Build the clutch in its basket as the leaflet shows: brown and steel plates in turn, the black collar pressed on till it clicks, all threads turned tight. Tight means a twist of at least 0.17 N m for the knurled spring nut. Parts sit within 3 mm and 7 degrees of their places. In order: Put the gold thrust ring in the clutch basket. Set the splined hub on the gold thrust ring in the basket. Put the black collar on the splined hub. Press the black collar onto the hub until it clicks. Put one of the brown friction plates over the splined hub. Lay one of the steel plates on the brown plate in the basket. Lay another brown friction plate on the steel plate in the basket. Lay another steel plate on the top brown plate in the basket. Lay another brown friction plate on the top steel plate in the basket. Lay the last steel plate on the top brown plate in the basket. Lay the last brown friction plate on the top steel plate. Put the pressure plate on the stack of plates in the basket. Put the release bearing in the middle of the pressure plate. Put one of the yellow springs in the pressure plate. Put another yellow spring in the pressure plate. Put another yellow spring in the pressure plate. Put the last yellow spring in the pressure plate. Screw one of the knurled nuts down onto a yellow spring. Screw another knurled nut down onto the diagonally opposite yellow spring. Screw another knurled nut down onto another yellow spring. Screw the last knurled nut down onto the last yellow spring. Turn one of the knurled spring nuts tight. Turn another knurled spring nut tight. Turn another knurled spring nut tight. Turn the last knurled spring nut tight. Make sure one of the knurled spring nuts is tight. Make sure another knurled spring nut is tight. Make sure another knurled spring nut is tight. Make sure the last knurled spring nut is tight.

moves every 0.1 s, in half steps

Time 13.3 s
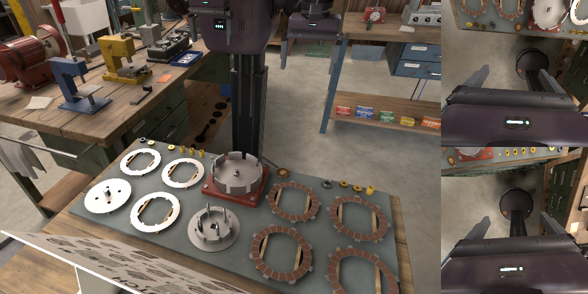C539 R491565463500600500408500539110e435476517 L553571414500600500408500539110e609490465

R498498503 L498498503
R499494504 L498492503
R499480504e501482498 L500478503e497480498
R499464502e501464498 L500462503e497464498
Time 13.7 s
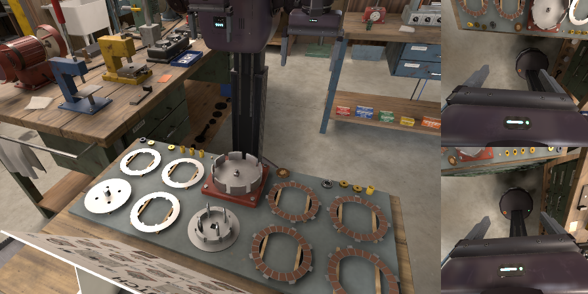C539 R491561463500600500408500539110e435474518 L553567414500600500408500539110e609489465

R499454502e501458498 L499454504e497456498
R499456504e501460498 L499456504e497458498
R499462504e501462496 L498462503e498460496
R498476503e500468493 L498476503e497470493
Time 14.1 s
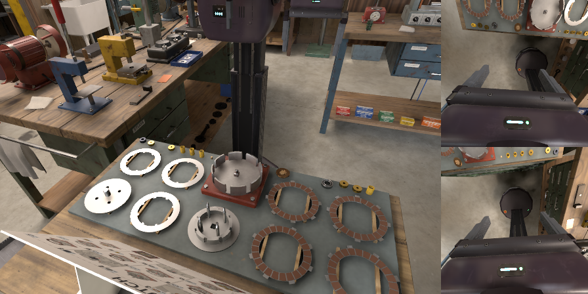C539 R491552463500600500408500539110e435465518 L553558414500600500408500539110e609479465

hold
hold
hold
hold
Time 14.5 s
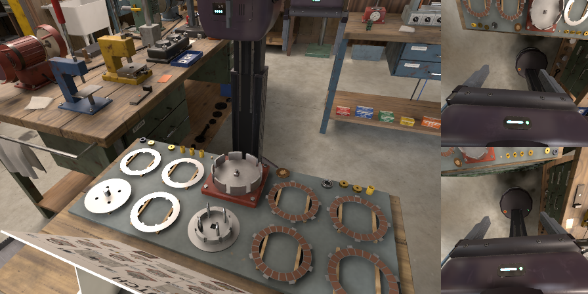C539 R491552462500600500408500539110e435463517 L553558414500600500408500539110e609478465

L499496504
B502502500
B508508500
B516517501
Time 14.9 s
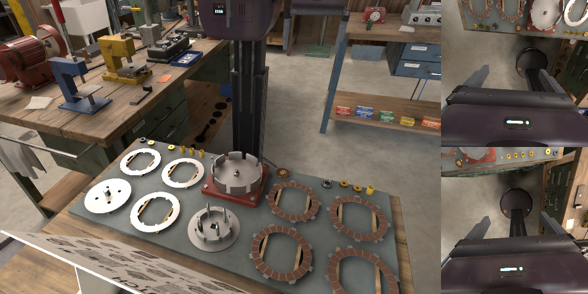C539 R491552461500600500408500539110e436463516 L554558412500600500408500539110e610478463

B525527502
B533535502
B538540502
B540543503
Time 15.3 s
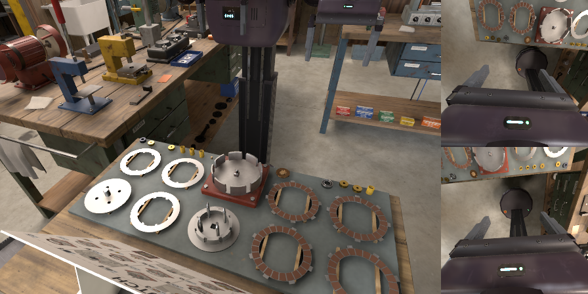C539 R501552439500600500407500538110e444463497 L564558391500600500408500538110e618478445

B541544503
B540542502
B536538502
B531533502
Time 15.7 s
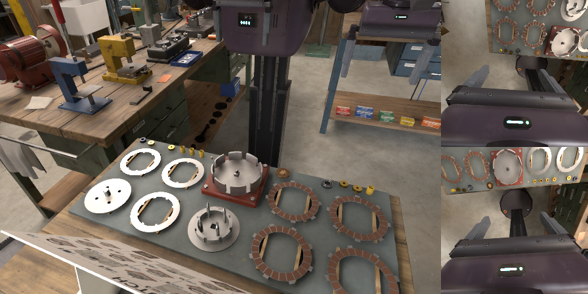C539 R512552416500600501407499537110e454463473 L576558368500600500407500537110e629478423

B524526501
B515516501
B506507501
hold
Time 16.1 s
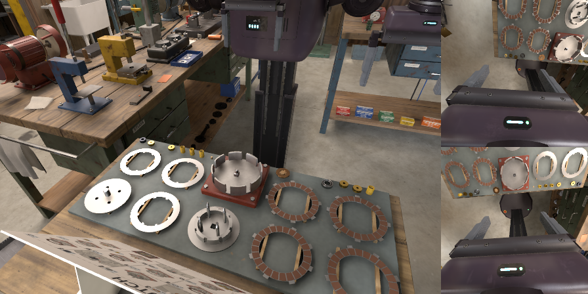C539 R516552408500600501407499537110e459463463 L580558361500600500407500537110e634478414

hold
hold
hold
hold
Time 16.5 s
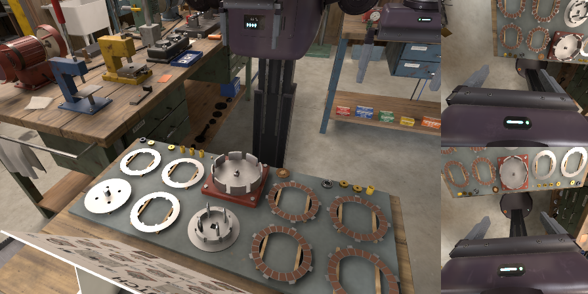C539 R516552410500600500407500537110e459463463 L579558362500600500407500537110e634478414

hold
hold
hold
hold
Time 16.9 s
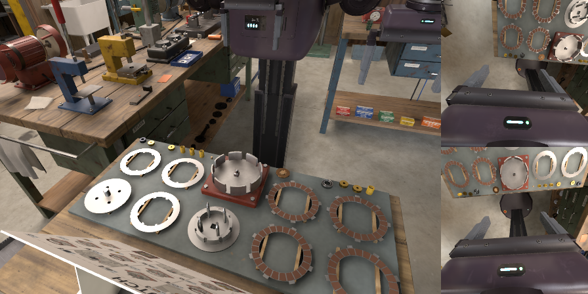C539 R516552409500600500407500537110e459463463 L580558362500600500407500537110e634478414

hold
hold
L503500500500500503500
L503500502501502508500
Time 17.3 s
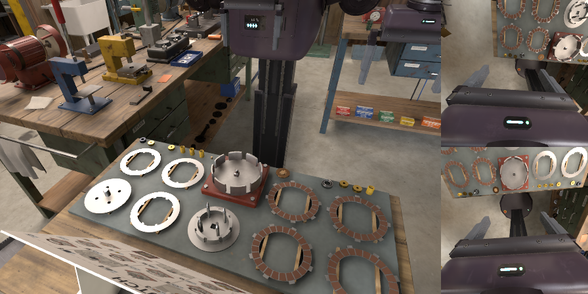C539 R516552409500600500407500537110e459463463 L580558361498600501407498537110e635478414

L504498505502504511500
L505500506502506514500e522514511
L504500505503506520500e527520514
L501502506503508524500
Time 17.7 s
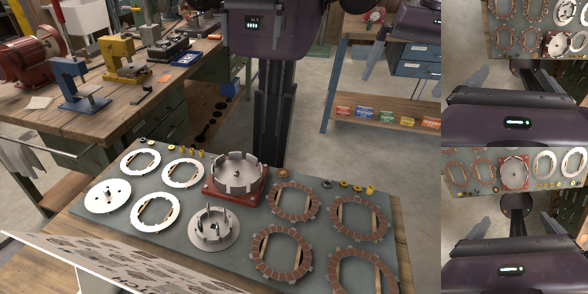C539 R516552409500600500407500537110e459463463 L581559362485599503410485542110e641483416

L498504506503512527500e541540512
L493506507503514531500
L486508510502518536500e541554512
L479508512500522539500e538560509
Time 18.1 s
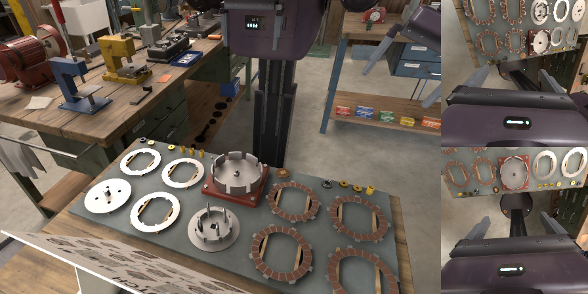C539 R516552409500600500407500537110e459463463 L579561363461592508423463552110e651494419

L470508511497522539500e538570505
L463512511496524541500e531578495
L458516507494526540500e525584486
L454520502491526538500e516588477
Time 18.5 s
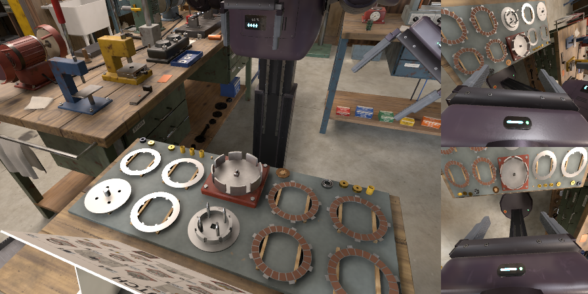C539 R516552409500600500407500537110e459463463 L571564364437576515449445566110e658511419

L453528501489524534500e504584473
L450536499486522527500e497576469
L448544498486522520500
L448552498486522512500e479568453
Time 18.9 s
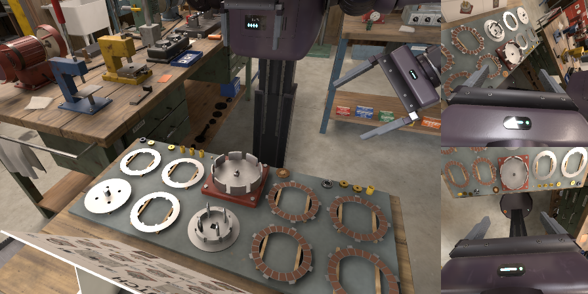C539 R516552409500600500407500537110e459463463 L560573363426564521473444579110e657529412

L444558500483522507500e473556452
L438558505480526503500e464550447
L438562512481528499500e457542440
L438558515479532495500e450526438
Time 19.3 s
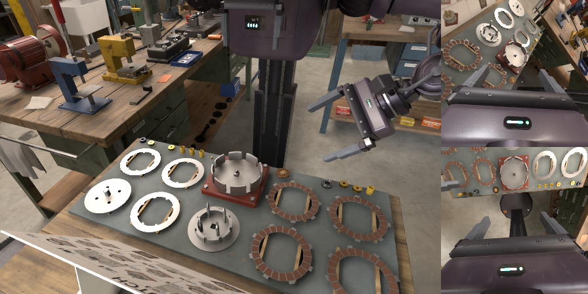C539 R516552409500600500407500537110e459463463 L546587363430567527492456590110e650540400

L443556519477534491500e446514438
L449554518475536490500e442506440
L456554518473538486500e438498442
L465552515473540483500e436488445
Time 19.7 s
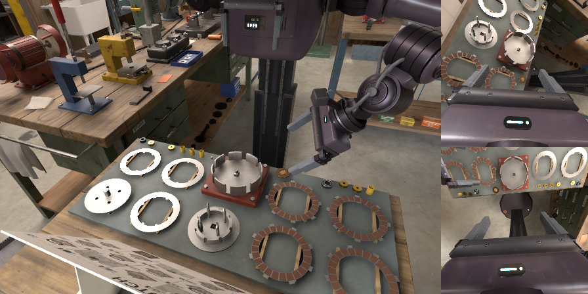C539 R516552409500600500407500537110e459463463 L535599367446578531517474595110e638541387

L475548507471538482500e440480453
L487544501469538481500e443474460
L496538495471538479500e442470464
L504532488472534478500e443464467
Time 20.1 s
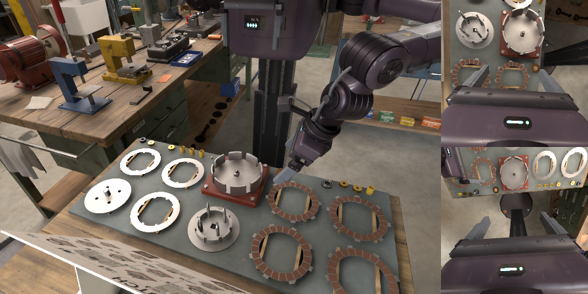C539 R516552409500600500407500537110e459463463 L533609366467591526542490590110e625536378

L511526481472532478500e448462473
L514520476473530479500e454462478
L517514473475526480500e457466485
L520508472477524481500e462466488
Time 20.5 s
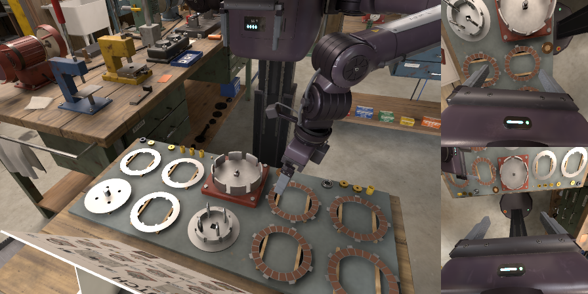C539 R516552409500600500407500537110e460464463 L537613359486598512560499580110e615528373

L520504472481520482500e465466490
L518502474484516484500e469474493
L515500479486512488500e476482496
L510498485491510491500e482482497
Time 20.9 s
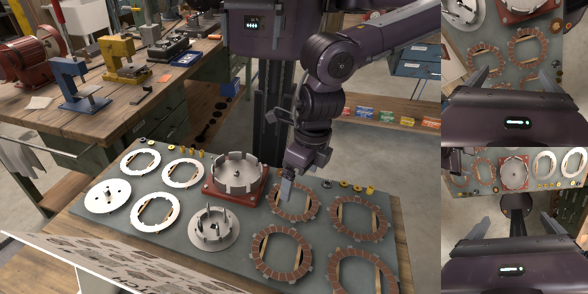C539 R516552409500600500407500537110e459463463 L541614354498600502569500572110e609521372

L509498491495506494500
hold
L499498502498500499500
L499498502
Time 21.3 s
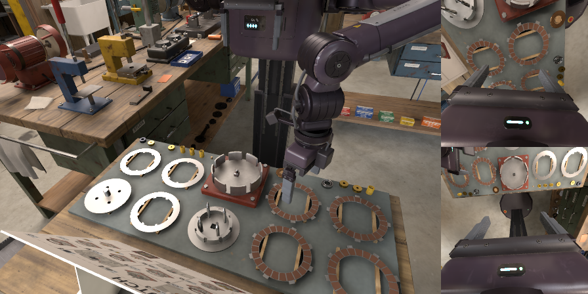C539 R516552409500600500407500537110e459463463 L541614352500600500570500571110e608520371

hold
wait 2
L499498504
L498496506
hold
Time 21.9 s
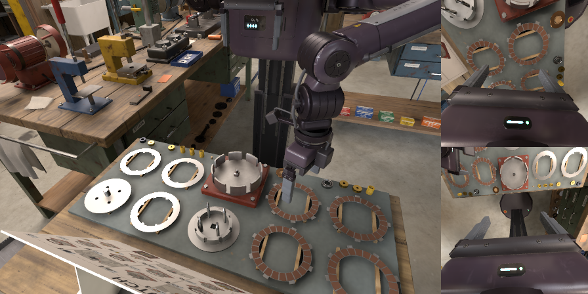C539 R516552409500600500407500537110e459463463 L541614353500600500570500571110e608520371

hold
hold
R493508503500502500500 L499504512500500500460
R483520503500506500500 L500510524500500500460e496496499
R467538501500512500500 L500520542500500500460e493492500
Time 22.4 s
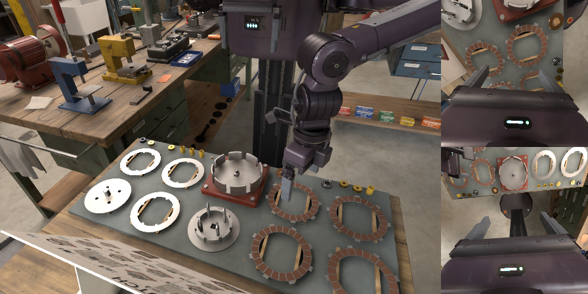C539 R515554409500600500408499538110e458464462 L541615354500600500570500571110e608519371

R454554499500518500500 L500528559500498500500e498504499
R444568500500520500500 L500538573500498500460e500518497
R440576499498522499500 L501542582500498500500e498528496
R438578501497524500500 L502544584e496538495
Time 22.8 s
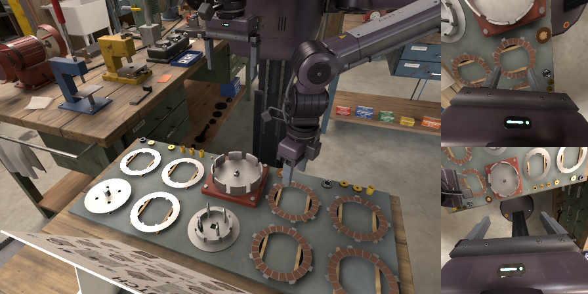C539 R503569408500600501415500552110e451469459 L542623370500600500569500572055e608522371

R438578501499524502500 L500544583500498500500e485538494
R438576498500524500500 L500544580
R437578500500524500500 L500542573500498500500
R437578500499524502500 L502536560500498500500
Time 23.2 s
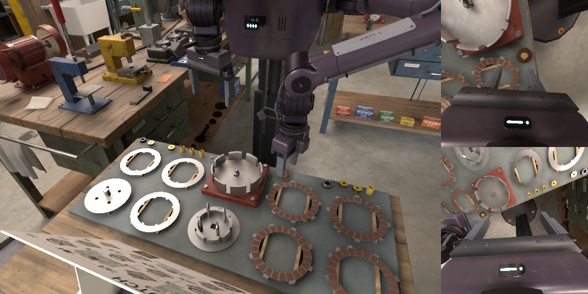C539 R489587407500600501426500567110e443476453 L542633387500600500568500573055e604530370

R440576499497524500500e452558474 L502528546
R440576499497524500500e433584477 L501520530500498500500
R437578500500524500500e433594487 L500512517
R440574499500522500500e445588495 L500506507
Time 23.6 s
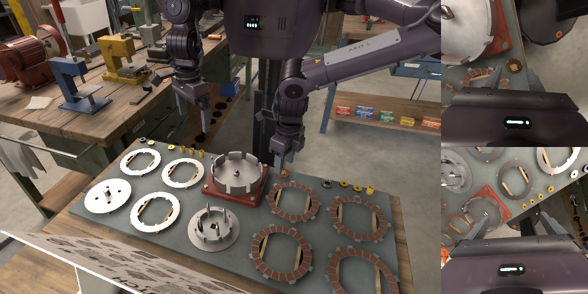C539 R477602407500600500438500579110e430493450 L542638394500600500567500574055e601534369

R447568499499522502500e452584503
R458558500499518502500e462572505
R468546500499512502500e479548502
R481530499499508502500
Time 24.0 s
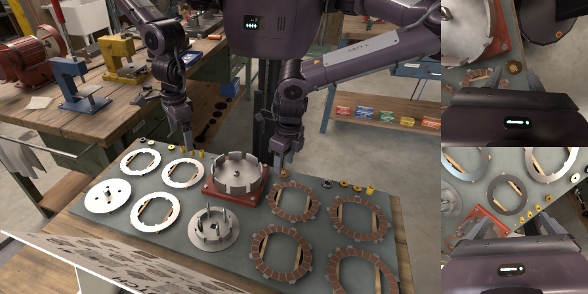C539 R465618406500600500451500587110e422508451 L541638394500600500567500574055e601534369

R494520501500510500500
R500508500500542500500e488530504
R502500501500576500500e484538508
R500498503500590500500 L500498503
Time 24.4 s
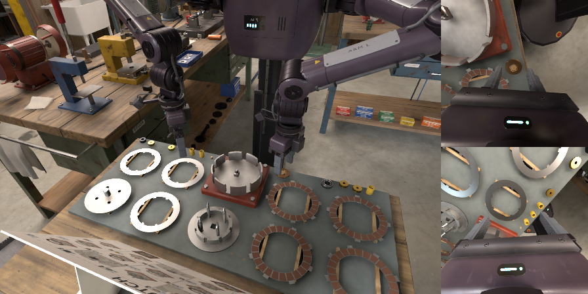C539 R464621406500600500482500598110e420514452 L542638394500600500567500574055e601534369

R500500503499594502500
R502498501499594502500
R502498501500594500500e497512500
R502498501500594500500
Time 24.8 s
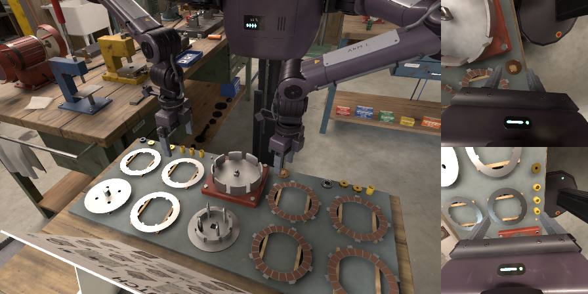C539 R464621406500600500552500586110e418517453 L542638394500600500567500574055e601534369

R503500502500594500500
R502500501500594500500
R500498503499594502500e496510502
R500498503499594502500
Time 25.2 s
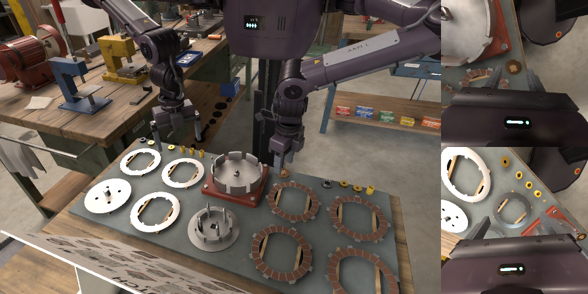C539 R464621406500600500595500530110e417520454 L542638394500600500567500574055e601534369

R502500501500588500500
R502498501500554500500
R502498501500518500500
hold
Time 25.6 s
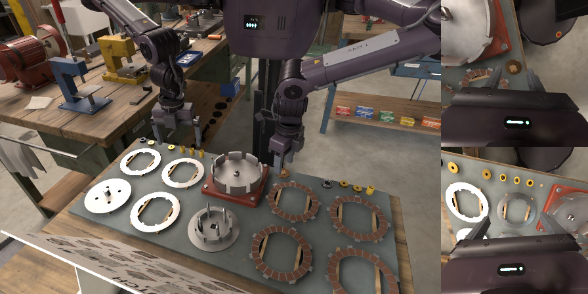C539 R464621406500600501599500487110e417522454 L542638394500600500567500574055e601534369

hold
hold
hold
R502498504 L502500501
L503500500
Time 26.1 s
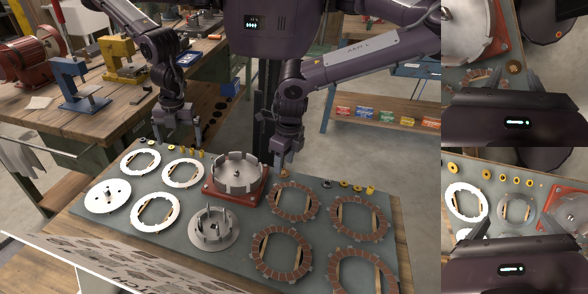C539 R464621406500600500599500488110e417522454 L542638394500600500567500574055e601534369

R503498502
hold
hold
hold
L502504501499502502500
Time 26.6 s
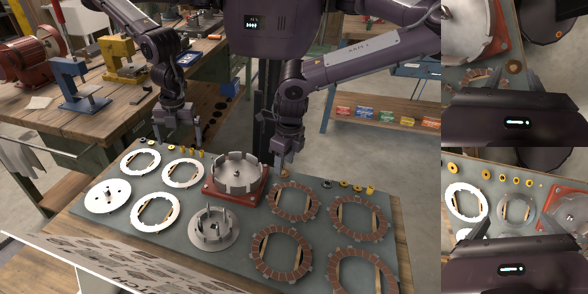C539 R464621406500600500599500488110e417522454 L542639394500600500567500574055e602534369

L502510501499506502500
L501518498500508500500
L502522497500510500500
L501518498
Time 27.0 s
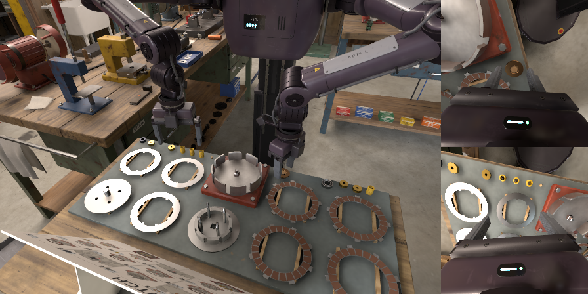C539 R464621406500600500599500488110e417522454 L542643393500600500572500569055e601536370

L502512501
L502506501
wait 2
L500500503500500500481
hold
L502498501
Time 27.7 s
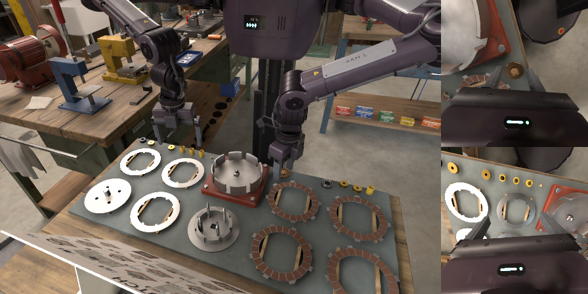C539 R464621406500600500599500488110e417522454 L542644393500600500572500569055e601537370

hold
hold
hold
hold
hold
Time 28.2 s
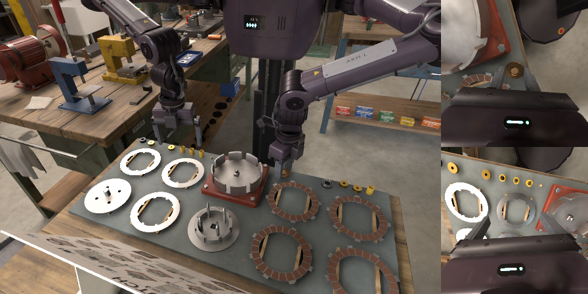C539 R464621406500600500599500488110e417522454 L542644393500600500572500569041e601537370

R506498492500504500500 L502488501500500500493
R512496479500510500500 L500470503500500500504
R519494459500518500500e520494461 L497446500
R526494442500524500500 L488428499e498458496
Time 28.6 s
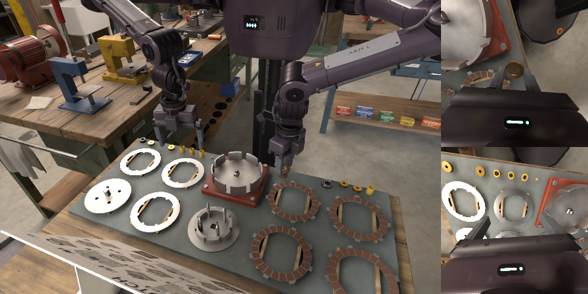C539 R466620401500600501598500480110e420522449 L541638393500600500572500569041e602534370

R533492428499530502500 L463428496500496500500e469456495
R536492420499534502500 L433440494500494500500
R535492419500534500500 L411462491500492500500
R535492419498536499500e558490438 L401484491500490500500
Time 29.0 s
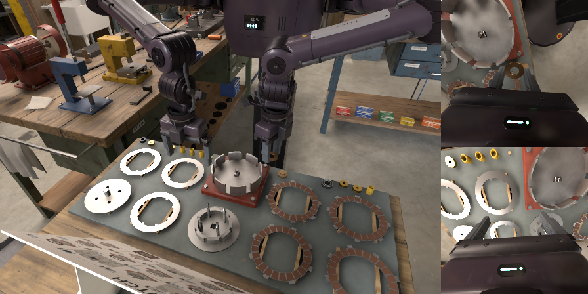C539 R474619383500600501590501457110e430523435 L528625391500600500569500572041e591527368

R536490418498536499500e564488440 L401498491500490500500
R536490418499534502500e567504442 L410508493499490502500
R539492420499534502500e574514444 L433522494499492502500
R538492422499534502500e573512451 L458534497
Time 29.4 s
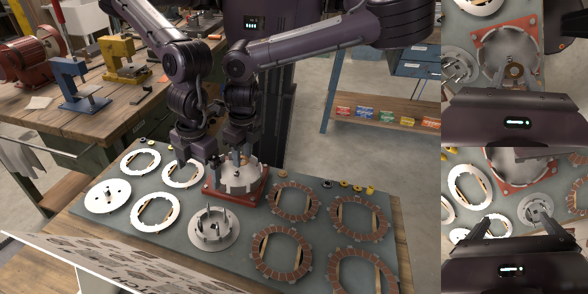C539 R482618365500600501575501434110e445522422 L509627389500600500564500577041e573530370

R533502428498534499500 L481532499
R530514440498534499500 L496520499
R520532458499534502500 L500510503
R512546472499532502500
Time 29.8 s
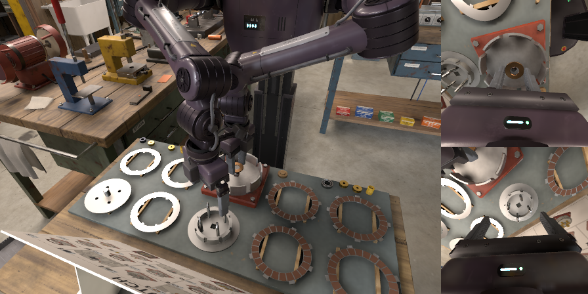C539 R488621351500600501554501416110e459528415 L506632389500600500563500577041e570533371

R506550487497526500500
R501544498498520499500
R499532502500514500500
R500520503499508502500
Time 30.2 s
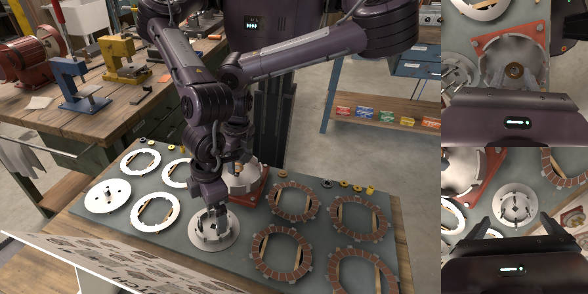C539 R489631348500600501540501408110e464535413 L506633389500600500563500577041e570533371

R502508504
hold
hold
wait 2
R499498504
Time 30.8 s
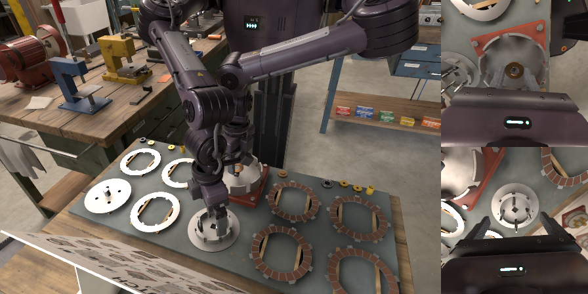C539 R489632348500600500539500408110e464536413 L506632389500600500563500577041e570533371

hold
R499498504
hold
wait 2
L501504498
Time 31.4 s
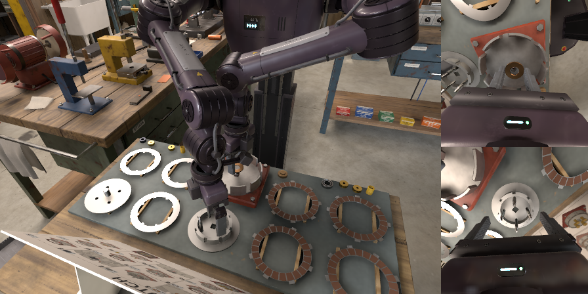C539 R489632348500600500539500408110e464536413 L506632389500600500563500577041e570533371

L501512496
L501518498
L500522503
L500522503
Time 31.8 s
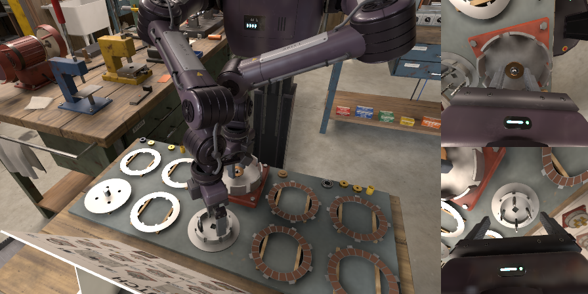C539 R489632348500600500539500408110e464536413 L506636388500600500563500577041e570535371

L502518501
hold
L500502503
hold
hold
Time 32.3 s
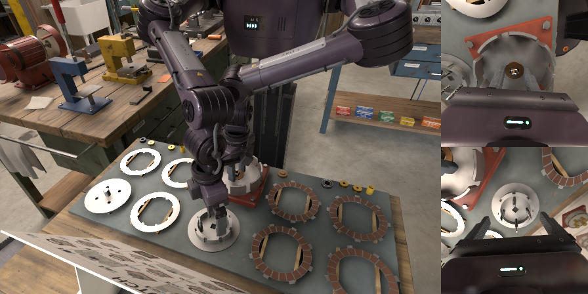C539 R489632348500600500539500408110e464536413 L506639388500600500563500577041e570537371

L500498503500500500510
hold
hold
hold
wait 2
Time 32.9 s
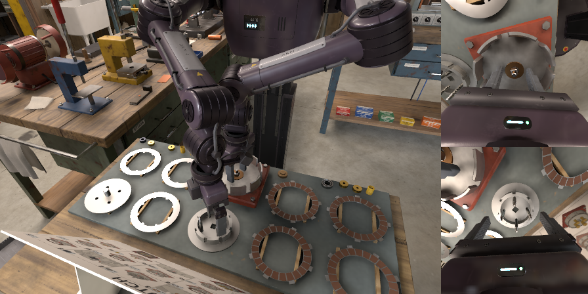C539 R489632348500600500539500408110e464536413 L506639388500600500563500577051e570537371

hold
hold
R499492504500506500500 L500488500
R499482504500510500500 L502474501
R500464503500518500500 L503454502
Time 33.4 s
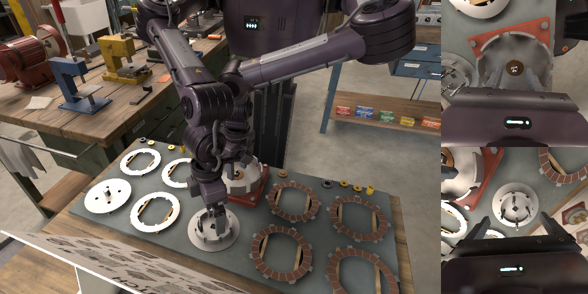C539 R489630348500600500535500406110e463535413 L506636388500600500563500577051e570535371

R500450503500526500500 L507436500500498500500
R500442503500530500500e497466500 L526428491500494500500e530452489
R500442503501534498500e503456500 L551432482500490497460e547434492
R502454501500536500500e507466500 L573454473501486498460e569448492
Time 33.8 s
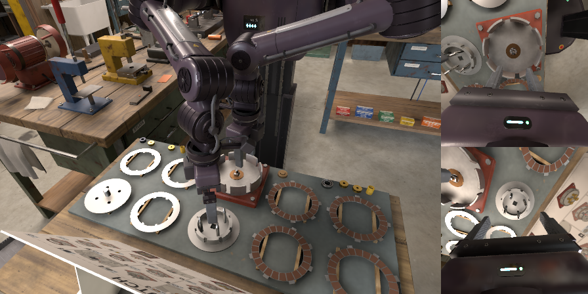C539 R489617348500600500509500400110e461527414 L514620385500600500559500581051e578524370

R502476501500534500500e510482497 L586478468500482500460e589476494
R502510501500534500500e512506496 L590490466500480500500e594492498
R502536501500536500500 L589492464500480500500e591494506
R499552504500534500500 L585494467501484498469
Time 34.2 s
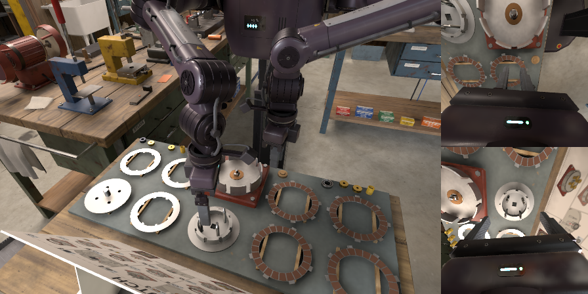C539 R489621348500600500482500402110e462527414 L534618377499600500546500589017e599520370

R499554504500532500500 L577496471501486498500
R499546504500526500500 L564504479498486499500
R499534504498520499500 L548510485498488499500
R498522503498514499500 L529512491
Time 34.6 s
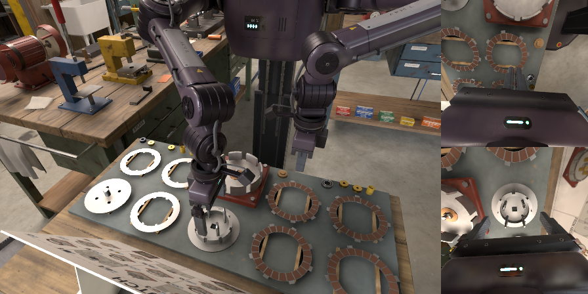C539 R489631348500600500464500407110e464535413 L547620372500600500538500593004e614521373

R497514505500508500500 L512512496
L502508501500498500500
hold
R499498504
hold
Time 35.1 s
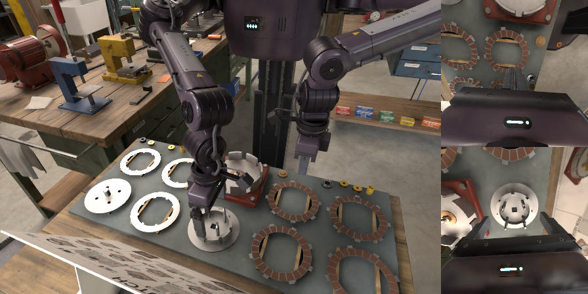C539 R489632348500600500462500408110e464536413 L548621372500600500537500593004e615522373

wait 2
L498498503
L496496502
hold
L498498503
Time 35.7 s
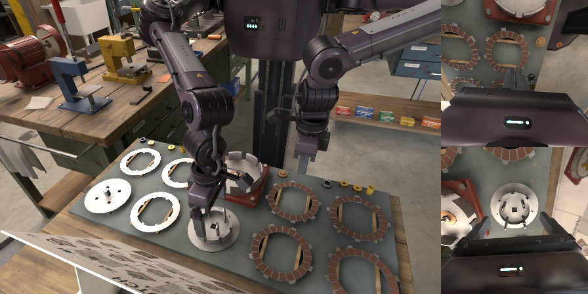C539 R489632348500600500462500408110e464536413 L547621371500600500537500593004e615522373

hold
hold
R499510504
R499526504500502500500
R499542504
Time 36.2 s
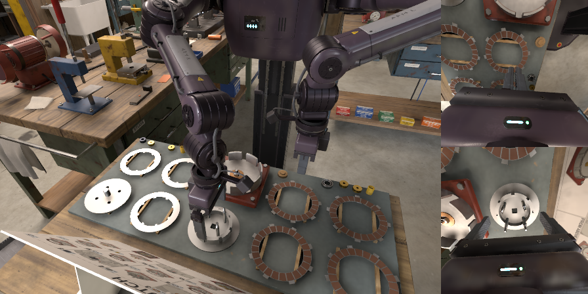C539 R489635348500600500461500408110e465538413 L547621372500600500537500593004e615522373

R499548504
R498538506
R497522505
R499508504
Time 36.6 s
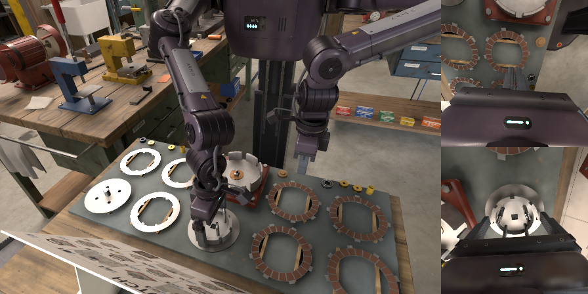C539 R489644348500600500461500408110e468544413 L547621371500600500537500593004e615522373

hold
R499498504
R499498504500500500478
hold
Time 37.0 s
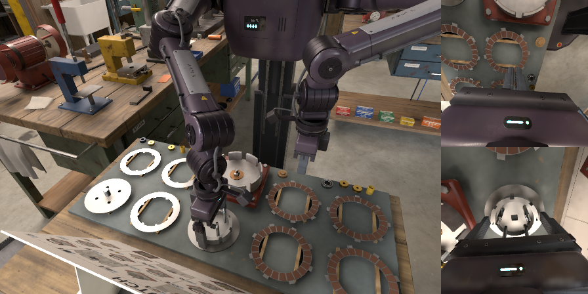C539 R489644348500600500461500408110e469544413 L547621372500600500537500593004e615522373

hold
hold
hold
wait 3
R498488506
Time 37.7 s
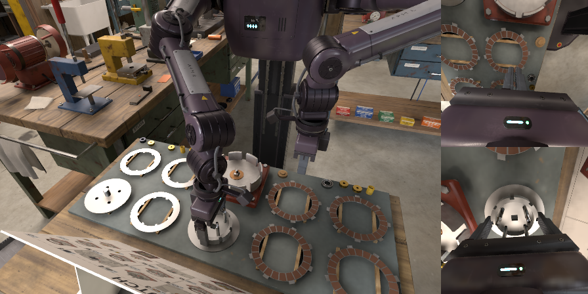C539 R489644348500600501461501408096e469544413 L547621372500600500537500593004e615522373

R498474506
R500450507
R504428515
R511416530e463446508
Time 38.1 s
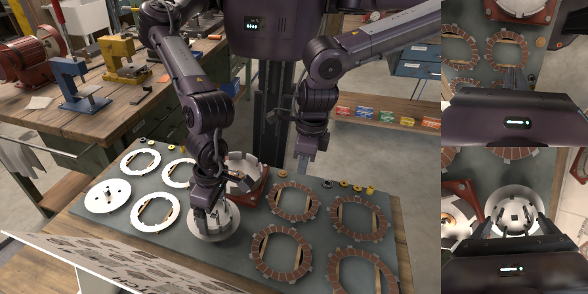C539 R490633350500600500461500408096e463538414 L547621371500600500537500593004e615522373

R517418546e458436512 Le497500498
R524440566500498500500e457444516
R533466582e460458518
R537490590e466478517
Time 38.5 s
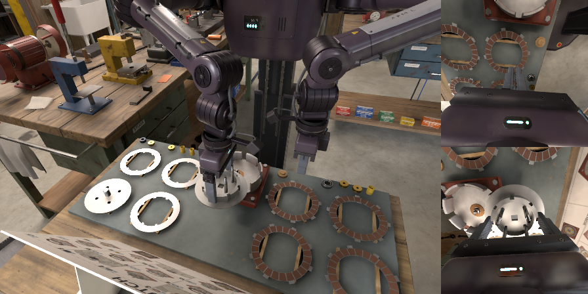C539 R496622365500600499462499408096e453526417 L547621372500600500537500593004e615522373

R536506591e476498513
R535514586e478510511
R532516579e485514507
R527514566e489514505
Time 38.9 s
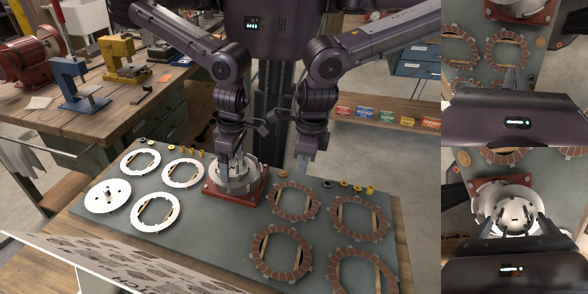C539 R503625383500600500462500408096e447527420 L547621371500600500537500593004e615522373

R519512550e493512503
R511510532e497510500
R506506519e498506499
R503504510e501504498
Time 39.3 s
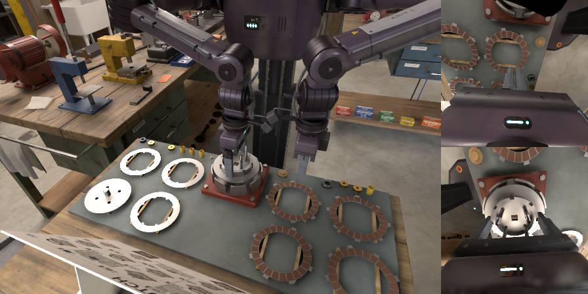C539 R506628389500600500462500408096e447529421 L547621372500600500537500593004e615522373

Re501498498
hold
hold
hold
R499502502
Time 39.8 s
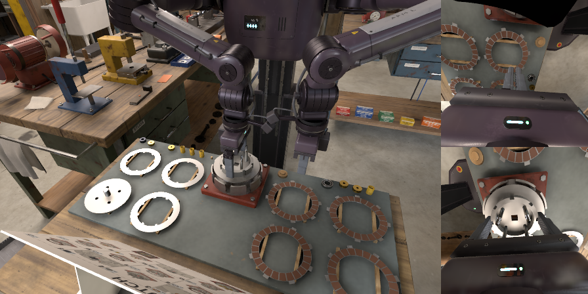C539 R506628389500600500462500408096e447529420 L547621372500600500537500593004e615522373

R499508502
R499514504
R499518504
R500518503
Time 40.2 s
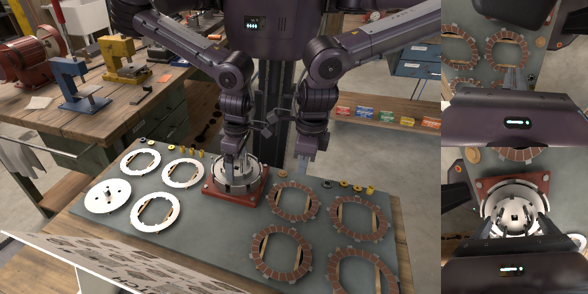C539 R506633389500600500462500408096e447531420 L547621372500600500537500593004e615522373

R499518502
R498516503
R499510504
R499504504
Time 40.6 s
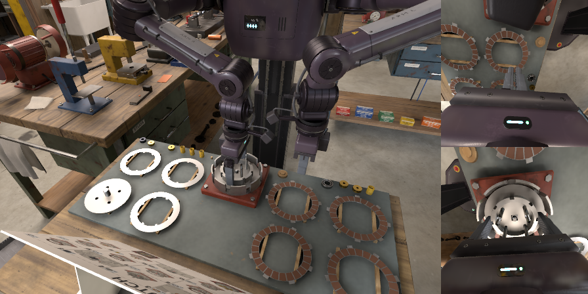C539 R506636388500600500462500408096e448533420 L547621371500600500537500593004e615522373

hold
hold
hold
R500498503500500500512
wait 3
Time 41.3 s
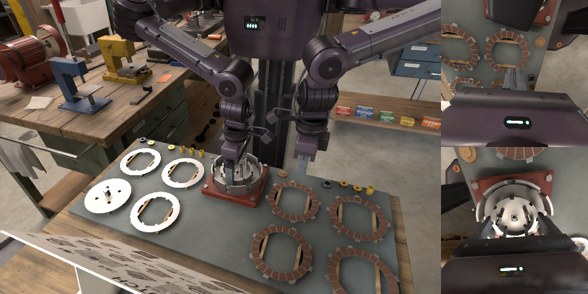C539 R506636388500600500462500408102e448534420 L547621372500600500537500593004e615522373

hold
hold
R498500503
hold
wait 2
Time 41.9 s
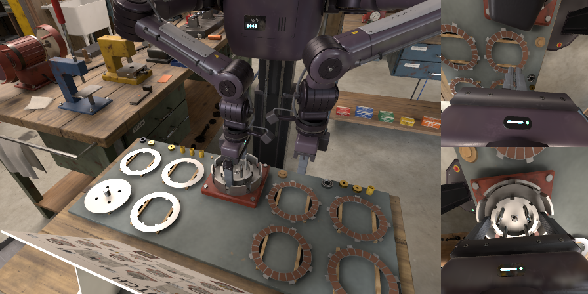C539 R506636389500600500462500408108e448534420 L547621372500600500537500593004e615522373

R499484502
R498468503
R494444505
R486426512e478454514
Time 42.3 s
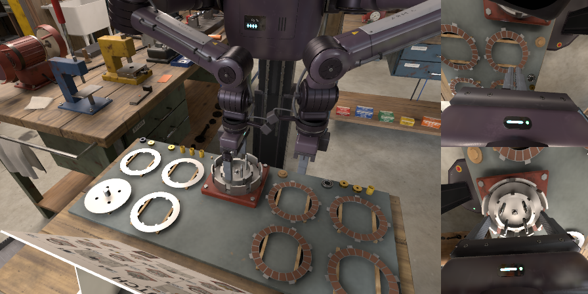C539 R505627389500600500462500408108e446530421 L547621372500600500537500593004e615522373

R462436527e460454528
R435462544e443452546
R418490557e435468557
R413508561501500498460e430488568
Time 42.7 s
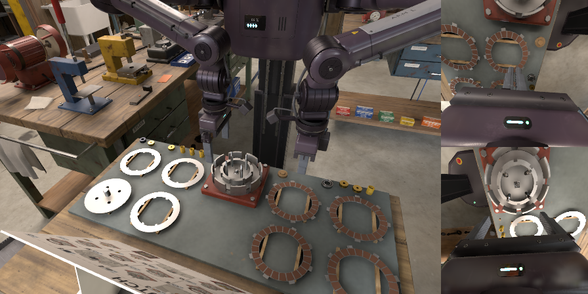C539 R491621399500600500462500408108e435520430 L547621372500600500537500593004e615522373

R410518562501500498460e434502573
R410518562500500500460e434506583
R413518561e440508590
R413520561499498502460e451508590
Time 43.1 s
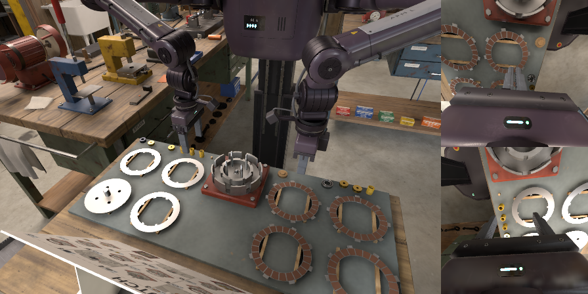C539 R471625412501600500462500407071e420521449 L547621372500600500537500593004e615522373

R411518560499498502460e455522603
R411518560500500500466e461530612
R412520563e472528613
R413518561e483528615
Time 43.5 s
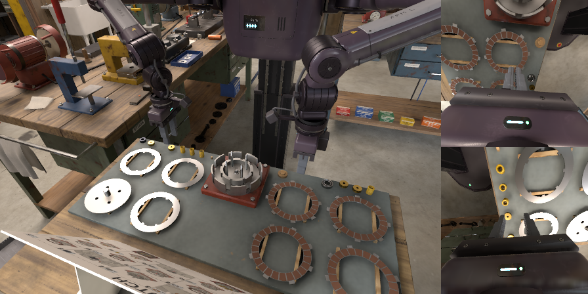C539 R451630425501600499463500407034e411526475 L547621372500600500537500593004e615522373

R413518561e493526610
R411518560e504518603
R415518558e513518592
R419516556
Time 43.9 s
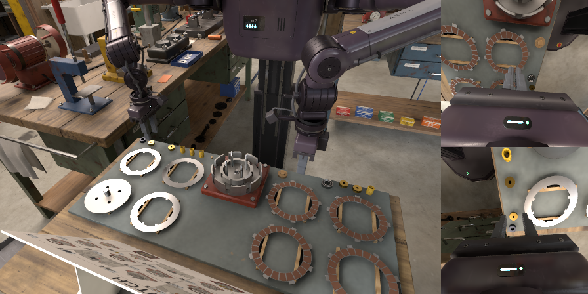C539 R431634438501600499463500407034e411531499 L547621372500600500537500593004e615523373

R432516548
R447516536
R467514523
R485512511
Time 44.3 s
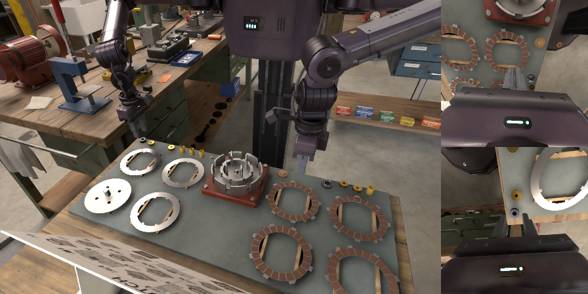C539 R420638445501600499463500407034e414533510 L547621372500600500537500593004e615523373

R497506505
hold
hold
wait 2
R503498500
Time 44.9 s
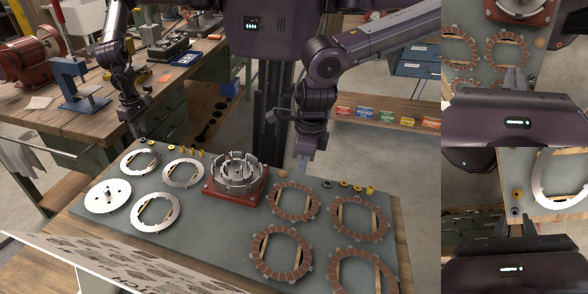C539 R420638445501600499463500407034e414533510 L547621372500600500537500593004e615523373

R504498498
hold
hold
hold
R503506502
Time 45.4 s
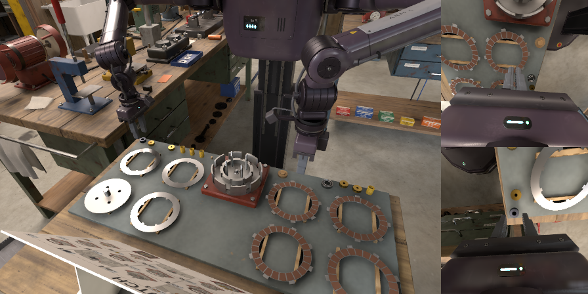C539 R420638445501600499463500407034e414533510 L547621372500600500537500593004e615523373

R503514502502500501500
R502524501
R503528500
R502522501
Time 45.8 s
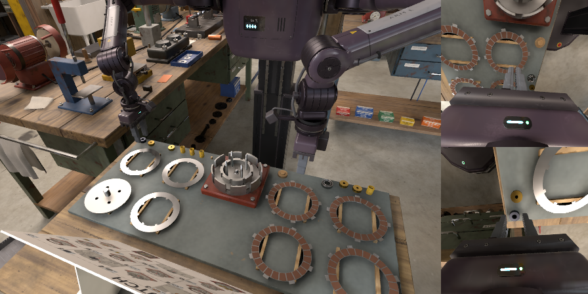C539 R420643445500600500463501407034e413533506 L547621372500600500537500593004e615523373

R502514501
hold
R503500502
R503498502499500502466
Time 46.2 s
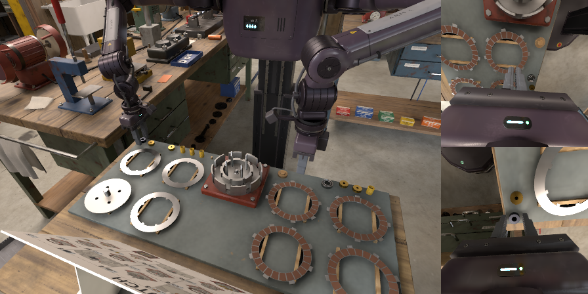C539 R420646445500600500463500407034e413533505 L547621372500600500537500593004e615523373

hold
R502498501500500500500
hold
hold
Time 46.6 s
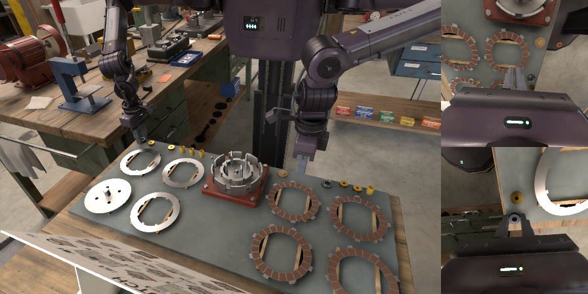C539 R420646445500600500463500407023e413533505 L547621372500600500537500593004e615523373

hold
hold
hold
R506486499
R512474494
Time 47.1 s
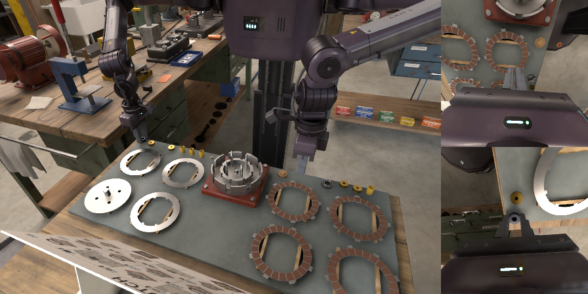C539 R421644444500600500463500407023e413533506 L547621372500600500537500593004e615523373

R533464481
R553458466
R570462456
R581468447
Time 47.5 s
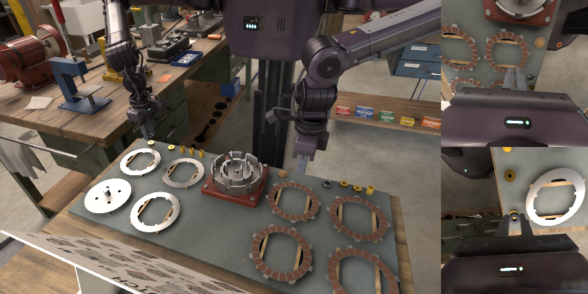C539 R433636436500600500463500407023e411532500 L547621372500600500537500593004e615523373

R585470445
R585470445e494500408
R586470448e503500402
R586472448
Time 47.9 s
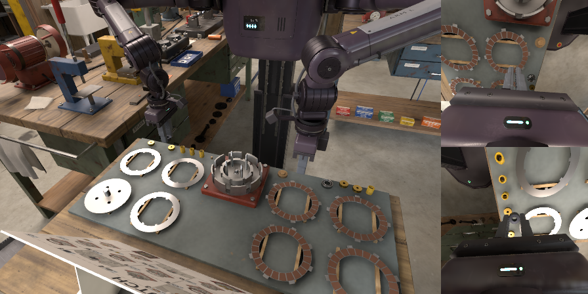C539 R452629424500600500463500407023e410532480 L547621372500600500537500593004e614522373

R585472445
R585472445
R587470446e535480395 Le498500499
R584470447e544468396
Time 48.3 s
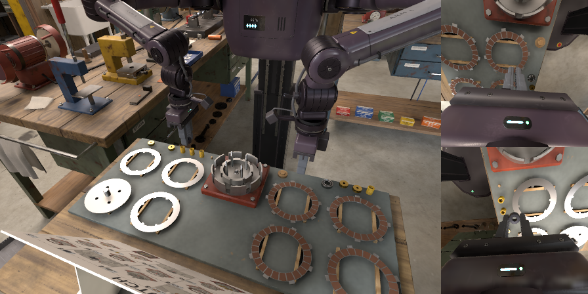C539 R471623412500600500463500407023e416529456 L547621372500600500537500593004e614522373

R584470447e552462402
R584472447e559462409
R584472447e570462415
R584472447e572460426
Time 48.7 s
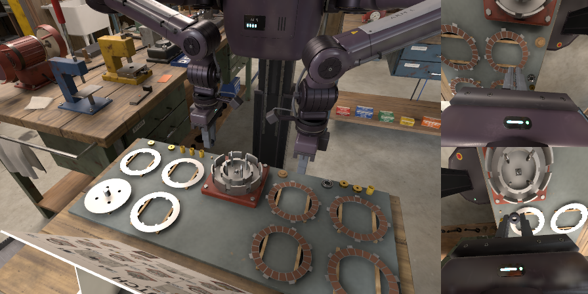C539 R490617399500600500463500407023e429521436 L547621372500600500537500593004e614522373

R581478447e573478434
R579492450e570498442
R561524462
R539554476
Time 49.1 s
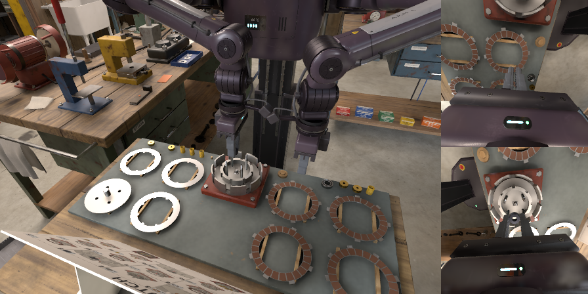C539 R505620389499600501463501407023e445519422 L547621372500600500537500593004e614522373

R517564490
R503558500
R498540503
R497524505498500499500
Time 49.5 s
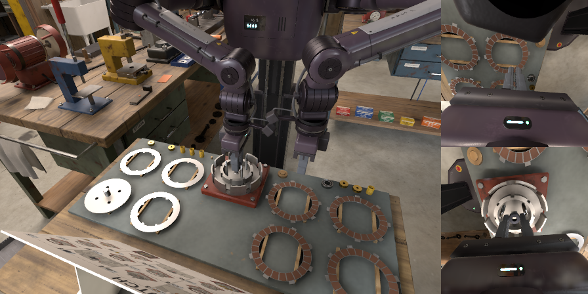C539 R506631388500600500463500407023e449527419 L547621372500600500537500593004e614522373

R498510503e496516502
R499502502
hold
hold
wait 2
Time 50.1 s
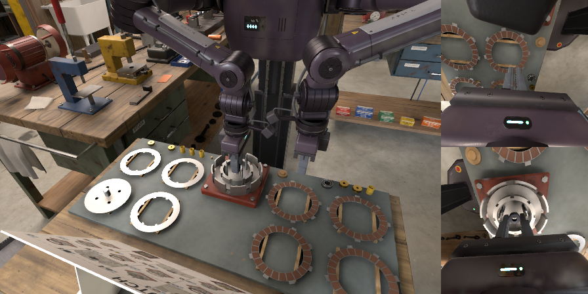C539 R506632388500600500463500407023e448529420 L547621372500600500537500593004e615522373

R497498505
hold
hold
R498500503
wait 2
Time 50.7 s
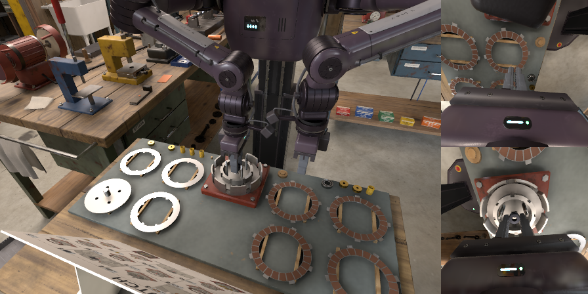C539 R506632389500600500463500407023e448529420 L547621372500600500537500593004e615523373

R499506502
R499512502
R498516503
R499514504
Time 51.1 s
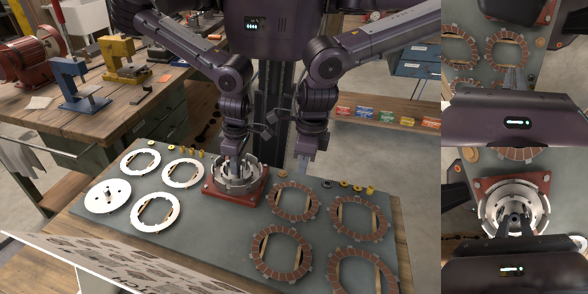C539 R506634388500600500463500407023e448530420 L547621372500600500537500593004e615522373

R500510503
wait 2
R499500502500500500510
R499500502500500500508
hold
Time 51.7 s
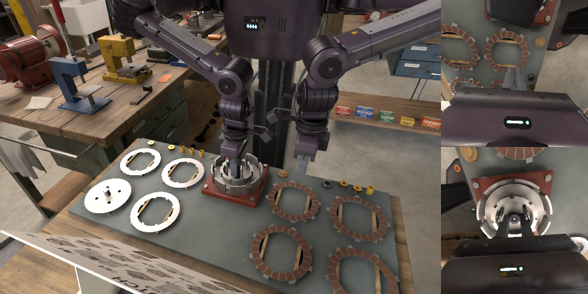C539 R506635388500600500463500407023e448531420 L547621372500600500537500593004e615523373

hold
hold
hold
hold
hold
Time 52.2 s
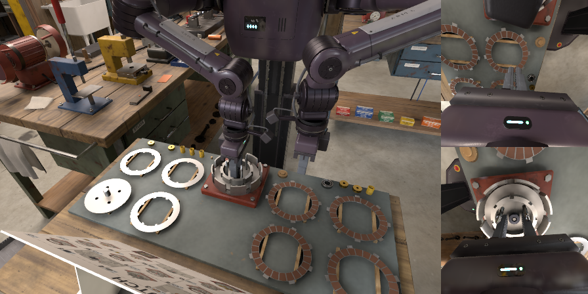C539 R506636388500600500463500407031e448531420 L547621372500600500537500593004e615523373

hold
hold
R499486502
R499470502500502500500
R499446504500506500500
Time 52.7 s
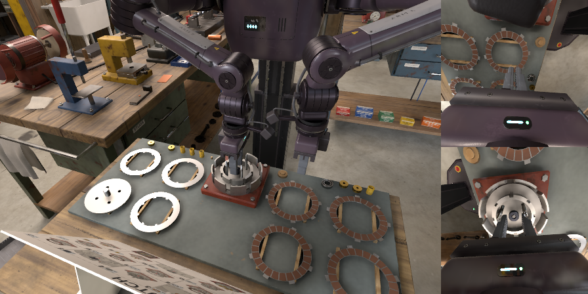C539 R506631388500600500461500408031e448530420 L547621371500600500537500593004e615522373

R499424504500508500500
R495410504500508500500e489436512 L498488503
R488412506500510500533e491426516 L493476507
R463444511500512500500e474454526 L475468514
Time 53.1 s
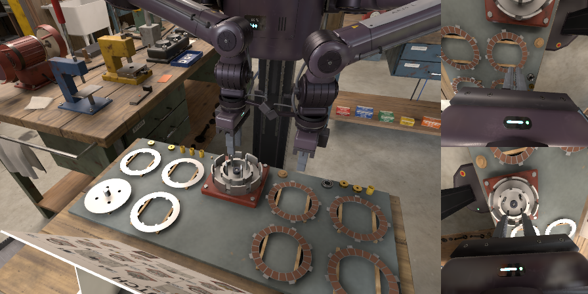C539 R504613389500600499455500411031e445517423 L546618372500600500537500593004e614521373

R439484518500512500500e456488535 L452466523e446470489
R421524522500512500500e448512539 L426476529e417464486
R412550524500510500500e448524539 L411490536e407482486
R414558525500508500500 L409500539e402500490
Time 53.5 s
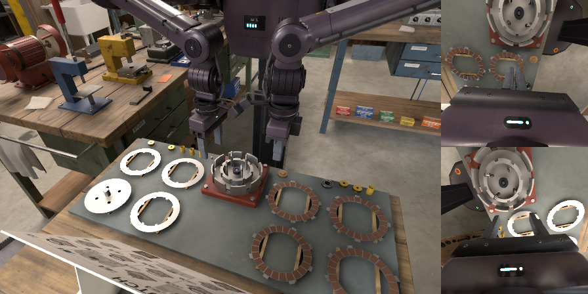C539 R486619393500600500447500415064e434518432 L529614379500600500537500593004e599515370

R418556523500508500500 L411504540
R423556522500508500500 L415508541
R427554520500508500500 L419516539
R439546518500508500500 L432538531
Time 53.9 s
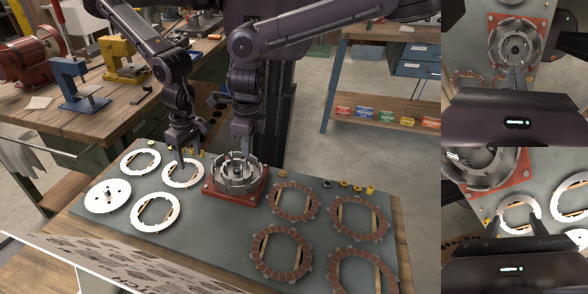C539 R469632397500600500442500418064e424524441 L510617387500600500537500593004e578518370

R454538514499506502500 L451556522
R473528508499504502500 L476558513
R490516503500504500500e501504498 L497550505e477528506
R498506503 L504536501
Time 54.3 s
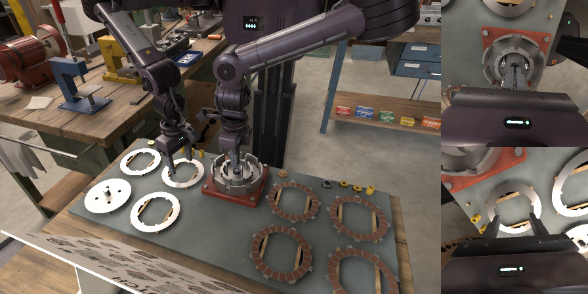C539 R463638399500600500440500420064e422527445 L505630389501600500537500593004e569526371

L504520501
L502508501
hold
hold
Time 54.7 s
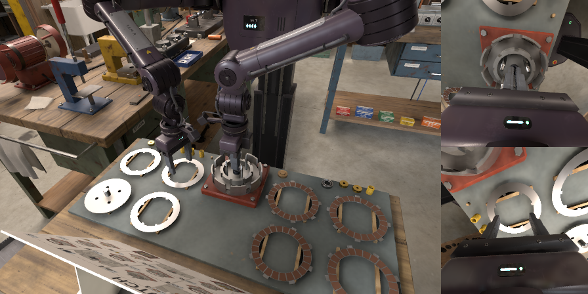C539 R463637399500600500439500420064e422527445 L505631389500600500537500593004e568527372

hold
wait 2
R504498501 L504498501
R507498500 L507498500
hold
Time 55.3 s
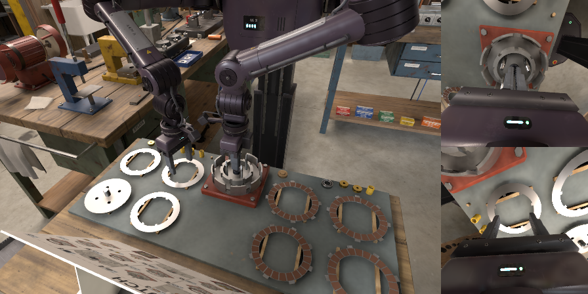C539 R464637399500600500439500420064e422527444 L506631389500600500537500593004e569527371

L504500501
hold
hold
L502506501
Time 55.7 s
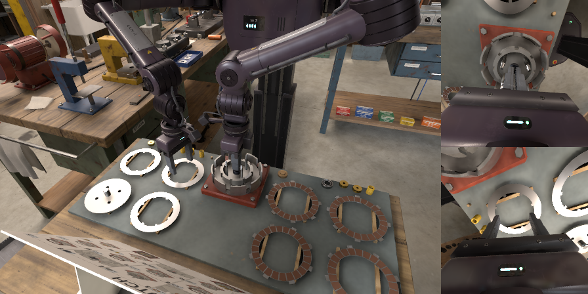C539 R464637399500600500440500420064e422527444 L506632388500600500537500593004e569527371

L503512500500502500500
L503514500
L503514500
L502518501
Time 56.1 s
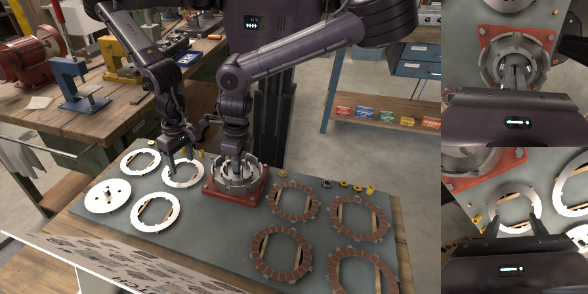C539 R464637399500600500439500420064e422527444 L506633388500600500538500593004e568529371

R501500498 L502522501
hold
hold
L504512501
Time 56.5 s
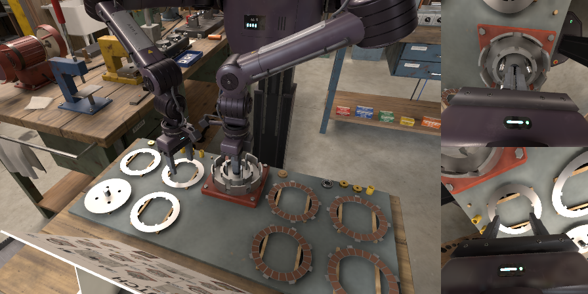C539 R464637399500600500439500420064e422527444 L506633388500600500538500593004e568529371

L504504501
R502498501 L504496501
L504490501
L503490502
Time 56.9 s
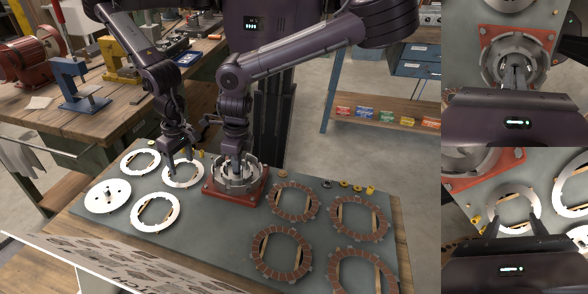C539 R464638398500600500440500420064e422527444 L506633388500600500538500593004e569528371

hold
hold
L502498501
L500496500
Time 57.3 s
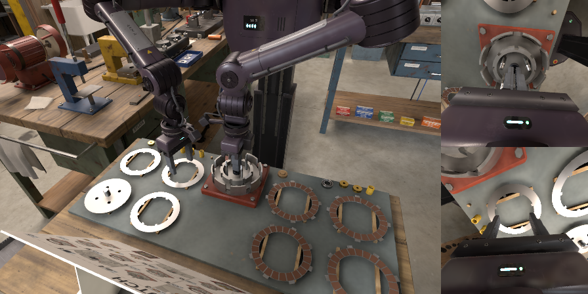C539 R464637399500600500439500420064e422527444 L506632388500600500538500593004e569528371

L502486501
L504472501500498500500
L508448499500496500500e510468500
L515428496500494500500
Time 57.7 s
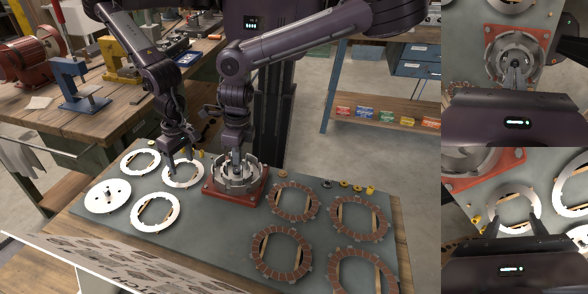C539 R464637399500600500439500420064e422527444 L507623388500600500536500593004e570524371

L535426481500490500500
L556440469500488500540e565458494
L572482460500490500540e569474495
L580524456500492500540e569500495
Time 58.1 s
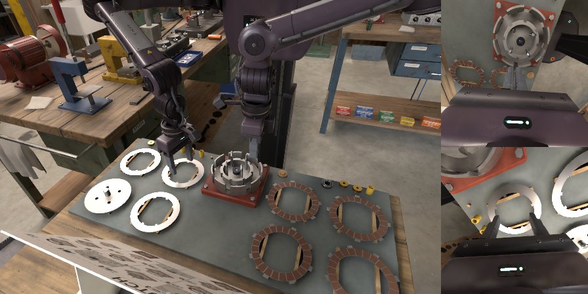C539 R464637399500600500439500420064e422527444 L520616380500600500528500596004e584516370

L580550456500494500540
L573558459500496500540
L571562462500496500540
L566558466500494500500
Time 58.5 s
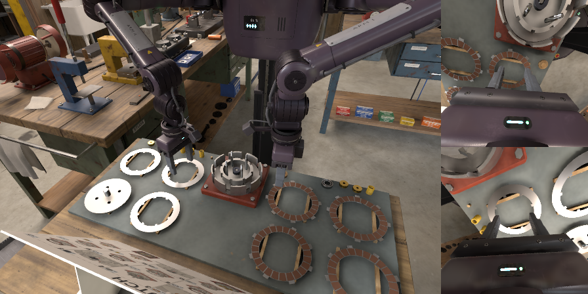C539 R464637398500600500439500420064e422527444 L536629371500600500525500597044e598521369

L554550472
L541540477498496499500
L526528487498496499500
L515516493500496500500
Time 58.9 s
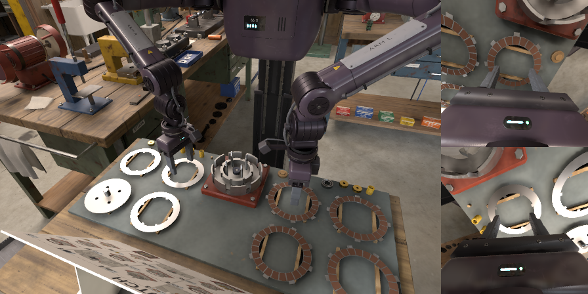C539 R464637398500600500439500420064e422527444 L544637366500600500522500598064e605526370

L506506499
hold
hold
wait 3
L499500502
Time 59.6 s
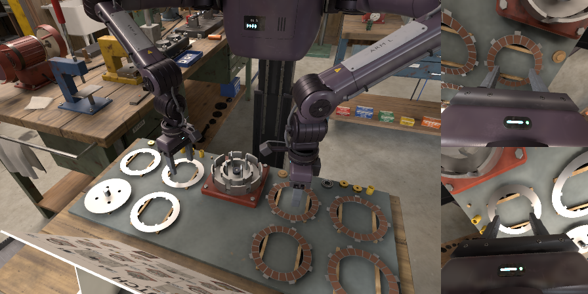C539 R464637398500600500439500420064e422527444 L544637366500600500521500598064e605527370

hold
hold
L500498503
Le491494499
hold
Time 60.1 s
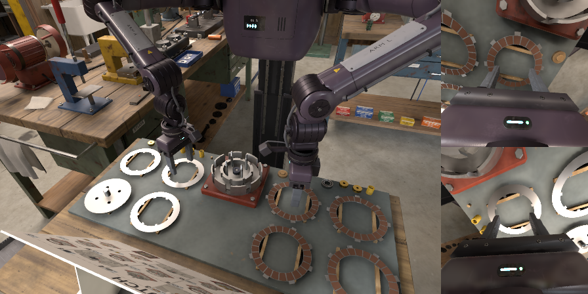C539 R464637398500600500439500420064e422527444 L544637366500600500521500598064e604526370

hold
L499506502
L499514502
L500522503e497526498
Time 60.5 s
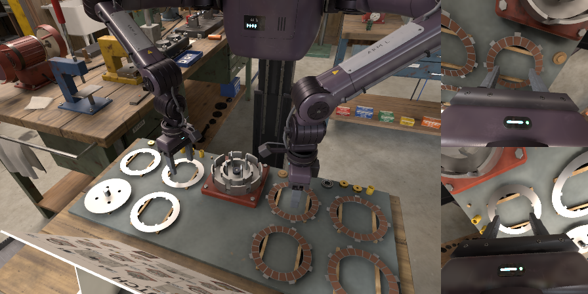C539 R464637399500600500439500420064e422527444 L543639366500600500521500598064e604527370

L500526503e504536501
L503522502
L502514501499500502519
hold
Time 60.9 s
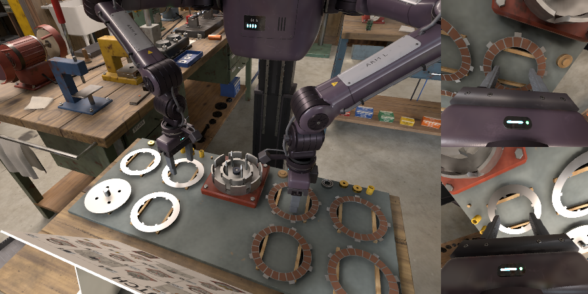C539 R464637398500600500440500420064e422527444 L543644366500600500521500598064e604532370

hold
L500500503
hold
hold
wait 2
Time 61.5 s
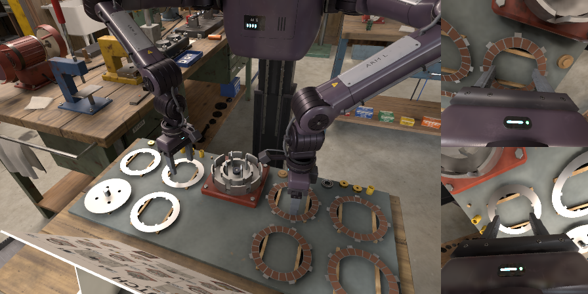C539 R464637399500600500439500420064e422527444 L543644366500600500521500598080e604532370

L502488501
L502474501
L502450501500502500500
L498428503500504500500
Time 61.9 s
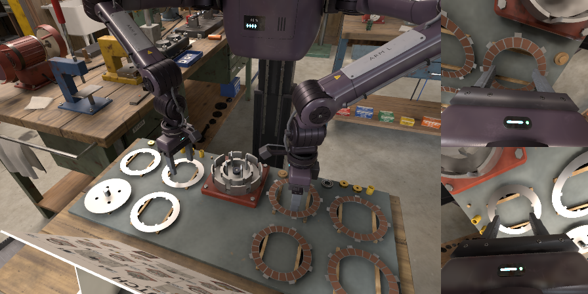C539 R464637398500600500440500420064e422527444 L544638366500600500522500598080e606529370

L486414510500506500500
L472412519498506499500e483454500
L451426532498506499500
L434442542501506498500
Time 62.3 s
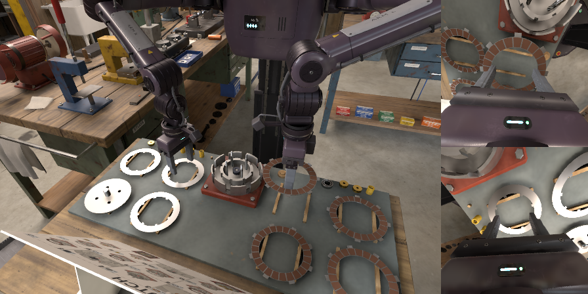C539 R464637399500600500439500420064e422527444 L537620370500600499526501597080e604520370

L425454548501506498500
L419462549500506500500e415470499
L418464550e409460507
L421470550500504500500e414472511
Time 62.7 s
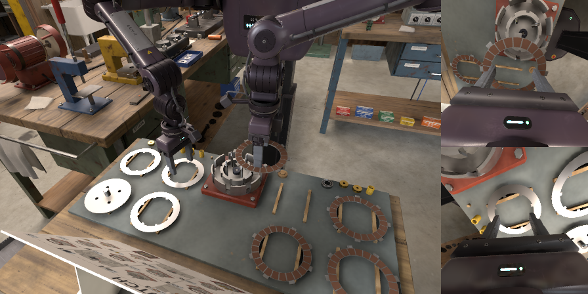C539 R464637398500600500439500420064e422527444 L519611380501600499530500595080e586514370

L429494545502508501500e425498509
L441522539502508501500
L464554524500506500500
L486574510499506502500
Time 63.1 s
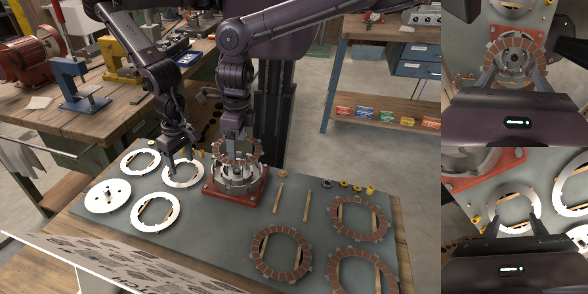C539 R464637399500600500439500420064e422527444 L506616388501600500535500594080e571516372

L500572503
L504556501499504502500
L503536502
L503522502
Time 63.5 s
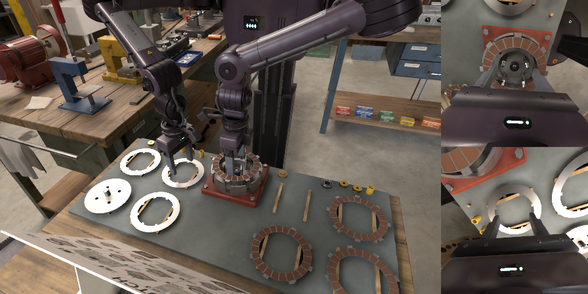C539 R464637398500600500440500420064e422527444 L506629389500600499537500593080e568524372

hold
L502502501
hold
hold
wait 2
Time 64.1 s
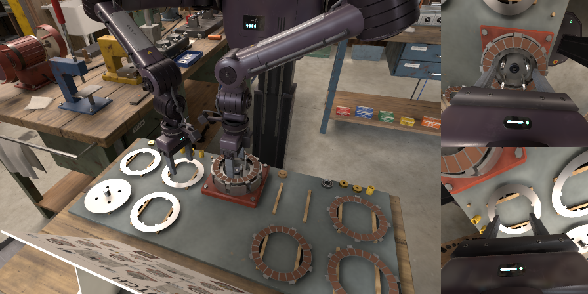C539 R464637399500600500439500420064e422527444 L505631388500600499537501593080e568525372

L504498501
hold
L504498501
hold
hold
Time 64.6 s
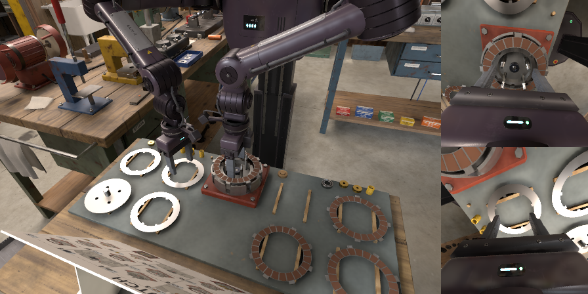C539 R464637399500600500439500420064e422527444 L506630388500600499537501593080e568525372

hold
R502506501 L502502501
R502514501 L502506501
R503522502 L502508501
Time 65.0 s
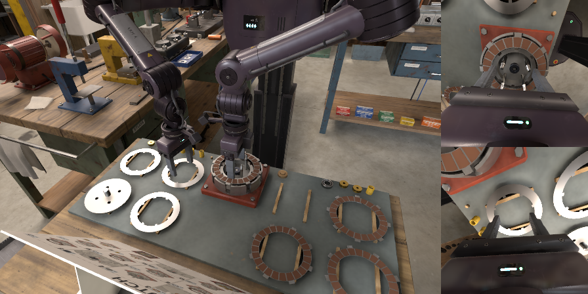C539 R464639399500600500439500420064e422528444 L506631388500600499537501593080e568526372

R503528502 L503508500
R502522501499502502500
R502512501
R502504501500500500500
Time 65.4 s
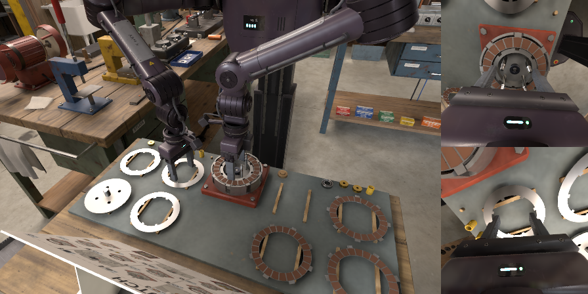C539 R464644399500600500439500421064e423531443 L506633388500600499537501593080e568527372

hold
hold
R502498501500500500518 L502498501502500501494
hold
L503500502500500500500
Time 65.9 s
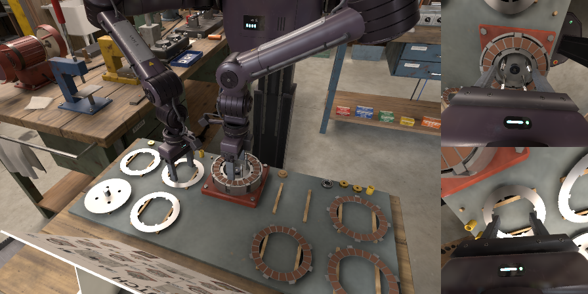C539 R464644399500600500439500421064e423531443 L506632388500600500537500593080e568527372

hold
hold
L502498501
hold
hold
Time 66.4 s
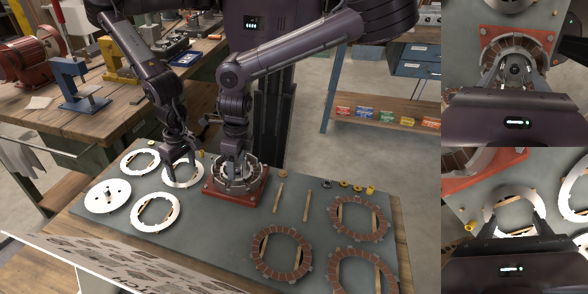C539 R464644399500600500439500421078e423531443 L506633388500600500537500593074e568527372

R503488502 L503486500500498500500
R503472502 L503468500500496500500
R502448501499502502500 L506440495500492500500
R504428501500504500500 L510422485500488500500
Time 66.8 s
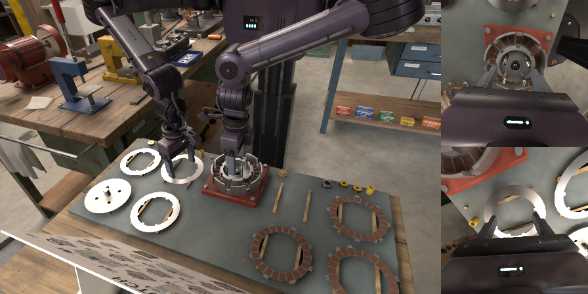C539 R464638399500600500439500421078e422528444 L506625387500600500534500594074e570523371

R520414497500504500500e503456502 L519422459500484500500
R536412494502504501500e512454489 L528438432500480500490e544462497
R559426485502504501500e522466472 L537474413500480500500e541474497
R577442481e535476456 L538510404500482500500e531498495
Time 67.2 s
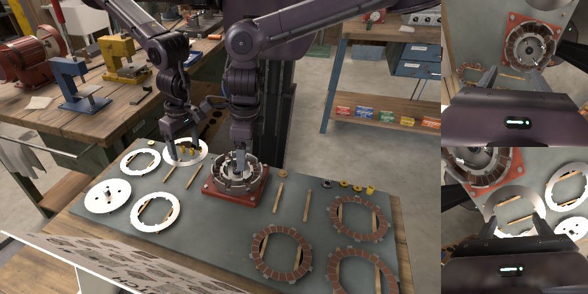C539 R471620397500600500436500423078e424519443 L511613374500600500521500598074e580515371

R588454479500502500500e545482446 L538536404500486500500e522520493
R591460478500504500500e553486442 L537546409500488500500e516526494
R593464480500504500500e562474443 L538550412500490500500
R593470480500504500500e571468445 L535550412499492502500
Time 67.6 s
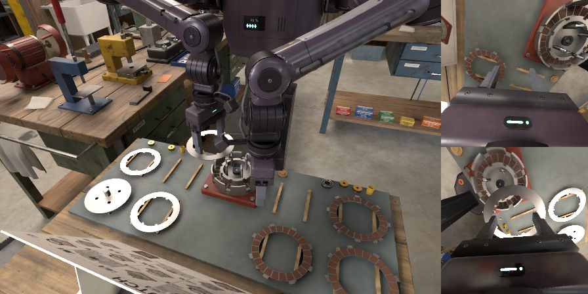C539 R491612392500600500434500425078e435514431 L519623352500600501511499599064e584520369

R583492483500504500500e567490450 L535548415497490500500
R571522486500504500500e555516456 L532548420498490499500
R542554493500504500500e536536466 L526542432500492500500
R514574498498504499500e521546478 L520534448497492500500
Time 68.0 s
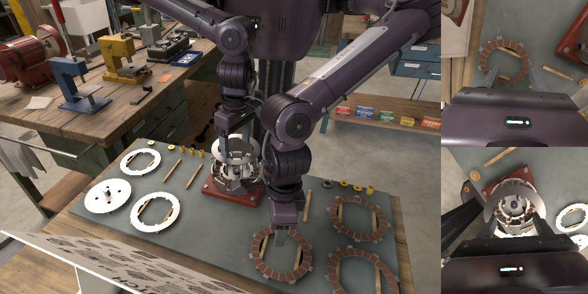C539 R506616388499600501432500427078e448516421 L527633334500600501504499600064e582527369

R502572501 L509524470497492500500
R499556504498502499500e500546493 L505514489498492499500
R499536504e501536496
R498520503 L500498503
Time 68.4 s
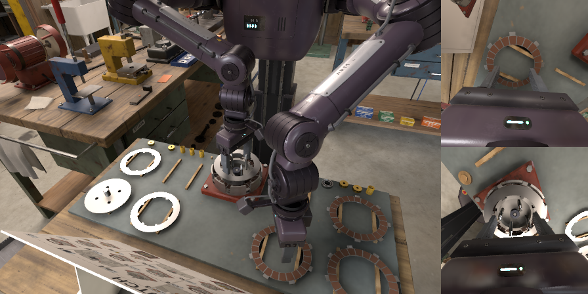C539 R506629388500600500430500428078e449525419 L528637330501600500499500600064e581530369

R500508503
hold
hold
R499498502
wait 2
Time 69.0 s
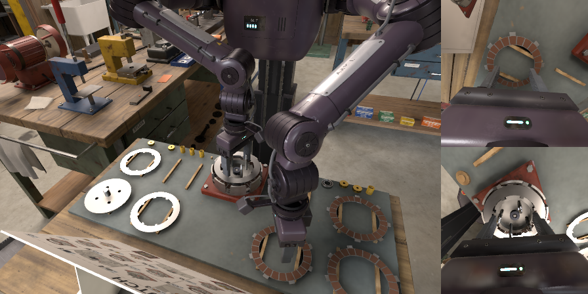C539 R506631388500600500430500428078e449526419 L528637329500600500499500600064e581530369

R498498503 L499498504
R495498504
L499498504
hold
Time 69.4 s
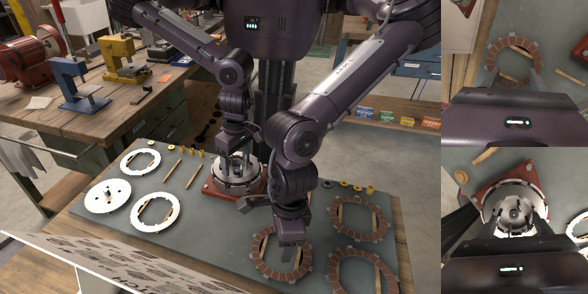C539 R506631388500600500430500428078e449526420 L528637330500600500499500600064e580530369

hold
R502502504500502500500 L500506503
R503506502 L502514501
R502508501 L502524501
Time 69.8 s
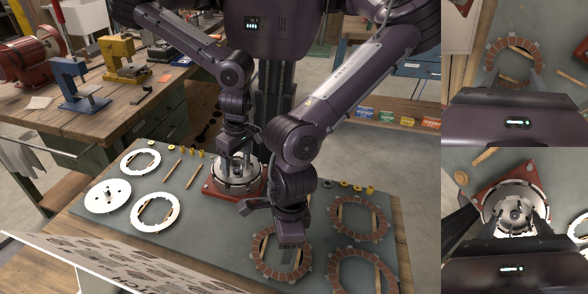C539 R506632388500600500430500429078e449526419 L528640330500600500499500600064e580531369

R499508502 L500526500
L502520501
L500512503
L500504503
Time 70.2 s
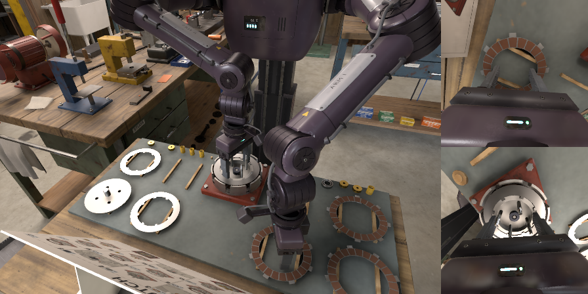C539 R506633388500600500430500429078e449527419 L528644329500600500499500600064e578535369

hold
R500498503500500500497 L500498503499500502519
hold
L500498503
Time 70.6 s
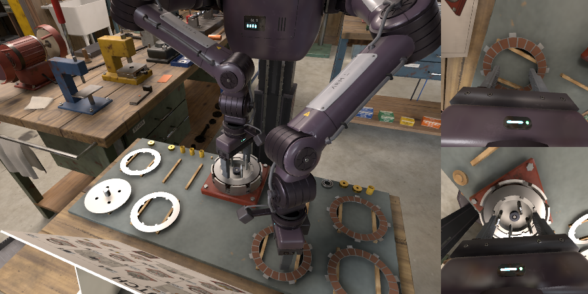C539 R506633388500600500430500429078e449527419 L528644329500600500499500600071e579535369

hold
hold
hold
hold
hold
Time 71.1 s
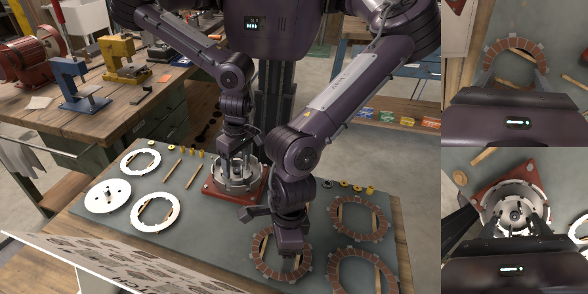C539 R506633388500600500430500429075e449527419 L528644329500600500499500600080e579535369

R499486502500498500500 L500486503
R499470502500496500500 L500470503500504500500
R500444503500490500500 L500444507500508500500
R498424503500486500500 L498424513501510498500
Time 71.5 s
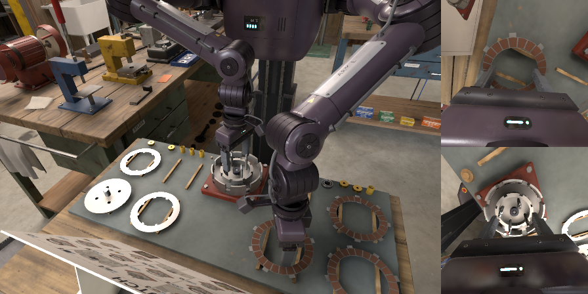C539 R506624388500600500434500425075e448523420 L528636330500600500503500600081e581531369

R488414499500482500500 L489418534500514500500e512446501
R472422490500478500489 L480424557500516500500
R446462479500476500500 L472440578501516498500
R423504468500476500500e476490520 L467458589501514498500
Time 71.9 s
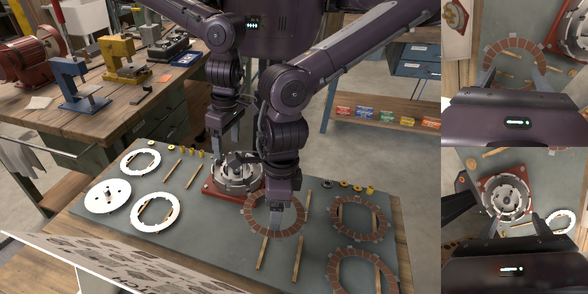C539 R497612385500600500447500415075e443514425 L523621343500600500515500599081e585519369

R411530460500478500500e476502517 L464466592500514500500
R409540458500482500500e480514511 L465468595500514500500
R412544462500482500500e485518507 L465468595500514500500
R412544465499480502500 L467468596501516498500
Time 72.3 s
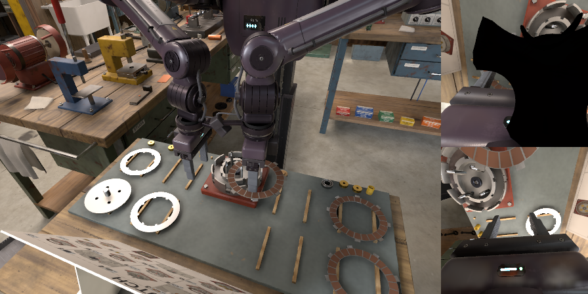C539 R477621375500600501461501408064e439516428 L515614364500600499526501597081e583515370

R413542463499480502500 L467466596503516500500
R414540462497482500500 L465470595502514501500e461484510
R418540464497484500500 L470492589500516500500e454492509
R422540465499484502500e505544489 L472516578500518500500
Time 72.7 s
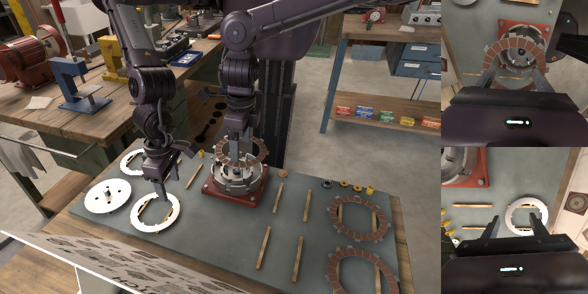C539 R460629367500600500473500404064e438520428 L508610382500600500536500593081e576512372

R435536471500486500500e504554491 L483552552502516501500
R451532480500490500500e506548492 L494578523502514501500
R472522488499492502500 L500576507500512500500
R492512494499492502500 L503560502500510500500
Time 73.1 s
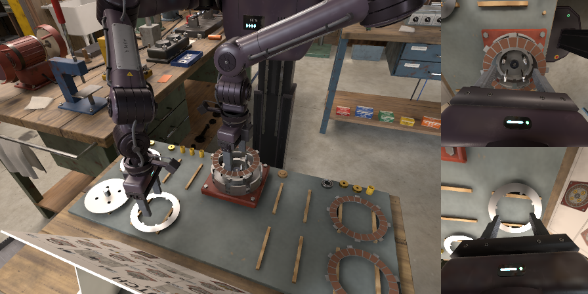C539 R448637362500600500482500402064e438529426 L505626388501600500547500588081e568520372

R500502500 L504538501500506500500
L505522503500504500500
L503510502
R502498501
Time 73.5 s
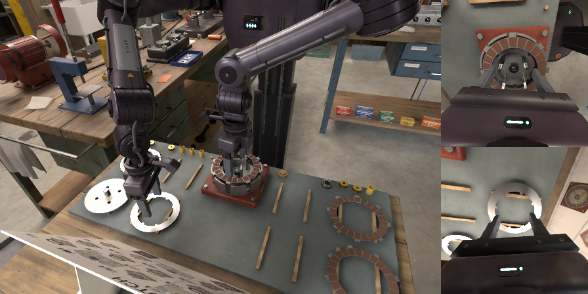C539 R448637362500600500483500401064e438530426 L506631389501600500549499587081e567524372

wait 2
L502498501
hold
R503498502
R505498503 L503498500
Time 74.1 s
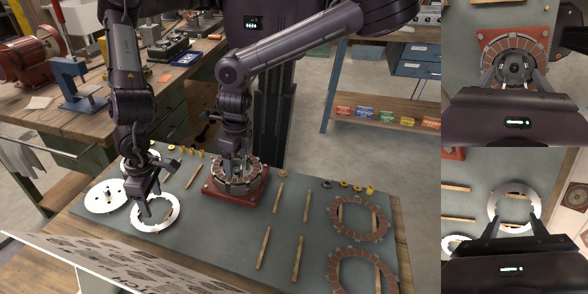C539 R449637362500600500483500401064e439530426 L506631389501600500549500587081e567524372

hold
hold
hold
R502504501 L503504502
R502514501 L502508501499500502500
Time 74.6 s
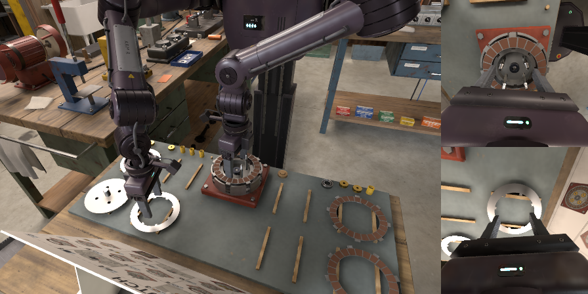C539 R449638362500600500483500401064e439530426 L506631388500600500549500587081e567524372

R502524504 L502508501
R502528504 L503506502
R502520501 L503504502
R502512501
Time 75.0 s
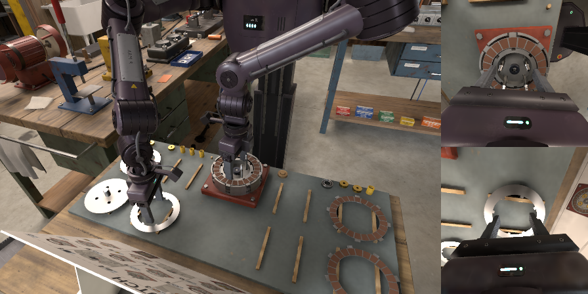C539 R449644362500600500483500401064e440534425 L506633388500600500549500587081e567525372

hold
R502500504
R502498504500500500518 L502498501500500500493
hold
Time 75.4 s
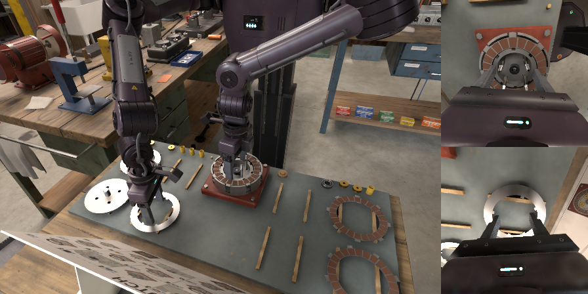C539 R449644362500600500483500401064e440534425 L506633388500600500549500587081e567525372

R502498501
L502498501500500500504
L502498501500500500510
hold
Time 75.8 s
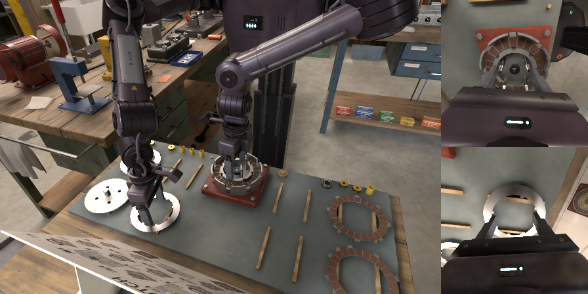C539 R449644362500600500483500401078e440534425 L506633388500600500549500587074e567525372

hold
hold
L503500502500500500493
hold
hold
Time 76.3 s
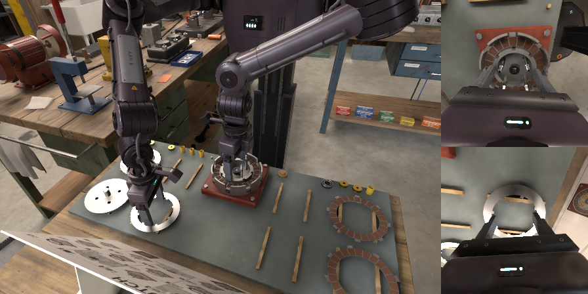C539 R449644362500600500483500401078e440534425 L506633388500600500549500587085e567525372

hold
L502498501
hold
hold
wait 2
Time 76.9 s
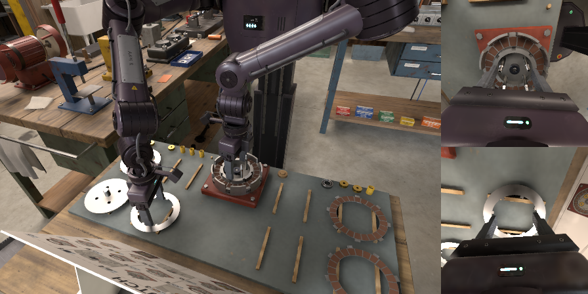C539 R449644362500600500483500401078e440534425 L506633388500600500549500587075e567525372

R502486504500502500500 L502486501
R503470502500504500500 L503470502
R509446504500510500500 L506446502500498500500e516464499
R521430512500514500500 L515430496500496500500
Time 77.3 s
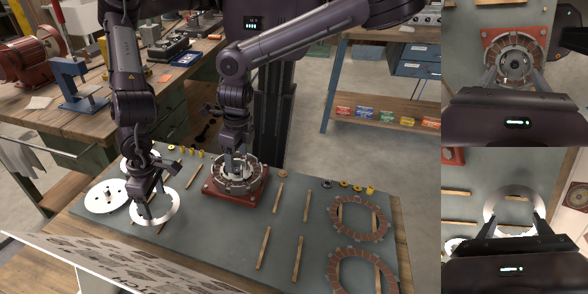C539 R450636362500600500478500402078e438531426 L506624388500600500549500587075e569521372

R541426522500516500500 L539438483500496500500
R564432530500518500500e489462512 L565460470500496500489
R581446535500518500500e495472507 L585488459500496500500
R588458538500516500500e502482501 L593512455500496500500
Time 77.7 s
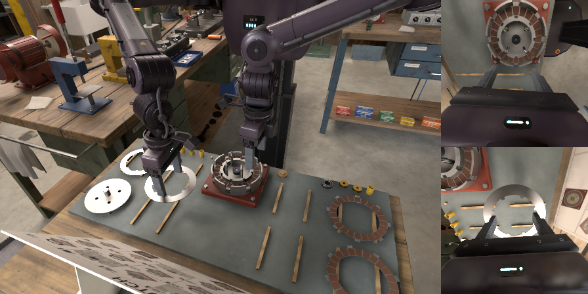C539 R464623369500600500465500406078e435522430 L521618381500600500546500589068e584514370

R589464540502516501500 L594522456500496500500
R588462542500516500500 L593524455500496500500
R588462542501516498500 L593522455500496500500e582506509
R585462543501516498500e527470482 L593522458500496500500e577504515
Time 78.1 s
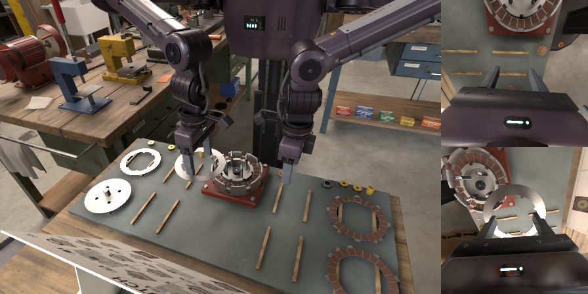C539 R484615378500600500454500411078e436520429 L542623370500600500543500590064e604516371

R588462542500518500500e534462480 L590522458500496500500e582520519
R588468542500518500500e539464479 L592522457e584542523
R580490539501518498500e539484476 L593522455498496499500e581542528
R568518536501520498500e536512474 L590522456498496499500e571536531
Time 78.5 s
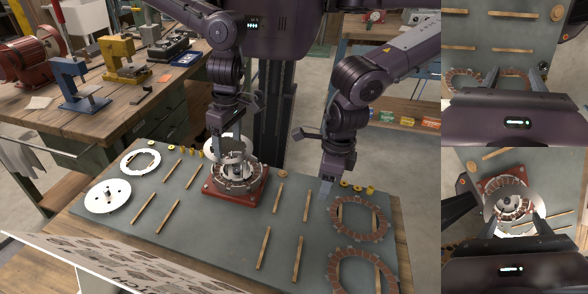C539 R500610386500600499443499418078e444512425 L560628362499600500541500591064e623523377

R543552523500520500500e526536474 L586524458e560532533
R516574512500518500500e518550478 L579524460500496500500e546522528
R502572504501514498500e510548485 L566524468
R498558503501510498500e510538490 L548524477498498499500
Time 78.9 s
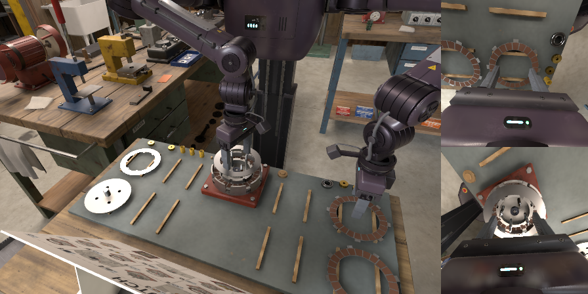C539 R506624388500600500432500426078e449522420 L578634353499600500539500592064e635528384

R499540504498506499500 L527520490498498499500
R499522504 L511516498
R498508503500502500500 L503508502
hold
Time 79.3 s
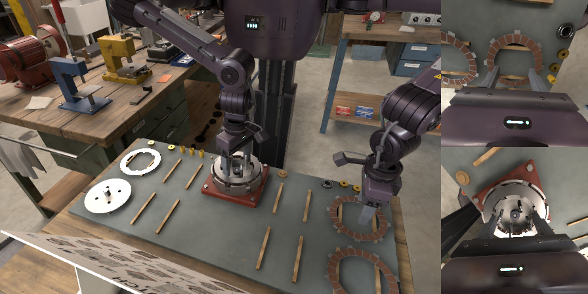C539 R506631388500600500430500429078e449525419 L582637351500600500538500593064e636529384

L499498502
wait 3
R498498503 L498498503
R496498502 L495498504
hold
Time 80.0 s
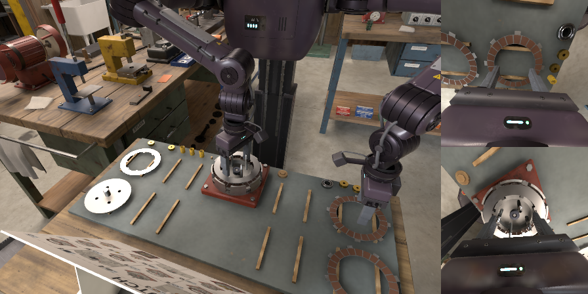C539 R506630388500600500430500429078e449525419 L581638351500600500538500593064e636529384

hold
hold
R499502504 L500504503
R499508504 L499512504
R498510503 L497522505500498500500
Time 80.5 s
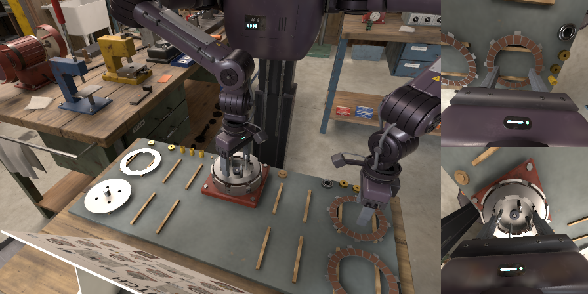C539 R506631389500600500430500429078e449526419 L582638351500600500538500593064e635529384

R498506503 L498528503
R499502502 L499522502
L499512502
R499498504
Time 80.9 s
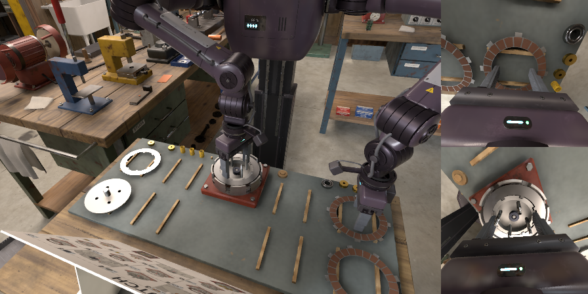C539 R506633388500600500430500429078e449527419 L581644351500600500537500593064e633531383

hold
L499498504
R499498502498500499497 L498498503500500500519
hold
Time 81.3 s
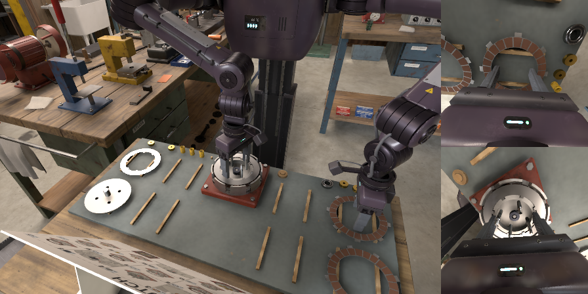C539 R506633389500600500430500429078e449527419 L581644351499600500537500593064e633532383

R500498503500500500497
L500498503
hold
R498500503
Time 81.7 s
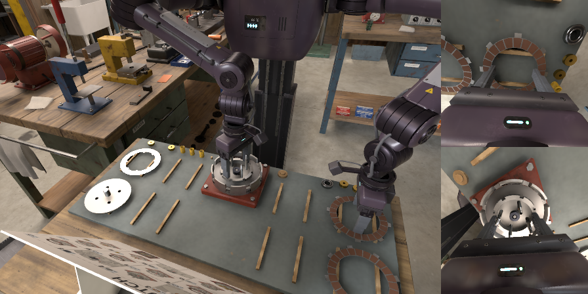C539 R506633389500600500430500429075e449527419 L581644351499600500537500593080e633532383

hold
hold
hold
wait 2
R499486502500498500500 L498486503
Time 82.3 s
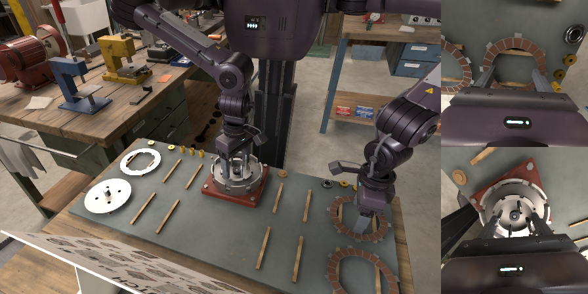C539 R506632389500600500430500429075e449527419 L581644351500600500537500593080e633532383

R499468502 L494472505
R498442503500496500500 L475454514
R494424505500492500500 L453442525
R472424512500488500500e473448525 L433446536
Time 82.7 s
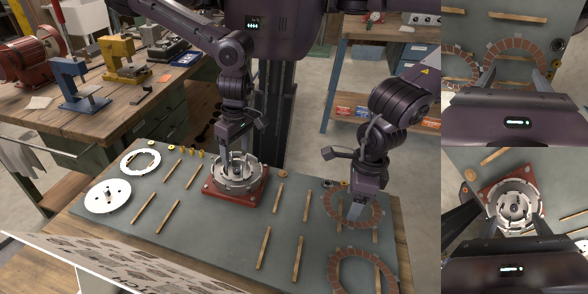C539 R505619389500600500434500425075e447520421 L574634355499600500537500593080e634529383

R445440523500486500489 L418454543
R420478527500488500500 L411460547
R405512531500490500500 L409462546
R401528533500490500500e440504558 L409464546
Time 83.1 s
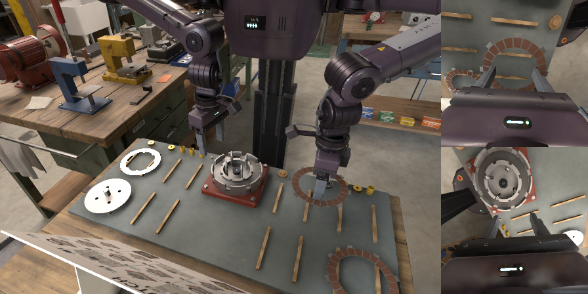C539 R489615394500600500440500420066e434515432 L557626363500600500537500593080e623527376

R403530534500490500500 L411462547
R404528535500490500500 L413462547500500500500e418482474
R403528537500490500500 L412462548e407468479
R403530534500490500500 L412462548e403462485
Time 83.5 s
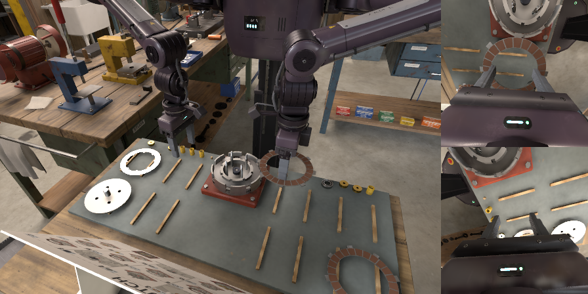C539 R465623402501600500447500415064e422517447 L534617374500600500537500593080e605522370

R401530533499490502500e459530569 L413462547e402452497
R403530534499490502500e460550577 L412462546500500500500e403460503
R404530535500490500500e470542574 L415466545e405466509
R407528532500490500500e478534565 L418484543e406472515
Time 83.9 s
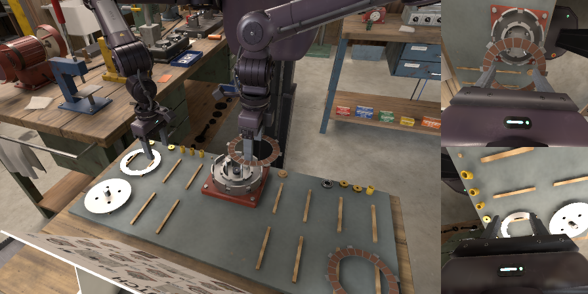C539 R442630409501600500454500411064e413524465 L515610384501600500537500593080e584513371

R410528530500492503500 L429510538e414496515
R427526527500494503500 L456546525
R446520518499494502500 L482576512
R468516511500494500500 L498578503
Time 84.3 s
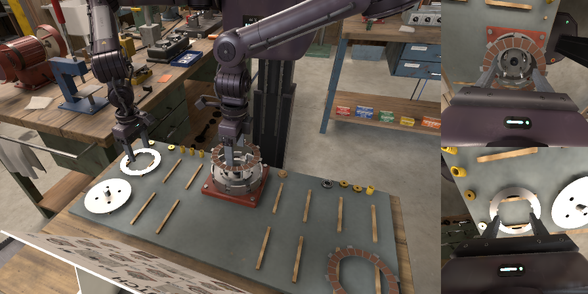C539 R427636414500600500459500409064e411528475 L505622389501600500537500593080e569517372

R485512507500496500500 L504562501e488546496
R497506505e498510499 L504540501e494534498
L503524502
L502510501
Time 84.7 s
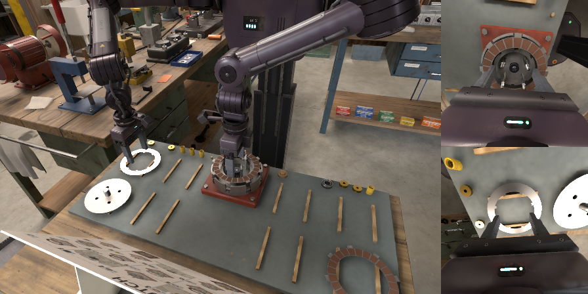C539 R426637414500600500460500408064e410530476 L506630389500600500537500593080e568524372

R502498501
hold
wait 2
L503498502
R504498501 L506498502
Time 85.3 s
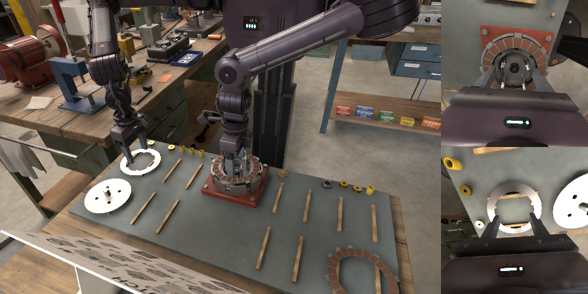C539 R426638414500600500460500408064e410530476 L505630388500600500537500593080e568525372

R506498499
hold
L504498501
R503498502
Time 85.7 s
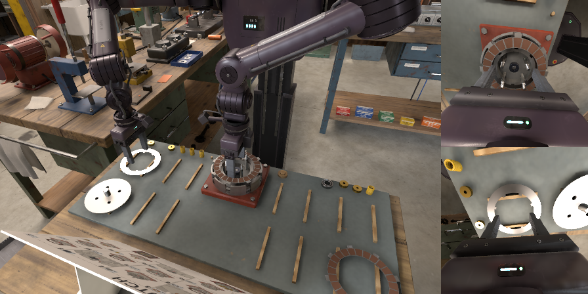C539 R426638414500600500460500408064e410530476 L506630388500600500537500593080e568525372

hold
L502500501
R502504501 L502504501
R502512501500498500500 L502506501
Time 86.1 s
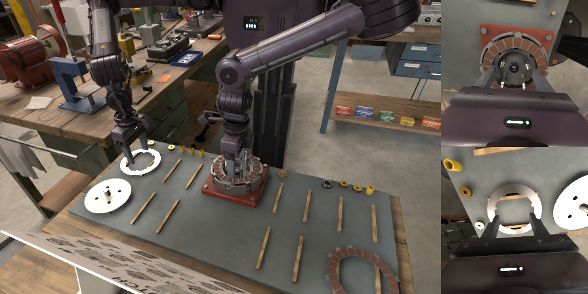C539 R426638414500600500460500408064e410530476 L506631388500600500537500593080e568525372

R503522502 L502508501
R503526502 L502508501
R502522504 L502504501
R502514501499500502500
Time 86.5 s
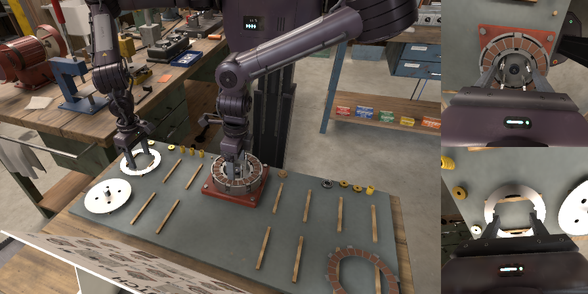C539 R426644414500600500461500408064e411532474 L506633388500600500537500593080e567526372

hold
hold
R503498500500500500518 L503498500500500500494
hold
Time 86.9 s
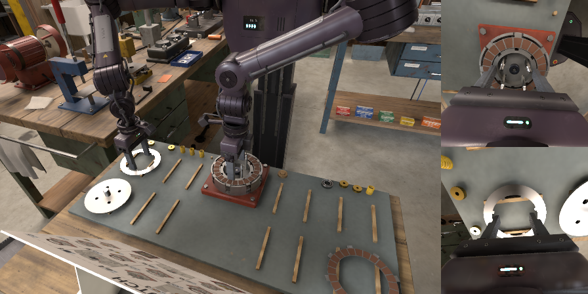C539 R426645414500600500461500408064e411532473 L506633388501600500537500593080e567526372

hold
hold
hold
L503500502
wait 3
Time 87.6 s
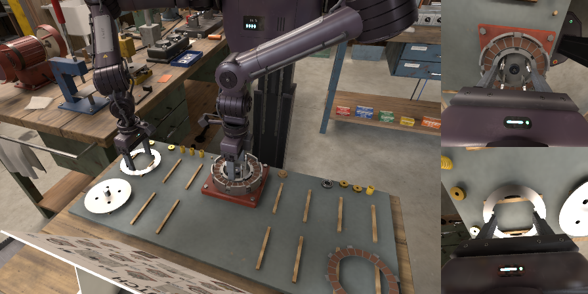C539 R426645414500600500461500408078e411532473 L506633388501600500537500593074e567526372

R504486501500502500500 L502486501
R513472499500504500500 L502468501
R536458491500506500500 L507444497499496502500
R558452484500506500500 L513428492499494502500
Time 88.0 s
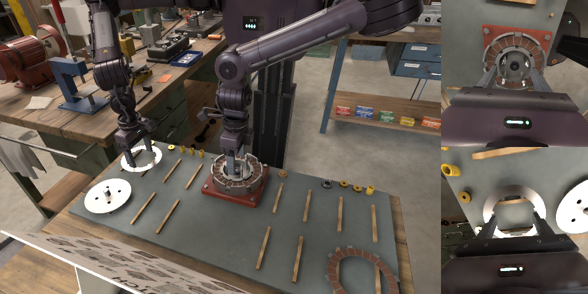C539 R429640413500600500458500409078e411531474 L506626388500600500536500593074e570522371

R577452474499508502500 L533436467500494500500
R591456471502508501500e513486443 L550458442501494498490e556468493
R595460469502508501500e517484434 L561486428502494501500e563482493
R595460469500510500500e521484432 L567508422500494500500
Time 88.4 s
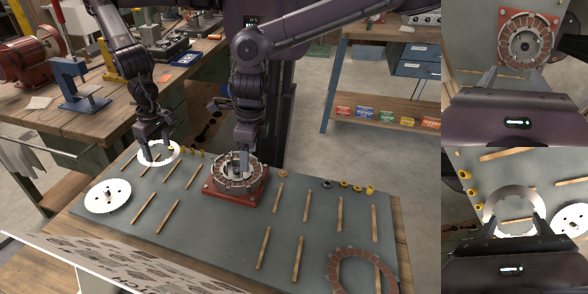C539 R448630407499600500453500412078e413528463 L515616377500600500531500595071e582516370

R594460473500510500500 L571518420500494500500
R593460472500508500500 L568518421500496500500
R593460472501508498500 L568518421500496500500
R594460471498508499500e548468424 L568518421498494499500
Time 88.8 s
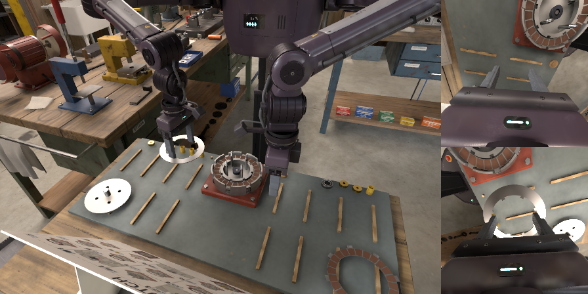C539 R468621400500600500446500416078e420526448 L530621358500600500528500596064e596517370

R594460471500510500500e560446422 L568518421498494499500
R593458472500510500500e565454428 L568516421500494500500
R593458472500508500500e566456437 L568514421499494502500
R592464474500508500500e570460442 L567516422499494502500
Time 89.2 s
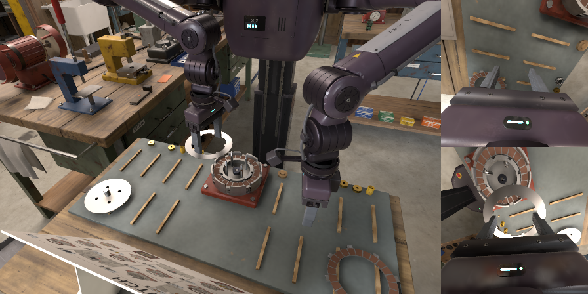C539 R489613394499600500441500420078e434515432 L545625340500600500523500597064e604519371

R587484473500510500500e570486446 L565516421498494499500e511526495
R578510476500512497500e564512450 L564518423498496499500
R549546486500512497500 L563520424500496500500e498532496
R520574497498510499500 L557520430500494500500e490534493
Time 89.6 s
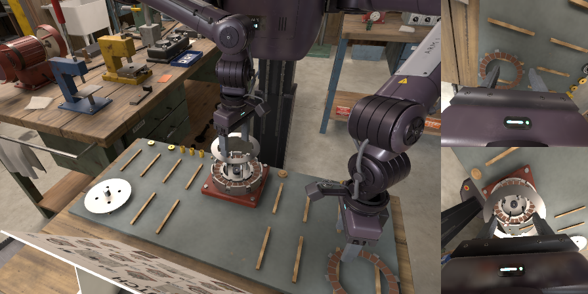C539 R506615388500600500434500425078e447516422 L561629322499600500520500598064e606525370

R502576501500506500500 L544526448498494499500e479532495
R498562503500504500500 L528530464e476534493
R499540504498504499500 L515528482498498499500e476530496
R499522504 L508520496e481518496
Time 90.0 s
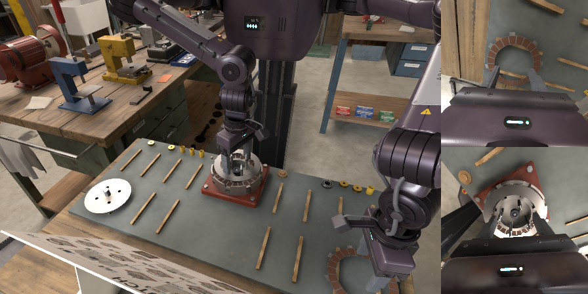C539 R506629388500600500431500428078e450524419 L568636313500600501517500599064e603531370

R498508503 L502508501
L499500504
hold
hold
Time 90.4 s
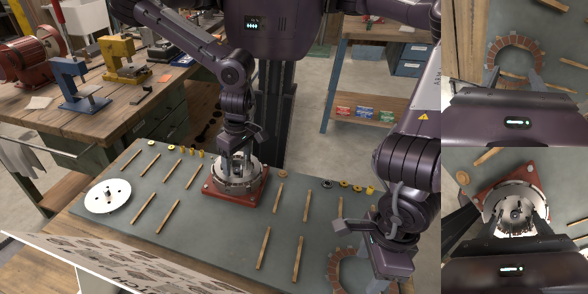C539 R506631388500600500430500428078e450525419 L568638313500600500517500599064e603532370

hold
hold
R498498503 L498496503
R495498504 L497496505500498500500
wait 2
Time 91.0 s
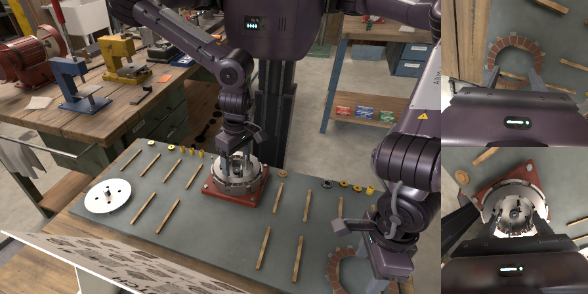C539 R506631388500600500430500428078e449525419 L568637313500600500516500599064e603532370

hold
R500502503 L499506504
R499508504 L499514504
R499508504 L499522502
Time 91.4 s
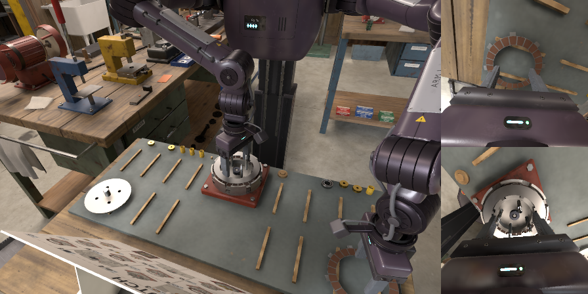C539 R506632389500600500430500428078e449526419 L568639313500600500516500599064e602533369

R499506502 L499526502
R499504502 L498522503
L499512504
hold
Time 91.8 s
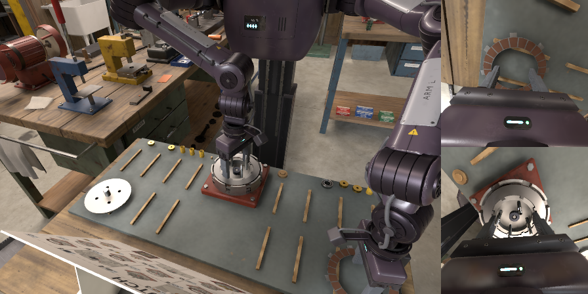C539 R506633388500600500430500428078e449526419 L568644313500600500516500599064e600536369

L499498504
hold
R498498503500500500497 L500498503500502500520
hold
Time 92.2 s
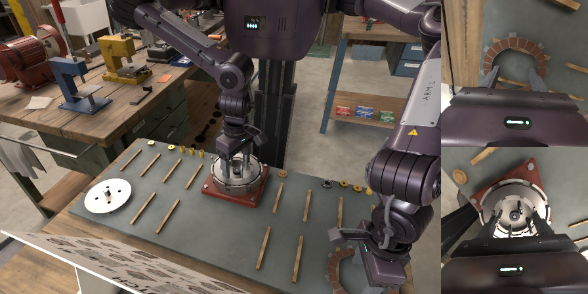C539 R506633389500600500430500428078e449526419 L568644313500600500517500599064e600536369

R499498502500500500497
R500498503500500500497
hold
hold
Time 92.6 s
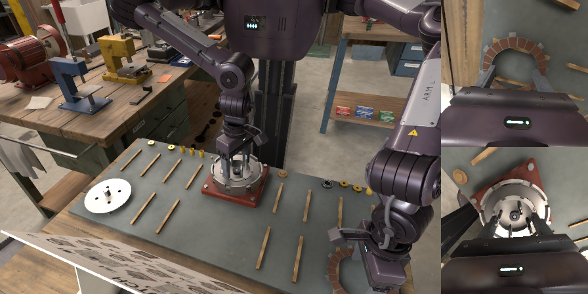C539 R506633389500600500430500428075e450526419 L568644313500600500517500599081e600536369

hold
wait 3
R499486502 L497486508
R499468502500498500500 L491472513498502499500
R498442503499494502500 L478460531498506499500
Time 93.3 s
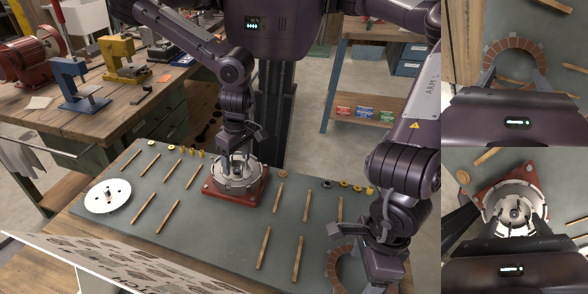C539 R506628388500600500431500427075e449524419 L566641314500600500518500598081e602534369

R497426505500492500500 L463454552500506500500
R479432502500492500500 L448454566500506500500
R454452499500492500460 L439460577500508500500e502474501
R426482494500490500460e460476533 L436464580500508500500
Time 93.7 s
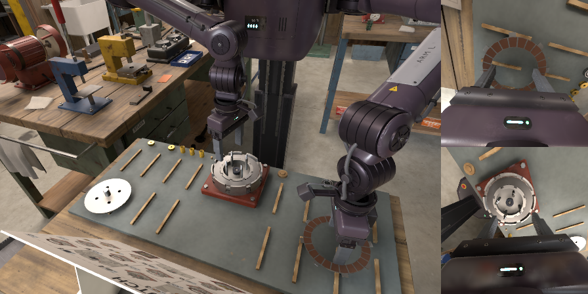C539 R499615388500600500436500423075e444516424 L555632329500600499523501597081e606527370

R402506490500490500460 L435464579500508500500
R393516488500490500500 L435464579502508501500
R392518490500490500500 L436466580502508501500
R394516491500490500463 L439466580501508498500
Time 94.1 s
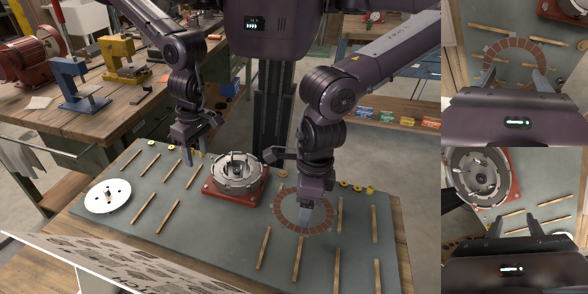C539 R475619385500600500443500418045e433515433 L540624346500600499529501596081e604524370

R394516491500490500500e469500534 L438464581501508498500
R393516488497490500500e474502530 L438464581500508500500
R393516488499490502500e477506526 L439466580500508500500
R395516490500490500500e481516521 L438466578502508501500e441472500
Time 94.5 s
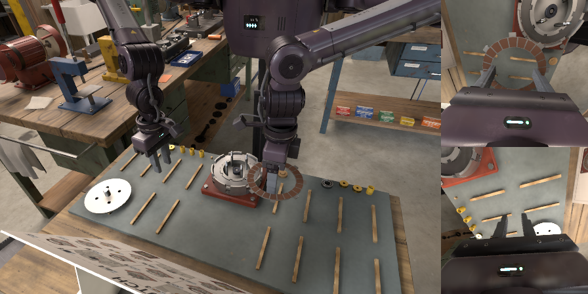C539 R452623382500600500449500414030e426516441 L526616364500600499535501594081e596521369

R395516490500490500500e482524519 L436466580502508501500e436462504
R394516491499490502500e485532514 L439464580500508500500e434468507
R395516490499490502500e490530508 L439468580500510500500e430466512
R399516490499490502500e496532499 L443486575500510500500e425474516
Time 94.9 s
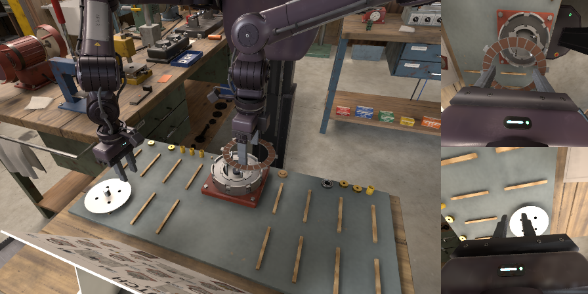C539 R431627379500600500455500410030e422522445 L514610379500600499541501591081e581513371

R405514489499490502500e499532494 L451512566500510500500
R421518491499492502500 L470548543502510501500
R444522493500494500500 L486576520502508501500
R472520495500496500500 L501578506500506500500
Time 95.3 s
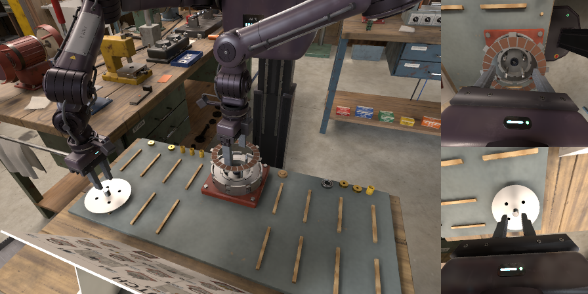C539 R411632377501600500461500408030e423527443 L505622389501600500547500588081e569517372

R491516499499496502500 L504562501499506502500e487550498
R499508504 L503540502
L502522504
L502508501
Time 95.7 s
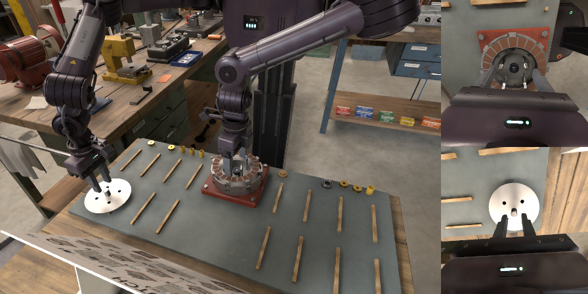C539 R411634377500600500463500407030e423529443 L505630389500600499549501587081e568524372

L503502500
hold
hold
hold
hold
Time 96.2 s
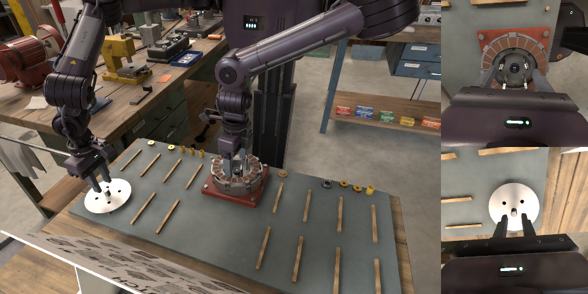C539 R411634377500600500463500407030e423529443 L505631389500600499549501587081e568525372

R503498502 L504498501
R506498502
L504500501
L504500501
hold
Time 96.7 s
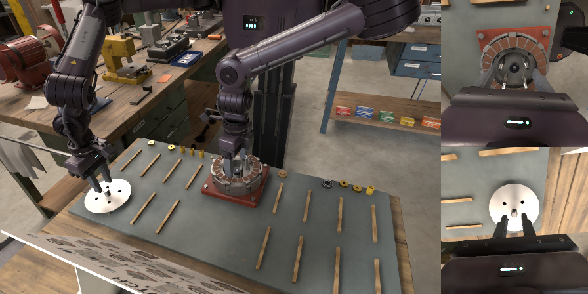C539 R411634377500600500463500407030e423529443 L506631388500600499549501587081e568525372

hold
R503506502 L502502501
R503516502502502501500 L503506500
R502526504 L504508501503500500500
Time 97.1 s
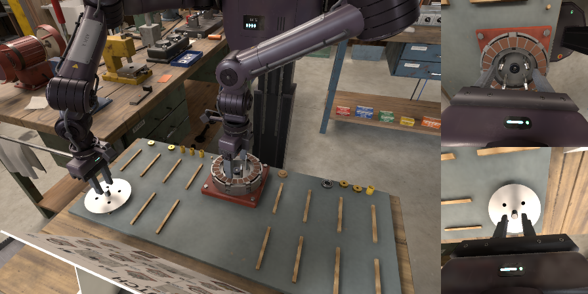C539 R411637377500600500462500407030e423530442 L506632388500600499549500587081e568525372

R503530502 L503506502
R503526502 L502502501
R502514501 L502500501
R502506504
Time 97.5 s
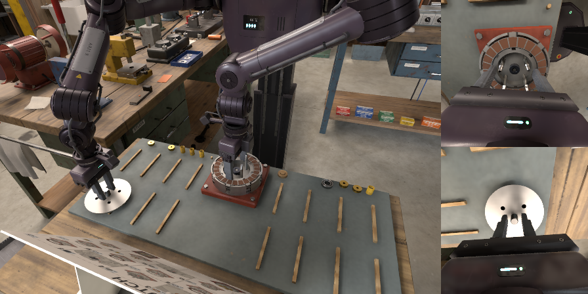C539 R411642377500600500462500407030e425534441 L506633388500600500549500587081e568526372

hold
hold
R503496502500500500470 L502498501499500502493
hold
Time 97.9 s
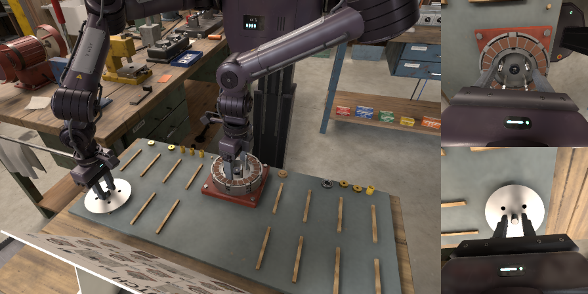C539 R411642377500600500462500407030e424534441 L506633388500600500549500587081e568526372

hold
L503498502500500500504
hold
hold
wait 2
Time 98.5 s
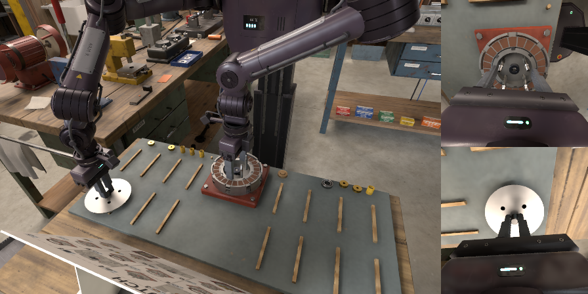C539 R411642377500600500462500407015e424534441 L506633388500600500549500587075e568526372

hold
hold
R506486502 L503488500
R515472503 L504474501
R540456506 L512450501500498500500
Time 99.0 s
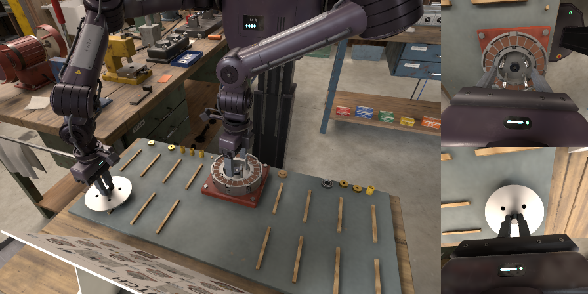C539 R413638377500600500462500408015e424532442 L506629388500600500549500587075e569524371

R566446510e492466511 L522432501500496500500
R588444510e493466510 L546430498500494500500
R601452512500500500500e500474503 L569440495500494500469
R604460512 L587466491500496500500e581474496
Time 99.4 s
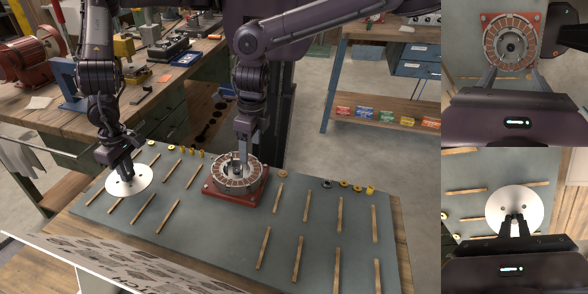C539 R433628380499600500462500408015e421525445 L517615387499600500546501589075e581516370

R606464513 L596494489500496500500e584486498
R604466512 L597516487501494498500
R605468515 L597530490
R606468513 L596534492500498500500
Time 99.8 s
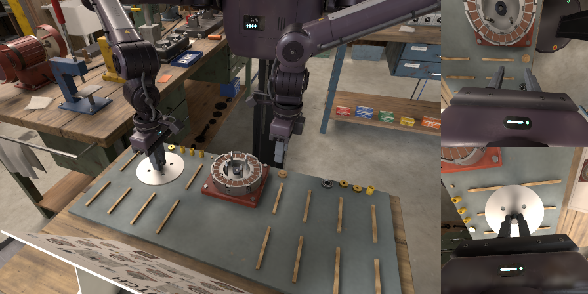C539 R456621382500600500462500408015e423522443 L539619385500600500543500590044e601516371

R606466513 L595536493500496500500
R606466513 L593536492
R606468513e542472458 L592538491498498499500e588534528
R606470513e548466456 L586540492498496499500e585540533
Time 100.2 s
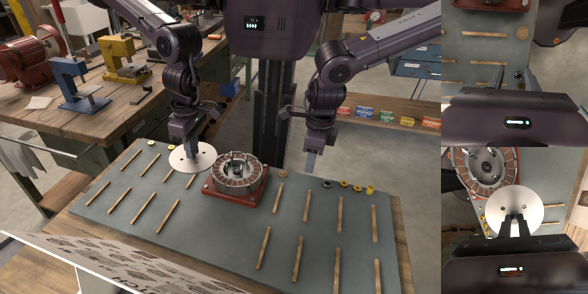C539 R479614385499600500462500408015e430518435 L559628383500600500541500591044e622522376

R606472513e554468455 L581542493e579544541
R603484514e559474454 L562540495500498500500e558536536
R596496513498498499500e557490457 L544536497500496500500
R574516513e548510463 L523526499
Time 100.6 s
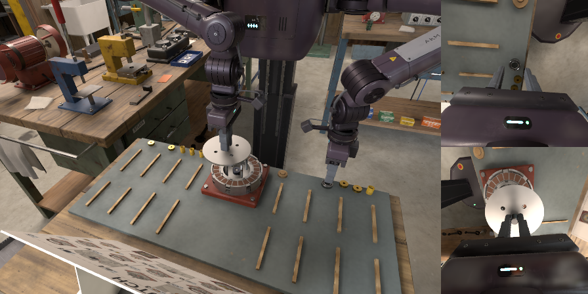C539 R501612388499600499463499407015e443513426 L572637381500600500538500592044e635530384

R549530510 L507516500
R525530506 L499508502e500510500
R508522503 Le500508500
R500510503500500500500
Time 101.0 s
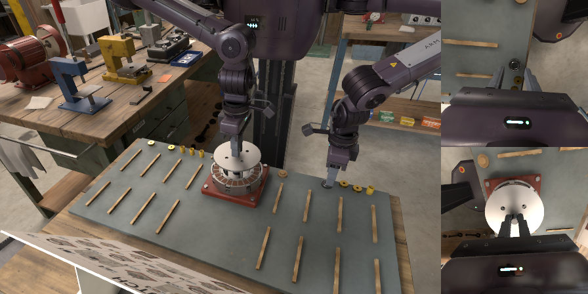C539 R506618388500600500463500407015e448517421 L572638381500600500538500592044e636531385

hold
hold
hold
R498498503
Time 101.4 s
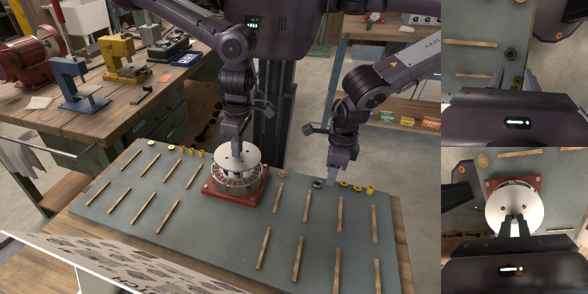C539 R507618388500600500463500407015e448517421 L572638381500600500538500592044e636531385

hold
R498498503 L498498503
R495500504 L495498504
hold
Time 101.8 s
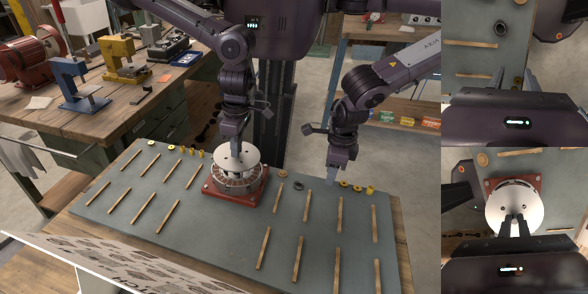C539 R506618388500600500463500407015e448517421 L572638381500600500538500593044e636531384

hold
R498496503
hold
R499498502 L498498503
R500504503 L490498503
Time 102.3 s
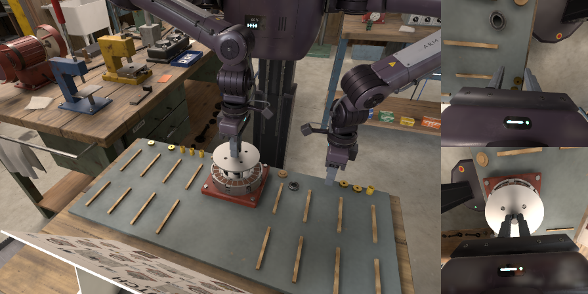C539 R506618388500600500463500407015e447517421 L572638381500600500538500592044e636531384

R499512504 L479498502
R498522503500502500500 L457496502
R498530503 L437494502
R498532503 L426494501500498500500
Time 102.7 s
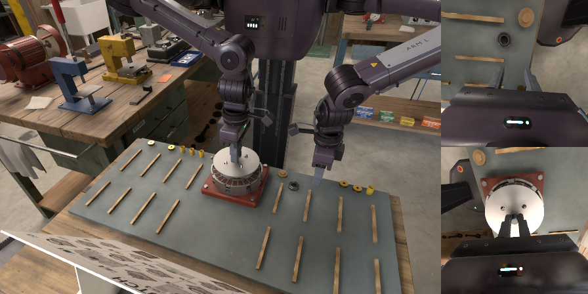C539 R506624389500600500462500408015e448520421 L561638381500600500538500593044e627532379

R499532502 L422494504
R500528503 L433498504
R499520504 L448500505
R499508504 L464502502
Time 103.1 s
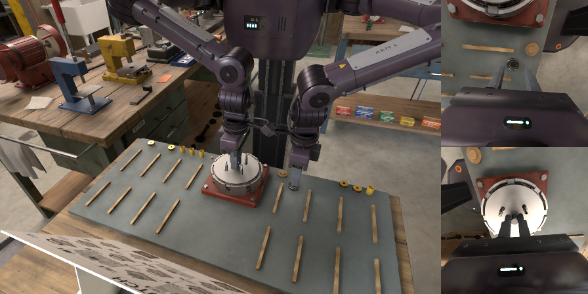C539 R506630389500600500462500408015e449524419 L547638381500600500537500593044e613534372

L480504503
L490502503
hold
hold
R499498502
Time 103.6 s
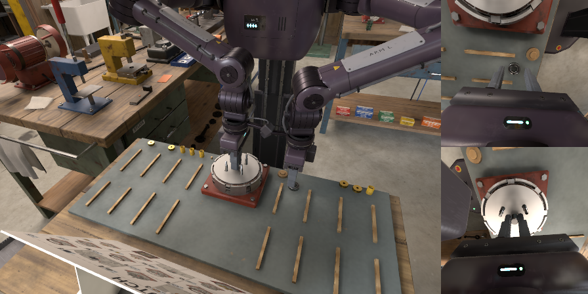C539 R506630389500600500462500408015e449525419 L546638381500600500537500593044e610535371

hold
R500500503500500500511
hold
hold
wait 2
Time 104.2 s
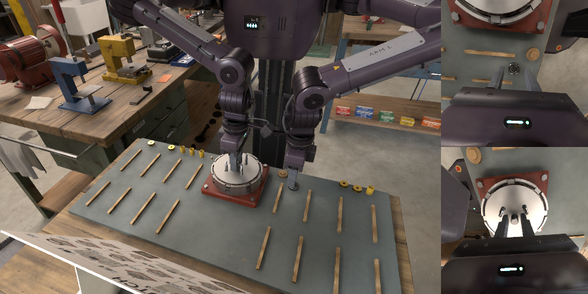C539 R506630389500600500462500408026e449525419 L546638381500600500537500593044e610535371

R498498503
hold
R499498502
hold
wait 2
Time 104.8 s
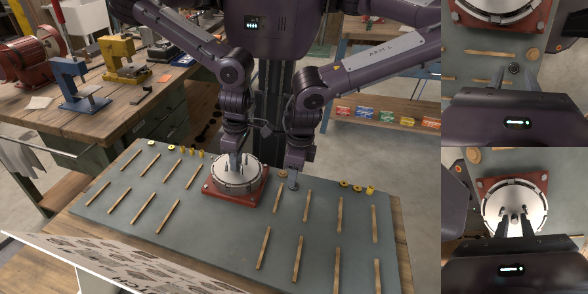C539 R506630389500600500462500408026e449525419 L546638381500600500537500593044e610535371

hold
hold
R500498503
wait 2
R499486502 L502506501e497496498
R499472502 L506514499
R497448505 L506524499
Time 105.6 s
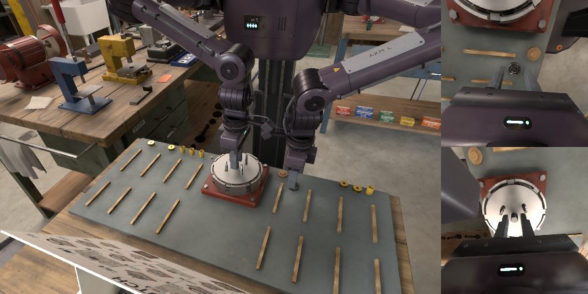C539 R506627388500600500462500408026e449523420 L546640381500600500537500593044e610534371

R492432511e484458516 L507530500
R470442528e465460529 L504524501
R448466546e446476542 L502516504
R433498558e436496550
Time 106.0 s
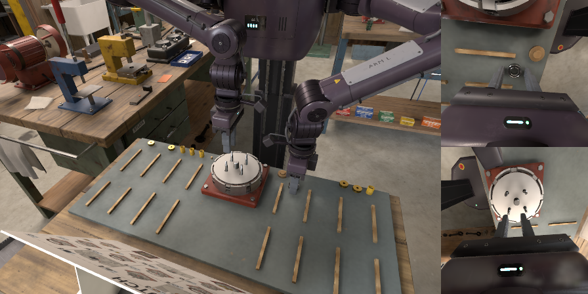C539 R501616392500600500462500408026e441515426 L548645380500600500537500593044e610537371

R426524563501498498500e435508554 L497500500
R425534565e440510558
R425536565500500500500
R425534565
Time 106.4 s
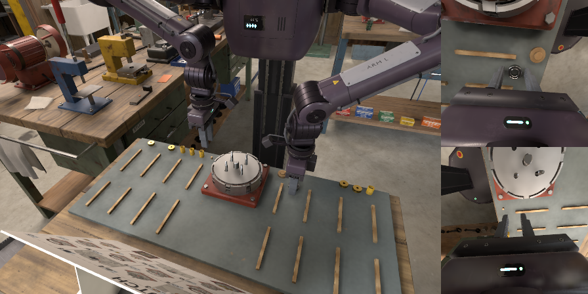C539 R483622407500600500462500407026e426517440 L547646380500600500537500593044e610537371

R428534564 L500498503
R429534563e451536583
R434532559e457538585
R446528550e468538577
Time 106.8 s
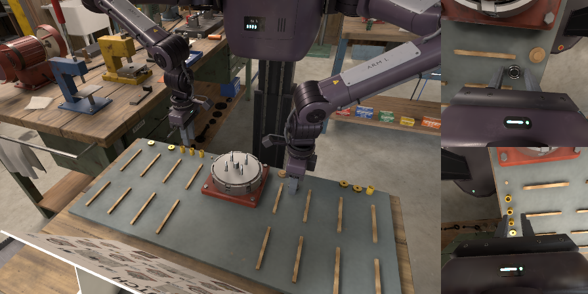C539 R467630421501600500462500407026e415524459 L547646381500600500537500593044e610538371

R457524536e479530561
R474522523e490520532
R489514512e496510512
R497506505
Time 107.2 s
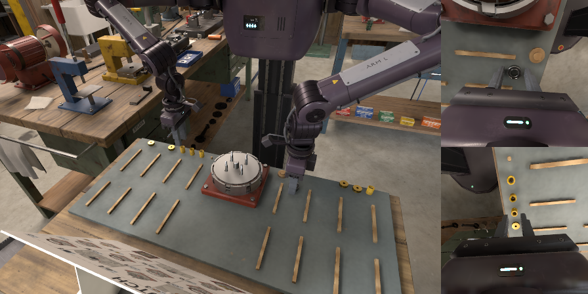C539 R460635426501600500463500407026e412529469 L547646381500600500537500593044e610538371

hold
hold
L500498503498500499460
L502498501498500499460
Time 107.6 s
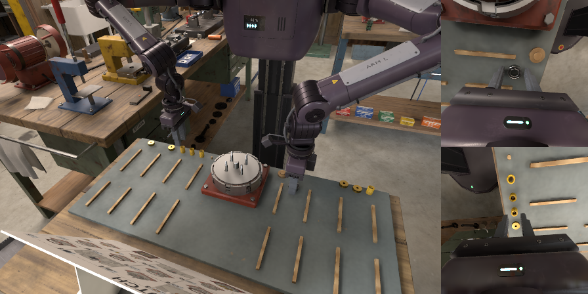C539 R460635427500600500462500407026e412529469 L547646381500600500537500593044e609538371

L502500501500500500460
L502500501500500500462
hold
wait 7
R503498500
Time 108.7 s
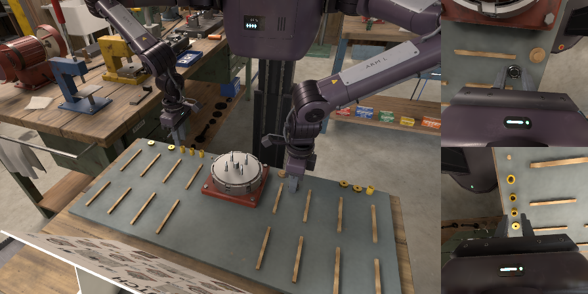C539 R460635426500600500462500407026e412529469 L547646381500600500537500593031e609537371

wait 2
R502500501
hold
L502498501
L502488501
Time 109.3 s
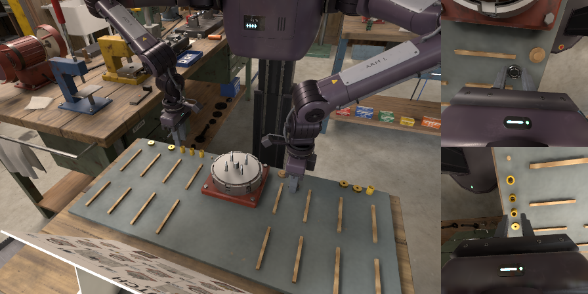C539 R460635426500600500462500407026e412529468 L547645381501600500537500593031e609537371

L499474502
L488452504
L475434507
L459424510e468464490
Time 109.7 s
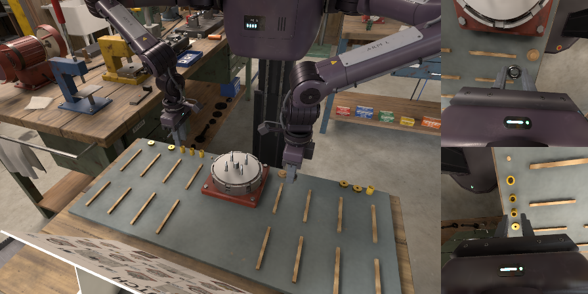C539 R461635426500600500462500407026e412529468 L543634381500600500537500593031e609533371

L441424515e450464492
L427432517e432468489
L421442518e417450493
L416448519502500501500e406432502
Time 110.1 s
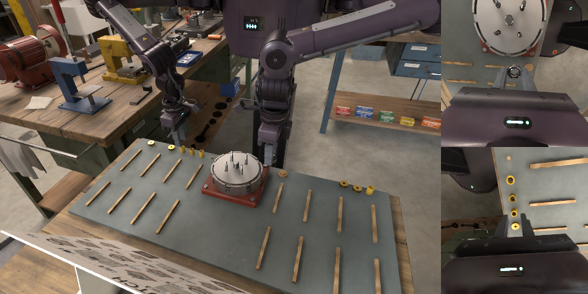C539 R460635426500600500462500407026e412529469 L526619384501600500537500593031e594524369

L413458519e412450507
L416480519e412484511
R503498502 L421502518
L445526513
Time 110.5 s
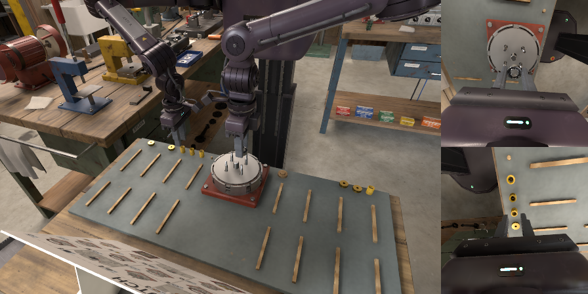C539 R460635426501600500462500407026e412529468 L508617388500600500537499593031e575518371

L473540508
L493534503
L502522501
L504510501
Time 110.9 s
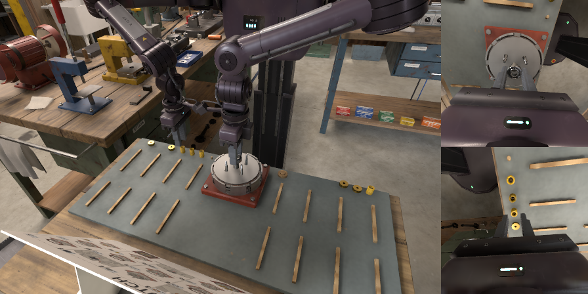C539 R461635426500600500462500407026e412529468 L506624389500600500537500593031e570523371

L503502502
hold
L502498501
hold
hold
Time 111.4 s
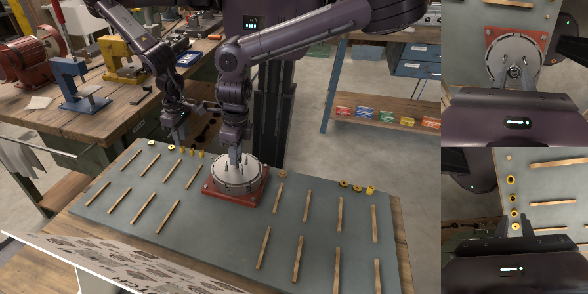C539 R460635426500600500462500407026e412529468 L506624389500600500537500593031e570523371

L504498501
L507498500
hold
hold
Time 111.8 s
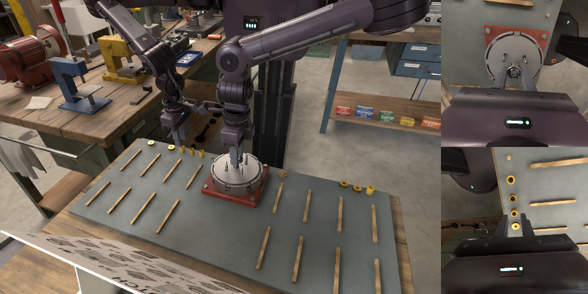C539 R460635426500600500462500407026e412529468 L506624388500600500537500593031e571523371

hold
R502506501 L502506501
R503516502 L502512501
R503528502e500520493 L502520501
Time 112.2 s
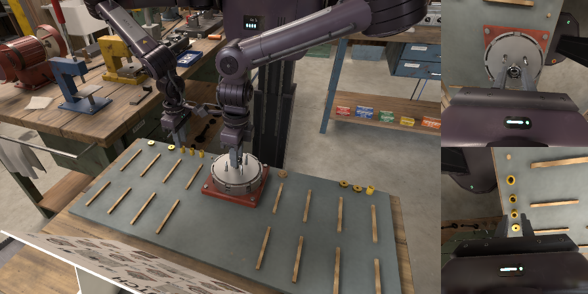C539 R460638426500600500462500407026e412530468 L506626388500600500537500593031e570524371

R502532501e502530497 L503524500
R502526501 L504524501
R503514502 L503516502
R502506501 L503508502
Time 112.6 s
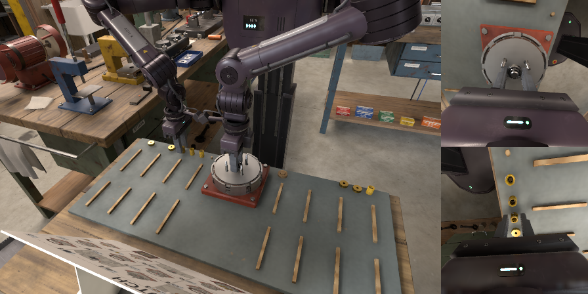C539 R460643426500600500462500407026e412534467 L506630388500600500537500593031e569527371

hold
R503498502
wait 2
L503498500
R503498500500500500474 L503498500500500500510
hold
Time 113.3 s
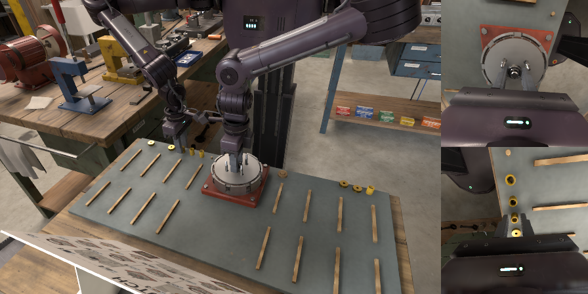C539 R460643426501600500462500407026e412534467 L506631388500600500537500593031e569527371

hold
hold
hold
hold
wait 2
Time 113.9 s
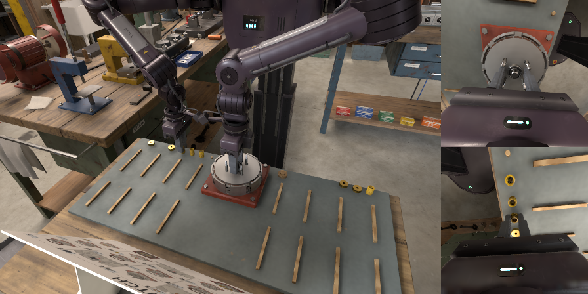C539 R460643426501600500462500407016e412534467 L506630388500600500537500593041e569527371

R502486501 L503486502
R504468501 L503470502
R513442492 L503446502
R523422482 L507426500e517454500
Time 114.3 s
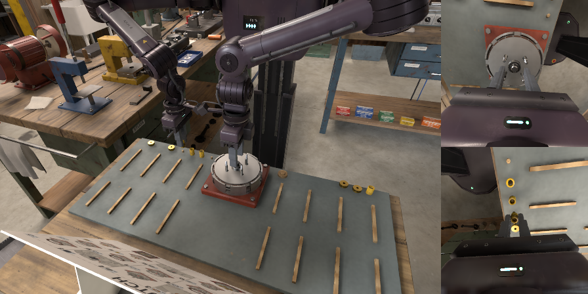C539 R461636426501600500462500407016e412532468 L506624388500600500537500593041e571524371

R539416466 L529424496e532446500
R555422453 L556438490500500500486e550440501
R567436440 L579472485500500500500e570458498
R574452432e551456399 L598504483e584490495
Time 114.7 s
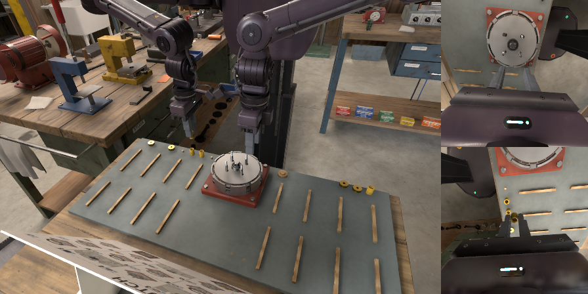C539 R474618414500600500462500407016e416524455 L519612386500600500537500593041e583512371

R579466429e564454398 L602522484e591508496
R581474427e573456407 L604526485e592512501
R579478429e576470416 L604526485e594512510
R578482430e576488426 L601526485e596514516
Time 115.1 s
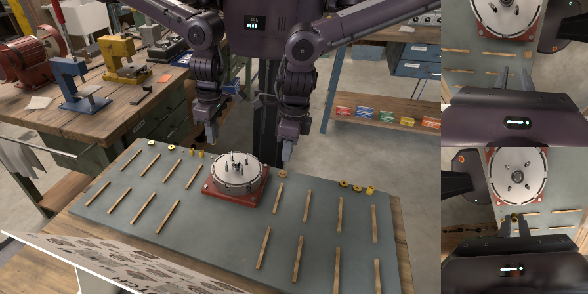C539 R492613397500600501462500407016e432515434 L542618382500600500537500593027e604514372

R578488430497498500500 L601526485e598520525
R574496432 L599524484e602536532
R562508443 L599524484e602542542
R544518458 L601526485e603542555
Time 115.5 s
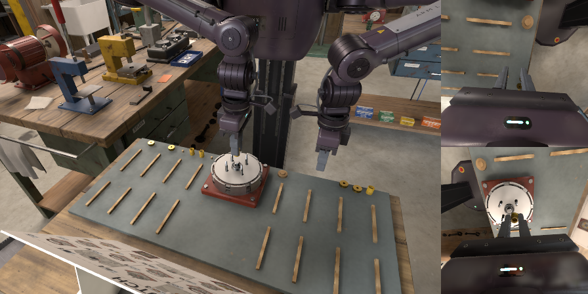C539 R507613383499600500463500407016e449515421 L565624378499600500537500593027e628521380

R524522480 L601526485e596536565
R506520495 L598526486e584538569
L594524485e571534572
R498502503 L590524487
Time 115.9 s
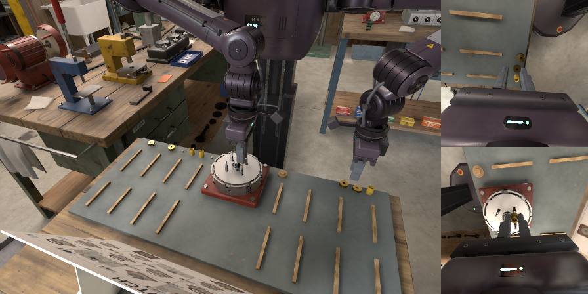C539 R509617381500600499463499407016e453518419 L584629375500600500537500593027e648529396

L574522489
L559520493
L538516495
L518512498
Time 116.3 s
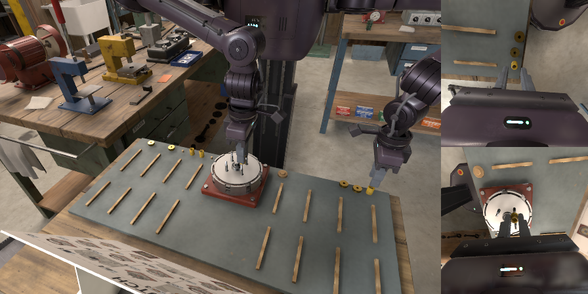C539 R510617381500600499463499407016e453518419 L598634373500600500537500593027e655532406

L507506500
hold
L498498503
hold
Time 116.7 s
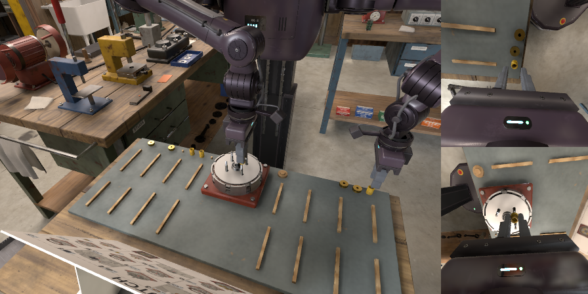C539 R509617381500600499463499407016e452518419 L599635372500600500537500593027e655532407

hold
hold
L498498503
R496498502 L495498504
hold
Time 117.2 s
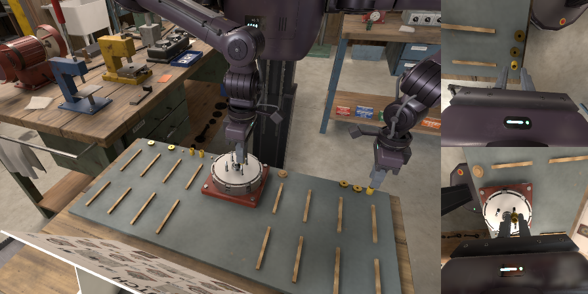C539 R509617381500600499463499407016e452518419 L598635373500600500537500593027e655532406

R498500503
hold
hold
R499504504 L499506502
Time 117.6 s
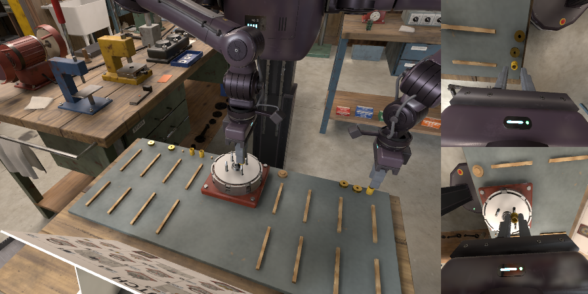C539 R509617381500600499463499407016e452518419 L598635372500600500537500593027e655532406

R499510504 L499516502
R498518503 L499526502
R498526503 L499532502
R499534504 L499526502e491508489
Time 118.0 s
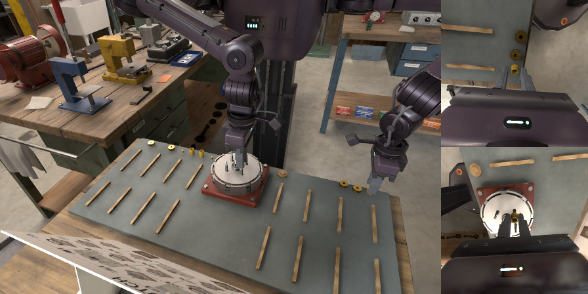C539 R509622381500600500463500407016e453521418 L598642372500600500537500593027e653532404

R500536503 L499514502e495508494
R500528503500500500500 L500504503e495504497
R498518503 Le495502497
hold
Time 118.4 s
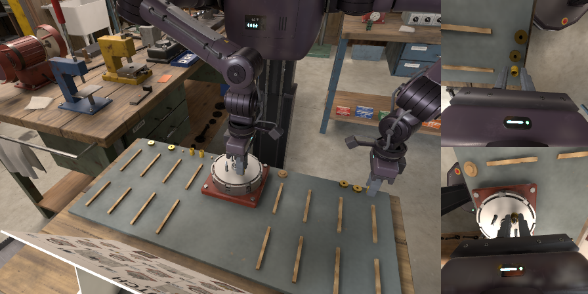C539 R509628381500600500463500407016e454524417 L598643372500600500537500593027e653533403

L499498502
hold
R500500503500500500510 L499498502500500500473
R500500503500500500508
hold
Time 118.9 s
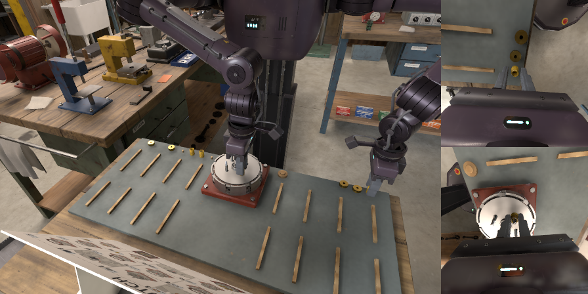C539 R509628381500600500463500407018e454525417 L598643372500600500537500593027e653533403

hold
hold
hold
hold
hold
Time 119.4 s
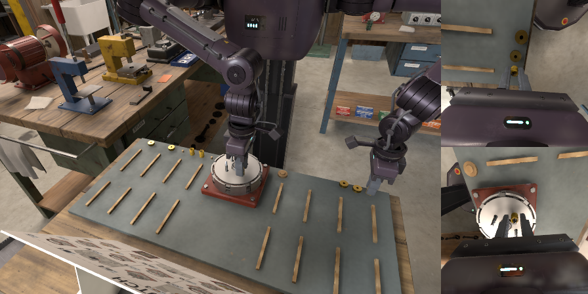C539 R509628381500600500463500407024e454525417 L598643372500600500537500593016e653533403

R499486502 L497486505
R498470503 L491470506
R495446507 L469456510
R491430513501502498503 L442450516
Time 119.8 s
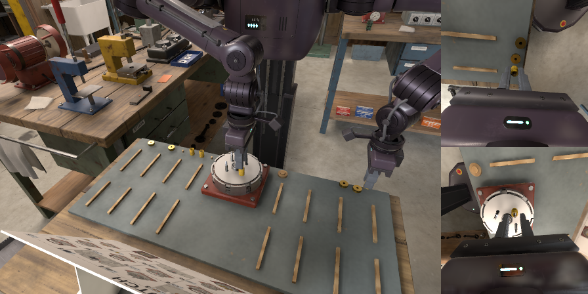C539 R509622381500600500463499407024e452521418 L595637373499600500537501593016e653533403

R470442533 L419456521
R449466552500500500500 L402466524
R437498566e440488543 L394472526e425492418
R432522572 L394474528
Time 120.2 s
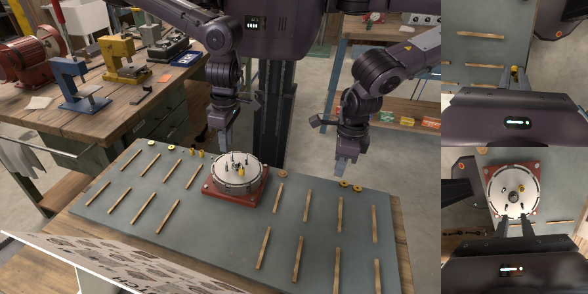C539 R497615393500600500462500407027e441516426 L572629378500600500537500593016e641531389

R433530575 L397474528
R433532575 L397476528
R433532575 L396476527
R433532575e447512568 L396474527e382468452
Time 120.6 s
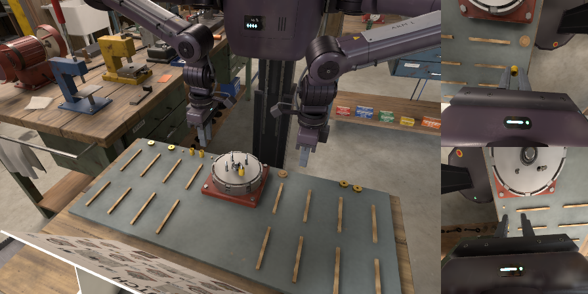C539 R482622409500600500463500407027e426520440 L549624384500600500537500593016e620531375

R435534572e453512570 L398474526e377450463
R440536565e460518567 L400474525e381458478
R454540551 L401476526e390472489
R470540535e481530538 L405476524e395468500
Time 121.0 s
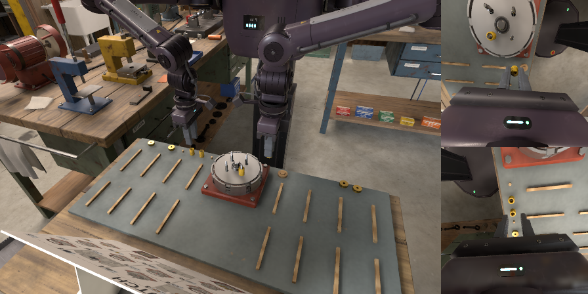C539 R470631422500600500463500407027e417523455 L526618389501600500537500593016e593522369

R487530518e489532519 L420482520e409474507
R495520507e495526507 L440490516
L462498512
R503500500 L481502506
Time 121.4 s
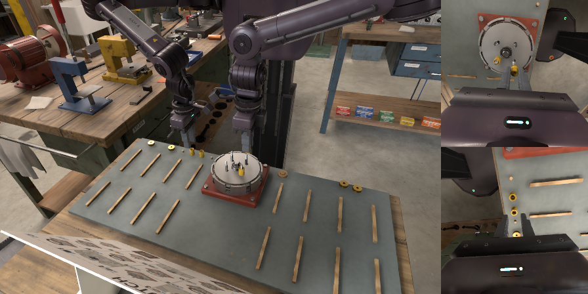C539 R468635423500600500462500407027e415528458 L514617392501600500537500593016e578518370

L493502503
L499500502
hold
hold
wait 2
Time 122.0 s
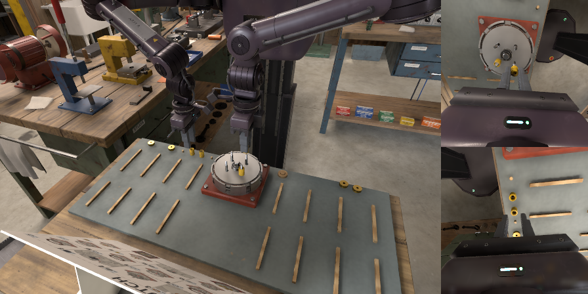C539 R468635423500600500462500407027e415528458 L513617392500600500537500593016e577519370

R504498501 L506500499
R507498500 L508500499
hold
hold
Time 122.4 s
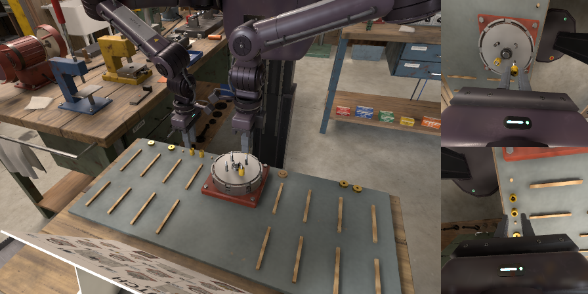C539 R469635423500600500463500407027e415528457 L514617392500600500537500593016e577519370

hold
R502508501 L502504501
R502518501 L502510501
R502526501 L502520501
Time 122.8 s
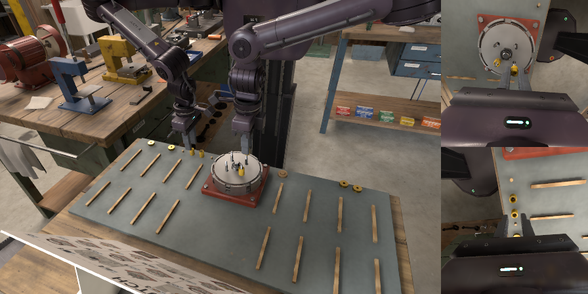C539 R469638423500600500463500407027e415529457 L513619391500600500537500593016e577520370

R502532501 L503528502
R502526501 L504534501
R502516501 L503534500
L503526502
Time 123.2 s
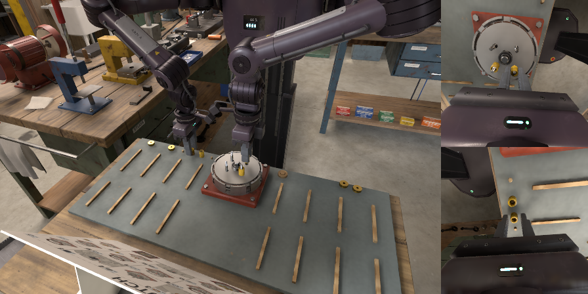C539 R469643423500600500463500407027e416533455 L513626391500600500537500593016e576524370

R503500502 L503516502
hold
hold
R502498501500500500473 L502500501500502500510
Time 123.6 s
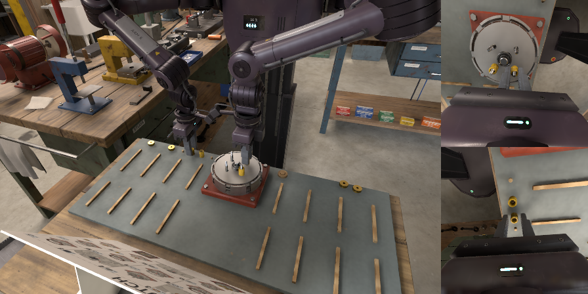C539 R469643423500600500463500407027e416533455 L513628392500600500538500593016e575525370

L502500501500502500508
hold
hold
hold
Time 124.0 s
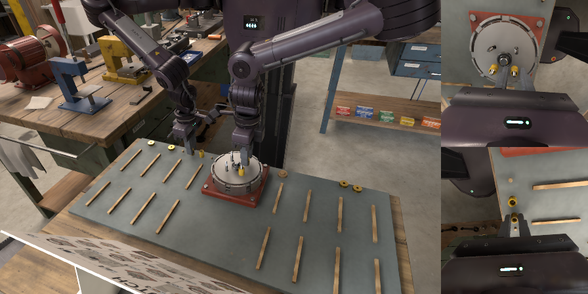C539 R469643423500600500463500407016e416533456 L513628392500600500538500592025e575525370

hold
hold
hold
R503488502 L503486502
R504474501 L504470501
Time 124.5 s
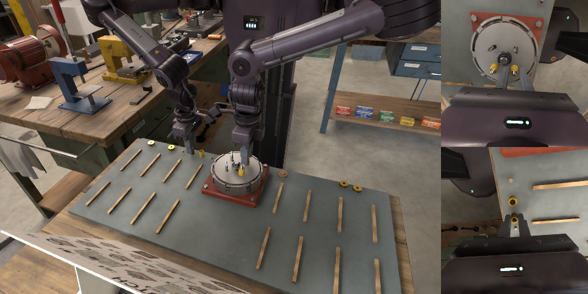C539 R469641423500600500462500407016e416532456 L513626392500600500538500592024e576525370

R508452496 L507448500
R512436486 L514432500500498500510e520458502
R527432468e516462467 L542444495500492500500e547462499
R543438449 L571468489500484500500e573472497
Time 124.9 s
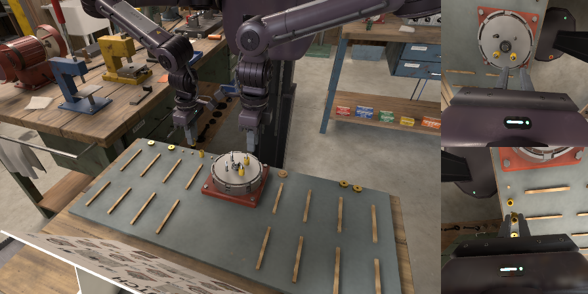C539 R473628418500600500463500407016e417526454 L519614391500600500534500594024e582517370

R556452434 L590502483500480500500e582492499
R561466428 L596526482500480500500e588508500
R559474427 L596536485500480500500e591518506
R558474428 L597536487500480500500e591522513
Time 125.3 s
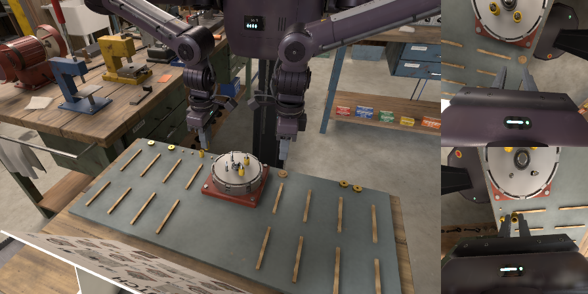C539 R486621401500600500462500407016e427522438 L541620387500600500519500598034e602518370

R554474433 L597536487500480500500e595522521
R552476436 L597536487500480500500
R544484448e552486458 L597536487500480500500
R533490460e547476467 L595536486500480500500e596534548
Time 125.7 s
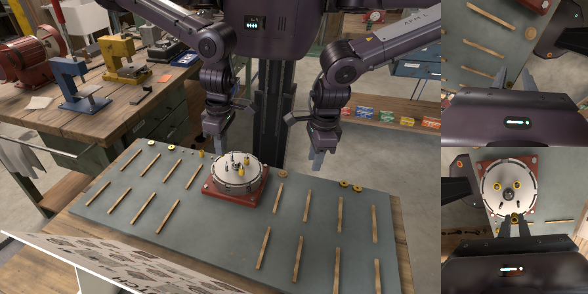C539 R497617388500600500462500407016e439519427 L562628383499600500503500600034e624523377

R521496473 L591534486500482500500e595546557
R509502487 L587532488498484499500e583536559
R502502497 L570530491498486499500e560526554
L552526492500488497500e538520536
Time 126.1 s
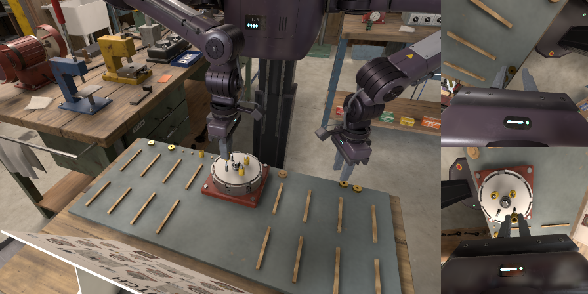C539 R499617385500600500462500407016e443517424 L580636381500600500491500600034e643531391

L532520496501492498500
L516514499500496500500
L507506500
hold
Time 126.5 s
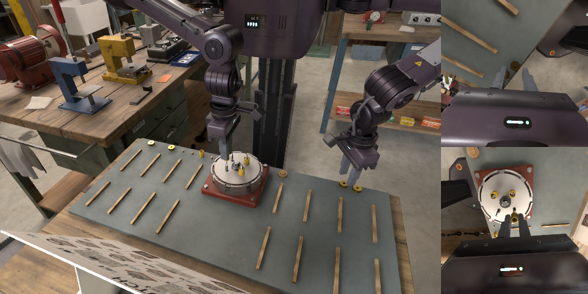C539 R499617385500600500462500407016e443517424 L584638380500600500488500599034e646532394

hold
hold
L498498503500498500500
hold
R495500504
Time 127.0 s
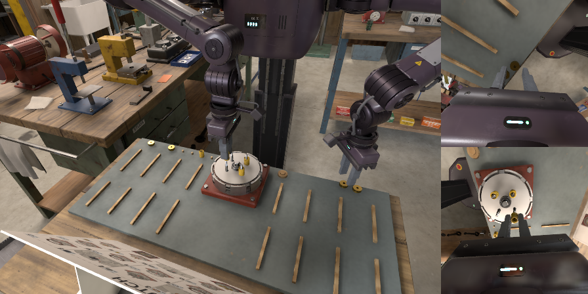C539 R499617385500600500463500407016e443517424 L583638380500600500488500599034e646532394

hold
hold
hold
R499504504
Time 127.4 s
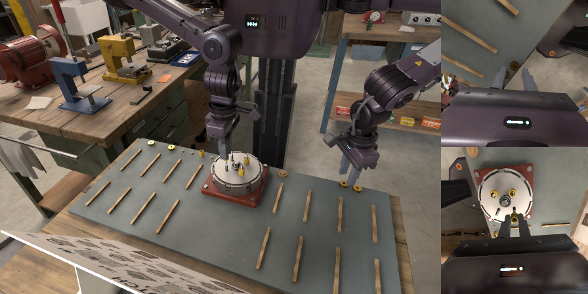C539 R498617385500600500463500407016e443517424 L583638380500600500488500599034e646532394

R499510504
R499520504
R500528503
R499534502
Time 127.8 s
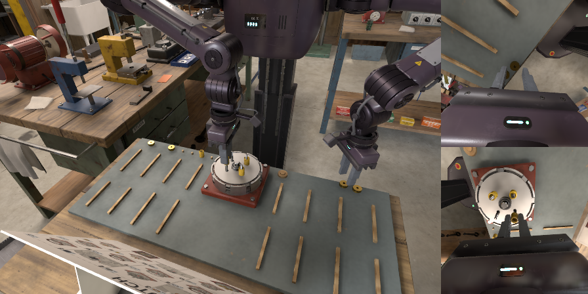C539 R499622386500600500463500407016e444520423 L583638380500600500488500599034e646532394

R499536502
R498526503
R498516503499500502510
R499506502499500502508
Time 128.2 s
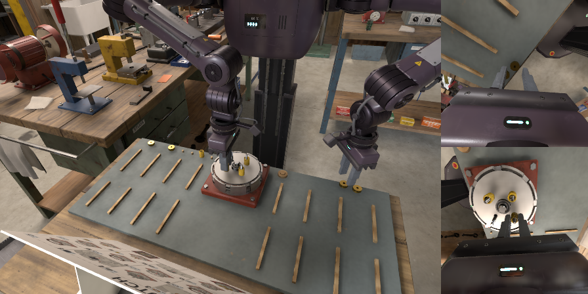C539 R498628385499600500462500407016e444523422 L583638380500600500488500599034e646532394

hold
hold
hold
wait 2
R499500504
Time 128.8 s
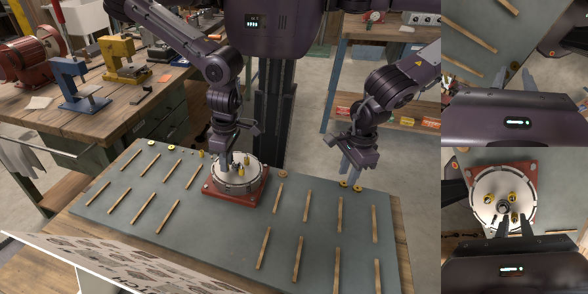C539 R499628385499600500463500407024e445524422 L583638380500600500488500599034e646532394

hold
hold
hold
R499488502
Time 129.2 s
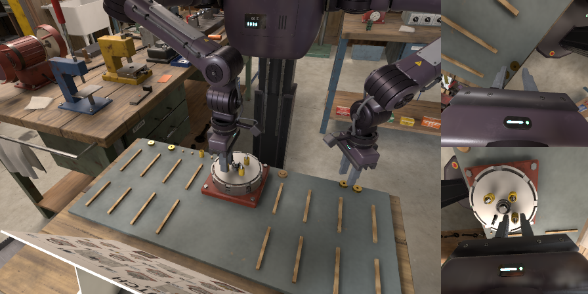C539 R499628386499600500463500407024e445524422 L583638380500600500488500599034e646532394

R499474502
R498452503
R495438511501500498503e488464514
R485446528e477464523
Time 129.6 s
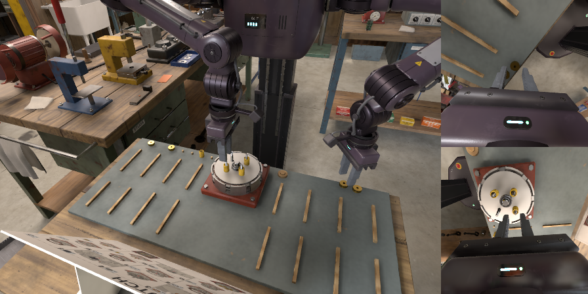C539 R498617387500600500463500407024e443518424 L583638380500600500488500599034e646532394

R471468548
R461502563
R455534571
R455548574500500500500
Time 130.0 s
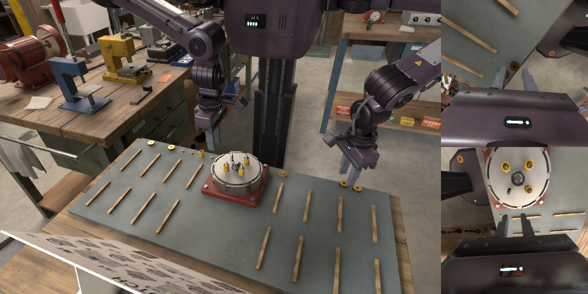C539 R490618399500600500463500407027e433517432 L583638380500600500488500599034e646532394

R457548572
R458548571
R461544566e466518542
R469538554
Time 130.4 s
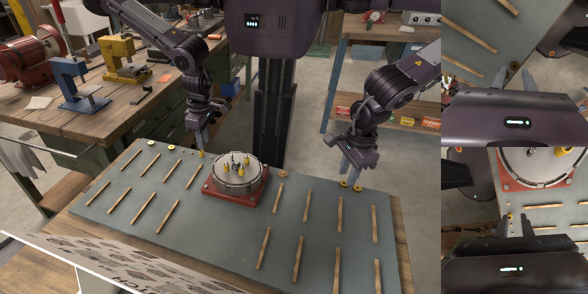C539 R481629414500600500463500407027e424523442 L583638380500600500488500599034e646532394

R477532540
R484524526
R491516513
R497506505
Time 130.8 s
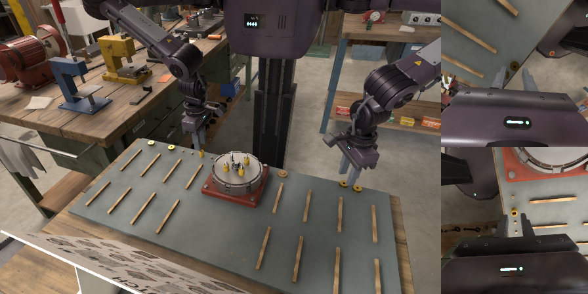C539 R477635419500600500463500407027e421526446 L583638380500600500488500599034e646532394

hold
hold
R500508503 L500506503
R500518503 L499516504
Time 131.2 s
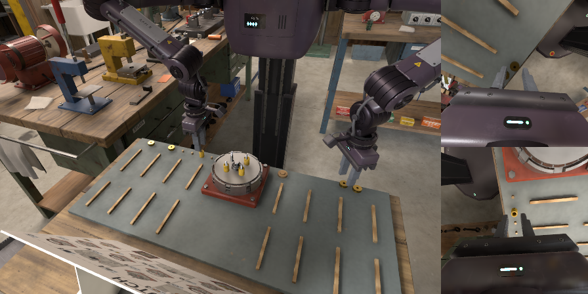C539 R477636420500600500463500407027e421526446 L583639380500600500487500599034e646533394

R500528503 L498526503
R499532502 L499530502
R499526502e499528502 L500524503
R499516502e498526506 L499514502
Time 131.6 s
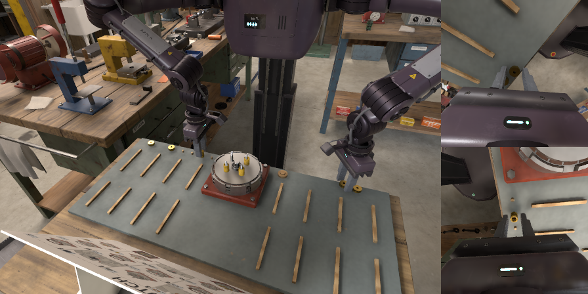C539 R477642419500600501463501407027e421531445 L583645380500600500488500599034e644534392

Re499514504
R500500503 L500500503
hold
R500500503500500500473 L500500500498500499466
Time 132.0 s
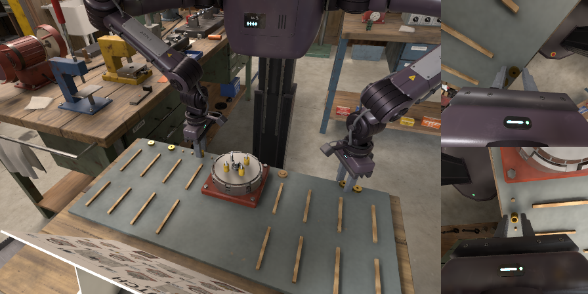C539 R477643420500600500463500407027e421533446 L583646380500600500488500599034e644535392

L500498500
hold
hold
hold
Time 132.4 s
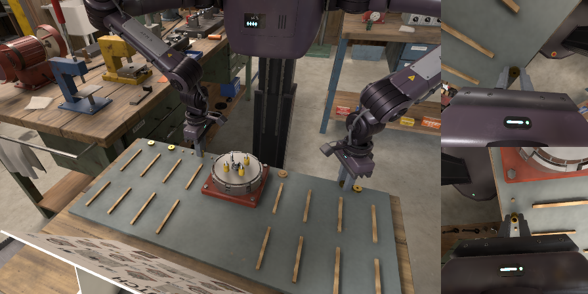C539 R477643420500600500463500407016e421533446 L583646380500600500488500599023e644535392

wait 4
L498498503
L497498505
hold
hold
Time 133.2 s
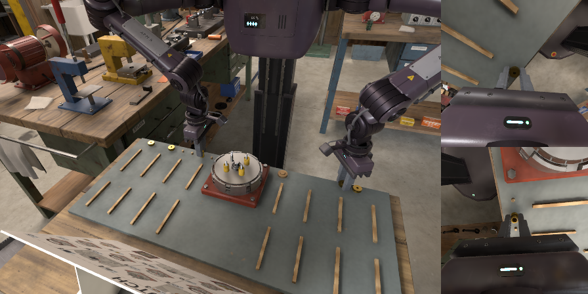C539 R478643420500600500463500407016e421533446 L583646380500600500488500599023e643535392

L499498502
hold
R499498502
R499488502
R500474500
R504454498
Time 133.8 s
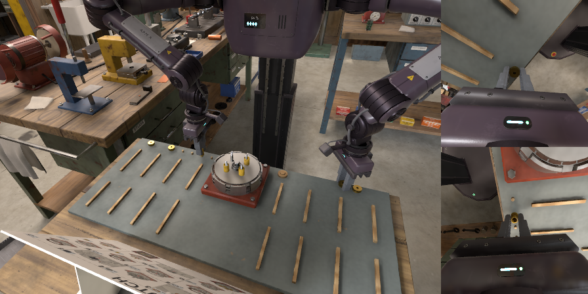C539 R478640419500600500463500407016e421532447 L583646380500600500488500599023e643535391

R510436492
R528428478
R544430462
R556442449e544466441
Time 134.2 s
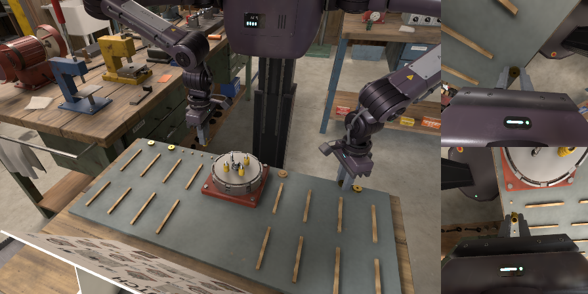C539 R483625414500600500463500407016e423525443 L583646380500600500488500599023e643535391

R563456442
R562462443
R558468448e556474449
R547478457e554466458
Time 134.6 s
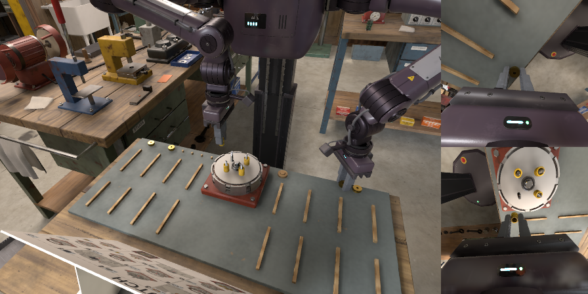C539 R497617401500600501462501407016e436519429 L583646380500600500488500599023e643535391

R537488468e541480470
R523500482498500499500e525498481
R509510491
hold
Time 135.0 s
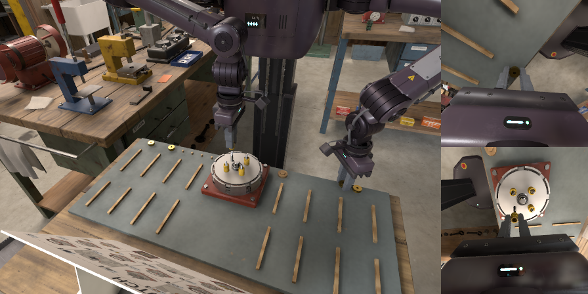C539 R503617396500600500463500407016e442517425 L583646380500600500488500599023e643535391

hold
hold
hold
R500504503
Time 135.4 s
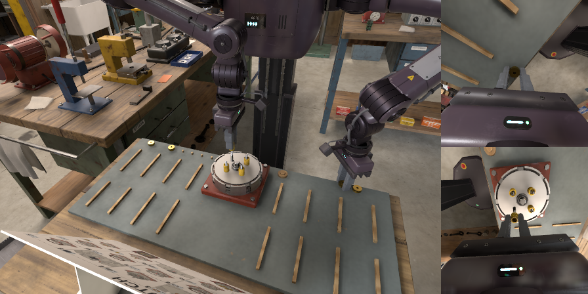C539 R503617396500600500463500407016e442517425 L583646380500600500488500599023e643535391

R499512504
R498520503
R499526502
R499534502
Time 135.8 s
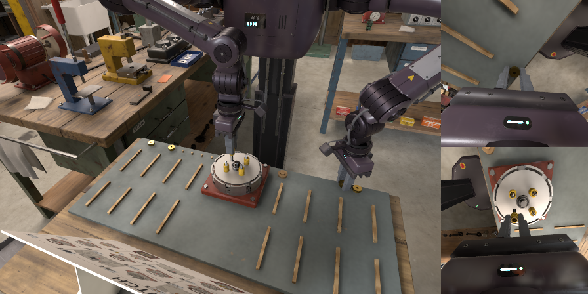C539 R503622396500600500463500407016e443520424 L583646380500600500488500599023e643535391

R498536503
R498528503
R498516503499500502510
R500506503499500502508
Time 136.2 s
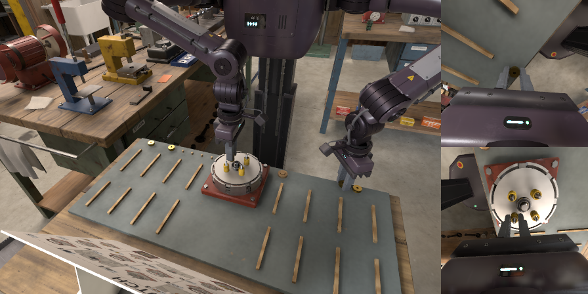C539 R503628396499600500463500407016e443523423 L583646380500600500488500599023e643535391

R500502503
hold
R498498503
hold
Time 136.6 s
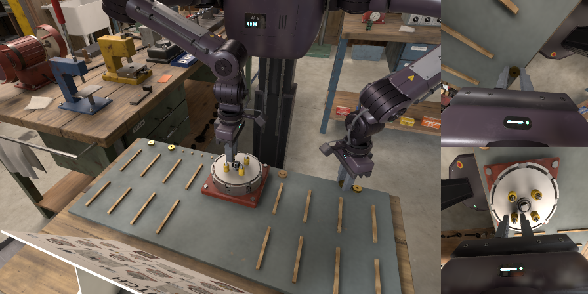C539 R503628396499600500463500407024e444524423 L583646380500600500488500599023e643535391

hold
hold
R500486503500496500500 L496486502500496500500
R500472503500490500500 L489470502500492500500
R498452503501484498500 L463460504500486500500
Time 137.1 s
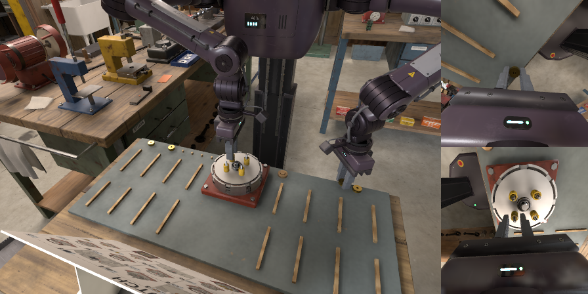C539 R503625396499600500466500406024e443522423 L582643380500600500485500599023e644534392

R494440505500478497510e490458515 L435456506500478500500
R481452513498474499500 L411458506500474500500
R466476525500474500500 L397462504500472500500e411494435
R447502536500472500500 L394464504500472500500e400492440
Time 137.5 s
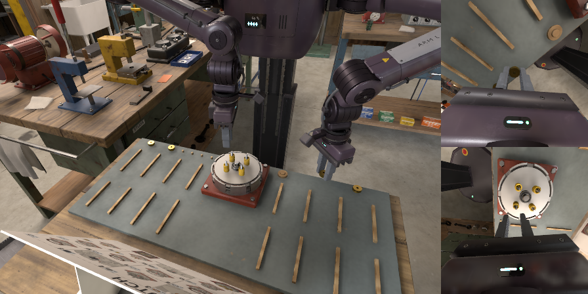C539 R499615399500600500484500401028e439514428 L564634380500600500466500594023e630533380

R429522548500468500500 L394464504500474500500e404494449
R422532555500466500500 L395464507500474500500e399496459
R420534559500464500500 L395464507500472500500e395482465
R421534557500464500500 L396464505499472502500e391474477
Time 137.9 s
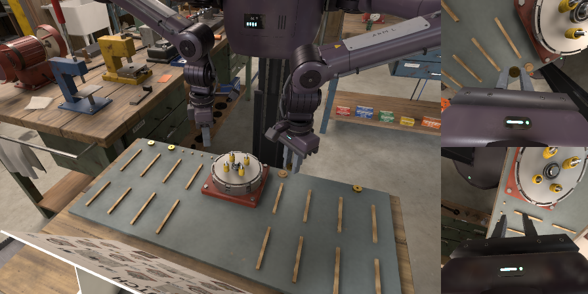C539 R482622409500600500510500401034e426515441 L540626381500600500447500585023e607530371

R419536556500466500500e442534582 L397464504499472502500e394464487
R419536556500466500500e440556600 L399464505502472501500e396460495
R420534559500464500500e449558608 L404466504500474500500e399458505
R422532555499464502500e464542604 L420478502499478502500e418474509
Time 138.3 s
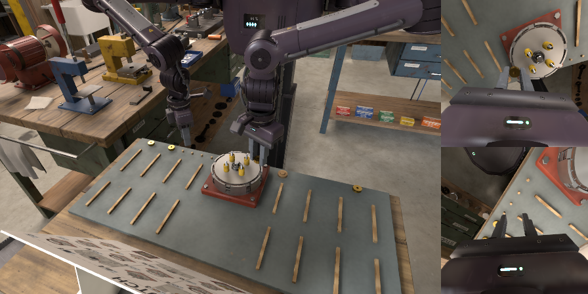C539 R464630421501600500536500407034e413525462 L518619381501600500431500572023e584522369

R428532550499468502500e477534596 L440492502499482502500e441498507
R445528540500474503500e487528574 L467504501499486502500e465512505
R462524530502480501500e494520550 L492512501499492502500e480510503
R480518515500486500500e498512528 L503510500502496501500
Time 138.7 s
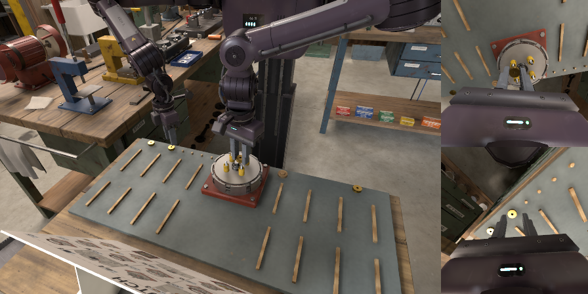C539 R451637430501600500554500416034e410531480 L508619382500600499423501564023e576522370

R494510505499492502500e498508510
hold
R502500501
R502500501500500500500
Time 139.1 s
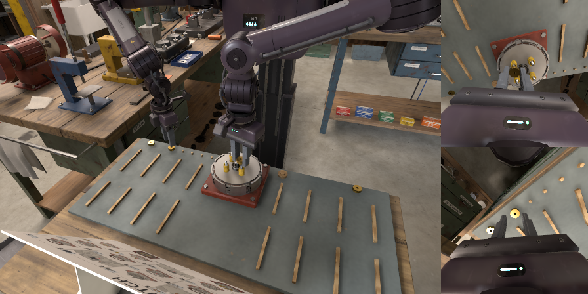C539 R449638431500600500557500418034e410532482 L509620381500600500423500564023e576522370

hold
hold
hold
R504498501 L504498501
R506498499 L506498499
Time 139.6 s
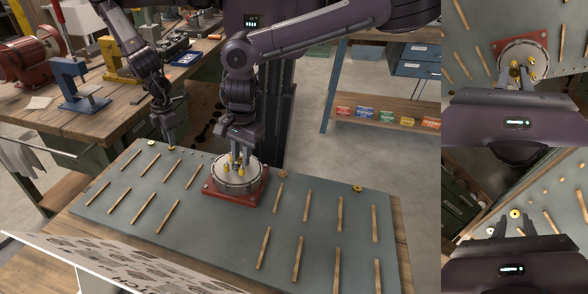C539 R450638431500600500558500418034e410532482 L509620381500600500423500564023e576522370

hold
hold
hold
R503498502 L503504502
L503508502
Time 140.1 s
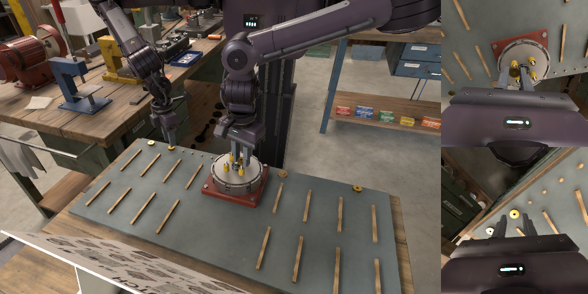C539 R450638431500600500558500418034e410532481 L509620381500600500423500564023e576523370

L503512502
L502514501
L502512501
L503510502
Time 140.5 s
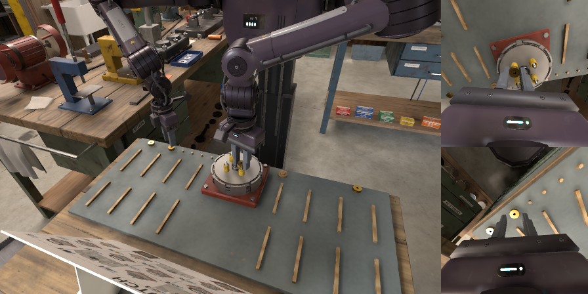C539 R450638431500600500558500418034e410532481 L509623381500600500423500564023e576524370

hold
hold
hold
L503498502497546500500
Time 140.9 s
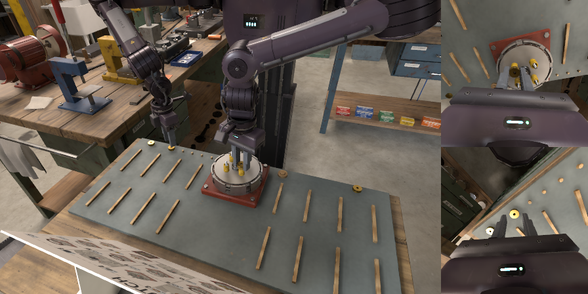C539 R450638431500600500558500418034e410532481 L509624381500600500426500568023e576525370

L503498502497592500500e487474505
R502498501 L503498500500606500500
L503498500500608500500
L504498501500608500500e484470508
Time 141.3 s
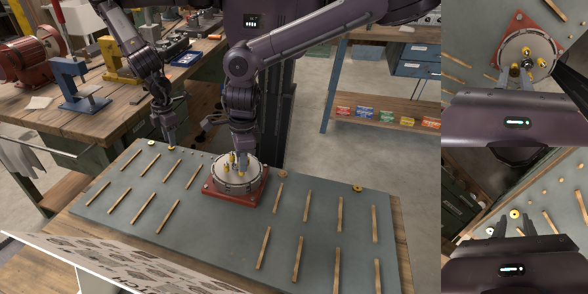C539 R450638431500600500558500418034e410532481 L509624381499600500499500600023e574519371

L503498500498608499500
L502498501498608499500
L502498501500608500500e482468512
L502498501500608500500
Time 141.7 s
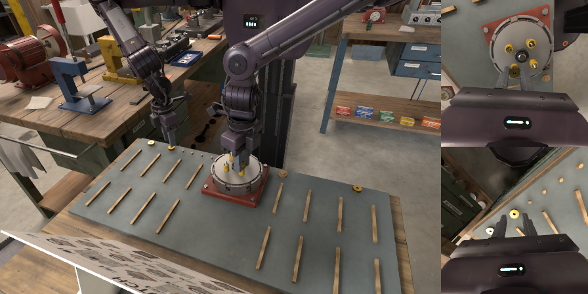C539 R450638431500600500558500418034e410532481 L509624381500600500573500568023e570512373

L502498501500608500500
L502498501500610500500
L502498501500608500500e487486508
L503498502500608500500e493496503
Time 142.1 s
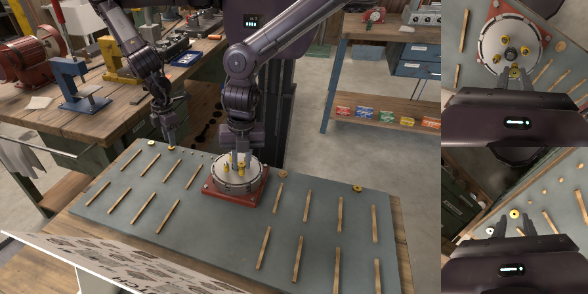C539 R450638431500600500558500418034e410532481 L509624381500600500600500502023e567507375

L503498500500608500500e492496504
L502498501500608500500e496500502
L503498502500608500500e502508497
L503498502500608500500e497502500
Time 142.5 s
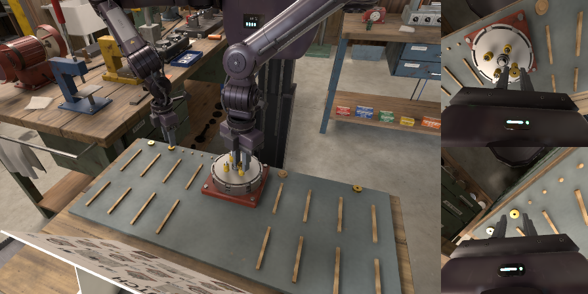C539 R450638431500600500558500418034e410532481 L509624381500600500568500427023e567507375

L502498501500608500500e497500500
L503498502500610500500e493500503
L503498502500608500500e493500503
L503498502500608500500e497502500
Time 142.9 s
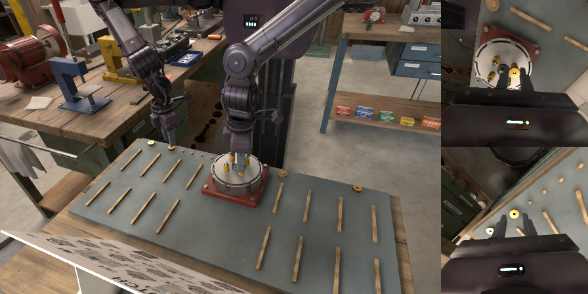C539 R450638431500600500558500418034e410532481 L509624381500600500482500402023e566506376

L503498502501608498500e498504499
L503498502501610498500e496504499
L503498502500610500500e497502500
L503498502500608500500e495496504
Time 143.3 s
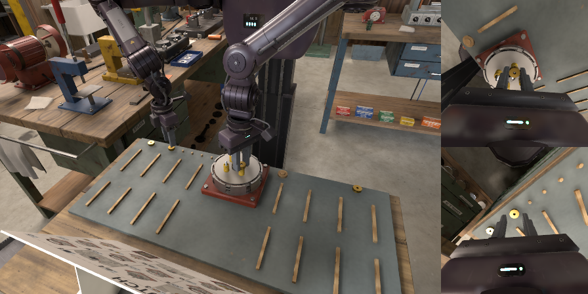C539 R450638431500600500558500418034e410532481 L509624381500600500414500448023e567506376

L503498502500600500510
L503498502500562500500
L502498501500522500500
hold
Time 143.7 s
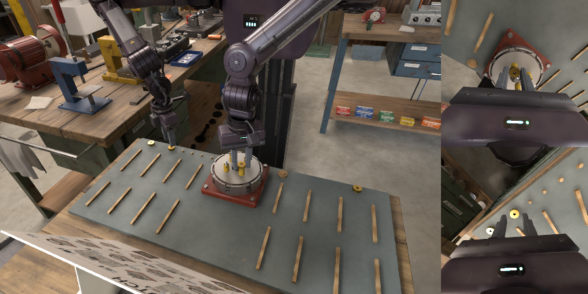C539 R450638431500600500558500418034e410532481 L509624381500600500401500485032e565504377

hold
L504498501
L504498501500492500500
L502498501500452500500
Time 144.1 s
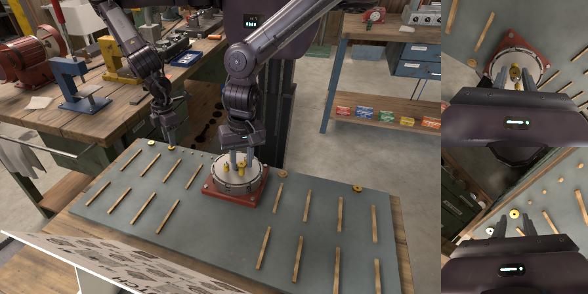C539 R450638431500600500558500418034e410532481 L509624381500600500403500477033e565504377

L502500501500412500500
L504500501500396500500
L504498501500392500500
L502498501500390500500
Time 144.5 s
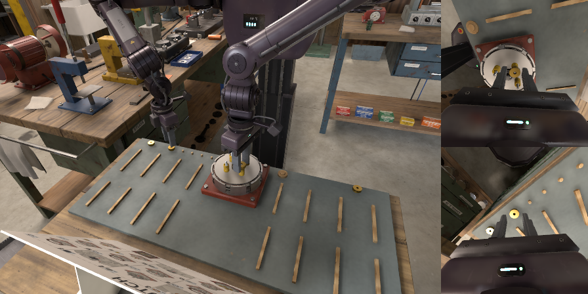C539 R450638431500600500558500418034e410532481 L509624381500600500449500414033e569511374

L502500501500392500500
L503500502500392500500
L504498501498392499500e507528493
L502498501498392499500
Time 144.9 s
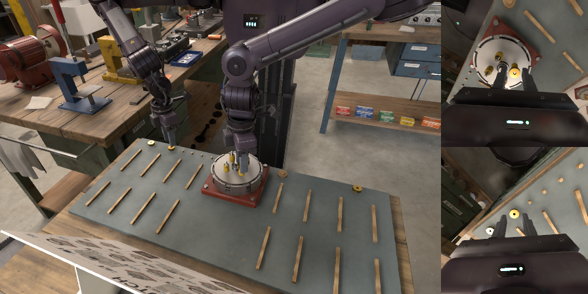C539 R450638431500600500558500418034e410532481 L509624381501600500529500404033e573518371

L502500501499392502500
L503500502499392502500
L503500502500392500500
L503500500500392500500e504520498
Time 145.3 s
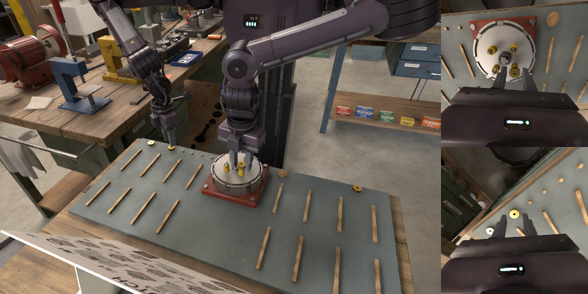C539 R450638431500600500558500418034e410532481 L509624381500600500586500449033e576525370

L502498501500392500500e497500500
L502498501500392500500
L503498502500392500500e500504500
L504500501500392500500e500500500
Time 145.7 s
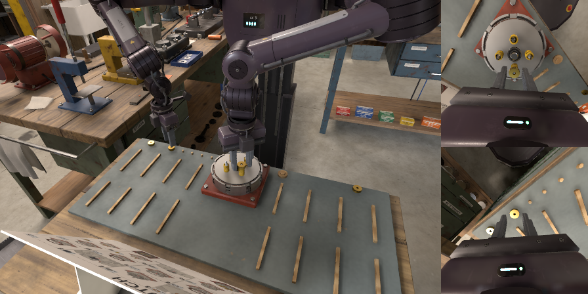C539 R450638431500600500558500418034e410532481 L509624381500600501596500529033e576526370

L503498500498392499500e494498501
L502498501500392500500e493500503
L502498501499392502500
L503500502500390500500e504518498
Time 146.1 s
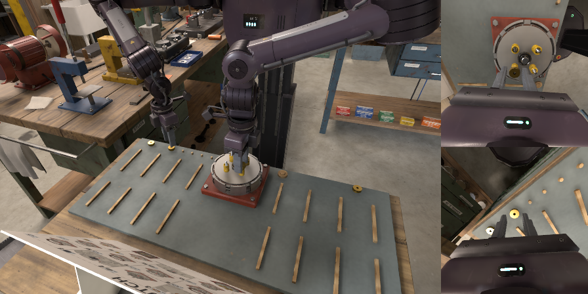C539 R450638431500600500558500418034e410532481 L509624381500600500533500594033e576527369

Re501500496 L504500501500392500500e497504500
L502500501500392500500e497502500
L502498501500392500468e497500500
L503498502500392500500e498502499
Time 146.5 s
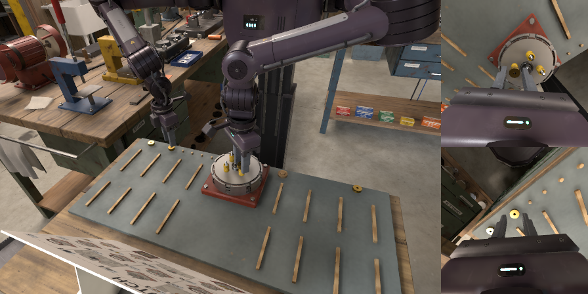C539 R450638431500600500558500418034e410533482 L509624381500600500452500588033e576528370

L503498502500400500500
L504500501500438500500
L503500502500478500500
hold
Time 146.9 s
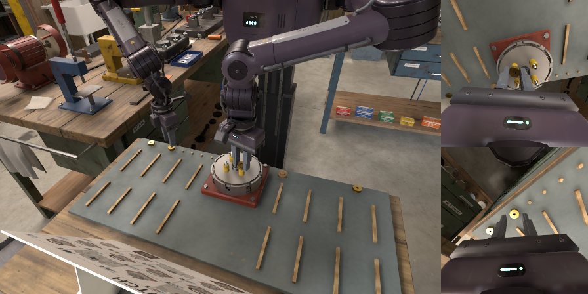C539 R450638431500600500558500418034e410532481 L509624381500600500422500563023e577530369

hold
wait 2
L503500502500546500500
L503500502500594500500
L503500502500608500500e488474504
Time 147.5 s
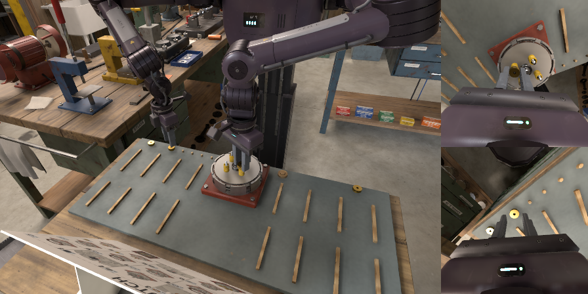C539 R450638431500600500558500418034e410532481 L509624381500600500449500586023e577528369

L503500502500608500500
L503500502500608500500e487470505
L503500502500608500500
L503500502500610500500
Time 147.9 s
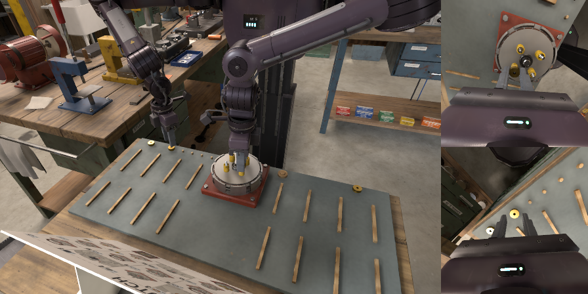C539 R450638431500600500558500418034e410532482 L509624381500600500530500596023e575521370

L503500502500608500500e485472507
L503500502500608500500
L502500501500608500500
L503500502500608500500e479470512
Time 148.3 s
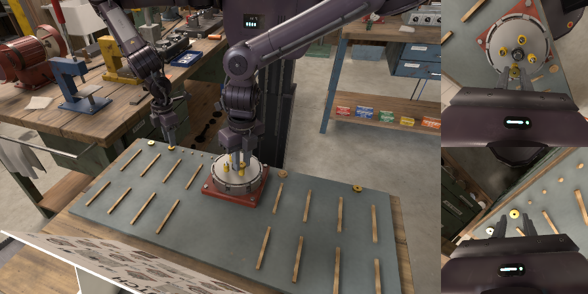C539 R450638431500600500558500418034e410532481 L509624381500600500591500542023e572515372

L503500502500608500500
L503502502500608500500
L503500502500610500500e473470518
L503500502500610500500e479480512
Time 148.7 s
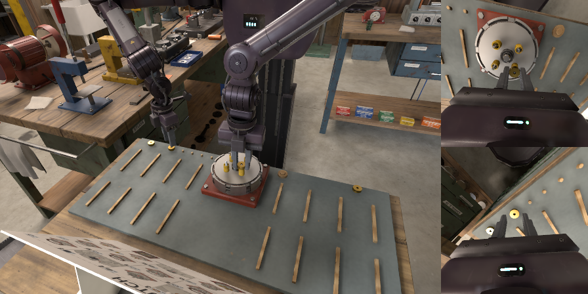C539 R450638431500600500558500418034e410532481 L509624381500600501592501461023e568507375

L503500502498608499500e490498503
L503502500500608500500e496506499
L503502500500608500500e494506501
L503500502500608500500e493500503
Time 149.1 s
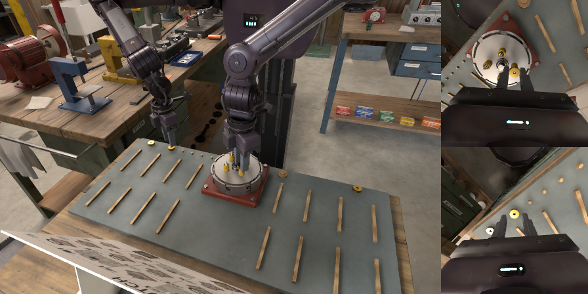C539 R450638431500600500558500418034e410532481 L509624381500600500533500405023e567506376

L503500502500608500500e497502500
L502500501500608500500e494502501
L502500501500608500500e494504501
L503500502500608500500e498508499
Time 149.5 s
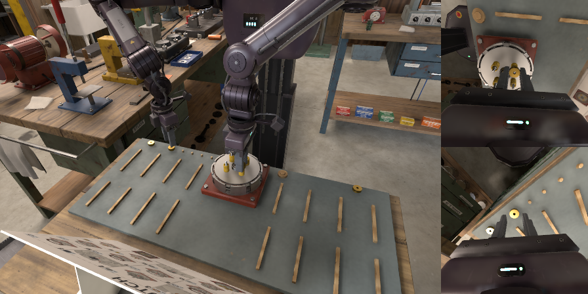C539 R450638431500600500558500418034e410532481 L509624381500600500452500412023e566506376

L504500501500608500500e497504500
L503500500500608500500e494502501
L502500501498602499510
L502500501498562499500
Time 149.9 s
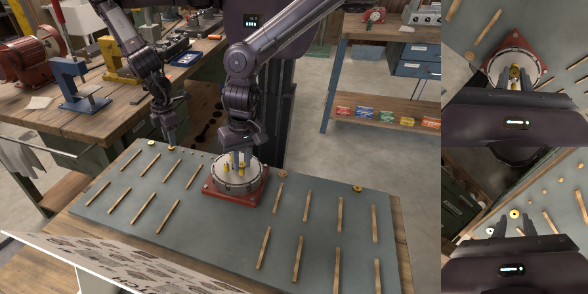C539 R450638431500600500558500418034e410532481 L509624381500600500403500475023e566505376

L502500501500520500500
hold
L504500501500500500500
hold
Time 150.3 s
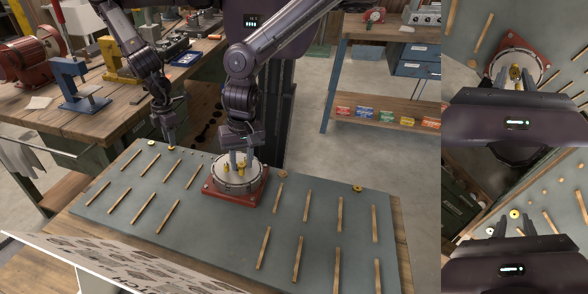C539 R450638431500600500558500418034e410532481 L509624381500600500401500484033e565504377

L502498501500492500500
L502498501500454500500
L503500500500412500500
L503500500500394500500
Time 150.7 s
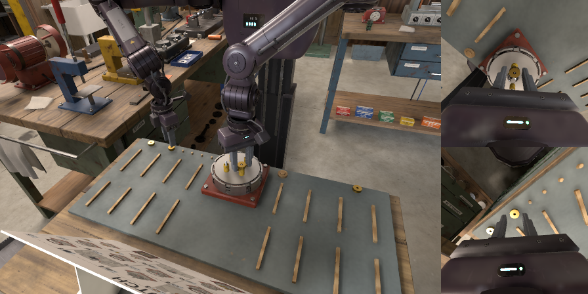C539 R450638431500600500558500418034e410532481 L509624381500600500413500451033e567507375

L503498502500392500500
L503498502499392502500
L502500501497392500500
L503500502500392500500
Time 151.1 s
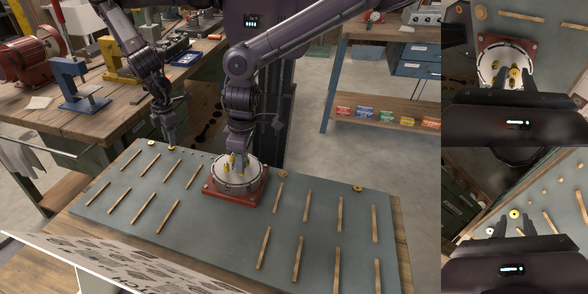C539 R450638431500600500558500418034e410532481 L509624381500600500478500403033e571515372

L502498501500392500500
L502498501500392500500
L503500502500392500500e505526496
L503500502500392500500
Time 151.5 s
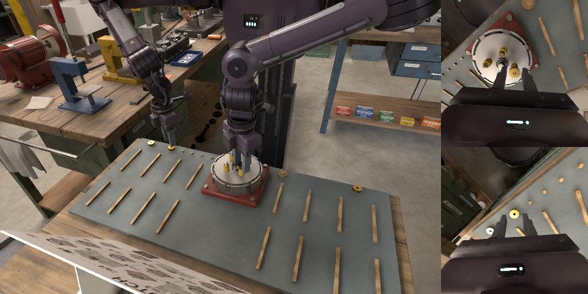C539 R450638431500600500558500418034e410532481 L509624381500600501558500418033e574522370

L502498501499392502500
L502498501498392499500e505522496
L503500502500392500500e497504500
L502500501500392500500
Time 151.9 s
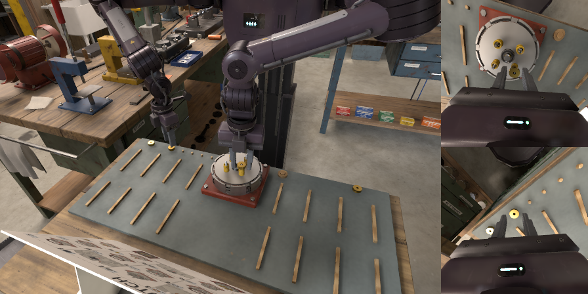C539 R450638431500600500558500418034e410532481 L509624381500600501599500488033e576526370

L502498501500392500500e500504500
L503498502500392500500e500502500
L502498501498392499500
L503500500498392499500e498508499
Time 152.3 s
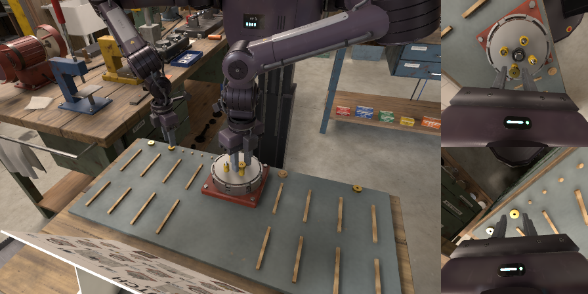C539 R450638431500600500558500418034e410532482 L509624381500600500576500565033e576528369

L503500500499392502500e500500500
L503498502499392502500e500498500
L503498502500390500500e497500500
Re501502496 L503500502500392500500e494498501
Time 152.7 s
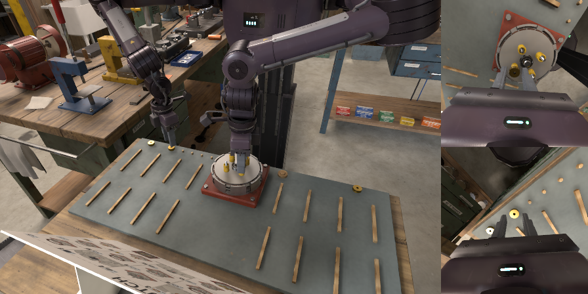C539 R450638431500600500558500418034e410532481 L509624381500600500502500600033e576528369

Re501500496 L502500501500392500468e497500500
L502498501500392500500
L502498501500398500500
L504500501500438500500e504510501
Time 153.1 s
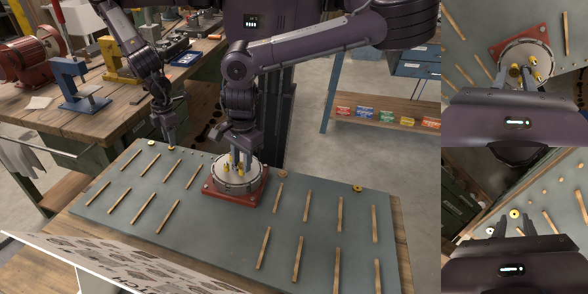C539 R450638431500600500557500418034e410532481 L509624381500600500429500570033e577531369

L504500501499480502500
hold
L502498501500500500500
hold
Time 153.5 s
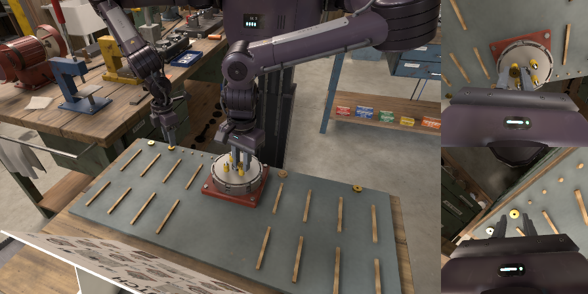C539 R450638431500600500558500418034e410532481 L509624381500600499423500563023e577530369

hold
R502506501 L503498502500546500500
R502516501 L503498502500592500500
R502524501 L502498501500608500500
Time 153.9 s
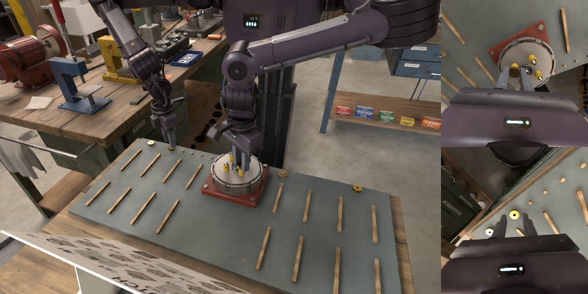C539 R450640431500600500558500418034e410532480 L509624381500600499449501586023e576528369

R502528501 L502498501500608500500e488470504
R503524502 L503498502500608500500
R502514501 L503498502501608498500
R502506501 L503498502501608498500e483470507
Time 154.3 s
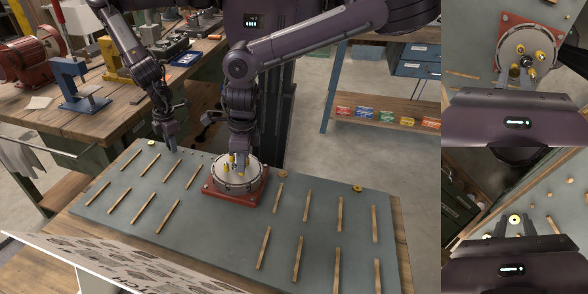C539 R450645431500600500558500418034e410534478 L509624381500600500529500596023e575522370

L503498502500610500500
L503498502500610500500
L502498501500608500500e484472508
L503498502500608500500
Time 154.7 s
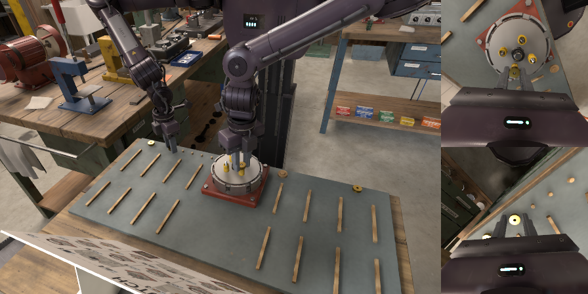C539 R450646431500600500558500418034e410534478 L509624381500600500591500542023e572515372

L503498502500608500500e482468512
L503498502501608498500
L503498502501608498500
L503498502500608500500
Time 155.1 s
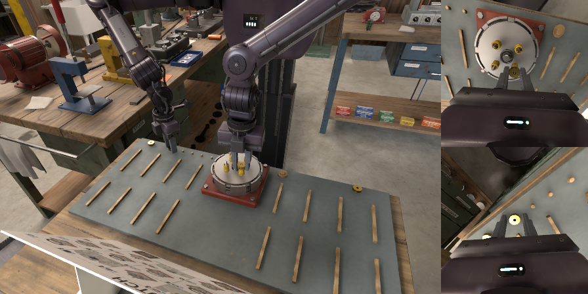C539 R450646431500600500558500418034e410534478 L509624381500600501592500461023e568509374

L503498502500608500500e487486508
L503498502500610500500e497502500
L504498501500608500500e497502500
L504498501500608500500e496500502
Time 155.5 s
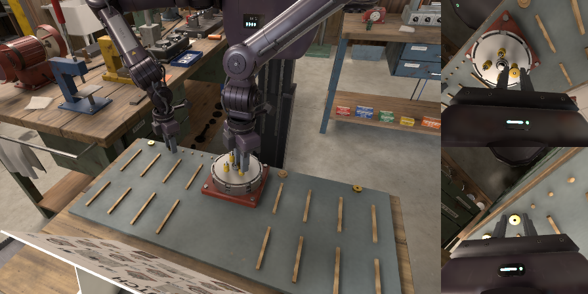C539 R450646431500600500558500418034e410534478 L509624381500600500533500405023e567507375

L502498501500608500500e497502500
L502498501500608500500e497502500
R503498500 L503498500500608500500e494502501
L503498500500608500500e498504499
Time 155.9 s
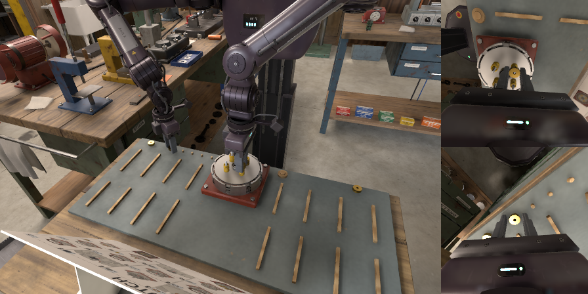C539 R450646431500600500558500418034e410534478 L509625381500600500452500412023e566507376

L503498500500608500500e493500503
L503498500500610500500e497500500
L503498502500602500500
L504498501500562500500
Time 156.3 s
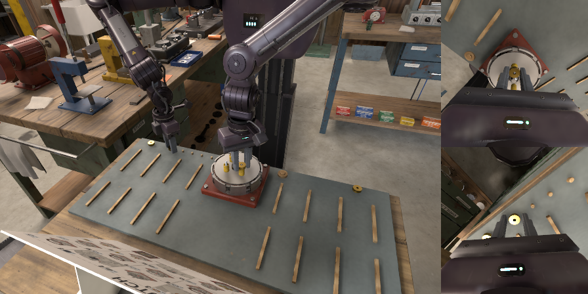C539 R450646431500600500558500418034e410534478 L509625381500600500403500475023e566506376

hold
hold
R502498501500500500466 L502498501500500500510
hold
hold
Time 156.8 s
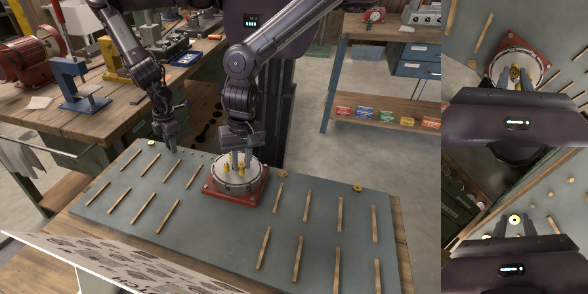C539 R450646431500600500558500418033e410534478 L509625381500600500401500484023e565505377

hold
hold
hold
L504498501500492500500
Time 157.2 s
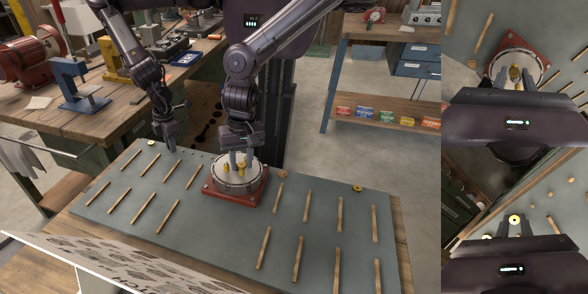C539 R450646431500600500558500418022e410534478 L509624381500600500401500483033e565505377

L504498501500454500500
L503500502500414500500
L502500501500396500500
L502498501499392502500
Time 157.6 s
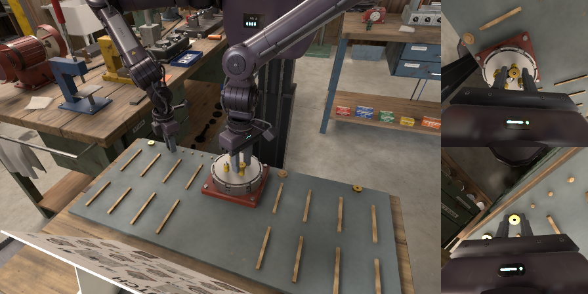C539 R450646431500600500558500418022e410534478 L509624381501600500432500427033e568510374

L503498502499392502500
R503498502 L503500502500392500500
L502500501500392500500
L502498501500392500500
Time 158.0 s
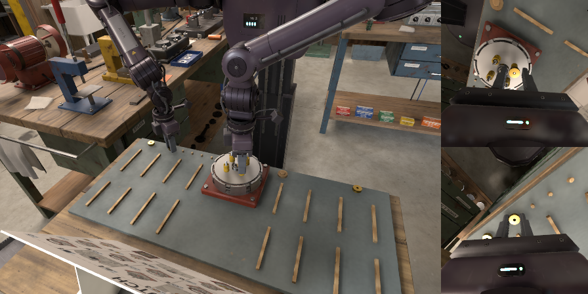C539 R450646431500600500558500418022e410534478 L509624381500600500509500400033e572518371

L503498502500392500500
L503500502500392500500
L502500501497392500500e508526496
L502498501498392499500
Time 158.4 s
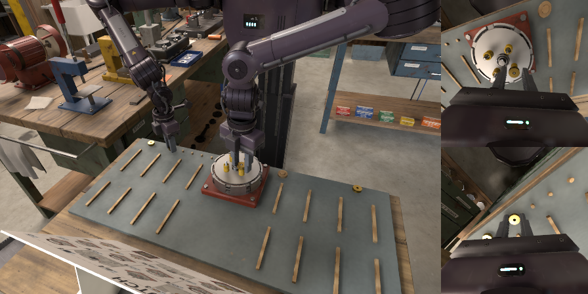C539 R450646431500600500558500418022e410535479 L509625381500600500580500440033e575524370

L502498504500392500500e504512498
L502500501499392502500e500502500
L502500501500392500500
L502498501500392500500e502520497
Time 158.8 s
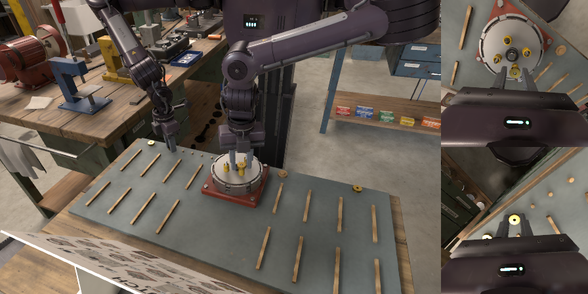C539 R450646431500600500558500418022e410535479 L509625381500600501598500519033e576527370

Re500496493 L504500501500392500500e500504500
L504500501500392500500
Re498500499 L503498502500392500500e497500500
L502498501500390500500e497498500
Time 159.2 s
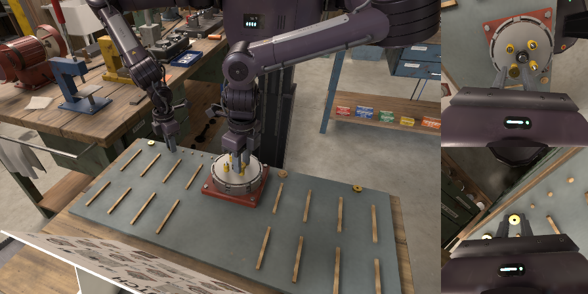C539 R450646431500600500558500418022e410534478 L509625381500600500561500580033e577528369

Re501502496 L502498501500392500500e494494501
L504500501500392500500e500502500
L502498501500392500500e497500500
L502498501500392500467e497504500
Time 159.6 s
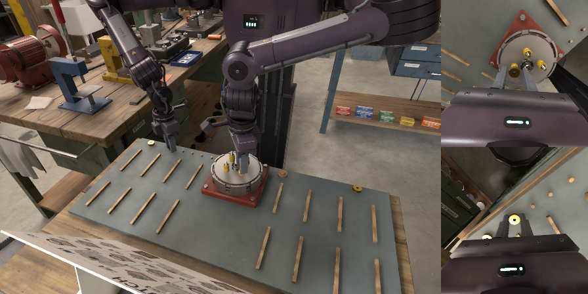C539 R450646431500600500558500418022e410534478 L509624381500600500472500596033e577528369

L502498501498392499500
L503500502500398500500e503520500
L503500502499438502500
L504498501500480500500
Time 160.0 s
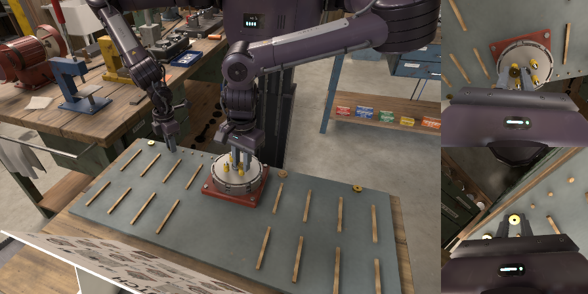C539 R450646431500600500558500418022e410534478 L509625381500600499423500564023e577531369

hold
hold
hold
hold
R503490500 L502498501500546500500
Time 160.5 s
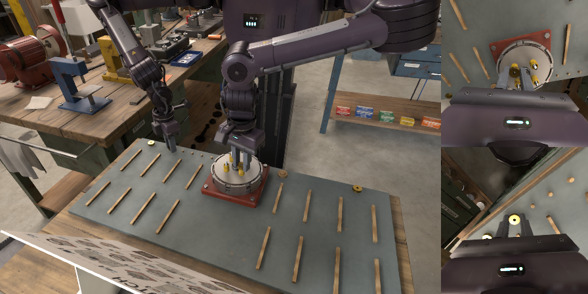C539 R450646431500600500558500418022e410534478 L509625381500600500426500567023e577531369

R502480501 L502498501500592500500
R502466501 L503498502500608500500e492474501
R504454501 L503498502500608500500
R503454502 L502498501500608500500e488472504
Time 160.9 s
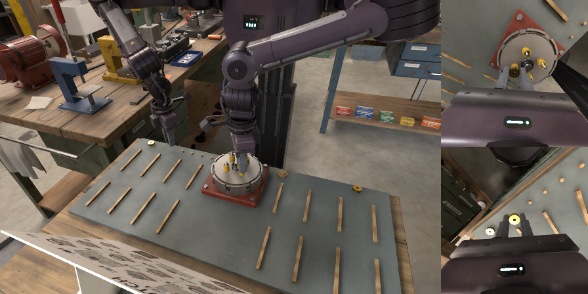C539 R450638431500600500558499418022e410532481 L509625381500600500499500600023e576526370

R502460501 L503498502500608500500
R503472500 L503498502500608500500e489470505
R502484501502494501500 L503498502500608500500
R502492501500460500500 L502498501501610498500e485470507
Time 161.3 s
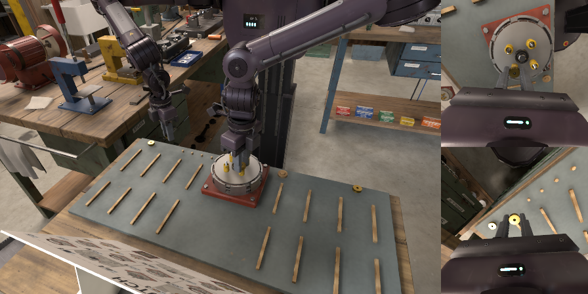C539 R450633431500600500559500419022e410530483 L509625381500600500566501575023e574520371

R503496500500424500500 L502498501501608498500
R503498502499412502500 L503498502500608500500e483468510
R503498502499410502500 L503498502500608500500
R502498501500408500500 L503498502500608500500
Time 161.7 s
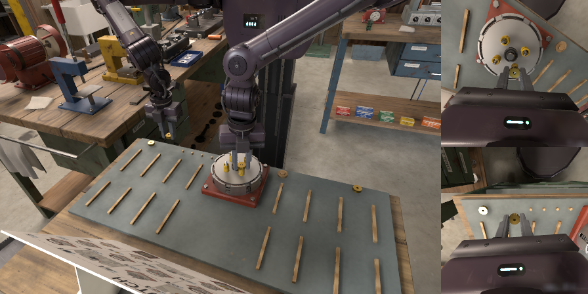C539 R450632431500600500598500479022e410530483 L509625381500600500600500491023e570513373

R502498501500408500500 L503498502500608500500e477468516
R502498501500408500500 L503498502500608500500
R502498501500408500500 L503498502500608500500e487488508
R502498501500408500500 L503498502498610499500e493502503
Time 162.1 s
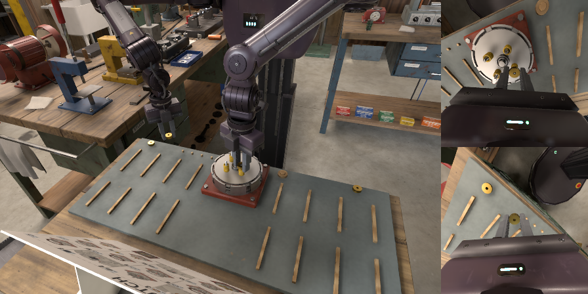C539 R450632431500600500588500547022e410529483 L509625381500600500560500420023e567507375

R504498501500410500500 L503498500500608500500e493500503
R503498502500410500500e500504497 L503498500501608498500e497500500
R502498501500414500500 L503498502500608500500e498508499
R502498501500448500500 L503498502500608500500e497502500
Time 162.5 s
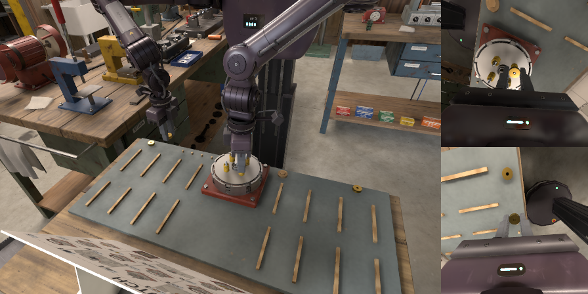C539 R450632431500600500546500589022e410529483 L509625381500600500492500400023e567507375

R503498502500482500500 L502498501500610500500e494502501
R503498502 L502498501500608500500e494500501
L502498501500608500500e497502500
L502498501500608500500e501506498
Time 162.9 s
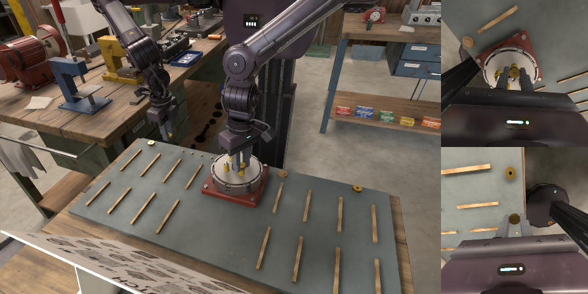C539 R450632431500600500539500592022e410529483 L509625381500600500414500448023e566507376

L504498501500600500510
L504498501500562500509
L503498502500522500500
hold
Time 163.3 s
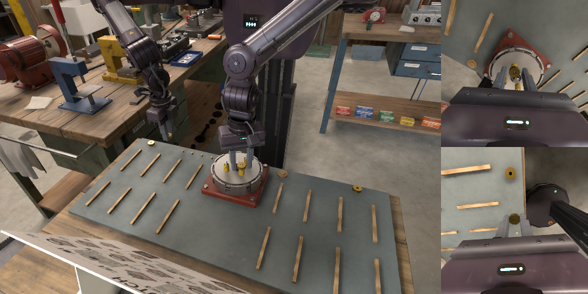C539 R450632431500600500539500592022e410529483 L509625381500600500401500484033e566505376

L503500500500492500500
L503500500500452500500
L502498501500412500500
L503498502500394500500
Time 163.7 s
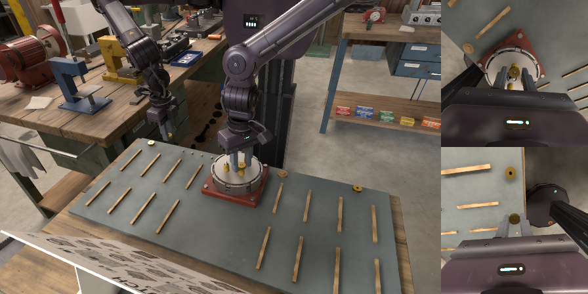C539 R450632431500600500539500592022e410529483 L509625381500600500413501451032e567509375

L504498501497392500500
L503500502500392500500
L502500501500392500500
L502500501500392500500
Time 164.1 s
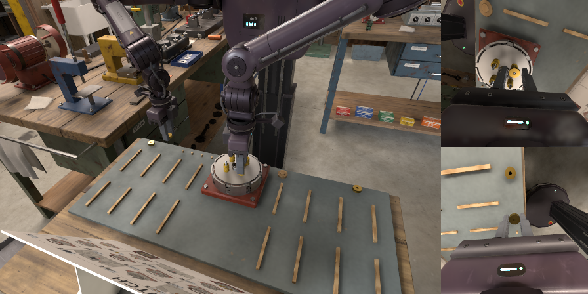C539 R450632431500600500539500592022e410529483 L509625381501600500488501401032e572516372

L502498501499392502500
L503498502498392499500
L503500502500392500500
L502500501500392500500e508526496
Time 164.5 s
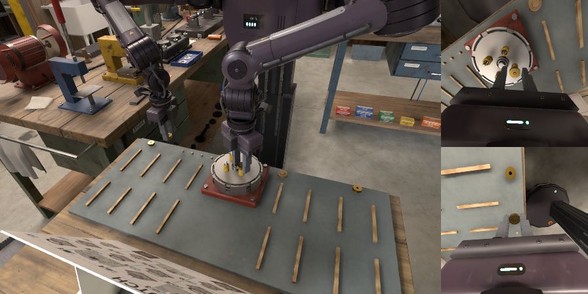C539 R450632431500600500539500592022e410529483 L509625381500600501566500425032e575524370

L503498500500392500500
L502498501498392499500
L503500502498392499500e501514498
L503500502499392502500e501500498
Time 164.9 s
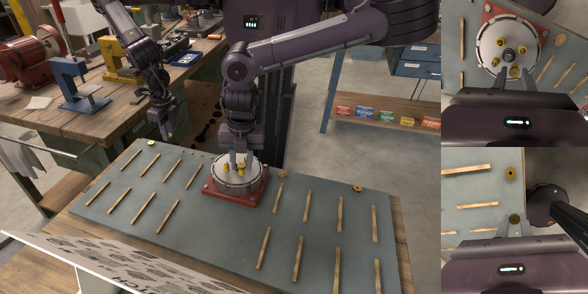C539 R450632431500600500539500592022e410529483 L509625381500600500600500498032e576528370

L503498502499392502500
L502498501500392500500e498504499
L504500501500392500500e497496500
L502498501500392500500e496492499
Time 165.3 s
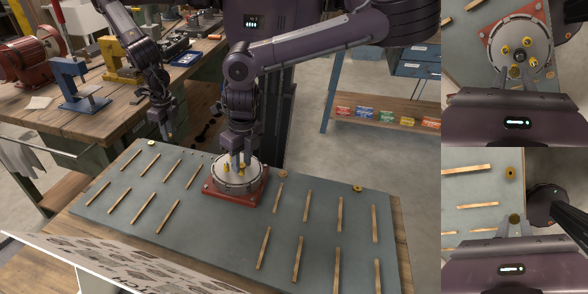C539 R450632431500600500539500592022e410529483 L509625381500600500569500573032e577529369

L502498501500392500500
Re499498492 L502500501500392500500e494500501
L504500501500392500500e497498500
L502498501500392500500e497498500
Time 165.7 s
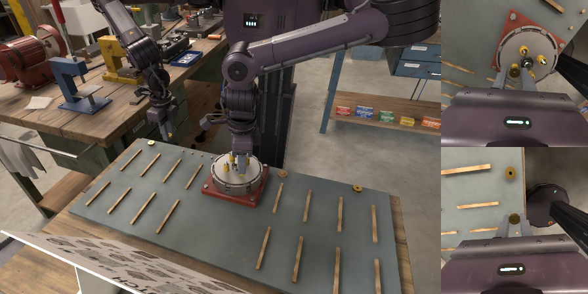C539 R450632431500600500539500592022e410528482 L509625381500600500492500600032e576528369

L503498502500390500468e498502499
L503498502500390500500
L502498501499400502500
L503500500500438500500
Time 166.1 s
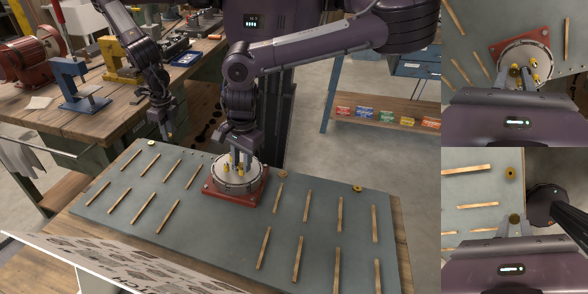C539 R450632431500600500539500592022e410529483 L509625381500600500425500566024e577532369

hold
hold
hold
L503500502500500500500
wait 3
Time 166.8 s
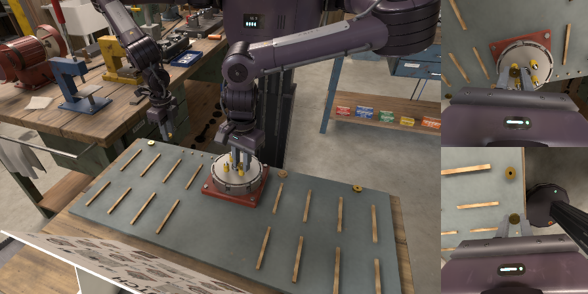C539 R450632431500600500539500592022e410529483 L509625381500600500423500563023e577532369

L503500502500546500500e490480500
L503500502500592500500
L503500502500608500500
L503500502500608500500
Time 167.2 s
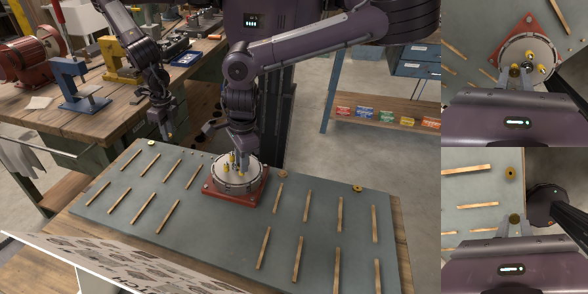C539 R450632431500600500539500592022e410529482 L509625381500600500478500598023e576528370

L503500502500608500500e488472504
L503500502500608500500
L503498502500610500500
L503498502500610500500e485470507
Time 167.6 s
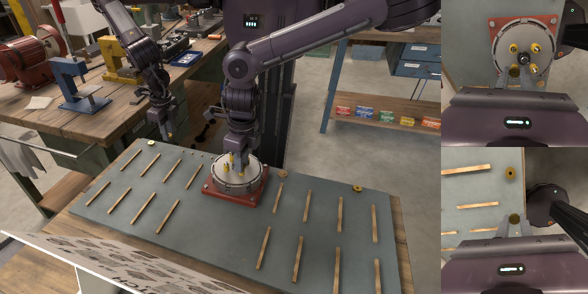C539 R450632431500600500539500592022e410529483 L509625381499600500549500587023e574522370

L503500502500608500500
L503500502500608500500
L503498502500608500500e480470511
L503498502500608500500
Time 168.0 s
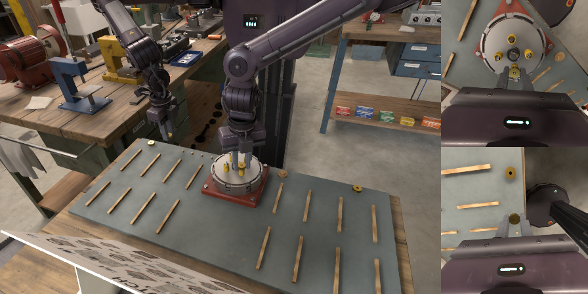C539 R450632431500600500539500592022e410529483 L509625381500600500599500512023e571515372

L502498501500610500500
L502498501500610500500e477470516
L502498501500608500500
L503498500500608500500e487486508
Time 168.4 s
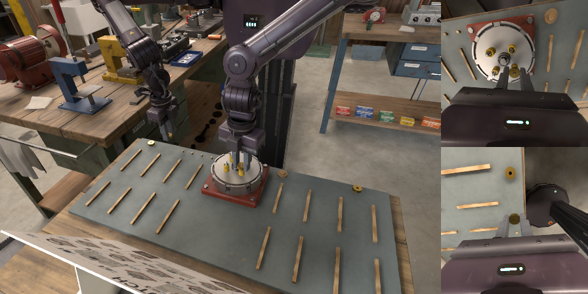C539 R450632431500600500539500592022e410529483 L509625381500600501576500435023e567508375

L503498500500610500500e497500500
L503498500499610502500e493500503
L502498501499610502500e497502500
L502498501500610500500e497500500
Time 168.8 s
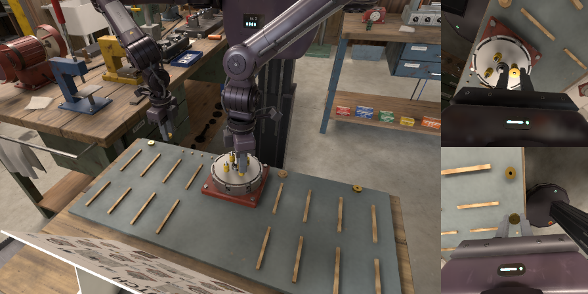C539 R450632431500600500539500592022e410529483 L509625381500600500502500400023e567507375

L503498502500610500500e493500503
L502498501500610500500e498504499
L502498501500610500500e497502500
L503500502500610500500e496500502
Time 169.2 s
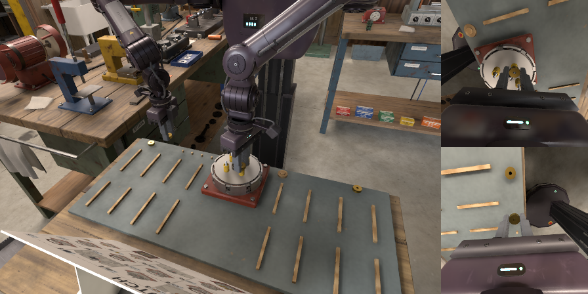C539 R450632431500600500539500592022e410529483 L509625381500600500428500431023e566507376

L504500501500610500500
L504500501501602498500
L502498501500564500500
L503498502500524500500
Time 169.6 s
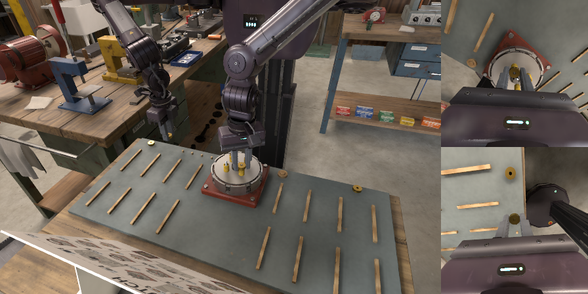C539 R450632431500600500539500592022e410529483 L509625381500600500401500483023e564504378

hold
hold
L503498500500500500510
hold
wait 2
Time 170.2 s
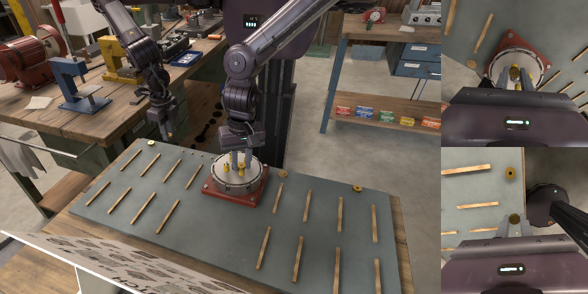C539 R450632431500600500539500592022e410529483 L509625381500600500401500484024e564504378

L503498502
hold
hold
hold
L502500501500454500500
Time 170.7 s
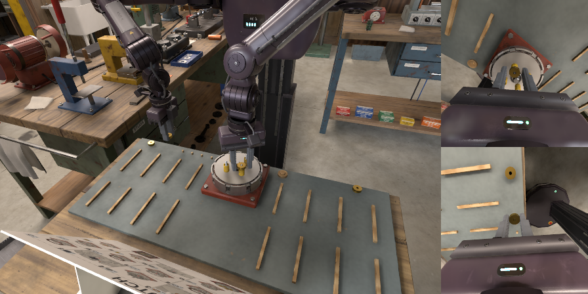C539 R450632431500600500539500592022e410529483 L509625381500600500401500484033e564503378

L502500501500408500500
L503500502500392500500
L504498501499392502500
L503498500499392502500
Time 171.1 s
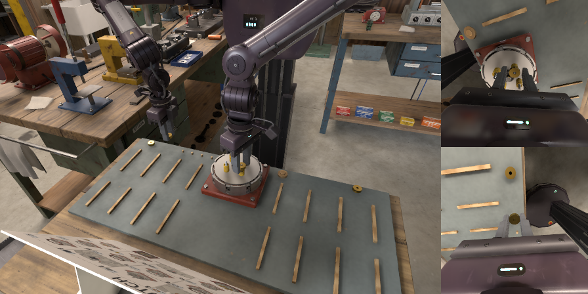C539 R450632431500600500539500592022e410529483 L509625381500600500440500420033e569510374

L502500501500392500500
L502500504500392500500
L503498502500392500500
L502498501500392500500e510528492
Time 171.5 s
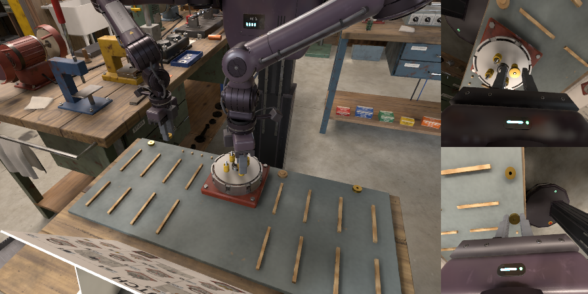C539 R450632431500600500539500592022e410529483 L509625381500600501519501402033e573518371

L502500501499392502500
L503500502498392499500
L503500502500392500467
L502498501499392502500e506528499
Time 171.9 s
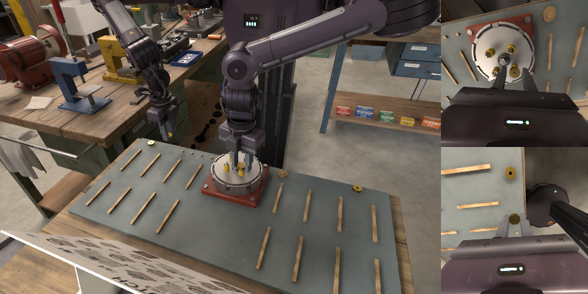C539 R450632431500600500539500592022e410529483 L509625381500600501586500449033e575525370

L502498501500400500500
L503498502500438500500
L504500501500486500500
L502500501500544500500
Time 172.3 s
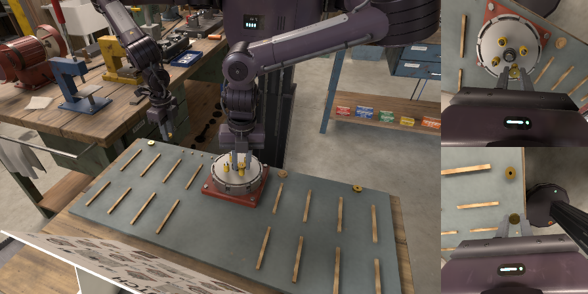C539 R450632431500600500539500592022e410529483 L509625381500600501600500492023e577528369

L502500501500588500500
L502498501500606500500e488468504
L503498502500610500500
L502498501500610500500
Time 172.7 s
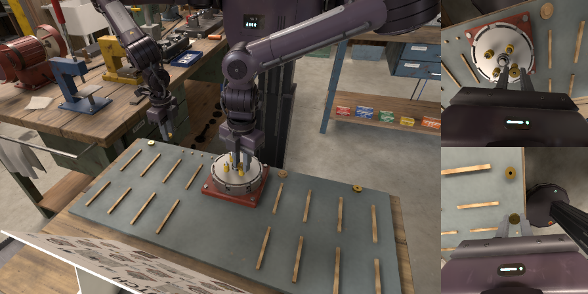C539 R450632431500600500539500592022e410529483 L509625381500600500569500427023e574522370

L503498502500610500500
L503498502500610500500e481466509
L503498502500610500500
L502498501500610500500
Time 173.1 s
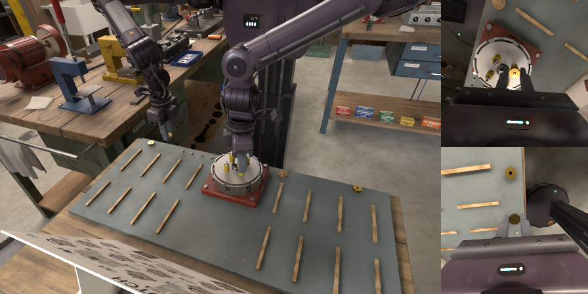C539 R450632431500600500539500592022e410529483 L509625381501600500492500400023e571515372

L502498501500610500500
L503498502500610500500
L504498501500610500500e479466517
L504498501500610500500
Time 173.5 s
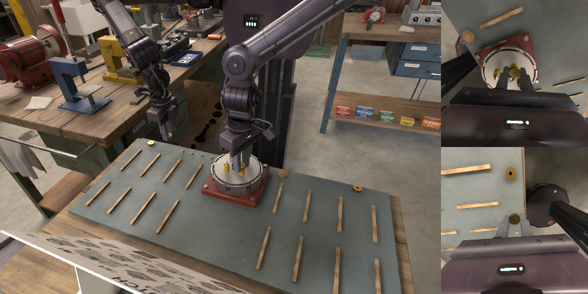C539 R450632431500600500539500592022e410529483 L509625381501600500421500439023e567508375

L502498501500602500500
L502498501500564500500
hold
L502498501502504501500
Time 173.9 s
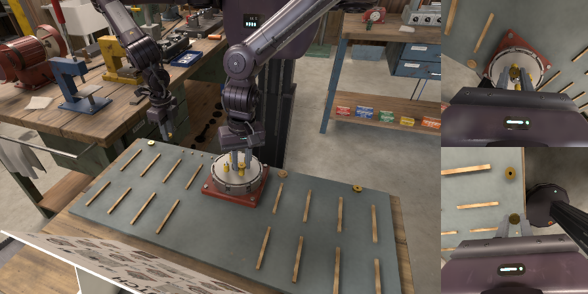C539 R450632431500600500539500592022e410529483 L509625381500600499401500483023e564504377

hold
hold
L503498500500500500510
hold
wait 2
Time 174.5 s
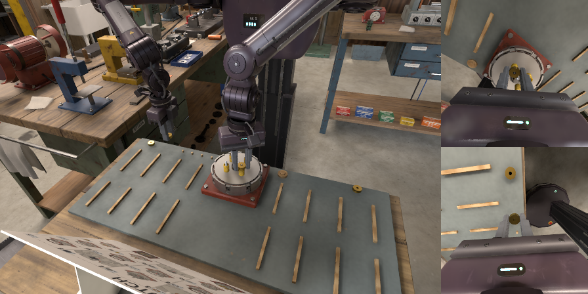C539 R450632431500600500539500592022e410529483 L509625381500600500401500484023e565504377

hold
L503500502
hold
hold
hold
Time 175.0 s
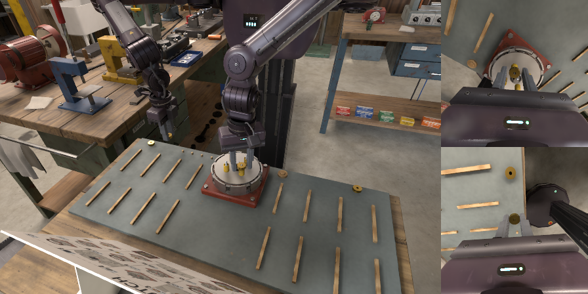C539 R450632431500600500539500592022e410529483 L509625381500600500401500484033e565504377

R512494496500494500500 L503486502500496500500
R524488487500488500500 L503470502500492500500
R543476474499480502500 L504454501500488500500
R558466463499472502500 L510448500500482500500
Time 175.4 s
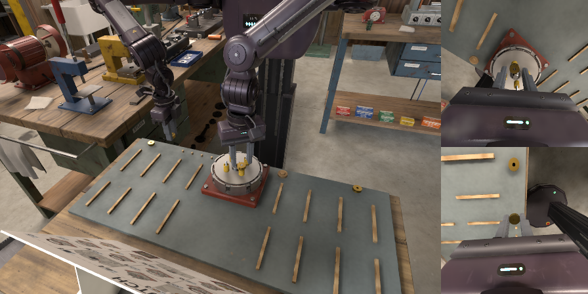C539 R453631429500600500533500594022e410528476 L509621381500600500402500480033e567501378

R570462456500466500500 L528468498500480500500
R577460454500464500500 L554496496500480500500
R578458452500464500500 L577514495500476500500e564514479
R576456451500462500500 L595522493500472500500e584530474
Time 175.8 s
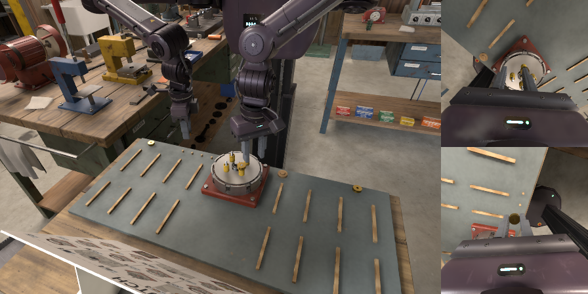C539 R470621417500600500504500600022e416524457 L519617380500600500407500462033e578500375

R576456451500462500500 L604526495500470500500e604550473
R578458452500464500500e556456417 L604528495500470500500e614560480
R578458452500464500500e563450424 L604528495500468500500e615560493
R575460452500462500500e563460434 L605528493500468500500e619564508
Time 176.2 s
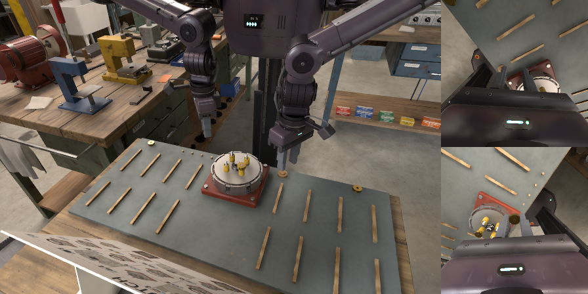C539 R487612406500600500475500597022e428515439 L542623379500600500419500441033e603511372

R569468458500462500500e566460444 L604528495498470499500e624570521
R561482462500462500500e562464453 L604526495498470499500e617562538
R547506472498464499500e548488463 L604526495500468500500e609550554
R531530483498466499500 L602526494500468500500e596538558
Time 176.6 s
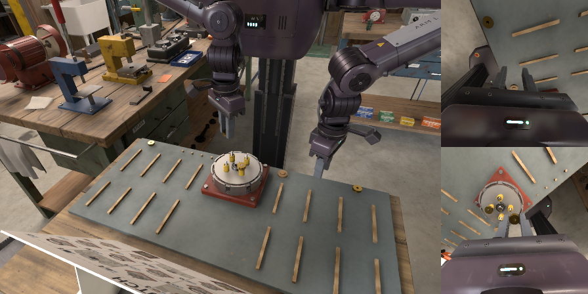C539 R501609397500600500448500585022e441508428 L566629377500600500436500424033e631525381

R514544490498470499500 L597526495500470497500e584530564
R502548497498476499500 L591526496500472497500e572530568
R499536502500484500500 L578522496500476500500e560518561
R499520502500492500500 L561518497500480500500
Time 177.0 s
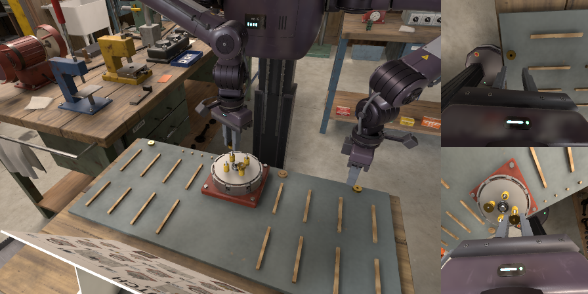C539 R503618396500600500433500574022e445513424 L586635375500600500453500412033e648531396

R500510503500496500500 L536516498498486499500
L515514503498492499500
L503508502
hold
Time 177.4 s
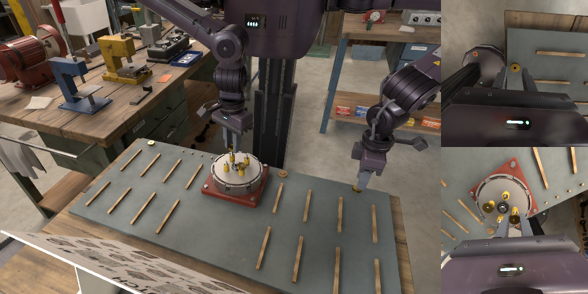C539 R503620396500600500432500573022e445513423 L591638375500600500460500408033e650531399

L499498502500500500500
hold
hold
hold
R497500505 L497498505
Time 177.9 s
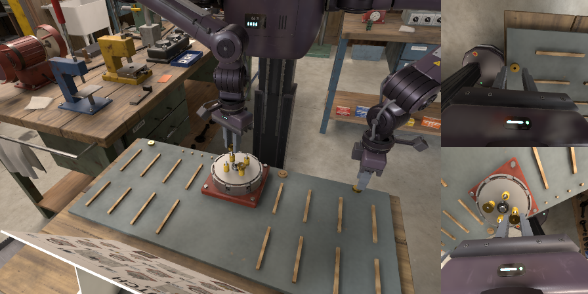C539 R503620396500600500432500573022e445513423 L591638375500600500460500408033e650531399

L495498504
R497498505 L495498504
R498498503
hold
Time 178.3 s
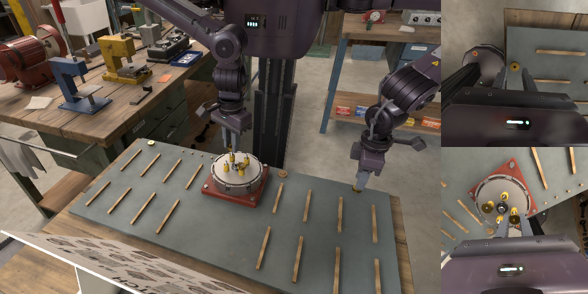C539 R503620396500600500432500573022e445513424 L591638375500600500460500408033e650531399

hold
R499504504
R499510504
R499512502
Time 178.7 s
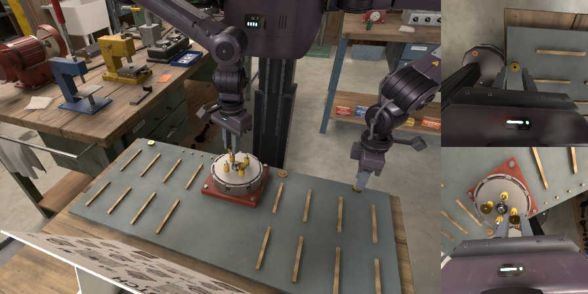C539 R503621396500600500432500573022e445514423 L591638375500600500460500408033e650531399

R499514502
R499512502
R498510503
hold
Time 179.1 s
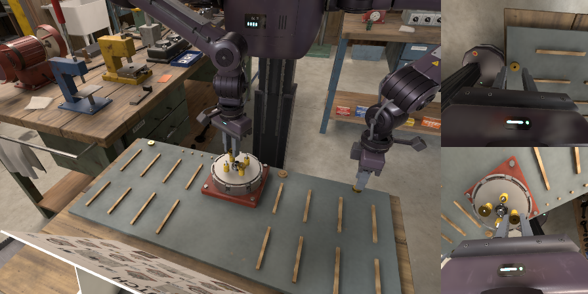C539 R503624396500600500432500573022e445516423 L591638375500600500460500408033e650531399

hold
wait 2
R500500503498546499500
R500500503498592499500
R499500502500608500500
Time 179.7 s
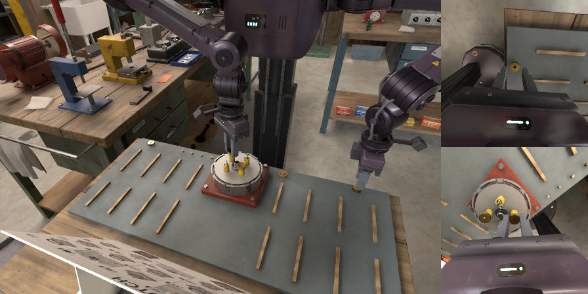C539 R503624396500600500461500592022e444519423 L591638375500600500460500408033e650531399

R498500503500608500500
R499500504498608499500
R499500504500608500500
R499500504500608500500
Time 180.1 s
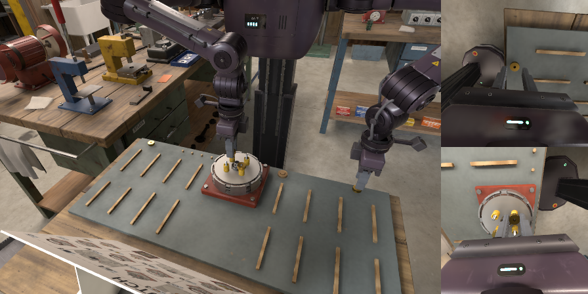C539 R503624396500600500542500591022e442525424 L591638375500600500460500408033e650531399

R499500504500610500500e499516502
R499500504500610500500e501496498
R499500504500608500500
R499500504500608500500e504496498 L499498502
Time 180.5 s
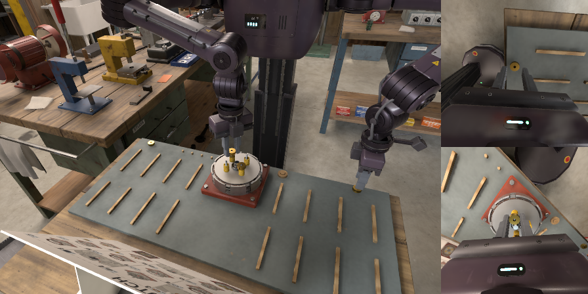C539 R503624396500600500596500530022e441528424 L591638375500600500460500408033e650531399

R499500504500608500500
R499500504500608500500e504498498
R499500504500608500500e504496498
R499500504500608500500
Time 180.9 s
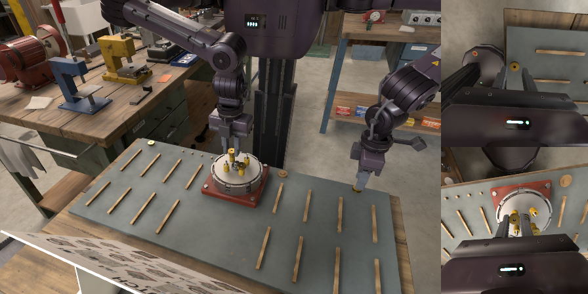C539 R503624396500600500586500449022e441526424 L591638375500600500460500408033e650531399

R499500504500608500500e504500498
R499500504500608500500
R499500504500608500500e504498498
R499500504501610498500e504496498 Le496500495
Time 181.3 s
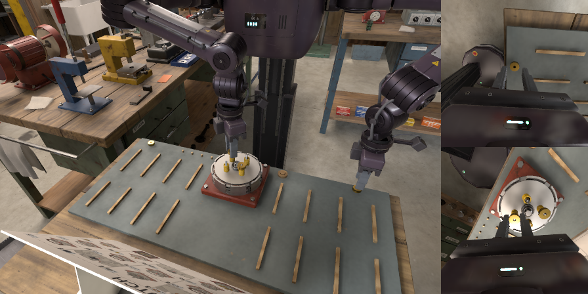C539 R503624396500600499520499402022e441527424 L591638375500600500460500408033e650531399

R500500503501608498500
R500500503500608500500e503504500
R500500503500608500500e504500498
R500500503501608498500e507496497
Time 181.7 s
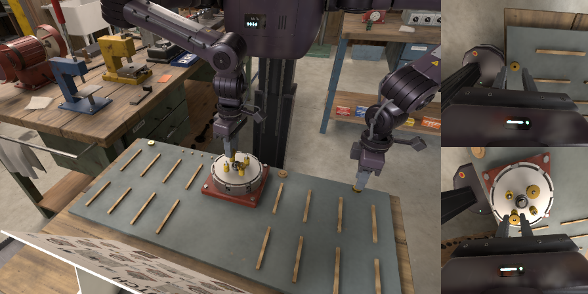C539 R503624396500600500441500419022e441527424 L591638375500600500460500408033e650531399

R500500503501610498500e500498500
R500500503500610500500
R500500503500600500510e496520502
R500500503501562498500
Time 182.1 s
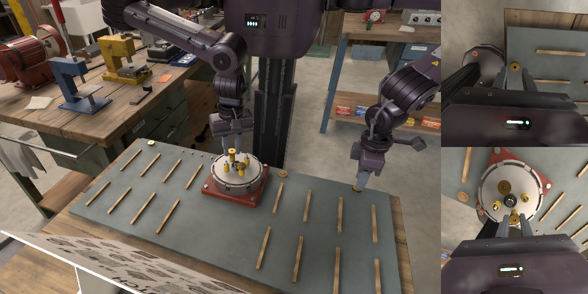C539 R503624396500600500401500488022e441529425 L591638375500600500460500408033e650531399

hold
hold
R500500503498500499500
hold
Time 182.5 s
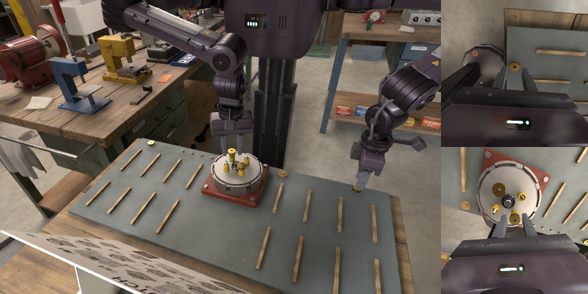C539 R503624396500600500400500497032e440530425 L591638375500600500460500408033e650531399

R498498503500492500500
R498498503500454500500
R499498502500412500500
R499498502500394500500e509474494
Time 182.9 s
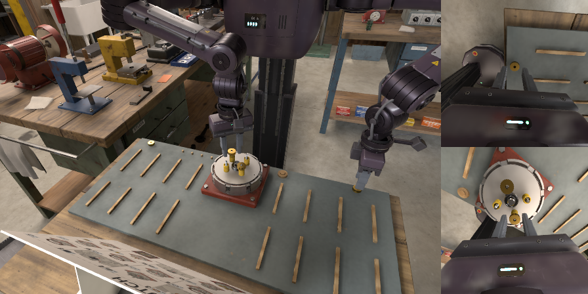C539 R503624396500600500407500463032e441528425 L591638375500600500460500408033e650531399

R499498502500392500500
R498498503500392500500
R498498503500392500500e515470493
R499500502500392500500
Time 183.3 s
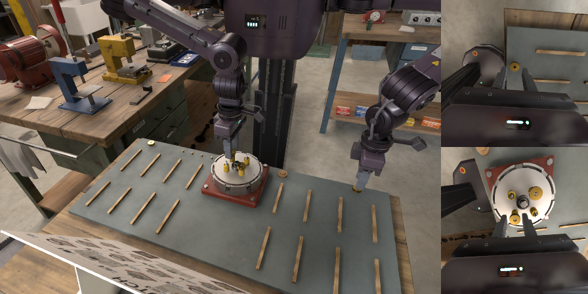C539 R503624396500600501465501406032e443522423 L591638375500600500460500408033e650531399

R500500503498392499500
R498498503498392499500e518472495
R498498503500392500500
R500498503500392500500
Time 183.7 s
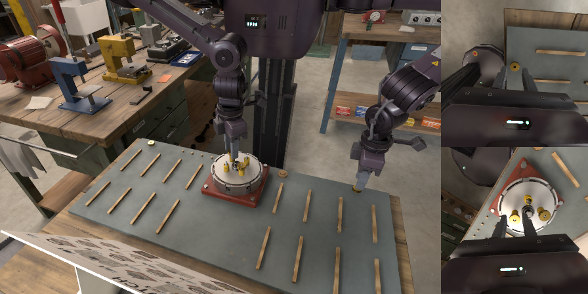C539 R503624396500600501546501411032e446515423 L591638375500600500460500408033e650531399

R500498503500392500500
R498498503500390500500e522468496
R498500503498392499500
R499498502498392499500
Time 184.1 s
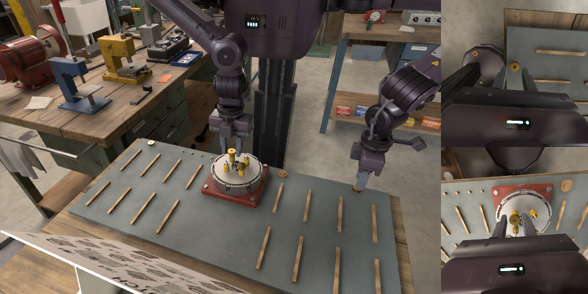C539 R503624396500600500597500475032e450509422 L591638375500600500460500408033e650531399

R499498502500392500500e527468497
R500498503500392500500
R500498503500392500500
R499500502500392500500e518482498
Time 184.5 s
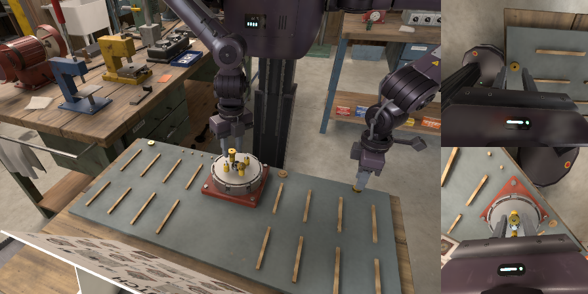C539 R503624396500600500589500546032e456502422 L591638375500600500460500408033e650531399

R498500503500392500500e511490498
R498498503500392500500e500500500
R499498502500392500500e500502500
R499500502500392500500e501502498
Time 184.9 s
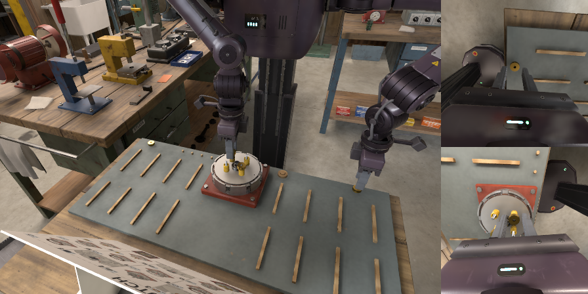C539 R503624396500600500515500599032e457501422 L591638375500600500460500408033e650531399

R500498503500392500468e501500498
R499500504500392500500e496506499
R498500503500398500500
R499498502500438500500
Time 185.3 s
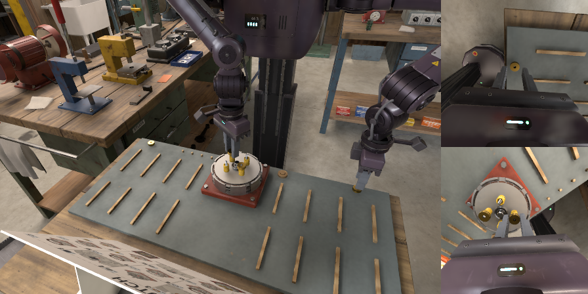C539 R503624396500600500439500579023e457500422 L591638375500600500460500408033e650531399

R499498502500480500500
hold
hold
hold
hold
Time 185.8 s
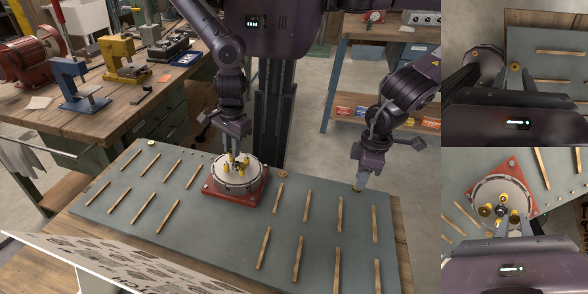C539 R503624396500600500432500573023e458499422 L591638375500600500460500408033e650531399

R499498502500546500500
R499498502500592500500
R498498503498606499500
R498498503498608499500
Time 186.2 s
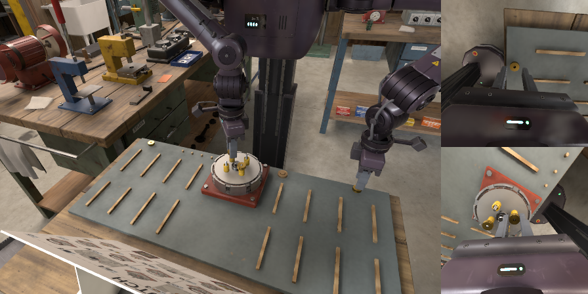C539 R503624396500600500491500600023e454504422 L591638375500600500460500408033e650531399

R498498503500608500500
R499498504500608500500
R499498504498608499500
R499498504498608499500
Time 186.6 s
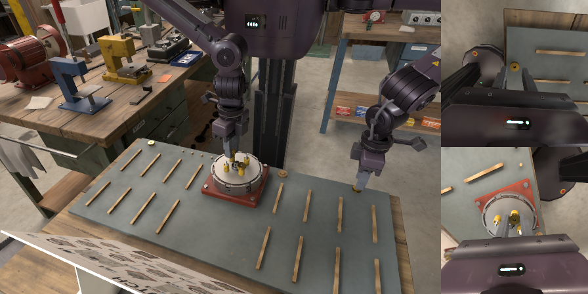C539 R503624396500600500568500574023e448512422 L591638375500600500460500408033e650531399

R499498504500608500500
R499498504500610500500e490526500
R499498504500608500500
R499498504500608500500
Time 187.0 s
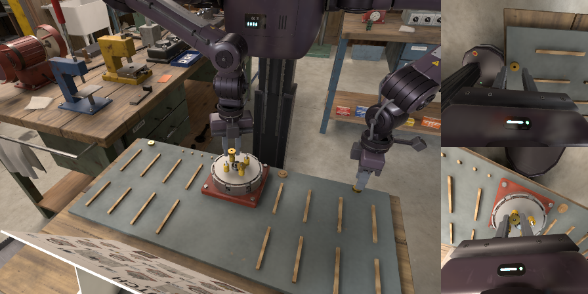C539 R503624396499600500600501499023e445518423 L591638375500600500460500408033e650531399

R499498504500608500500
R501498506500608500500
R501498506500608500500e490524503
R501498506501608498500
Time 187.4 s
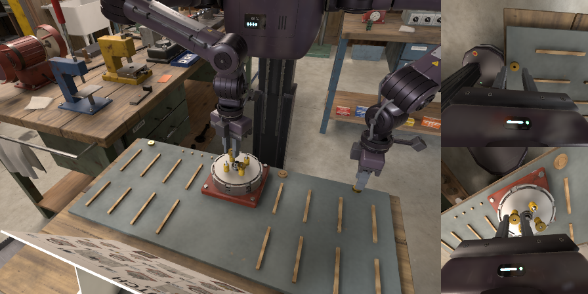C539 R503624396499600500566500425023e442525424 L591638375500600500460500408033e650531399

R501498506501608498500
R501498506500608500500e500504500
R502498504500608500500e505492496
R502498504500608500500e503506500
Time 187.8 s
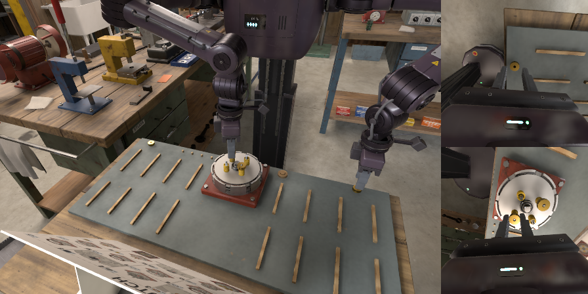C539 R503624396500600500489500401023e441527424 L591638375500600500460500408033e650531399

R502498504500608500500e501498498
R500498503498610499500
R500498503498608499500e501496498 Le497498493
R500498503498608499500e500496500
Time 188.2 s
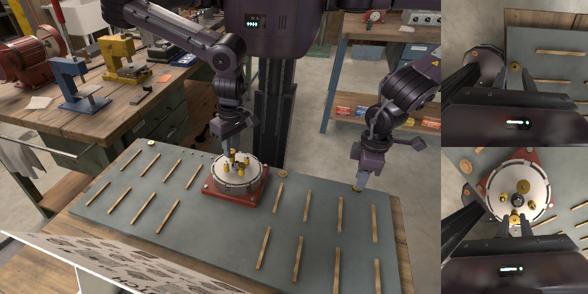C539 R503624396500600500419500442023e441527424 L591638375500600500460500408033e650531399

R500498503500608500500
R500498503500602500510
R500498503500562500509e500514500
R499498502498520499500
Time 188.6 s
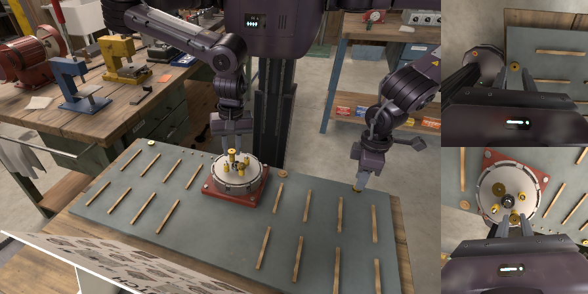C539 R503624396500600500400500497031e440531425 L591638375500600500460500408033e650531399

hold
R499500504500492500500
R499500504500454500500
R499500502500412500500e506476495
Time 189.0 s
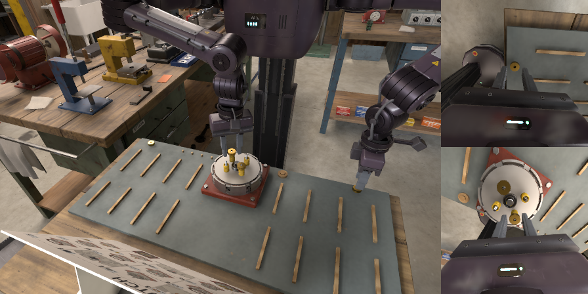C539 R503624396500600500404500473032e440530425 L591638375500600500460500408033e650531399

R499498502500394500500
R499498502500392500500
R499498504500392500500e515474493
R498498503500392500500
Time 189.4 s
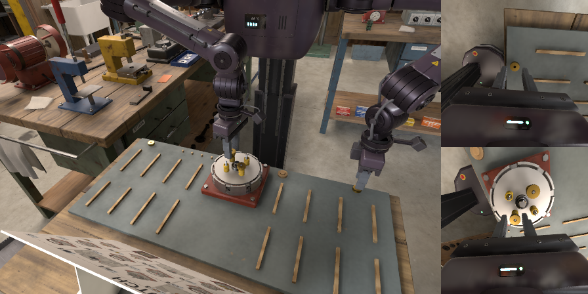C539 R503624396500600500456500410032e442524424 L591638375500600500460500408033e650531399

R499498502500392500500
R500500503500392500500e515472493
R499500502500392500500
R499498502500392500500
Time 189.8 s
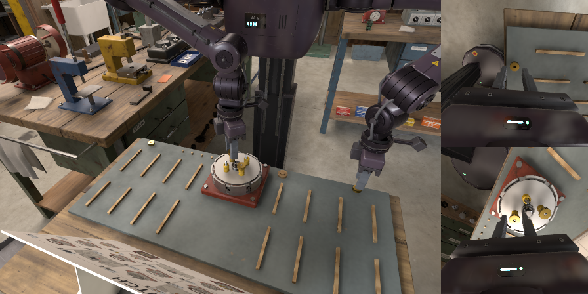C539 R503625396500600501537501407032e445518423 L591638375500600500460500408033e650531399

R500498503500392500500e518470495
R498498503498392499500
R498498503500392500500
R498498503500390500500e522468496
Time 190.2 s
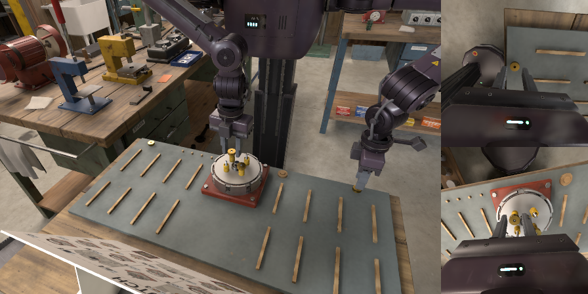C539 R503624396499600500594501465032e449511422 L591638375500600500460500408033e650531399

R499498502500392500500
R499498502500392500500
R500500503500392500500e527470497
R499500504500392500500
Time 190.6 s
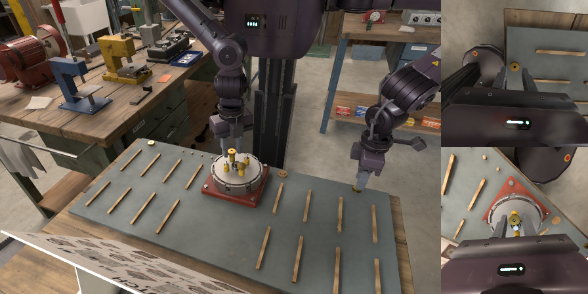C539 R503625396499600500589501546032e454504421 L591638375500600500460500408033e650531399

R499498502498392499500e517482500
R499498502500392497500e509490501
R498498503500392500500e506496499
R498498503500392500500e506498499
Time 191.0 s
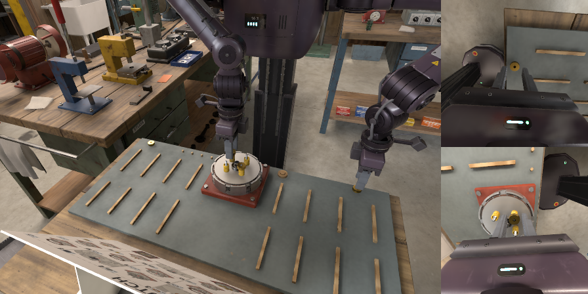C539 R503624396500600500526500597032e457501422 L591638375500600500460500408033e650531399

R500500503500392500500e498504499
R500500503500392500468e501502498
R499498502500392500500e501502498
R499498502500398500500
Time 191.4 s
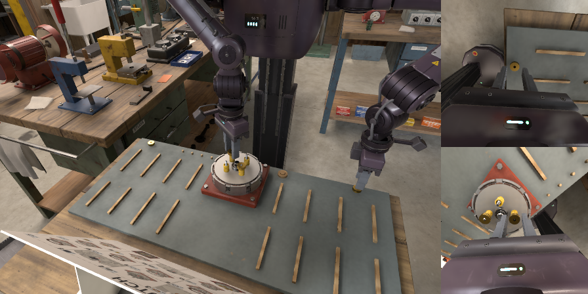C539 R503624396500600500446500584024e457501422 L591638375500600500460500408033e650531399

R498500503500438500500
R499500502500480500500
hold
hold
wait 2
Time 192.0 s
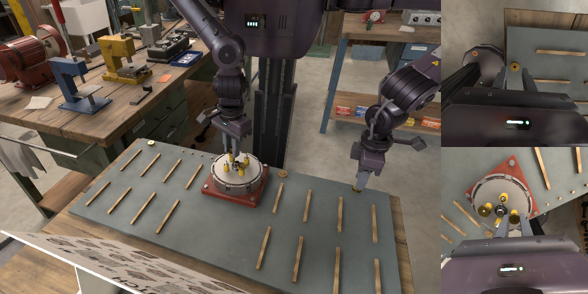C539 R503624396500600500432500573022e459499422 L591638375500600500460500408033e650531399

R499500502499546502500 L499506502
R499500502500592500500 L499514502
R499500502498606499500 L499524502
R498500503498608499500 L498530503
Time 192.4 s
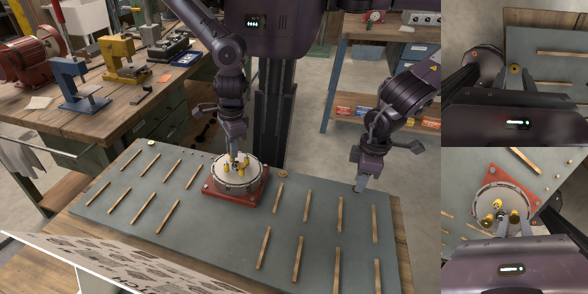C539 R503624396500600500480500598022e454504422 L591642375500600500460500408033e649532397

R498500503500610500500 L499524504
R498500503500610500500 L499514504e495512497
R498500503500608500500
R499500504500608500500e482528502 L500500503
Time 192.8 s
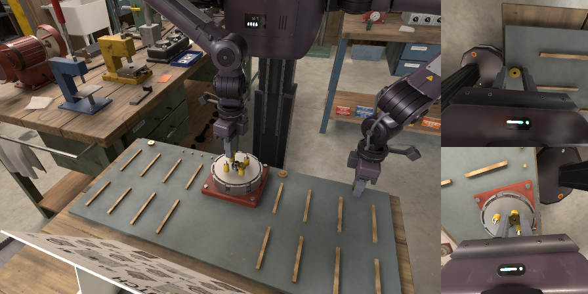C539 R503624396500600500560500580022e448511422 L591646375500600500460500408033e648534396

R499500504500608500500
R499500504500608500500
R499500504500608500500
R499500504500608500500e489526502
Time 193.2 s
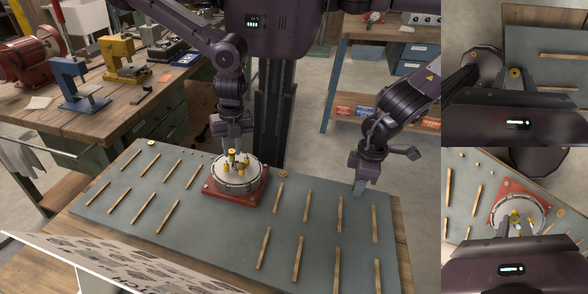C539 R503624396500600500598500519022e445518423 L591646375500600500460500408033e648534396

R501500506500608500500
R501500506500608500500
R501500506500608500500
R501500506501608498500e493524503
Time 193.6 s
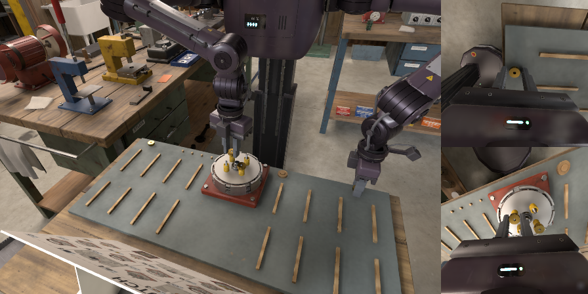C539 R503624396499600500574500432022e442524424 L591646375500600500460500408033e648534396

R501500506501608498500
R501500506500608500500e496520502 Le496500495
R502500504500608500500e501502498
R502500504501608498500 Le500506500
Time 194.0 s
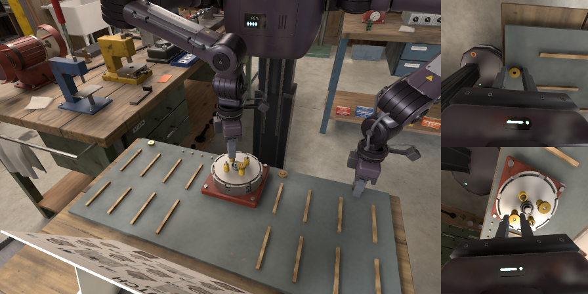C539 R503624396500600500499500400022e441527424 L591646375500600500460500408033e648533396

R502500504501608498500e501502498 Le500508500
R502500504500608500500e504498498
R502500504500608500500e503504500
R500500503500608500500e503500500
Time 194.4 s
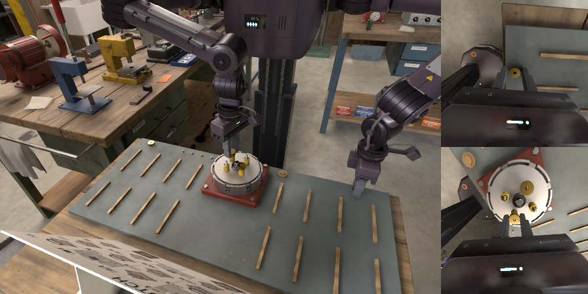C539 R503624396500600500425500433022e441528424 L591646375500600500460500408033e648534397

R500500503498608499500e502504501
R500500503498602499500
R499500502500562500500
R499500502500520500500
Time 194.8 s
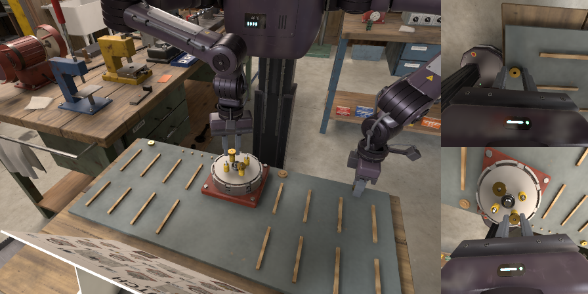C539 R503625396500600500400500495022e440530425 L591646375500600500460500408033e648534397

hold
R499500502500500500510 L499498502500500500467
hold
hold
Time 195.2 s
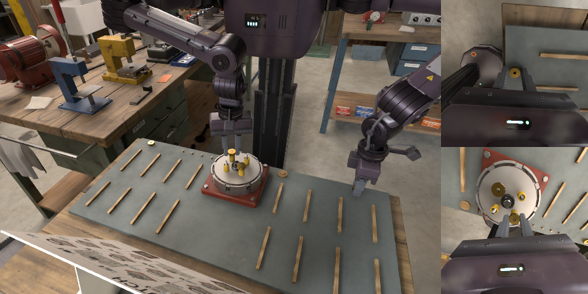C539 R503625396500600500400500497028e440530425 L591646375500600500460500408024e648534397

hold
hold
R500498503
R500498503500492500500
R500498503500454500500e503488495
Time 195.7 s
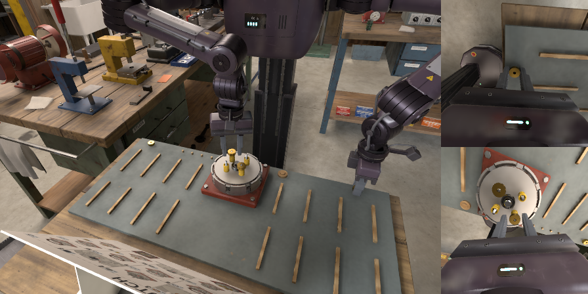C539 R503625396500600500400500494032e440530425 L591646375500600500460500408023e648534397

R498498503500414500500
R498498503500396500500e509472494
R500500503500392500500
R499500502498392499500
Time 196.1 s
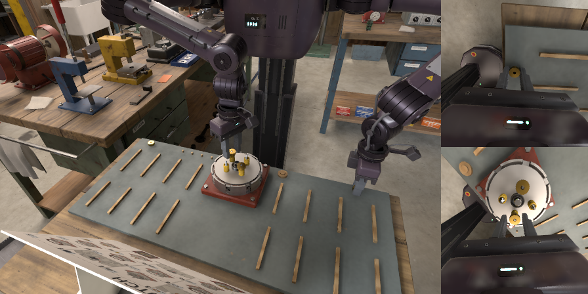C539 R503625396500600500430500429032e442525424 L591646375500600500460500408023e648534397

R498498503500392500500e511472495
R498498503500390500500
R499498502500390500500e516468494
R499498502500392500500
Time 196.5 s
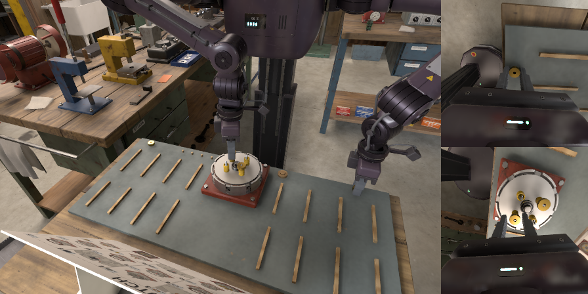C539 R503625396500600501496501400032e445518423 L591646375500600500460500408023e648534397

R500498503500392500500
R499500504500392500500e518470495
R498500503500392500500
R499498502500392500500
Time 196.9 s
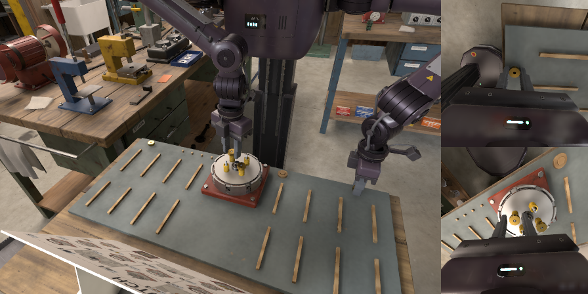C539 R503625396499600501578501438032e449512422 L591646375500600500460500408023e648534397

R499498502498392499500e521470498
R498498503498392499500
R499498502500392500500
R500498503500392500500e529470496
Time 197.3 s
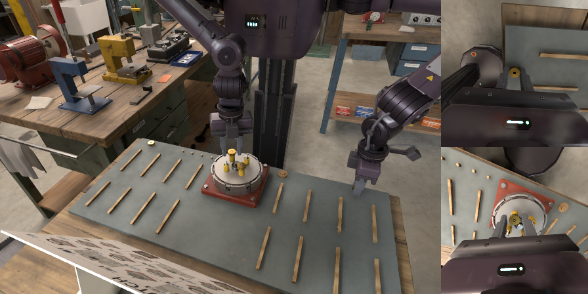C539 R503625396499600500599501516032e453505422 L591646375500600500460500408023e648534397

R499498502500392500500
R498500503500392500500e510488500
R499500504500392500500e503500500
R499498502500392500500e503498500
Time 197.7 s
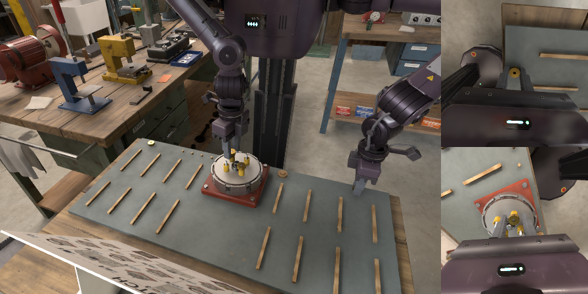C539 R503625396500600500562500578032e457501421 L591646375500600500460500408023e648534397

R499498502500392500500e501502498
R499498502500392500500e501500498
R498500503500392500468e498504499
R498500503500392500500
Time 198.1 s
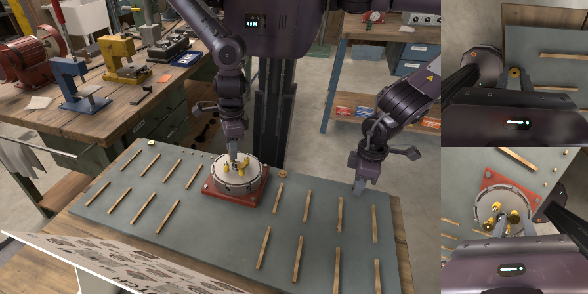C539 R503625396500600500484500599032e457501421 L591646375500600500460500408023e648534396

R500498503500398500500
R500498503500438500500
R500498503500480500500
hold
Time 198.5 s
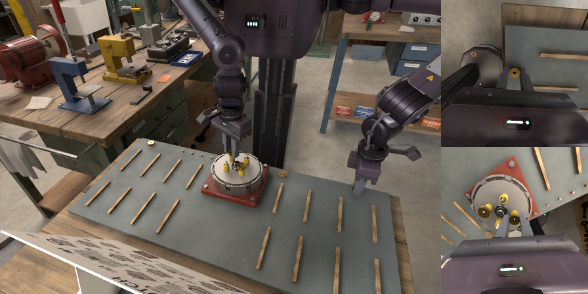C539 R503625396500600500432500573022e460498422 L591646375500600500460500408023e648534397

hold
hold
hold
R500498503500546500500 L500490503
R500498503500592500500 L500480503
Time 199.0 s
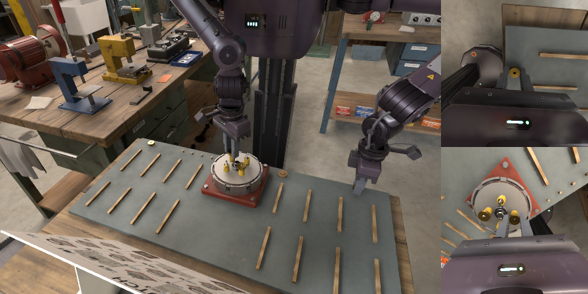C539 R503625396499600500451500587022e459499421 L591644375500600500460500408023e648534397

R499498504498608499500 L498466503
R499500504498610499500 L499454504
R500498503500608497500 L500454503
R500498503501608498500 L500462503
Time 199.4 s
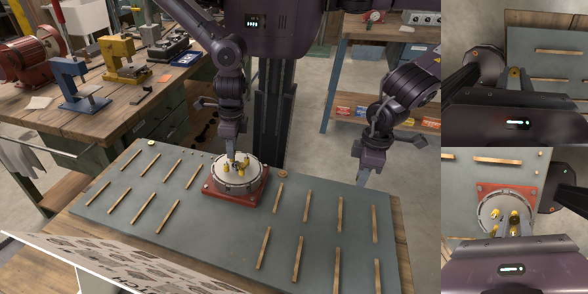C539 R503625396500600500532500595022e452506422 L591636375500600500460500408023e651532400

R500498503500608500500 L499472502
R499500504500608500500 L499482502500492500500
R499500504498610499500e483528503 L499490502500454500500
R499498504500608500500 L500496503500414500500
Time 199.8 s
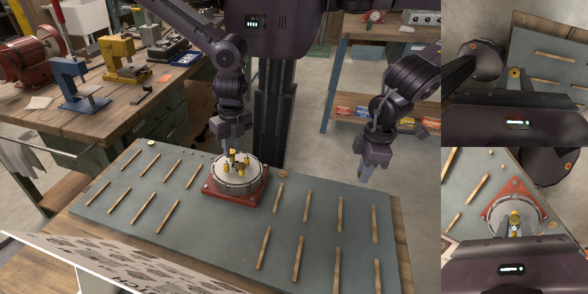C539 R503625396500600500592500539022e447513422 L591632375500600500484500401023e652532402

R500498503500608500500 L499498504500398500500
R499498504500608500500 L498498503500394500500
R499500504500608500500 L498498503498394499500e496498492
R499500504500608500500 L500498503498394499500
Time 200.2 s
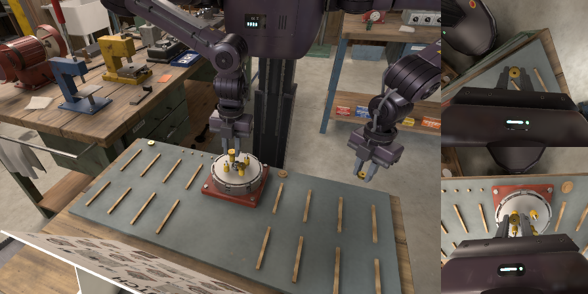C539 R503625396499600500591500459022e444520423 L591632375500600500560500420023e652532402

R499498504500608500500e490526503 L499498502500394500500
R499498504500610500500 L500500503500394500500
R499498504500608500500 L499498504498394499500
R499498504500608500500e493524503 L499498504498394499500e496496492
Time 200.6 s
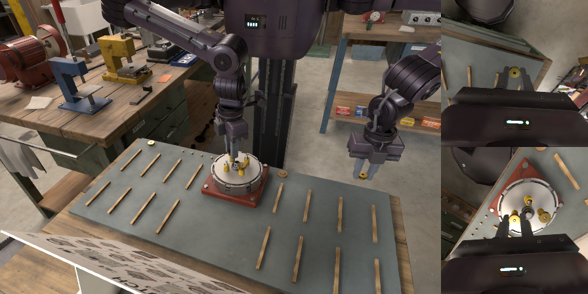C539 R503625396500600500530500405022e441527424 L591632375500600500599500490023e652532402

R499498504501608498500e499506502 L499498502498394499500e496496492
R499498504501610498500e500498500 L499498502500392500500e493500493
R499498504500608500500e500502500 L499498504500394500500e496500495
R499498504500608500500e501498498 L499496502498394499500e499500494
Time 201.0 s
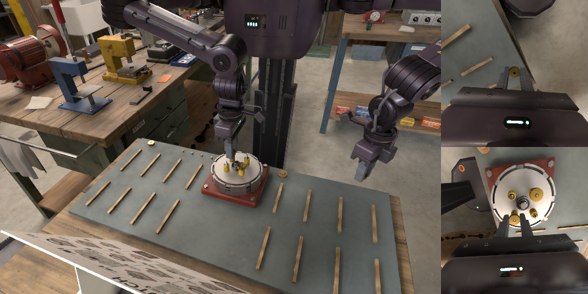C539 R503625396500600500450500414022e441528424 L591632375500600500575500566023e652532402

R499498504500608500500 L499498502498394499500
R499498504500608500500e501502498 L498498503500400500500e495502494
R499498504500610500500e501496498 L499498504500438500500
R499498504500602500510
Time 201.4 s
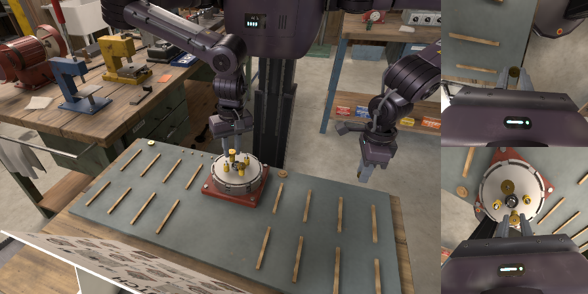C539 R503625396500600500402500479022e441528424 L591632375500600500527500596023e652532401

R499498504500562500500
L498498503500500500500
R499498504500502500500
L500498503
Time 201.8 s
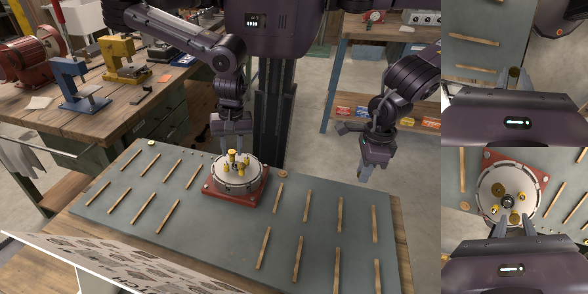C539 R503625396500600500400500497032e440530425 L590632375500600500527500596023e652532401

hold
R499500502500492500500
R499500502500454500500e502484497
R499500502500412500500
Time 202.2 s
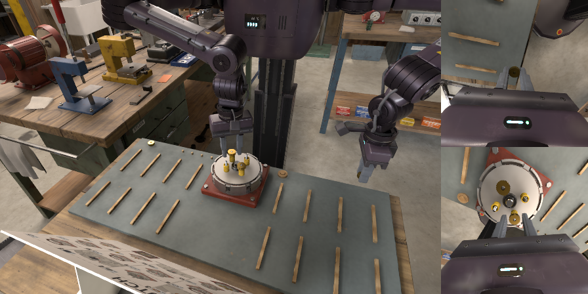C539 R503625396500600500404500473032e441528424 L591633375500600500527499596023e652532402

R499498502500394500500
R499498502500392500500e509470494
R500498503500392500500
R499498502500392500500
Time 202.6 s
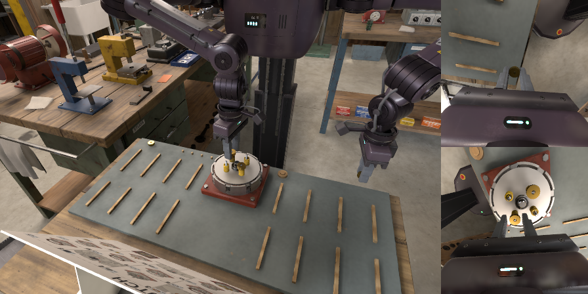C539 R503625396500600501456500410032e443522423 L591632375500600500527499596023e652532401

R498500503500392500500e510472497
R498498503500392500500
R499498502500392500500e519468494
R500498503500392500500
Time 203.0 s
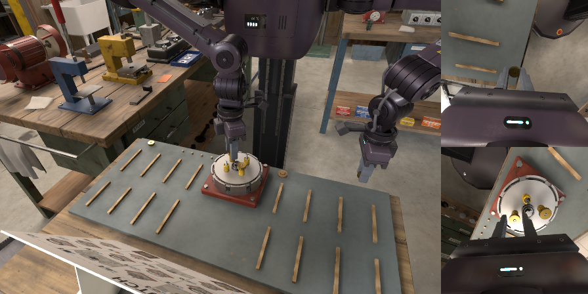C539 R503625396499600501537501407032e446516422 L591632375500600500527500596023e652532402

R500498503498392499500
R499498504501392498500e520470497
R498498503500392500500
R499498502498390499500
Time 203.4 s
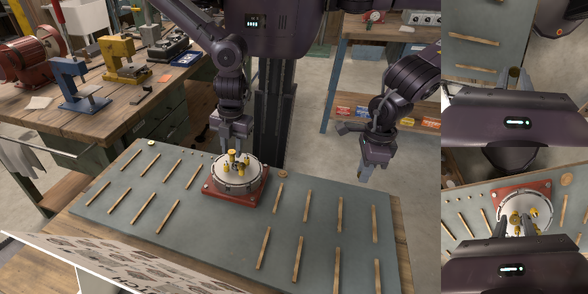C539 R503625396500600500594500465032e450509422 L591632375500600500527500596023e652532401

R499500502500392500500e527470497
R499500502500392500500
R500498503500392500500
R499498502500392500500e516482499
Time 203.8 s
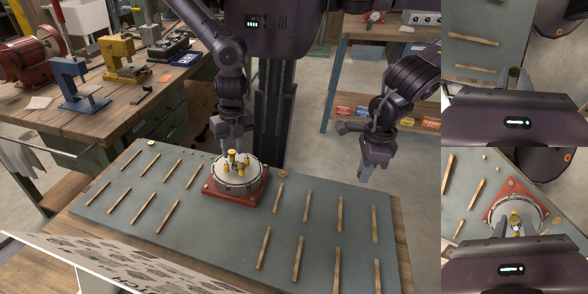C539 R503625396499600500589501546032e456503421 L591632375500600500527500596023e652532402

R498498503500392500500e510490500
R498500503500392500500e500500500
R499498502500392500500e501502498
R500498503501392498500e498502499
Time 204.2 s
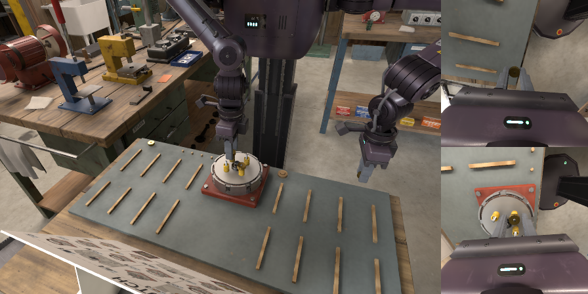C539 R503625396499600500535500593032e457501421 L591632375500600500527500596023e652532401

R500498503501392498500e498502499
R499500502500392500468e504502498
R499500502498390499500e500502500
R499498504500398500500
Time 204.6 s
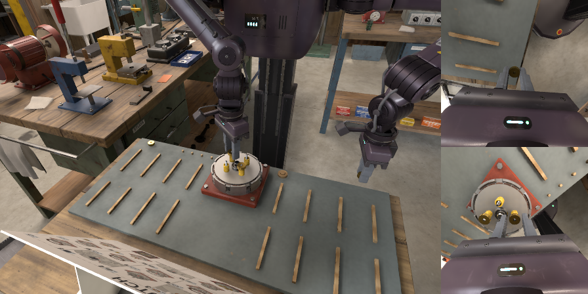C539 R503625396500600500446500584032e457501421 L591633375500600500527499596023e652532401

R498498503500438500500e508494499
hold
hold
hold
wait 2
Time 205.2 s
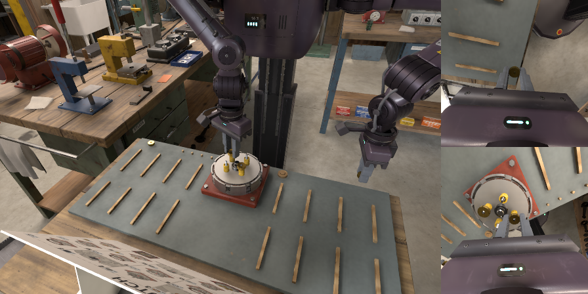C539 R503625396500600500432500573023e458500421 L591632375500600500527500596023e652532401

R499500502500546500500
R499500502500592500500
R498500503498608499500
R498500503500608500500
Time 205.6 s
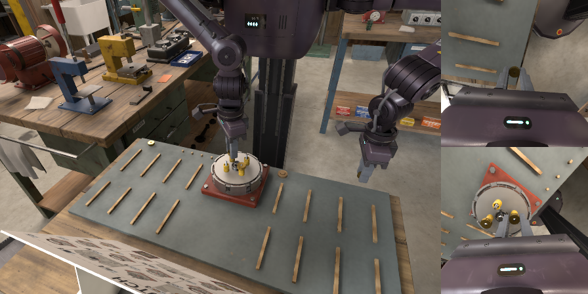C539 R503625396500600500481500598023e453505422 L591632375500600500527499596023e652532401

R498500503500608500500
R499500504500608500500
R499500504500608500500e486530500
R499500504500608500500
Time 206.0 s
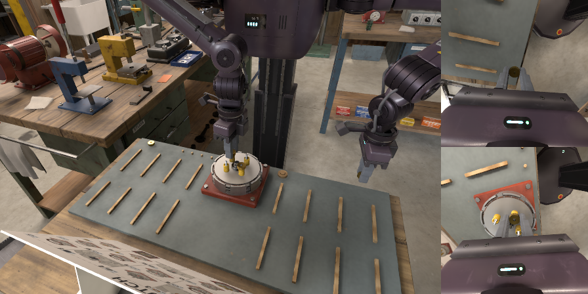C539 R503625396500600500551500586023e448512422 L591632375500600500527499596023e652532401

R499500504500610500500
R499500504500608500500
R499500504500608500500e489528502
R499500504500608500500
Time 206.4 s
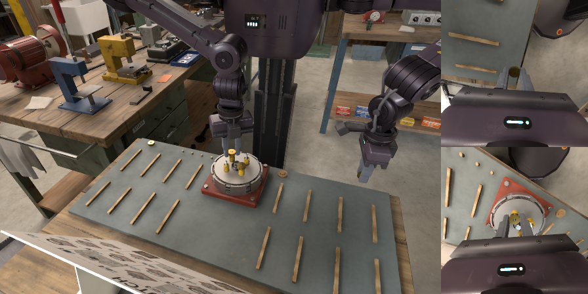C539 R503625396500600500600500509023e444519423 L591633375500600500527499596023e652532402

R499500504500608500500
R499500504500608500500
R499500504500608500500e497524500
R501500506500610500500
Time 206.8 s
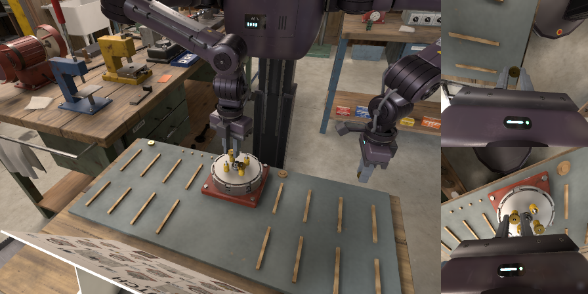C539 R503625396500600500574500433023e442525424 L591632375500600500527500596023e652532402

R501500506500608500500
R501500506501608498500e497512500 Le496500495
R500500503501610498500e503498500
R502500504500610500500e501504498
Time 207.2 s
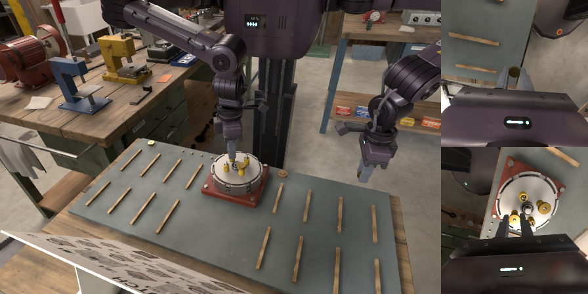C539 R503625396500600500499500400023e441527424 L591632375500600500527499596023e652532402

R502500504500610500500e501500498
R500500503501608498500
R500500503501610498500e497506500
R499500504500610500500e501496498 Le497498493
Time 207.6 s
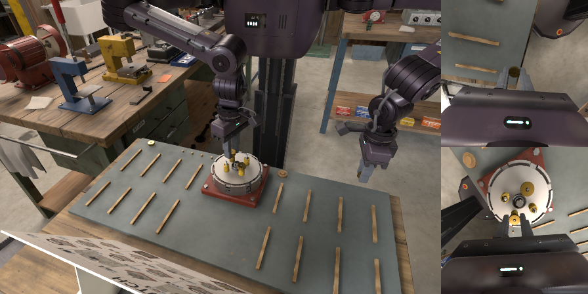C539 R503625396500600501426501433023e441529424 L591632375500600500527499596023e652532401

R500498503500610500500
R500498503500602500500
R500498503498564499500e500512500
R500498503498524499500
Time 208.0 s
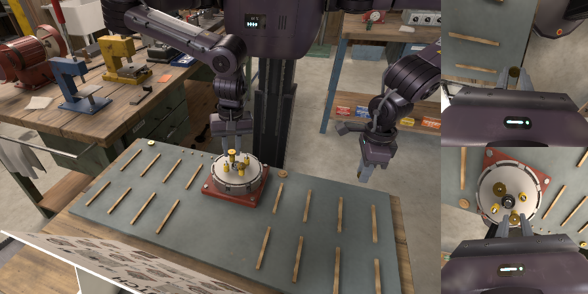C539 R503625396500600500400500495023e440531425 L591632375500600500527499596023e652531401

hold
hold
R500498503500500500510
hold
hold
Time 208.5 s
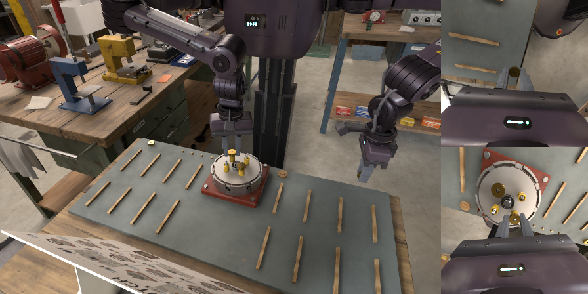C539 R503625396500600500400500497023e440531425 L591632375500600500527499596023e652531401

hold
hold
R498500503
hold
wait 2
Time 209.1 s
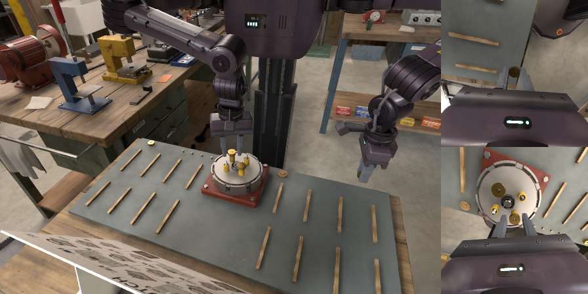C539 R503625396500600500400500497033e440531425 L591632375500600500527499596023e652531401

R499486502500496500500 L488496504499494502500
R498470503500492500500e500468500 L474492509499488502500
R489452509500484500500e495436507 L451488514498480499500
R476440517500476500500e490420518 L431486518498472499500
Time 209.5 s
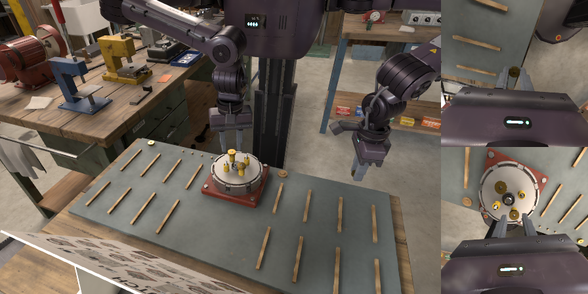C539 R502619397500600500401500490033e440523426 L585631376500600500517500598023e649532397

R449456530500472500500e465442539 L417482520500468500500e440506439
R427482544500470500500e443476557 L411480523500464500500
R414506552501470498500e437494568 L408482523500462500500
R412518556500472500500e437500576 L406480522500462500500
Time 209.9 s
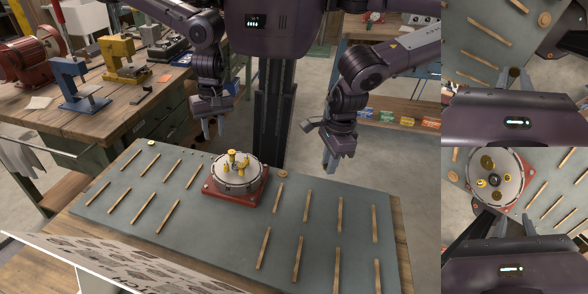C539 R488614405500600500405500468033e428515438 L566628380500600499491501600023e634533383

R412522556500472500500e444506580 L409482522502462501500e407490444
R412524556500472500500 L412482521500462500500e399474449
R412522556500472500500 L412480521500462500500e394470460
R412522556500474500500 L411480523499462502500e391466470
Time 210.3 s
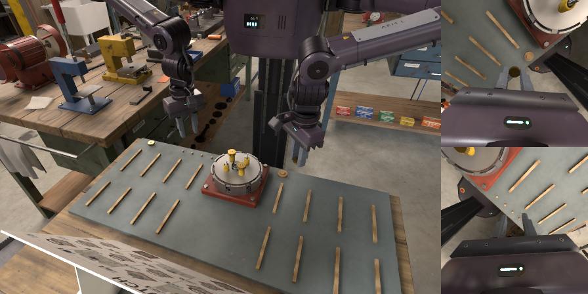C539 R468619417501600500414501448033e416517458 L545624385500600500463500593023e612528372

R412524556500474503500e464536607 L411482523499462502500e397476479
R412522556500472503500e473544611 L412482521500462500500e403490488
R413522554500472500500e487540613 L415482521502462501500e405482497
R414524552500472500500 L420482520499464502500e413482502
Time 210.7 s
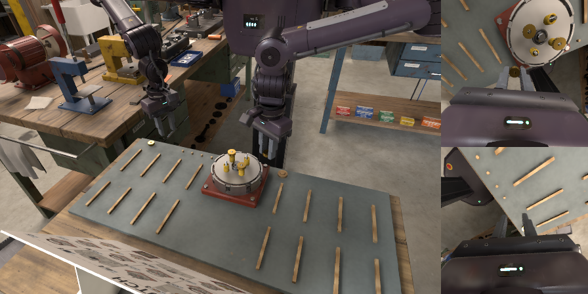C539 R448625428501600500427501432033e410525484 L525620389501600500437500578023e590523369

R419528553500472503500 L432488516499470502500e428496505
R428532547500474503500e510524573 L449494513502476501500
R450540533499476502500 L474502506500484503500
R471544521500478500500 L493506503499492502500
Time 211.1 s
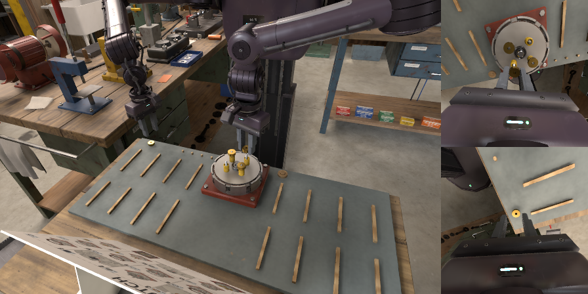C539 R433631438501600500440501420033e411531501 L513619392500600500424500566023e578524369

R486532510500484503500 L502504501500496500500
R496522502500492503500 L503502500
R500510503
hold
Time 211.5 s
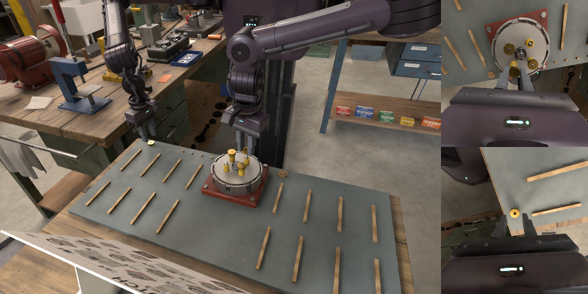C539 R430638439500600501448501414033e411531500 L513620392500600500423500563023e578524370

hold
hold
hold
R503498500
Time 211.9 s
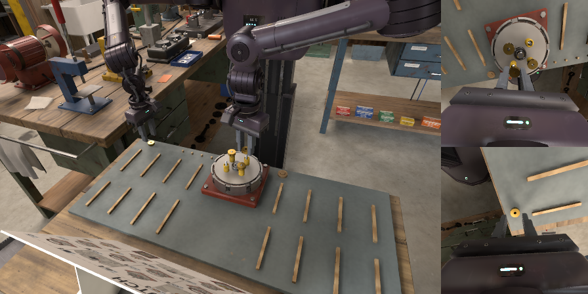C539 R430638439500600500448500414033e411531500 L513620392500600500423500564023e577524370

R504498498 L504500501
R507498497 L507500500
hold
hold
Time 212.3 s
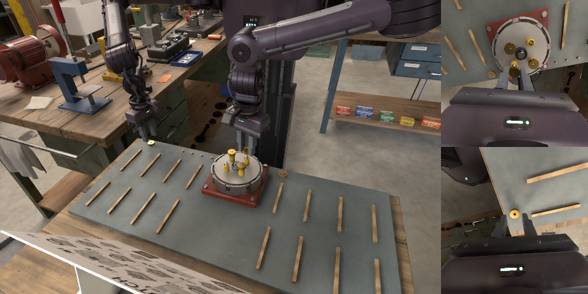C539 R430638439500600500448500414033e411531499 L513620392500600500423500563023e578524369

hold
L502504501
L503508502
R502498501 L503512502
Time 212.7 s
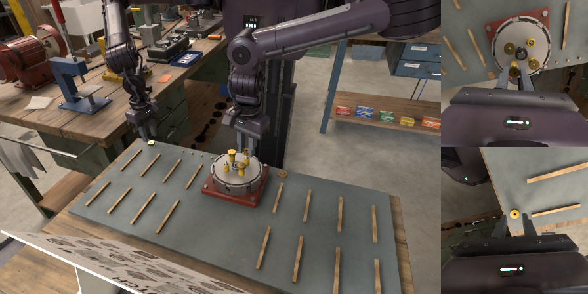C539 R430638439500600500448500414033e411531499 L513621392500600500423500564023e578525369

L502514501
L502512501
L503510502
hold
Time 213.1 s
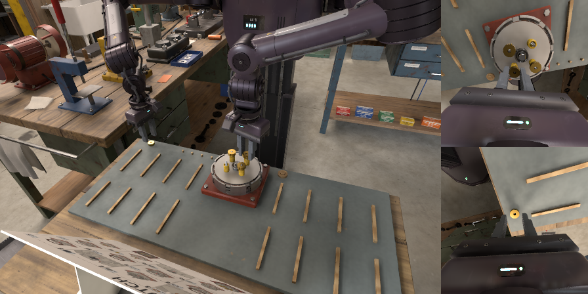C539 R430638439500600500448500414033e411531499 L513624392500600500423500563023e577527369

hold
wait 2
L503500502500546500500
L503500502500592500500e490478503
L503500502500606500500
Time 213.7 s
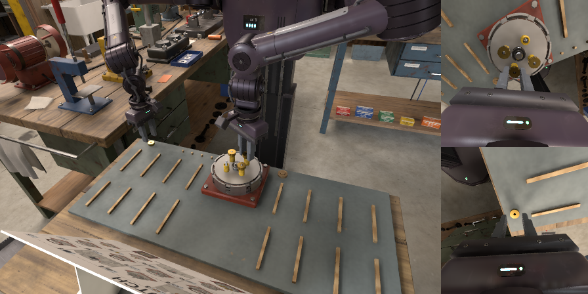C539 R430638439500600501448500414033e411531500 L513624392500600500449500586023e577524370

L503500502500608500500e489472505
L503500502500610500500
L503500502500610500500
L503500502501608498500e481472509
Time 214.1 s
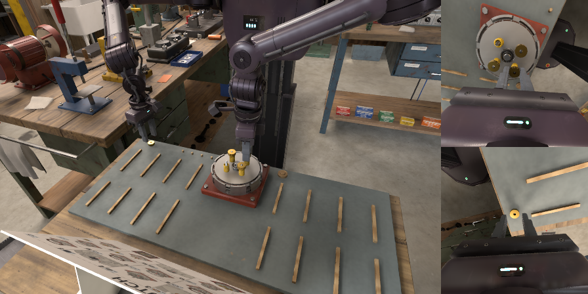C539 R430638439500600500448500414033e411531500 L513624392500600499530501595023e575519371

L503500502501608498500
L503500502500608500500
L503500502500608500500e485470511
L504500501501608498500
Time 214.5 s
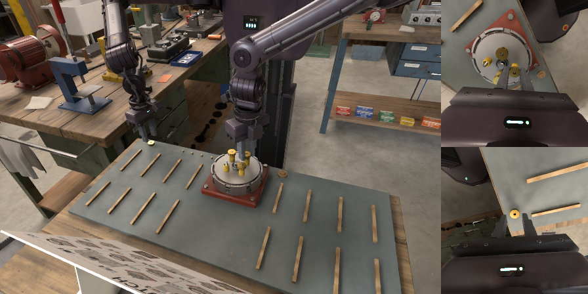C539 R430638439500600501448500414033e411531500 L513624391500600500586501552023e572512373

L503500502501610498500
L504500501500608500500e480470515
L504500501500608500500
L504500501500608500500
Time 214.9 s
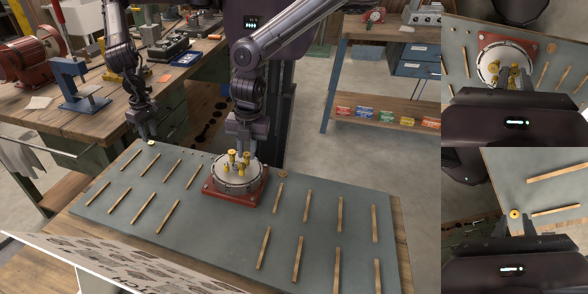C539 R430638439500600500448500414033e411531499 L513624391499600500592501461023e568505376

L504500501498608499500e475468522
L504500501498608499500e479480517
L503500500501610498500e487494508
L504500501501610498500e494502501
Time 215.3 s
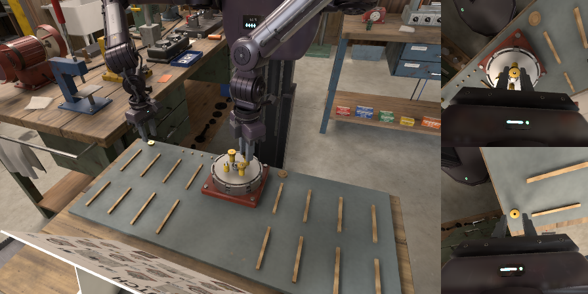C539 R430638439500600500448500414033e411531499 L513624392500600501533501405023e565500379

L504500501500608500500e494502501
L503500502500608500500e497500500
L503500502500608500500e497504500
L503500502500608500500e493502503
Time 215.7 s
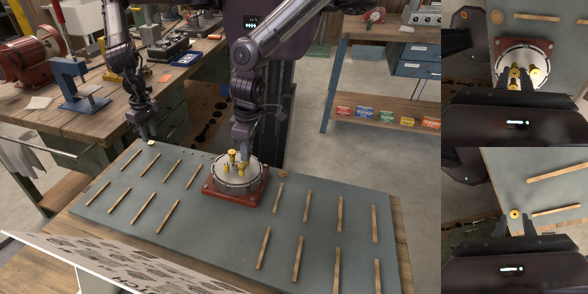C539 R430638439500600501448500414033e411531499 L513624392500600500461500408023e564500379

L504498501500608500500e498504499
L503498500500608500500
L502500501500602500510e494502501
L502500501500564500509
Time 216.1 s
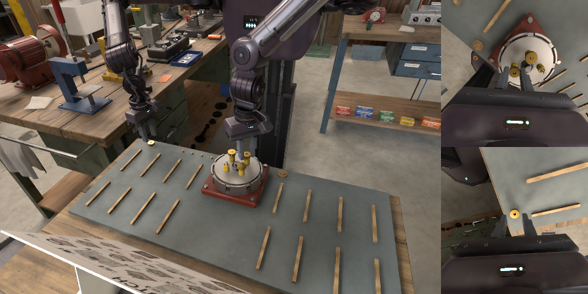C539 R430638439500600500448500414033e411531499 L513624392500600500403500475023e564500380

hold
hold
hold
L503498502
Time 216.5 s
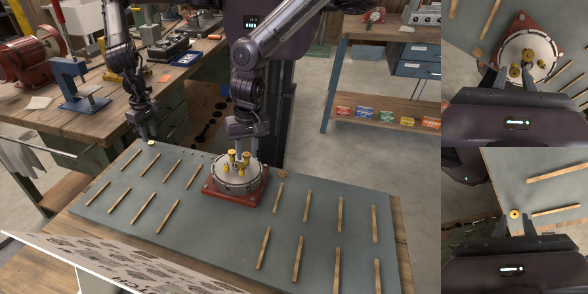C539 R430638439500600500448500414033e411531499 L513624392500600500401500484032e564500380

L503498502500492500500
L503498500500454500500
L503498500500412500500
L503500502500394500500
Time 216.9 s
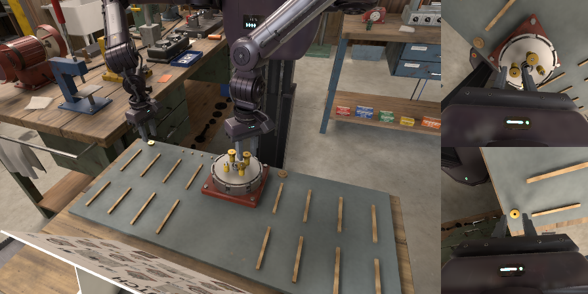C539 R430638439500600500448500414033e411531499 L513624392500600500408501460032e566503377

L502500501497392500500
L502498501498392499500
L502498501500392500500
L503500502499392502500
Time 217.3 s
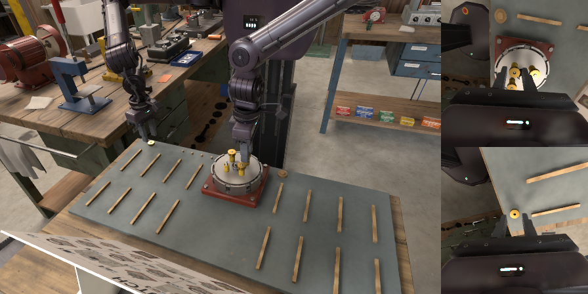C539 R430638439500600500448500414033e411531499 L513624392501600500468501405032e570510373

L504500501499392502500
L504500501500392500500
L502500501500392500500e507526493
L500498503500392500500
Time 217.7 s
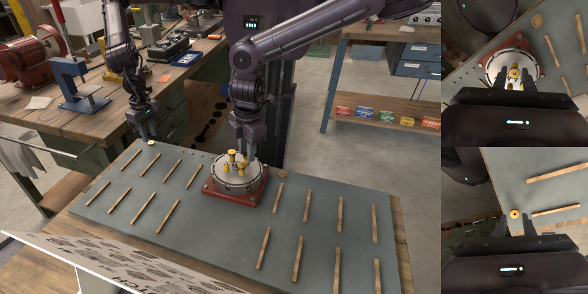C539 R430638439500600500448500414033e411531499 L513624392500600501558500418032e574517371

L502498501500392500500
L504500501500392500500
L504500501498392499500e505526496
L502498501498392499500
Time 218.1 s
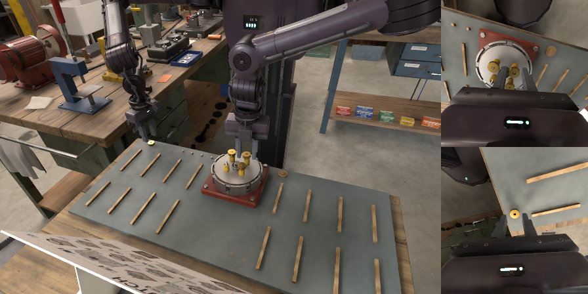C539 R430638439500600501448500414033e411531499 L514624391500600500599500488032e577524370

L500498503499392502500
L503500502499392502500e503516500
L504500501500392500500e493498503
L502498501500392500500
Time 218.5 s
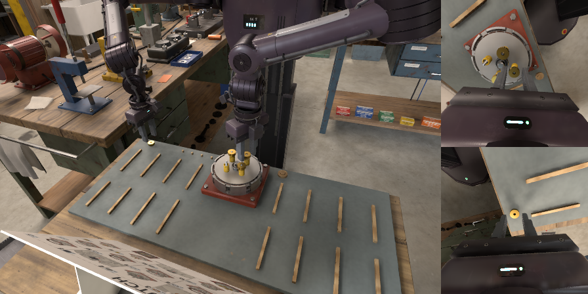C539 R430638439500600500448500414033e411531499 L513624392500600500576500566032e578527369

L502498501500392500500e497498500
L502500501500392500500e494494501
L502498501500392500500e497498500
L503500502500390500500e497500500
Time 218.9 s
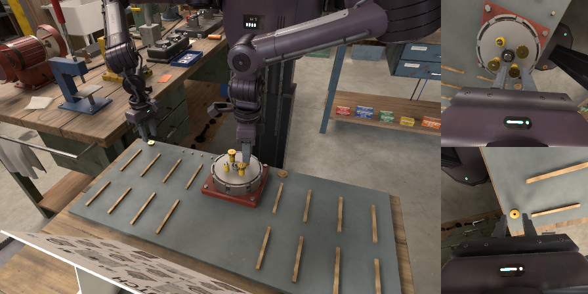C539 R430638439500600500448500414033e411531499 L513624392500600500502500600032e577527369

L504500501500390500468
L503498502500392500500
L502498501499400502500e504520498
L503500500499438502500
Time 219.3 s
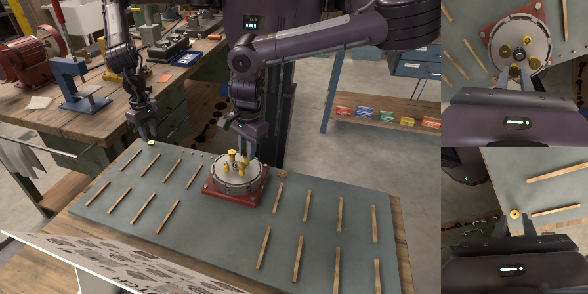C539 R430638439500600500448500414033e411531499 L513624392500600500429500570023e579530369

L503500500500478500500
hold
hold
hold
hold
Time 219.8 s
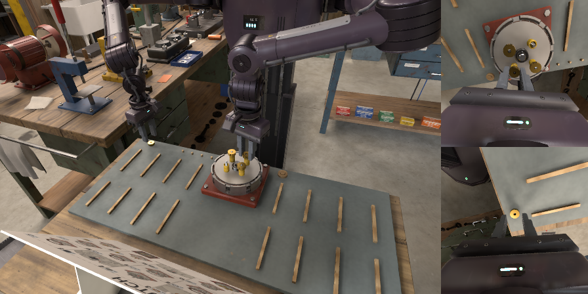C539 R430638439500600500448500414033e411531499 L513624392500600500422500563023e579531369

L502500501500548500500
L502500501500594500500
L502500501500608500500e489470502
L502500501500608500500
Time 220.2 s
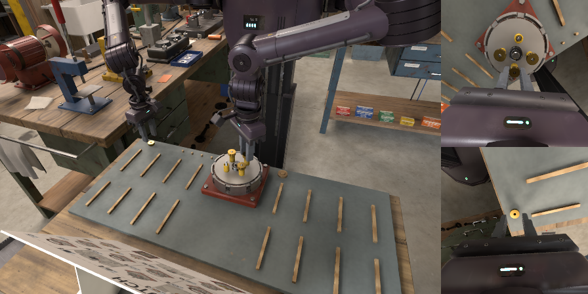C539 R430638439500600500448500414033e411531499 L513624392500600500468500595023e578527369

L502500501500608500500
L502500501500608500500
L502500501500608500500e489472505
L502500501500608500500
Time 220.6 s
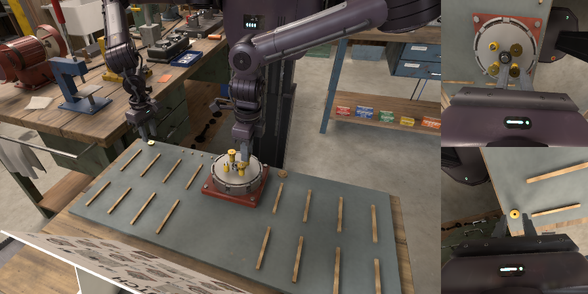C539 R430638439500600501448500414033e411531499 L513624391500600500539500592023e576521370

L503500502500610500500
L503500502500608500500e484470508
L503500502500608500500
L503500502500608500500
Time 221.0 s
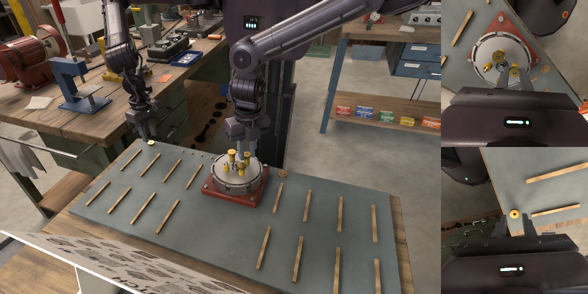C539 R430638439500600500448500414033e411531499 L513624391500600500597500522023e573515372

L503500502500608500500e482470512
L503500502500610500500
L503500502500608500500
L503500502500608500500e479470517
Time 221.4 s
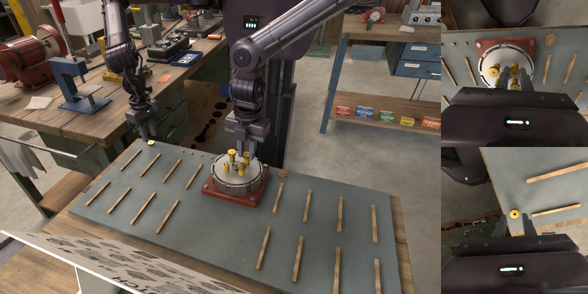C539 R430638439500600500448500414033e411531499 L513624391500600500582500443023e570508374

L503500502500608500500
L503500502500608500500
L503500502500610500500
L504500501500610500500
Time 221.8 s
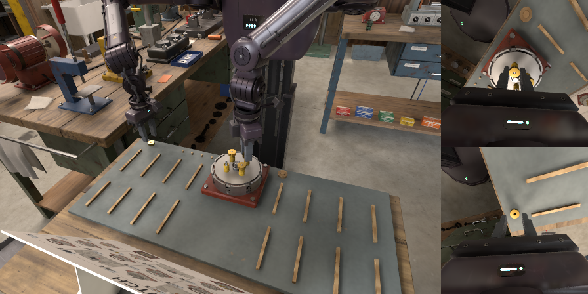C539 R430638439500600500448500414033e411531499 L513624392500600500523500403023e565501378

L504500501500608500500e488490511
L504500501500608500500e498504499
L504500501500608500500e498502499
L504500501500608500500e494502501
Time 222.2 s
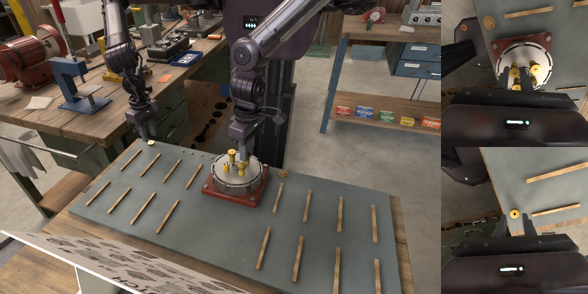C539 R430638439500600500448500414033e411531499 L513624392500600500435500424023e564500380

L504500501500608497500e496506499
L503500500500600497510e496504499
L503500500500562500500
L503500500500522500500
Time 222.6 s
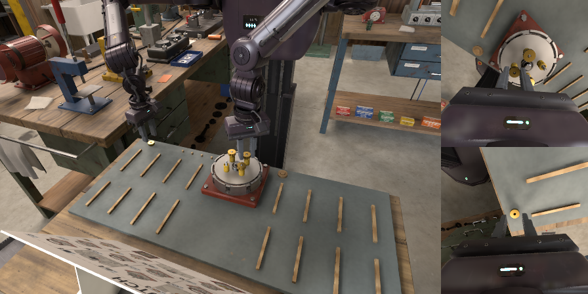C539 R430638439500600500448500414033e411531499 L513624392500600500402500482023e564500380

hold
hold
hold
L503498502500492500500
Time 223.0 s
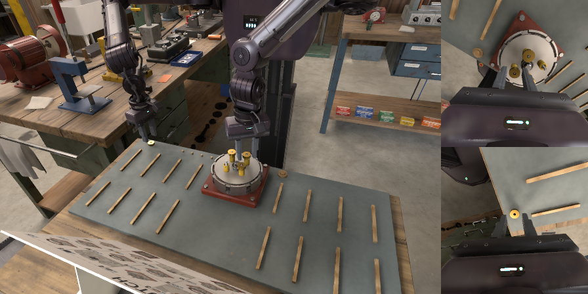C539 R430638439500600501448500414033e411531499 L513624391500600500401500484033e564500380

L503498502500454500500
L502498501499412502500
L502500501499394502500
L503500500500392500500
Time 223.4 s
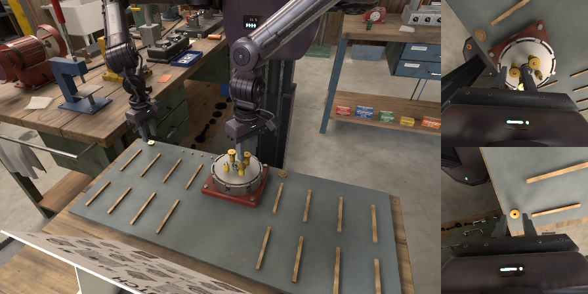C539 R430638439500600500448500414033e411531499 L513624392500600500425500434033e567505377

L502498501500392500500
L502498501499392502500e514528488
L503500502500392500500
L503500502500392500500
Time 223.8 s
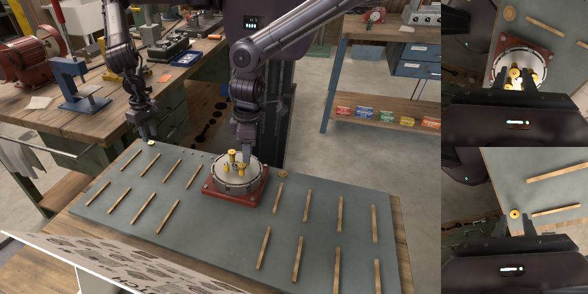C539 R430638439500600500448500414033e411531500 L513624392500600501499501400033e571511373

L503500502499392502500
L503500502500392500500
L502498501500392500500e507528493
L502498501500392500500
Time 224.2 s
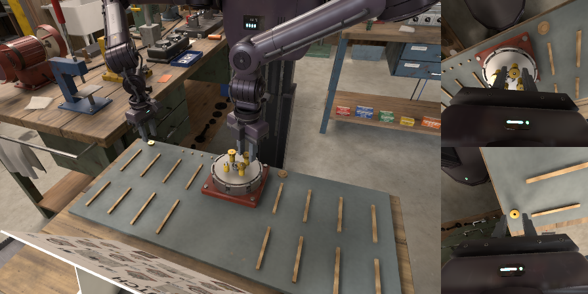C539 R430638439500600500448500414033e411531499 L513624392500600501573500432033e574518371

L502500501500392500500
L503500500498392499500e502526497
L503498500498392499500
L503498502499392502500
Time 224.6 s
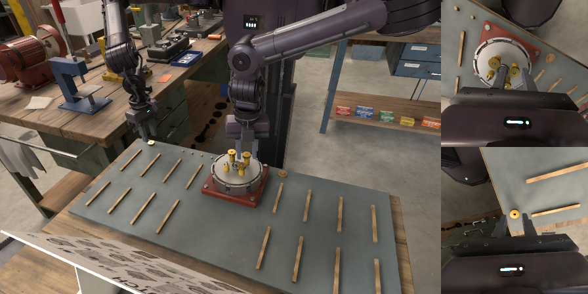C539 R430638439500600500448500414033e411531499 L513624391500600500600500509033e577524370

L503500502499392502500
L503500502500392500500e500510500
L502500501500392500500e494494501
L500498503500392500500e494498501
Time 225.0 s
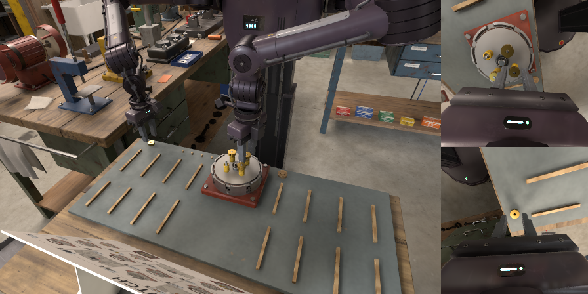C539 R430638439500600501448500414033e411531500 L513624391500600500560500580033e578527369

Re500498497 L503498502500392500500e496496502
L503500500500392500500
L503498500500390500500e497496500
L502498501499390502468
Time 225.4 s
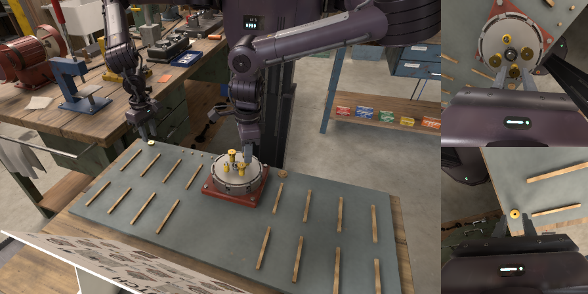C539 R430638439500600500448500414033e411531499 L513624391500600500481500598033e578527369

Re499500494 L502498501499392502500e500512500
L503500502500400500500
L503498502500438500500
hold
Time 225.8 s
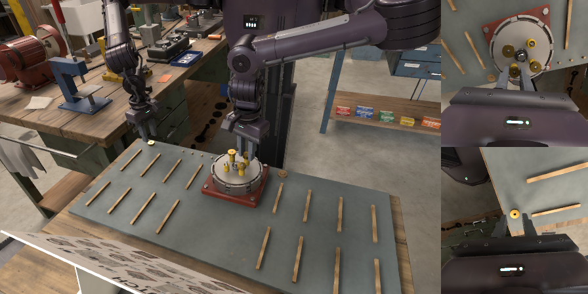C539 R430638439500600501448500414033e411531499 L513624392500600500425500566023e578530369

hold
L503500502500500500500
hold
hold
R502506501 L503500502500546500500
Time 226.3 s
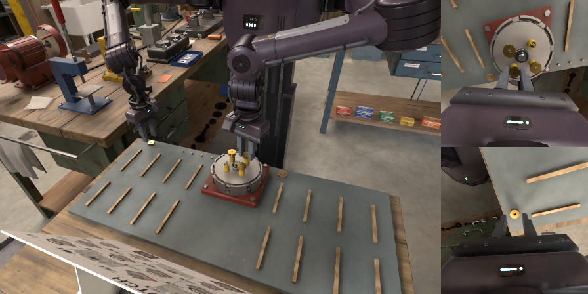C539 R430638439500600500448500414033e411531499 L513624392500600500426500567023e578530369

R502516501 L502500501500594500500e492480501
R500524503 L502500501500608500500
R499528502498500499500 L503500502500608500500e490472503
R500524500e500510490 L503500502500608500500
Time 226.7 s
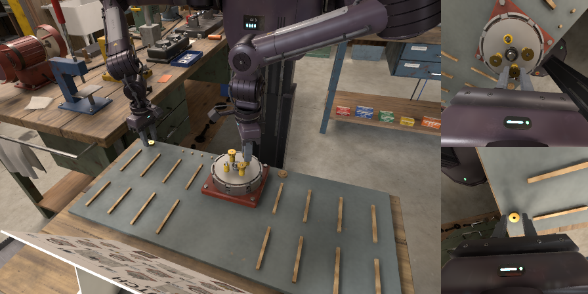C539 R430644439501600500448500414033e411532497 L513624392500600500499500600023e577525370

R503516502e500510493 L502500501500608500500
Re501504496 L503500502501608498500
L503500502500608500500
L503500502500610500500
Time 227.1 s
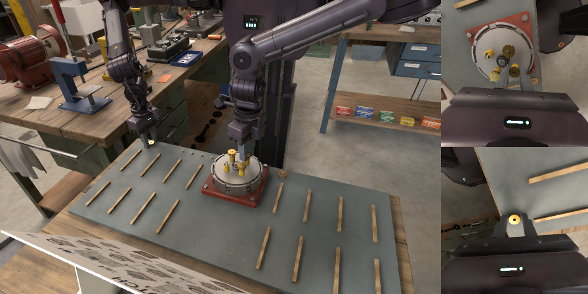C539 R430646439501600500448500414033e411533497 L513624392499600500573501568023e575519371

L502500501501610498500e484470508
L503500502500608500500
L503500502500608500500
L503500502500608500500e481470513
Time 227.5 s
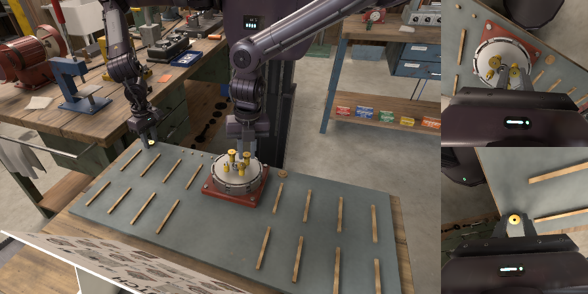C539 R430646439501600500448500414033e411533497 L513624392500600500600500491023e572513373

L503500502500608500500
L503500502500608500500
L503500502500608500500e476470517
L504500501500608500500
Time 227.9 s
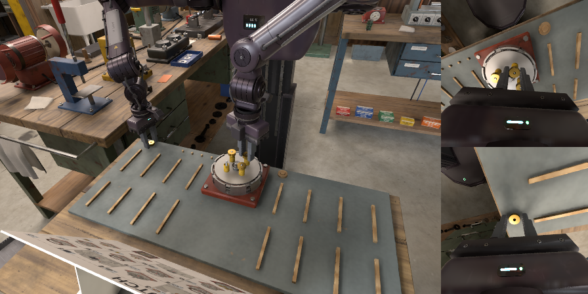C539 R430646439501600500448500414033e411533497 L513624392500600500560500420023e568505376

L503500500500608500500
L503500500500608500500
L504500501500608500500e488490511
L503500502500608500500e496502502
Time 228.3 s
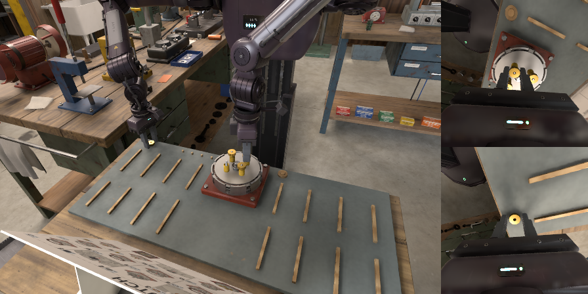C539 R430646439501600500448500414033e411533497 L513624392500600500481500402023e564500379

L504500501500608500500e493502503
L504500501500608500500e496502499
L504500501500610500500e494504501
L503500500500610500500e497502500
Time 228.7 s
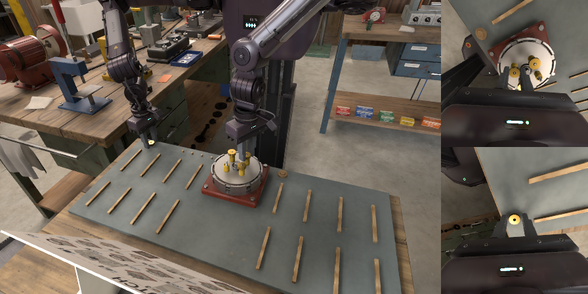C539 R430646439501600500448500414033e411533497 L513624392500600500420500440023e564500379

L503500500500600500500
L503500500500560500500
L502500501498522499500
hold
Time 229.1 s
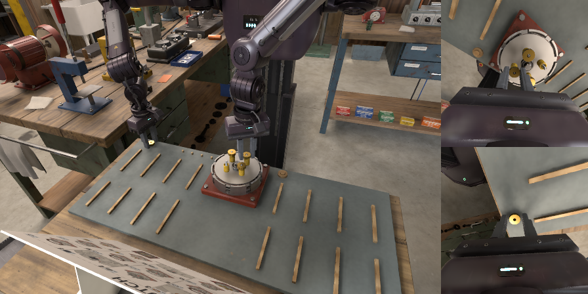C539 R430646439501600500448500414033e411533497 L513624392500600500401500484023e562498381

R502498501500500500467 L504500501500500500510
hold
hold
hold
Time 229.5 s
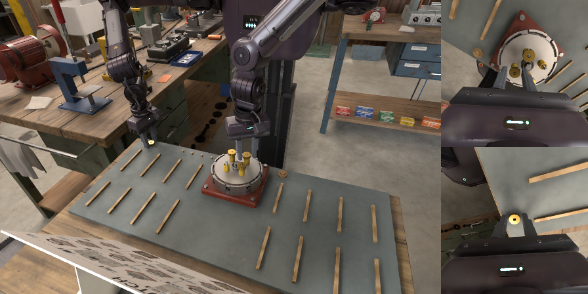C539 R430646439501600500448500414026e411533497 L514625392500600500401500484033e563498381

hold
L502498501
L502498501500492500500
L502498501500454500500
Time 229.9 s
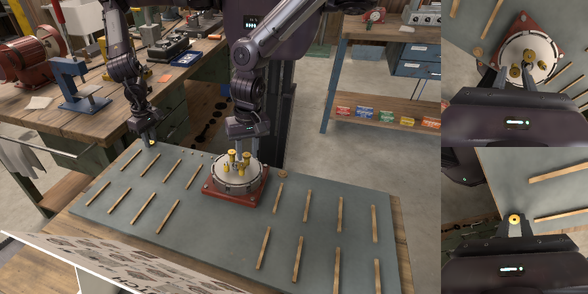C539 R430646439501600500448500414022e411533497 L514624391501600500403500477033e563499381

L502500501500412500500
L502500501500394500500
L502498501499392502500
L502498501499392502500
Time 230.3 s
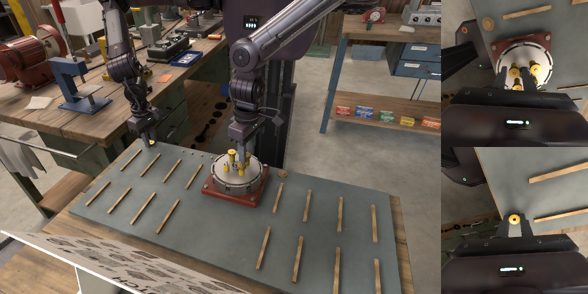C539 R430646439501600500448500414022e411533497 L513624392500600500449500414033e567505376

L503500502500392500500
L503500502500392500500
L502498501499392502500e512528489
L503498500499392502500
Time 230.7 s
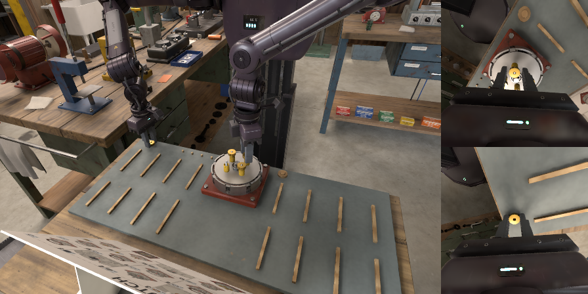C539 R430646439501600500448500414022e411533497 L513624392500600500529500404033e571512373

L503500502500392500500
L503500502500390500500
L502500501500390500500e510526492
L503498500500392500500
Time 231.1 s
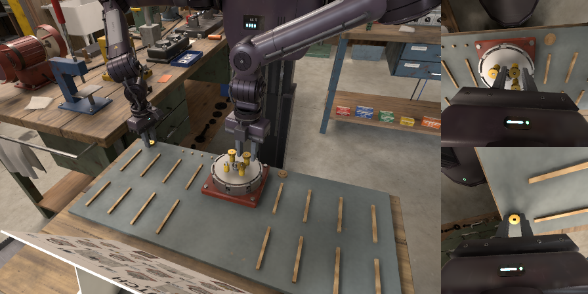C539 R430646439501600500448500414022e411533497 L513625392500600501591501458033e575519371

L503498500498392499500
L502500501500392500500
L502500504500392500500e508526496
L503500502500392500500
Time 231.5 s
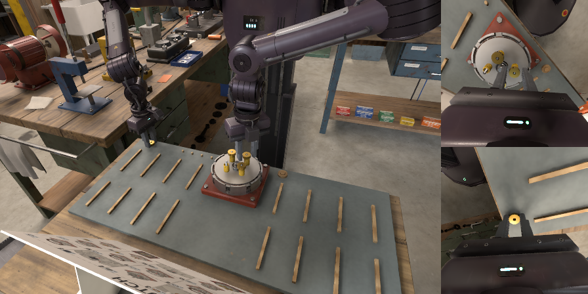C539 R430646439501600500448500414022e411534497 L513625392500600500592500539033e577525370

L503498502500392500500
R503498500 L502498501500392500500e497502500
L502500501498392499500e493492500
L502498501498392499500e496494499
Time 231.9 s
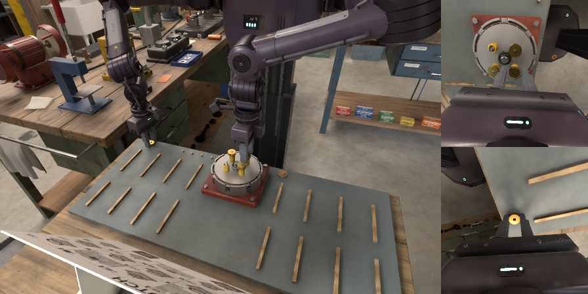C539 R430646439501600500448500414022e411533497 L513625392500600500532500595033e578527369

L502500501500392500500e497500500
L502498501499392502500e500502500
L504498501499392502468e499500502
L504498501500392500500e500506500
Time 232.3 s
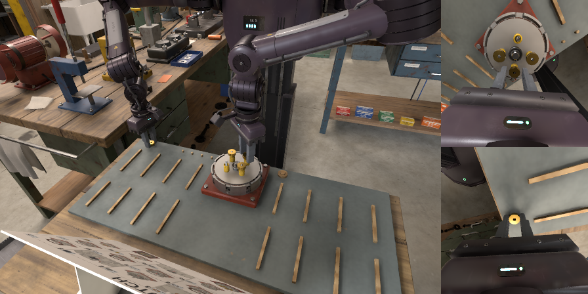C539 R430646439501600500448500414022e411534497 L513625391500600499452500588033e578527369

L503500502500400500500
L502500501500438500500
hold
hold
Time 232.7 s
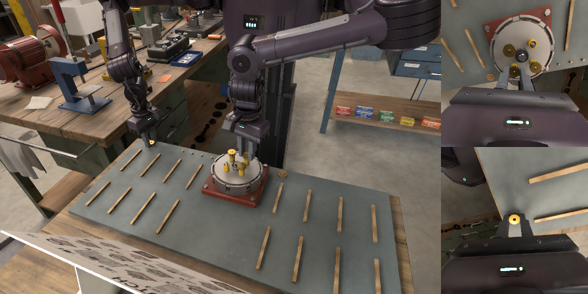C539 R430646439501600500448500414022e411533497 L513624392500600500423500563023e578530369

L503500500500500500500
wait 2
R502490501 L502502501500546500500e492486501
R502480501 L502502501500594500500
R502466501 L502502501500608500500
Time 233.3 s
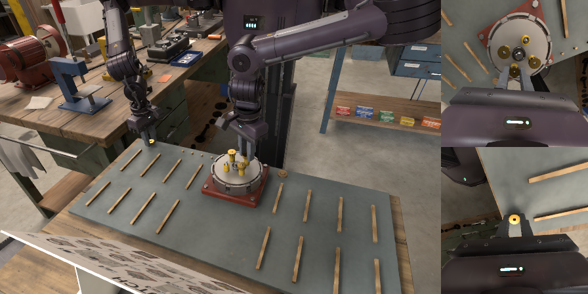C539 R430644439501600500448500414022e411533498 L513624392500600500448500586023e577527369

R502456501 L502500501500610500500e490472503
R503454500 L502502501502610501500
R502460501 L502502501500610500500
R502472501 L502502501500610500500e483470507
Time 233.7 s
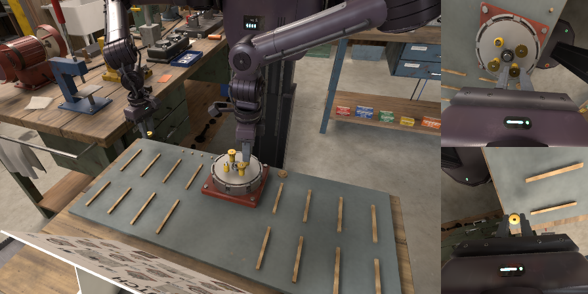C539 R430635439501600500448500414022e412532503 L513624391500600500529500596023e576522370

R502484501502492501500 L502500501500610500500
R503492500500454503500 L502500501500610500500
R503496500500414500500 L503500502500608500500e483472510
R502498501500396500500 L503500502500608500500
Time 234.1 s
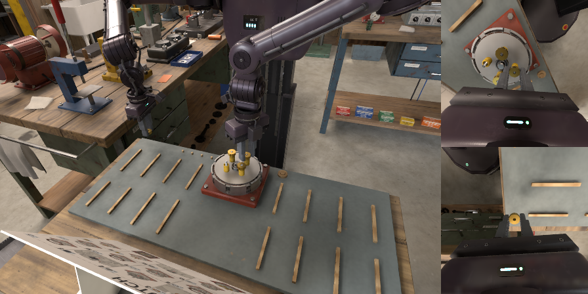C539 R430633439500600500480500402022e412532503 L513624391500600500591500542023e573515372

R502498501500394500500 L503500502500608500500
R503498502500394500500 L503500502500610500500e477470516
R502498501500394500500 L503500502500610500500
R502498501497394500500 L503500502500608500500
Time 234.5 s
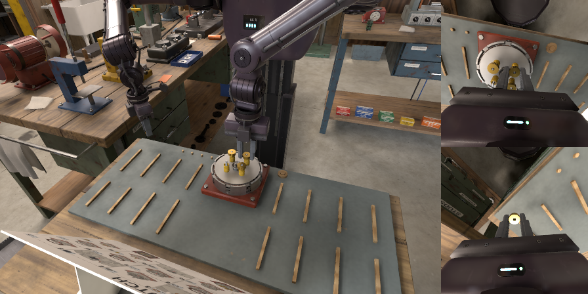C539 R430633439500600501558500419022e412532503 L513624391500600500592500461023e569508375

R504498501498394499500 L503500502500608500500
R503498502500394500500 L503500502500608500500e472470522
R502498501500394500500 L503500502501608498500
R502498501500394500500 L503500502500608500500e486490510
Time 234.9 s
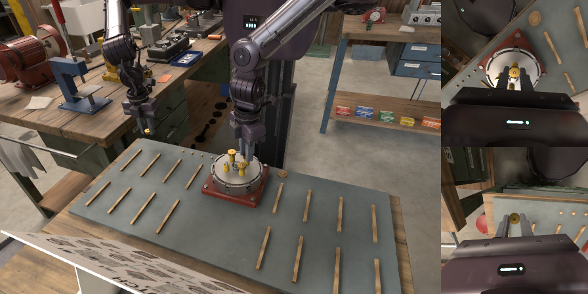C539 R430633439500600500599500487022e412532504 L513624392500600501533501405023e565501379

R503498500500394500500 L504500501500608500500e493500503
R503496500499394502500 L504500501500608500500e496502502
R503496502499394502500 L504500501500608500500e497504500
R503498502500394500500 L504500501500608500500e494502501
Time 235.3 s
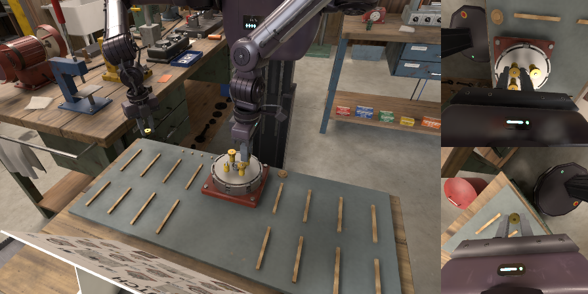C539 R430632439500600500577500564022e412532504 L513624392500600500452500412023e564501379

R503498500500400500500 L504500501500610500500e496504499
R503500500500438500500 L504500501500608500500e493504503
R503498502 L504500501500600500510e497504500
L503500500500562500500
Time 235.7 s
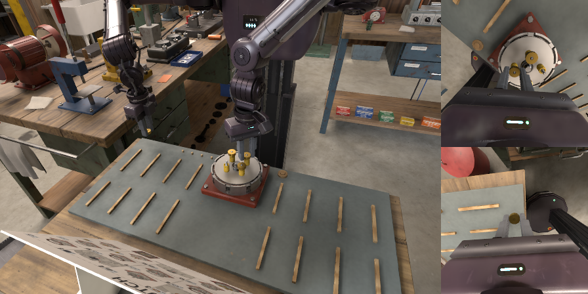C539 R430633439500600500539500592022e412532503 L513625392500600500403500475023e564500379

R502498501500500500500 L503500500500522500500
hold
hold
hold
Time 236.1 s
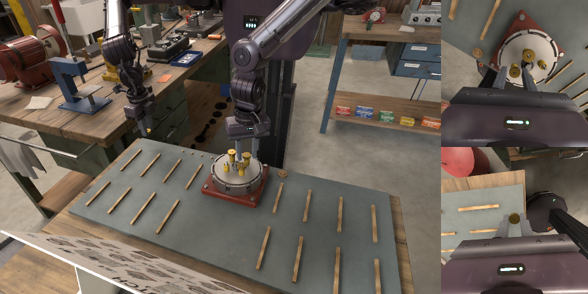C539 R430633439500600500539500592022e412532503 L513625391500600500401500484033e564500380

L503498502500492500500
L503498502500452500500
L502500501500412500500
L502500501500396500500
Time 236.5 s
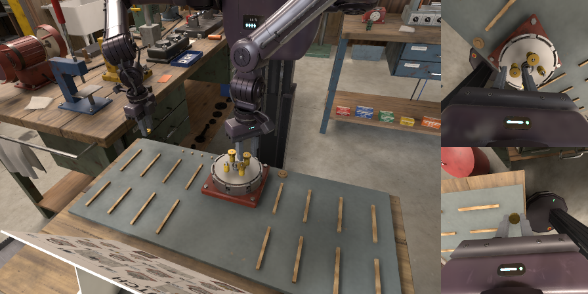C539 R430633439500600500539500592022e412532504 L513625392500600500413500451033e566503377

L503500500500392500500
L502500501500392500500
L502498501497390500500
L503498502497390500500
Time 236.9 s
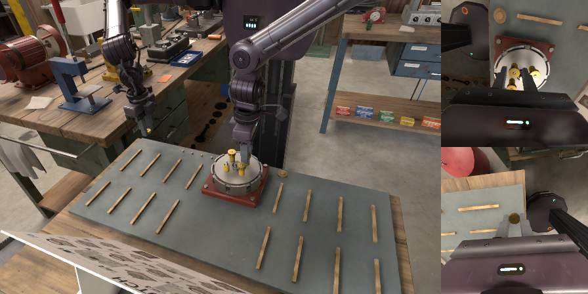C539 R430633439500600500539500592022e412532504 L513625391500600500478500402033e570511373

L503500502500392500500
L502500501500392500500e509528491
L502498501499392502500
L503498502499392502500
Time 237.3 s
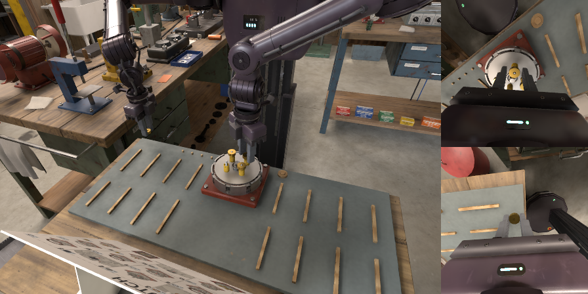C539 R430632439500600500539500592022e412532504 L513625392500600500558500418033e574517371

L504500501500392500500
L503500500500392500500e505526496
L502500501500392500500
L500498503500392500500
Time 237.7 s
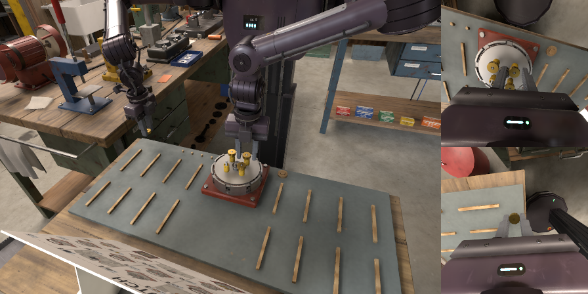C539 R430633439500600500539500592022e412532504 L513625392500600500599500488033e576524370

L503498502500392500500
L504500501500392500500e506522499
L504500501500392500500e496500502
Re497496490 L502498501498392499500
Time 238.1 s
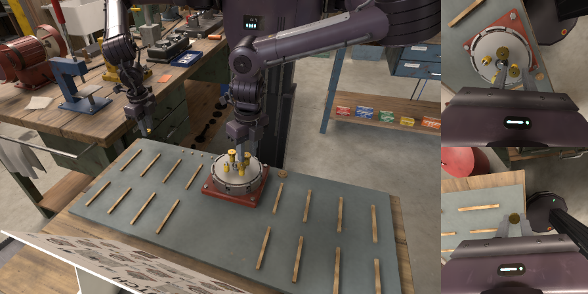C539 R430633439500600500539500592022e412532504 L514625391500600500575500566033e578528369

L502498501498392499500e494500501
L502500501499392502500e496500502
Re497498493 L502500501499392502500e500502503
L503498502500392500500e498494499
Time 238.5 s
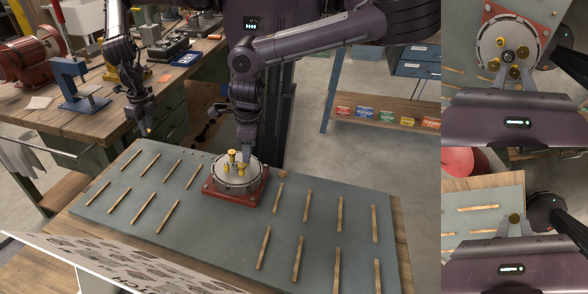C539 R430633439500600500539500592022e412532504 L513625391500600499502501600033e578528369

L503498502500392500467
L502500501500392500500e506518499
L502500501500398500500
L504498501500438500500
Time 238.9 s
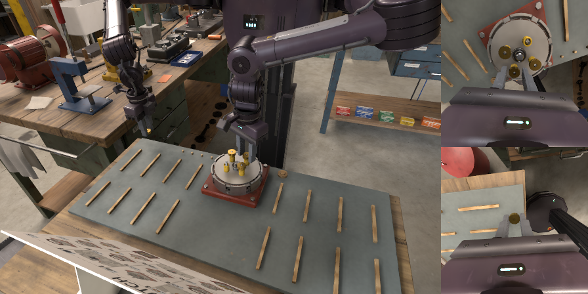C539 R430633439500600500539500592022e412531503 L513625392501600500429501570032e578531369

L503498502499480502500
hold
L503498502500500500500
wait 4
R503498502
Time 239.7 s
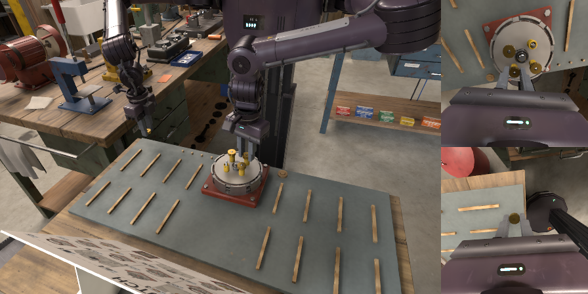C539 R430633439500600500539500592022e412531503 L513625391500600500423500563023e578531369

R504498505
hold
hold
hold
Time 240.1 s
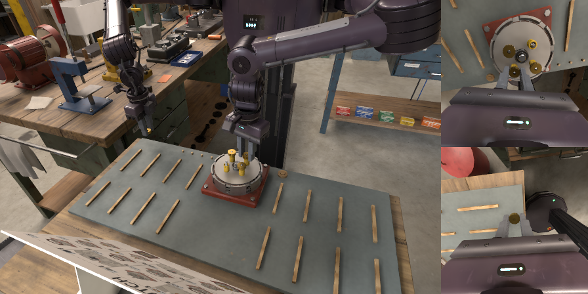C539 R430633439500600500539500592022e412531504 L513625391500600500423500563023e578531369

L503500502500546500500
L503500502500592500500e492478501
L503500502500608500500
L503500502501608498500
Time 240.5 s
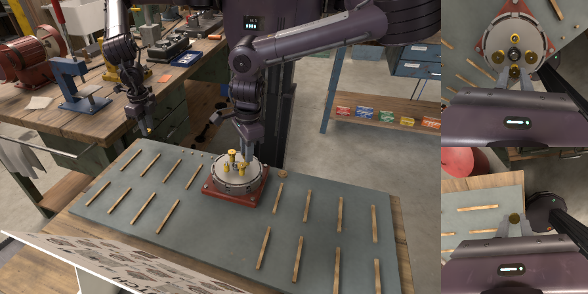C539 R430633439500600500539500592022e412532504 L513625392500600500468500595023e578528369

L503498502501608498500e488472504
R503498500 L503500502500608500500
L503498502500608500500e487470505
L503498502500608500500
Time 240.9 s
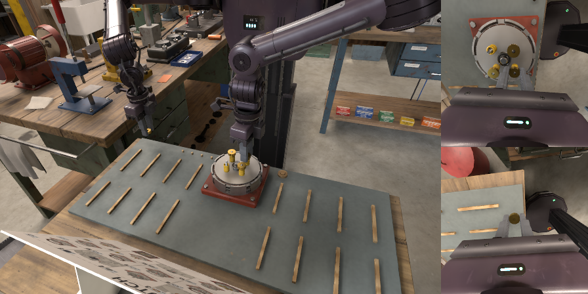C539 R430632439500600500539500592022e412532504 L513625392500600500557500582023e575521370

L503498502500610500500
L504498501500610500500e487470508
L504498501500608500500
L503498502500608500500
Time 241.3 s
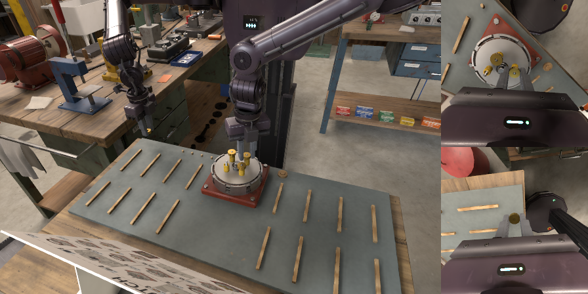C539 R430633439500600500539500592022e412532504 L513625392499600500599501512023e573515372

L502498501500608500500e478468514
L502498501500608500500
L502498501498608499500
L503498500500608500500
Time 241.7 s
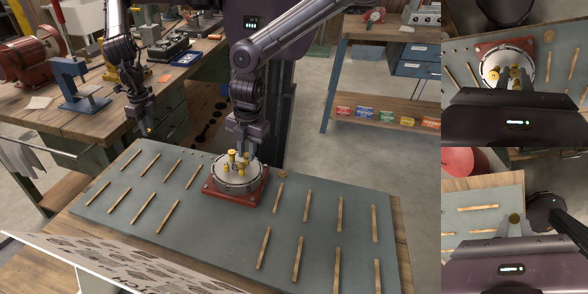C539 R430633439500600500539500592022e412532504 L513625392500600500576500434023e569508375

L504498501500608500500e477468518
L503498502500608500500
L502498501500608500500
L502498501500610500500e488488511
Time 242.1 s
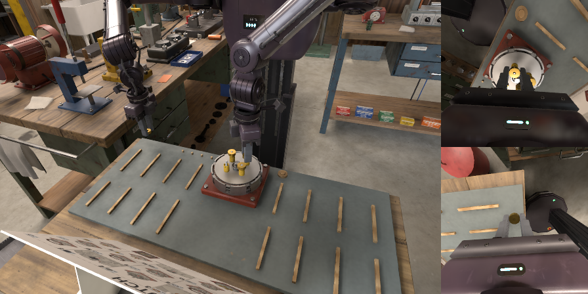C539 R430633439500600500539500592022e412531504 L513625392500600500502500400023e565502378

L503498500500610500500e490496508
L504498501500608500500e496498502
L503498502500608500500e498502499
L502498501500610500500e496500502
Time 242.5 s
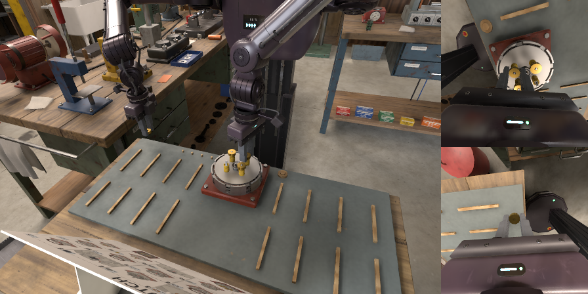C539 R430633439500600500539500592022e412531504 L513625392500600500428500431023e564501379

L503498502500610500500e497502500
L503500502500610500500
L503500502500610500500
L504498501501604498500
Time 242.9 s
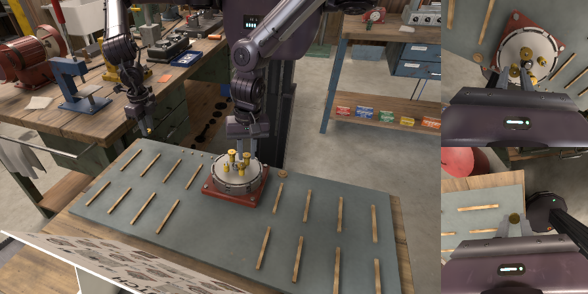C539 R430633439500600500539500592022e412531504 L513625392500600500400500507023e562498381

L504498501501564498500
L503498500500522500500
hold
hold
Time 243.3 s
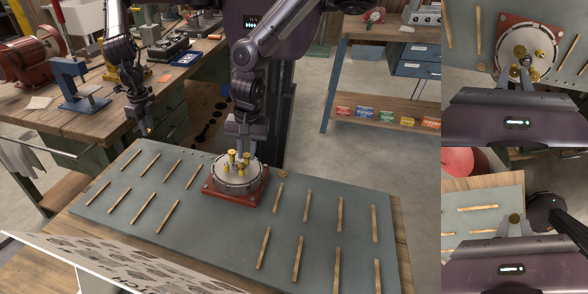C539 R430633439500600500539500592022e412531504 L513625392500600500403500525023e560496383

L504498501500502500511
hold
hold
L502498501
hold
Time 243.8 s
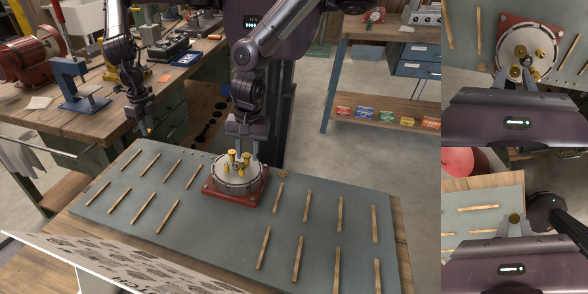C539 R430633439500600500539500592022e412531504 L513625391500600500403500526034e560496383

hold
hold
hold
R511496495500496500500 L503488502
R522494486500490500500 L504474501
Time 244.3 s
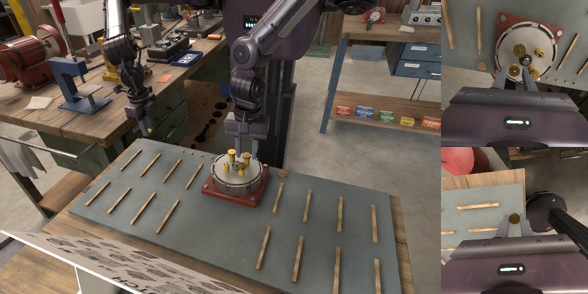C539 R431632438501600500537500593022e412531503 L513623392500600500403500526034e561496383

R538490473500482500500 L510464497500498500500
R553486459500476500500 L517462493500494500500
R564484450499472502500 L537472482500486500500
R572482446499468502500 L561484469500478500500
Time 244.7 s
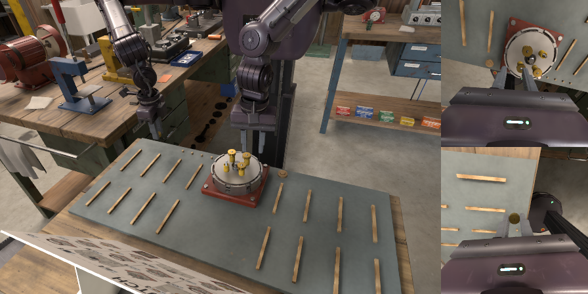C539 R443630429500600500518500598022e410530489 L519616389500600500402500518034e568490384

R576482444500466500500e504482397 L581490461500472500500
R576482444500464500500 L590490456500468500500e602512474
R576482444500466500500 L594490453500468500500e623536467
R576482444500466500500 L595492455500468500500e630546474
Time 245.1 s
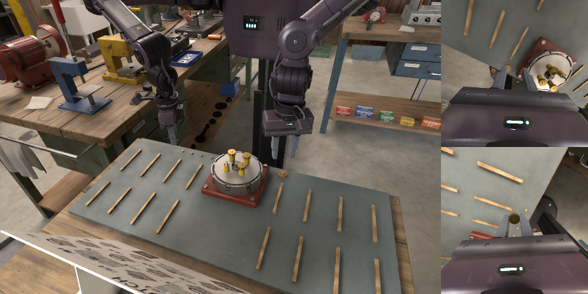C539 R460626416500600500491500600022e412527466 L539614378500600500400500494034e590493379

R575482445500466500500 L593492455500466500500e627550489
R572482446498466499500 L592492457498466499500e623556503
R572482446498466499500 L589492457498468499500e615560514
R574482444500466500500 L582492460500470500500e600560521
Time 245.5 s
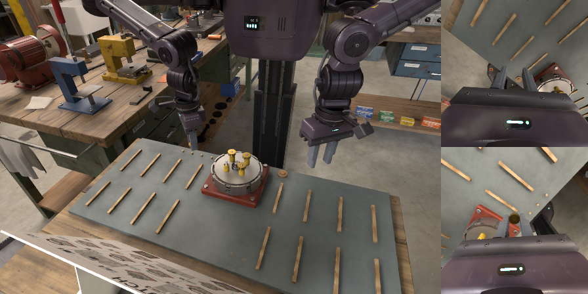C539 R476622403500600500465500594022e421524447 L558613368500600500405500469034e619505379

R574482444500466500500 L569494465500474500500e573550522
R572484446498466499500e562482429 L554498475500482497500e549538517
R568484448498468499500e568472435 L533504484500488497500
R561484452500470500500e567480442 L513508495
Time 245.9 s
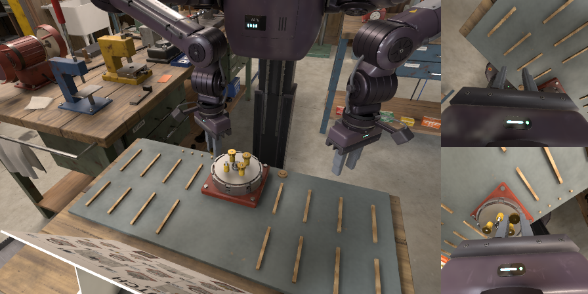C539 R492619391500600500443500582022e435520430 L569613363500600500410500457034e632513384

R548490463500474500500e550490460
R536498474498480499500 L498500503
R519502487498488499500 L498498503
R507506497498492499500
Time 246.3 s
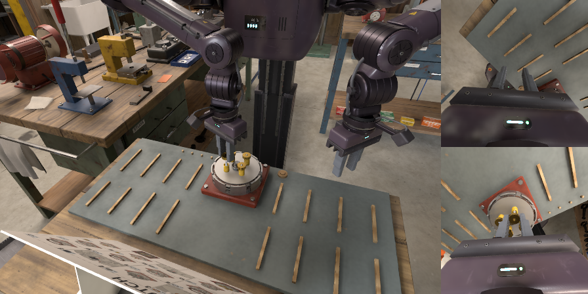C539 R499619385500600500432500574022e443518424 L569614363500600500410500457034e632514384

hold
R499500502500500500500
hold
hold
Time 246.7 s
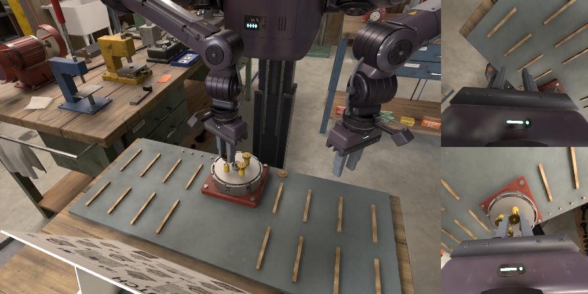C539 R499620385500600500432500573022e444519423 L569614363500600500410501457034e632514384

R499500504
hold
L497498505
L494498505
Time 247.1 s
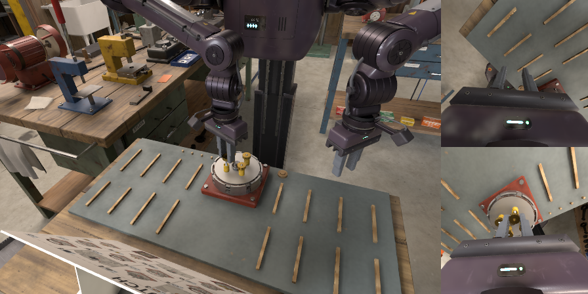C539 R499620385500600500432500573022e444519423 L569614363500600500410500457034e632514384

hold
hold
hold
R498502503
R497508505
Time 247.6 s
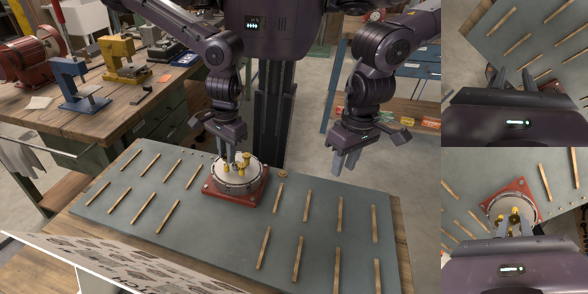C539 R499620386500600500432500573022e444519423 L568614363500600500410500457034e632513384

R497512505
R499514502500500500500
R499514502
R500510503
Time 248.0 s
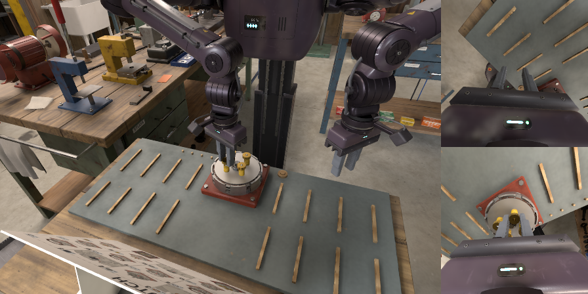C539 R499623386500600500432500573022e444521423 L568614363500600500410500457034e632513384

R500504503
hold
hold
R500500503500546500500
R500500503500592500500
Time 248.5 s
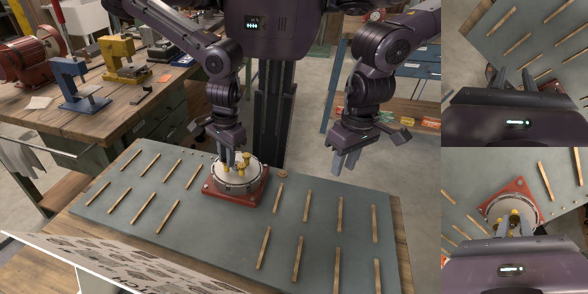C539 R499624386500600500443500582022e444522423 L568614363500600500410500457034e632513384

R499500502500608500500
R499500502500610500500e501510498
R499500502500608500500
R499500502500608500500e504502498
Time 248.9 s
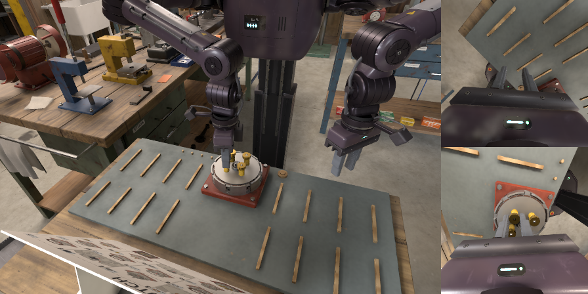C539 R499624385500600500522500598022e443526423 L568614363500600500410500457034e632513384

R499500502500608500500e501498498
R500500503500608500500e501498498
R498500503500608500500e504500498
R499500504500608500500e500508500
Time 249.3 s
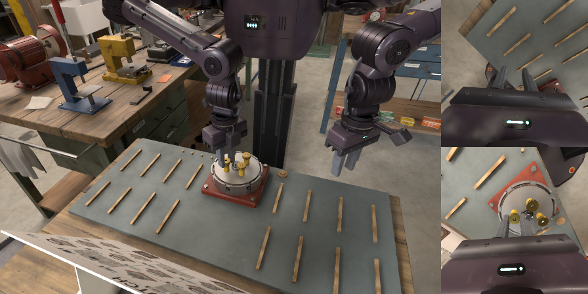C539 R499624385500600500587500549022e443525423 L568614363500600500410501457034e632513384

R499500504500610500500e500506500
R499500504500608500500e497502500
R499500504500608500500e501496498
R499500504500608500500
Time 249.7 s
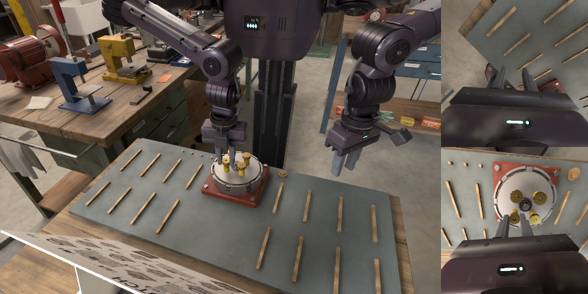C539 R498624385500600500595500468022e443526423 L568614363500600500410501457034e632513384

R499500504500608500500e504500498
R499500504498608499500
R499500504500608500500e500498500
R500500503500608500500e501498498
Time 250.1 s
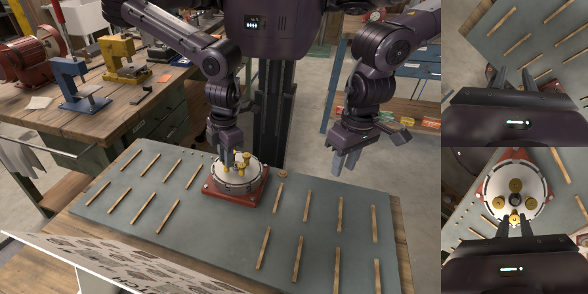C539 R498624385500600500549500413022e442526424 L568614363500600500410501457034e632514384

R500500503500608500500e501500498
R500500503500610500500e501502498
R500500503498610499500e500500500
R500500503498608499500e500502500
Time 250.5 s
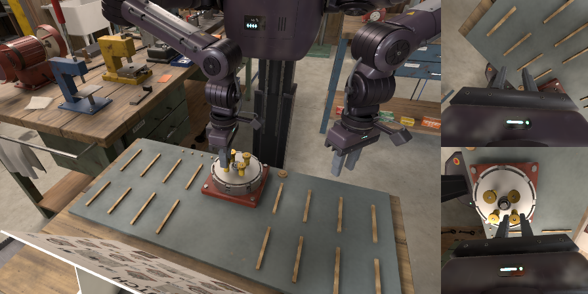C539 R498624386500600500459500409022e442526424 L568614363500600500410501457034e632514384

R500500503500608500500e501504498
R500498503500608500500e501500498
R500498503500608500500
R500500503500602500510e497518500
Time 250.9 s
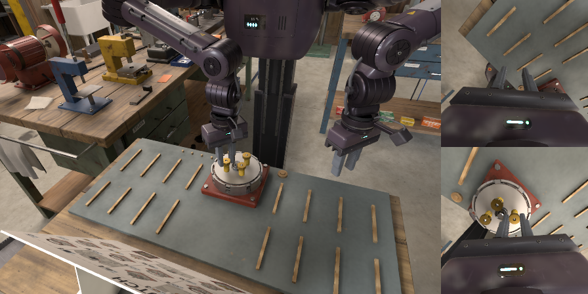C539 R499624386500600500405500469022e442527424 L568614363500600500410500457034e632513384

R500500503498564499500
hold
R500498503500502500500
hold
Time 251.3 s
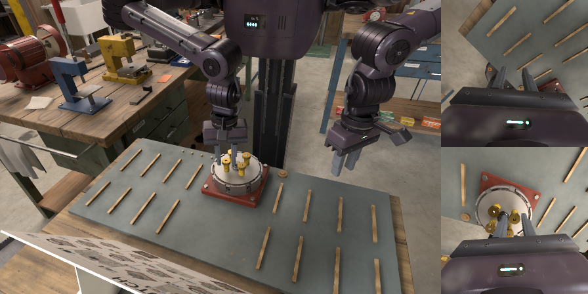C539 R499624386500600500400500497033e442528424 L568614363500600500410501457034e632513384

hold
R498500503500492500500
R496500502500454500500
R498498503500412500500
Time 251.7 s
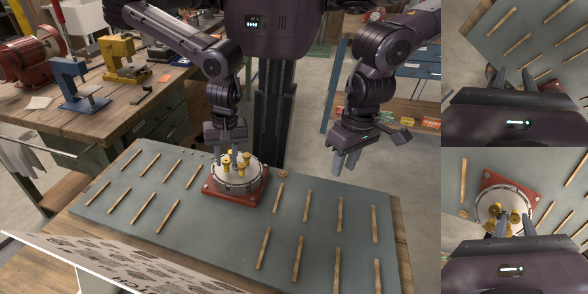C539 R499624386500600500402500481032e442528424 L568614363500600500410501457034e632513384

R500498503500394500500e508474496
R500498503500392500500
R499498502500392500500e513472495
R499498502498392499500
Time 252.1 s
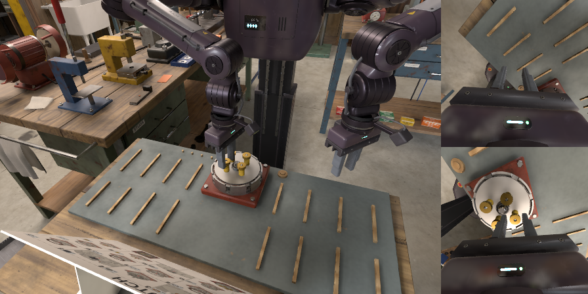C539 R499624386500600500447500415032e444522423 L568614363500600500410500457034e632513384

R498498503500392500500
R498498503500392500500e519470494
R499500502500392500500
R500498503500392500500 L500498503
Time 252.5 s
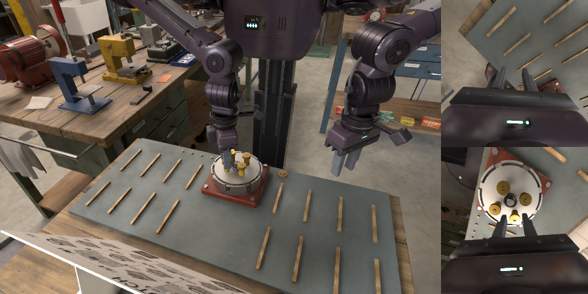C539 R498624386500600500517500401032e447515422 L568614363500600500410500457034e632513384

R500498503500392500500e520470497
R499498502498392499500
R498498503500390500500
R498498503500392500500
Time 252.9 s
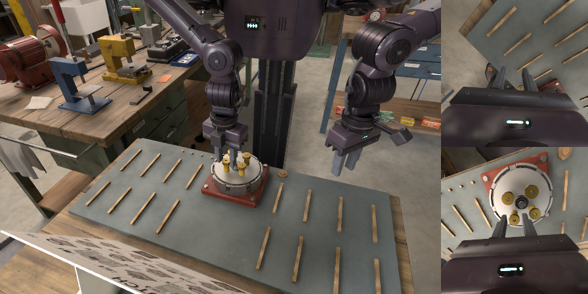C539 R499624386500600500590500456032e451508422 L569614363500600500410500457034e632513384

R500500503500392500500e511486498
R499500502500392500500e501502498
R499498502500392500500e501502498
R499498502500392500500e501500498
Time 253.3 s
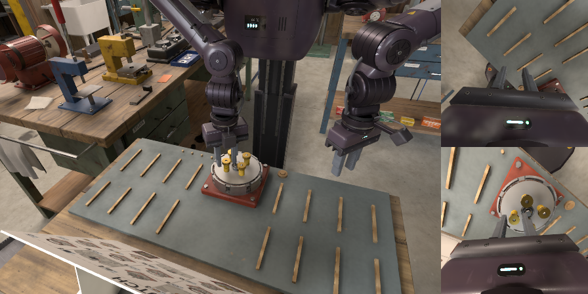C539 R499624385500600500593500537032e453507421 L569614363500600500410500457034e632513384

R499498502500392500500e501502498
R500500503500392500500e504502498
R500500503500392500500e501502498
R498498503500392500500e503498500
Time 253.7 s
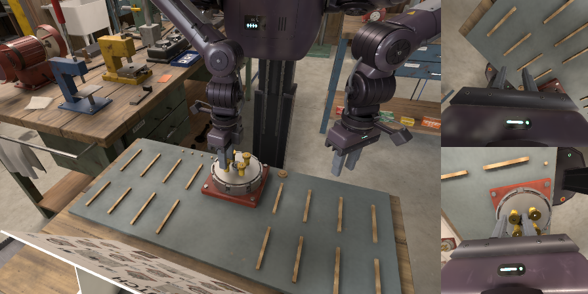C539 R499624385499600500535500594032e453507421 L569614363500600500410500457034e632513384

R498498503500392500500e503498500
R499498502500390500467e503496500
R499500502500392500500
R498500503500400500500
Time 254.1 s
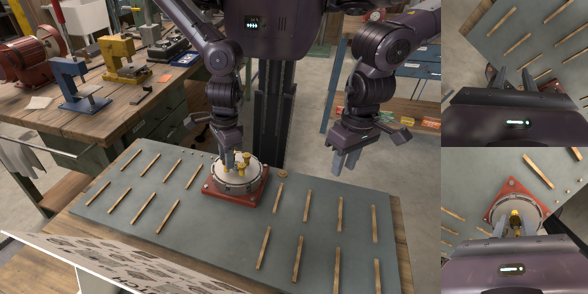C539 R499624385500600500464500593032e455505421 L568614363500600500410500457034e632513384

R499498504500438500500
R500498503500480500500
hold
hold
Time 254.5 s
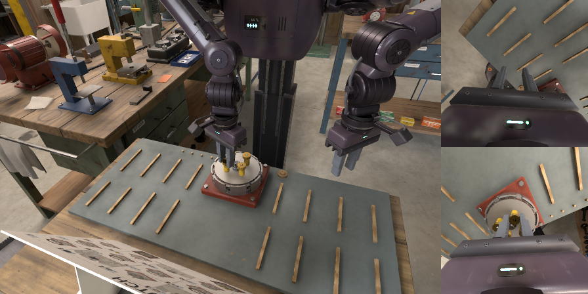C539 R499624385500600500432500573022e457502421 L568614363500600500410501457034e632513384

hold
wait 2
R500498503501546498500
R500498503501592498500
R500498503500608500500
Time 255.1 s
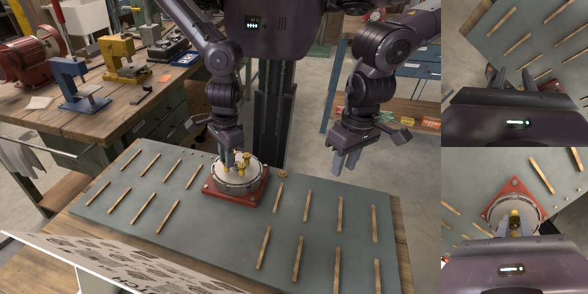C539 R499624385500600500461500592022e454505421 L569614363500600500410500457034e632513384

R500498503500608500500
R500498503498608499500
R499498504498608499500
R500498503500608500500
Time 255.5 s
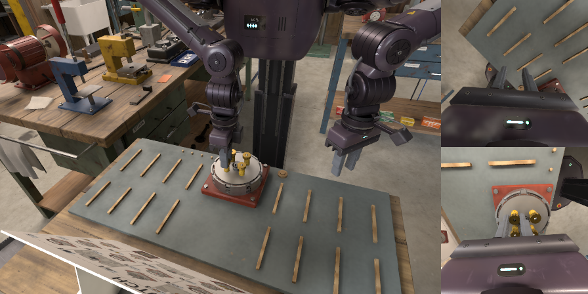C539 R499624385499600500542500591022e448513422 L568614363500600500410500457034e632513384

R500498503501608498500
R500498503500608497500e485526504
R500498503498608499500
R500498503500608500500
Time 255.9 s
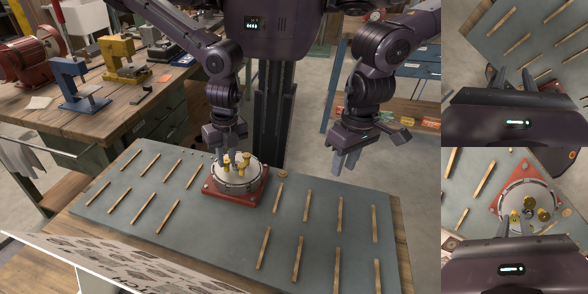C539 R499624385500600500595500530022e445519422 L568614363500600500410500457034e632514384

R500498503500610500500
R500498503498608499500
R499498502498608499500
R499498502501608498500e500510500
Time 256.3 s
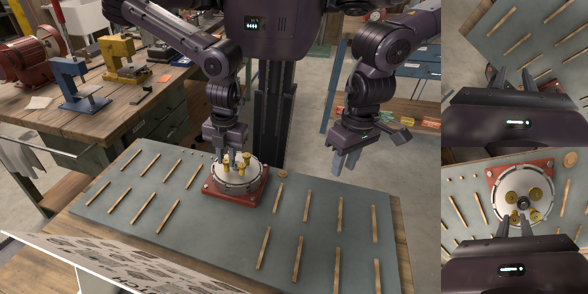C539 R499624385500600500586500449022e442527423 L568614363500600500410500457034e632514384

R500498503500608500500e501498498
R500498503500608500500e504496498
R499498502500608500500e504500498
R499498504500608500500e497506500
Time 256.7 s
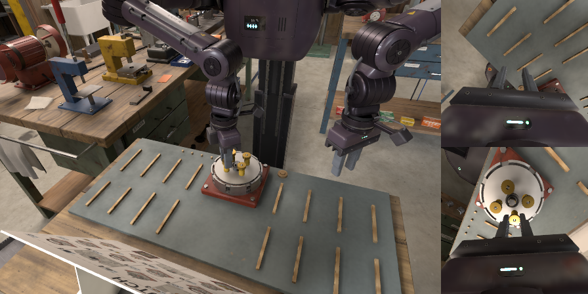C539 R499624385500600500520500402022e443526423 L569614363500600500410501457034e632514384

R499498504500610500500e497502500
R498498503500610500500e500502500
R500498503500608500500e504498498
R499498504500608500500e500506500
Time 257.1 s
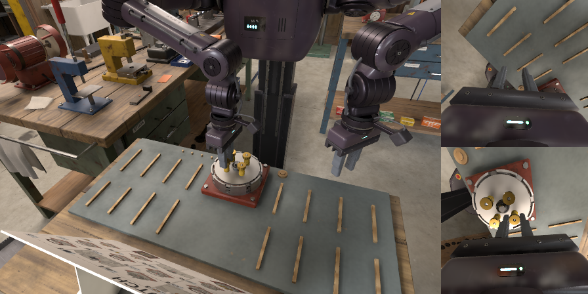C539 R499624385500600500441500420022e442526424 L569614363500600500410501457034e632514384

R499498504500608500500e501498498
R498498503500608500500e504502498
R499498504500600500510
R499498504500562500500
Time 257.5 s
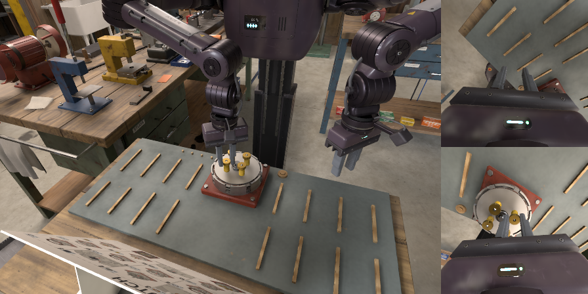C539 R499624385500600500401500487022e442528424 L569614363500600500410501457034e632513384

R499498504500522500500
hold
hold
R499500502
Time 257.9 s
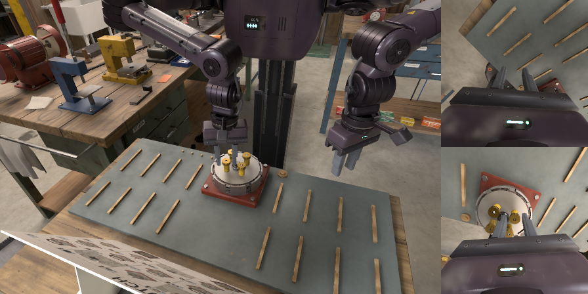C539 R499624386500600500400500497032e442529424 L568614363500600500410500457034e632513384

R497500500500492500500
R499500502500452500500e505484496
R499498502500412500500
R500498503500396500500
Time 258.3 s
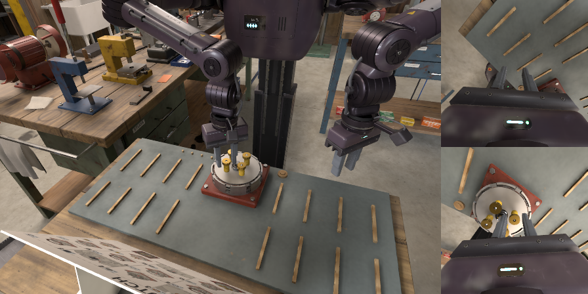C539 R499624385500600500407500463032e443526423 L568614363500600500410501457034e632513384

R499498504500392500500e511472495
R498498503500390500500
R499498502500392500500
R500498503500392500500e516470494
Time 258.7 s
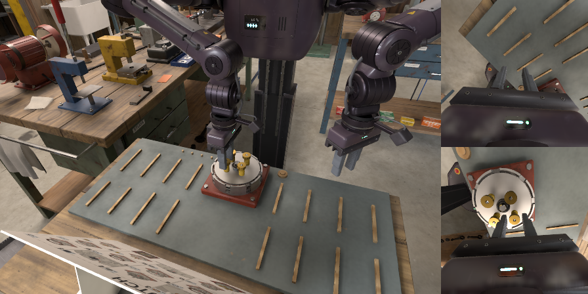C539 R499624385500600500465500406032e445520423 L569614363500600500410500457034e632513384

R500498503498392499500
R499498502500392500500
R498500503500392500500e520466497
R498500503500392500500
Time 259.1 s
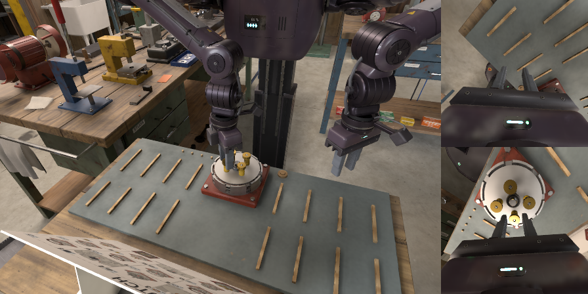C539 R499624385500600500537500407032e449513422 L569614363500600500410501457034e632513384

R500498503500392500500
R500498503500392500500
R498498503498392499500e514488498
R498498503498392499500e504492501
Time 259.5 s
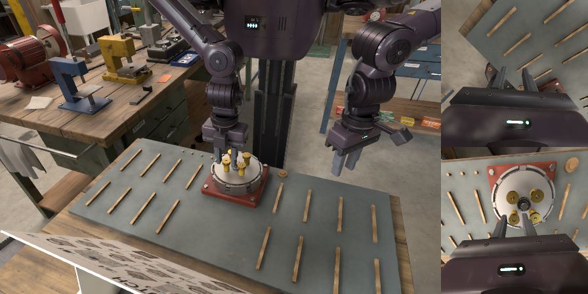C539 R499624385500600500594500465032e452507421 L569614363500600500410500457034e632513384

R498498503500392500500e503496500
R499498502500392500500e501502498
R499498502500392500500e504500498
R500500503500392500500e501504498
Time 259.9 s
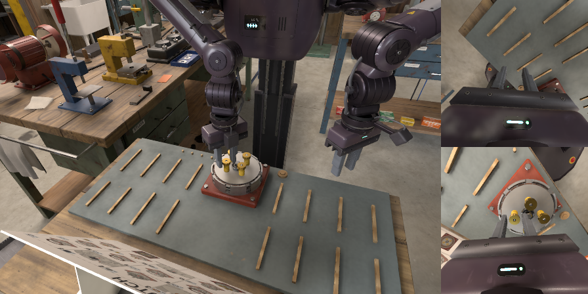C539 R499624385500600500583500555032e453507421 L568614363500600500410500457034e632513384

R500500503500392500500e504502498
R499498502500390500500e504500498
R499498502500390500500e501502498
R498500503500392500500e498504499
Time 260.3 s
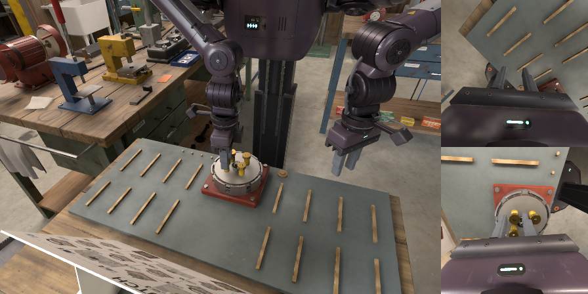C539 R499624385500600500515500599032e453507421 L569614363500600500410500457034e632513384

R498498503500392500468e498504499
R500498503500392500500
R500500503500400500500
R498498503500438500500
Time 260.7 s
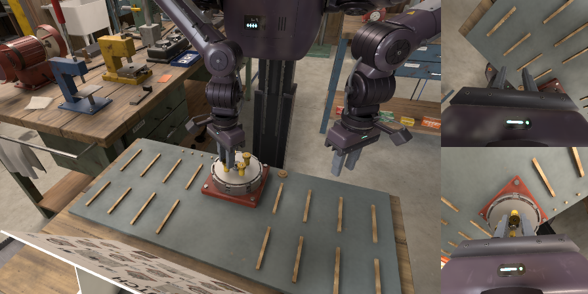C539 R499624385500600500438500579023e455504421 L568614363500600500410501457034e632513384

R499498502500480500500
hold
hold
hold
R499498502500500500500
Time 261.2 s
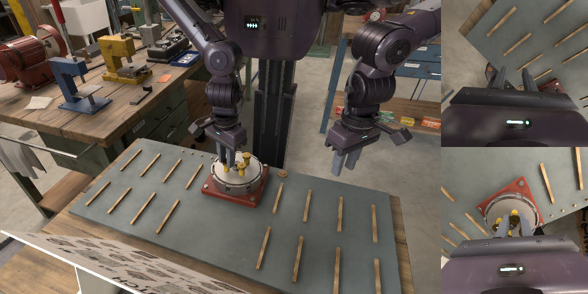C539 R499624385500600500432500573022e456504421 L568614363500600500410500457034e632513384

hold
hold
R499498502500546500500
R499498502500592500500
R498498503498608499500
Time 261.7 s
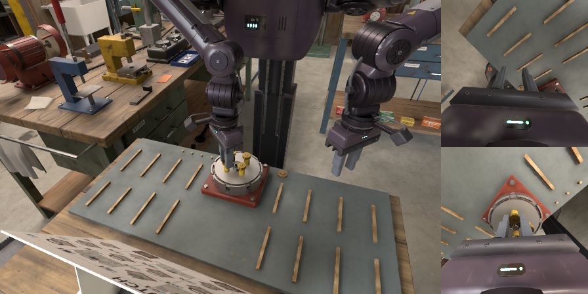C539 R499624385500600500470500595022e453507421 L569614363500600500410500457034e632513384

R498498503498608499500
R498498503500608500500
R500498503500608500500
R500498503500608500500
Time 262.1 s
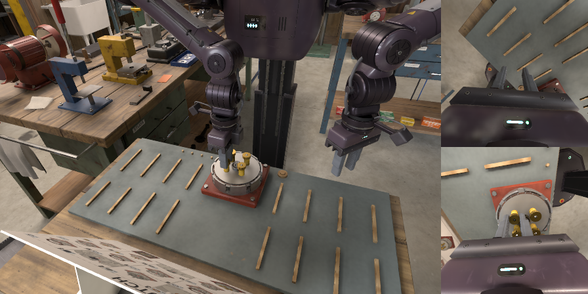C539 R499624385499600500551500586022e448514422 L569614363500600500410500457034e632513384

R499498504500608500500e486526502
R499498504498608499500
R499498504500608500500
R500498503500608500500
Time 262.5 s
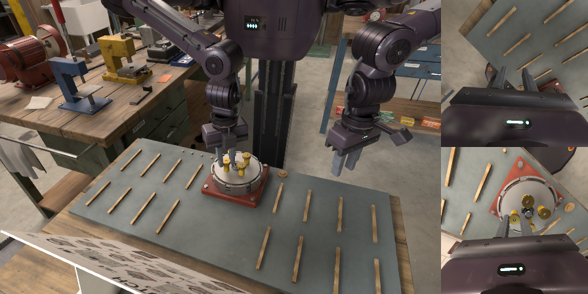C539 R499624385500600500598500520022e445521423 L569614363500600500410500457034e632513384

R500498503500608500500
R499498504498608499500e489528505
R499498504498608499500e496516502
R500498503500610500500e501502498
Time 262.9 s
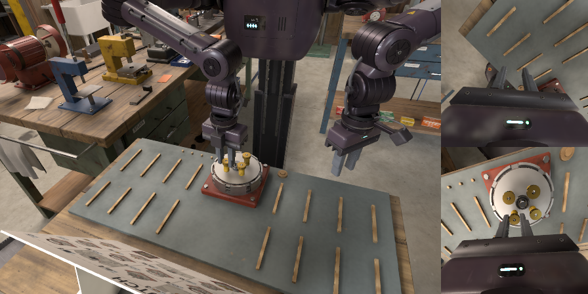C539 R499624385500600500581500441022e442526424 L568614363500600500410500457034e632513384

R500498503500608500500
R500498503500608500500e501498498
R500498503500608500500
R500498503500608500500e501496498
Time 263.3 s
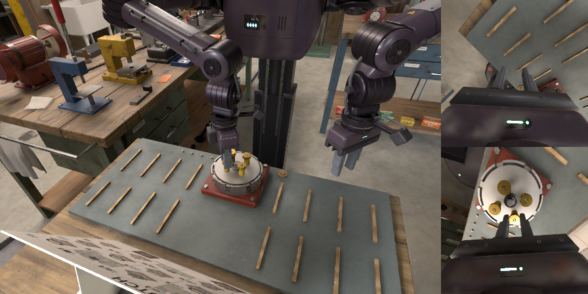C539 R499624385500600500521500402022e442527423 L568614363500600500410500457034e632513384

R500500503498610499500e500500500
R500498503500608500500
R500498503500608500500e497514500
R500498503498610499500e500498500
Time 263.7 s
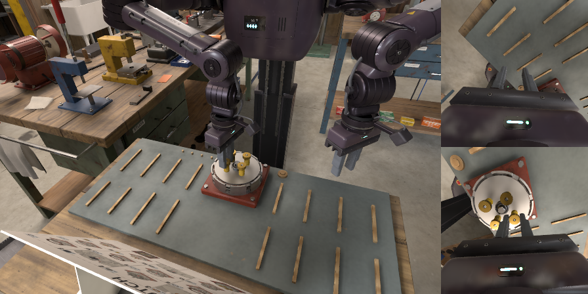C539 R499624385500600500433500426022e442528424 L568614363500600500410500457034e632514384

R500498503498608499500e500502500
R500498503500608500500e501502498
R499498502501602498510
R499498502500562500500e500510500
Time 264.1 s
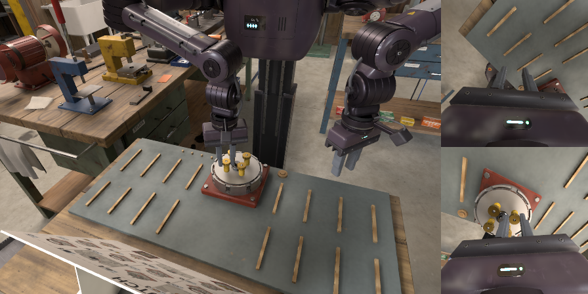C539 R499625385500600500400500493022e442529424 L569614363500600500410501457034e632514384

R500498503498520499500
hold
R498500503500500500500
hold
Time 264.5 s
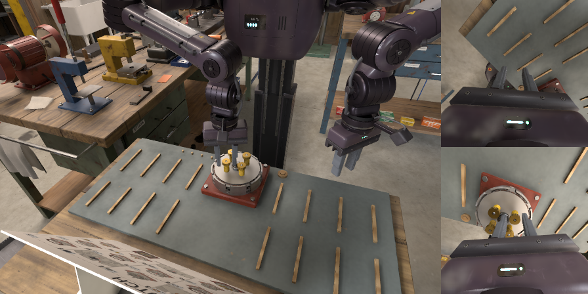C539 R499625385500600500400500497032e442529424 L569614363500600500410501457034e632513384

R498498503500492500500
R499498504500454500500
R499498504500412500500e512476494
R500498503500394500500
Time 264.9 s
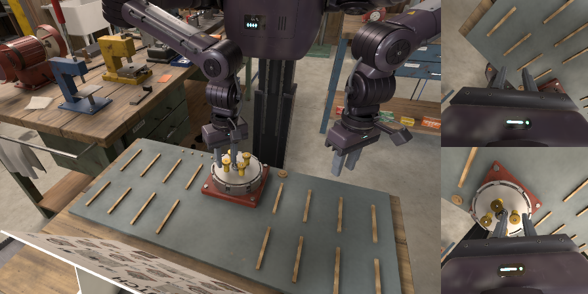C539 R499624385500600500412500453032e442527423 L568614363500600500410501457034e632513384

R499498502500392500500
R499500502500392500500e511474495
R498500503500392500500
R498498503500392500500e512468496
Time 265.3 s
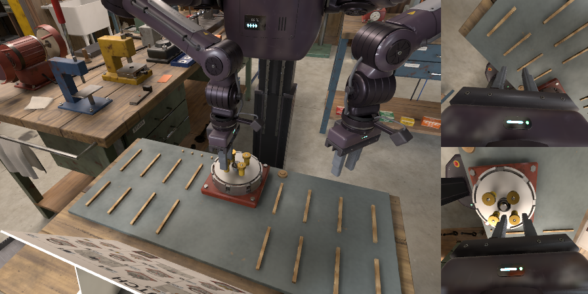C539 R499625385500600500475500403032e445521423 L568614363500600500410500457034e632513384

R500498503500392500500
R500498503500392500500
R498498503500392500500e517468497
R498498503498392499500
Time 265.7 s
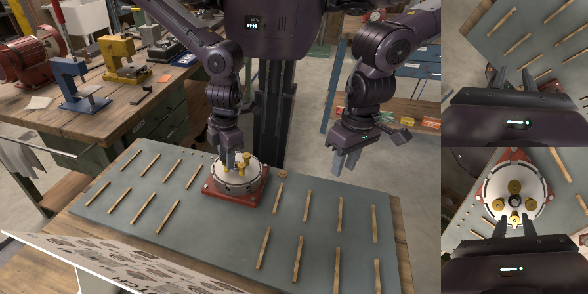C539 R499625385500600500555500417032e448514422 L569614363500600500410500457034e632513384

R499498502498392499500
R500498503500392500500e528470495
R499498502500392500500e520478497
R499498504500392500500e508490499
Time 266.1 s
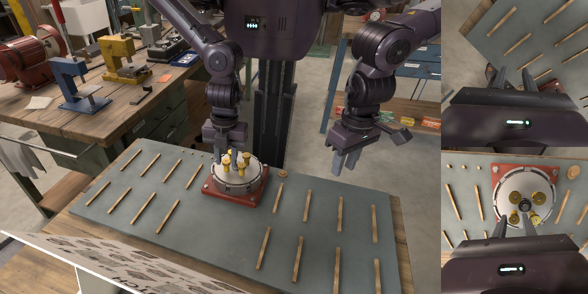C539 R499624385500600500599500485032e452508421 L569614363500600500410500457034e632513384

R498500503500392500500e501502498
R499500502500392500500e504502498
R499498502498392499500e503500500
R500498503500392500500e498502499
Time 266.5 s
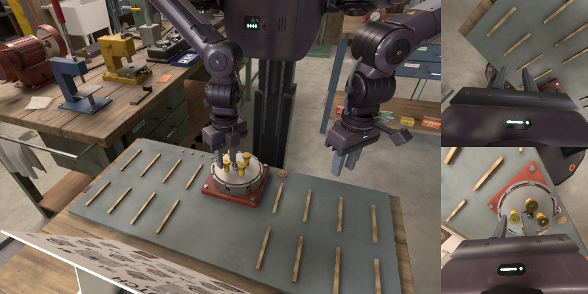C539 R499625385500600500583500555032e453507421 L568614363500600500410501457034e632514384

R498498503500392500500
R499500502500392500500e501500498
R500500503500392500500e501504498
R498498503500392500500e500500500
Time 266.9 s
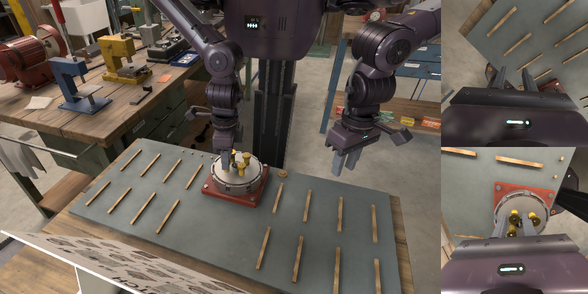C539 R499625385500600500515500599032e453507421 L569614363500600500410501457034e632513384

R498498503500390500468e496506499
R499498502500392500500
R499500502500400500500
R500498503500438500500
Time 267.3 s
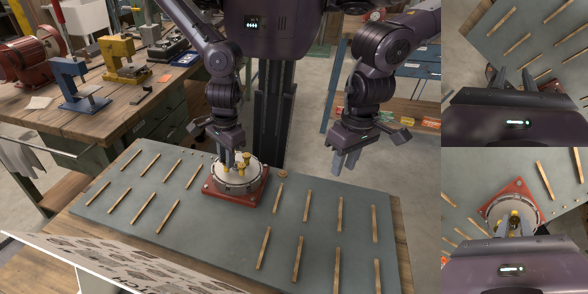C539 R499625385500600500434500576023e455505421 L568614363500600500410501457034e632513384

R500498503500478500500
hold
hold
hold
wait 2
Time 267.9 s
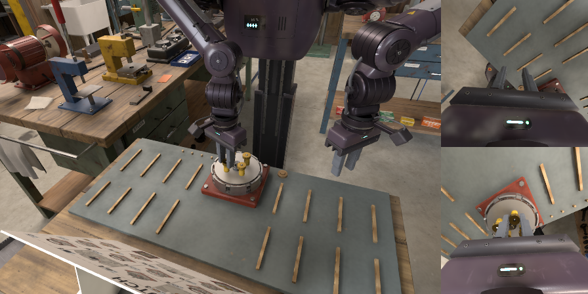C539 R499625385500600500431500573023e456504421 L568614363500600500410501457034e632513384

R500498503500548500500
R500498503500594500500
R499500504498608499500
R499500504498608499500
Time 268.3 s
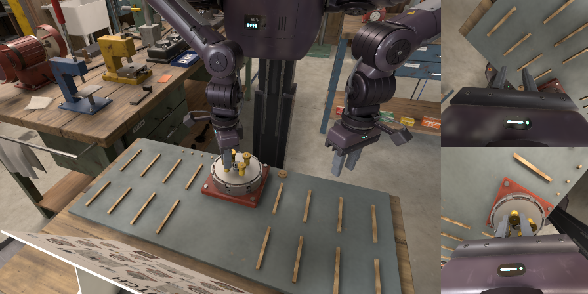C539 R499625385499600500491500600023e452509421 L568614363500600500410500457034e632513384

R500498503500608497500
R500498503500608500500
R500498503500608500500
R500500503498610499500
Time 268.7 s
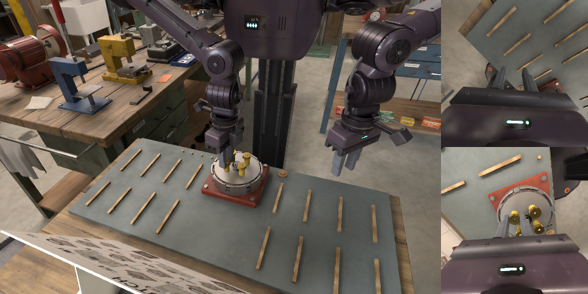C539 R499625385499600500568500574023e447516422 L569614363500600500410500457034e632513384

R500500503498610499500
R500500503500608500500e489530502
R500500503500608500500
R500498503500608500500
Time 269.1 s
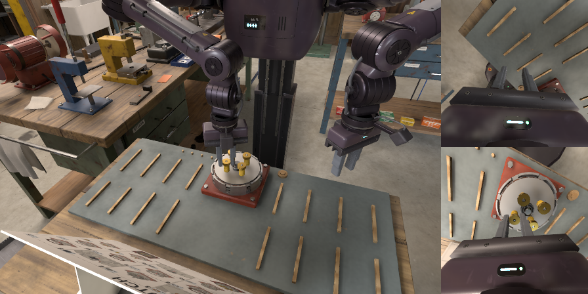C539 R499625385500600500600500509023e444523423 L568614363500600500410500457034e632513384

R499500502498608499500e489526505
R499500502498608499500e496512502
R499498502500608500500e504502498
R499498502500608500500
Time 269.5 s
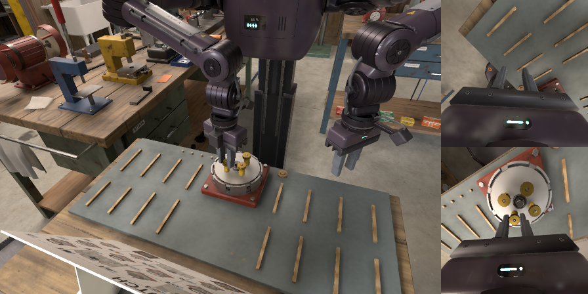C539 R499625385500600500566500425023e443526423 L569614363500600500410500457034e632513384

R499498502500608500500e496518502
R498498503500608500500e500504500
R498498503500610500500e500502500
R498498503500610500500e504496498 Le495502497
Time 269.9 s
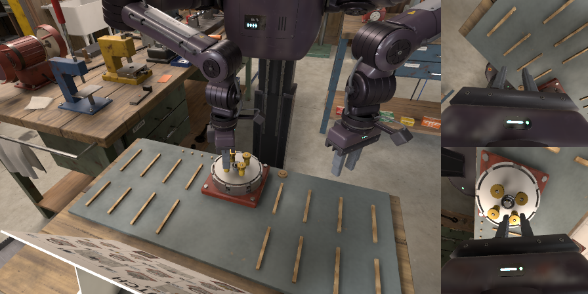C539 R499625385500600500489500401023e442528424 L569614363500600500410501457034e632513384

R499498504500608500500
R499498504500608500500e501502498 Le497498498
R498498503500608500500e501498498
R499498504500608500500e504496498
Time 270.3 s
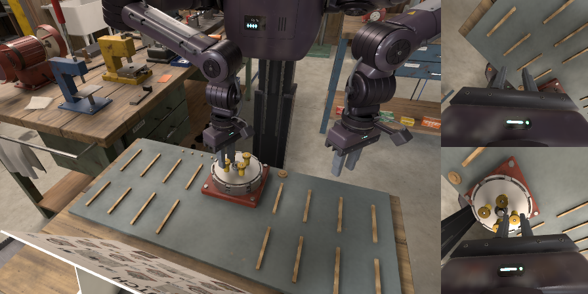C539 R499625385500600500419500441023e442529424 L569614363500600500410500457034e632513384

R499498504500610500500e501498498
R499500504500602500510
R499500504500562500509
R499500504500520500500
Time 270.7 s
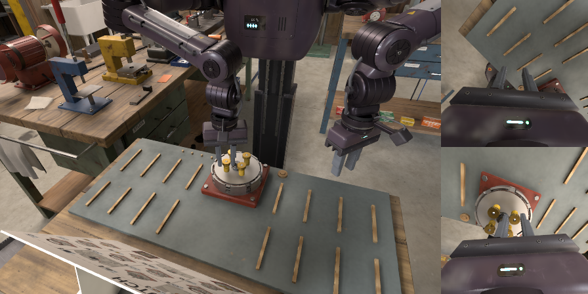C539 R499625386500600500400500497032e441530424 L568614363500600500410501457034e632513384

hold
R499498502500492500500
R499498502500454500500e505484496
R499498502500412500500
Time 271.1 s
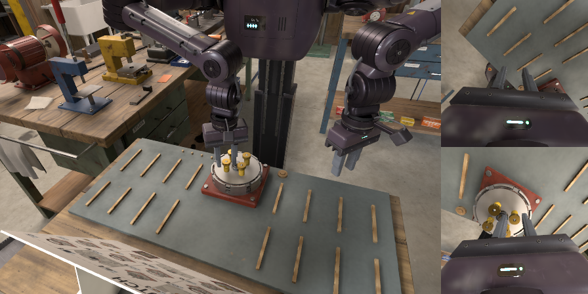C539 R499625385500600500404500472032e442529424 L568614363500600500410501457034e632513384

R500498503500394500500
R500498503500392500500e508472496
R499498502500392500500
R498498503500392500500e513470495
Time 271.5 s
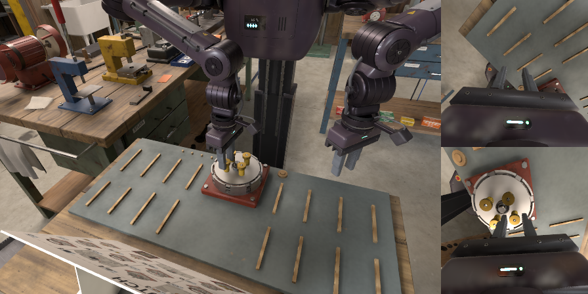C539 R499625385500600500456500410032e444523423 L569614363500600500410500457034e632513384

R498500503500392500500
R500498503500392500500
R500498503500392500500e518470495
R499498502500392500500
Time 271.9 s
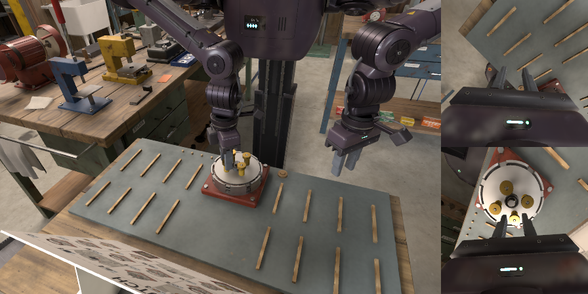C539 R499625385500600500527500404032e447516422 L568614363500600500410501457034e632513384

R499498502500392500500
R498498503498392499500e518466498
R499498504498390499500
R499498504500392500500
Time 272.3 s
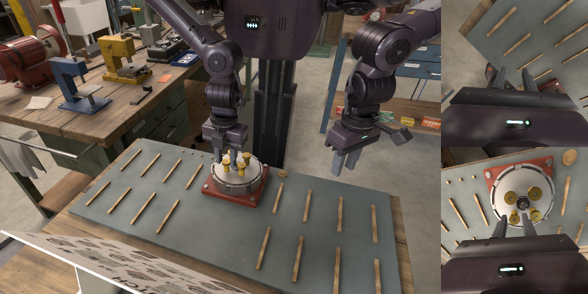C539 R499625385500600500590500456032e451509421 L568614363500600500410500457034e632513384

R500500503500392500500e512492496
R499498502500392500500e501504498
R497498500500392500500e504500498
R499500502500392500500e501502498
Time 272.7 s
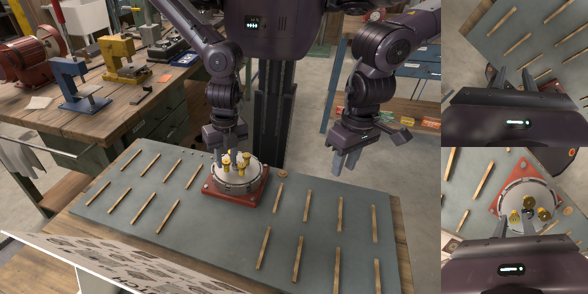C539 R499625385500600500589500546032e453507421 L568614363500600500410501457034e632513384

R499500504500392500500e498506499
R499498504500392500500e501502498
R499498502500392500500e501502498
R499500502500392500500e501502498
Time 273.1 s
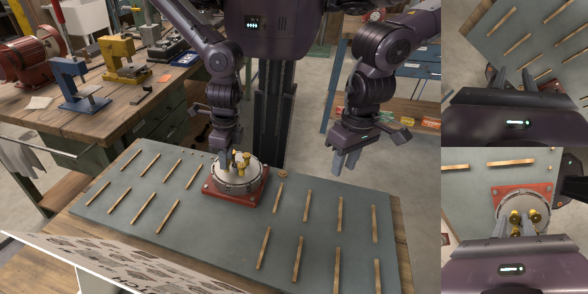C539 R499625385500600500526500597032e453507421 L569614363500600500410500457034e632513384

R499500502500392500500e501502498
R500498503500390500500e501502498
R499498504500392500500e506498499
R499498504500392500468
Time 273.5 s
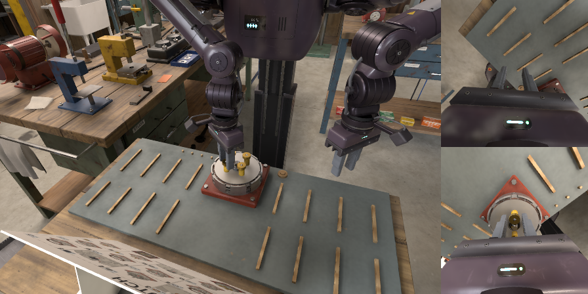C539 R499625386500600500445500584032e453507421 L568614363500600500410501457034e632513384

R499498502500392500500
R499498502500398500500
R499498502500438500500
R500500503500480500500
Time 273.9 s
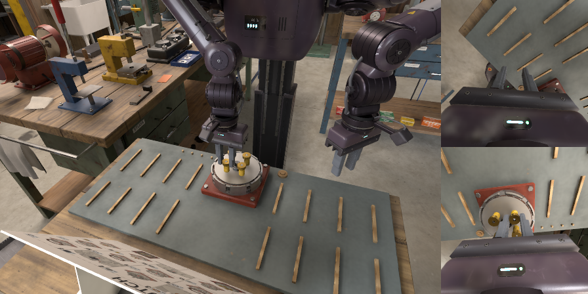C539 R499625385500600500408500539022e458502421 L569614363500600500410500457034e632513384

hold
hold
hold
hold
R500500503500546500500
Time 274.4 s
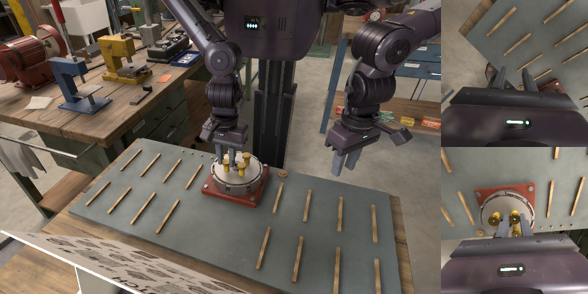C539 R499625385499600500410500544022e458502421 L568614363500600500410500457034e632513384

R500500503500592500500
R499500502501608498500
R498500503500610497500
R499500504498610499500
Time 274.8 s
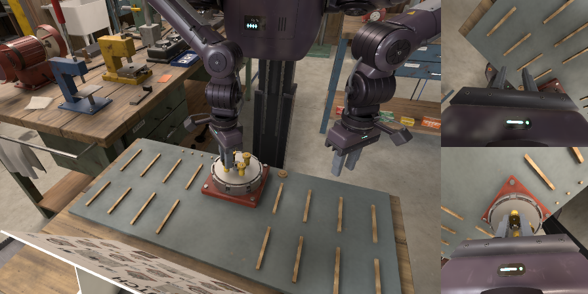C539 R499625385500600500471500596022e452508421 L568614363500600500410500457034e632513384

R500500503500608500500
R500500503500608500500
R499500504500608500500e484528501
R499500504500608500500
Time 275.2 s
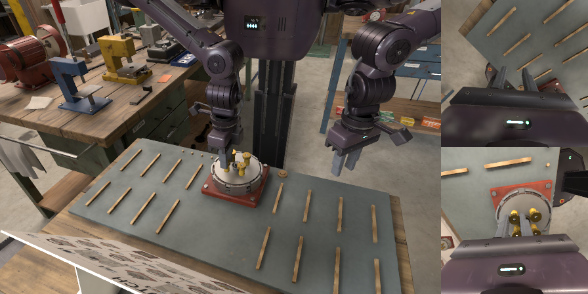C539 R499625385500600500551500586022e448515422 L568614363500600500410500457034e632513384

R499500504500610500500
R499500504500608500500
R499500504500608500500
R499500504500608500500
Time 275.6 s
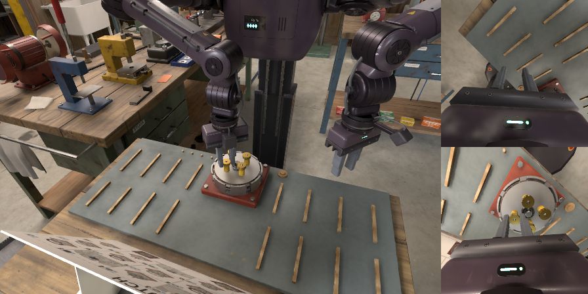C539 R499625385500600500598500520022e444522423 L568614363500600500410500457034e632513384

R499500504500608500500e490524503
R500500503500608500500
R500498503500608500500
R500498503498608499500e498514503
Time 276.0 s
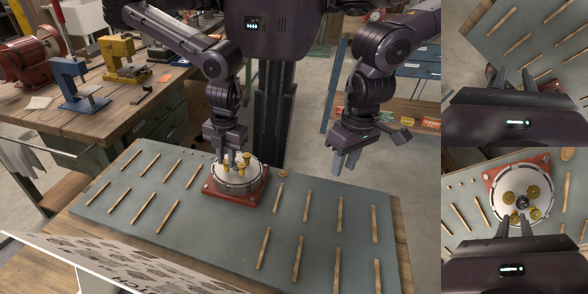C539 R499625385500600500580500441022e442528424 L568614363500600500410500457034e632514384

R500500503500608500500e501502498
R500498503500608500500e501502498
R500498503500610500500e501500498
R500498503500610500500
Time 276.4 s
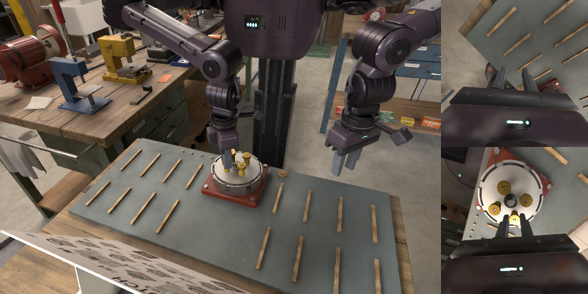C539 R499625385500600500510500401022e442528424 L568614363500600500410501457034e632513384

R500498503500610500500e501500498
R500498503500610500500e501498498
R499498502500610500500e501492498
R498498503500610500500
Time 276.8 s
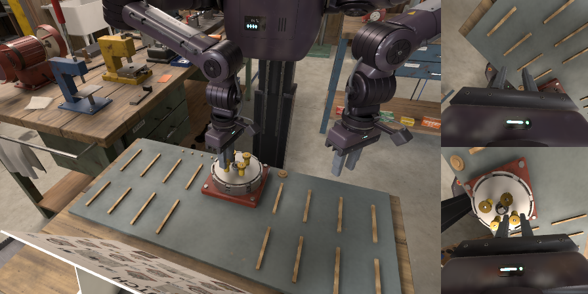C539 R499625385500600500433500425023e442528424 L569613363500600500410500457034e632514384

R498498503500610500500e500502500
R498500503500610500500e501500498
R499500504500602500500
R500498503500564500500
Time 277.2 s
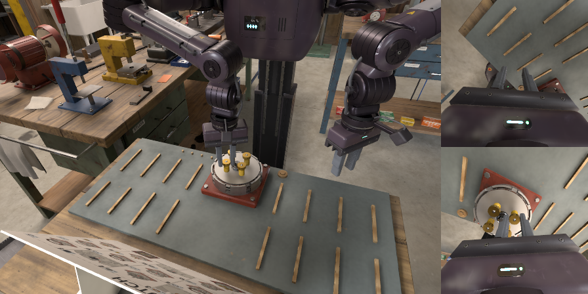C539 R499625385500600500400500492023e442530424 L568614363500600500410500457034e632514384

R500500503498524499500
hold
hold
R500500503500500500511
hold
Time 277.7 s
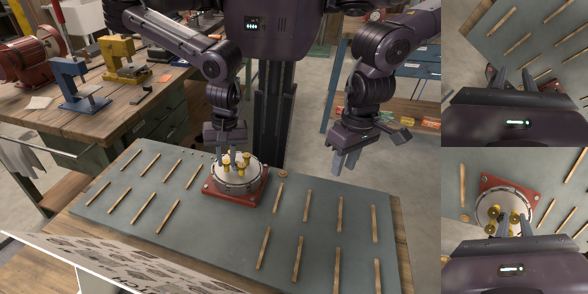C539 R499625385500600500400500497022e441531424 L568614363500600500410500457034e632514384

hold
hold
hold
R498498503
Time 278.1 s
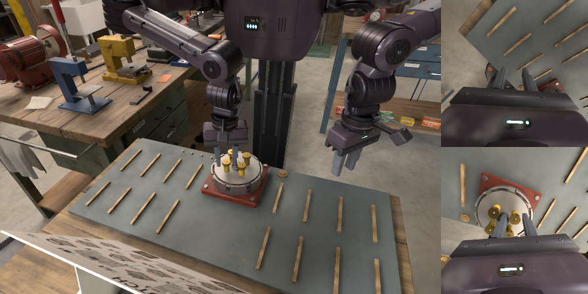C539 R499625385500600500400500497033e442531424 L569614363500600500410500457034e632514384

hold
hold
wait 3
R496500502
hold
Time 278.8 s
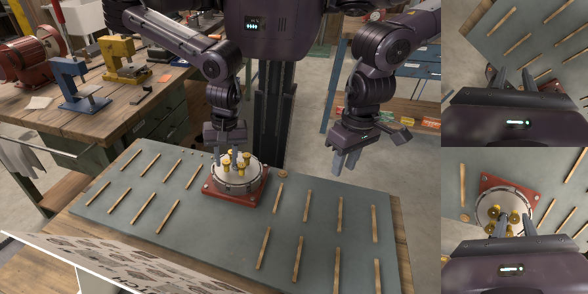C539 R499625385500600500400500497033e441531424 L569614363500600500410500457034e632514384

hold
hold
R498488503500496500500e501482498
R499474504500492500500e504462498
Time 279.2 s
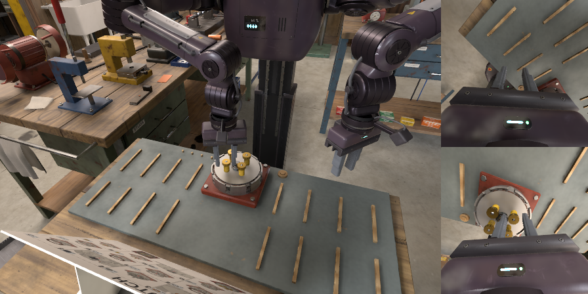C539 R498624386500600500400500496033e441529424 L568614363500600500410501457034e632513384

R504458501500484500500e507456497
R511448498500478500500e510466497
R529456491500476500500e521482488
R542474485500474500500
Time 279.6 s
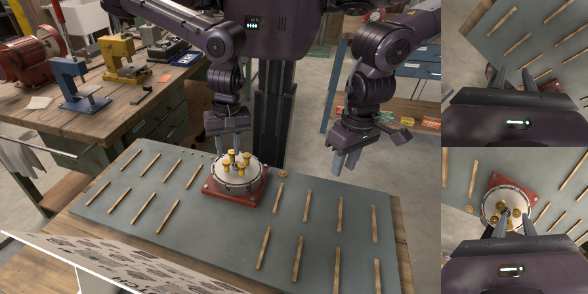C539 R501615384500600500402500481033e444522423 L568614363500600500410501457034e632513384

R542502485500474500500
R532528489500476500500
R516544494500478500500
R502546501500482500500
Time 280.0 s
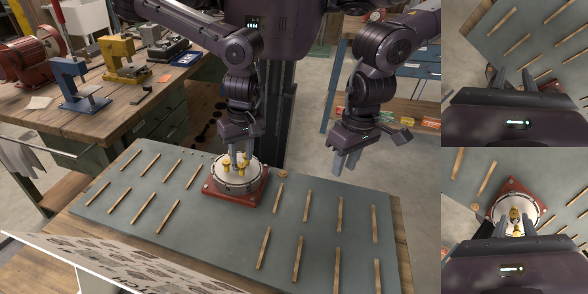C539 R509619381500600500407500463033e451524419 L569614363500600500410500457034e632513384

R498534503498488499500
R499520504498486499500
R499508502500450500500e511490495
R500502503500412500500e516472494
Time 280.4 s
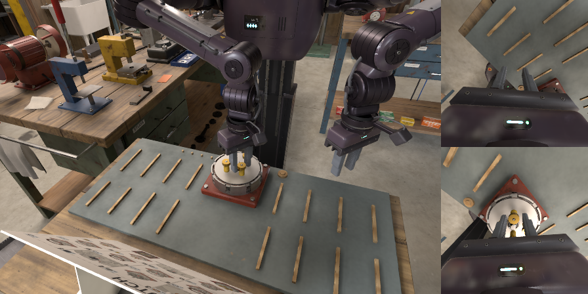C539 R509625381500600500418500443033e452525418 L568614363500600500410501457034e632513384

R500498503500396500500
R500498503500392500500
R498498503500390500500
R498498503498390499500e518466498
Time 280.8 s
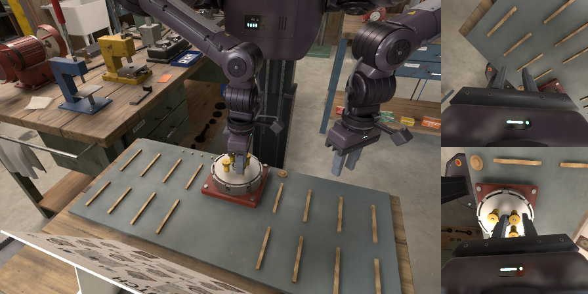C539 R509625381500600500486500401033e455519417 L569614363500600500410501457034e632513384

R498498503498392499500
R498496503500392500500
R500498503500392500500e526468498
R500500503500392500500
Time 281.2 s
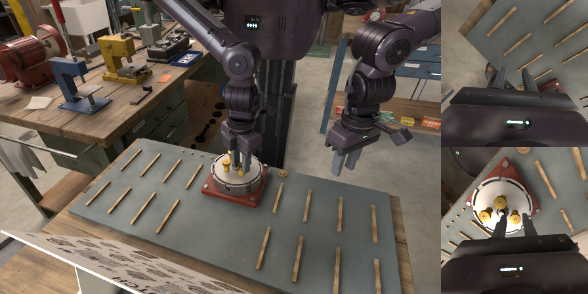C539 R509625381500600500564500423033e460511417 L568614363500600500410501457034e632513384

R499498502500392500500
R498498503500400500500
R498498503500440500500
R498498503498480499500
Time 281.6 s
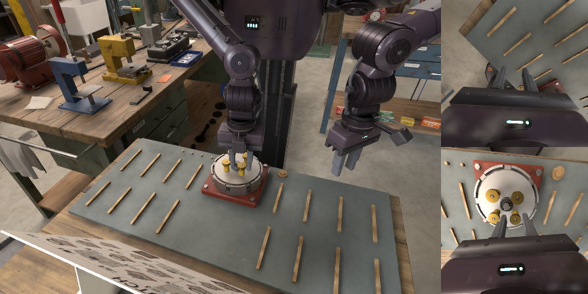C539 R509625381500600501598500480033e464506417 L569614363500600500410500457034e632513384

hold
R499500502500500500467
hold
hold
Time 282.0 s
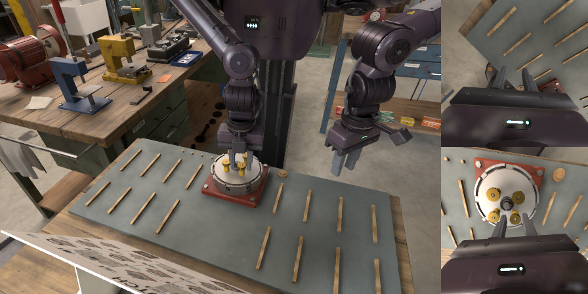C539 R509625381500600500598500482033e464506417 L568614363500600500410501457034e632513384

R499498504
hold
hold
R498498503500508500500
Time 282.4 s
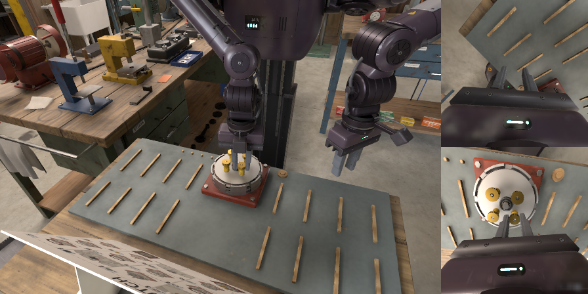C539 R509625381500600500598500482022e464505417 L569614363500600500410500457034e632513384

R498498503500548500500
R498498503500588500500
R498498503500606500500
R498498503500610500500
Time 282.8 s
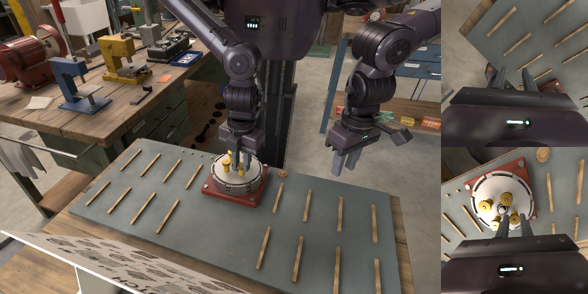C539 R509625381500600500574500433023e460511417 L569614363500600500410500457034e632513384

R498498503500610500500e484532498
R498498503500610500500
R499498504500610500500
R498498503500610500500
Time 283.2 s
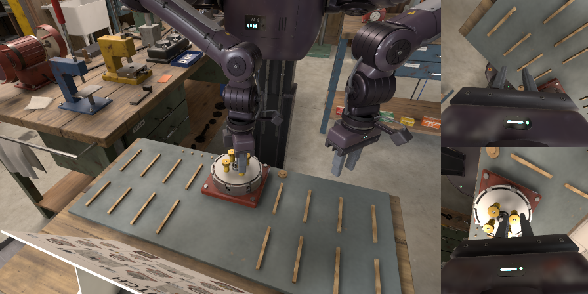C539 R509625381500600500499500400023e455519417 L569614363500600500410500457034e632513384

R498500503500608500500e490530500
R499500504500610500500
R500500503500610500500
R499500502500610500500e492530501
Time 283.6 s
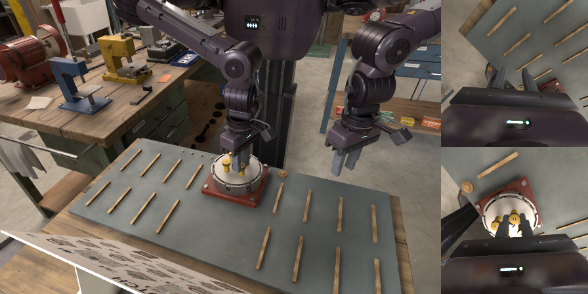C539 R509625381500600500426500433023e452526418 L568614363500600500410500457034e632513384

R499500502500610500500e498508499
R497498500500604500510e503504500
R497498500500564500500
R496498502500522500500
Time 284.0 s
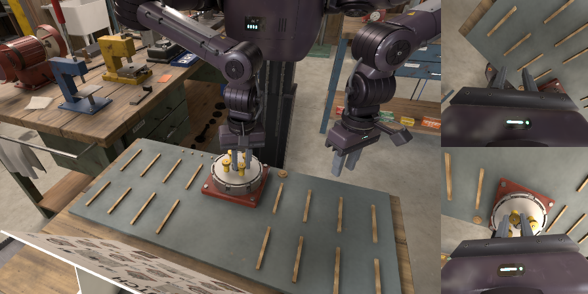C539 R509625381500600500400500495023e451528418 L569614363500600500410501457034e632514384

hold
hold
hold
hold
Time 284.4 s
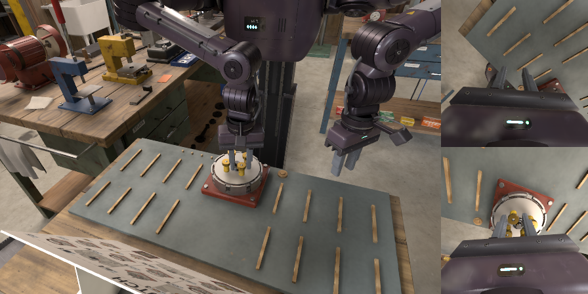C539 R508625381500600500400500497033e451528418 L568614363500600500410501457034e632514384

R500488503500498500500
R499472504500494500500
R495448511498486499500e493460507
R491432520498480499500e491434513
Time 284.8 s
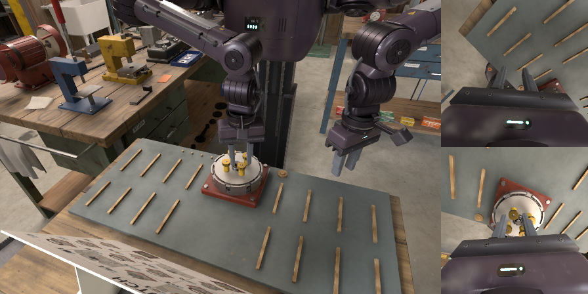C539 R508619382500600500400500491033e450523419 L569614363500600500410501457034e632513384

R483440542500474500500e479438522
R477466560502470501500
R477506557500470500500
R481544545500472500500
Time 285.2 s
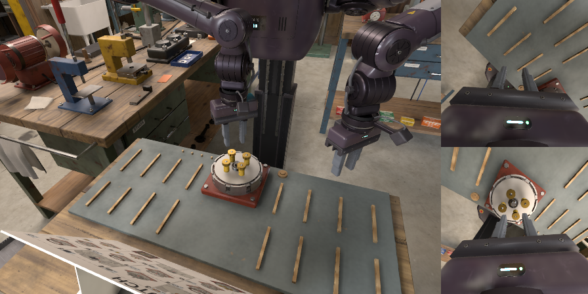C539 R504612392500600500405500470033e444515424 L569614363500600500410500457034e632513384

R488560528500478500500
R494556515500484500500
R497540508500490500500
R499522504500486500500
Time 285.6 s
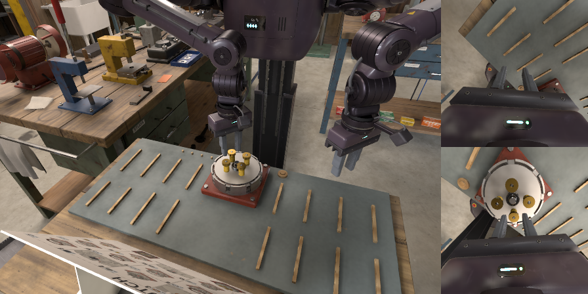C539 R502624396500600500409500457033e443521424 L568614363500600500410501457034e632513384

R500510503500452500500
R498502503500412500500
R498498503500394500500
R499498502500400500500
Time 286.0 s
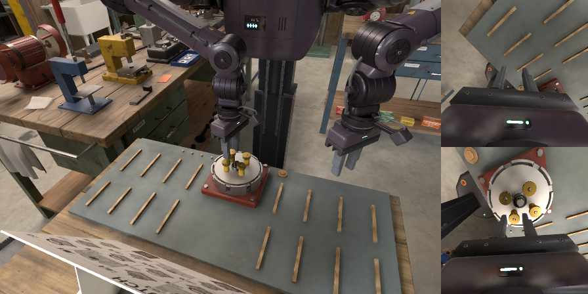C539 R502625396500600500447500415033e444519423 L569614363500600500410500457034e632513384

R499498502500438500500
hold
hold
R498500503498500499467
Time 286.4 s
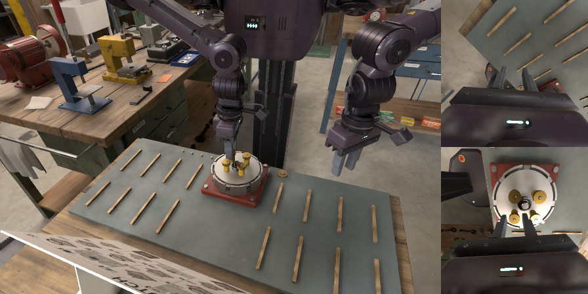C539 R502625396500600500472500404033e445517423 L569614363500600500410500457034e632513384

hold
R500498503500500500500
hold
hold
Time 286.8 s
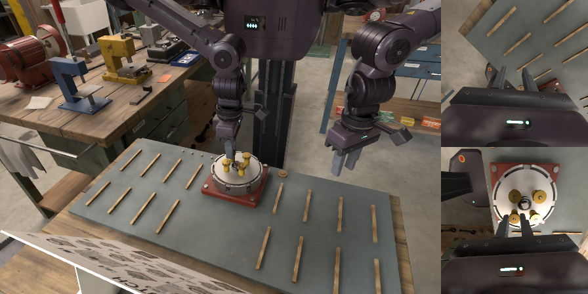C539 R502625396500600500472500404023e445517423 L568614363500600500410501457034e632513384

hold
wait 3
R500500503500546500500e498512499
R500500503500594500500
R499500502500608500500e485528504
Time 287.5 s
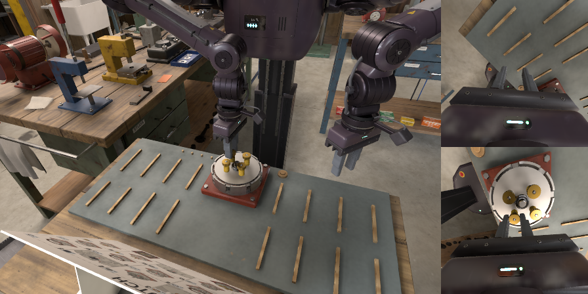C539 R503625396500600500441500419023e444520423 L569614363500600500410500457034e632513384

R498500503500610500500
R496500502500610500500e487526505
R497500500500602500510
R497498500500564500500
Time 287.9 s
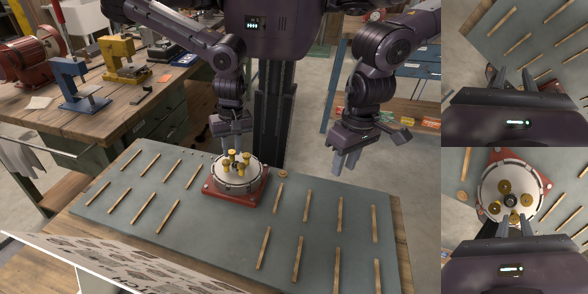C539 R503625396500600500403500478023e442525424 L569614363500600500410500457034e632513384

R496498502500524500500
hold
hold
hold
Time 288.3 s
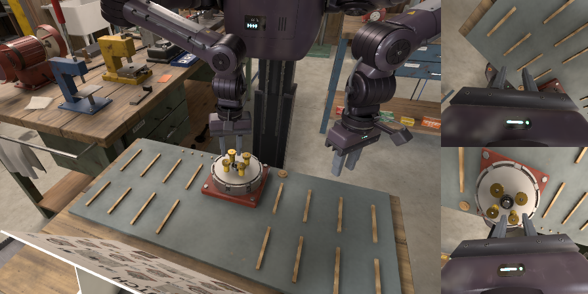C539 R502625396500600500400500497033e441526424 L569614363500600500410500457034e632513384

hold
hold
R500500503
hold
R500500503
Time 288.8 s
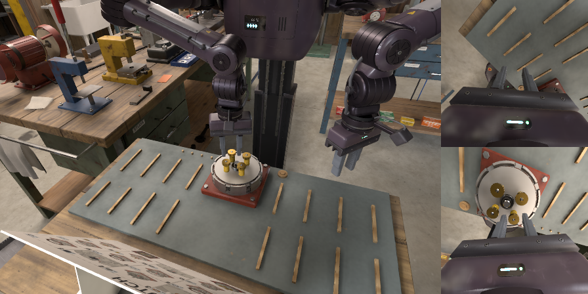C539 R503625396500600500400500497033e441526424 L568614363500600500410500457034e632513384

hold
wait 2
R499488504500496500500
R499476504500492500500
R503458500498486499500
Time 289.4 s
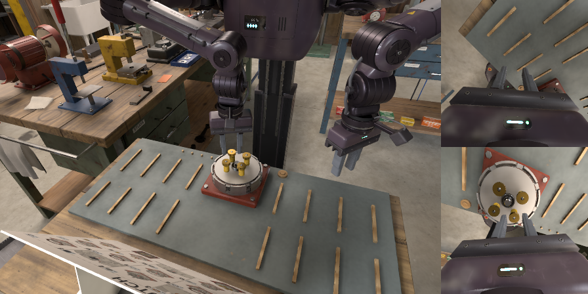C539 R503622396500600500400500494033e441525424 L568614363500600500410500457034e632513384

R511448498497478500500e508460499
R529456491499474502500e536448484
R545476485502474501500e550462474
R542504485500474500500e547490475
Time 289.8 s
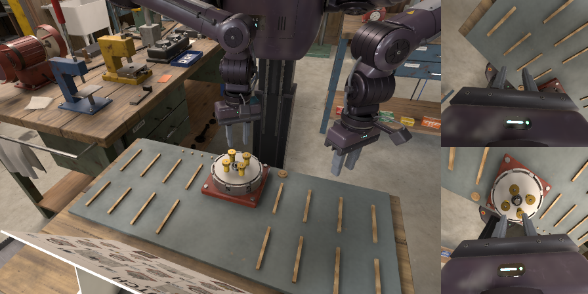C539 R509614394500600500403500476033e447516422 L568614363500600500410501457034e632513384

R532528489500476500500
R515542496500478500500
R502544501498482499500
R498534503498488499500
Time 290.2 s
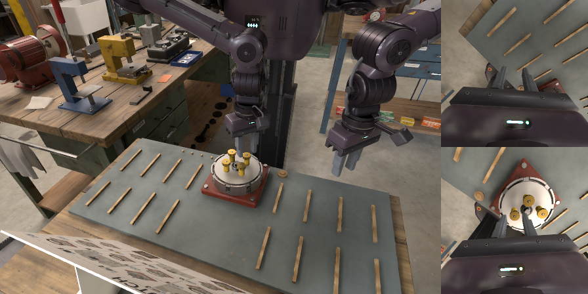C539 R513622392500600500408499460033e453520418 L569614363500600500410501457034e632513384

R500520503500484500500e503522495
R500508503500450500500e504504498
R499502502500412500500e511478498
R498498503500396500500
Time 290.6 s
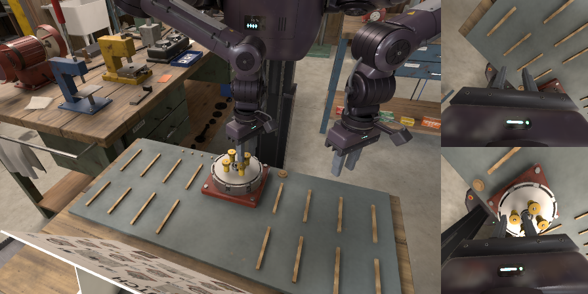C539 R513625392500600500430500428033e454519418 L569614363500600500410501457034e632513384

R498498503500400500500
R498500503500438500500
hold
R498498503500498500500
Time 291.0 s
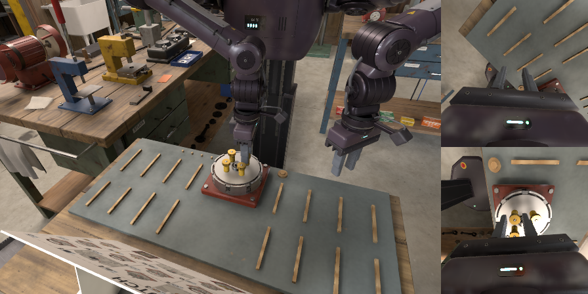C539 R513625392500600500472500404033e456516417 L569614363500600500410500457034e632513384

R500498503500500500467
R500498503
hold
hold
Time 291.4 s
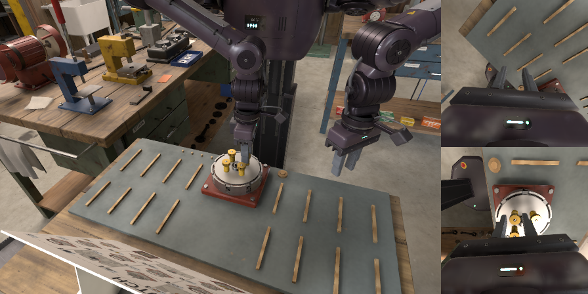C539 R513625392500600500472500404033e456516417 L569614363500600500410500457034e632513384

hold
hold
R498500503498508499500
R499500504498546499500e494510501
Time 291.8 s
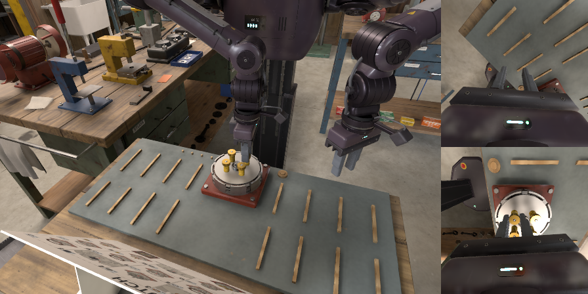C539 R513625392500600500470500405022e455516418 L569614363500600500410500457034e632513384

R499500504500588500500
R499500504500606500500
R499500504500610500500e487532501
R499500504501610498500
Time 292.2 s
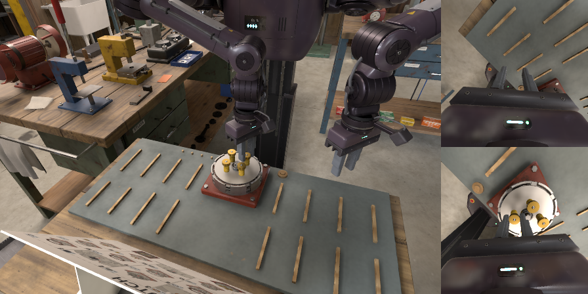C539 R513625392500600500419500441023e453522418 L568614363500600500410501457034e632513384

R499500502500602500510
R499498502500564500500
hold
hold
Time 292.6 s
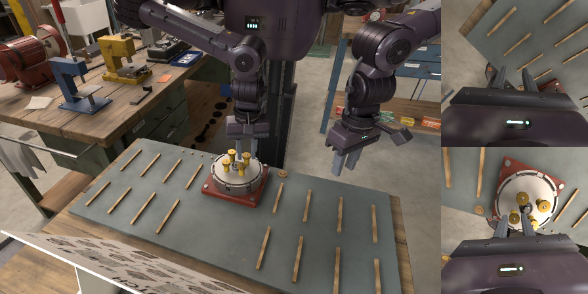C539 R513625392500600500400500496033e451527418 L569614363500600500410500457034e632513384

hold
R500488503e503488500
R499472502500494500500
R491448499500486500500
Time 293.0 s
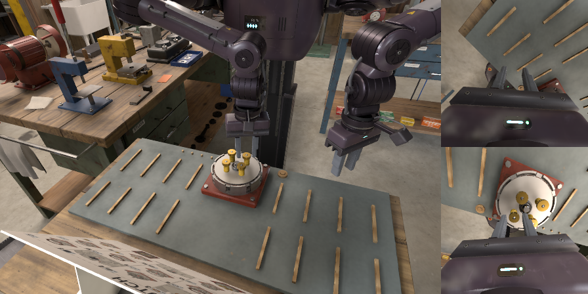C539 R513622392500600500400500494033e451524418 L568614363500600500410500457034e632513384

R481432496500480500500
R460440487500474500500e478450521
R443466480500470500500e473456525
R445508481500470500500e479486517
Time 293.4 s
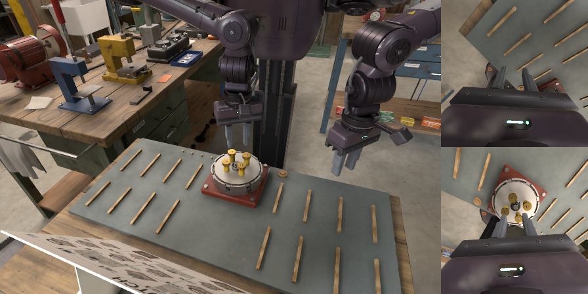C539 R505611388500600500403500476033e446514423 L569614363500600500410500457034e632513384

R454544485500472500500e487514505
R472558490500476500500e495526497
R488554496500484500500e503524492
R496540502500490500500
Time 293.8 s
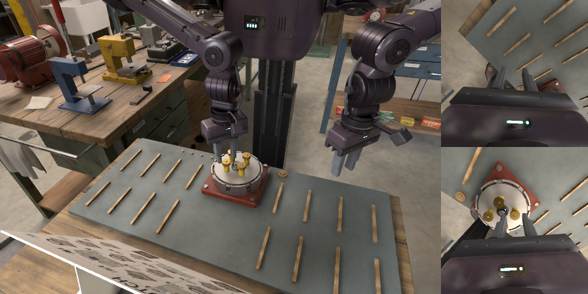C539 R499622386500600501409500459033e444518423 L568614363500600500410501457034e632513384

R498524503497488500500
R498510503497452500500
R498500503500412500500
R500498500500396500500e519470494
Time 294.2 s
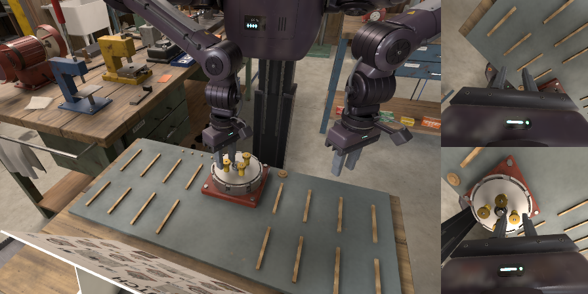C539 R498625386500600500430500428033e446518422 L568614363500600500410500457034e632513384

R500500503500400500500
R500498503500438500500
R498498503500480500500
hold
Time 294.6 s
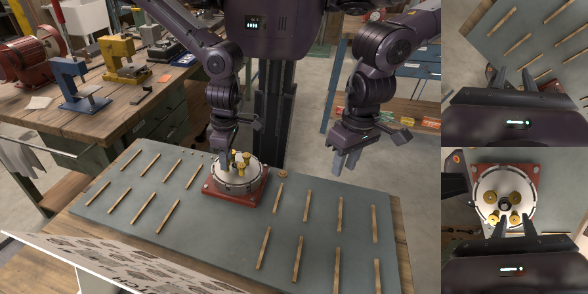C539 R499625386500600500472500404033e448514422 L569614363500600500410500457034e632513384

R498498503498500499467
hold
R500498503500500500500
hold
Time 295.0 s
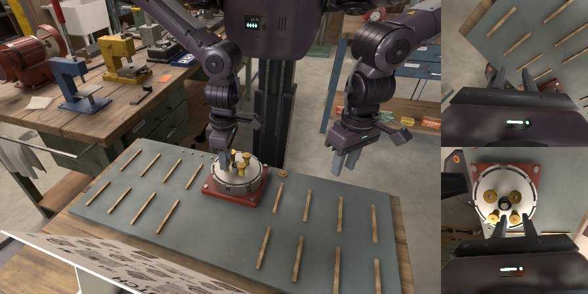C539 R498625386500600500472500404033e448514422 L568614363500600500410501457034e632513384

hold
hold
R499500504500508500500
R499500504500546500500
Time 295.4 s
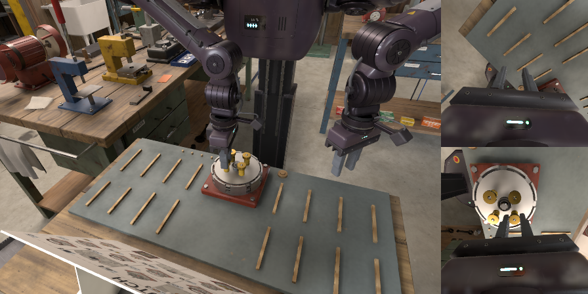C539 R499625385500600500470500405022e448514422 L568614363500600500410501457034e632513384

R499500504500588500500e490524500
R498500503500606500500
R498500503500610500500
R498500503500612500500e489532502
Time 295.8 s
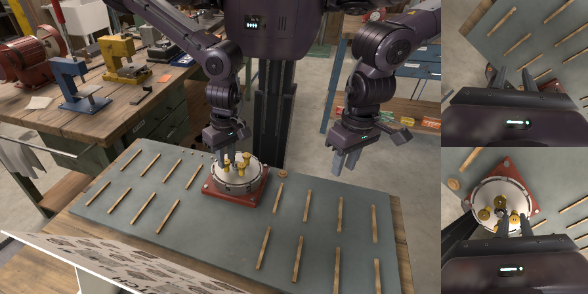C539 R498625386500600500414500450023e445520423 L569614363500600500410500457034e632513384

R499500502500602500510
R499500502500564500500
hold
hold
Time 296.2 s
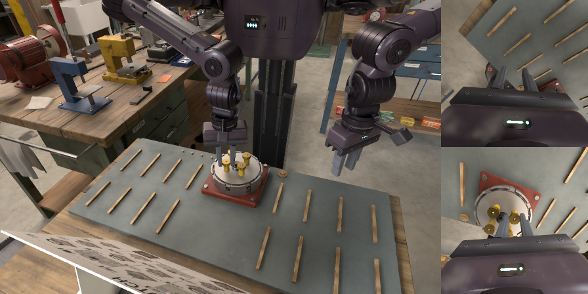C539 R499625386500600500400500496025e443524423 L569614363500600500410500457034e632513384

R499500502498502499500
hold
R499498504500500500500
hold
hold
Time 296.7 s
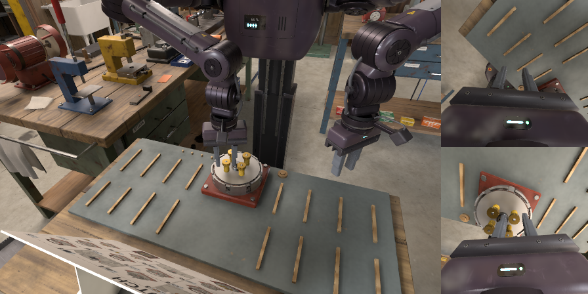C539 R498625386500600500400500497033e443524423 L569614363500600500410500457034e632513384

hold
R499498502
hold
R499496502
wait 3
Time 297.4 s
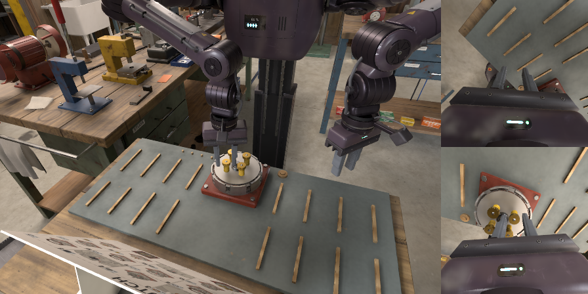C539 R498625385500600500400500497033e443524423 L569614363500600500410500457034e632513384

R498488503500496500500
R499476502500492500500
R503458500500486500500
R511448498500478500500e510462500
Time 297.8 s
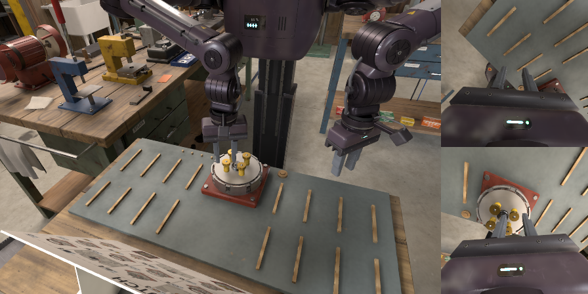C539 R499620385500600500400500490033e443521424 L568614363500600500410501457034e632513384

R527456492500476500500
R544476487500474500500
R543504484500474500500
R532528489500476500500
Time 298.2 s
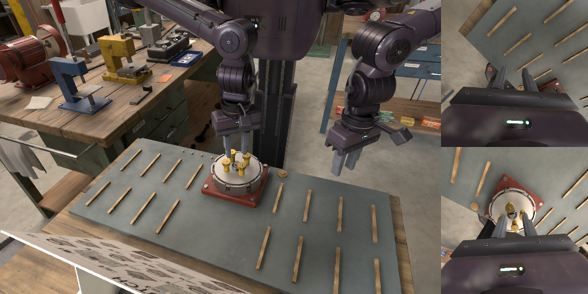C539 R507615382500600500404500471033e450517420 L569614363500600500410500457034e632513384

R515542496500478500500
R503544500498482499500
R498534503498488499500
R499522504500484500500
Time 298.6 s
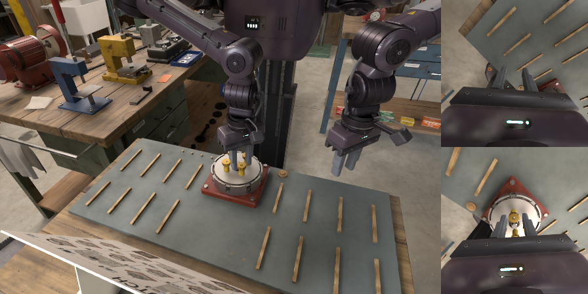C539 R509623381500600500409500459033e453521418 L568614363500600500410501457034e632513384

R500510503500450500500e516488494
R500500503500420500500e514474498
R499496502498442499500
R498498503498480499500
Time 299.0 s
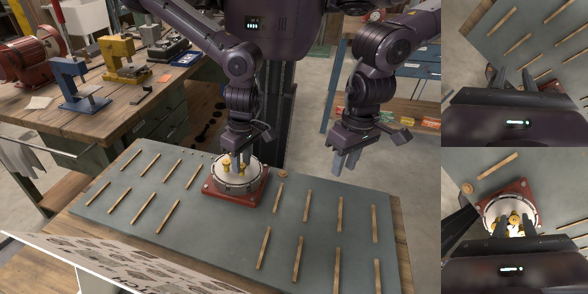C539 R509625381500600500434500425033e455518417 L569614363500600500410500457034e632513384

R498500503500496500500
R498500503500500500492
R500498503
R500498503
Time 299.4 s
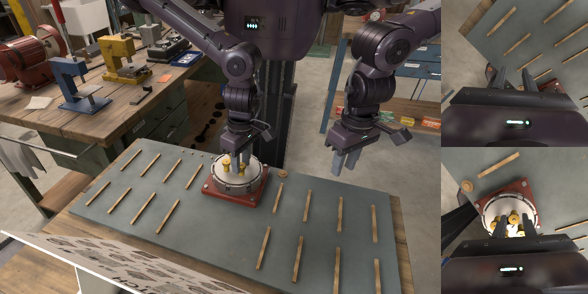C539 R509625381500600500435500424033e455518417 L568614363500600500410501457034e632513384

hold
hold
R498498503500500500492
hold
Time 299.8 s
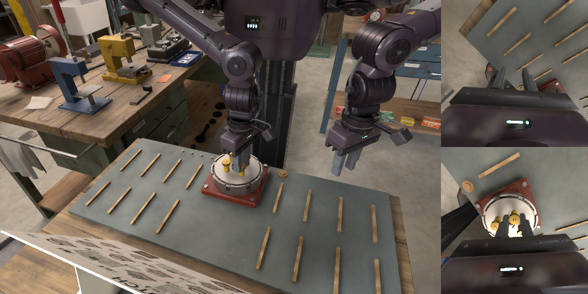C539 R509625381500600500435500424023e455518417 L569614363500600500410500457034e632513384

hold
R499498502500506500500
R499498502500538500492
R499498502500572500500e493520500
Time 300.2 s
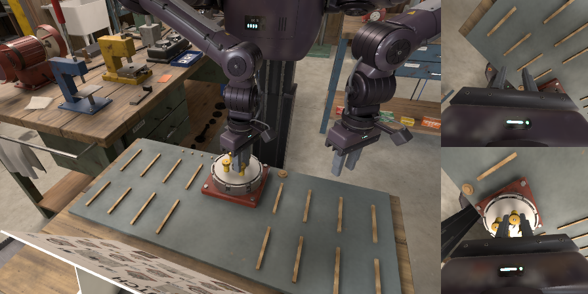C539 R509625381500600500426500432023e455519417 L569614363500600500410500457034e632513384

R498500503500586500500
R498500503500584500500
R498500503500564500500
R499500502500540500500
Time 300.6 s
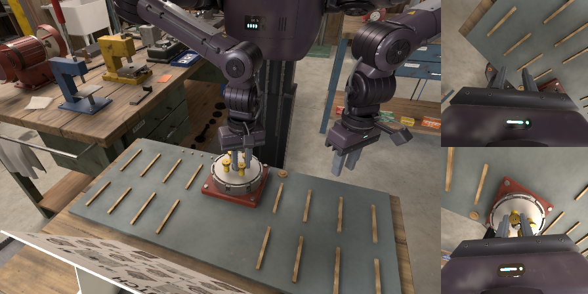C539 R509625381500600500401500483023e452524418 L569614363500600500410500457034e632513384

R499500502500524500500e504502498
R498498503500516500500
hold
hold
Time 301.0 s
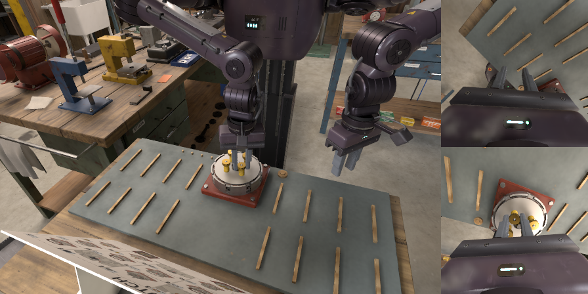C539 R509625381500600500400500496023e452525418 L569614363500600500410500457034e632513384

R498500503500502500500
hold
R498498503500502500490
R499498502500508500500
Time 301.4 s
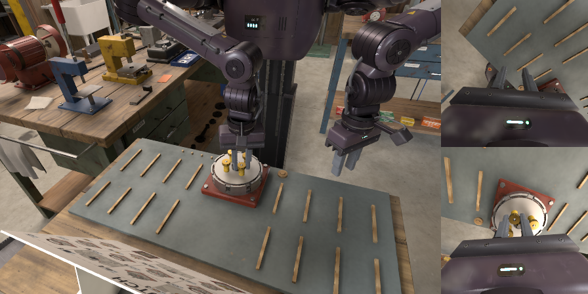C539 R509625381500600500400500497023e452525418 L569614363500600500410500457034e632513384

R499500502500514500500
R498498503497516500500
R498498503497516500500
R498500503500516500500
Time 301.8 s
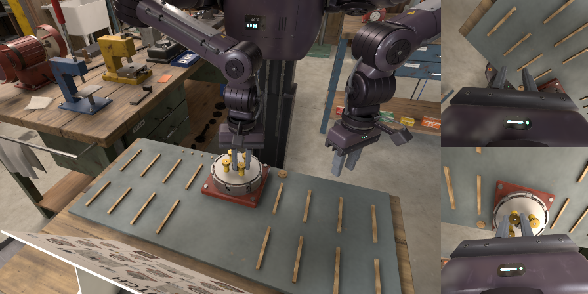C539 R509625381500600499400500508023e452526418 L569614363500600500410500457034e632513384

R498500503500516500500
R498498503500516500500
R499498502500514500500
R497500500500510500500
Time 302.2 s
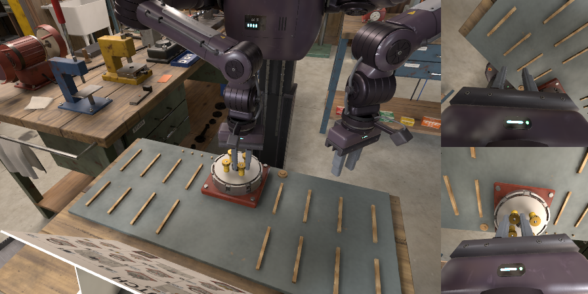C539 R509625381500600500402500519022e452527418 L569614363500600500410500457034e632513384

hold
hold
R498498503500502500511
hold
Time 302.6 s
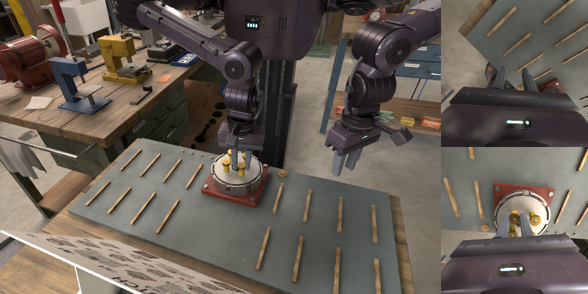C539 R509625381500600500402500521022e451527418 L569614363500600500410500457034e632513384

hold
R499498502
hold
hold
hold
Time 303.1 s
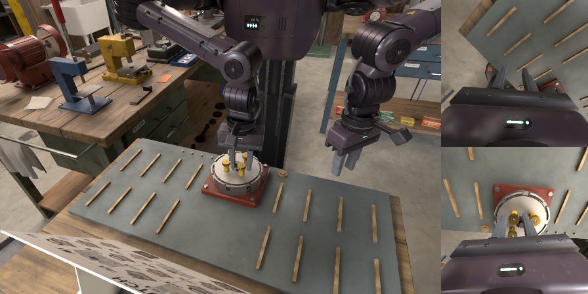C539 R509625381500600500402500521033e451527418 L569614363500600500410500457034e632513384

hold
R499500504
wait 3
R500488503500498500500
R499474504500494500500
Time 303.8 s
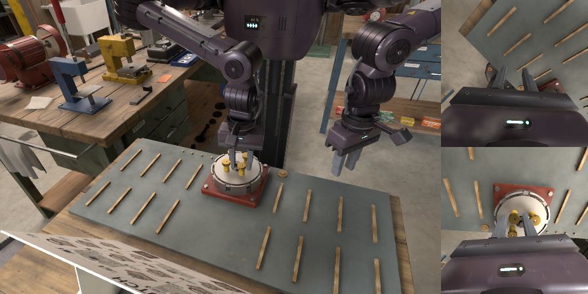C539 R509624381500600500402500521033e451527418 L568614363500600500410501457034e632513384

R496456509500490500500
R492446519500488500500e488464511
R483456542500486500500
R475474560500486500500e462472527
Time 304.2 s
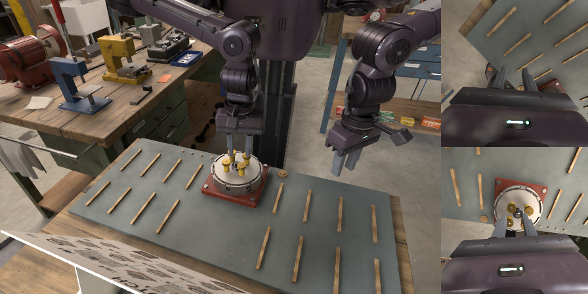C539 R507614386500600500401500512033e447520421 L569614363500600500410500457034e632513384

R474504562500484500500e467486523
R479528551500484500500e474506516
R488544531500488500500e493522503
R496548509500490500500
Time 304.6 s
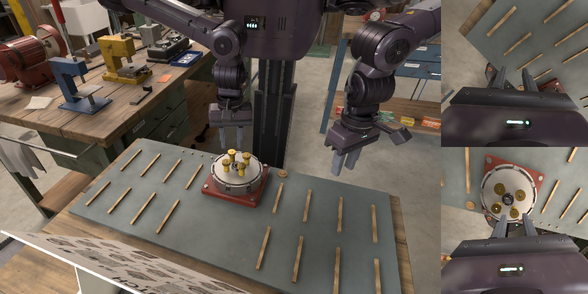C539 R503618396500600500400500501033e442520425 L568614363500600500410501457034e632513384

R500536503
R499520502500490500500
R499508504500452500500
R499502504500412500500e511478495
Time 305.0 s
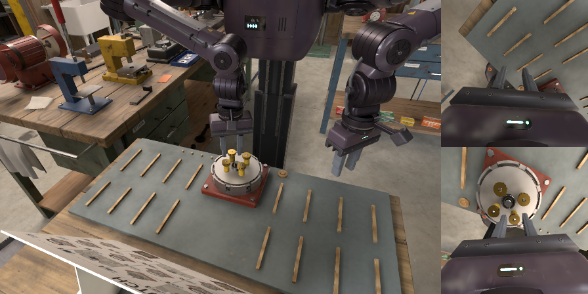C539 R503625396500600500402500482033e443523424 L569614363500600500410500457034e632513384

R500500503500394500500
R499498502500398500500
R499498502500438500500
hold
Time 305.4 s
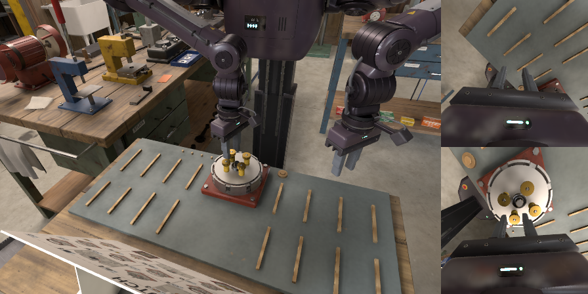C539 R503625396500600500434500425033e445518423 L569614363500600500410500457034e632513384

hold
R498498503498500499467
hold
hold
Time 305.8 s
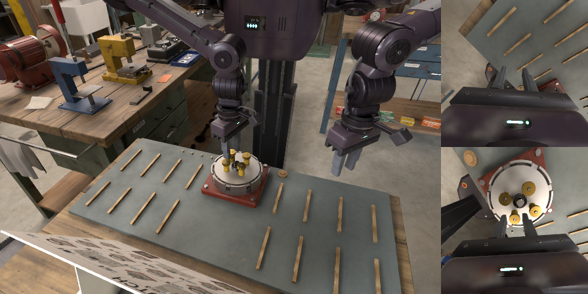C539 R503625396500600500435500424033e444518423 L568614363500600500410501457034e632513384

hold
hold
hold
R500500503500506500500e504494498
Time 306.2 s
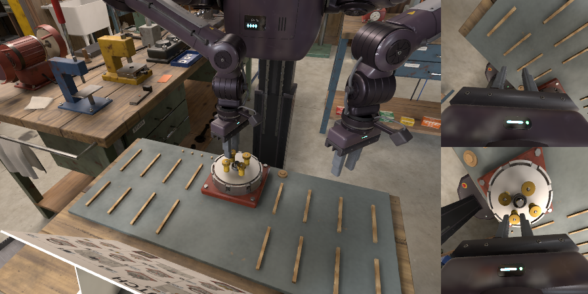C539 R503625396500600500435500424022e444518423 L568614363500600500410501457034e632513384

R500500503500538500500
R500500503500572500500
R498500503500586500500
R498500503500584500500e494520501
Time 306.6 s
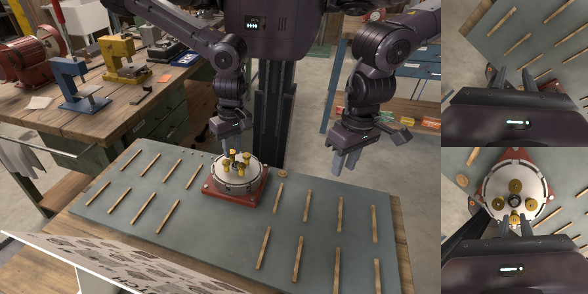C539 R503625396500600500409500459023e443521423 L569614363500600500410500457034e632513384

R498500503500564500500
R498500503500540500500
R499500502500526500500
R499500502500516500500
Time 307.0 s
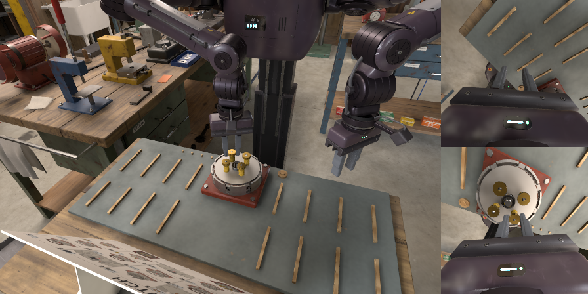C539 R503625396500600500400500491023e443523424 L569614363500600500410500457034e632513384

R499498502500508500500
hold
hold
R498500503500500500510
hold
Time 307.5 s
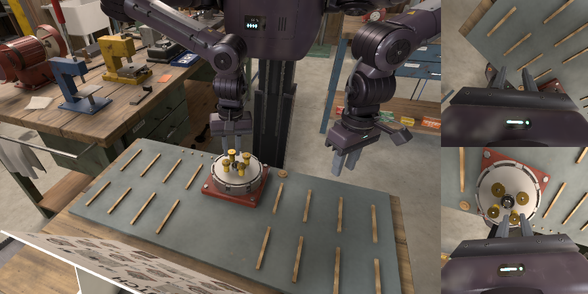C539 R503625396500600500400500497023e442523424 L569614363500600500410500457034e632513384

hold
hold
hold
R500498503
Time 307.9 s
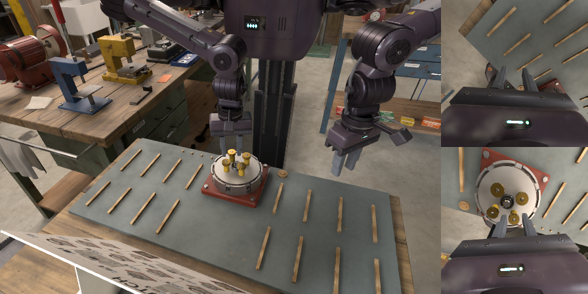C539 R503625396500600500400500497033e442524424 L568614363500600500410501457034e632513384

R500492503
R500482503498496499500
R502468501498488499500
R504450501500480500500
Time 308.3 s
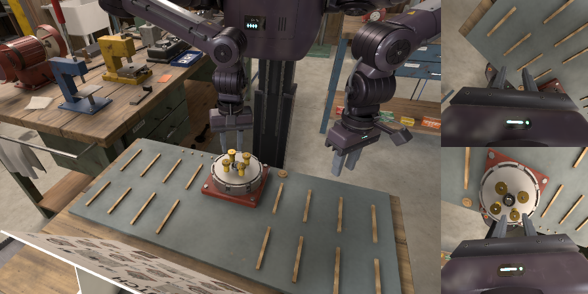C539 R503621396500600500400500492033e442521424 L568614363500600500410501457034e632513384

R518450495500476500500
R538464488500476500500e538474480
R546490483500474500500
R538516485500474500500
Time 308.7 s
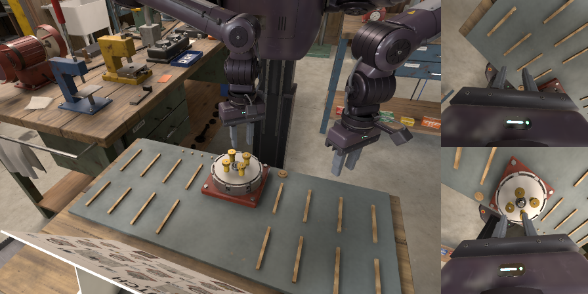C539 R511615393500600500404500471033e448516421 L569614363500600500410500457034e632513384

R523536492500476500500
R508546499500480500500
R500542503500484500500
R498528503498490499500
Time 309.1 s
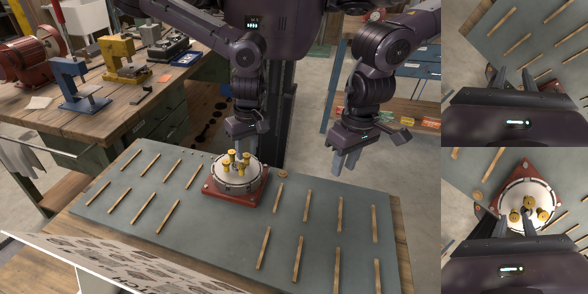C539 R513624392500600500409500458033e453521418 L568614363500600500410501457034e632513384

R500514503498470499500
R499504502500430500500e515480496
R499498502500426500500
R499498504500462500500
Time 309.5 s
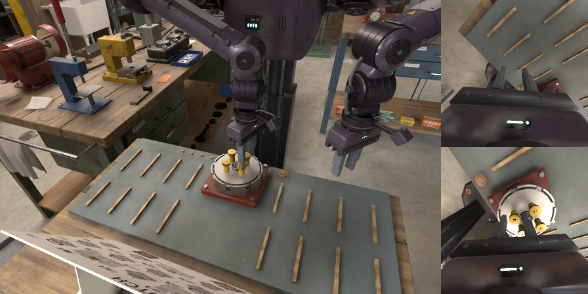C539 R513625392500600500435500424033e455518418 L569614363500600500410500457034e632513384

hold
hold
R498498503498500499467
hold
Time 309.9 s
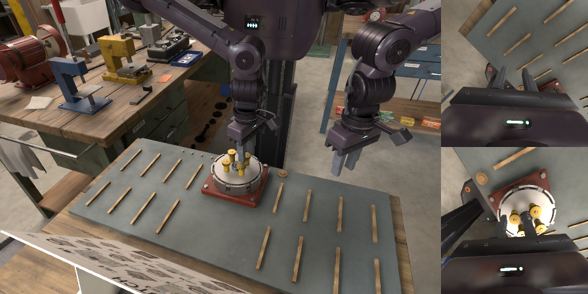C539 R513625392500600500436500424033e454518418 L568614363500600500410501457034e632513384

hold
hold
hold
hold
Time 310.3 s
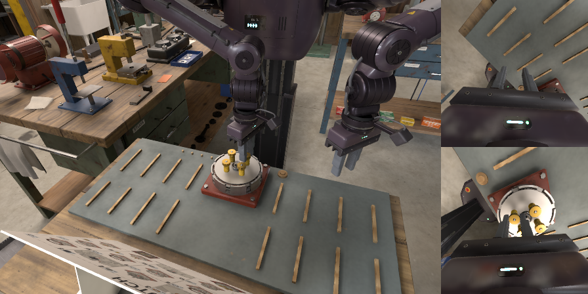C539 R513625392501600500435500424022e454518418 L568614363500600500410501457034e632513384

hold
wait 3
R499500502500512500500
R499500502500524500500
R499500504500528500500
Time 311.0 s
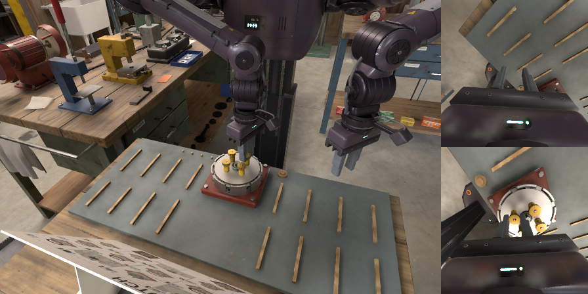C539 R513625392500600500431500427023e454519418 L569614363500600500410500457034e632513384

R499498502500496500500
hold
hold
hold
hold
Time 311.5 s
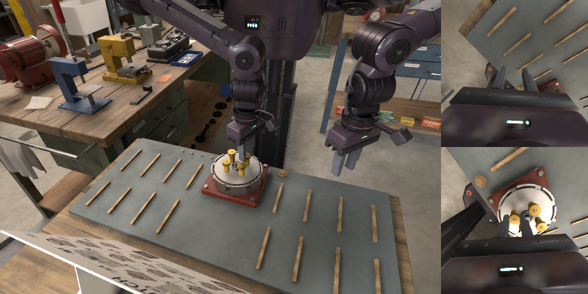C539 R513625392500600500430500428022e454519418 L569614363500600500410500457034e632513384

R499498502500534500500
R499498502500568500500e492516501
R498500503500582500500
R498500503500578500510
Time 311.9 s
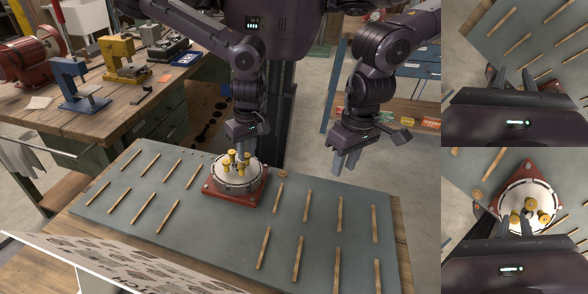C539 R513625392500600500408500462023e452522418 L569614363500600500410500457034e632513384

R498500503500548500500
hold
R499500502500504500500
hold
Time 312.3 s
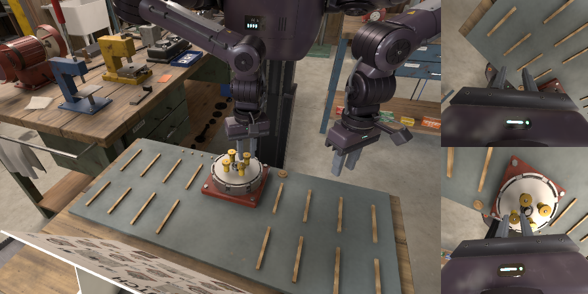C539 R513625392500600500402500482030e452524418 L569614363500600500410500457034e632513384

hold
R499496504
R499488504500498500500
R498476503500496500500
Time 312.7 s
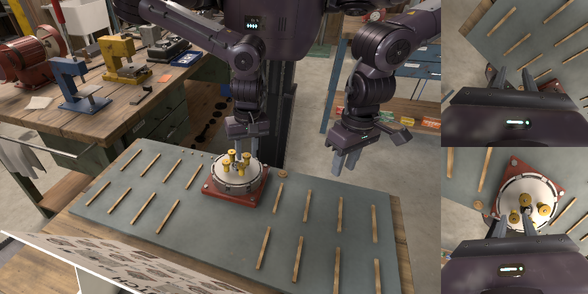C539 R513625392500600500402500483033e451524418 L568614363500600500410501457034e632513384

R493456500500492500500
R485440497499488502500e490460510
R465448487499482502500e480458518
R448470480500478500500e472472522
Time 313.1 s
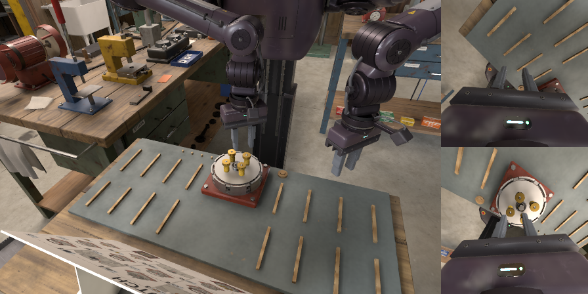C539 R509613390500600499404499473033e448516421 L569614363500600500410500457034e632513384

R443508480500478500500e474498516
R449538482500480500500e483514507
R468550490500486500500e493522500
R486548495500490500500e502524494
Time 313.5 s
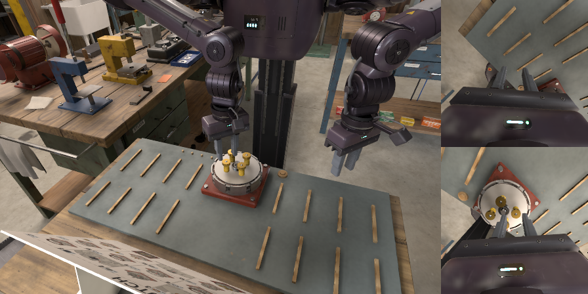C539 R499619386500600500409500459033e444518423 L568614363501600500410501457034e632513384

R497534500500494500500
R498518503498490499500
R498508503498452499500
R498502503500420500500
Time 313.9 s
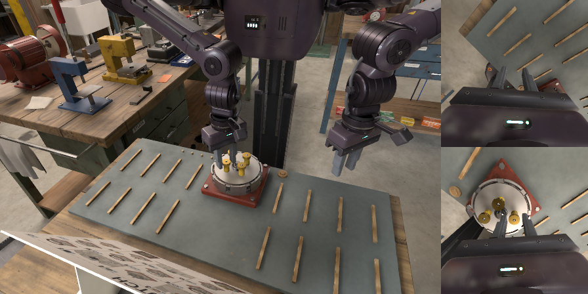C539 R499625385501600500418500443033e445520423 L569614363500600500410500457034e632513384

R499498502499442502500e513482495
R502498501499480502500
R500500503500496500500
R498498503498500499467
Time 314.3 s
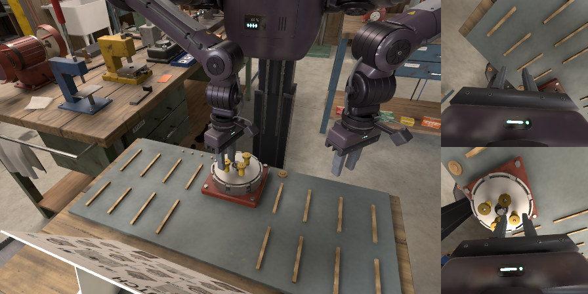C539 R499625385500600500436500423033e446517422 L569614363500600500410500457034e632513384

R498498503
hold
hold
hold
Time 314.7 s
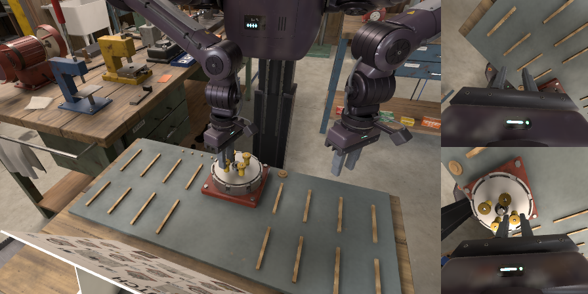C539 R499625385500600499436499423022e446517422 L568614363500600500410500457034e632513384

hold
R499498502500508500500
R499498502501546498500
R499498502500588500500e489524502
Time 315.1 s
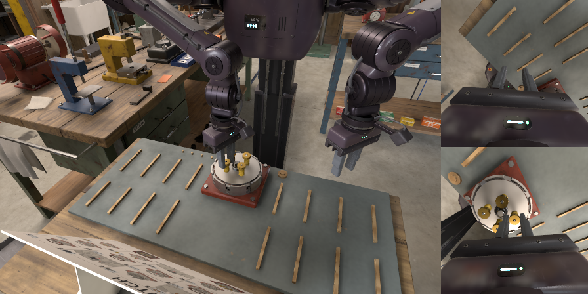C539 R499625385500600500419500441023e445519422 L569614363500600500410500457034e632513384

R499498502500608500500
R498500503500604500510e492530501
R498500503500564500500
hold
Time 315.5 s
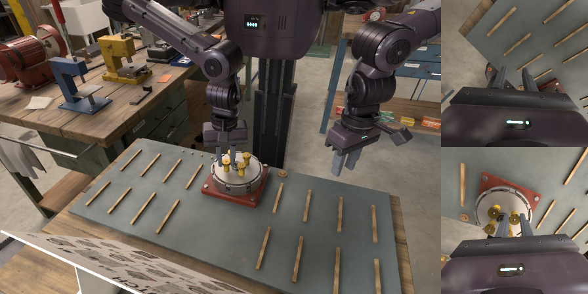C539 R499625385500600500400500496022e443524423 L568614363500600500410501457034e632513384

R499500504500504500500
hold
hold
R499498502
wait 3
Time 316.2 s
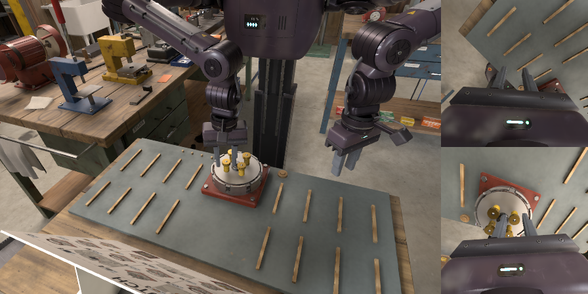C539 R499625385500600500400500497033e443524423 L568614363500600500410501457034e632513384

R499486504500496500500
R499472504500492500500
R497448505500484500500
R490430508500476500500e488454516
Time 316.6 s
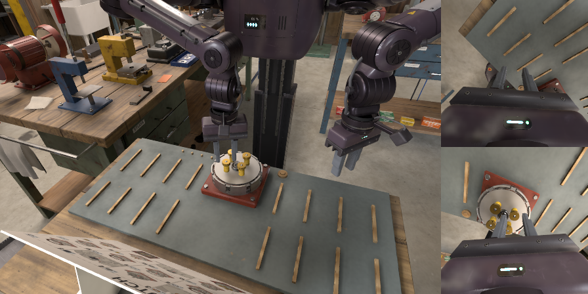C539 R498619385500600500401500490033e442521424 L568614363500600500410501457034e632513384

R470434518500470500500e474452530
R448450532500466500500e460462543
R428474543500466500500e446476555
R414498549500468500500e440492565
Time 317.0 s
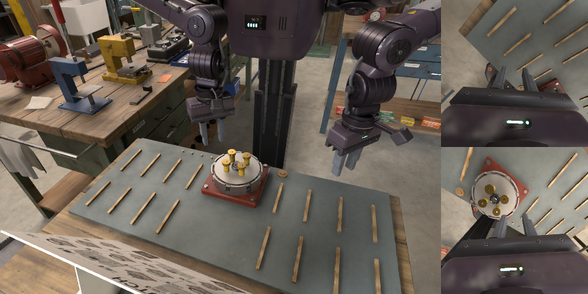C539 R488608391500600499406499466033e433512434 L569614363500600500410500457034e632513384

R409510553500470500500e439502572
R410512552500470500500e444504576
R414512552502472501500e453506574
R419512549502476501500e462506571
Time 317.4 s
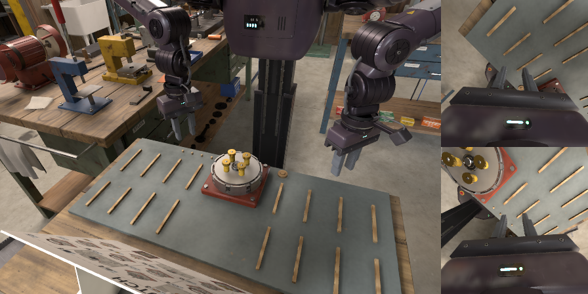C539 R468610402500600499416500445033e420512451 L568614363500600500410501457034e632513384

R436514538500480500500
R456512528500482500500
R477510516500486500500
R491508506502492501500
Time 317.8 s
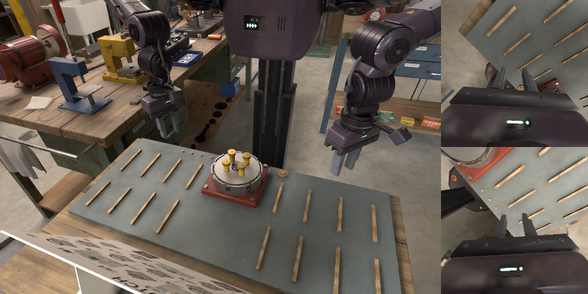C539 R457613408501600499425500434033e415514462 L568614363500600500410501457034e632513384

hold
hold
hold
hold
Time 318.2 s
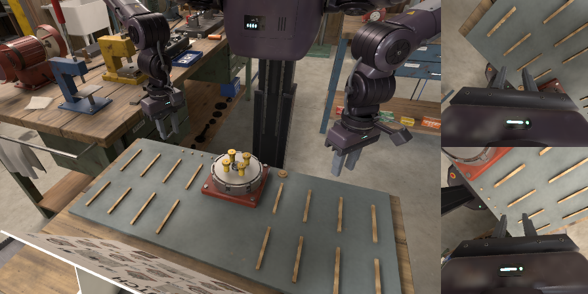C539 R457614408500600500426500433033e416514461 L568614363500600500410501457034e632513384

hold
hold
hold
hold
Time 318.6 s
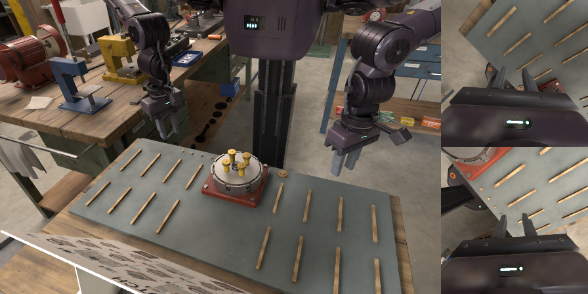C539 R457614408500600500426500433033e416514461 L568614363500600500410501457034e632513384

hold
hold
hold
hold
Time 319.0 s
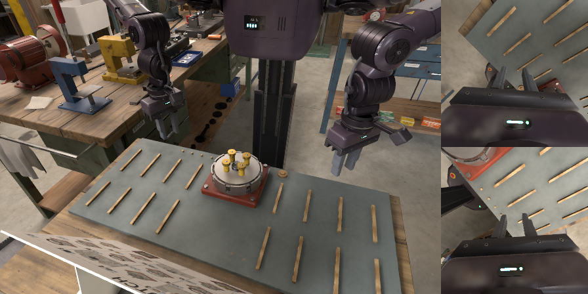C539 R457614408500600500426500433033e416514461 L568614363500600500410501457034e632513384

done
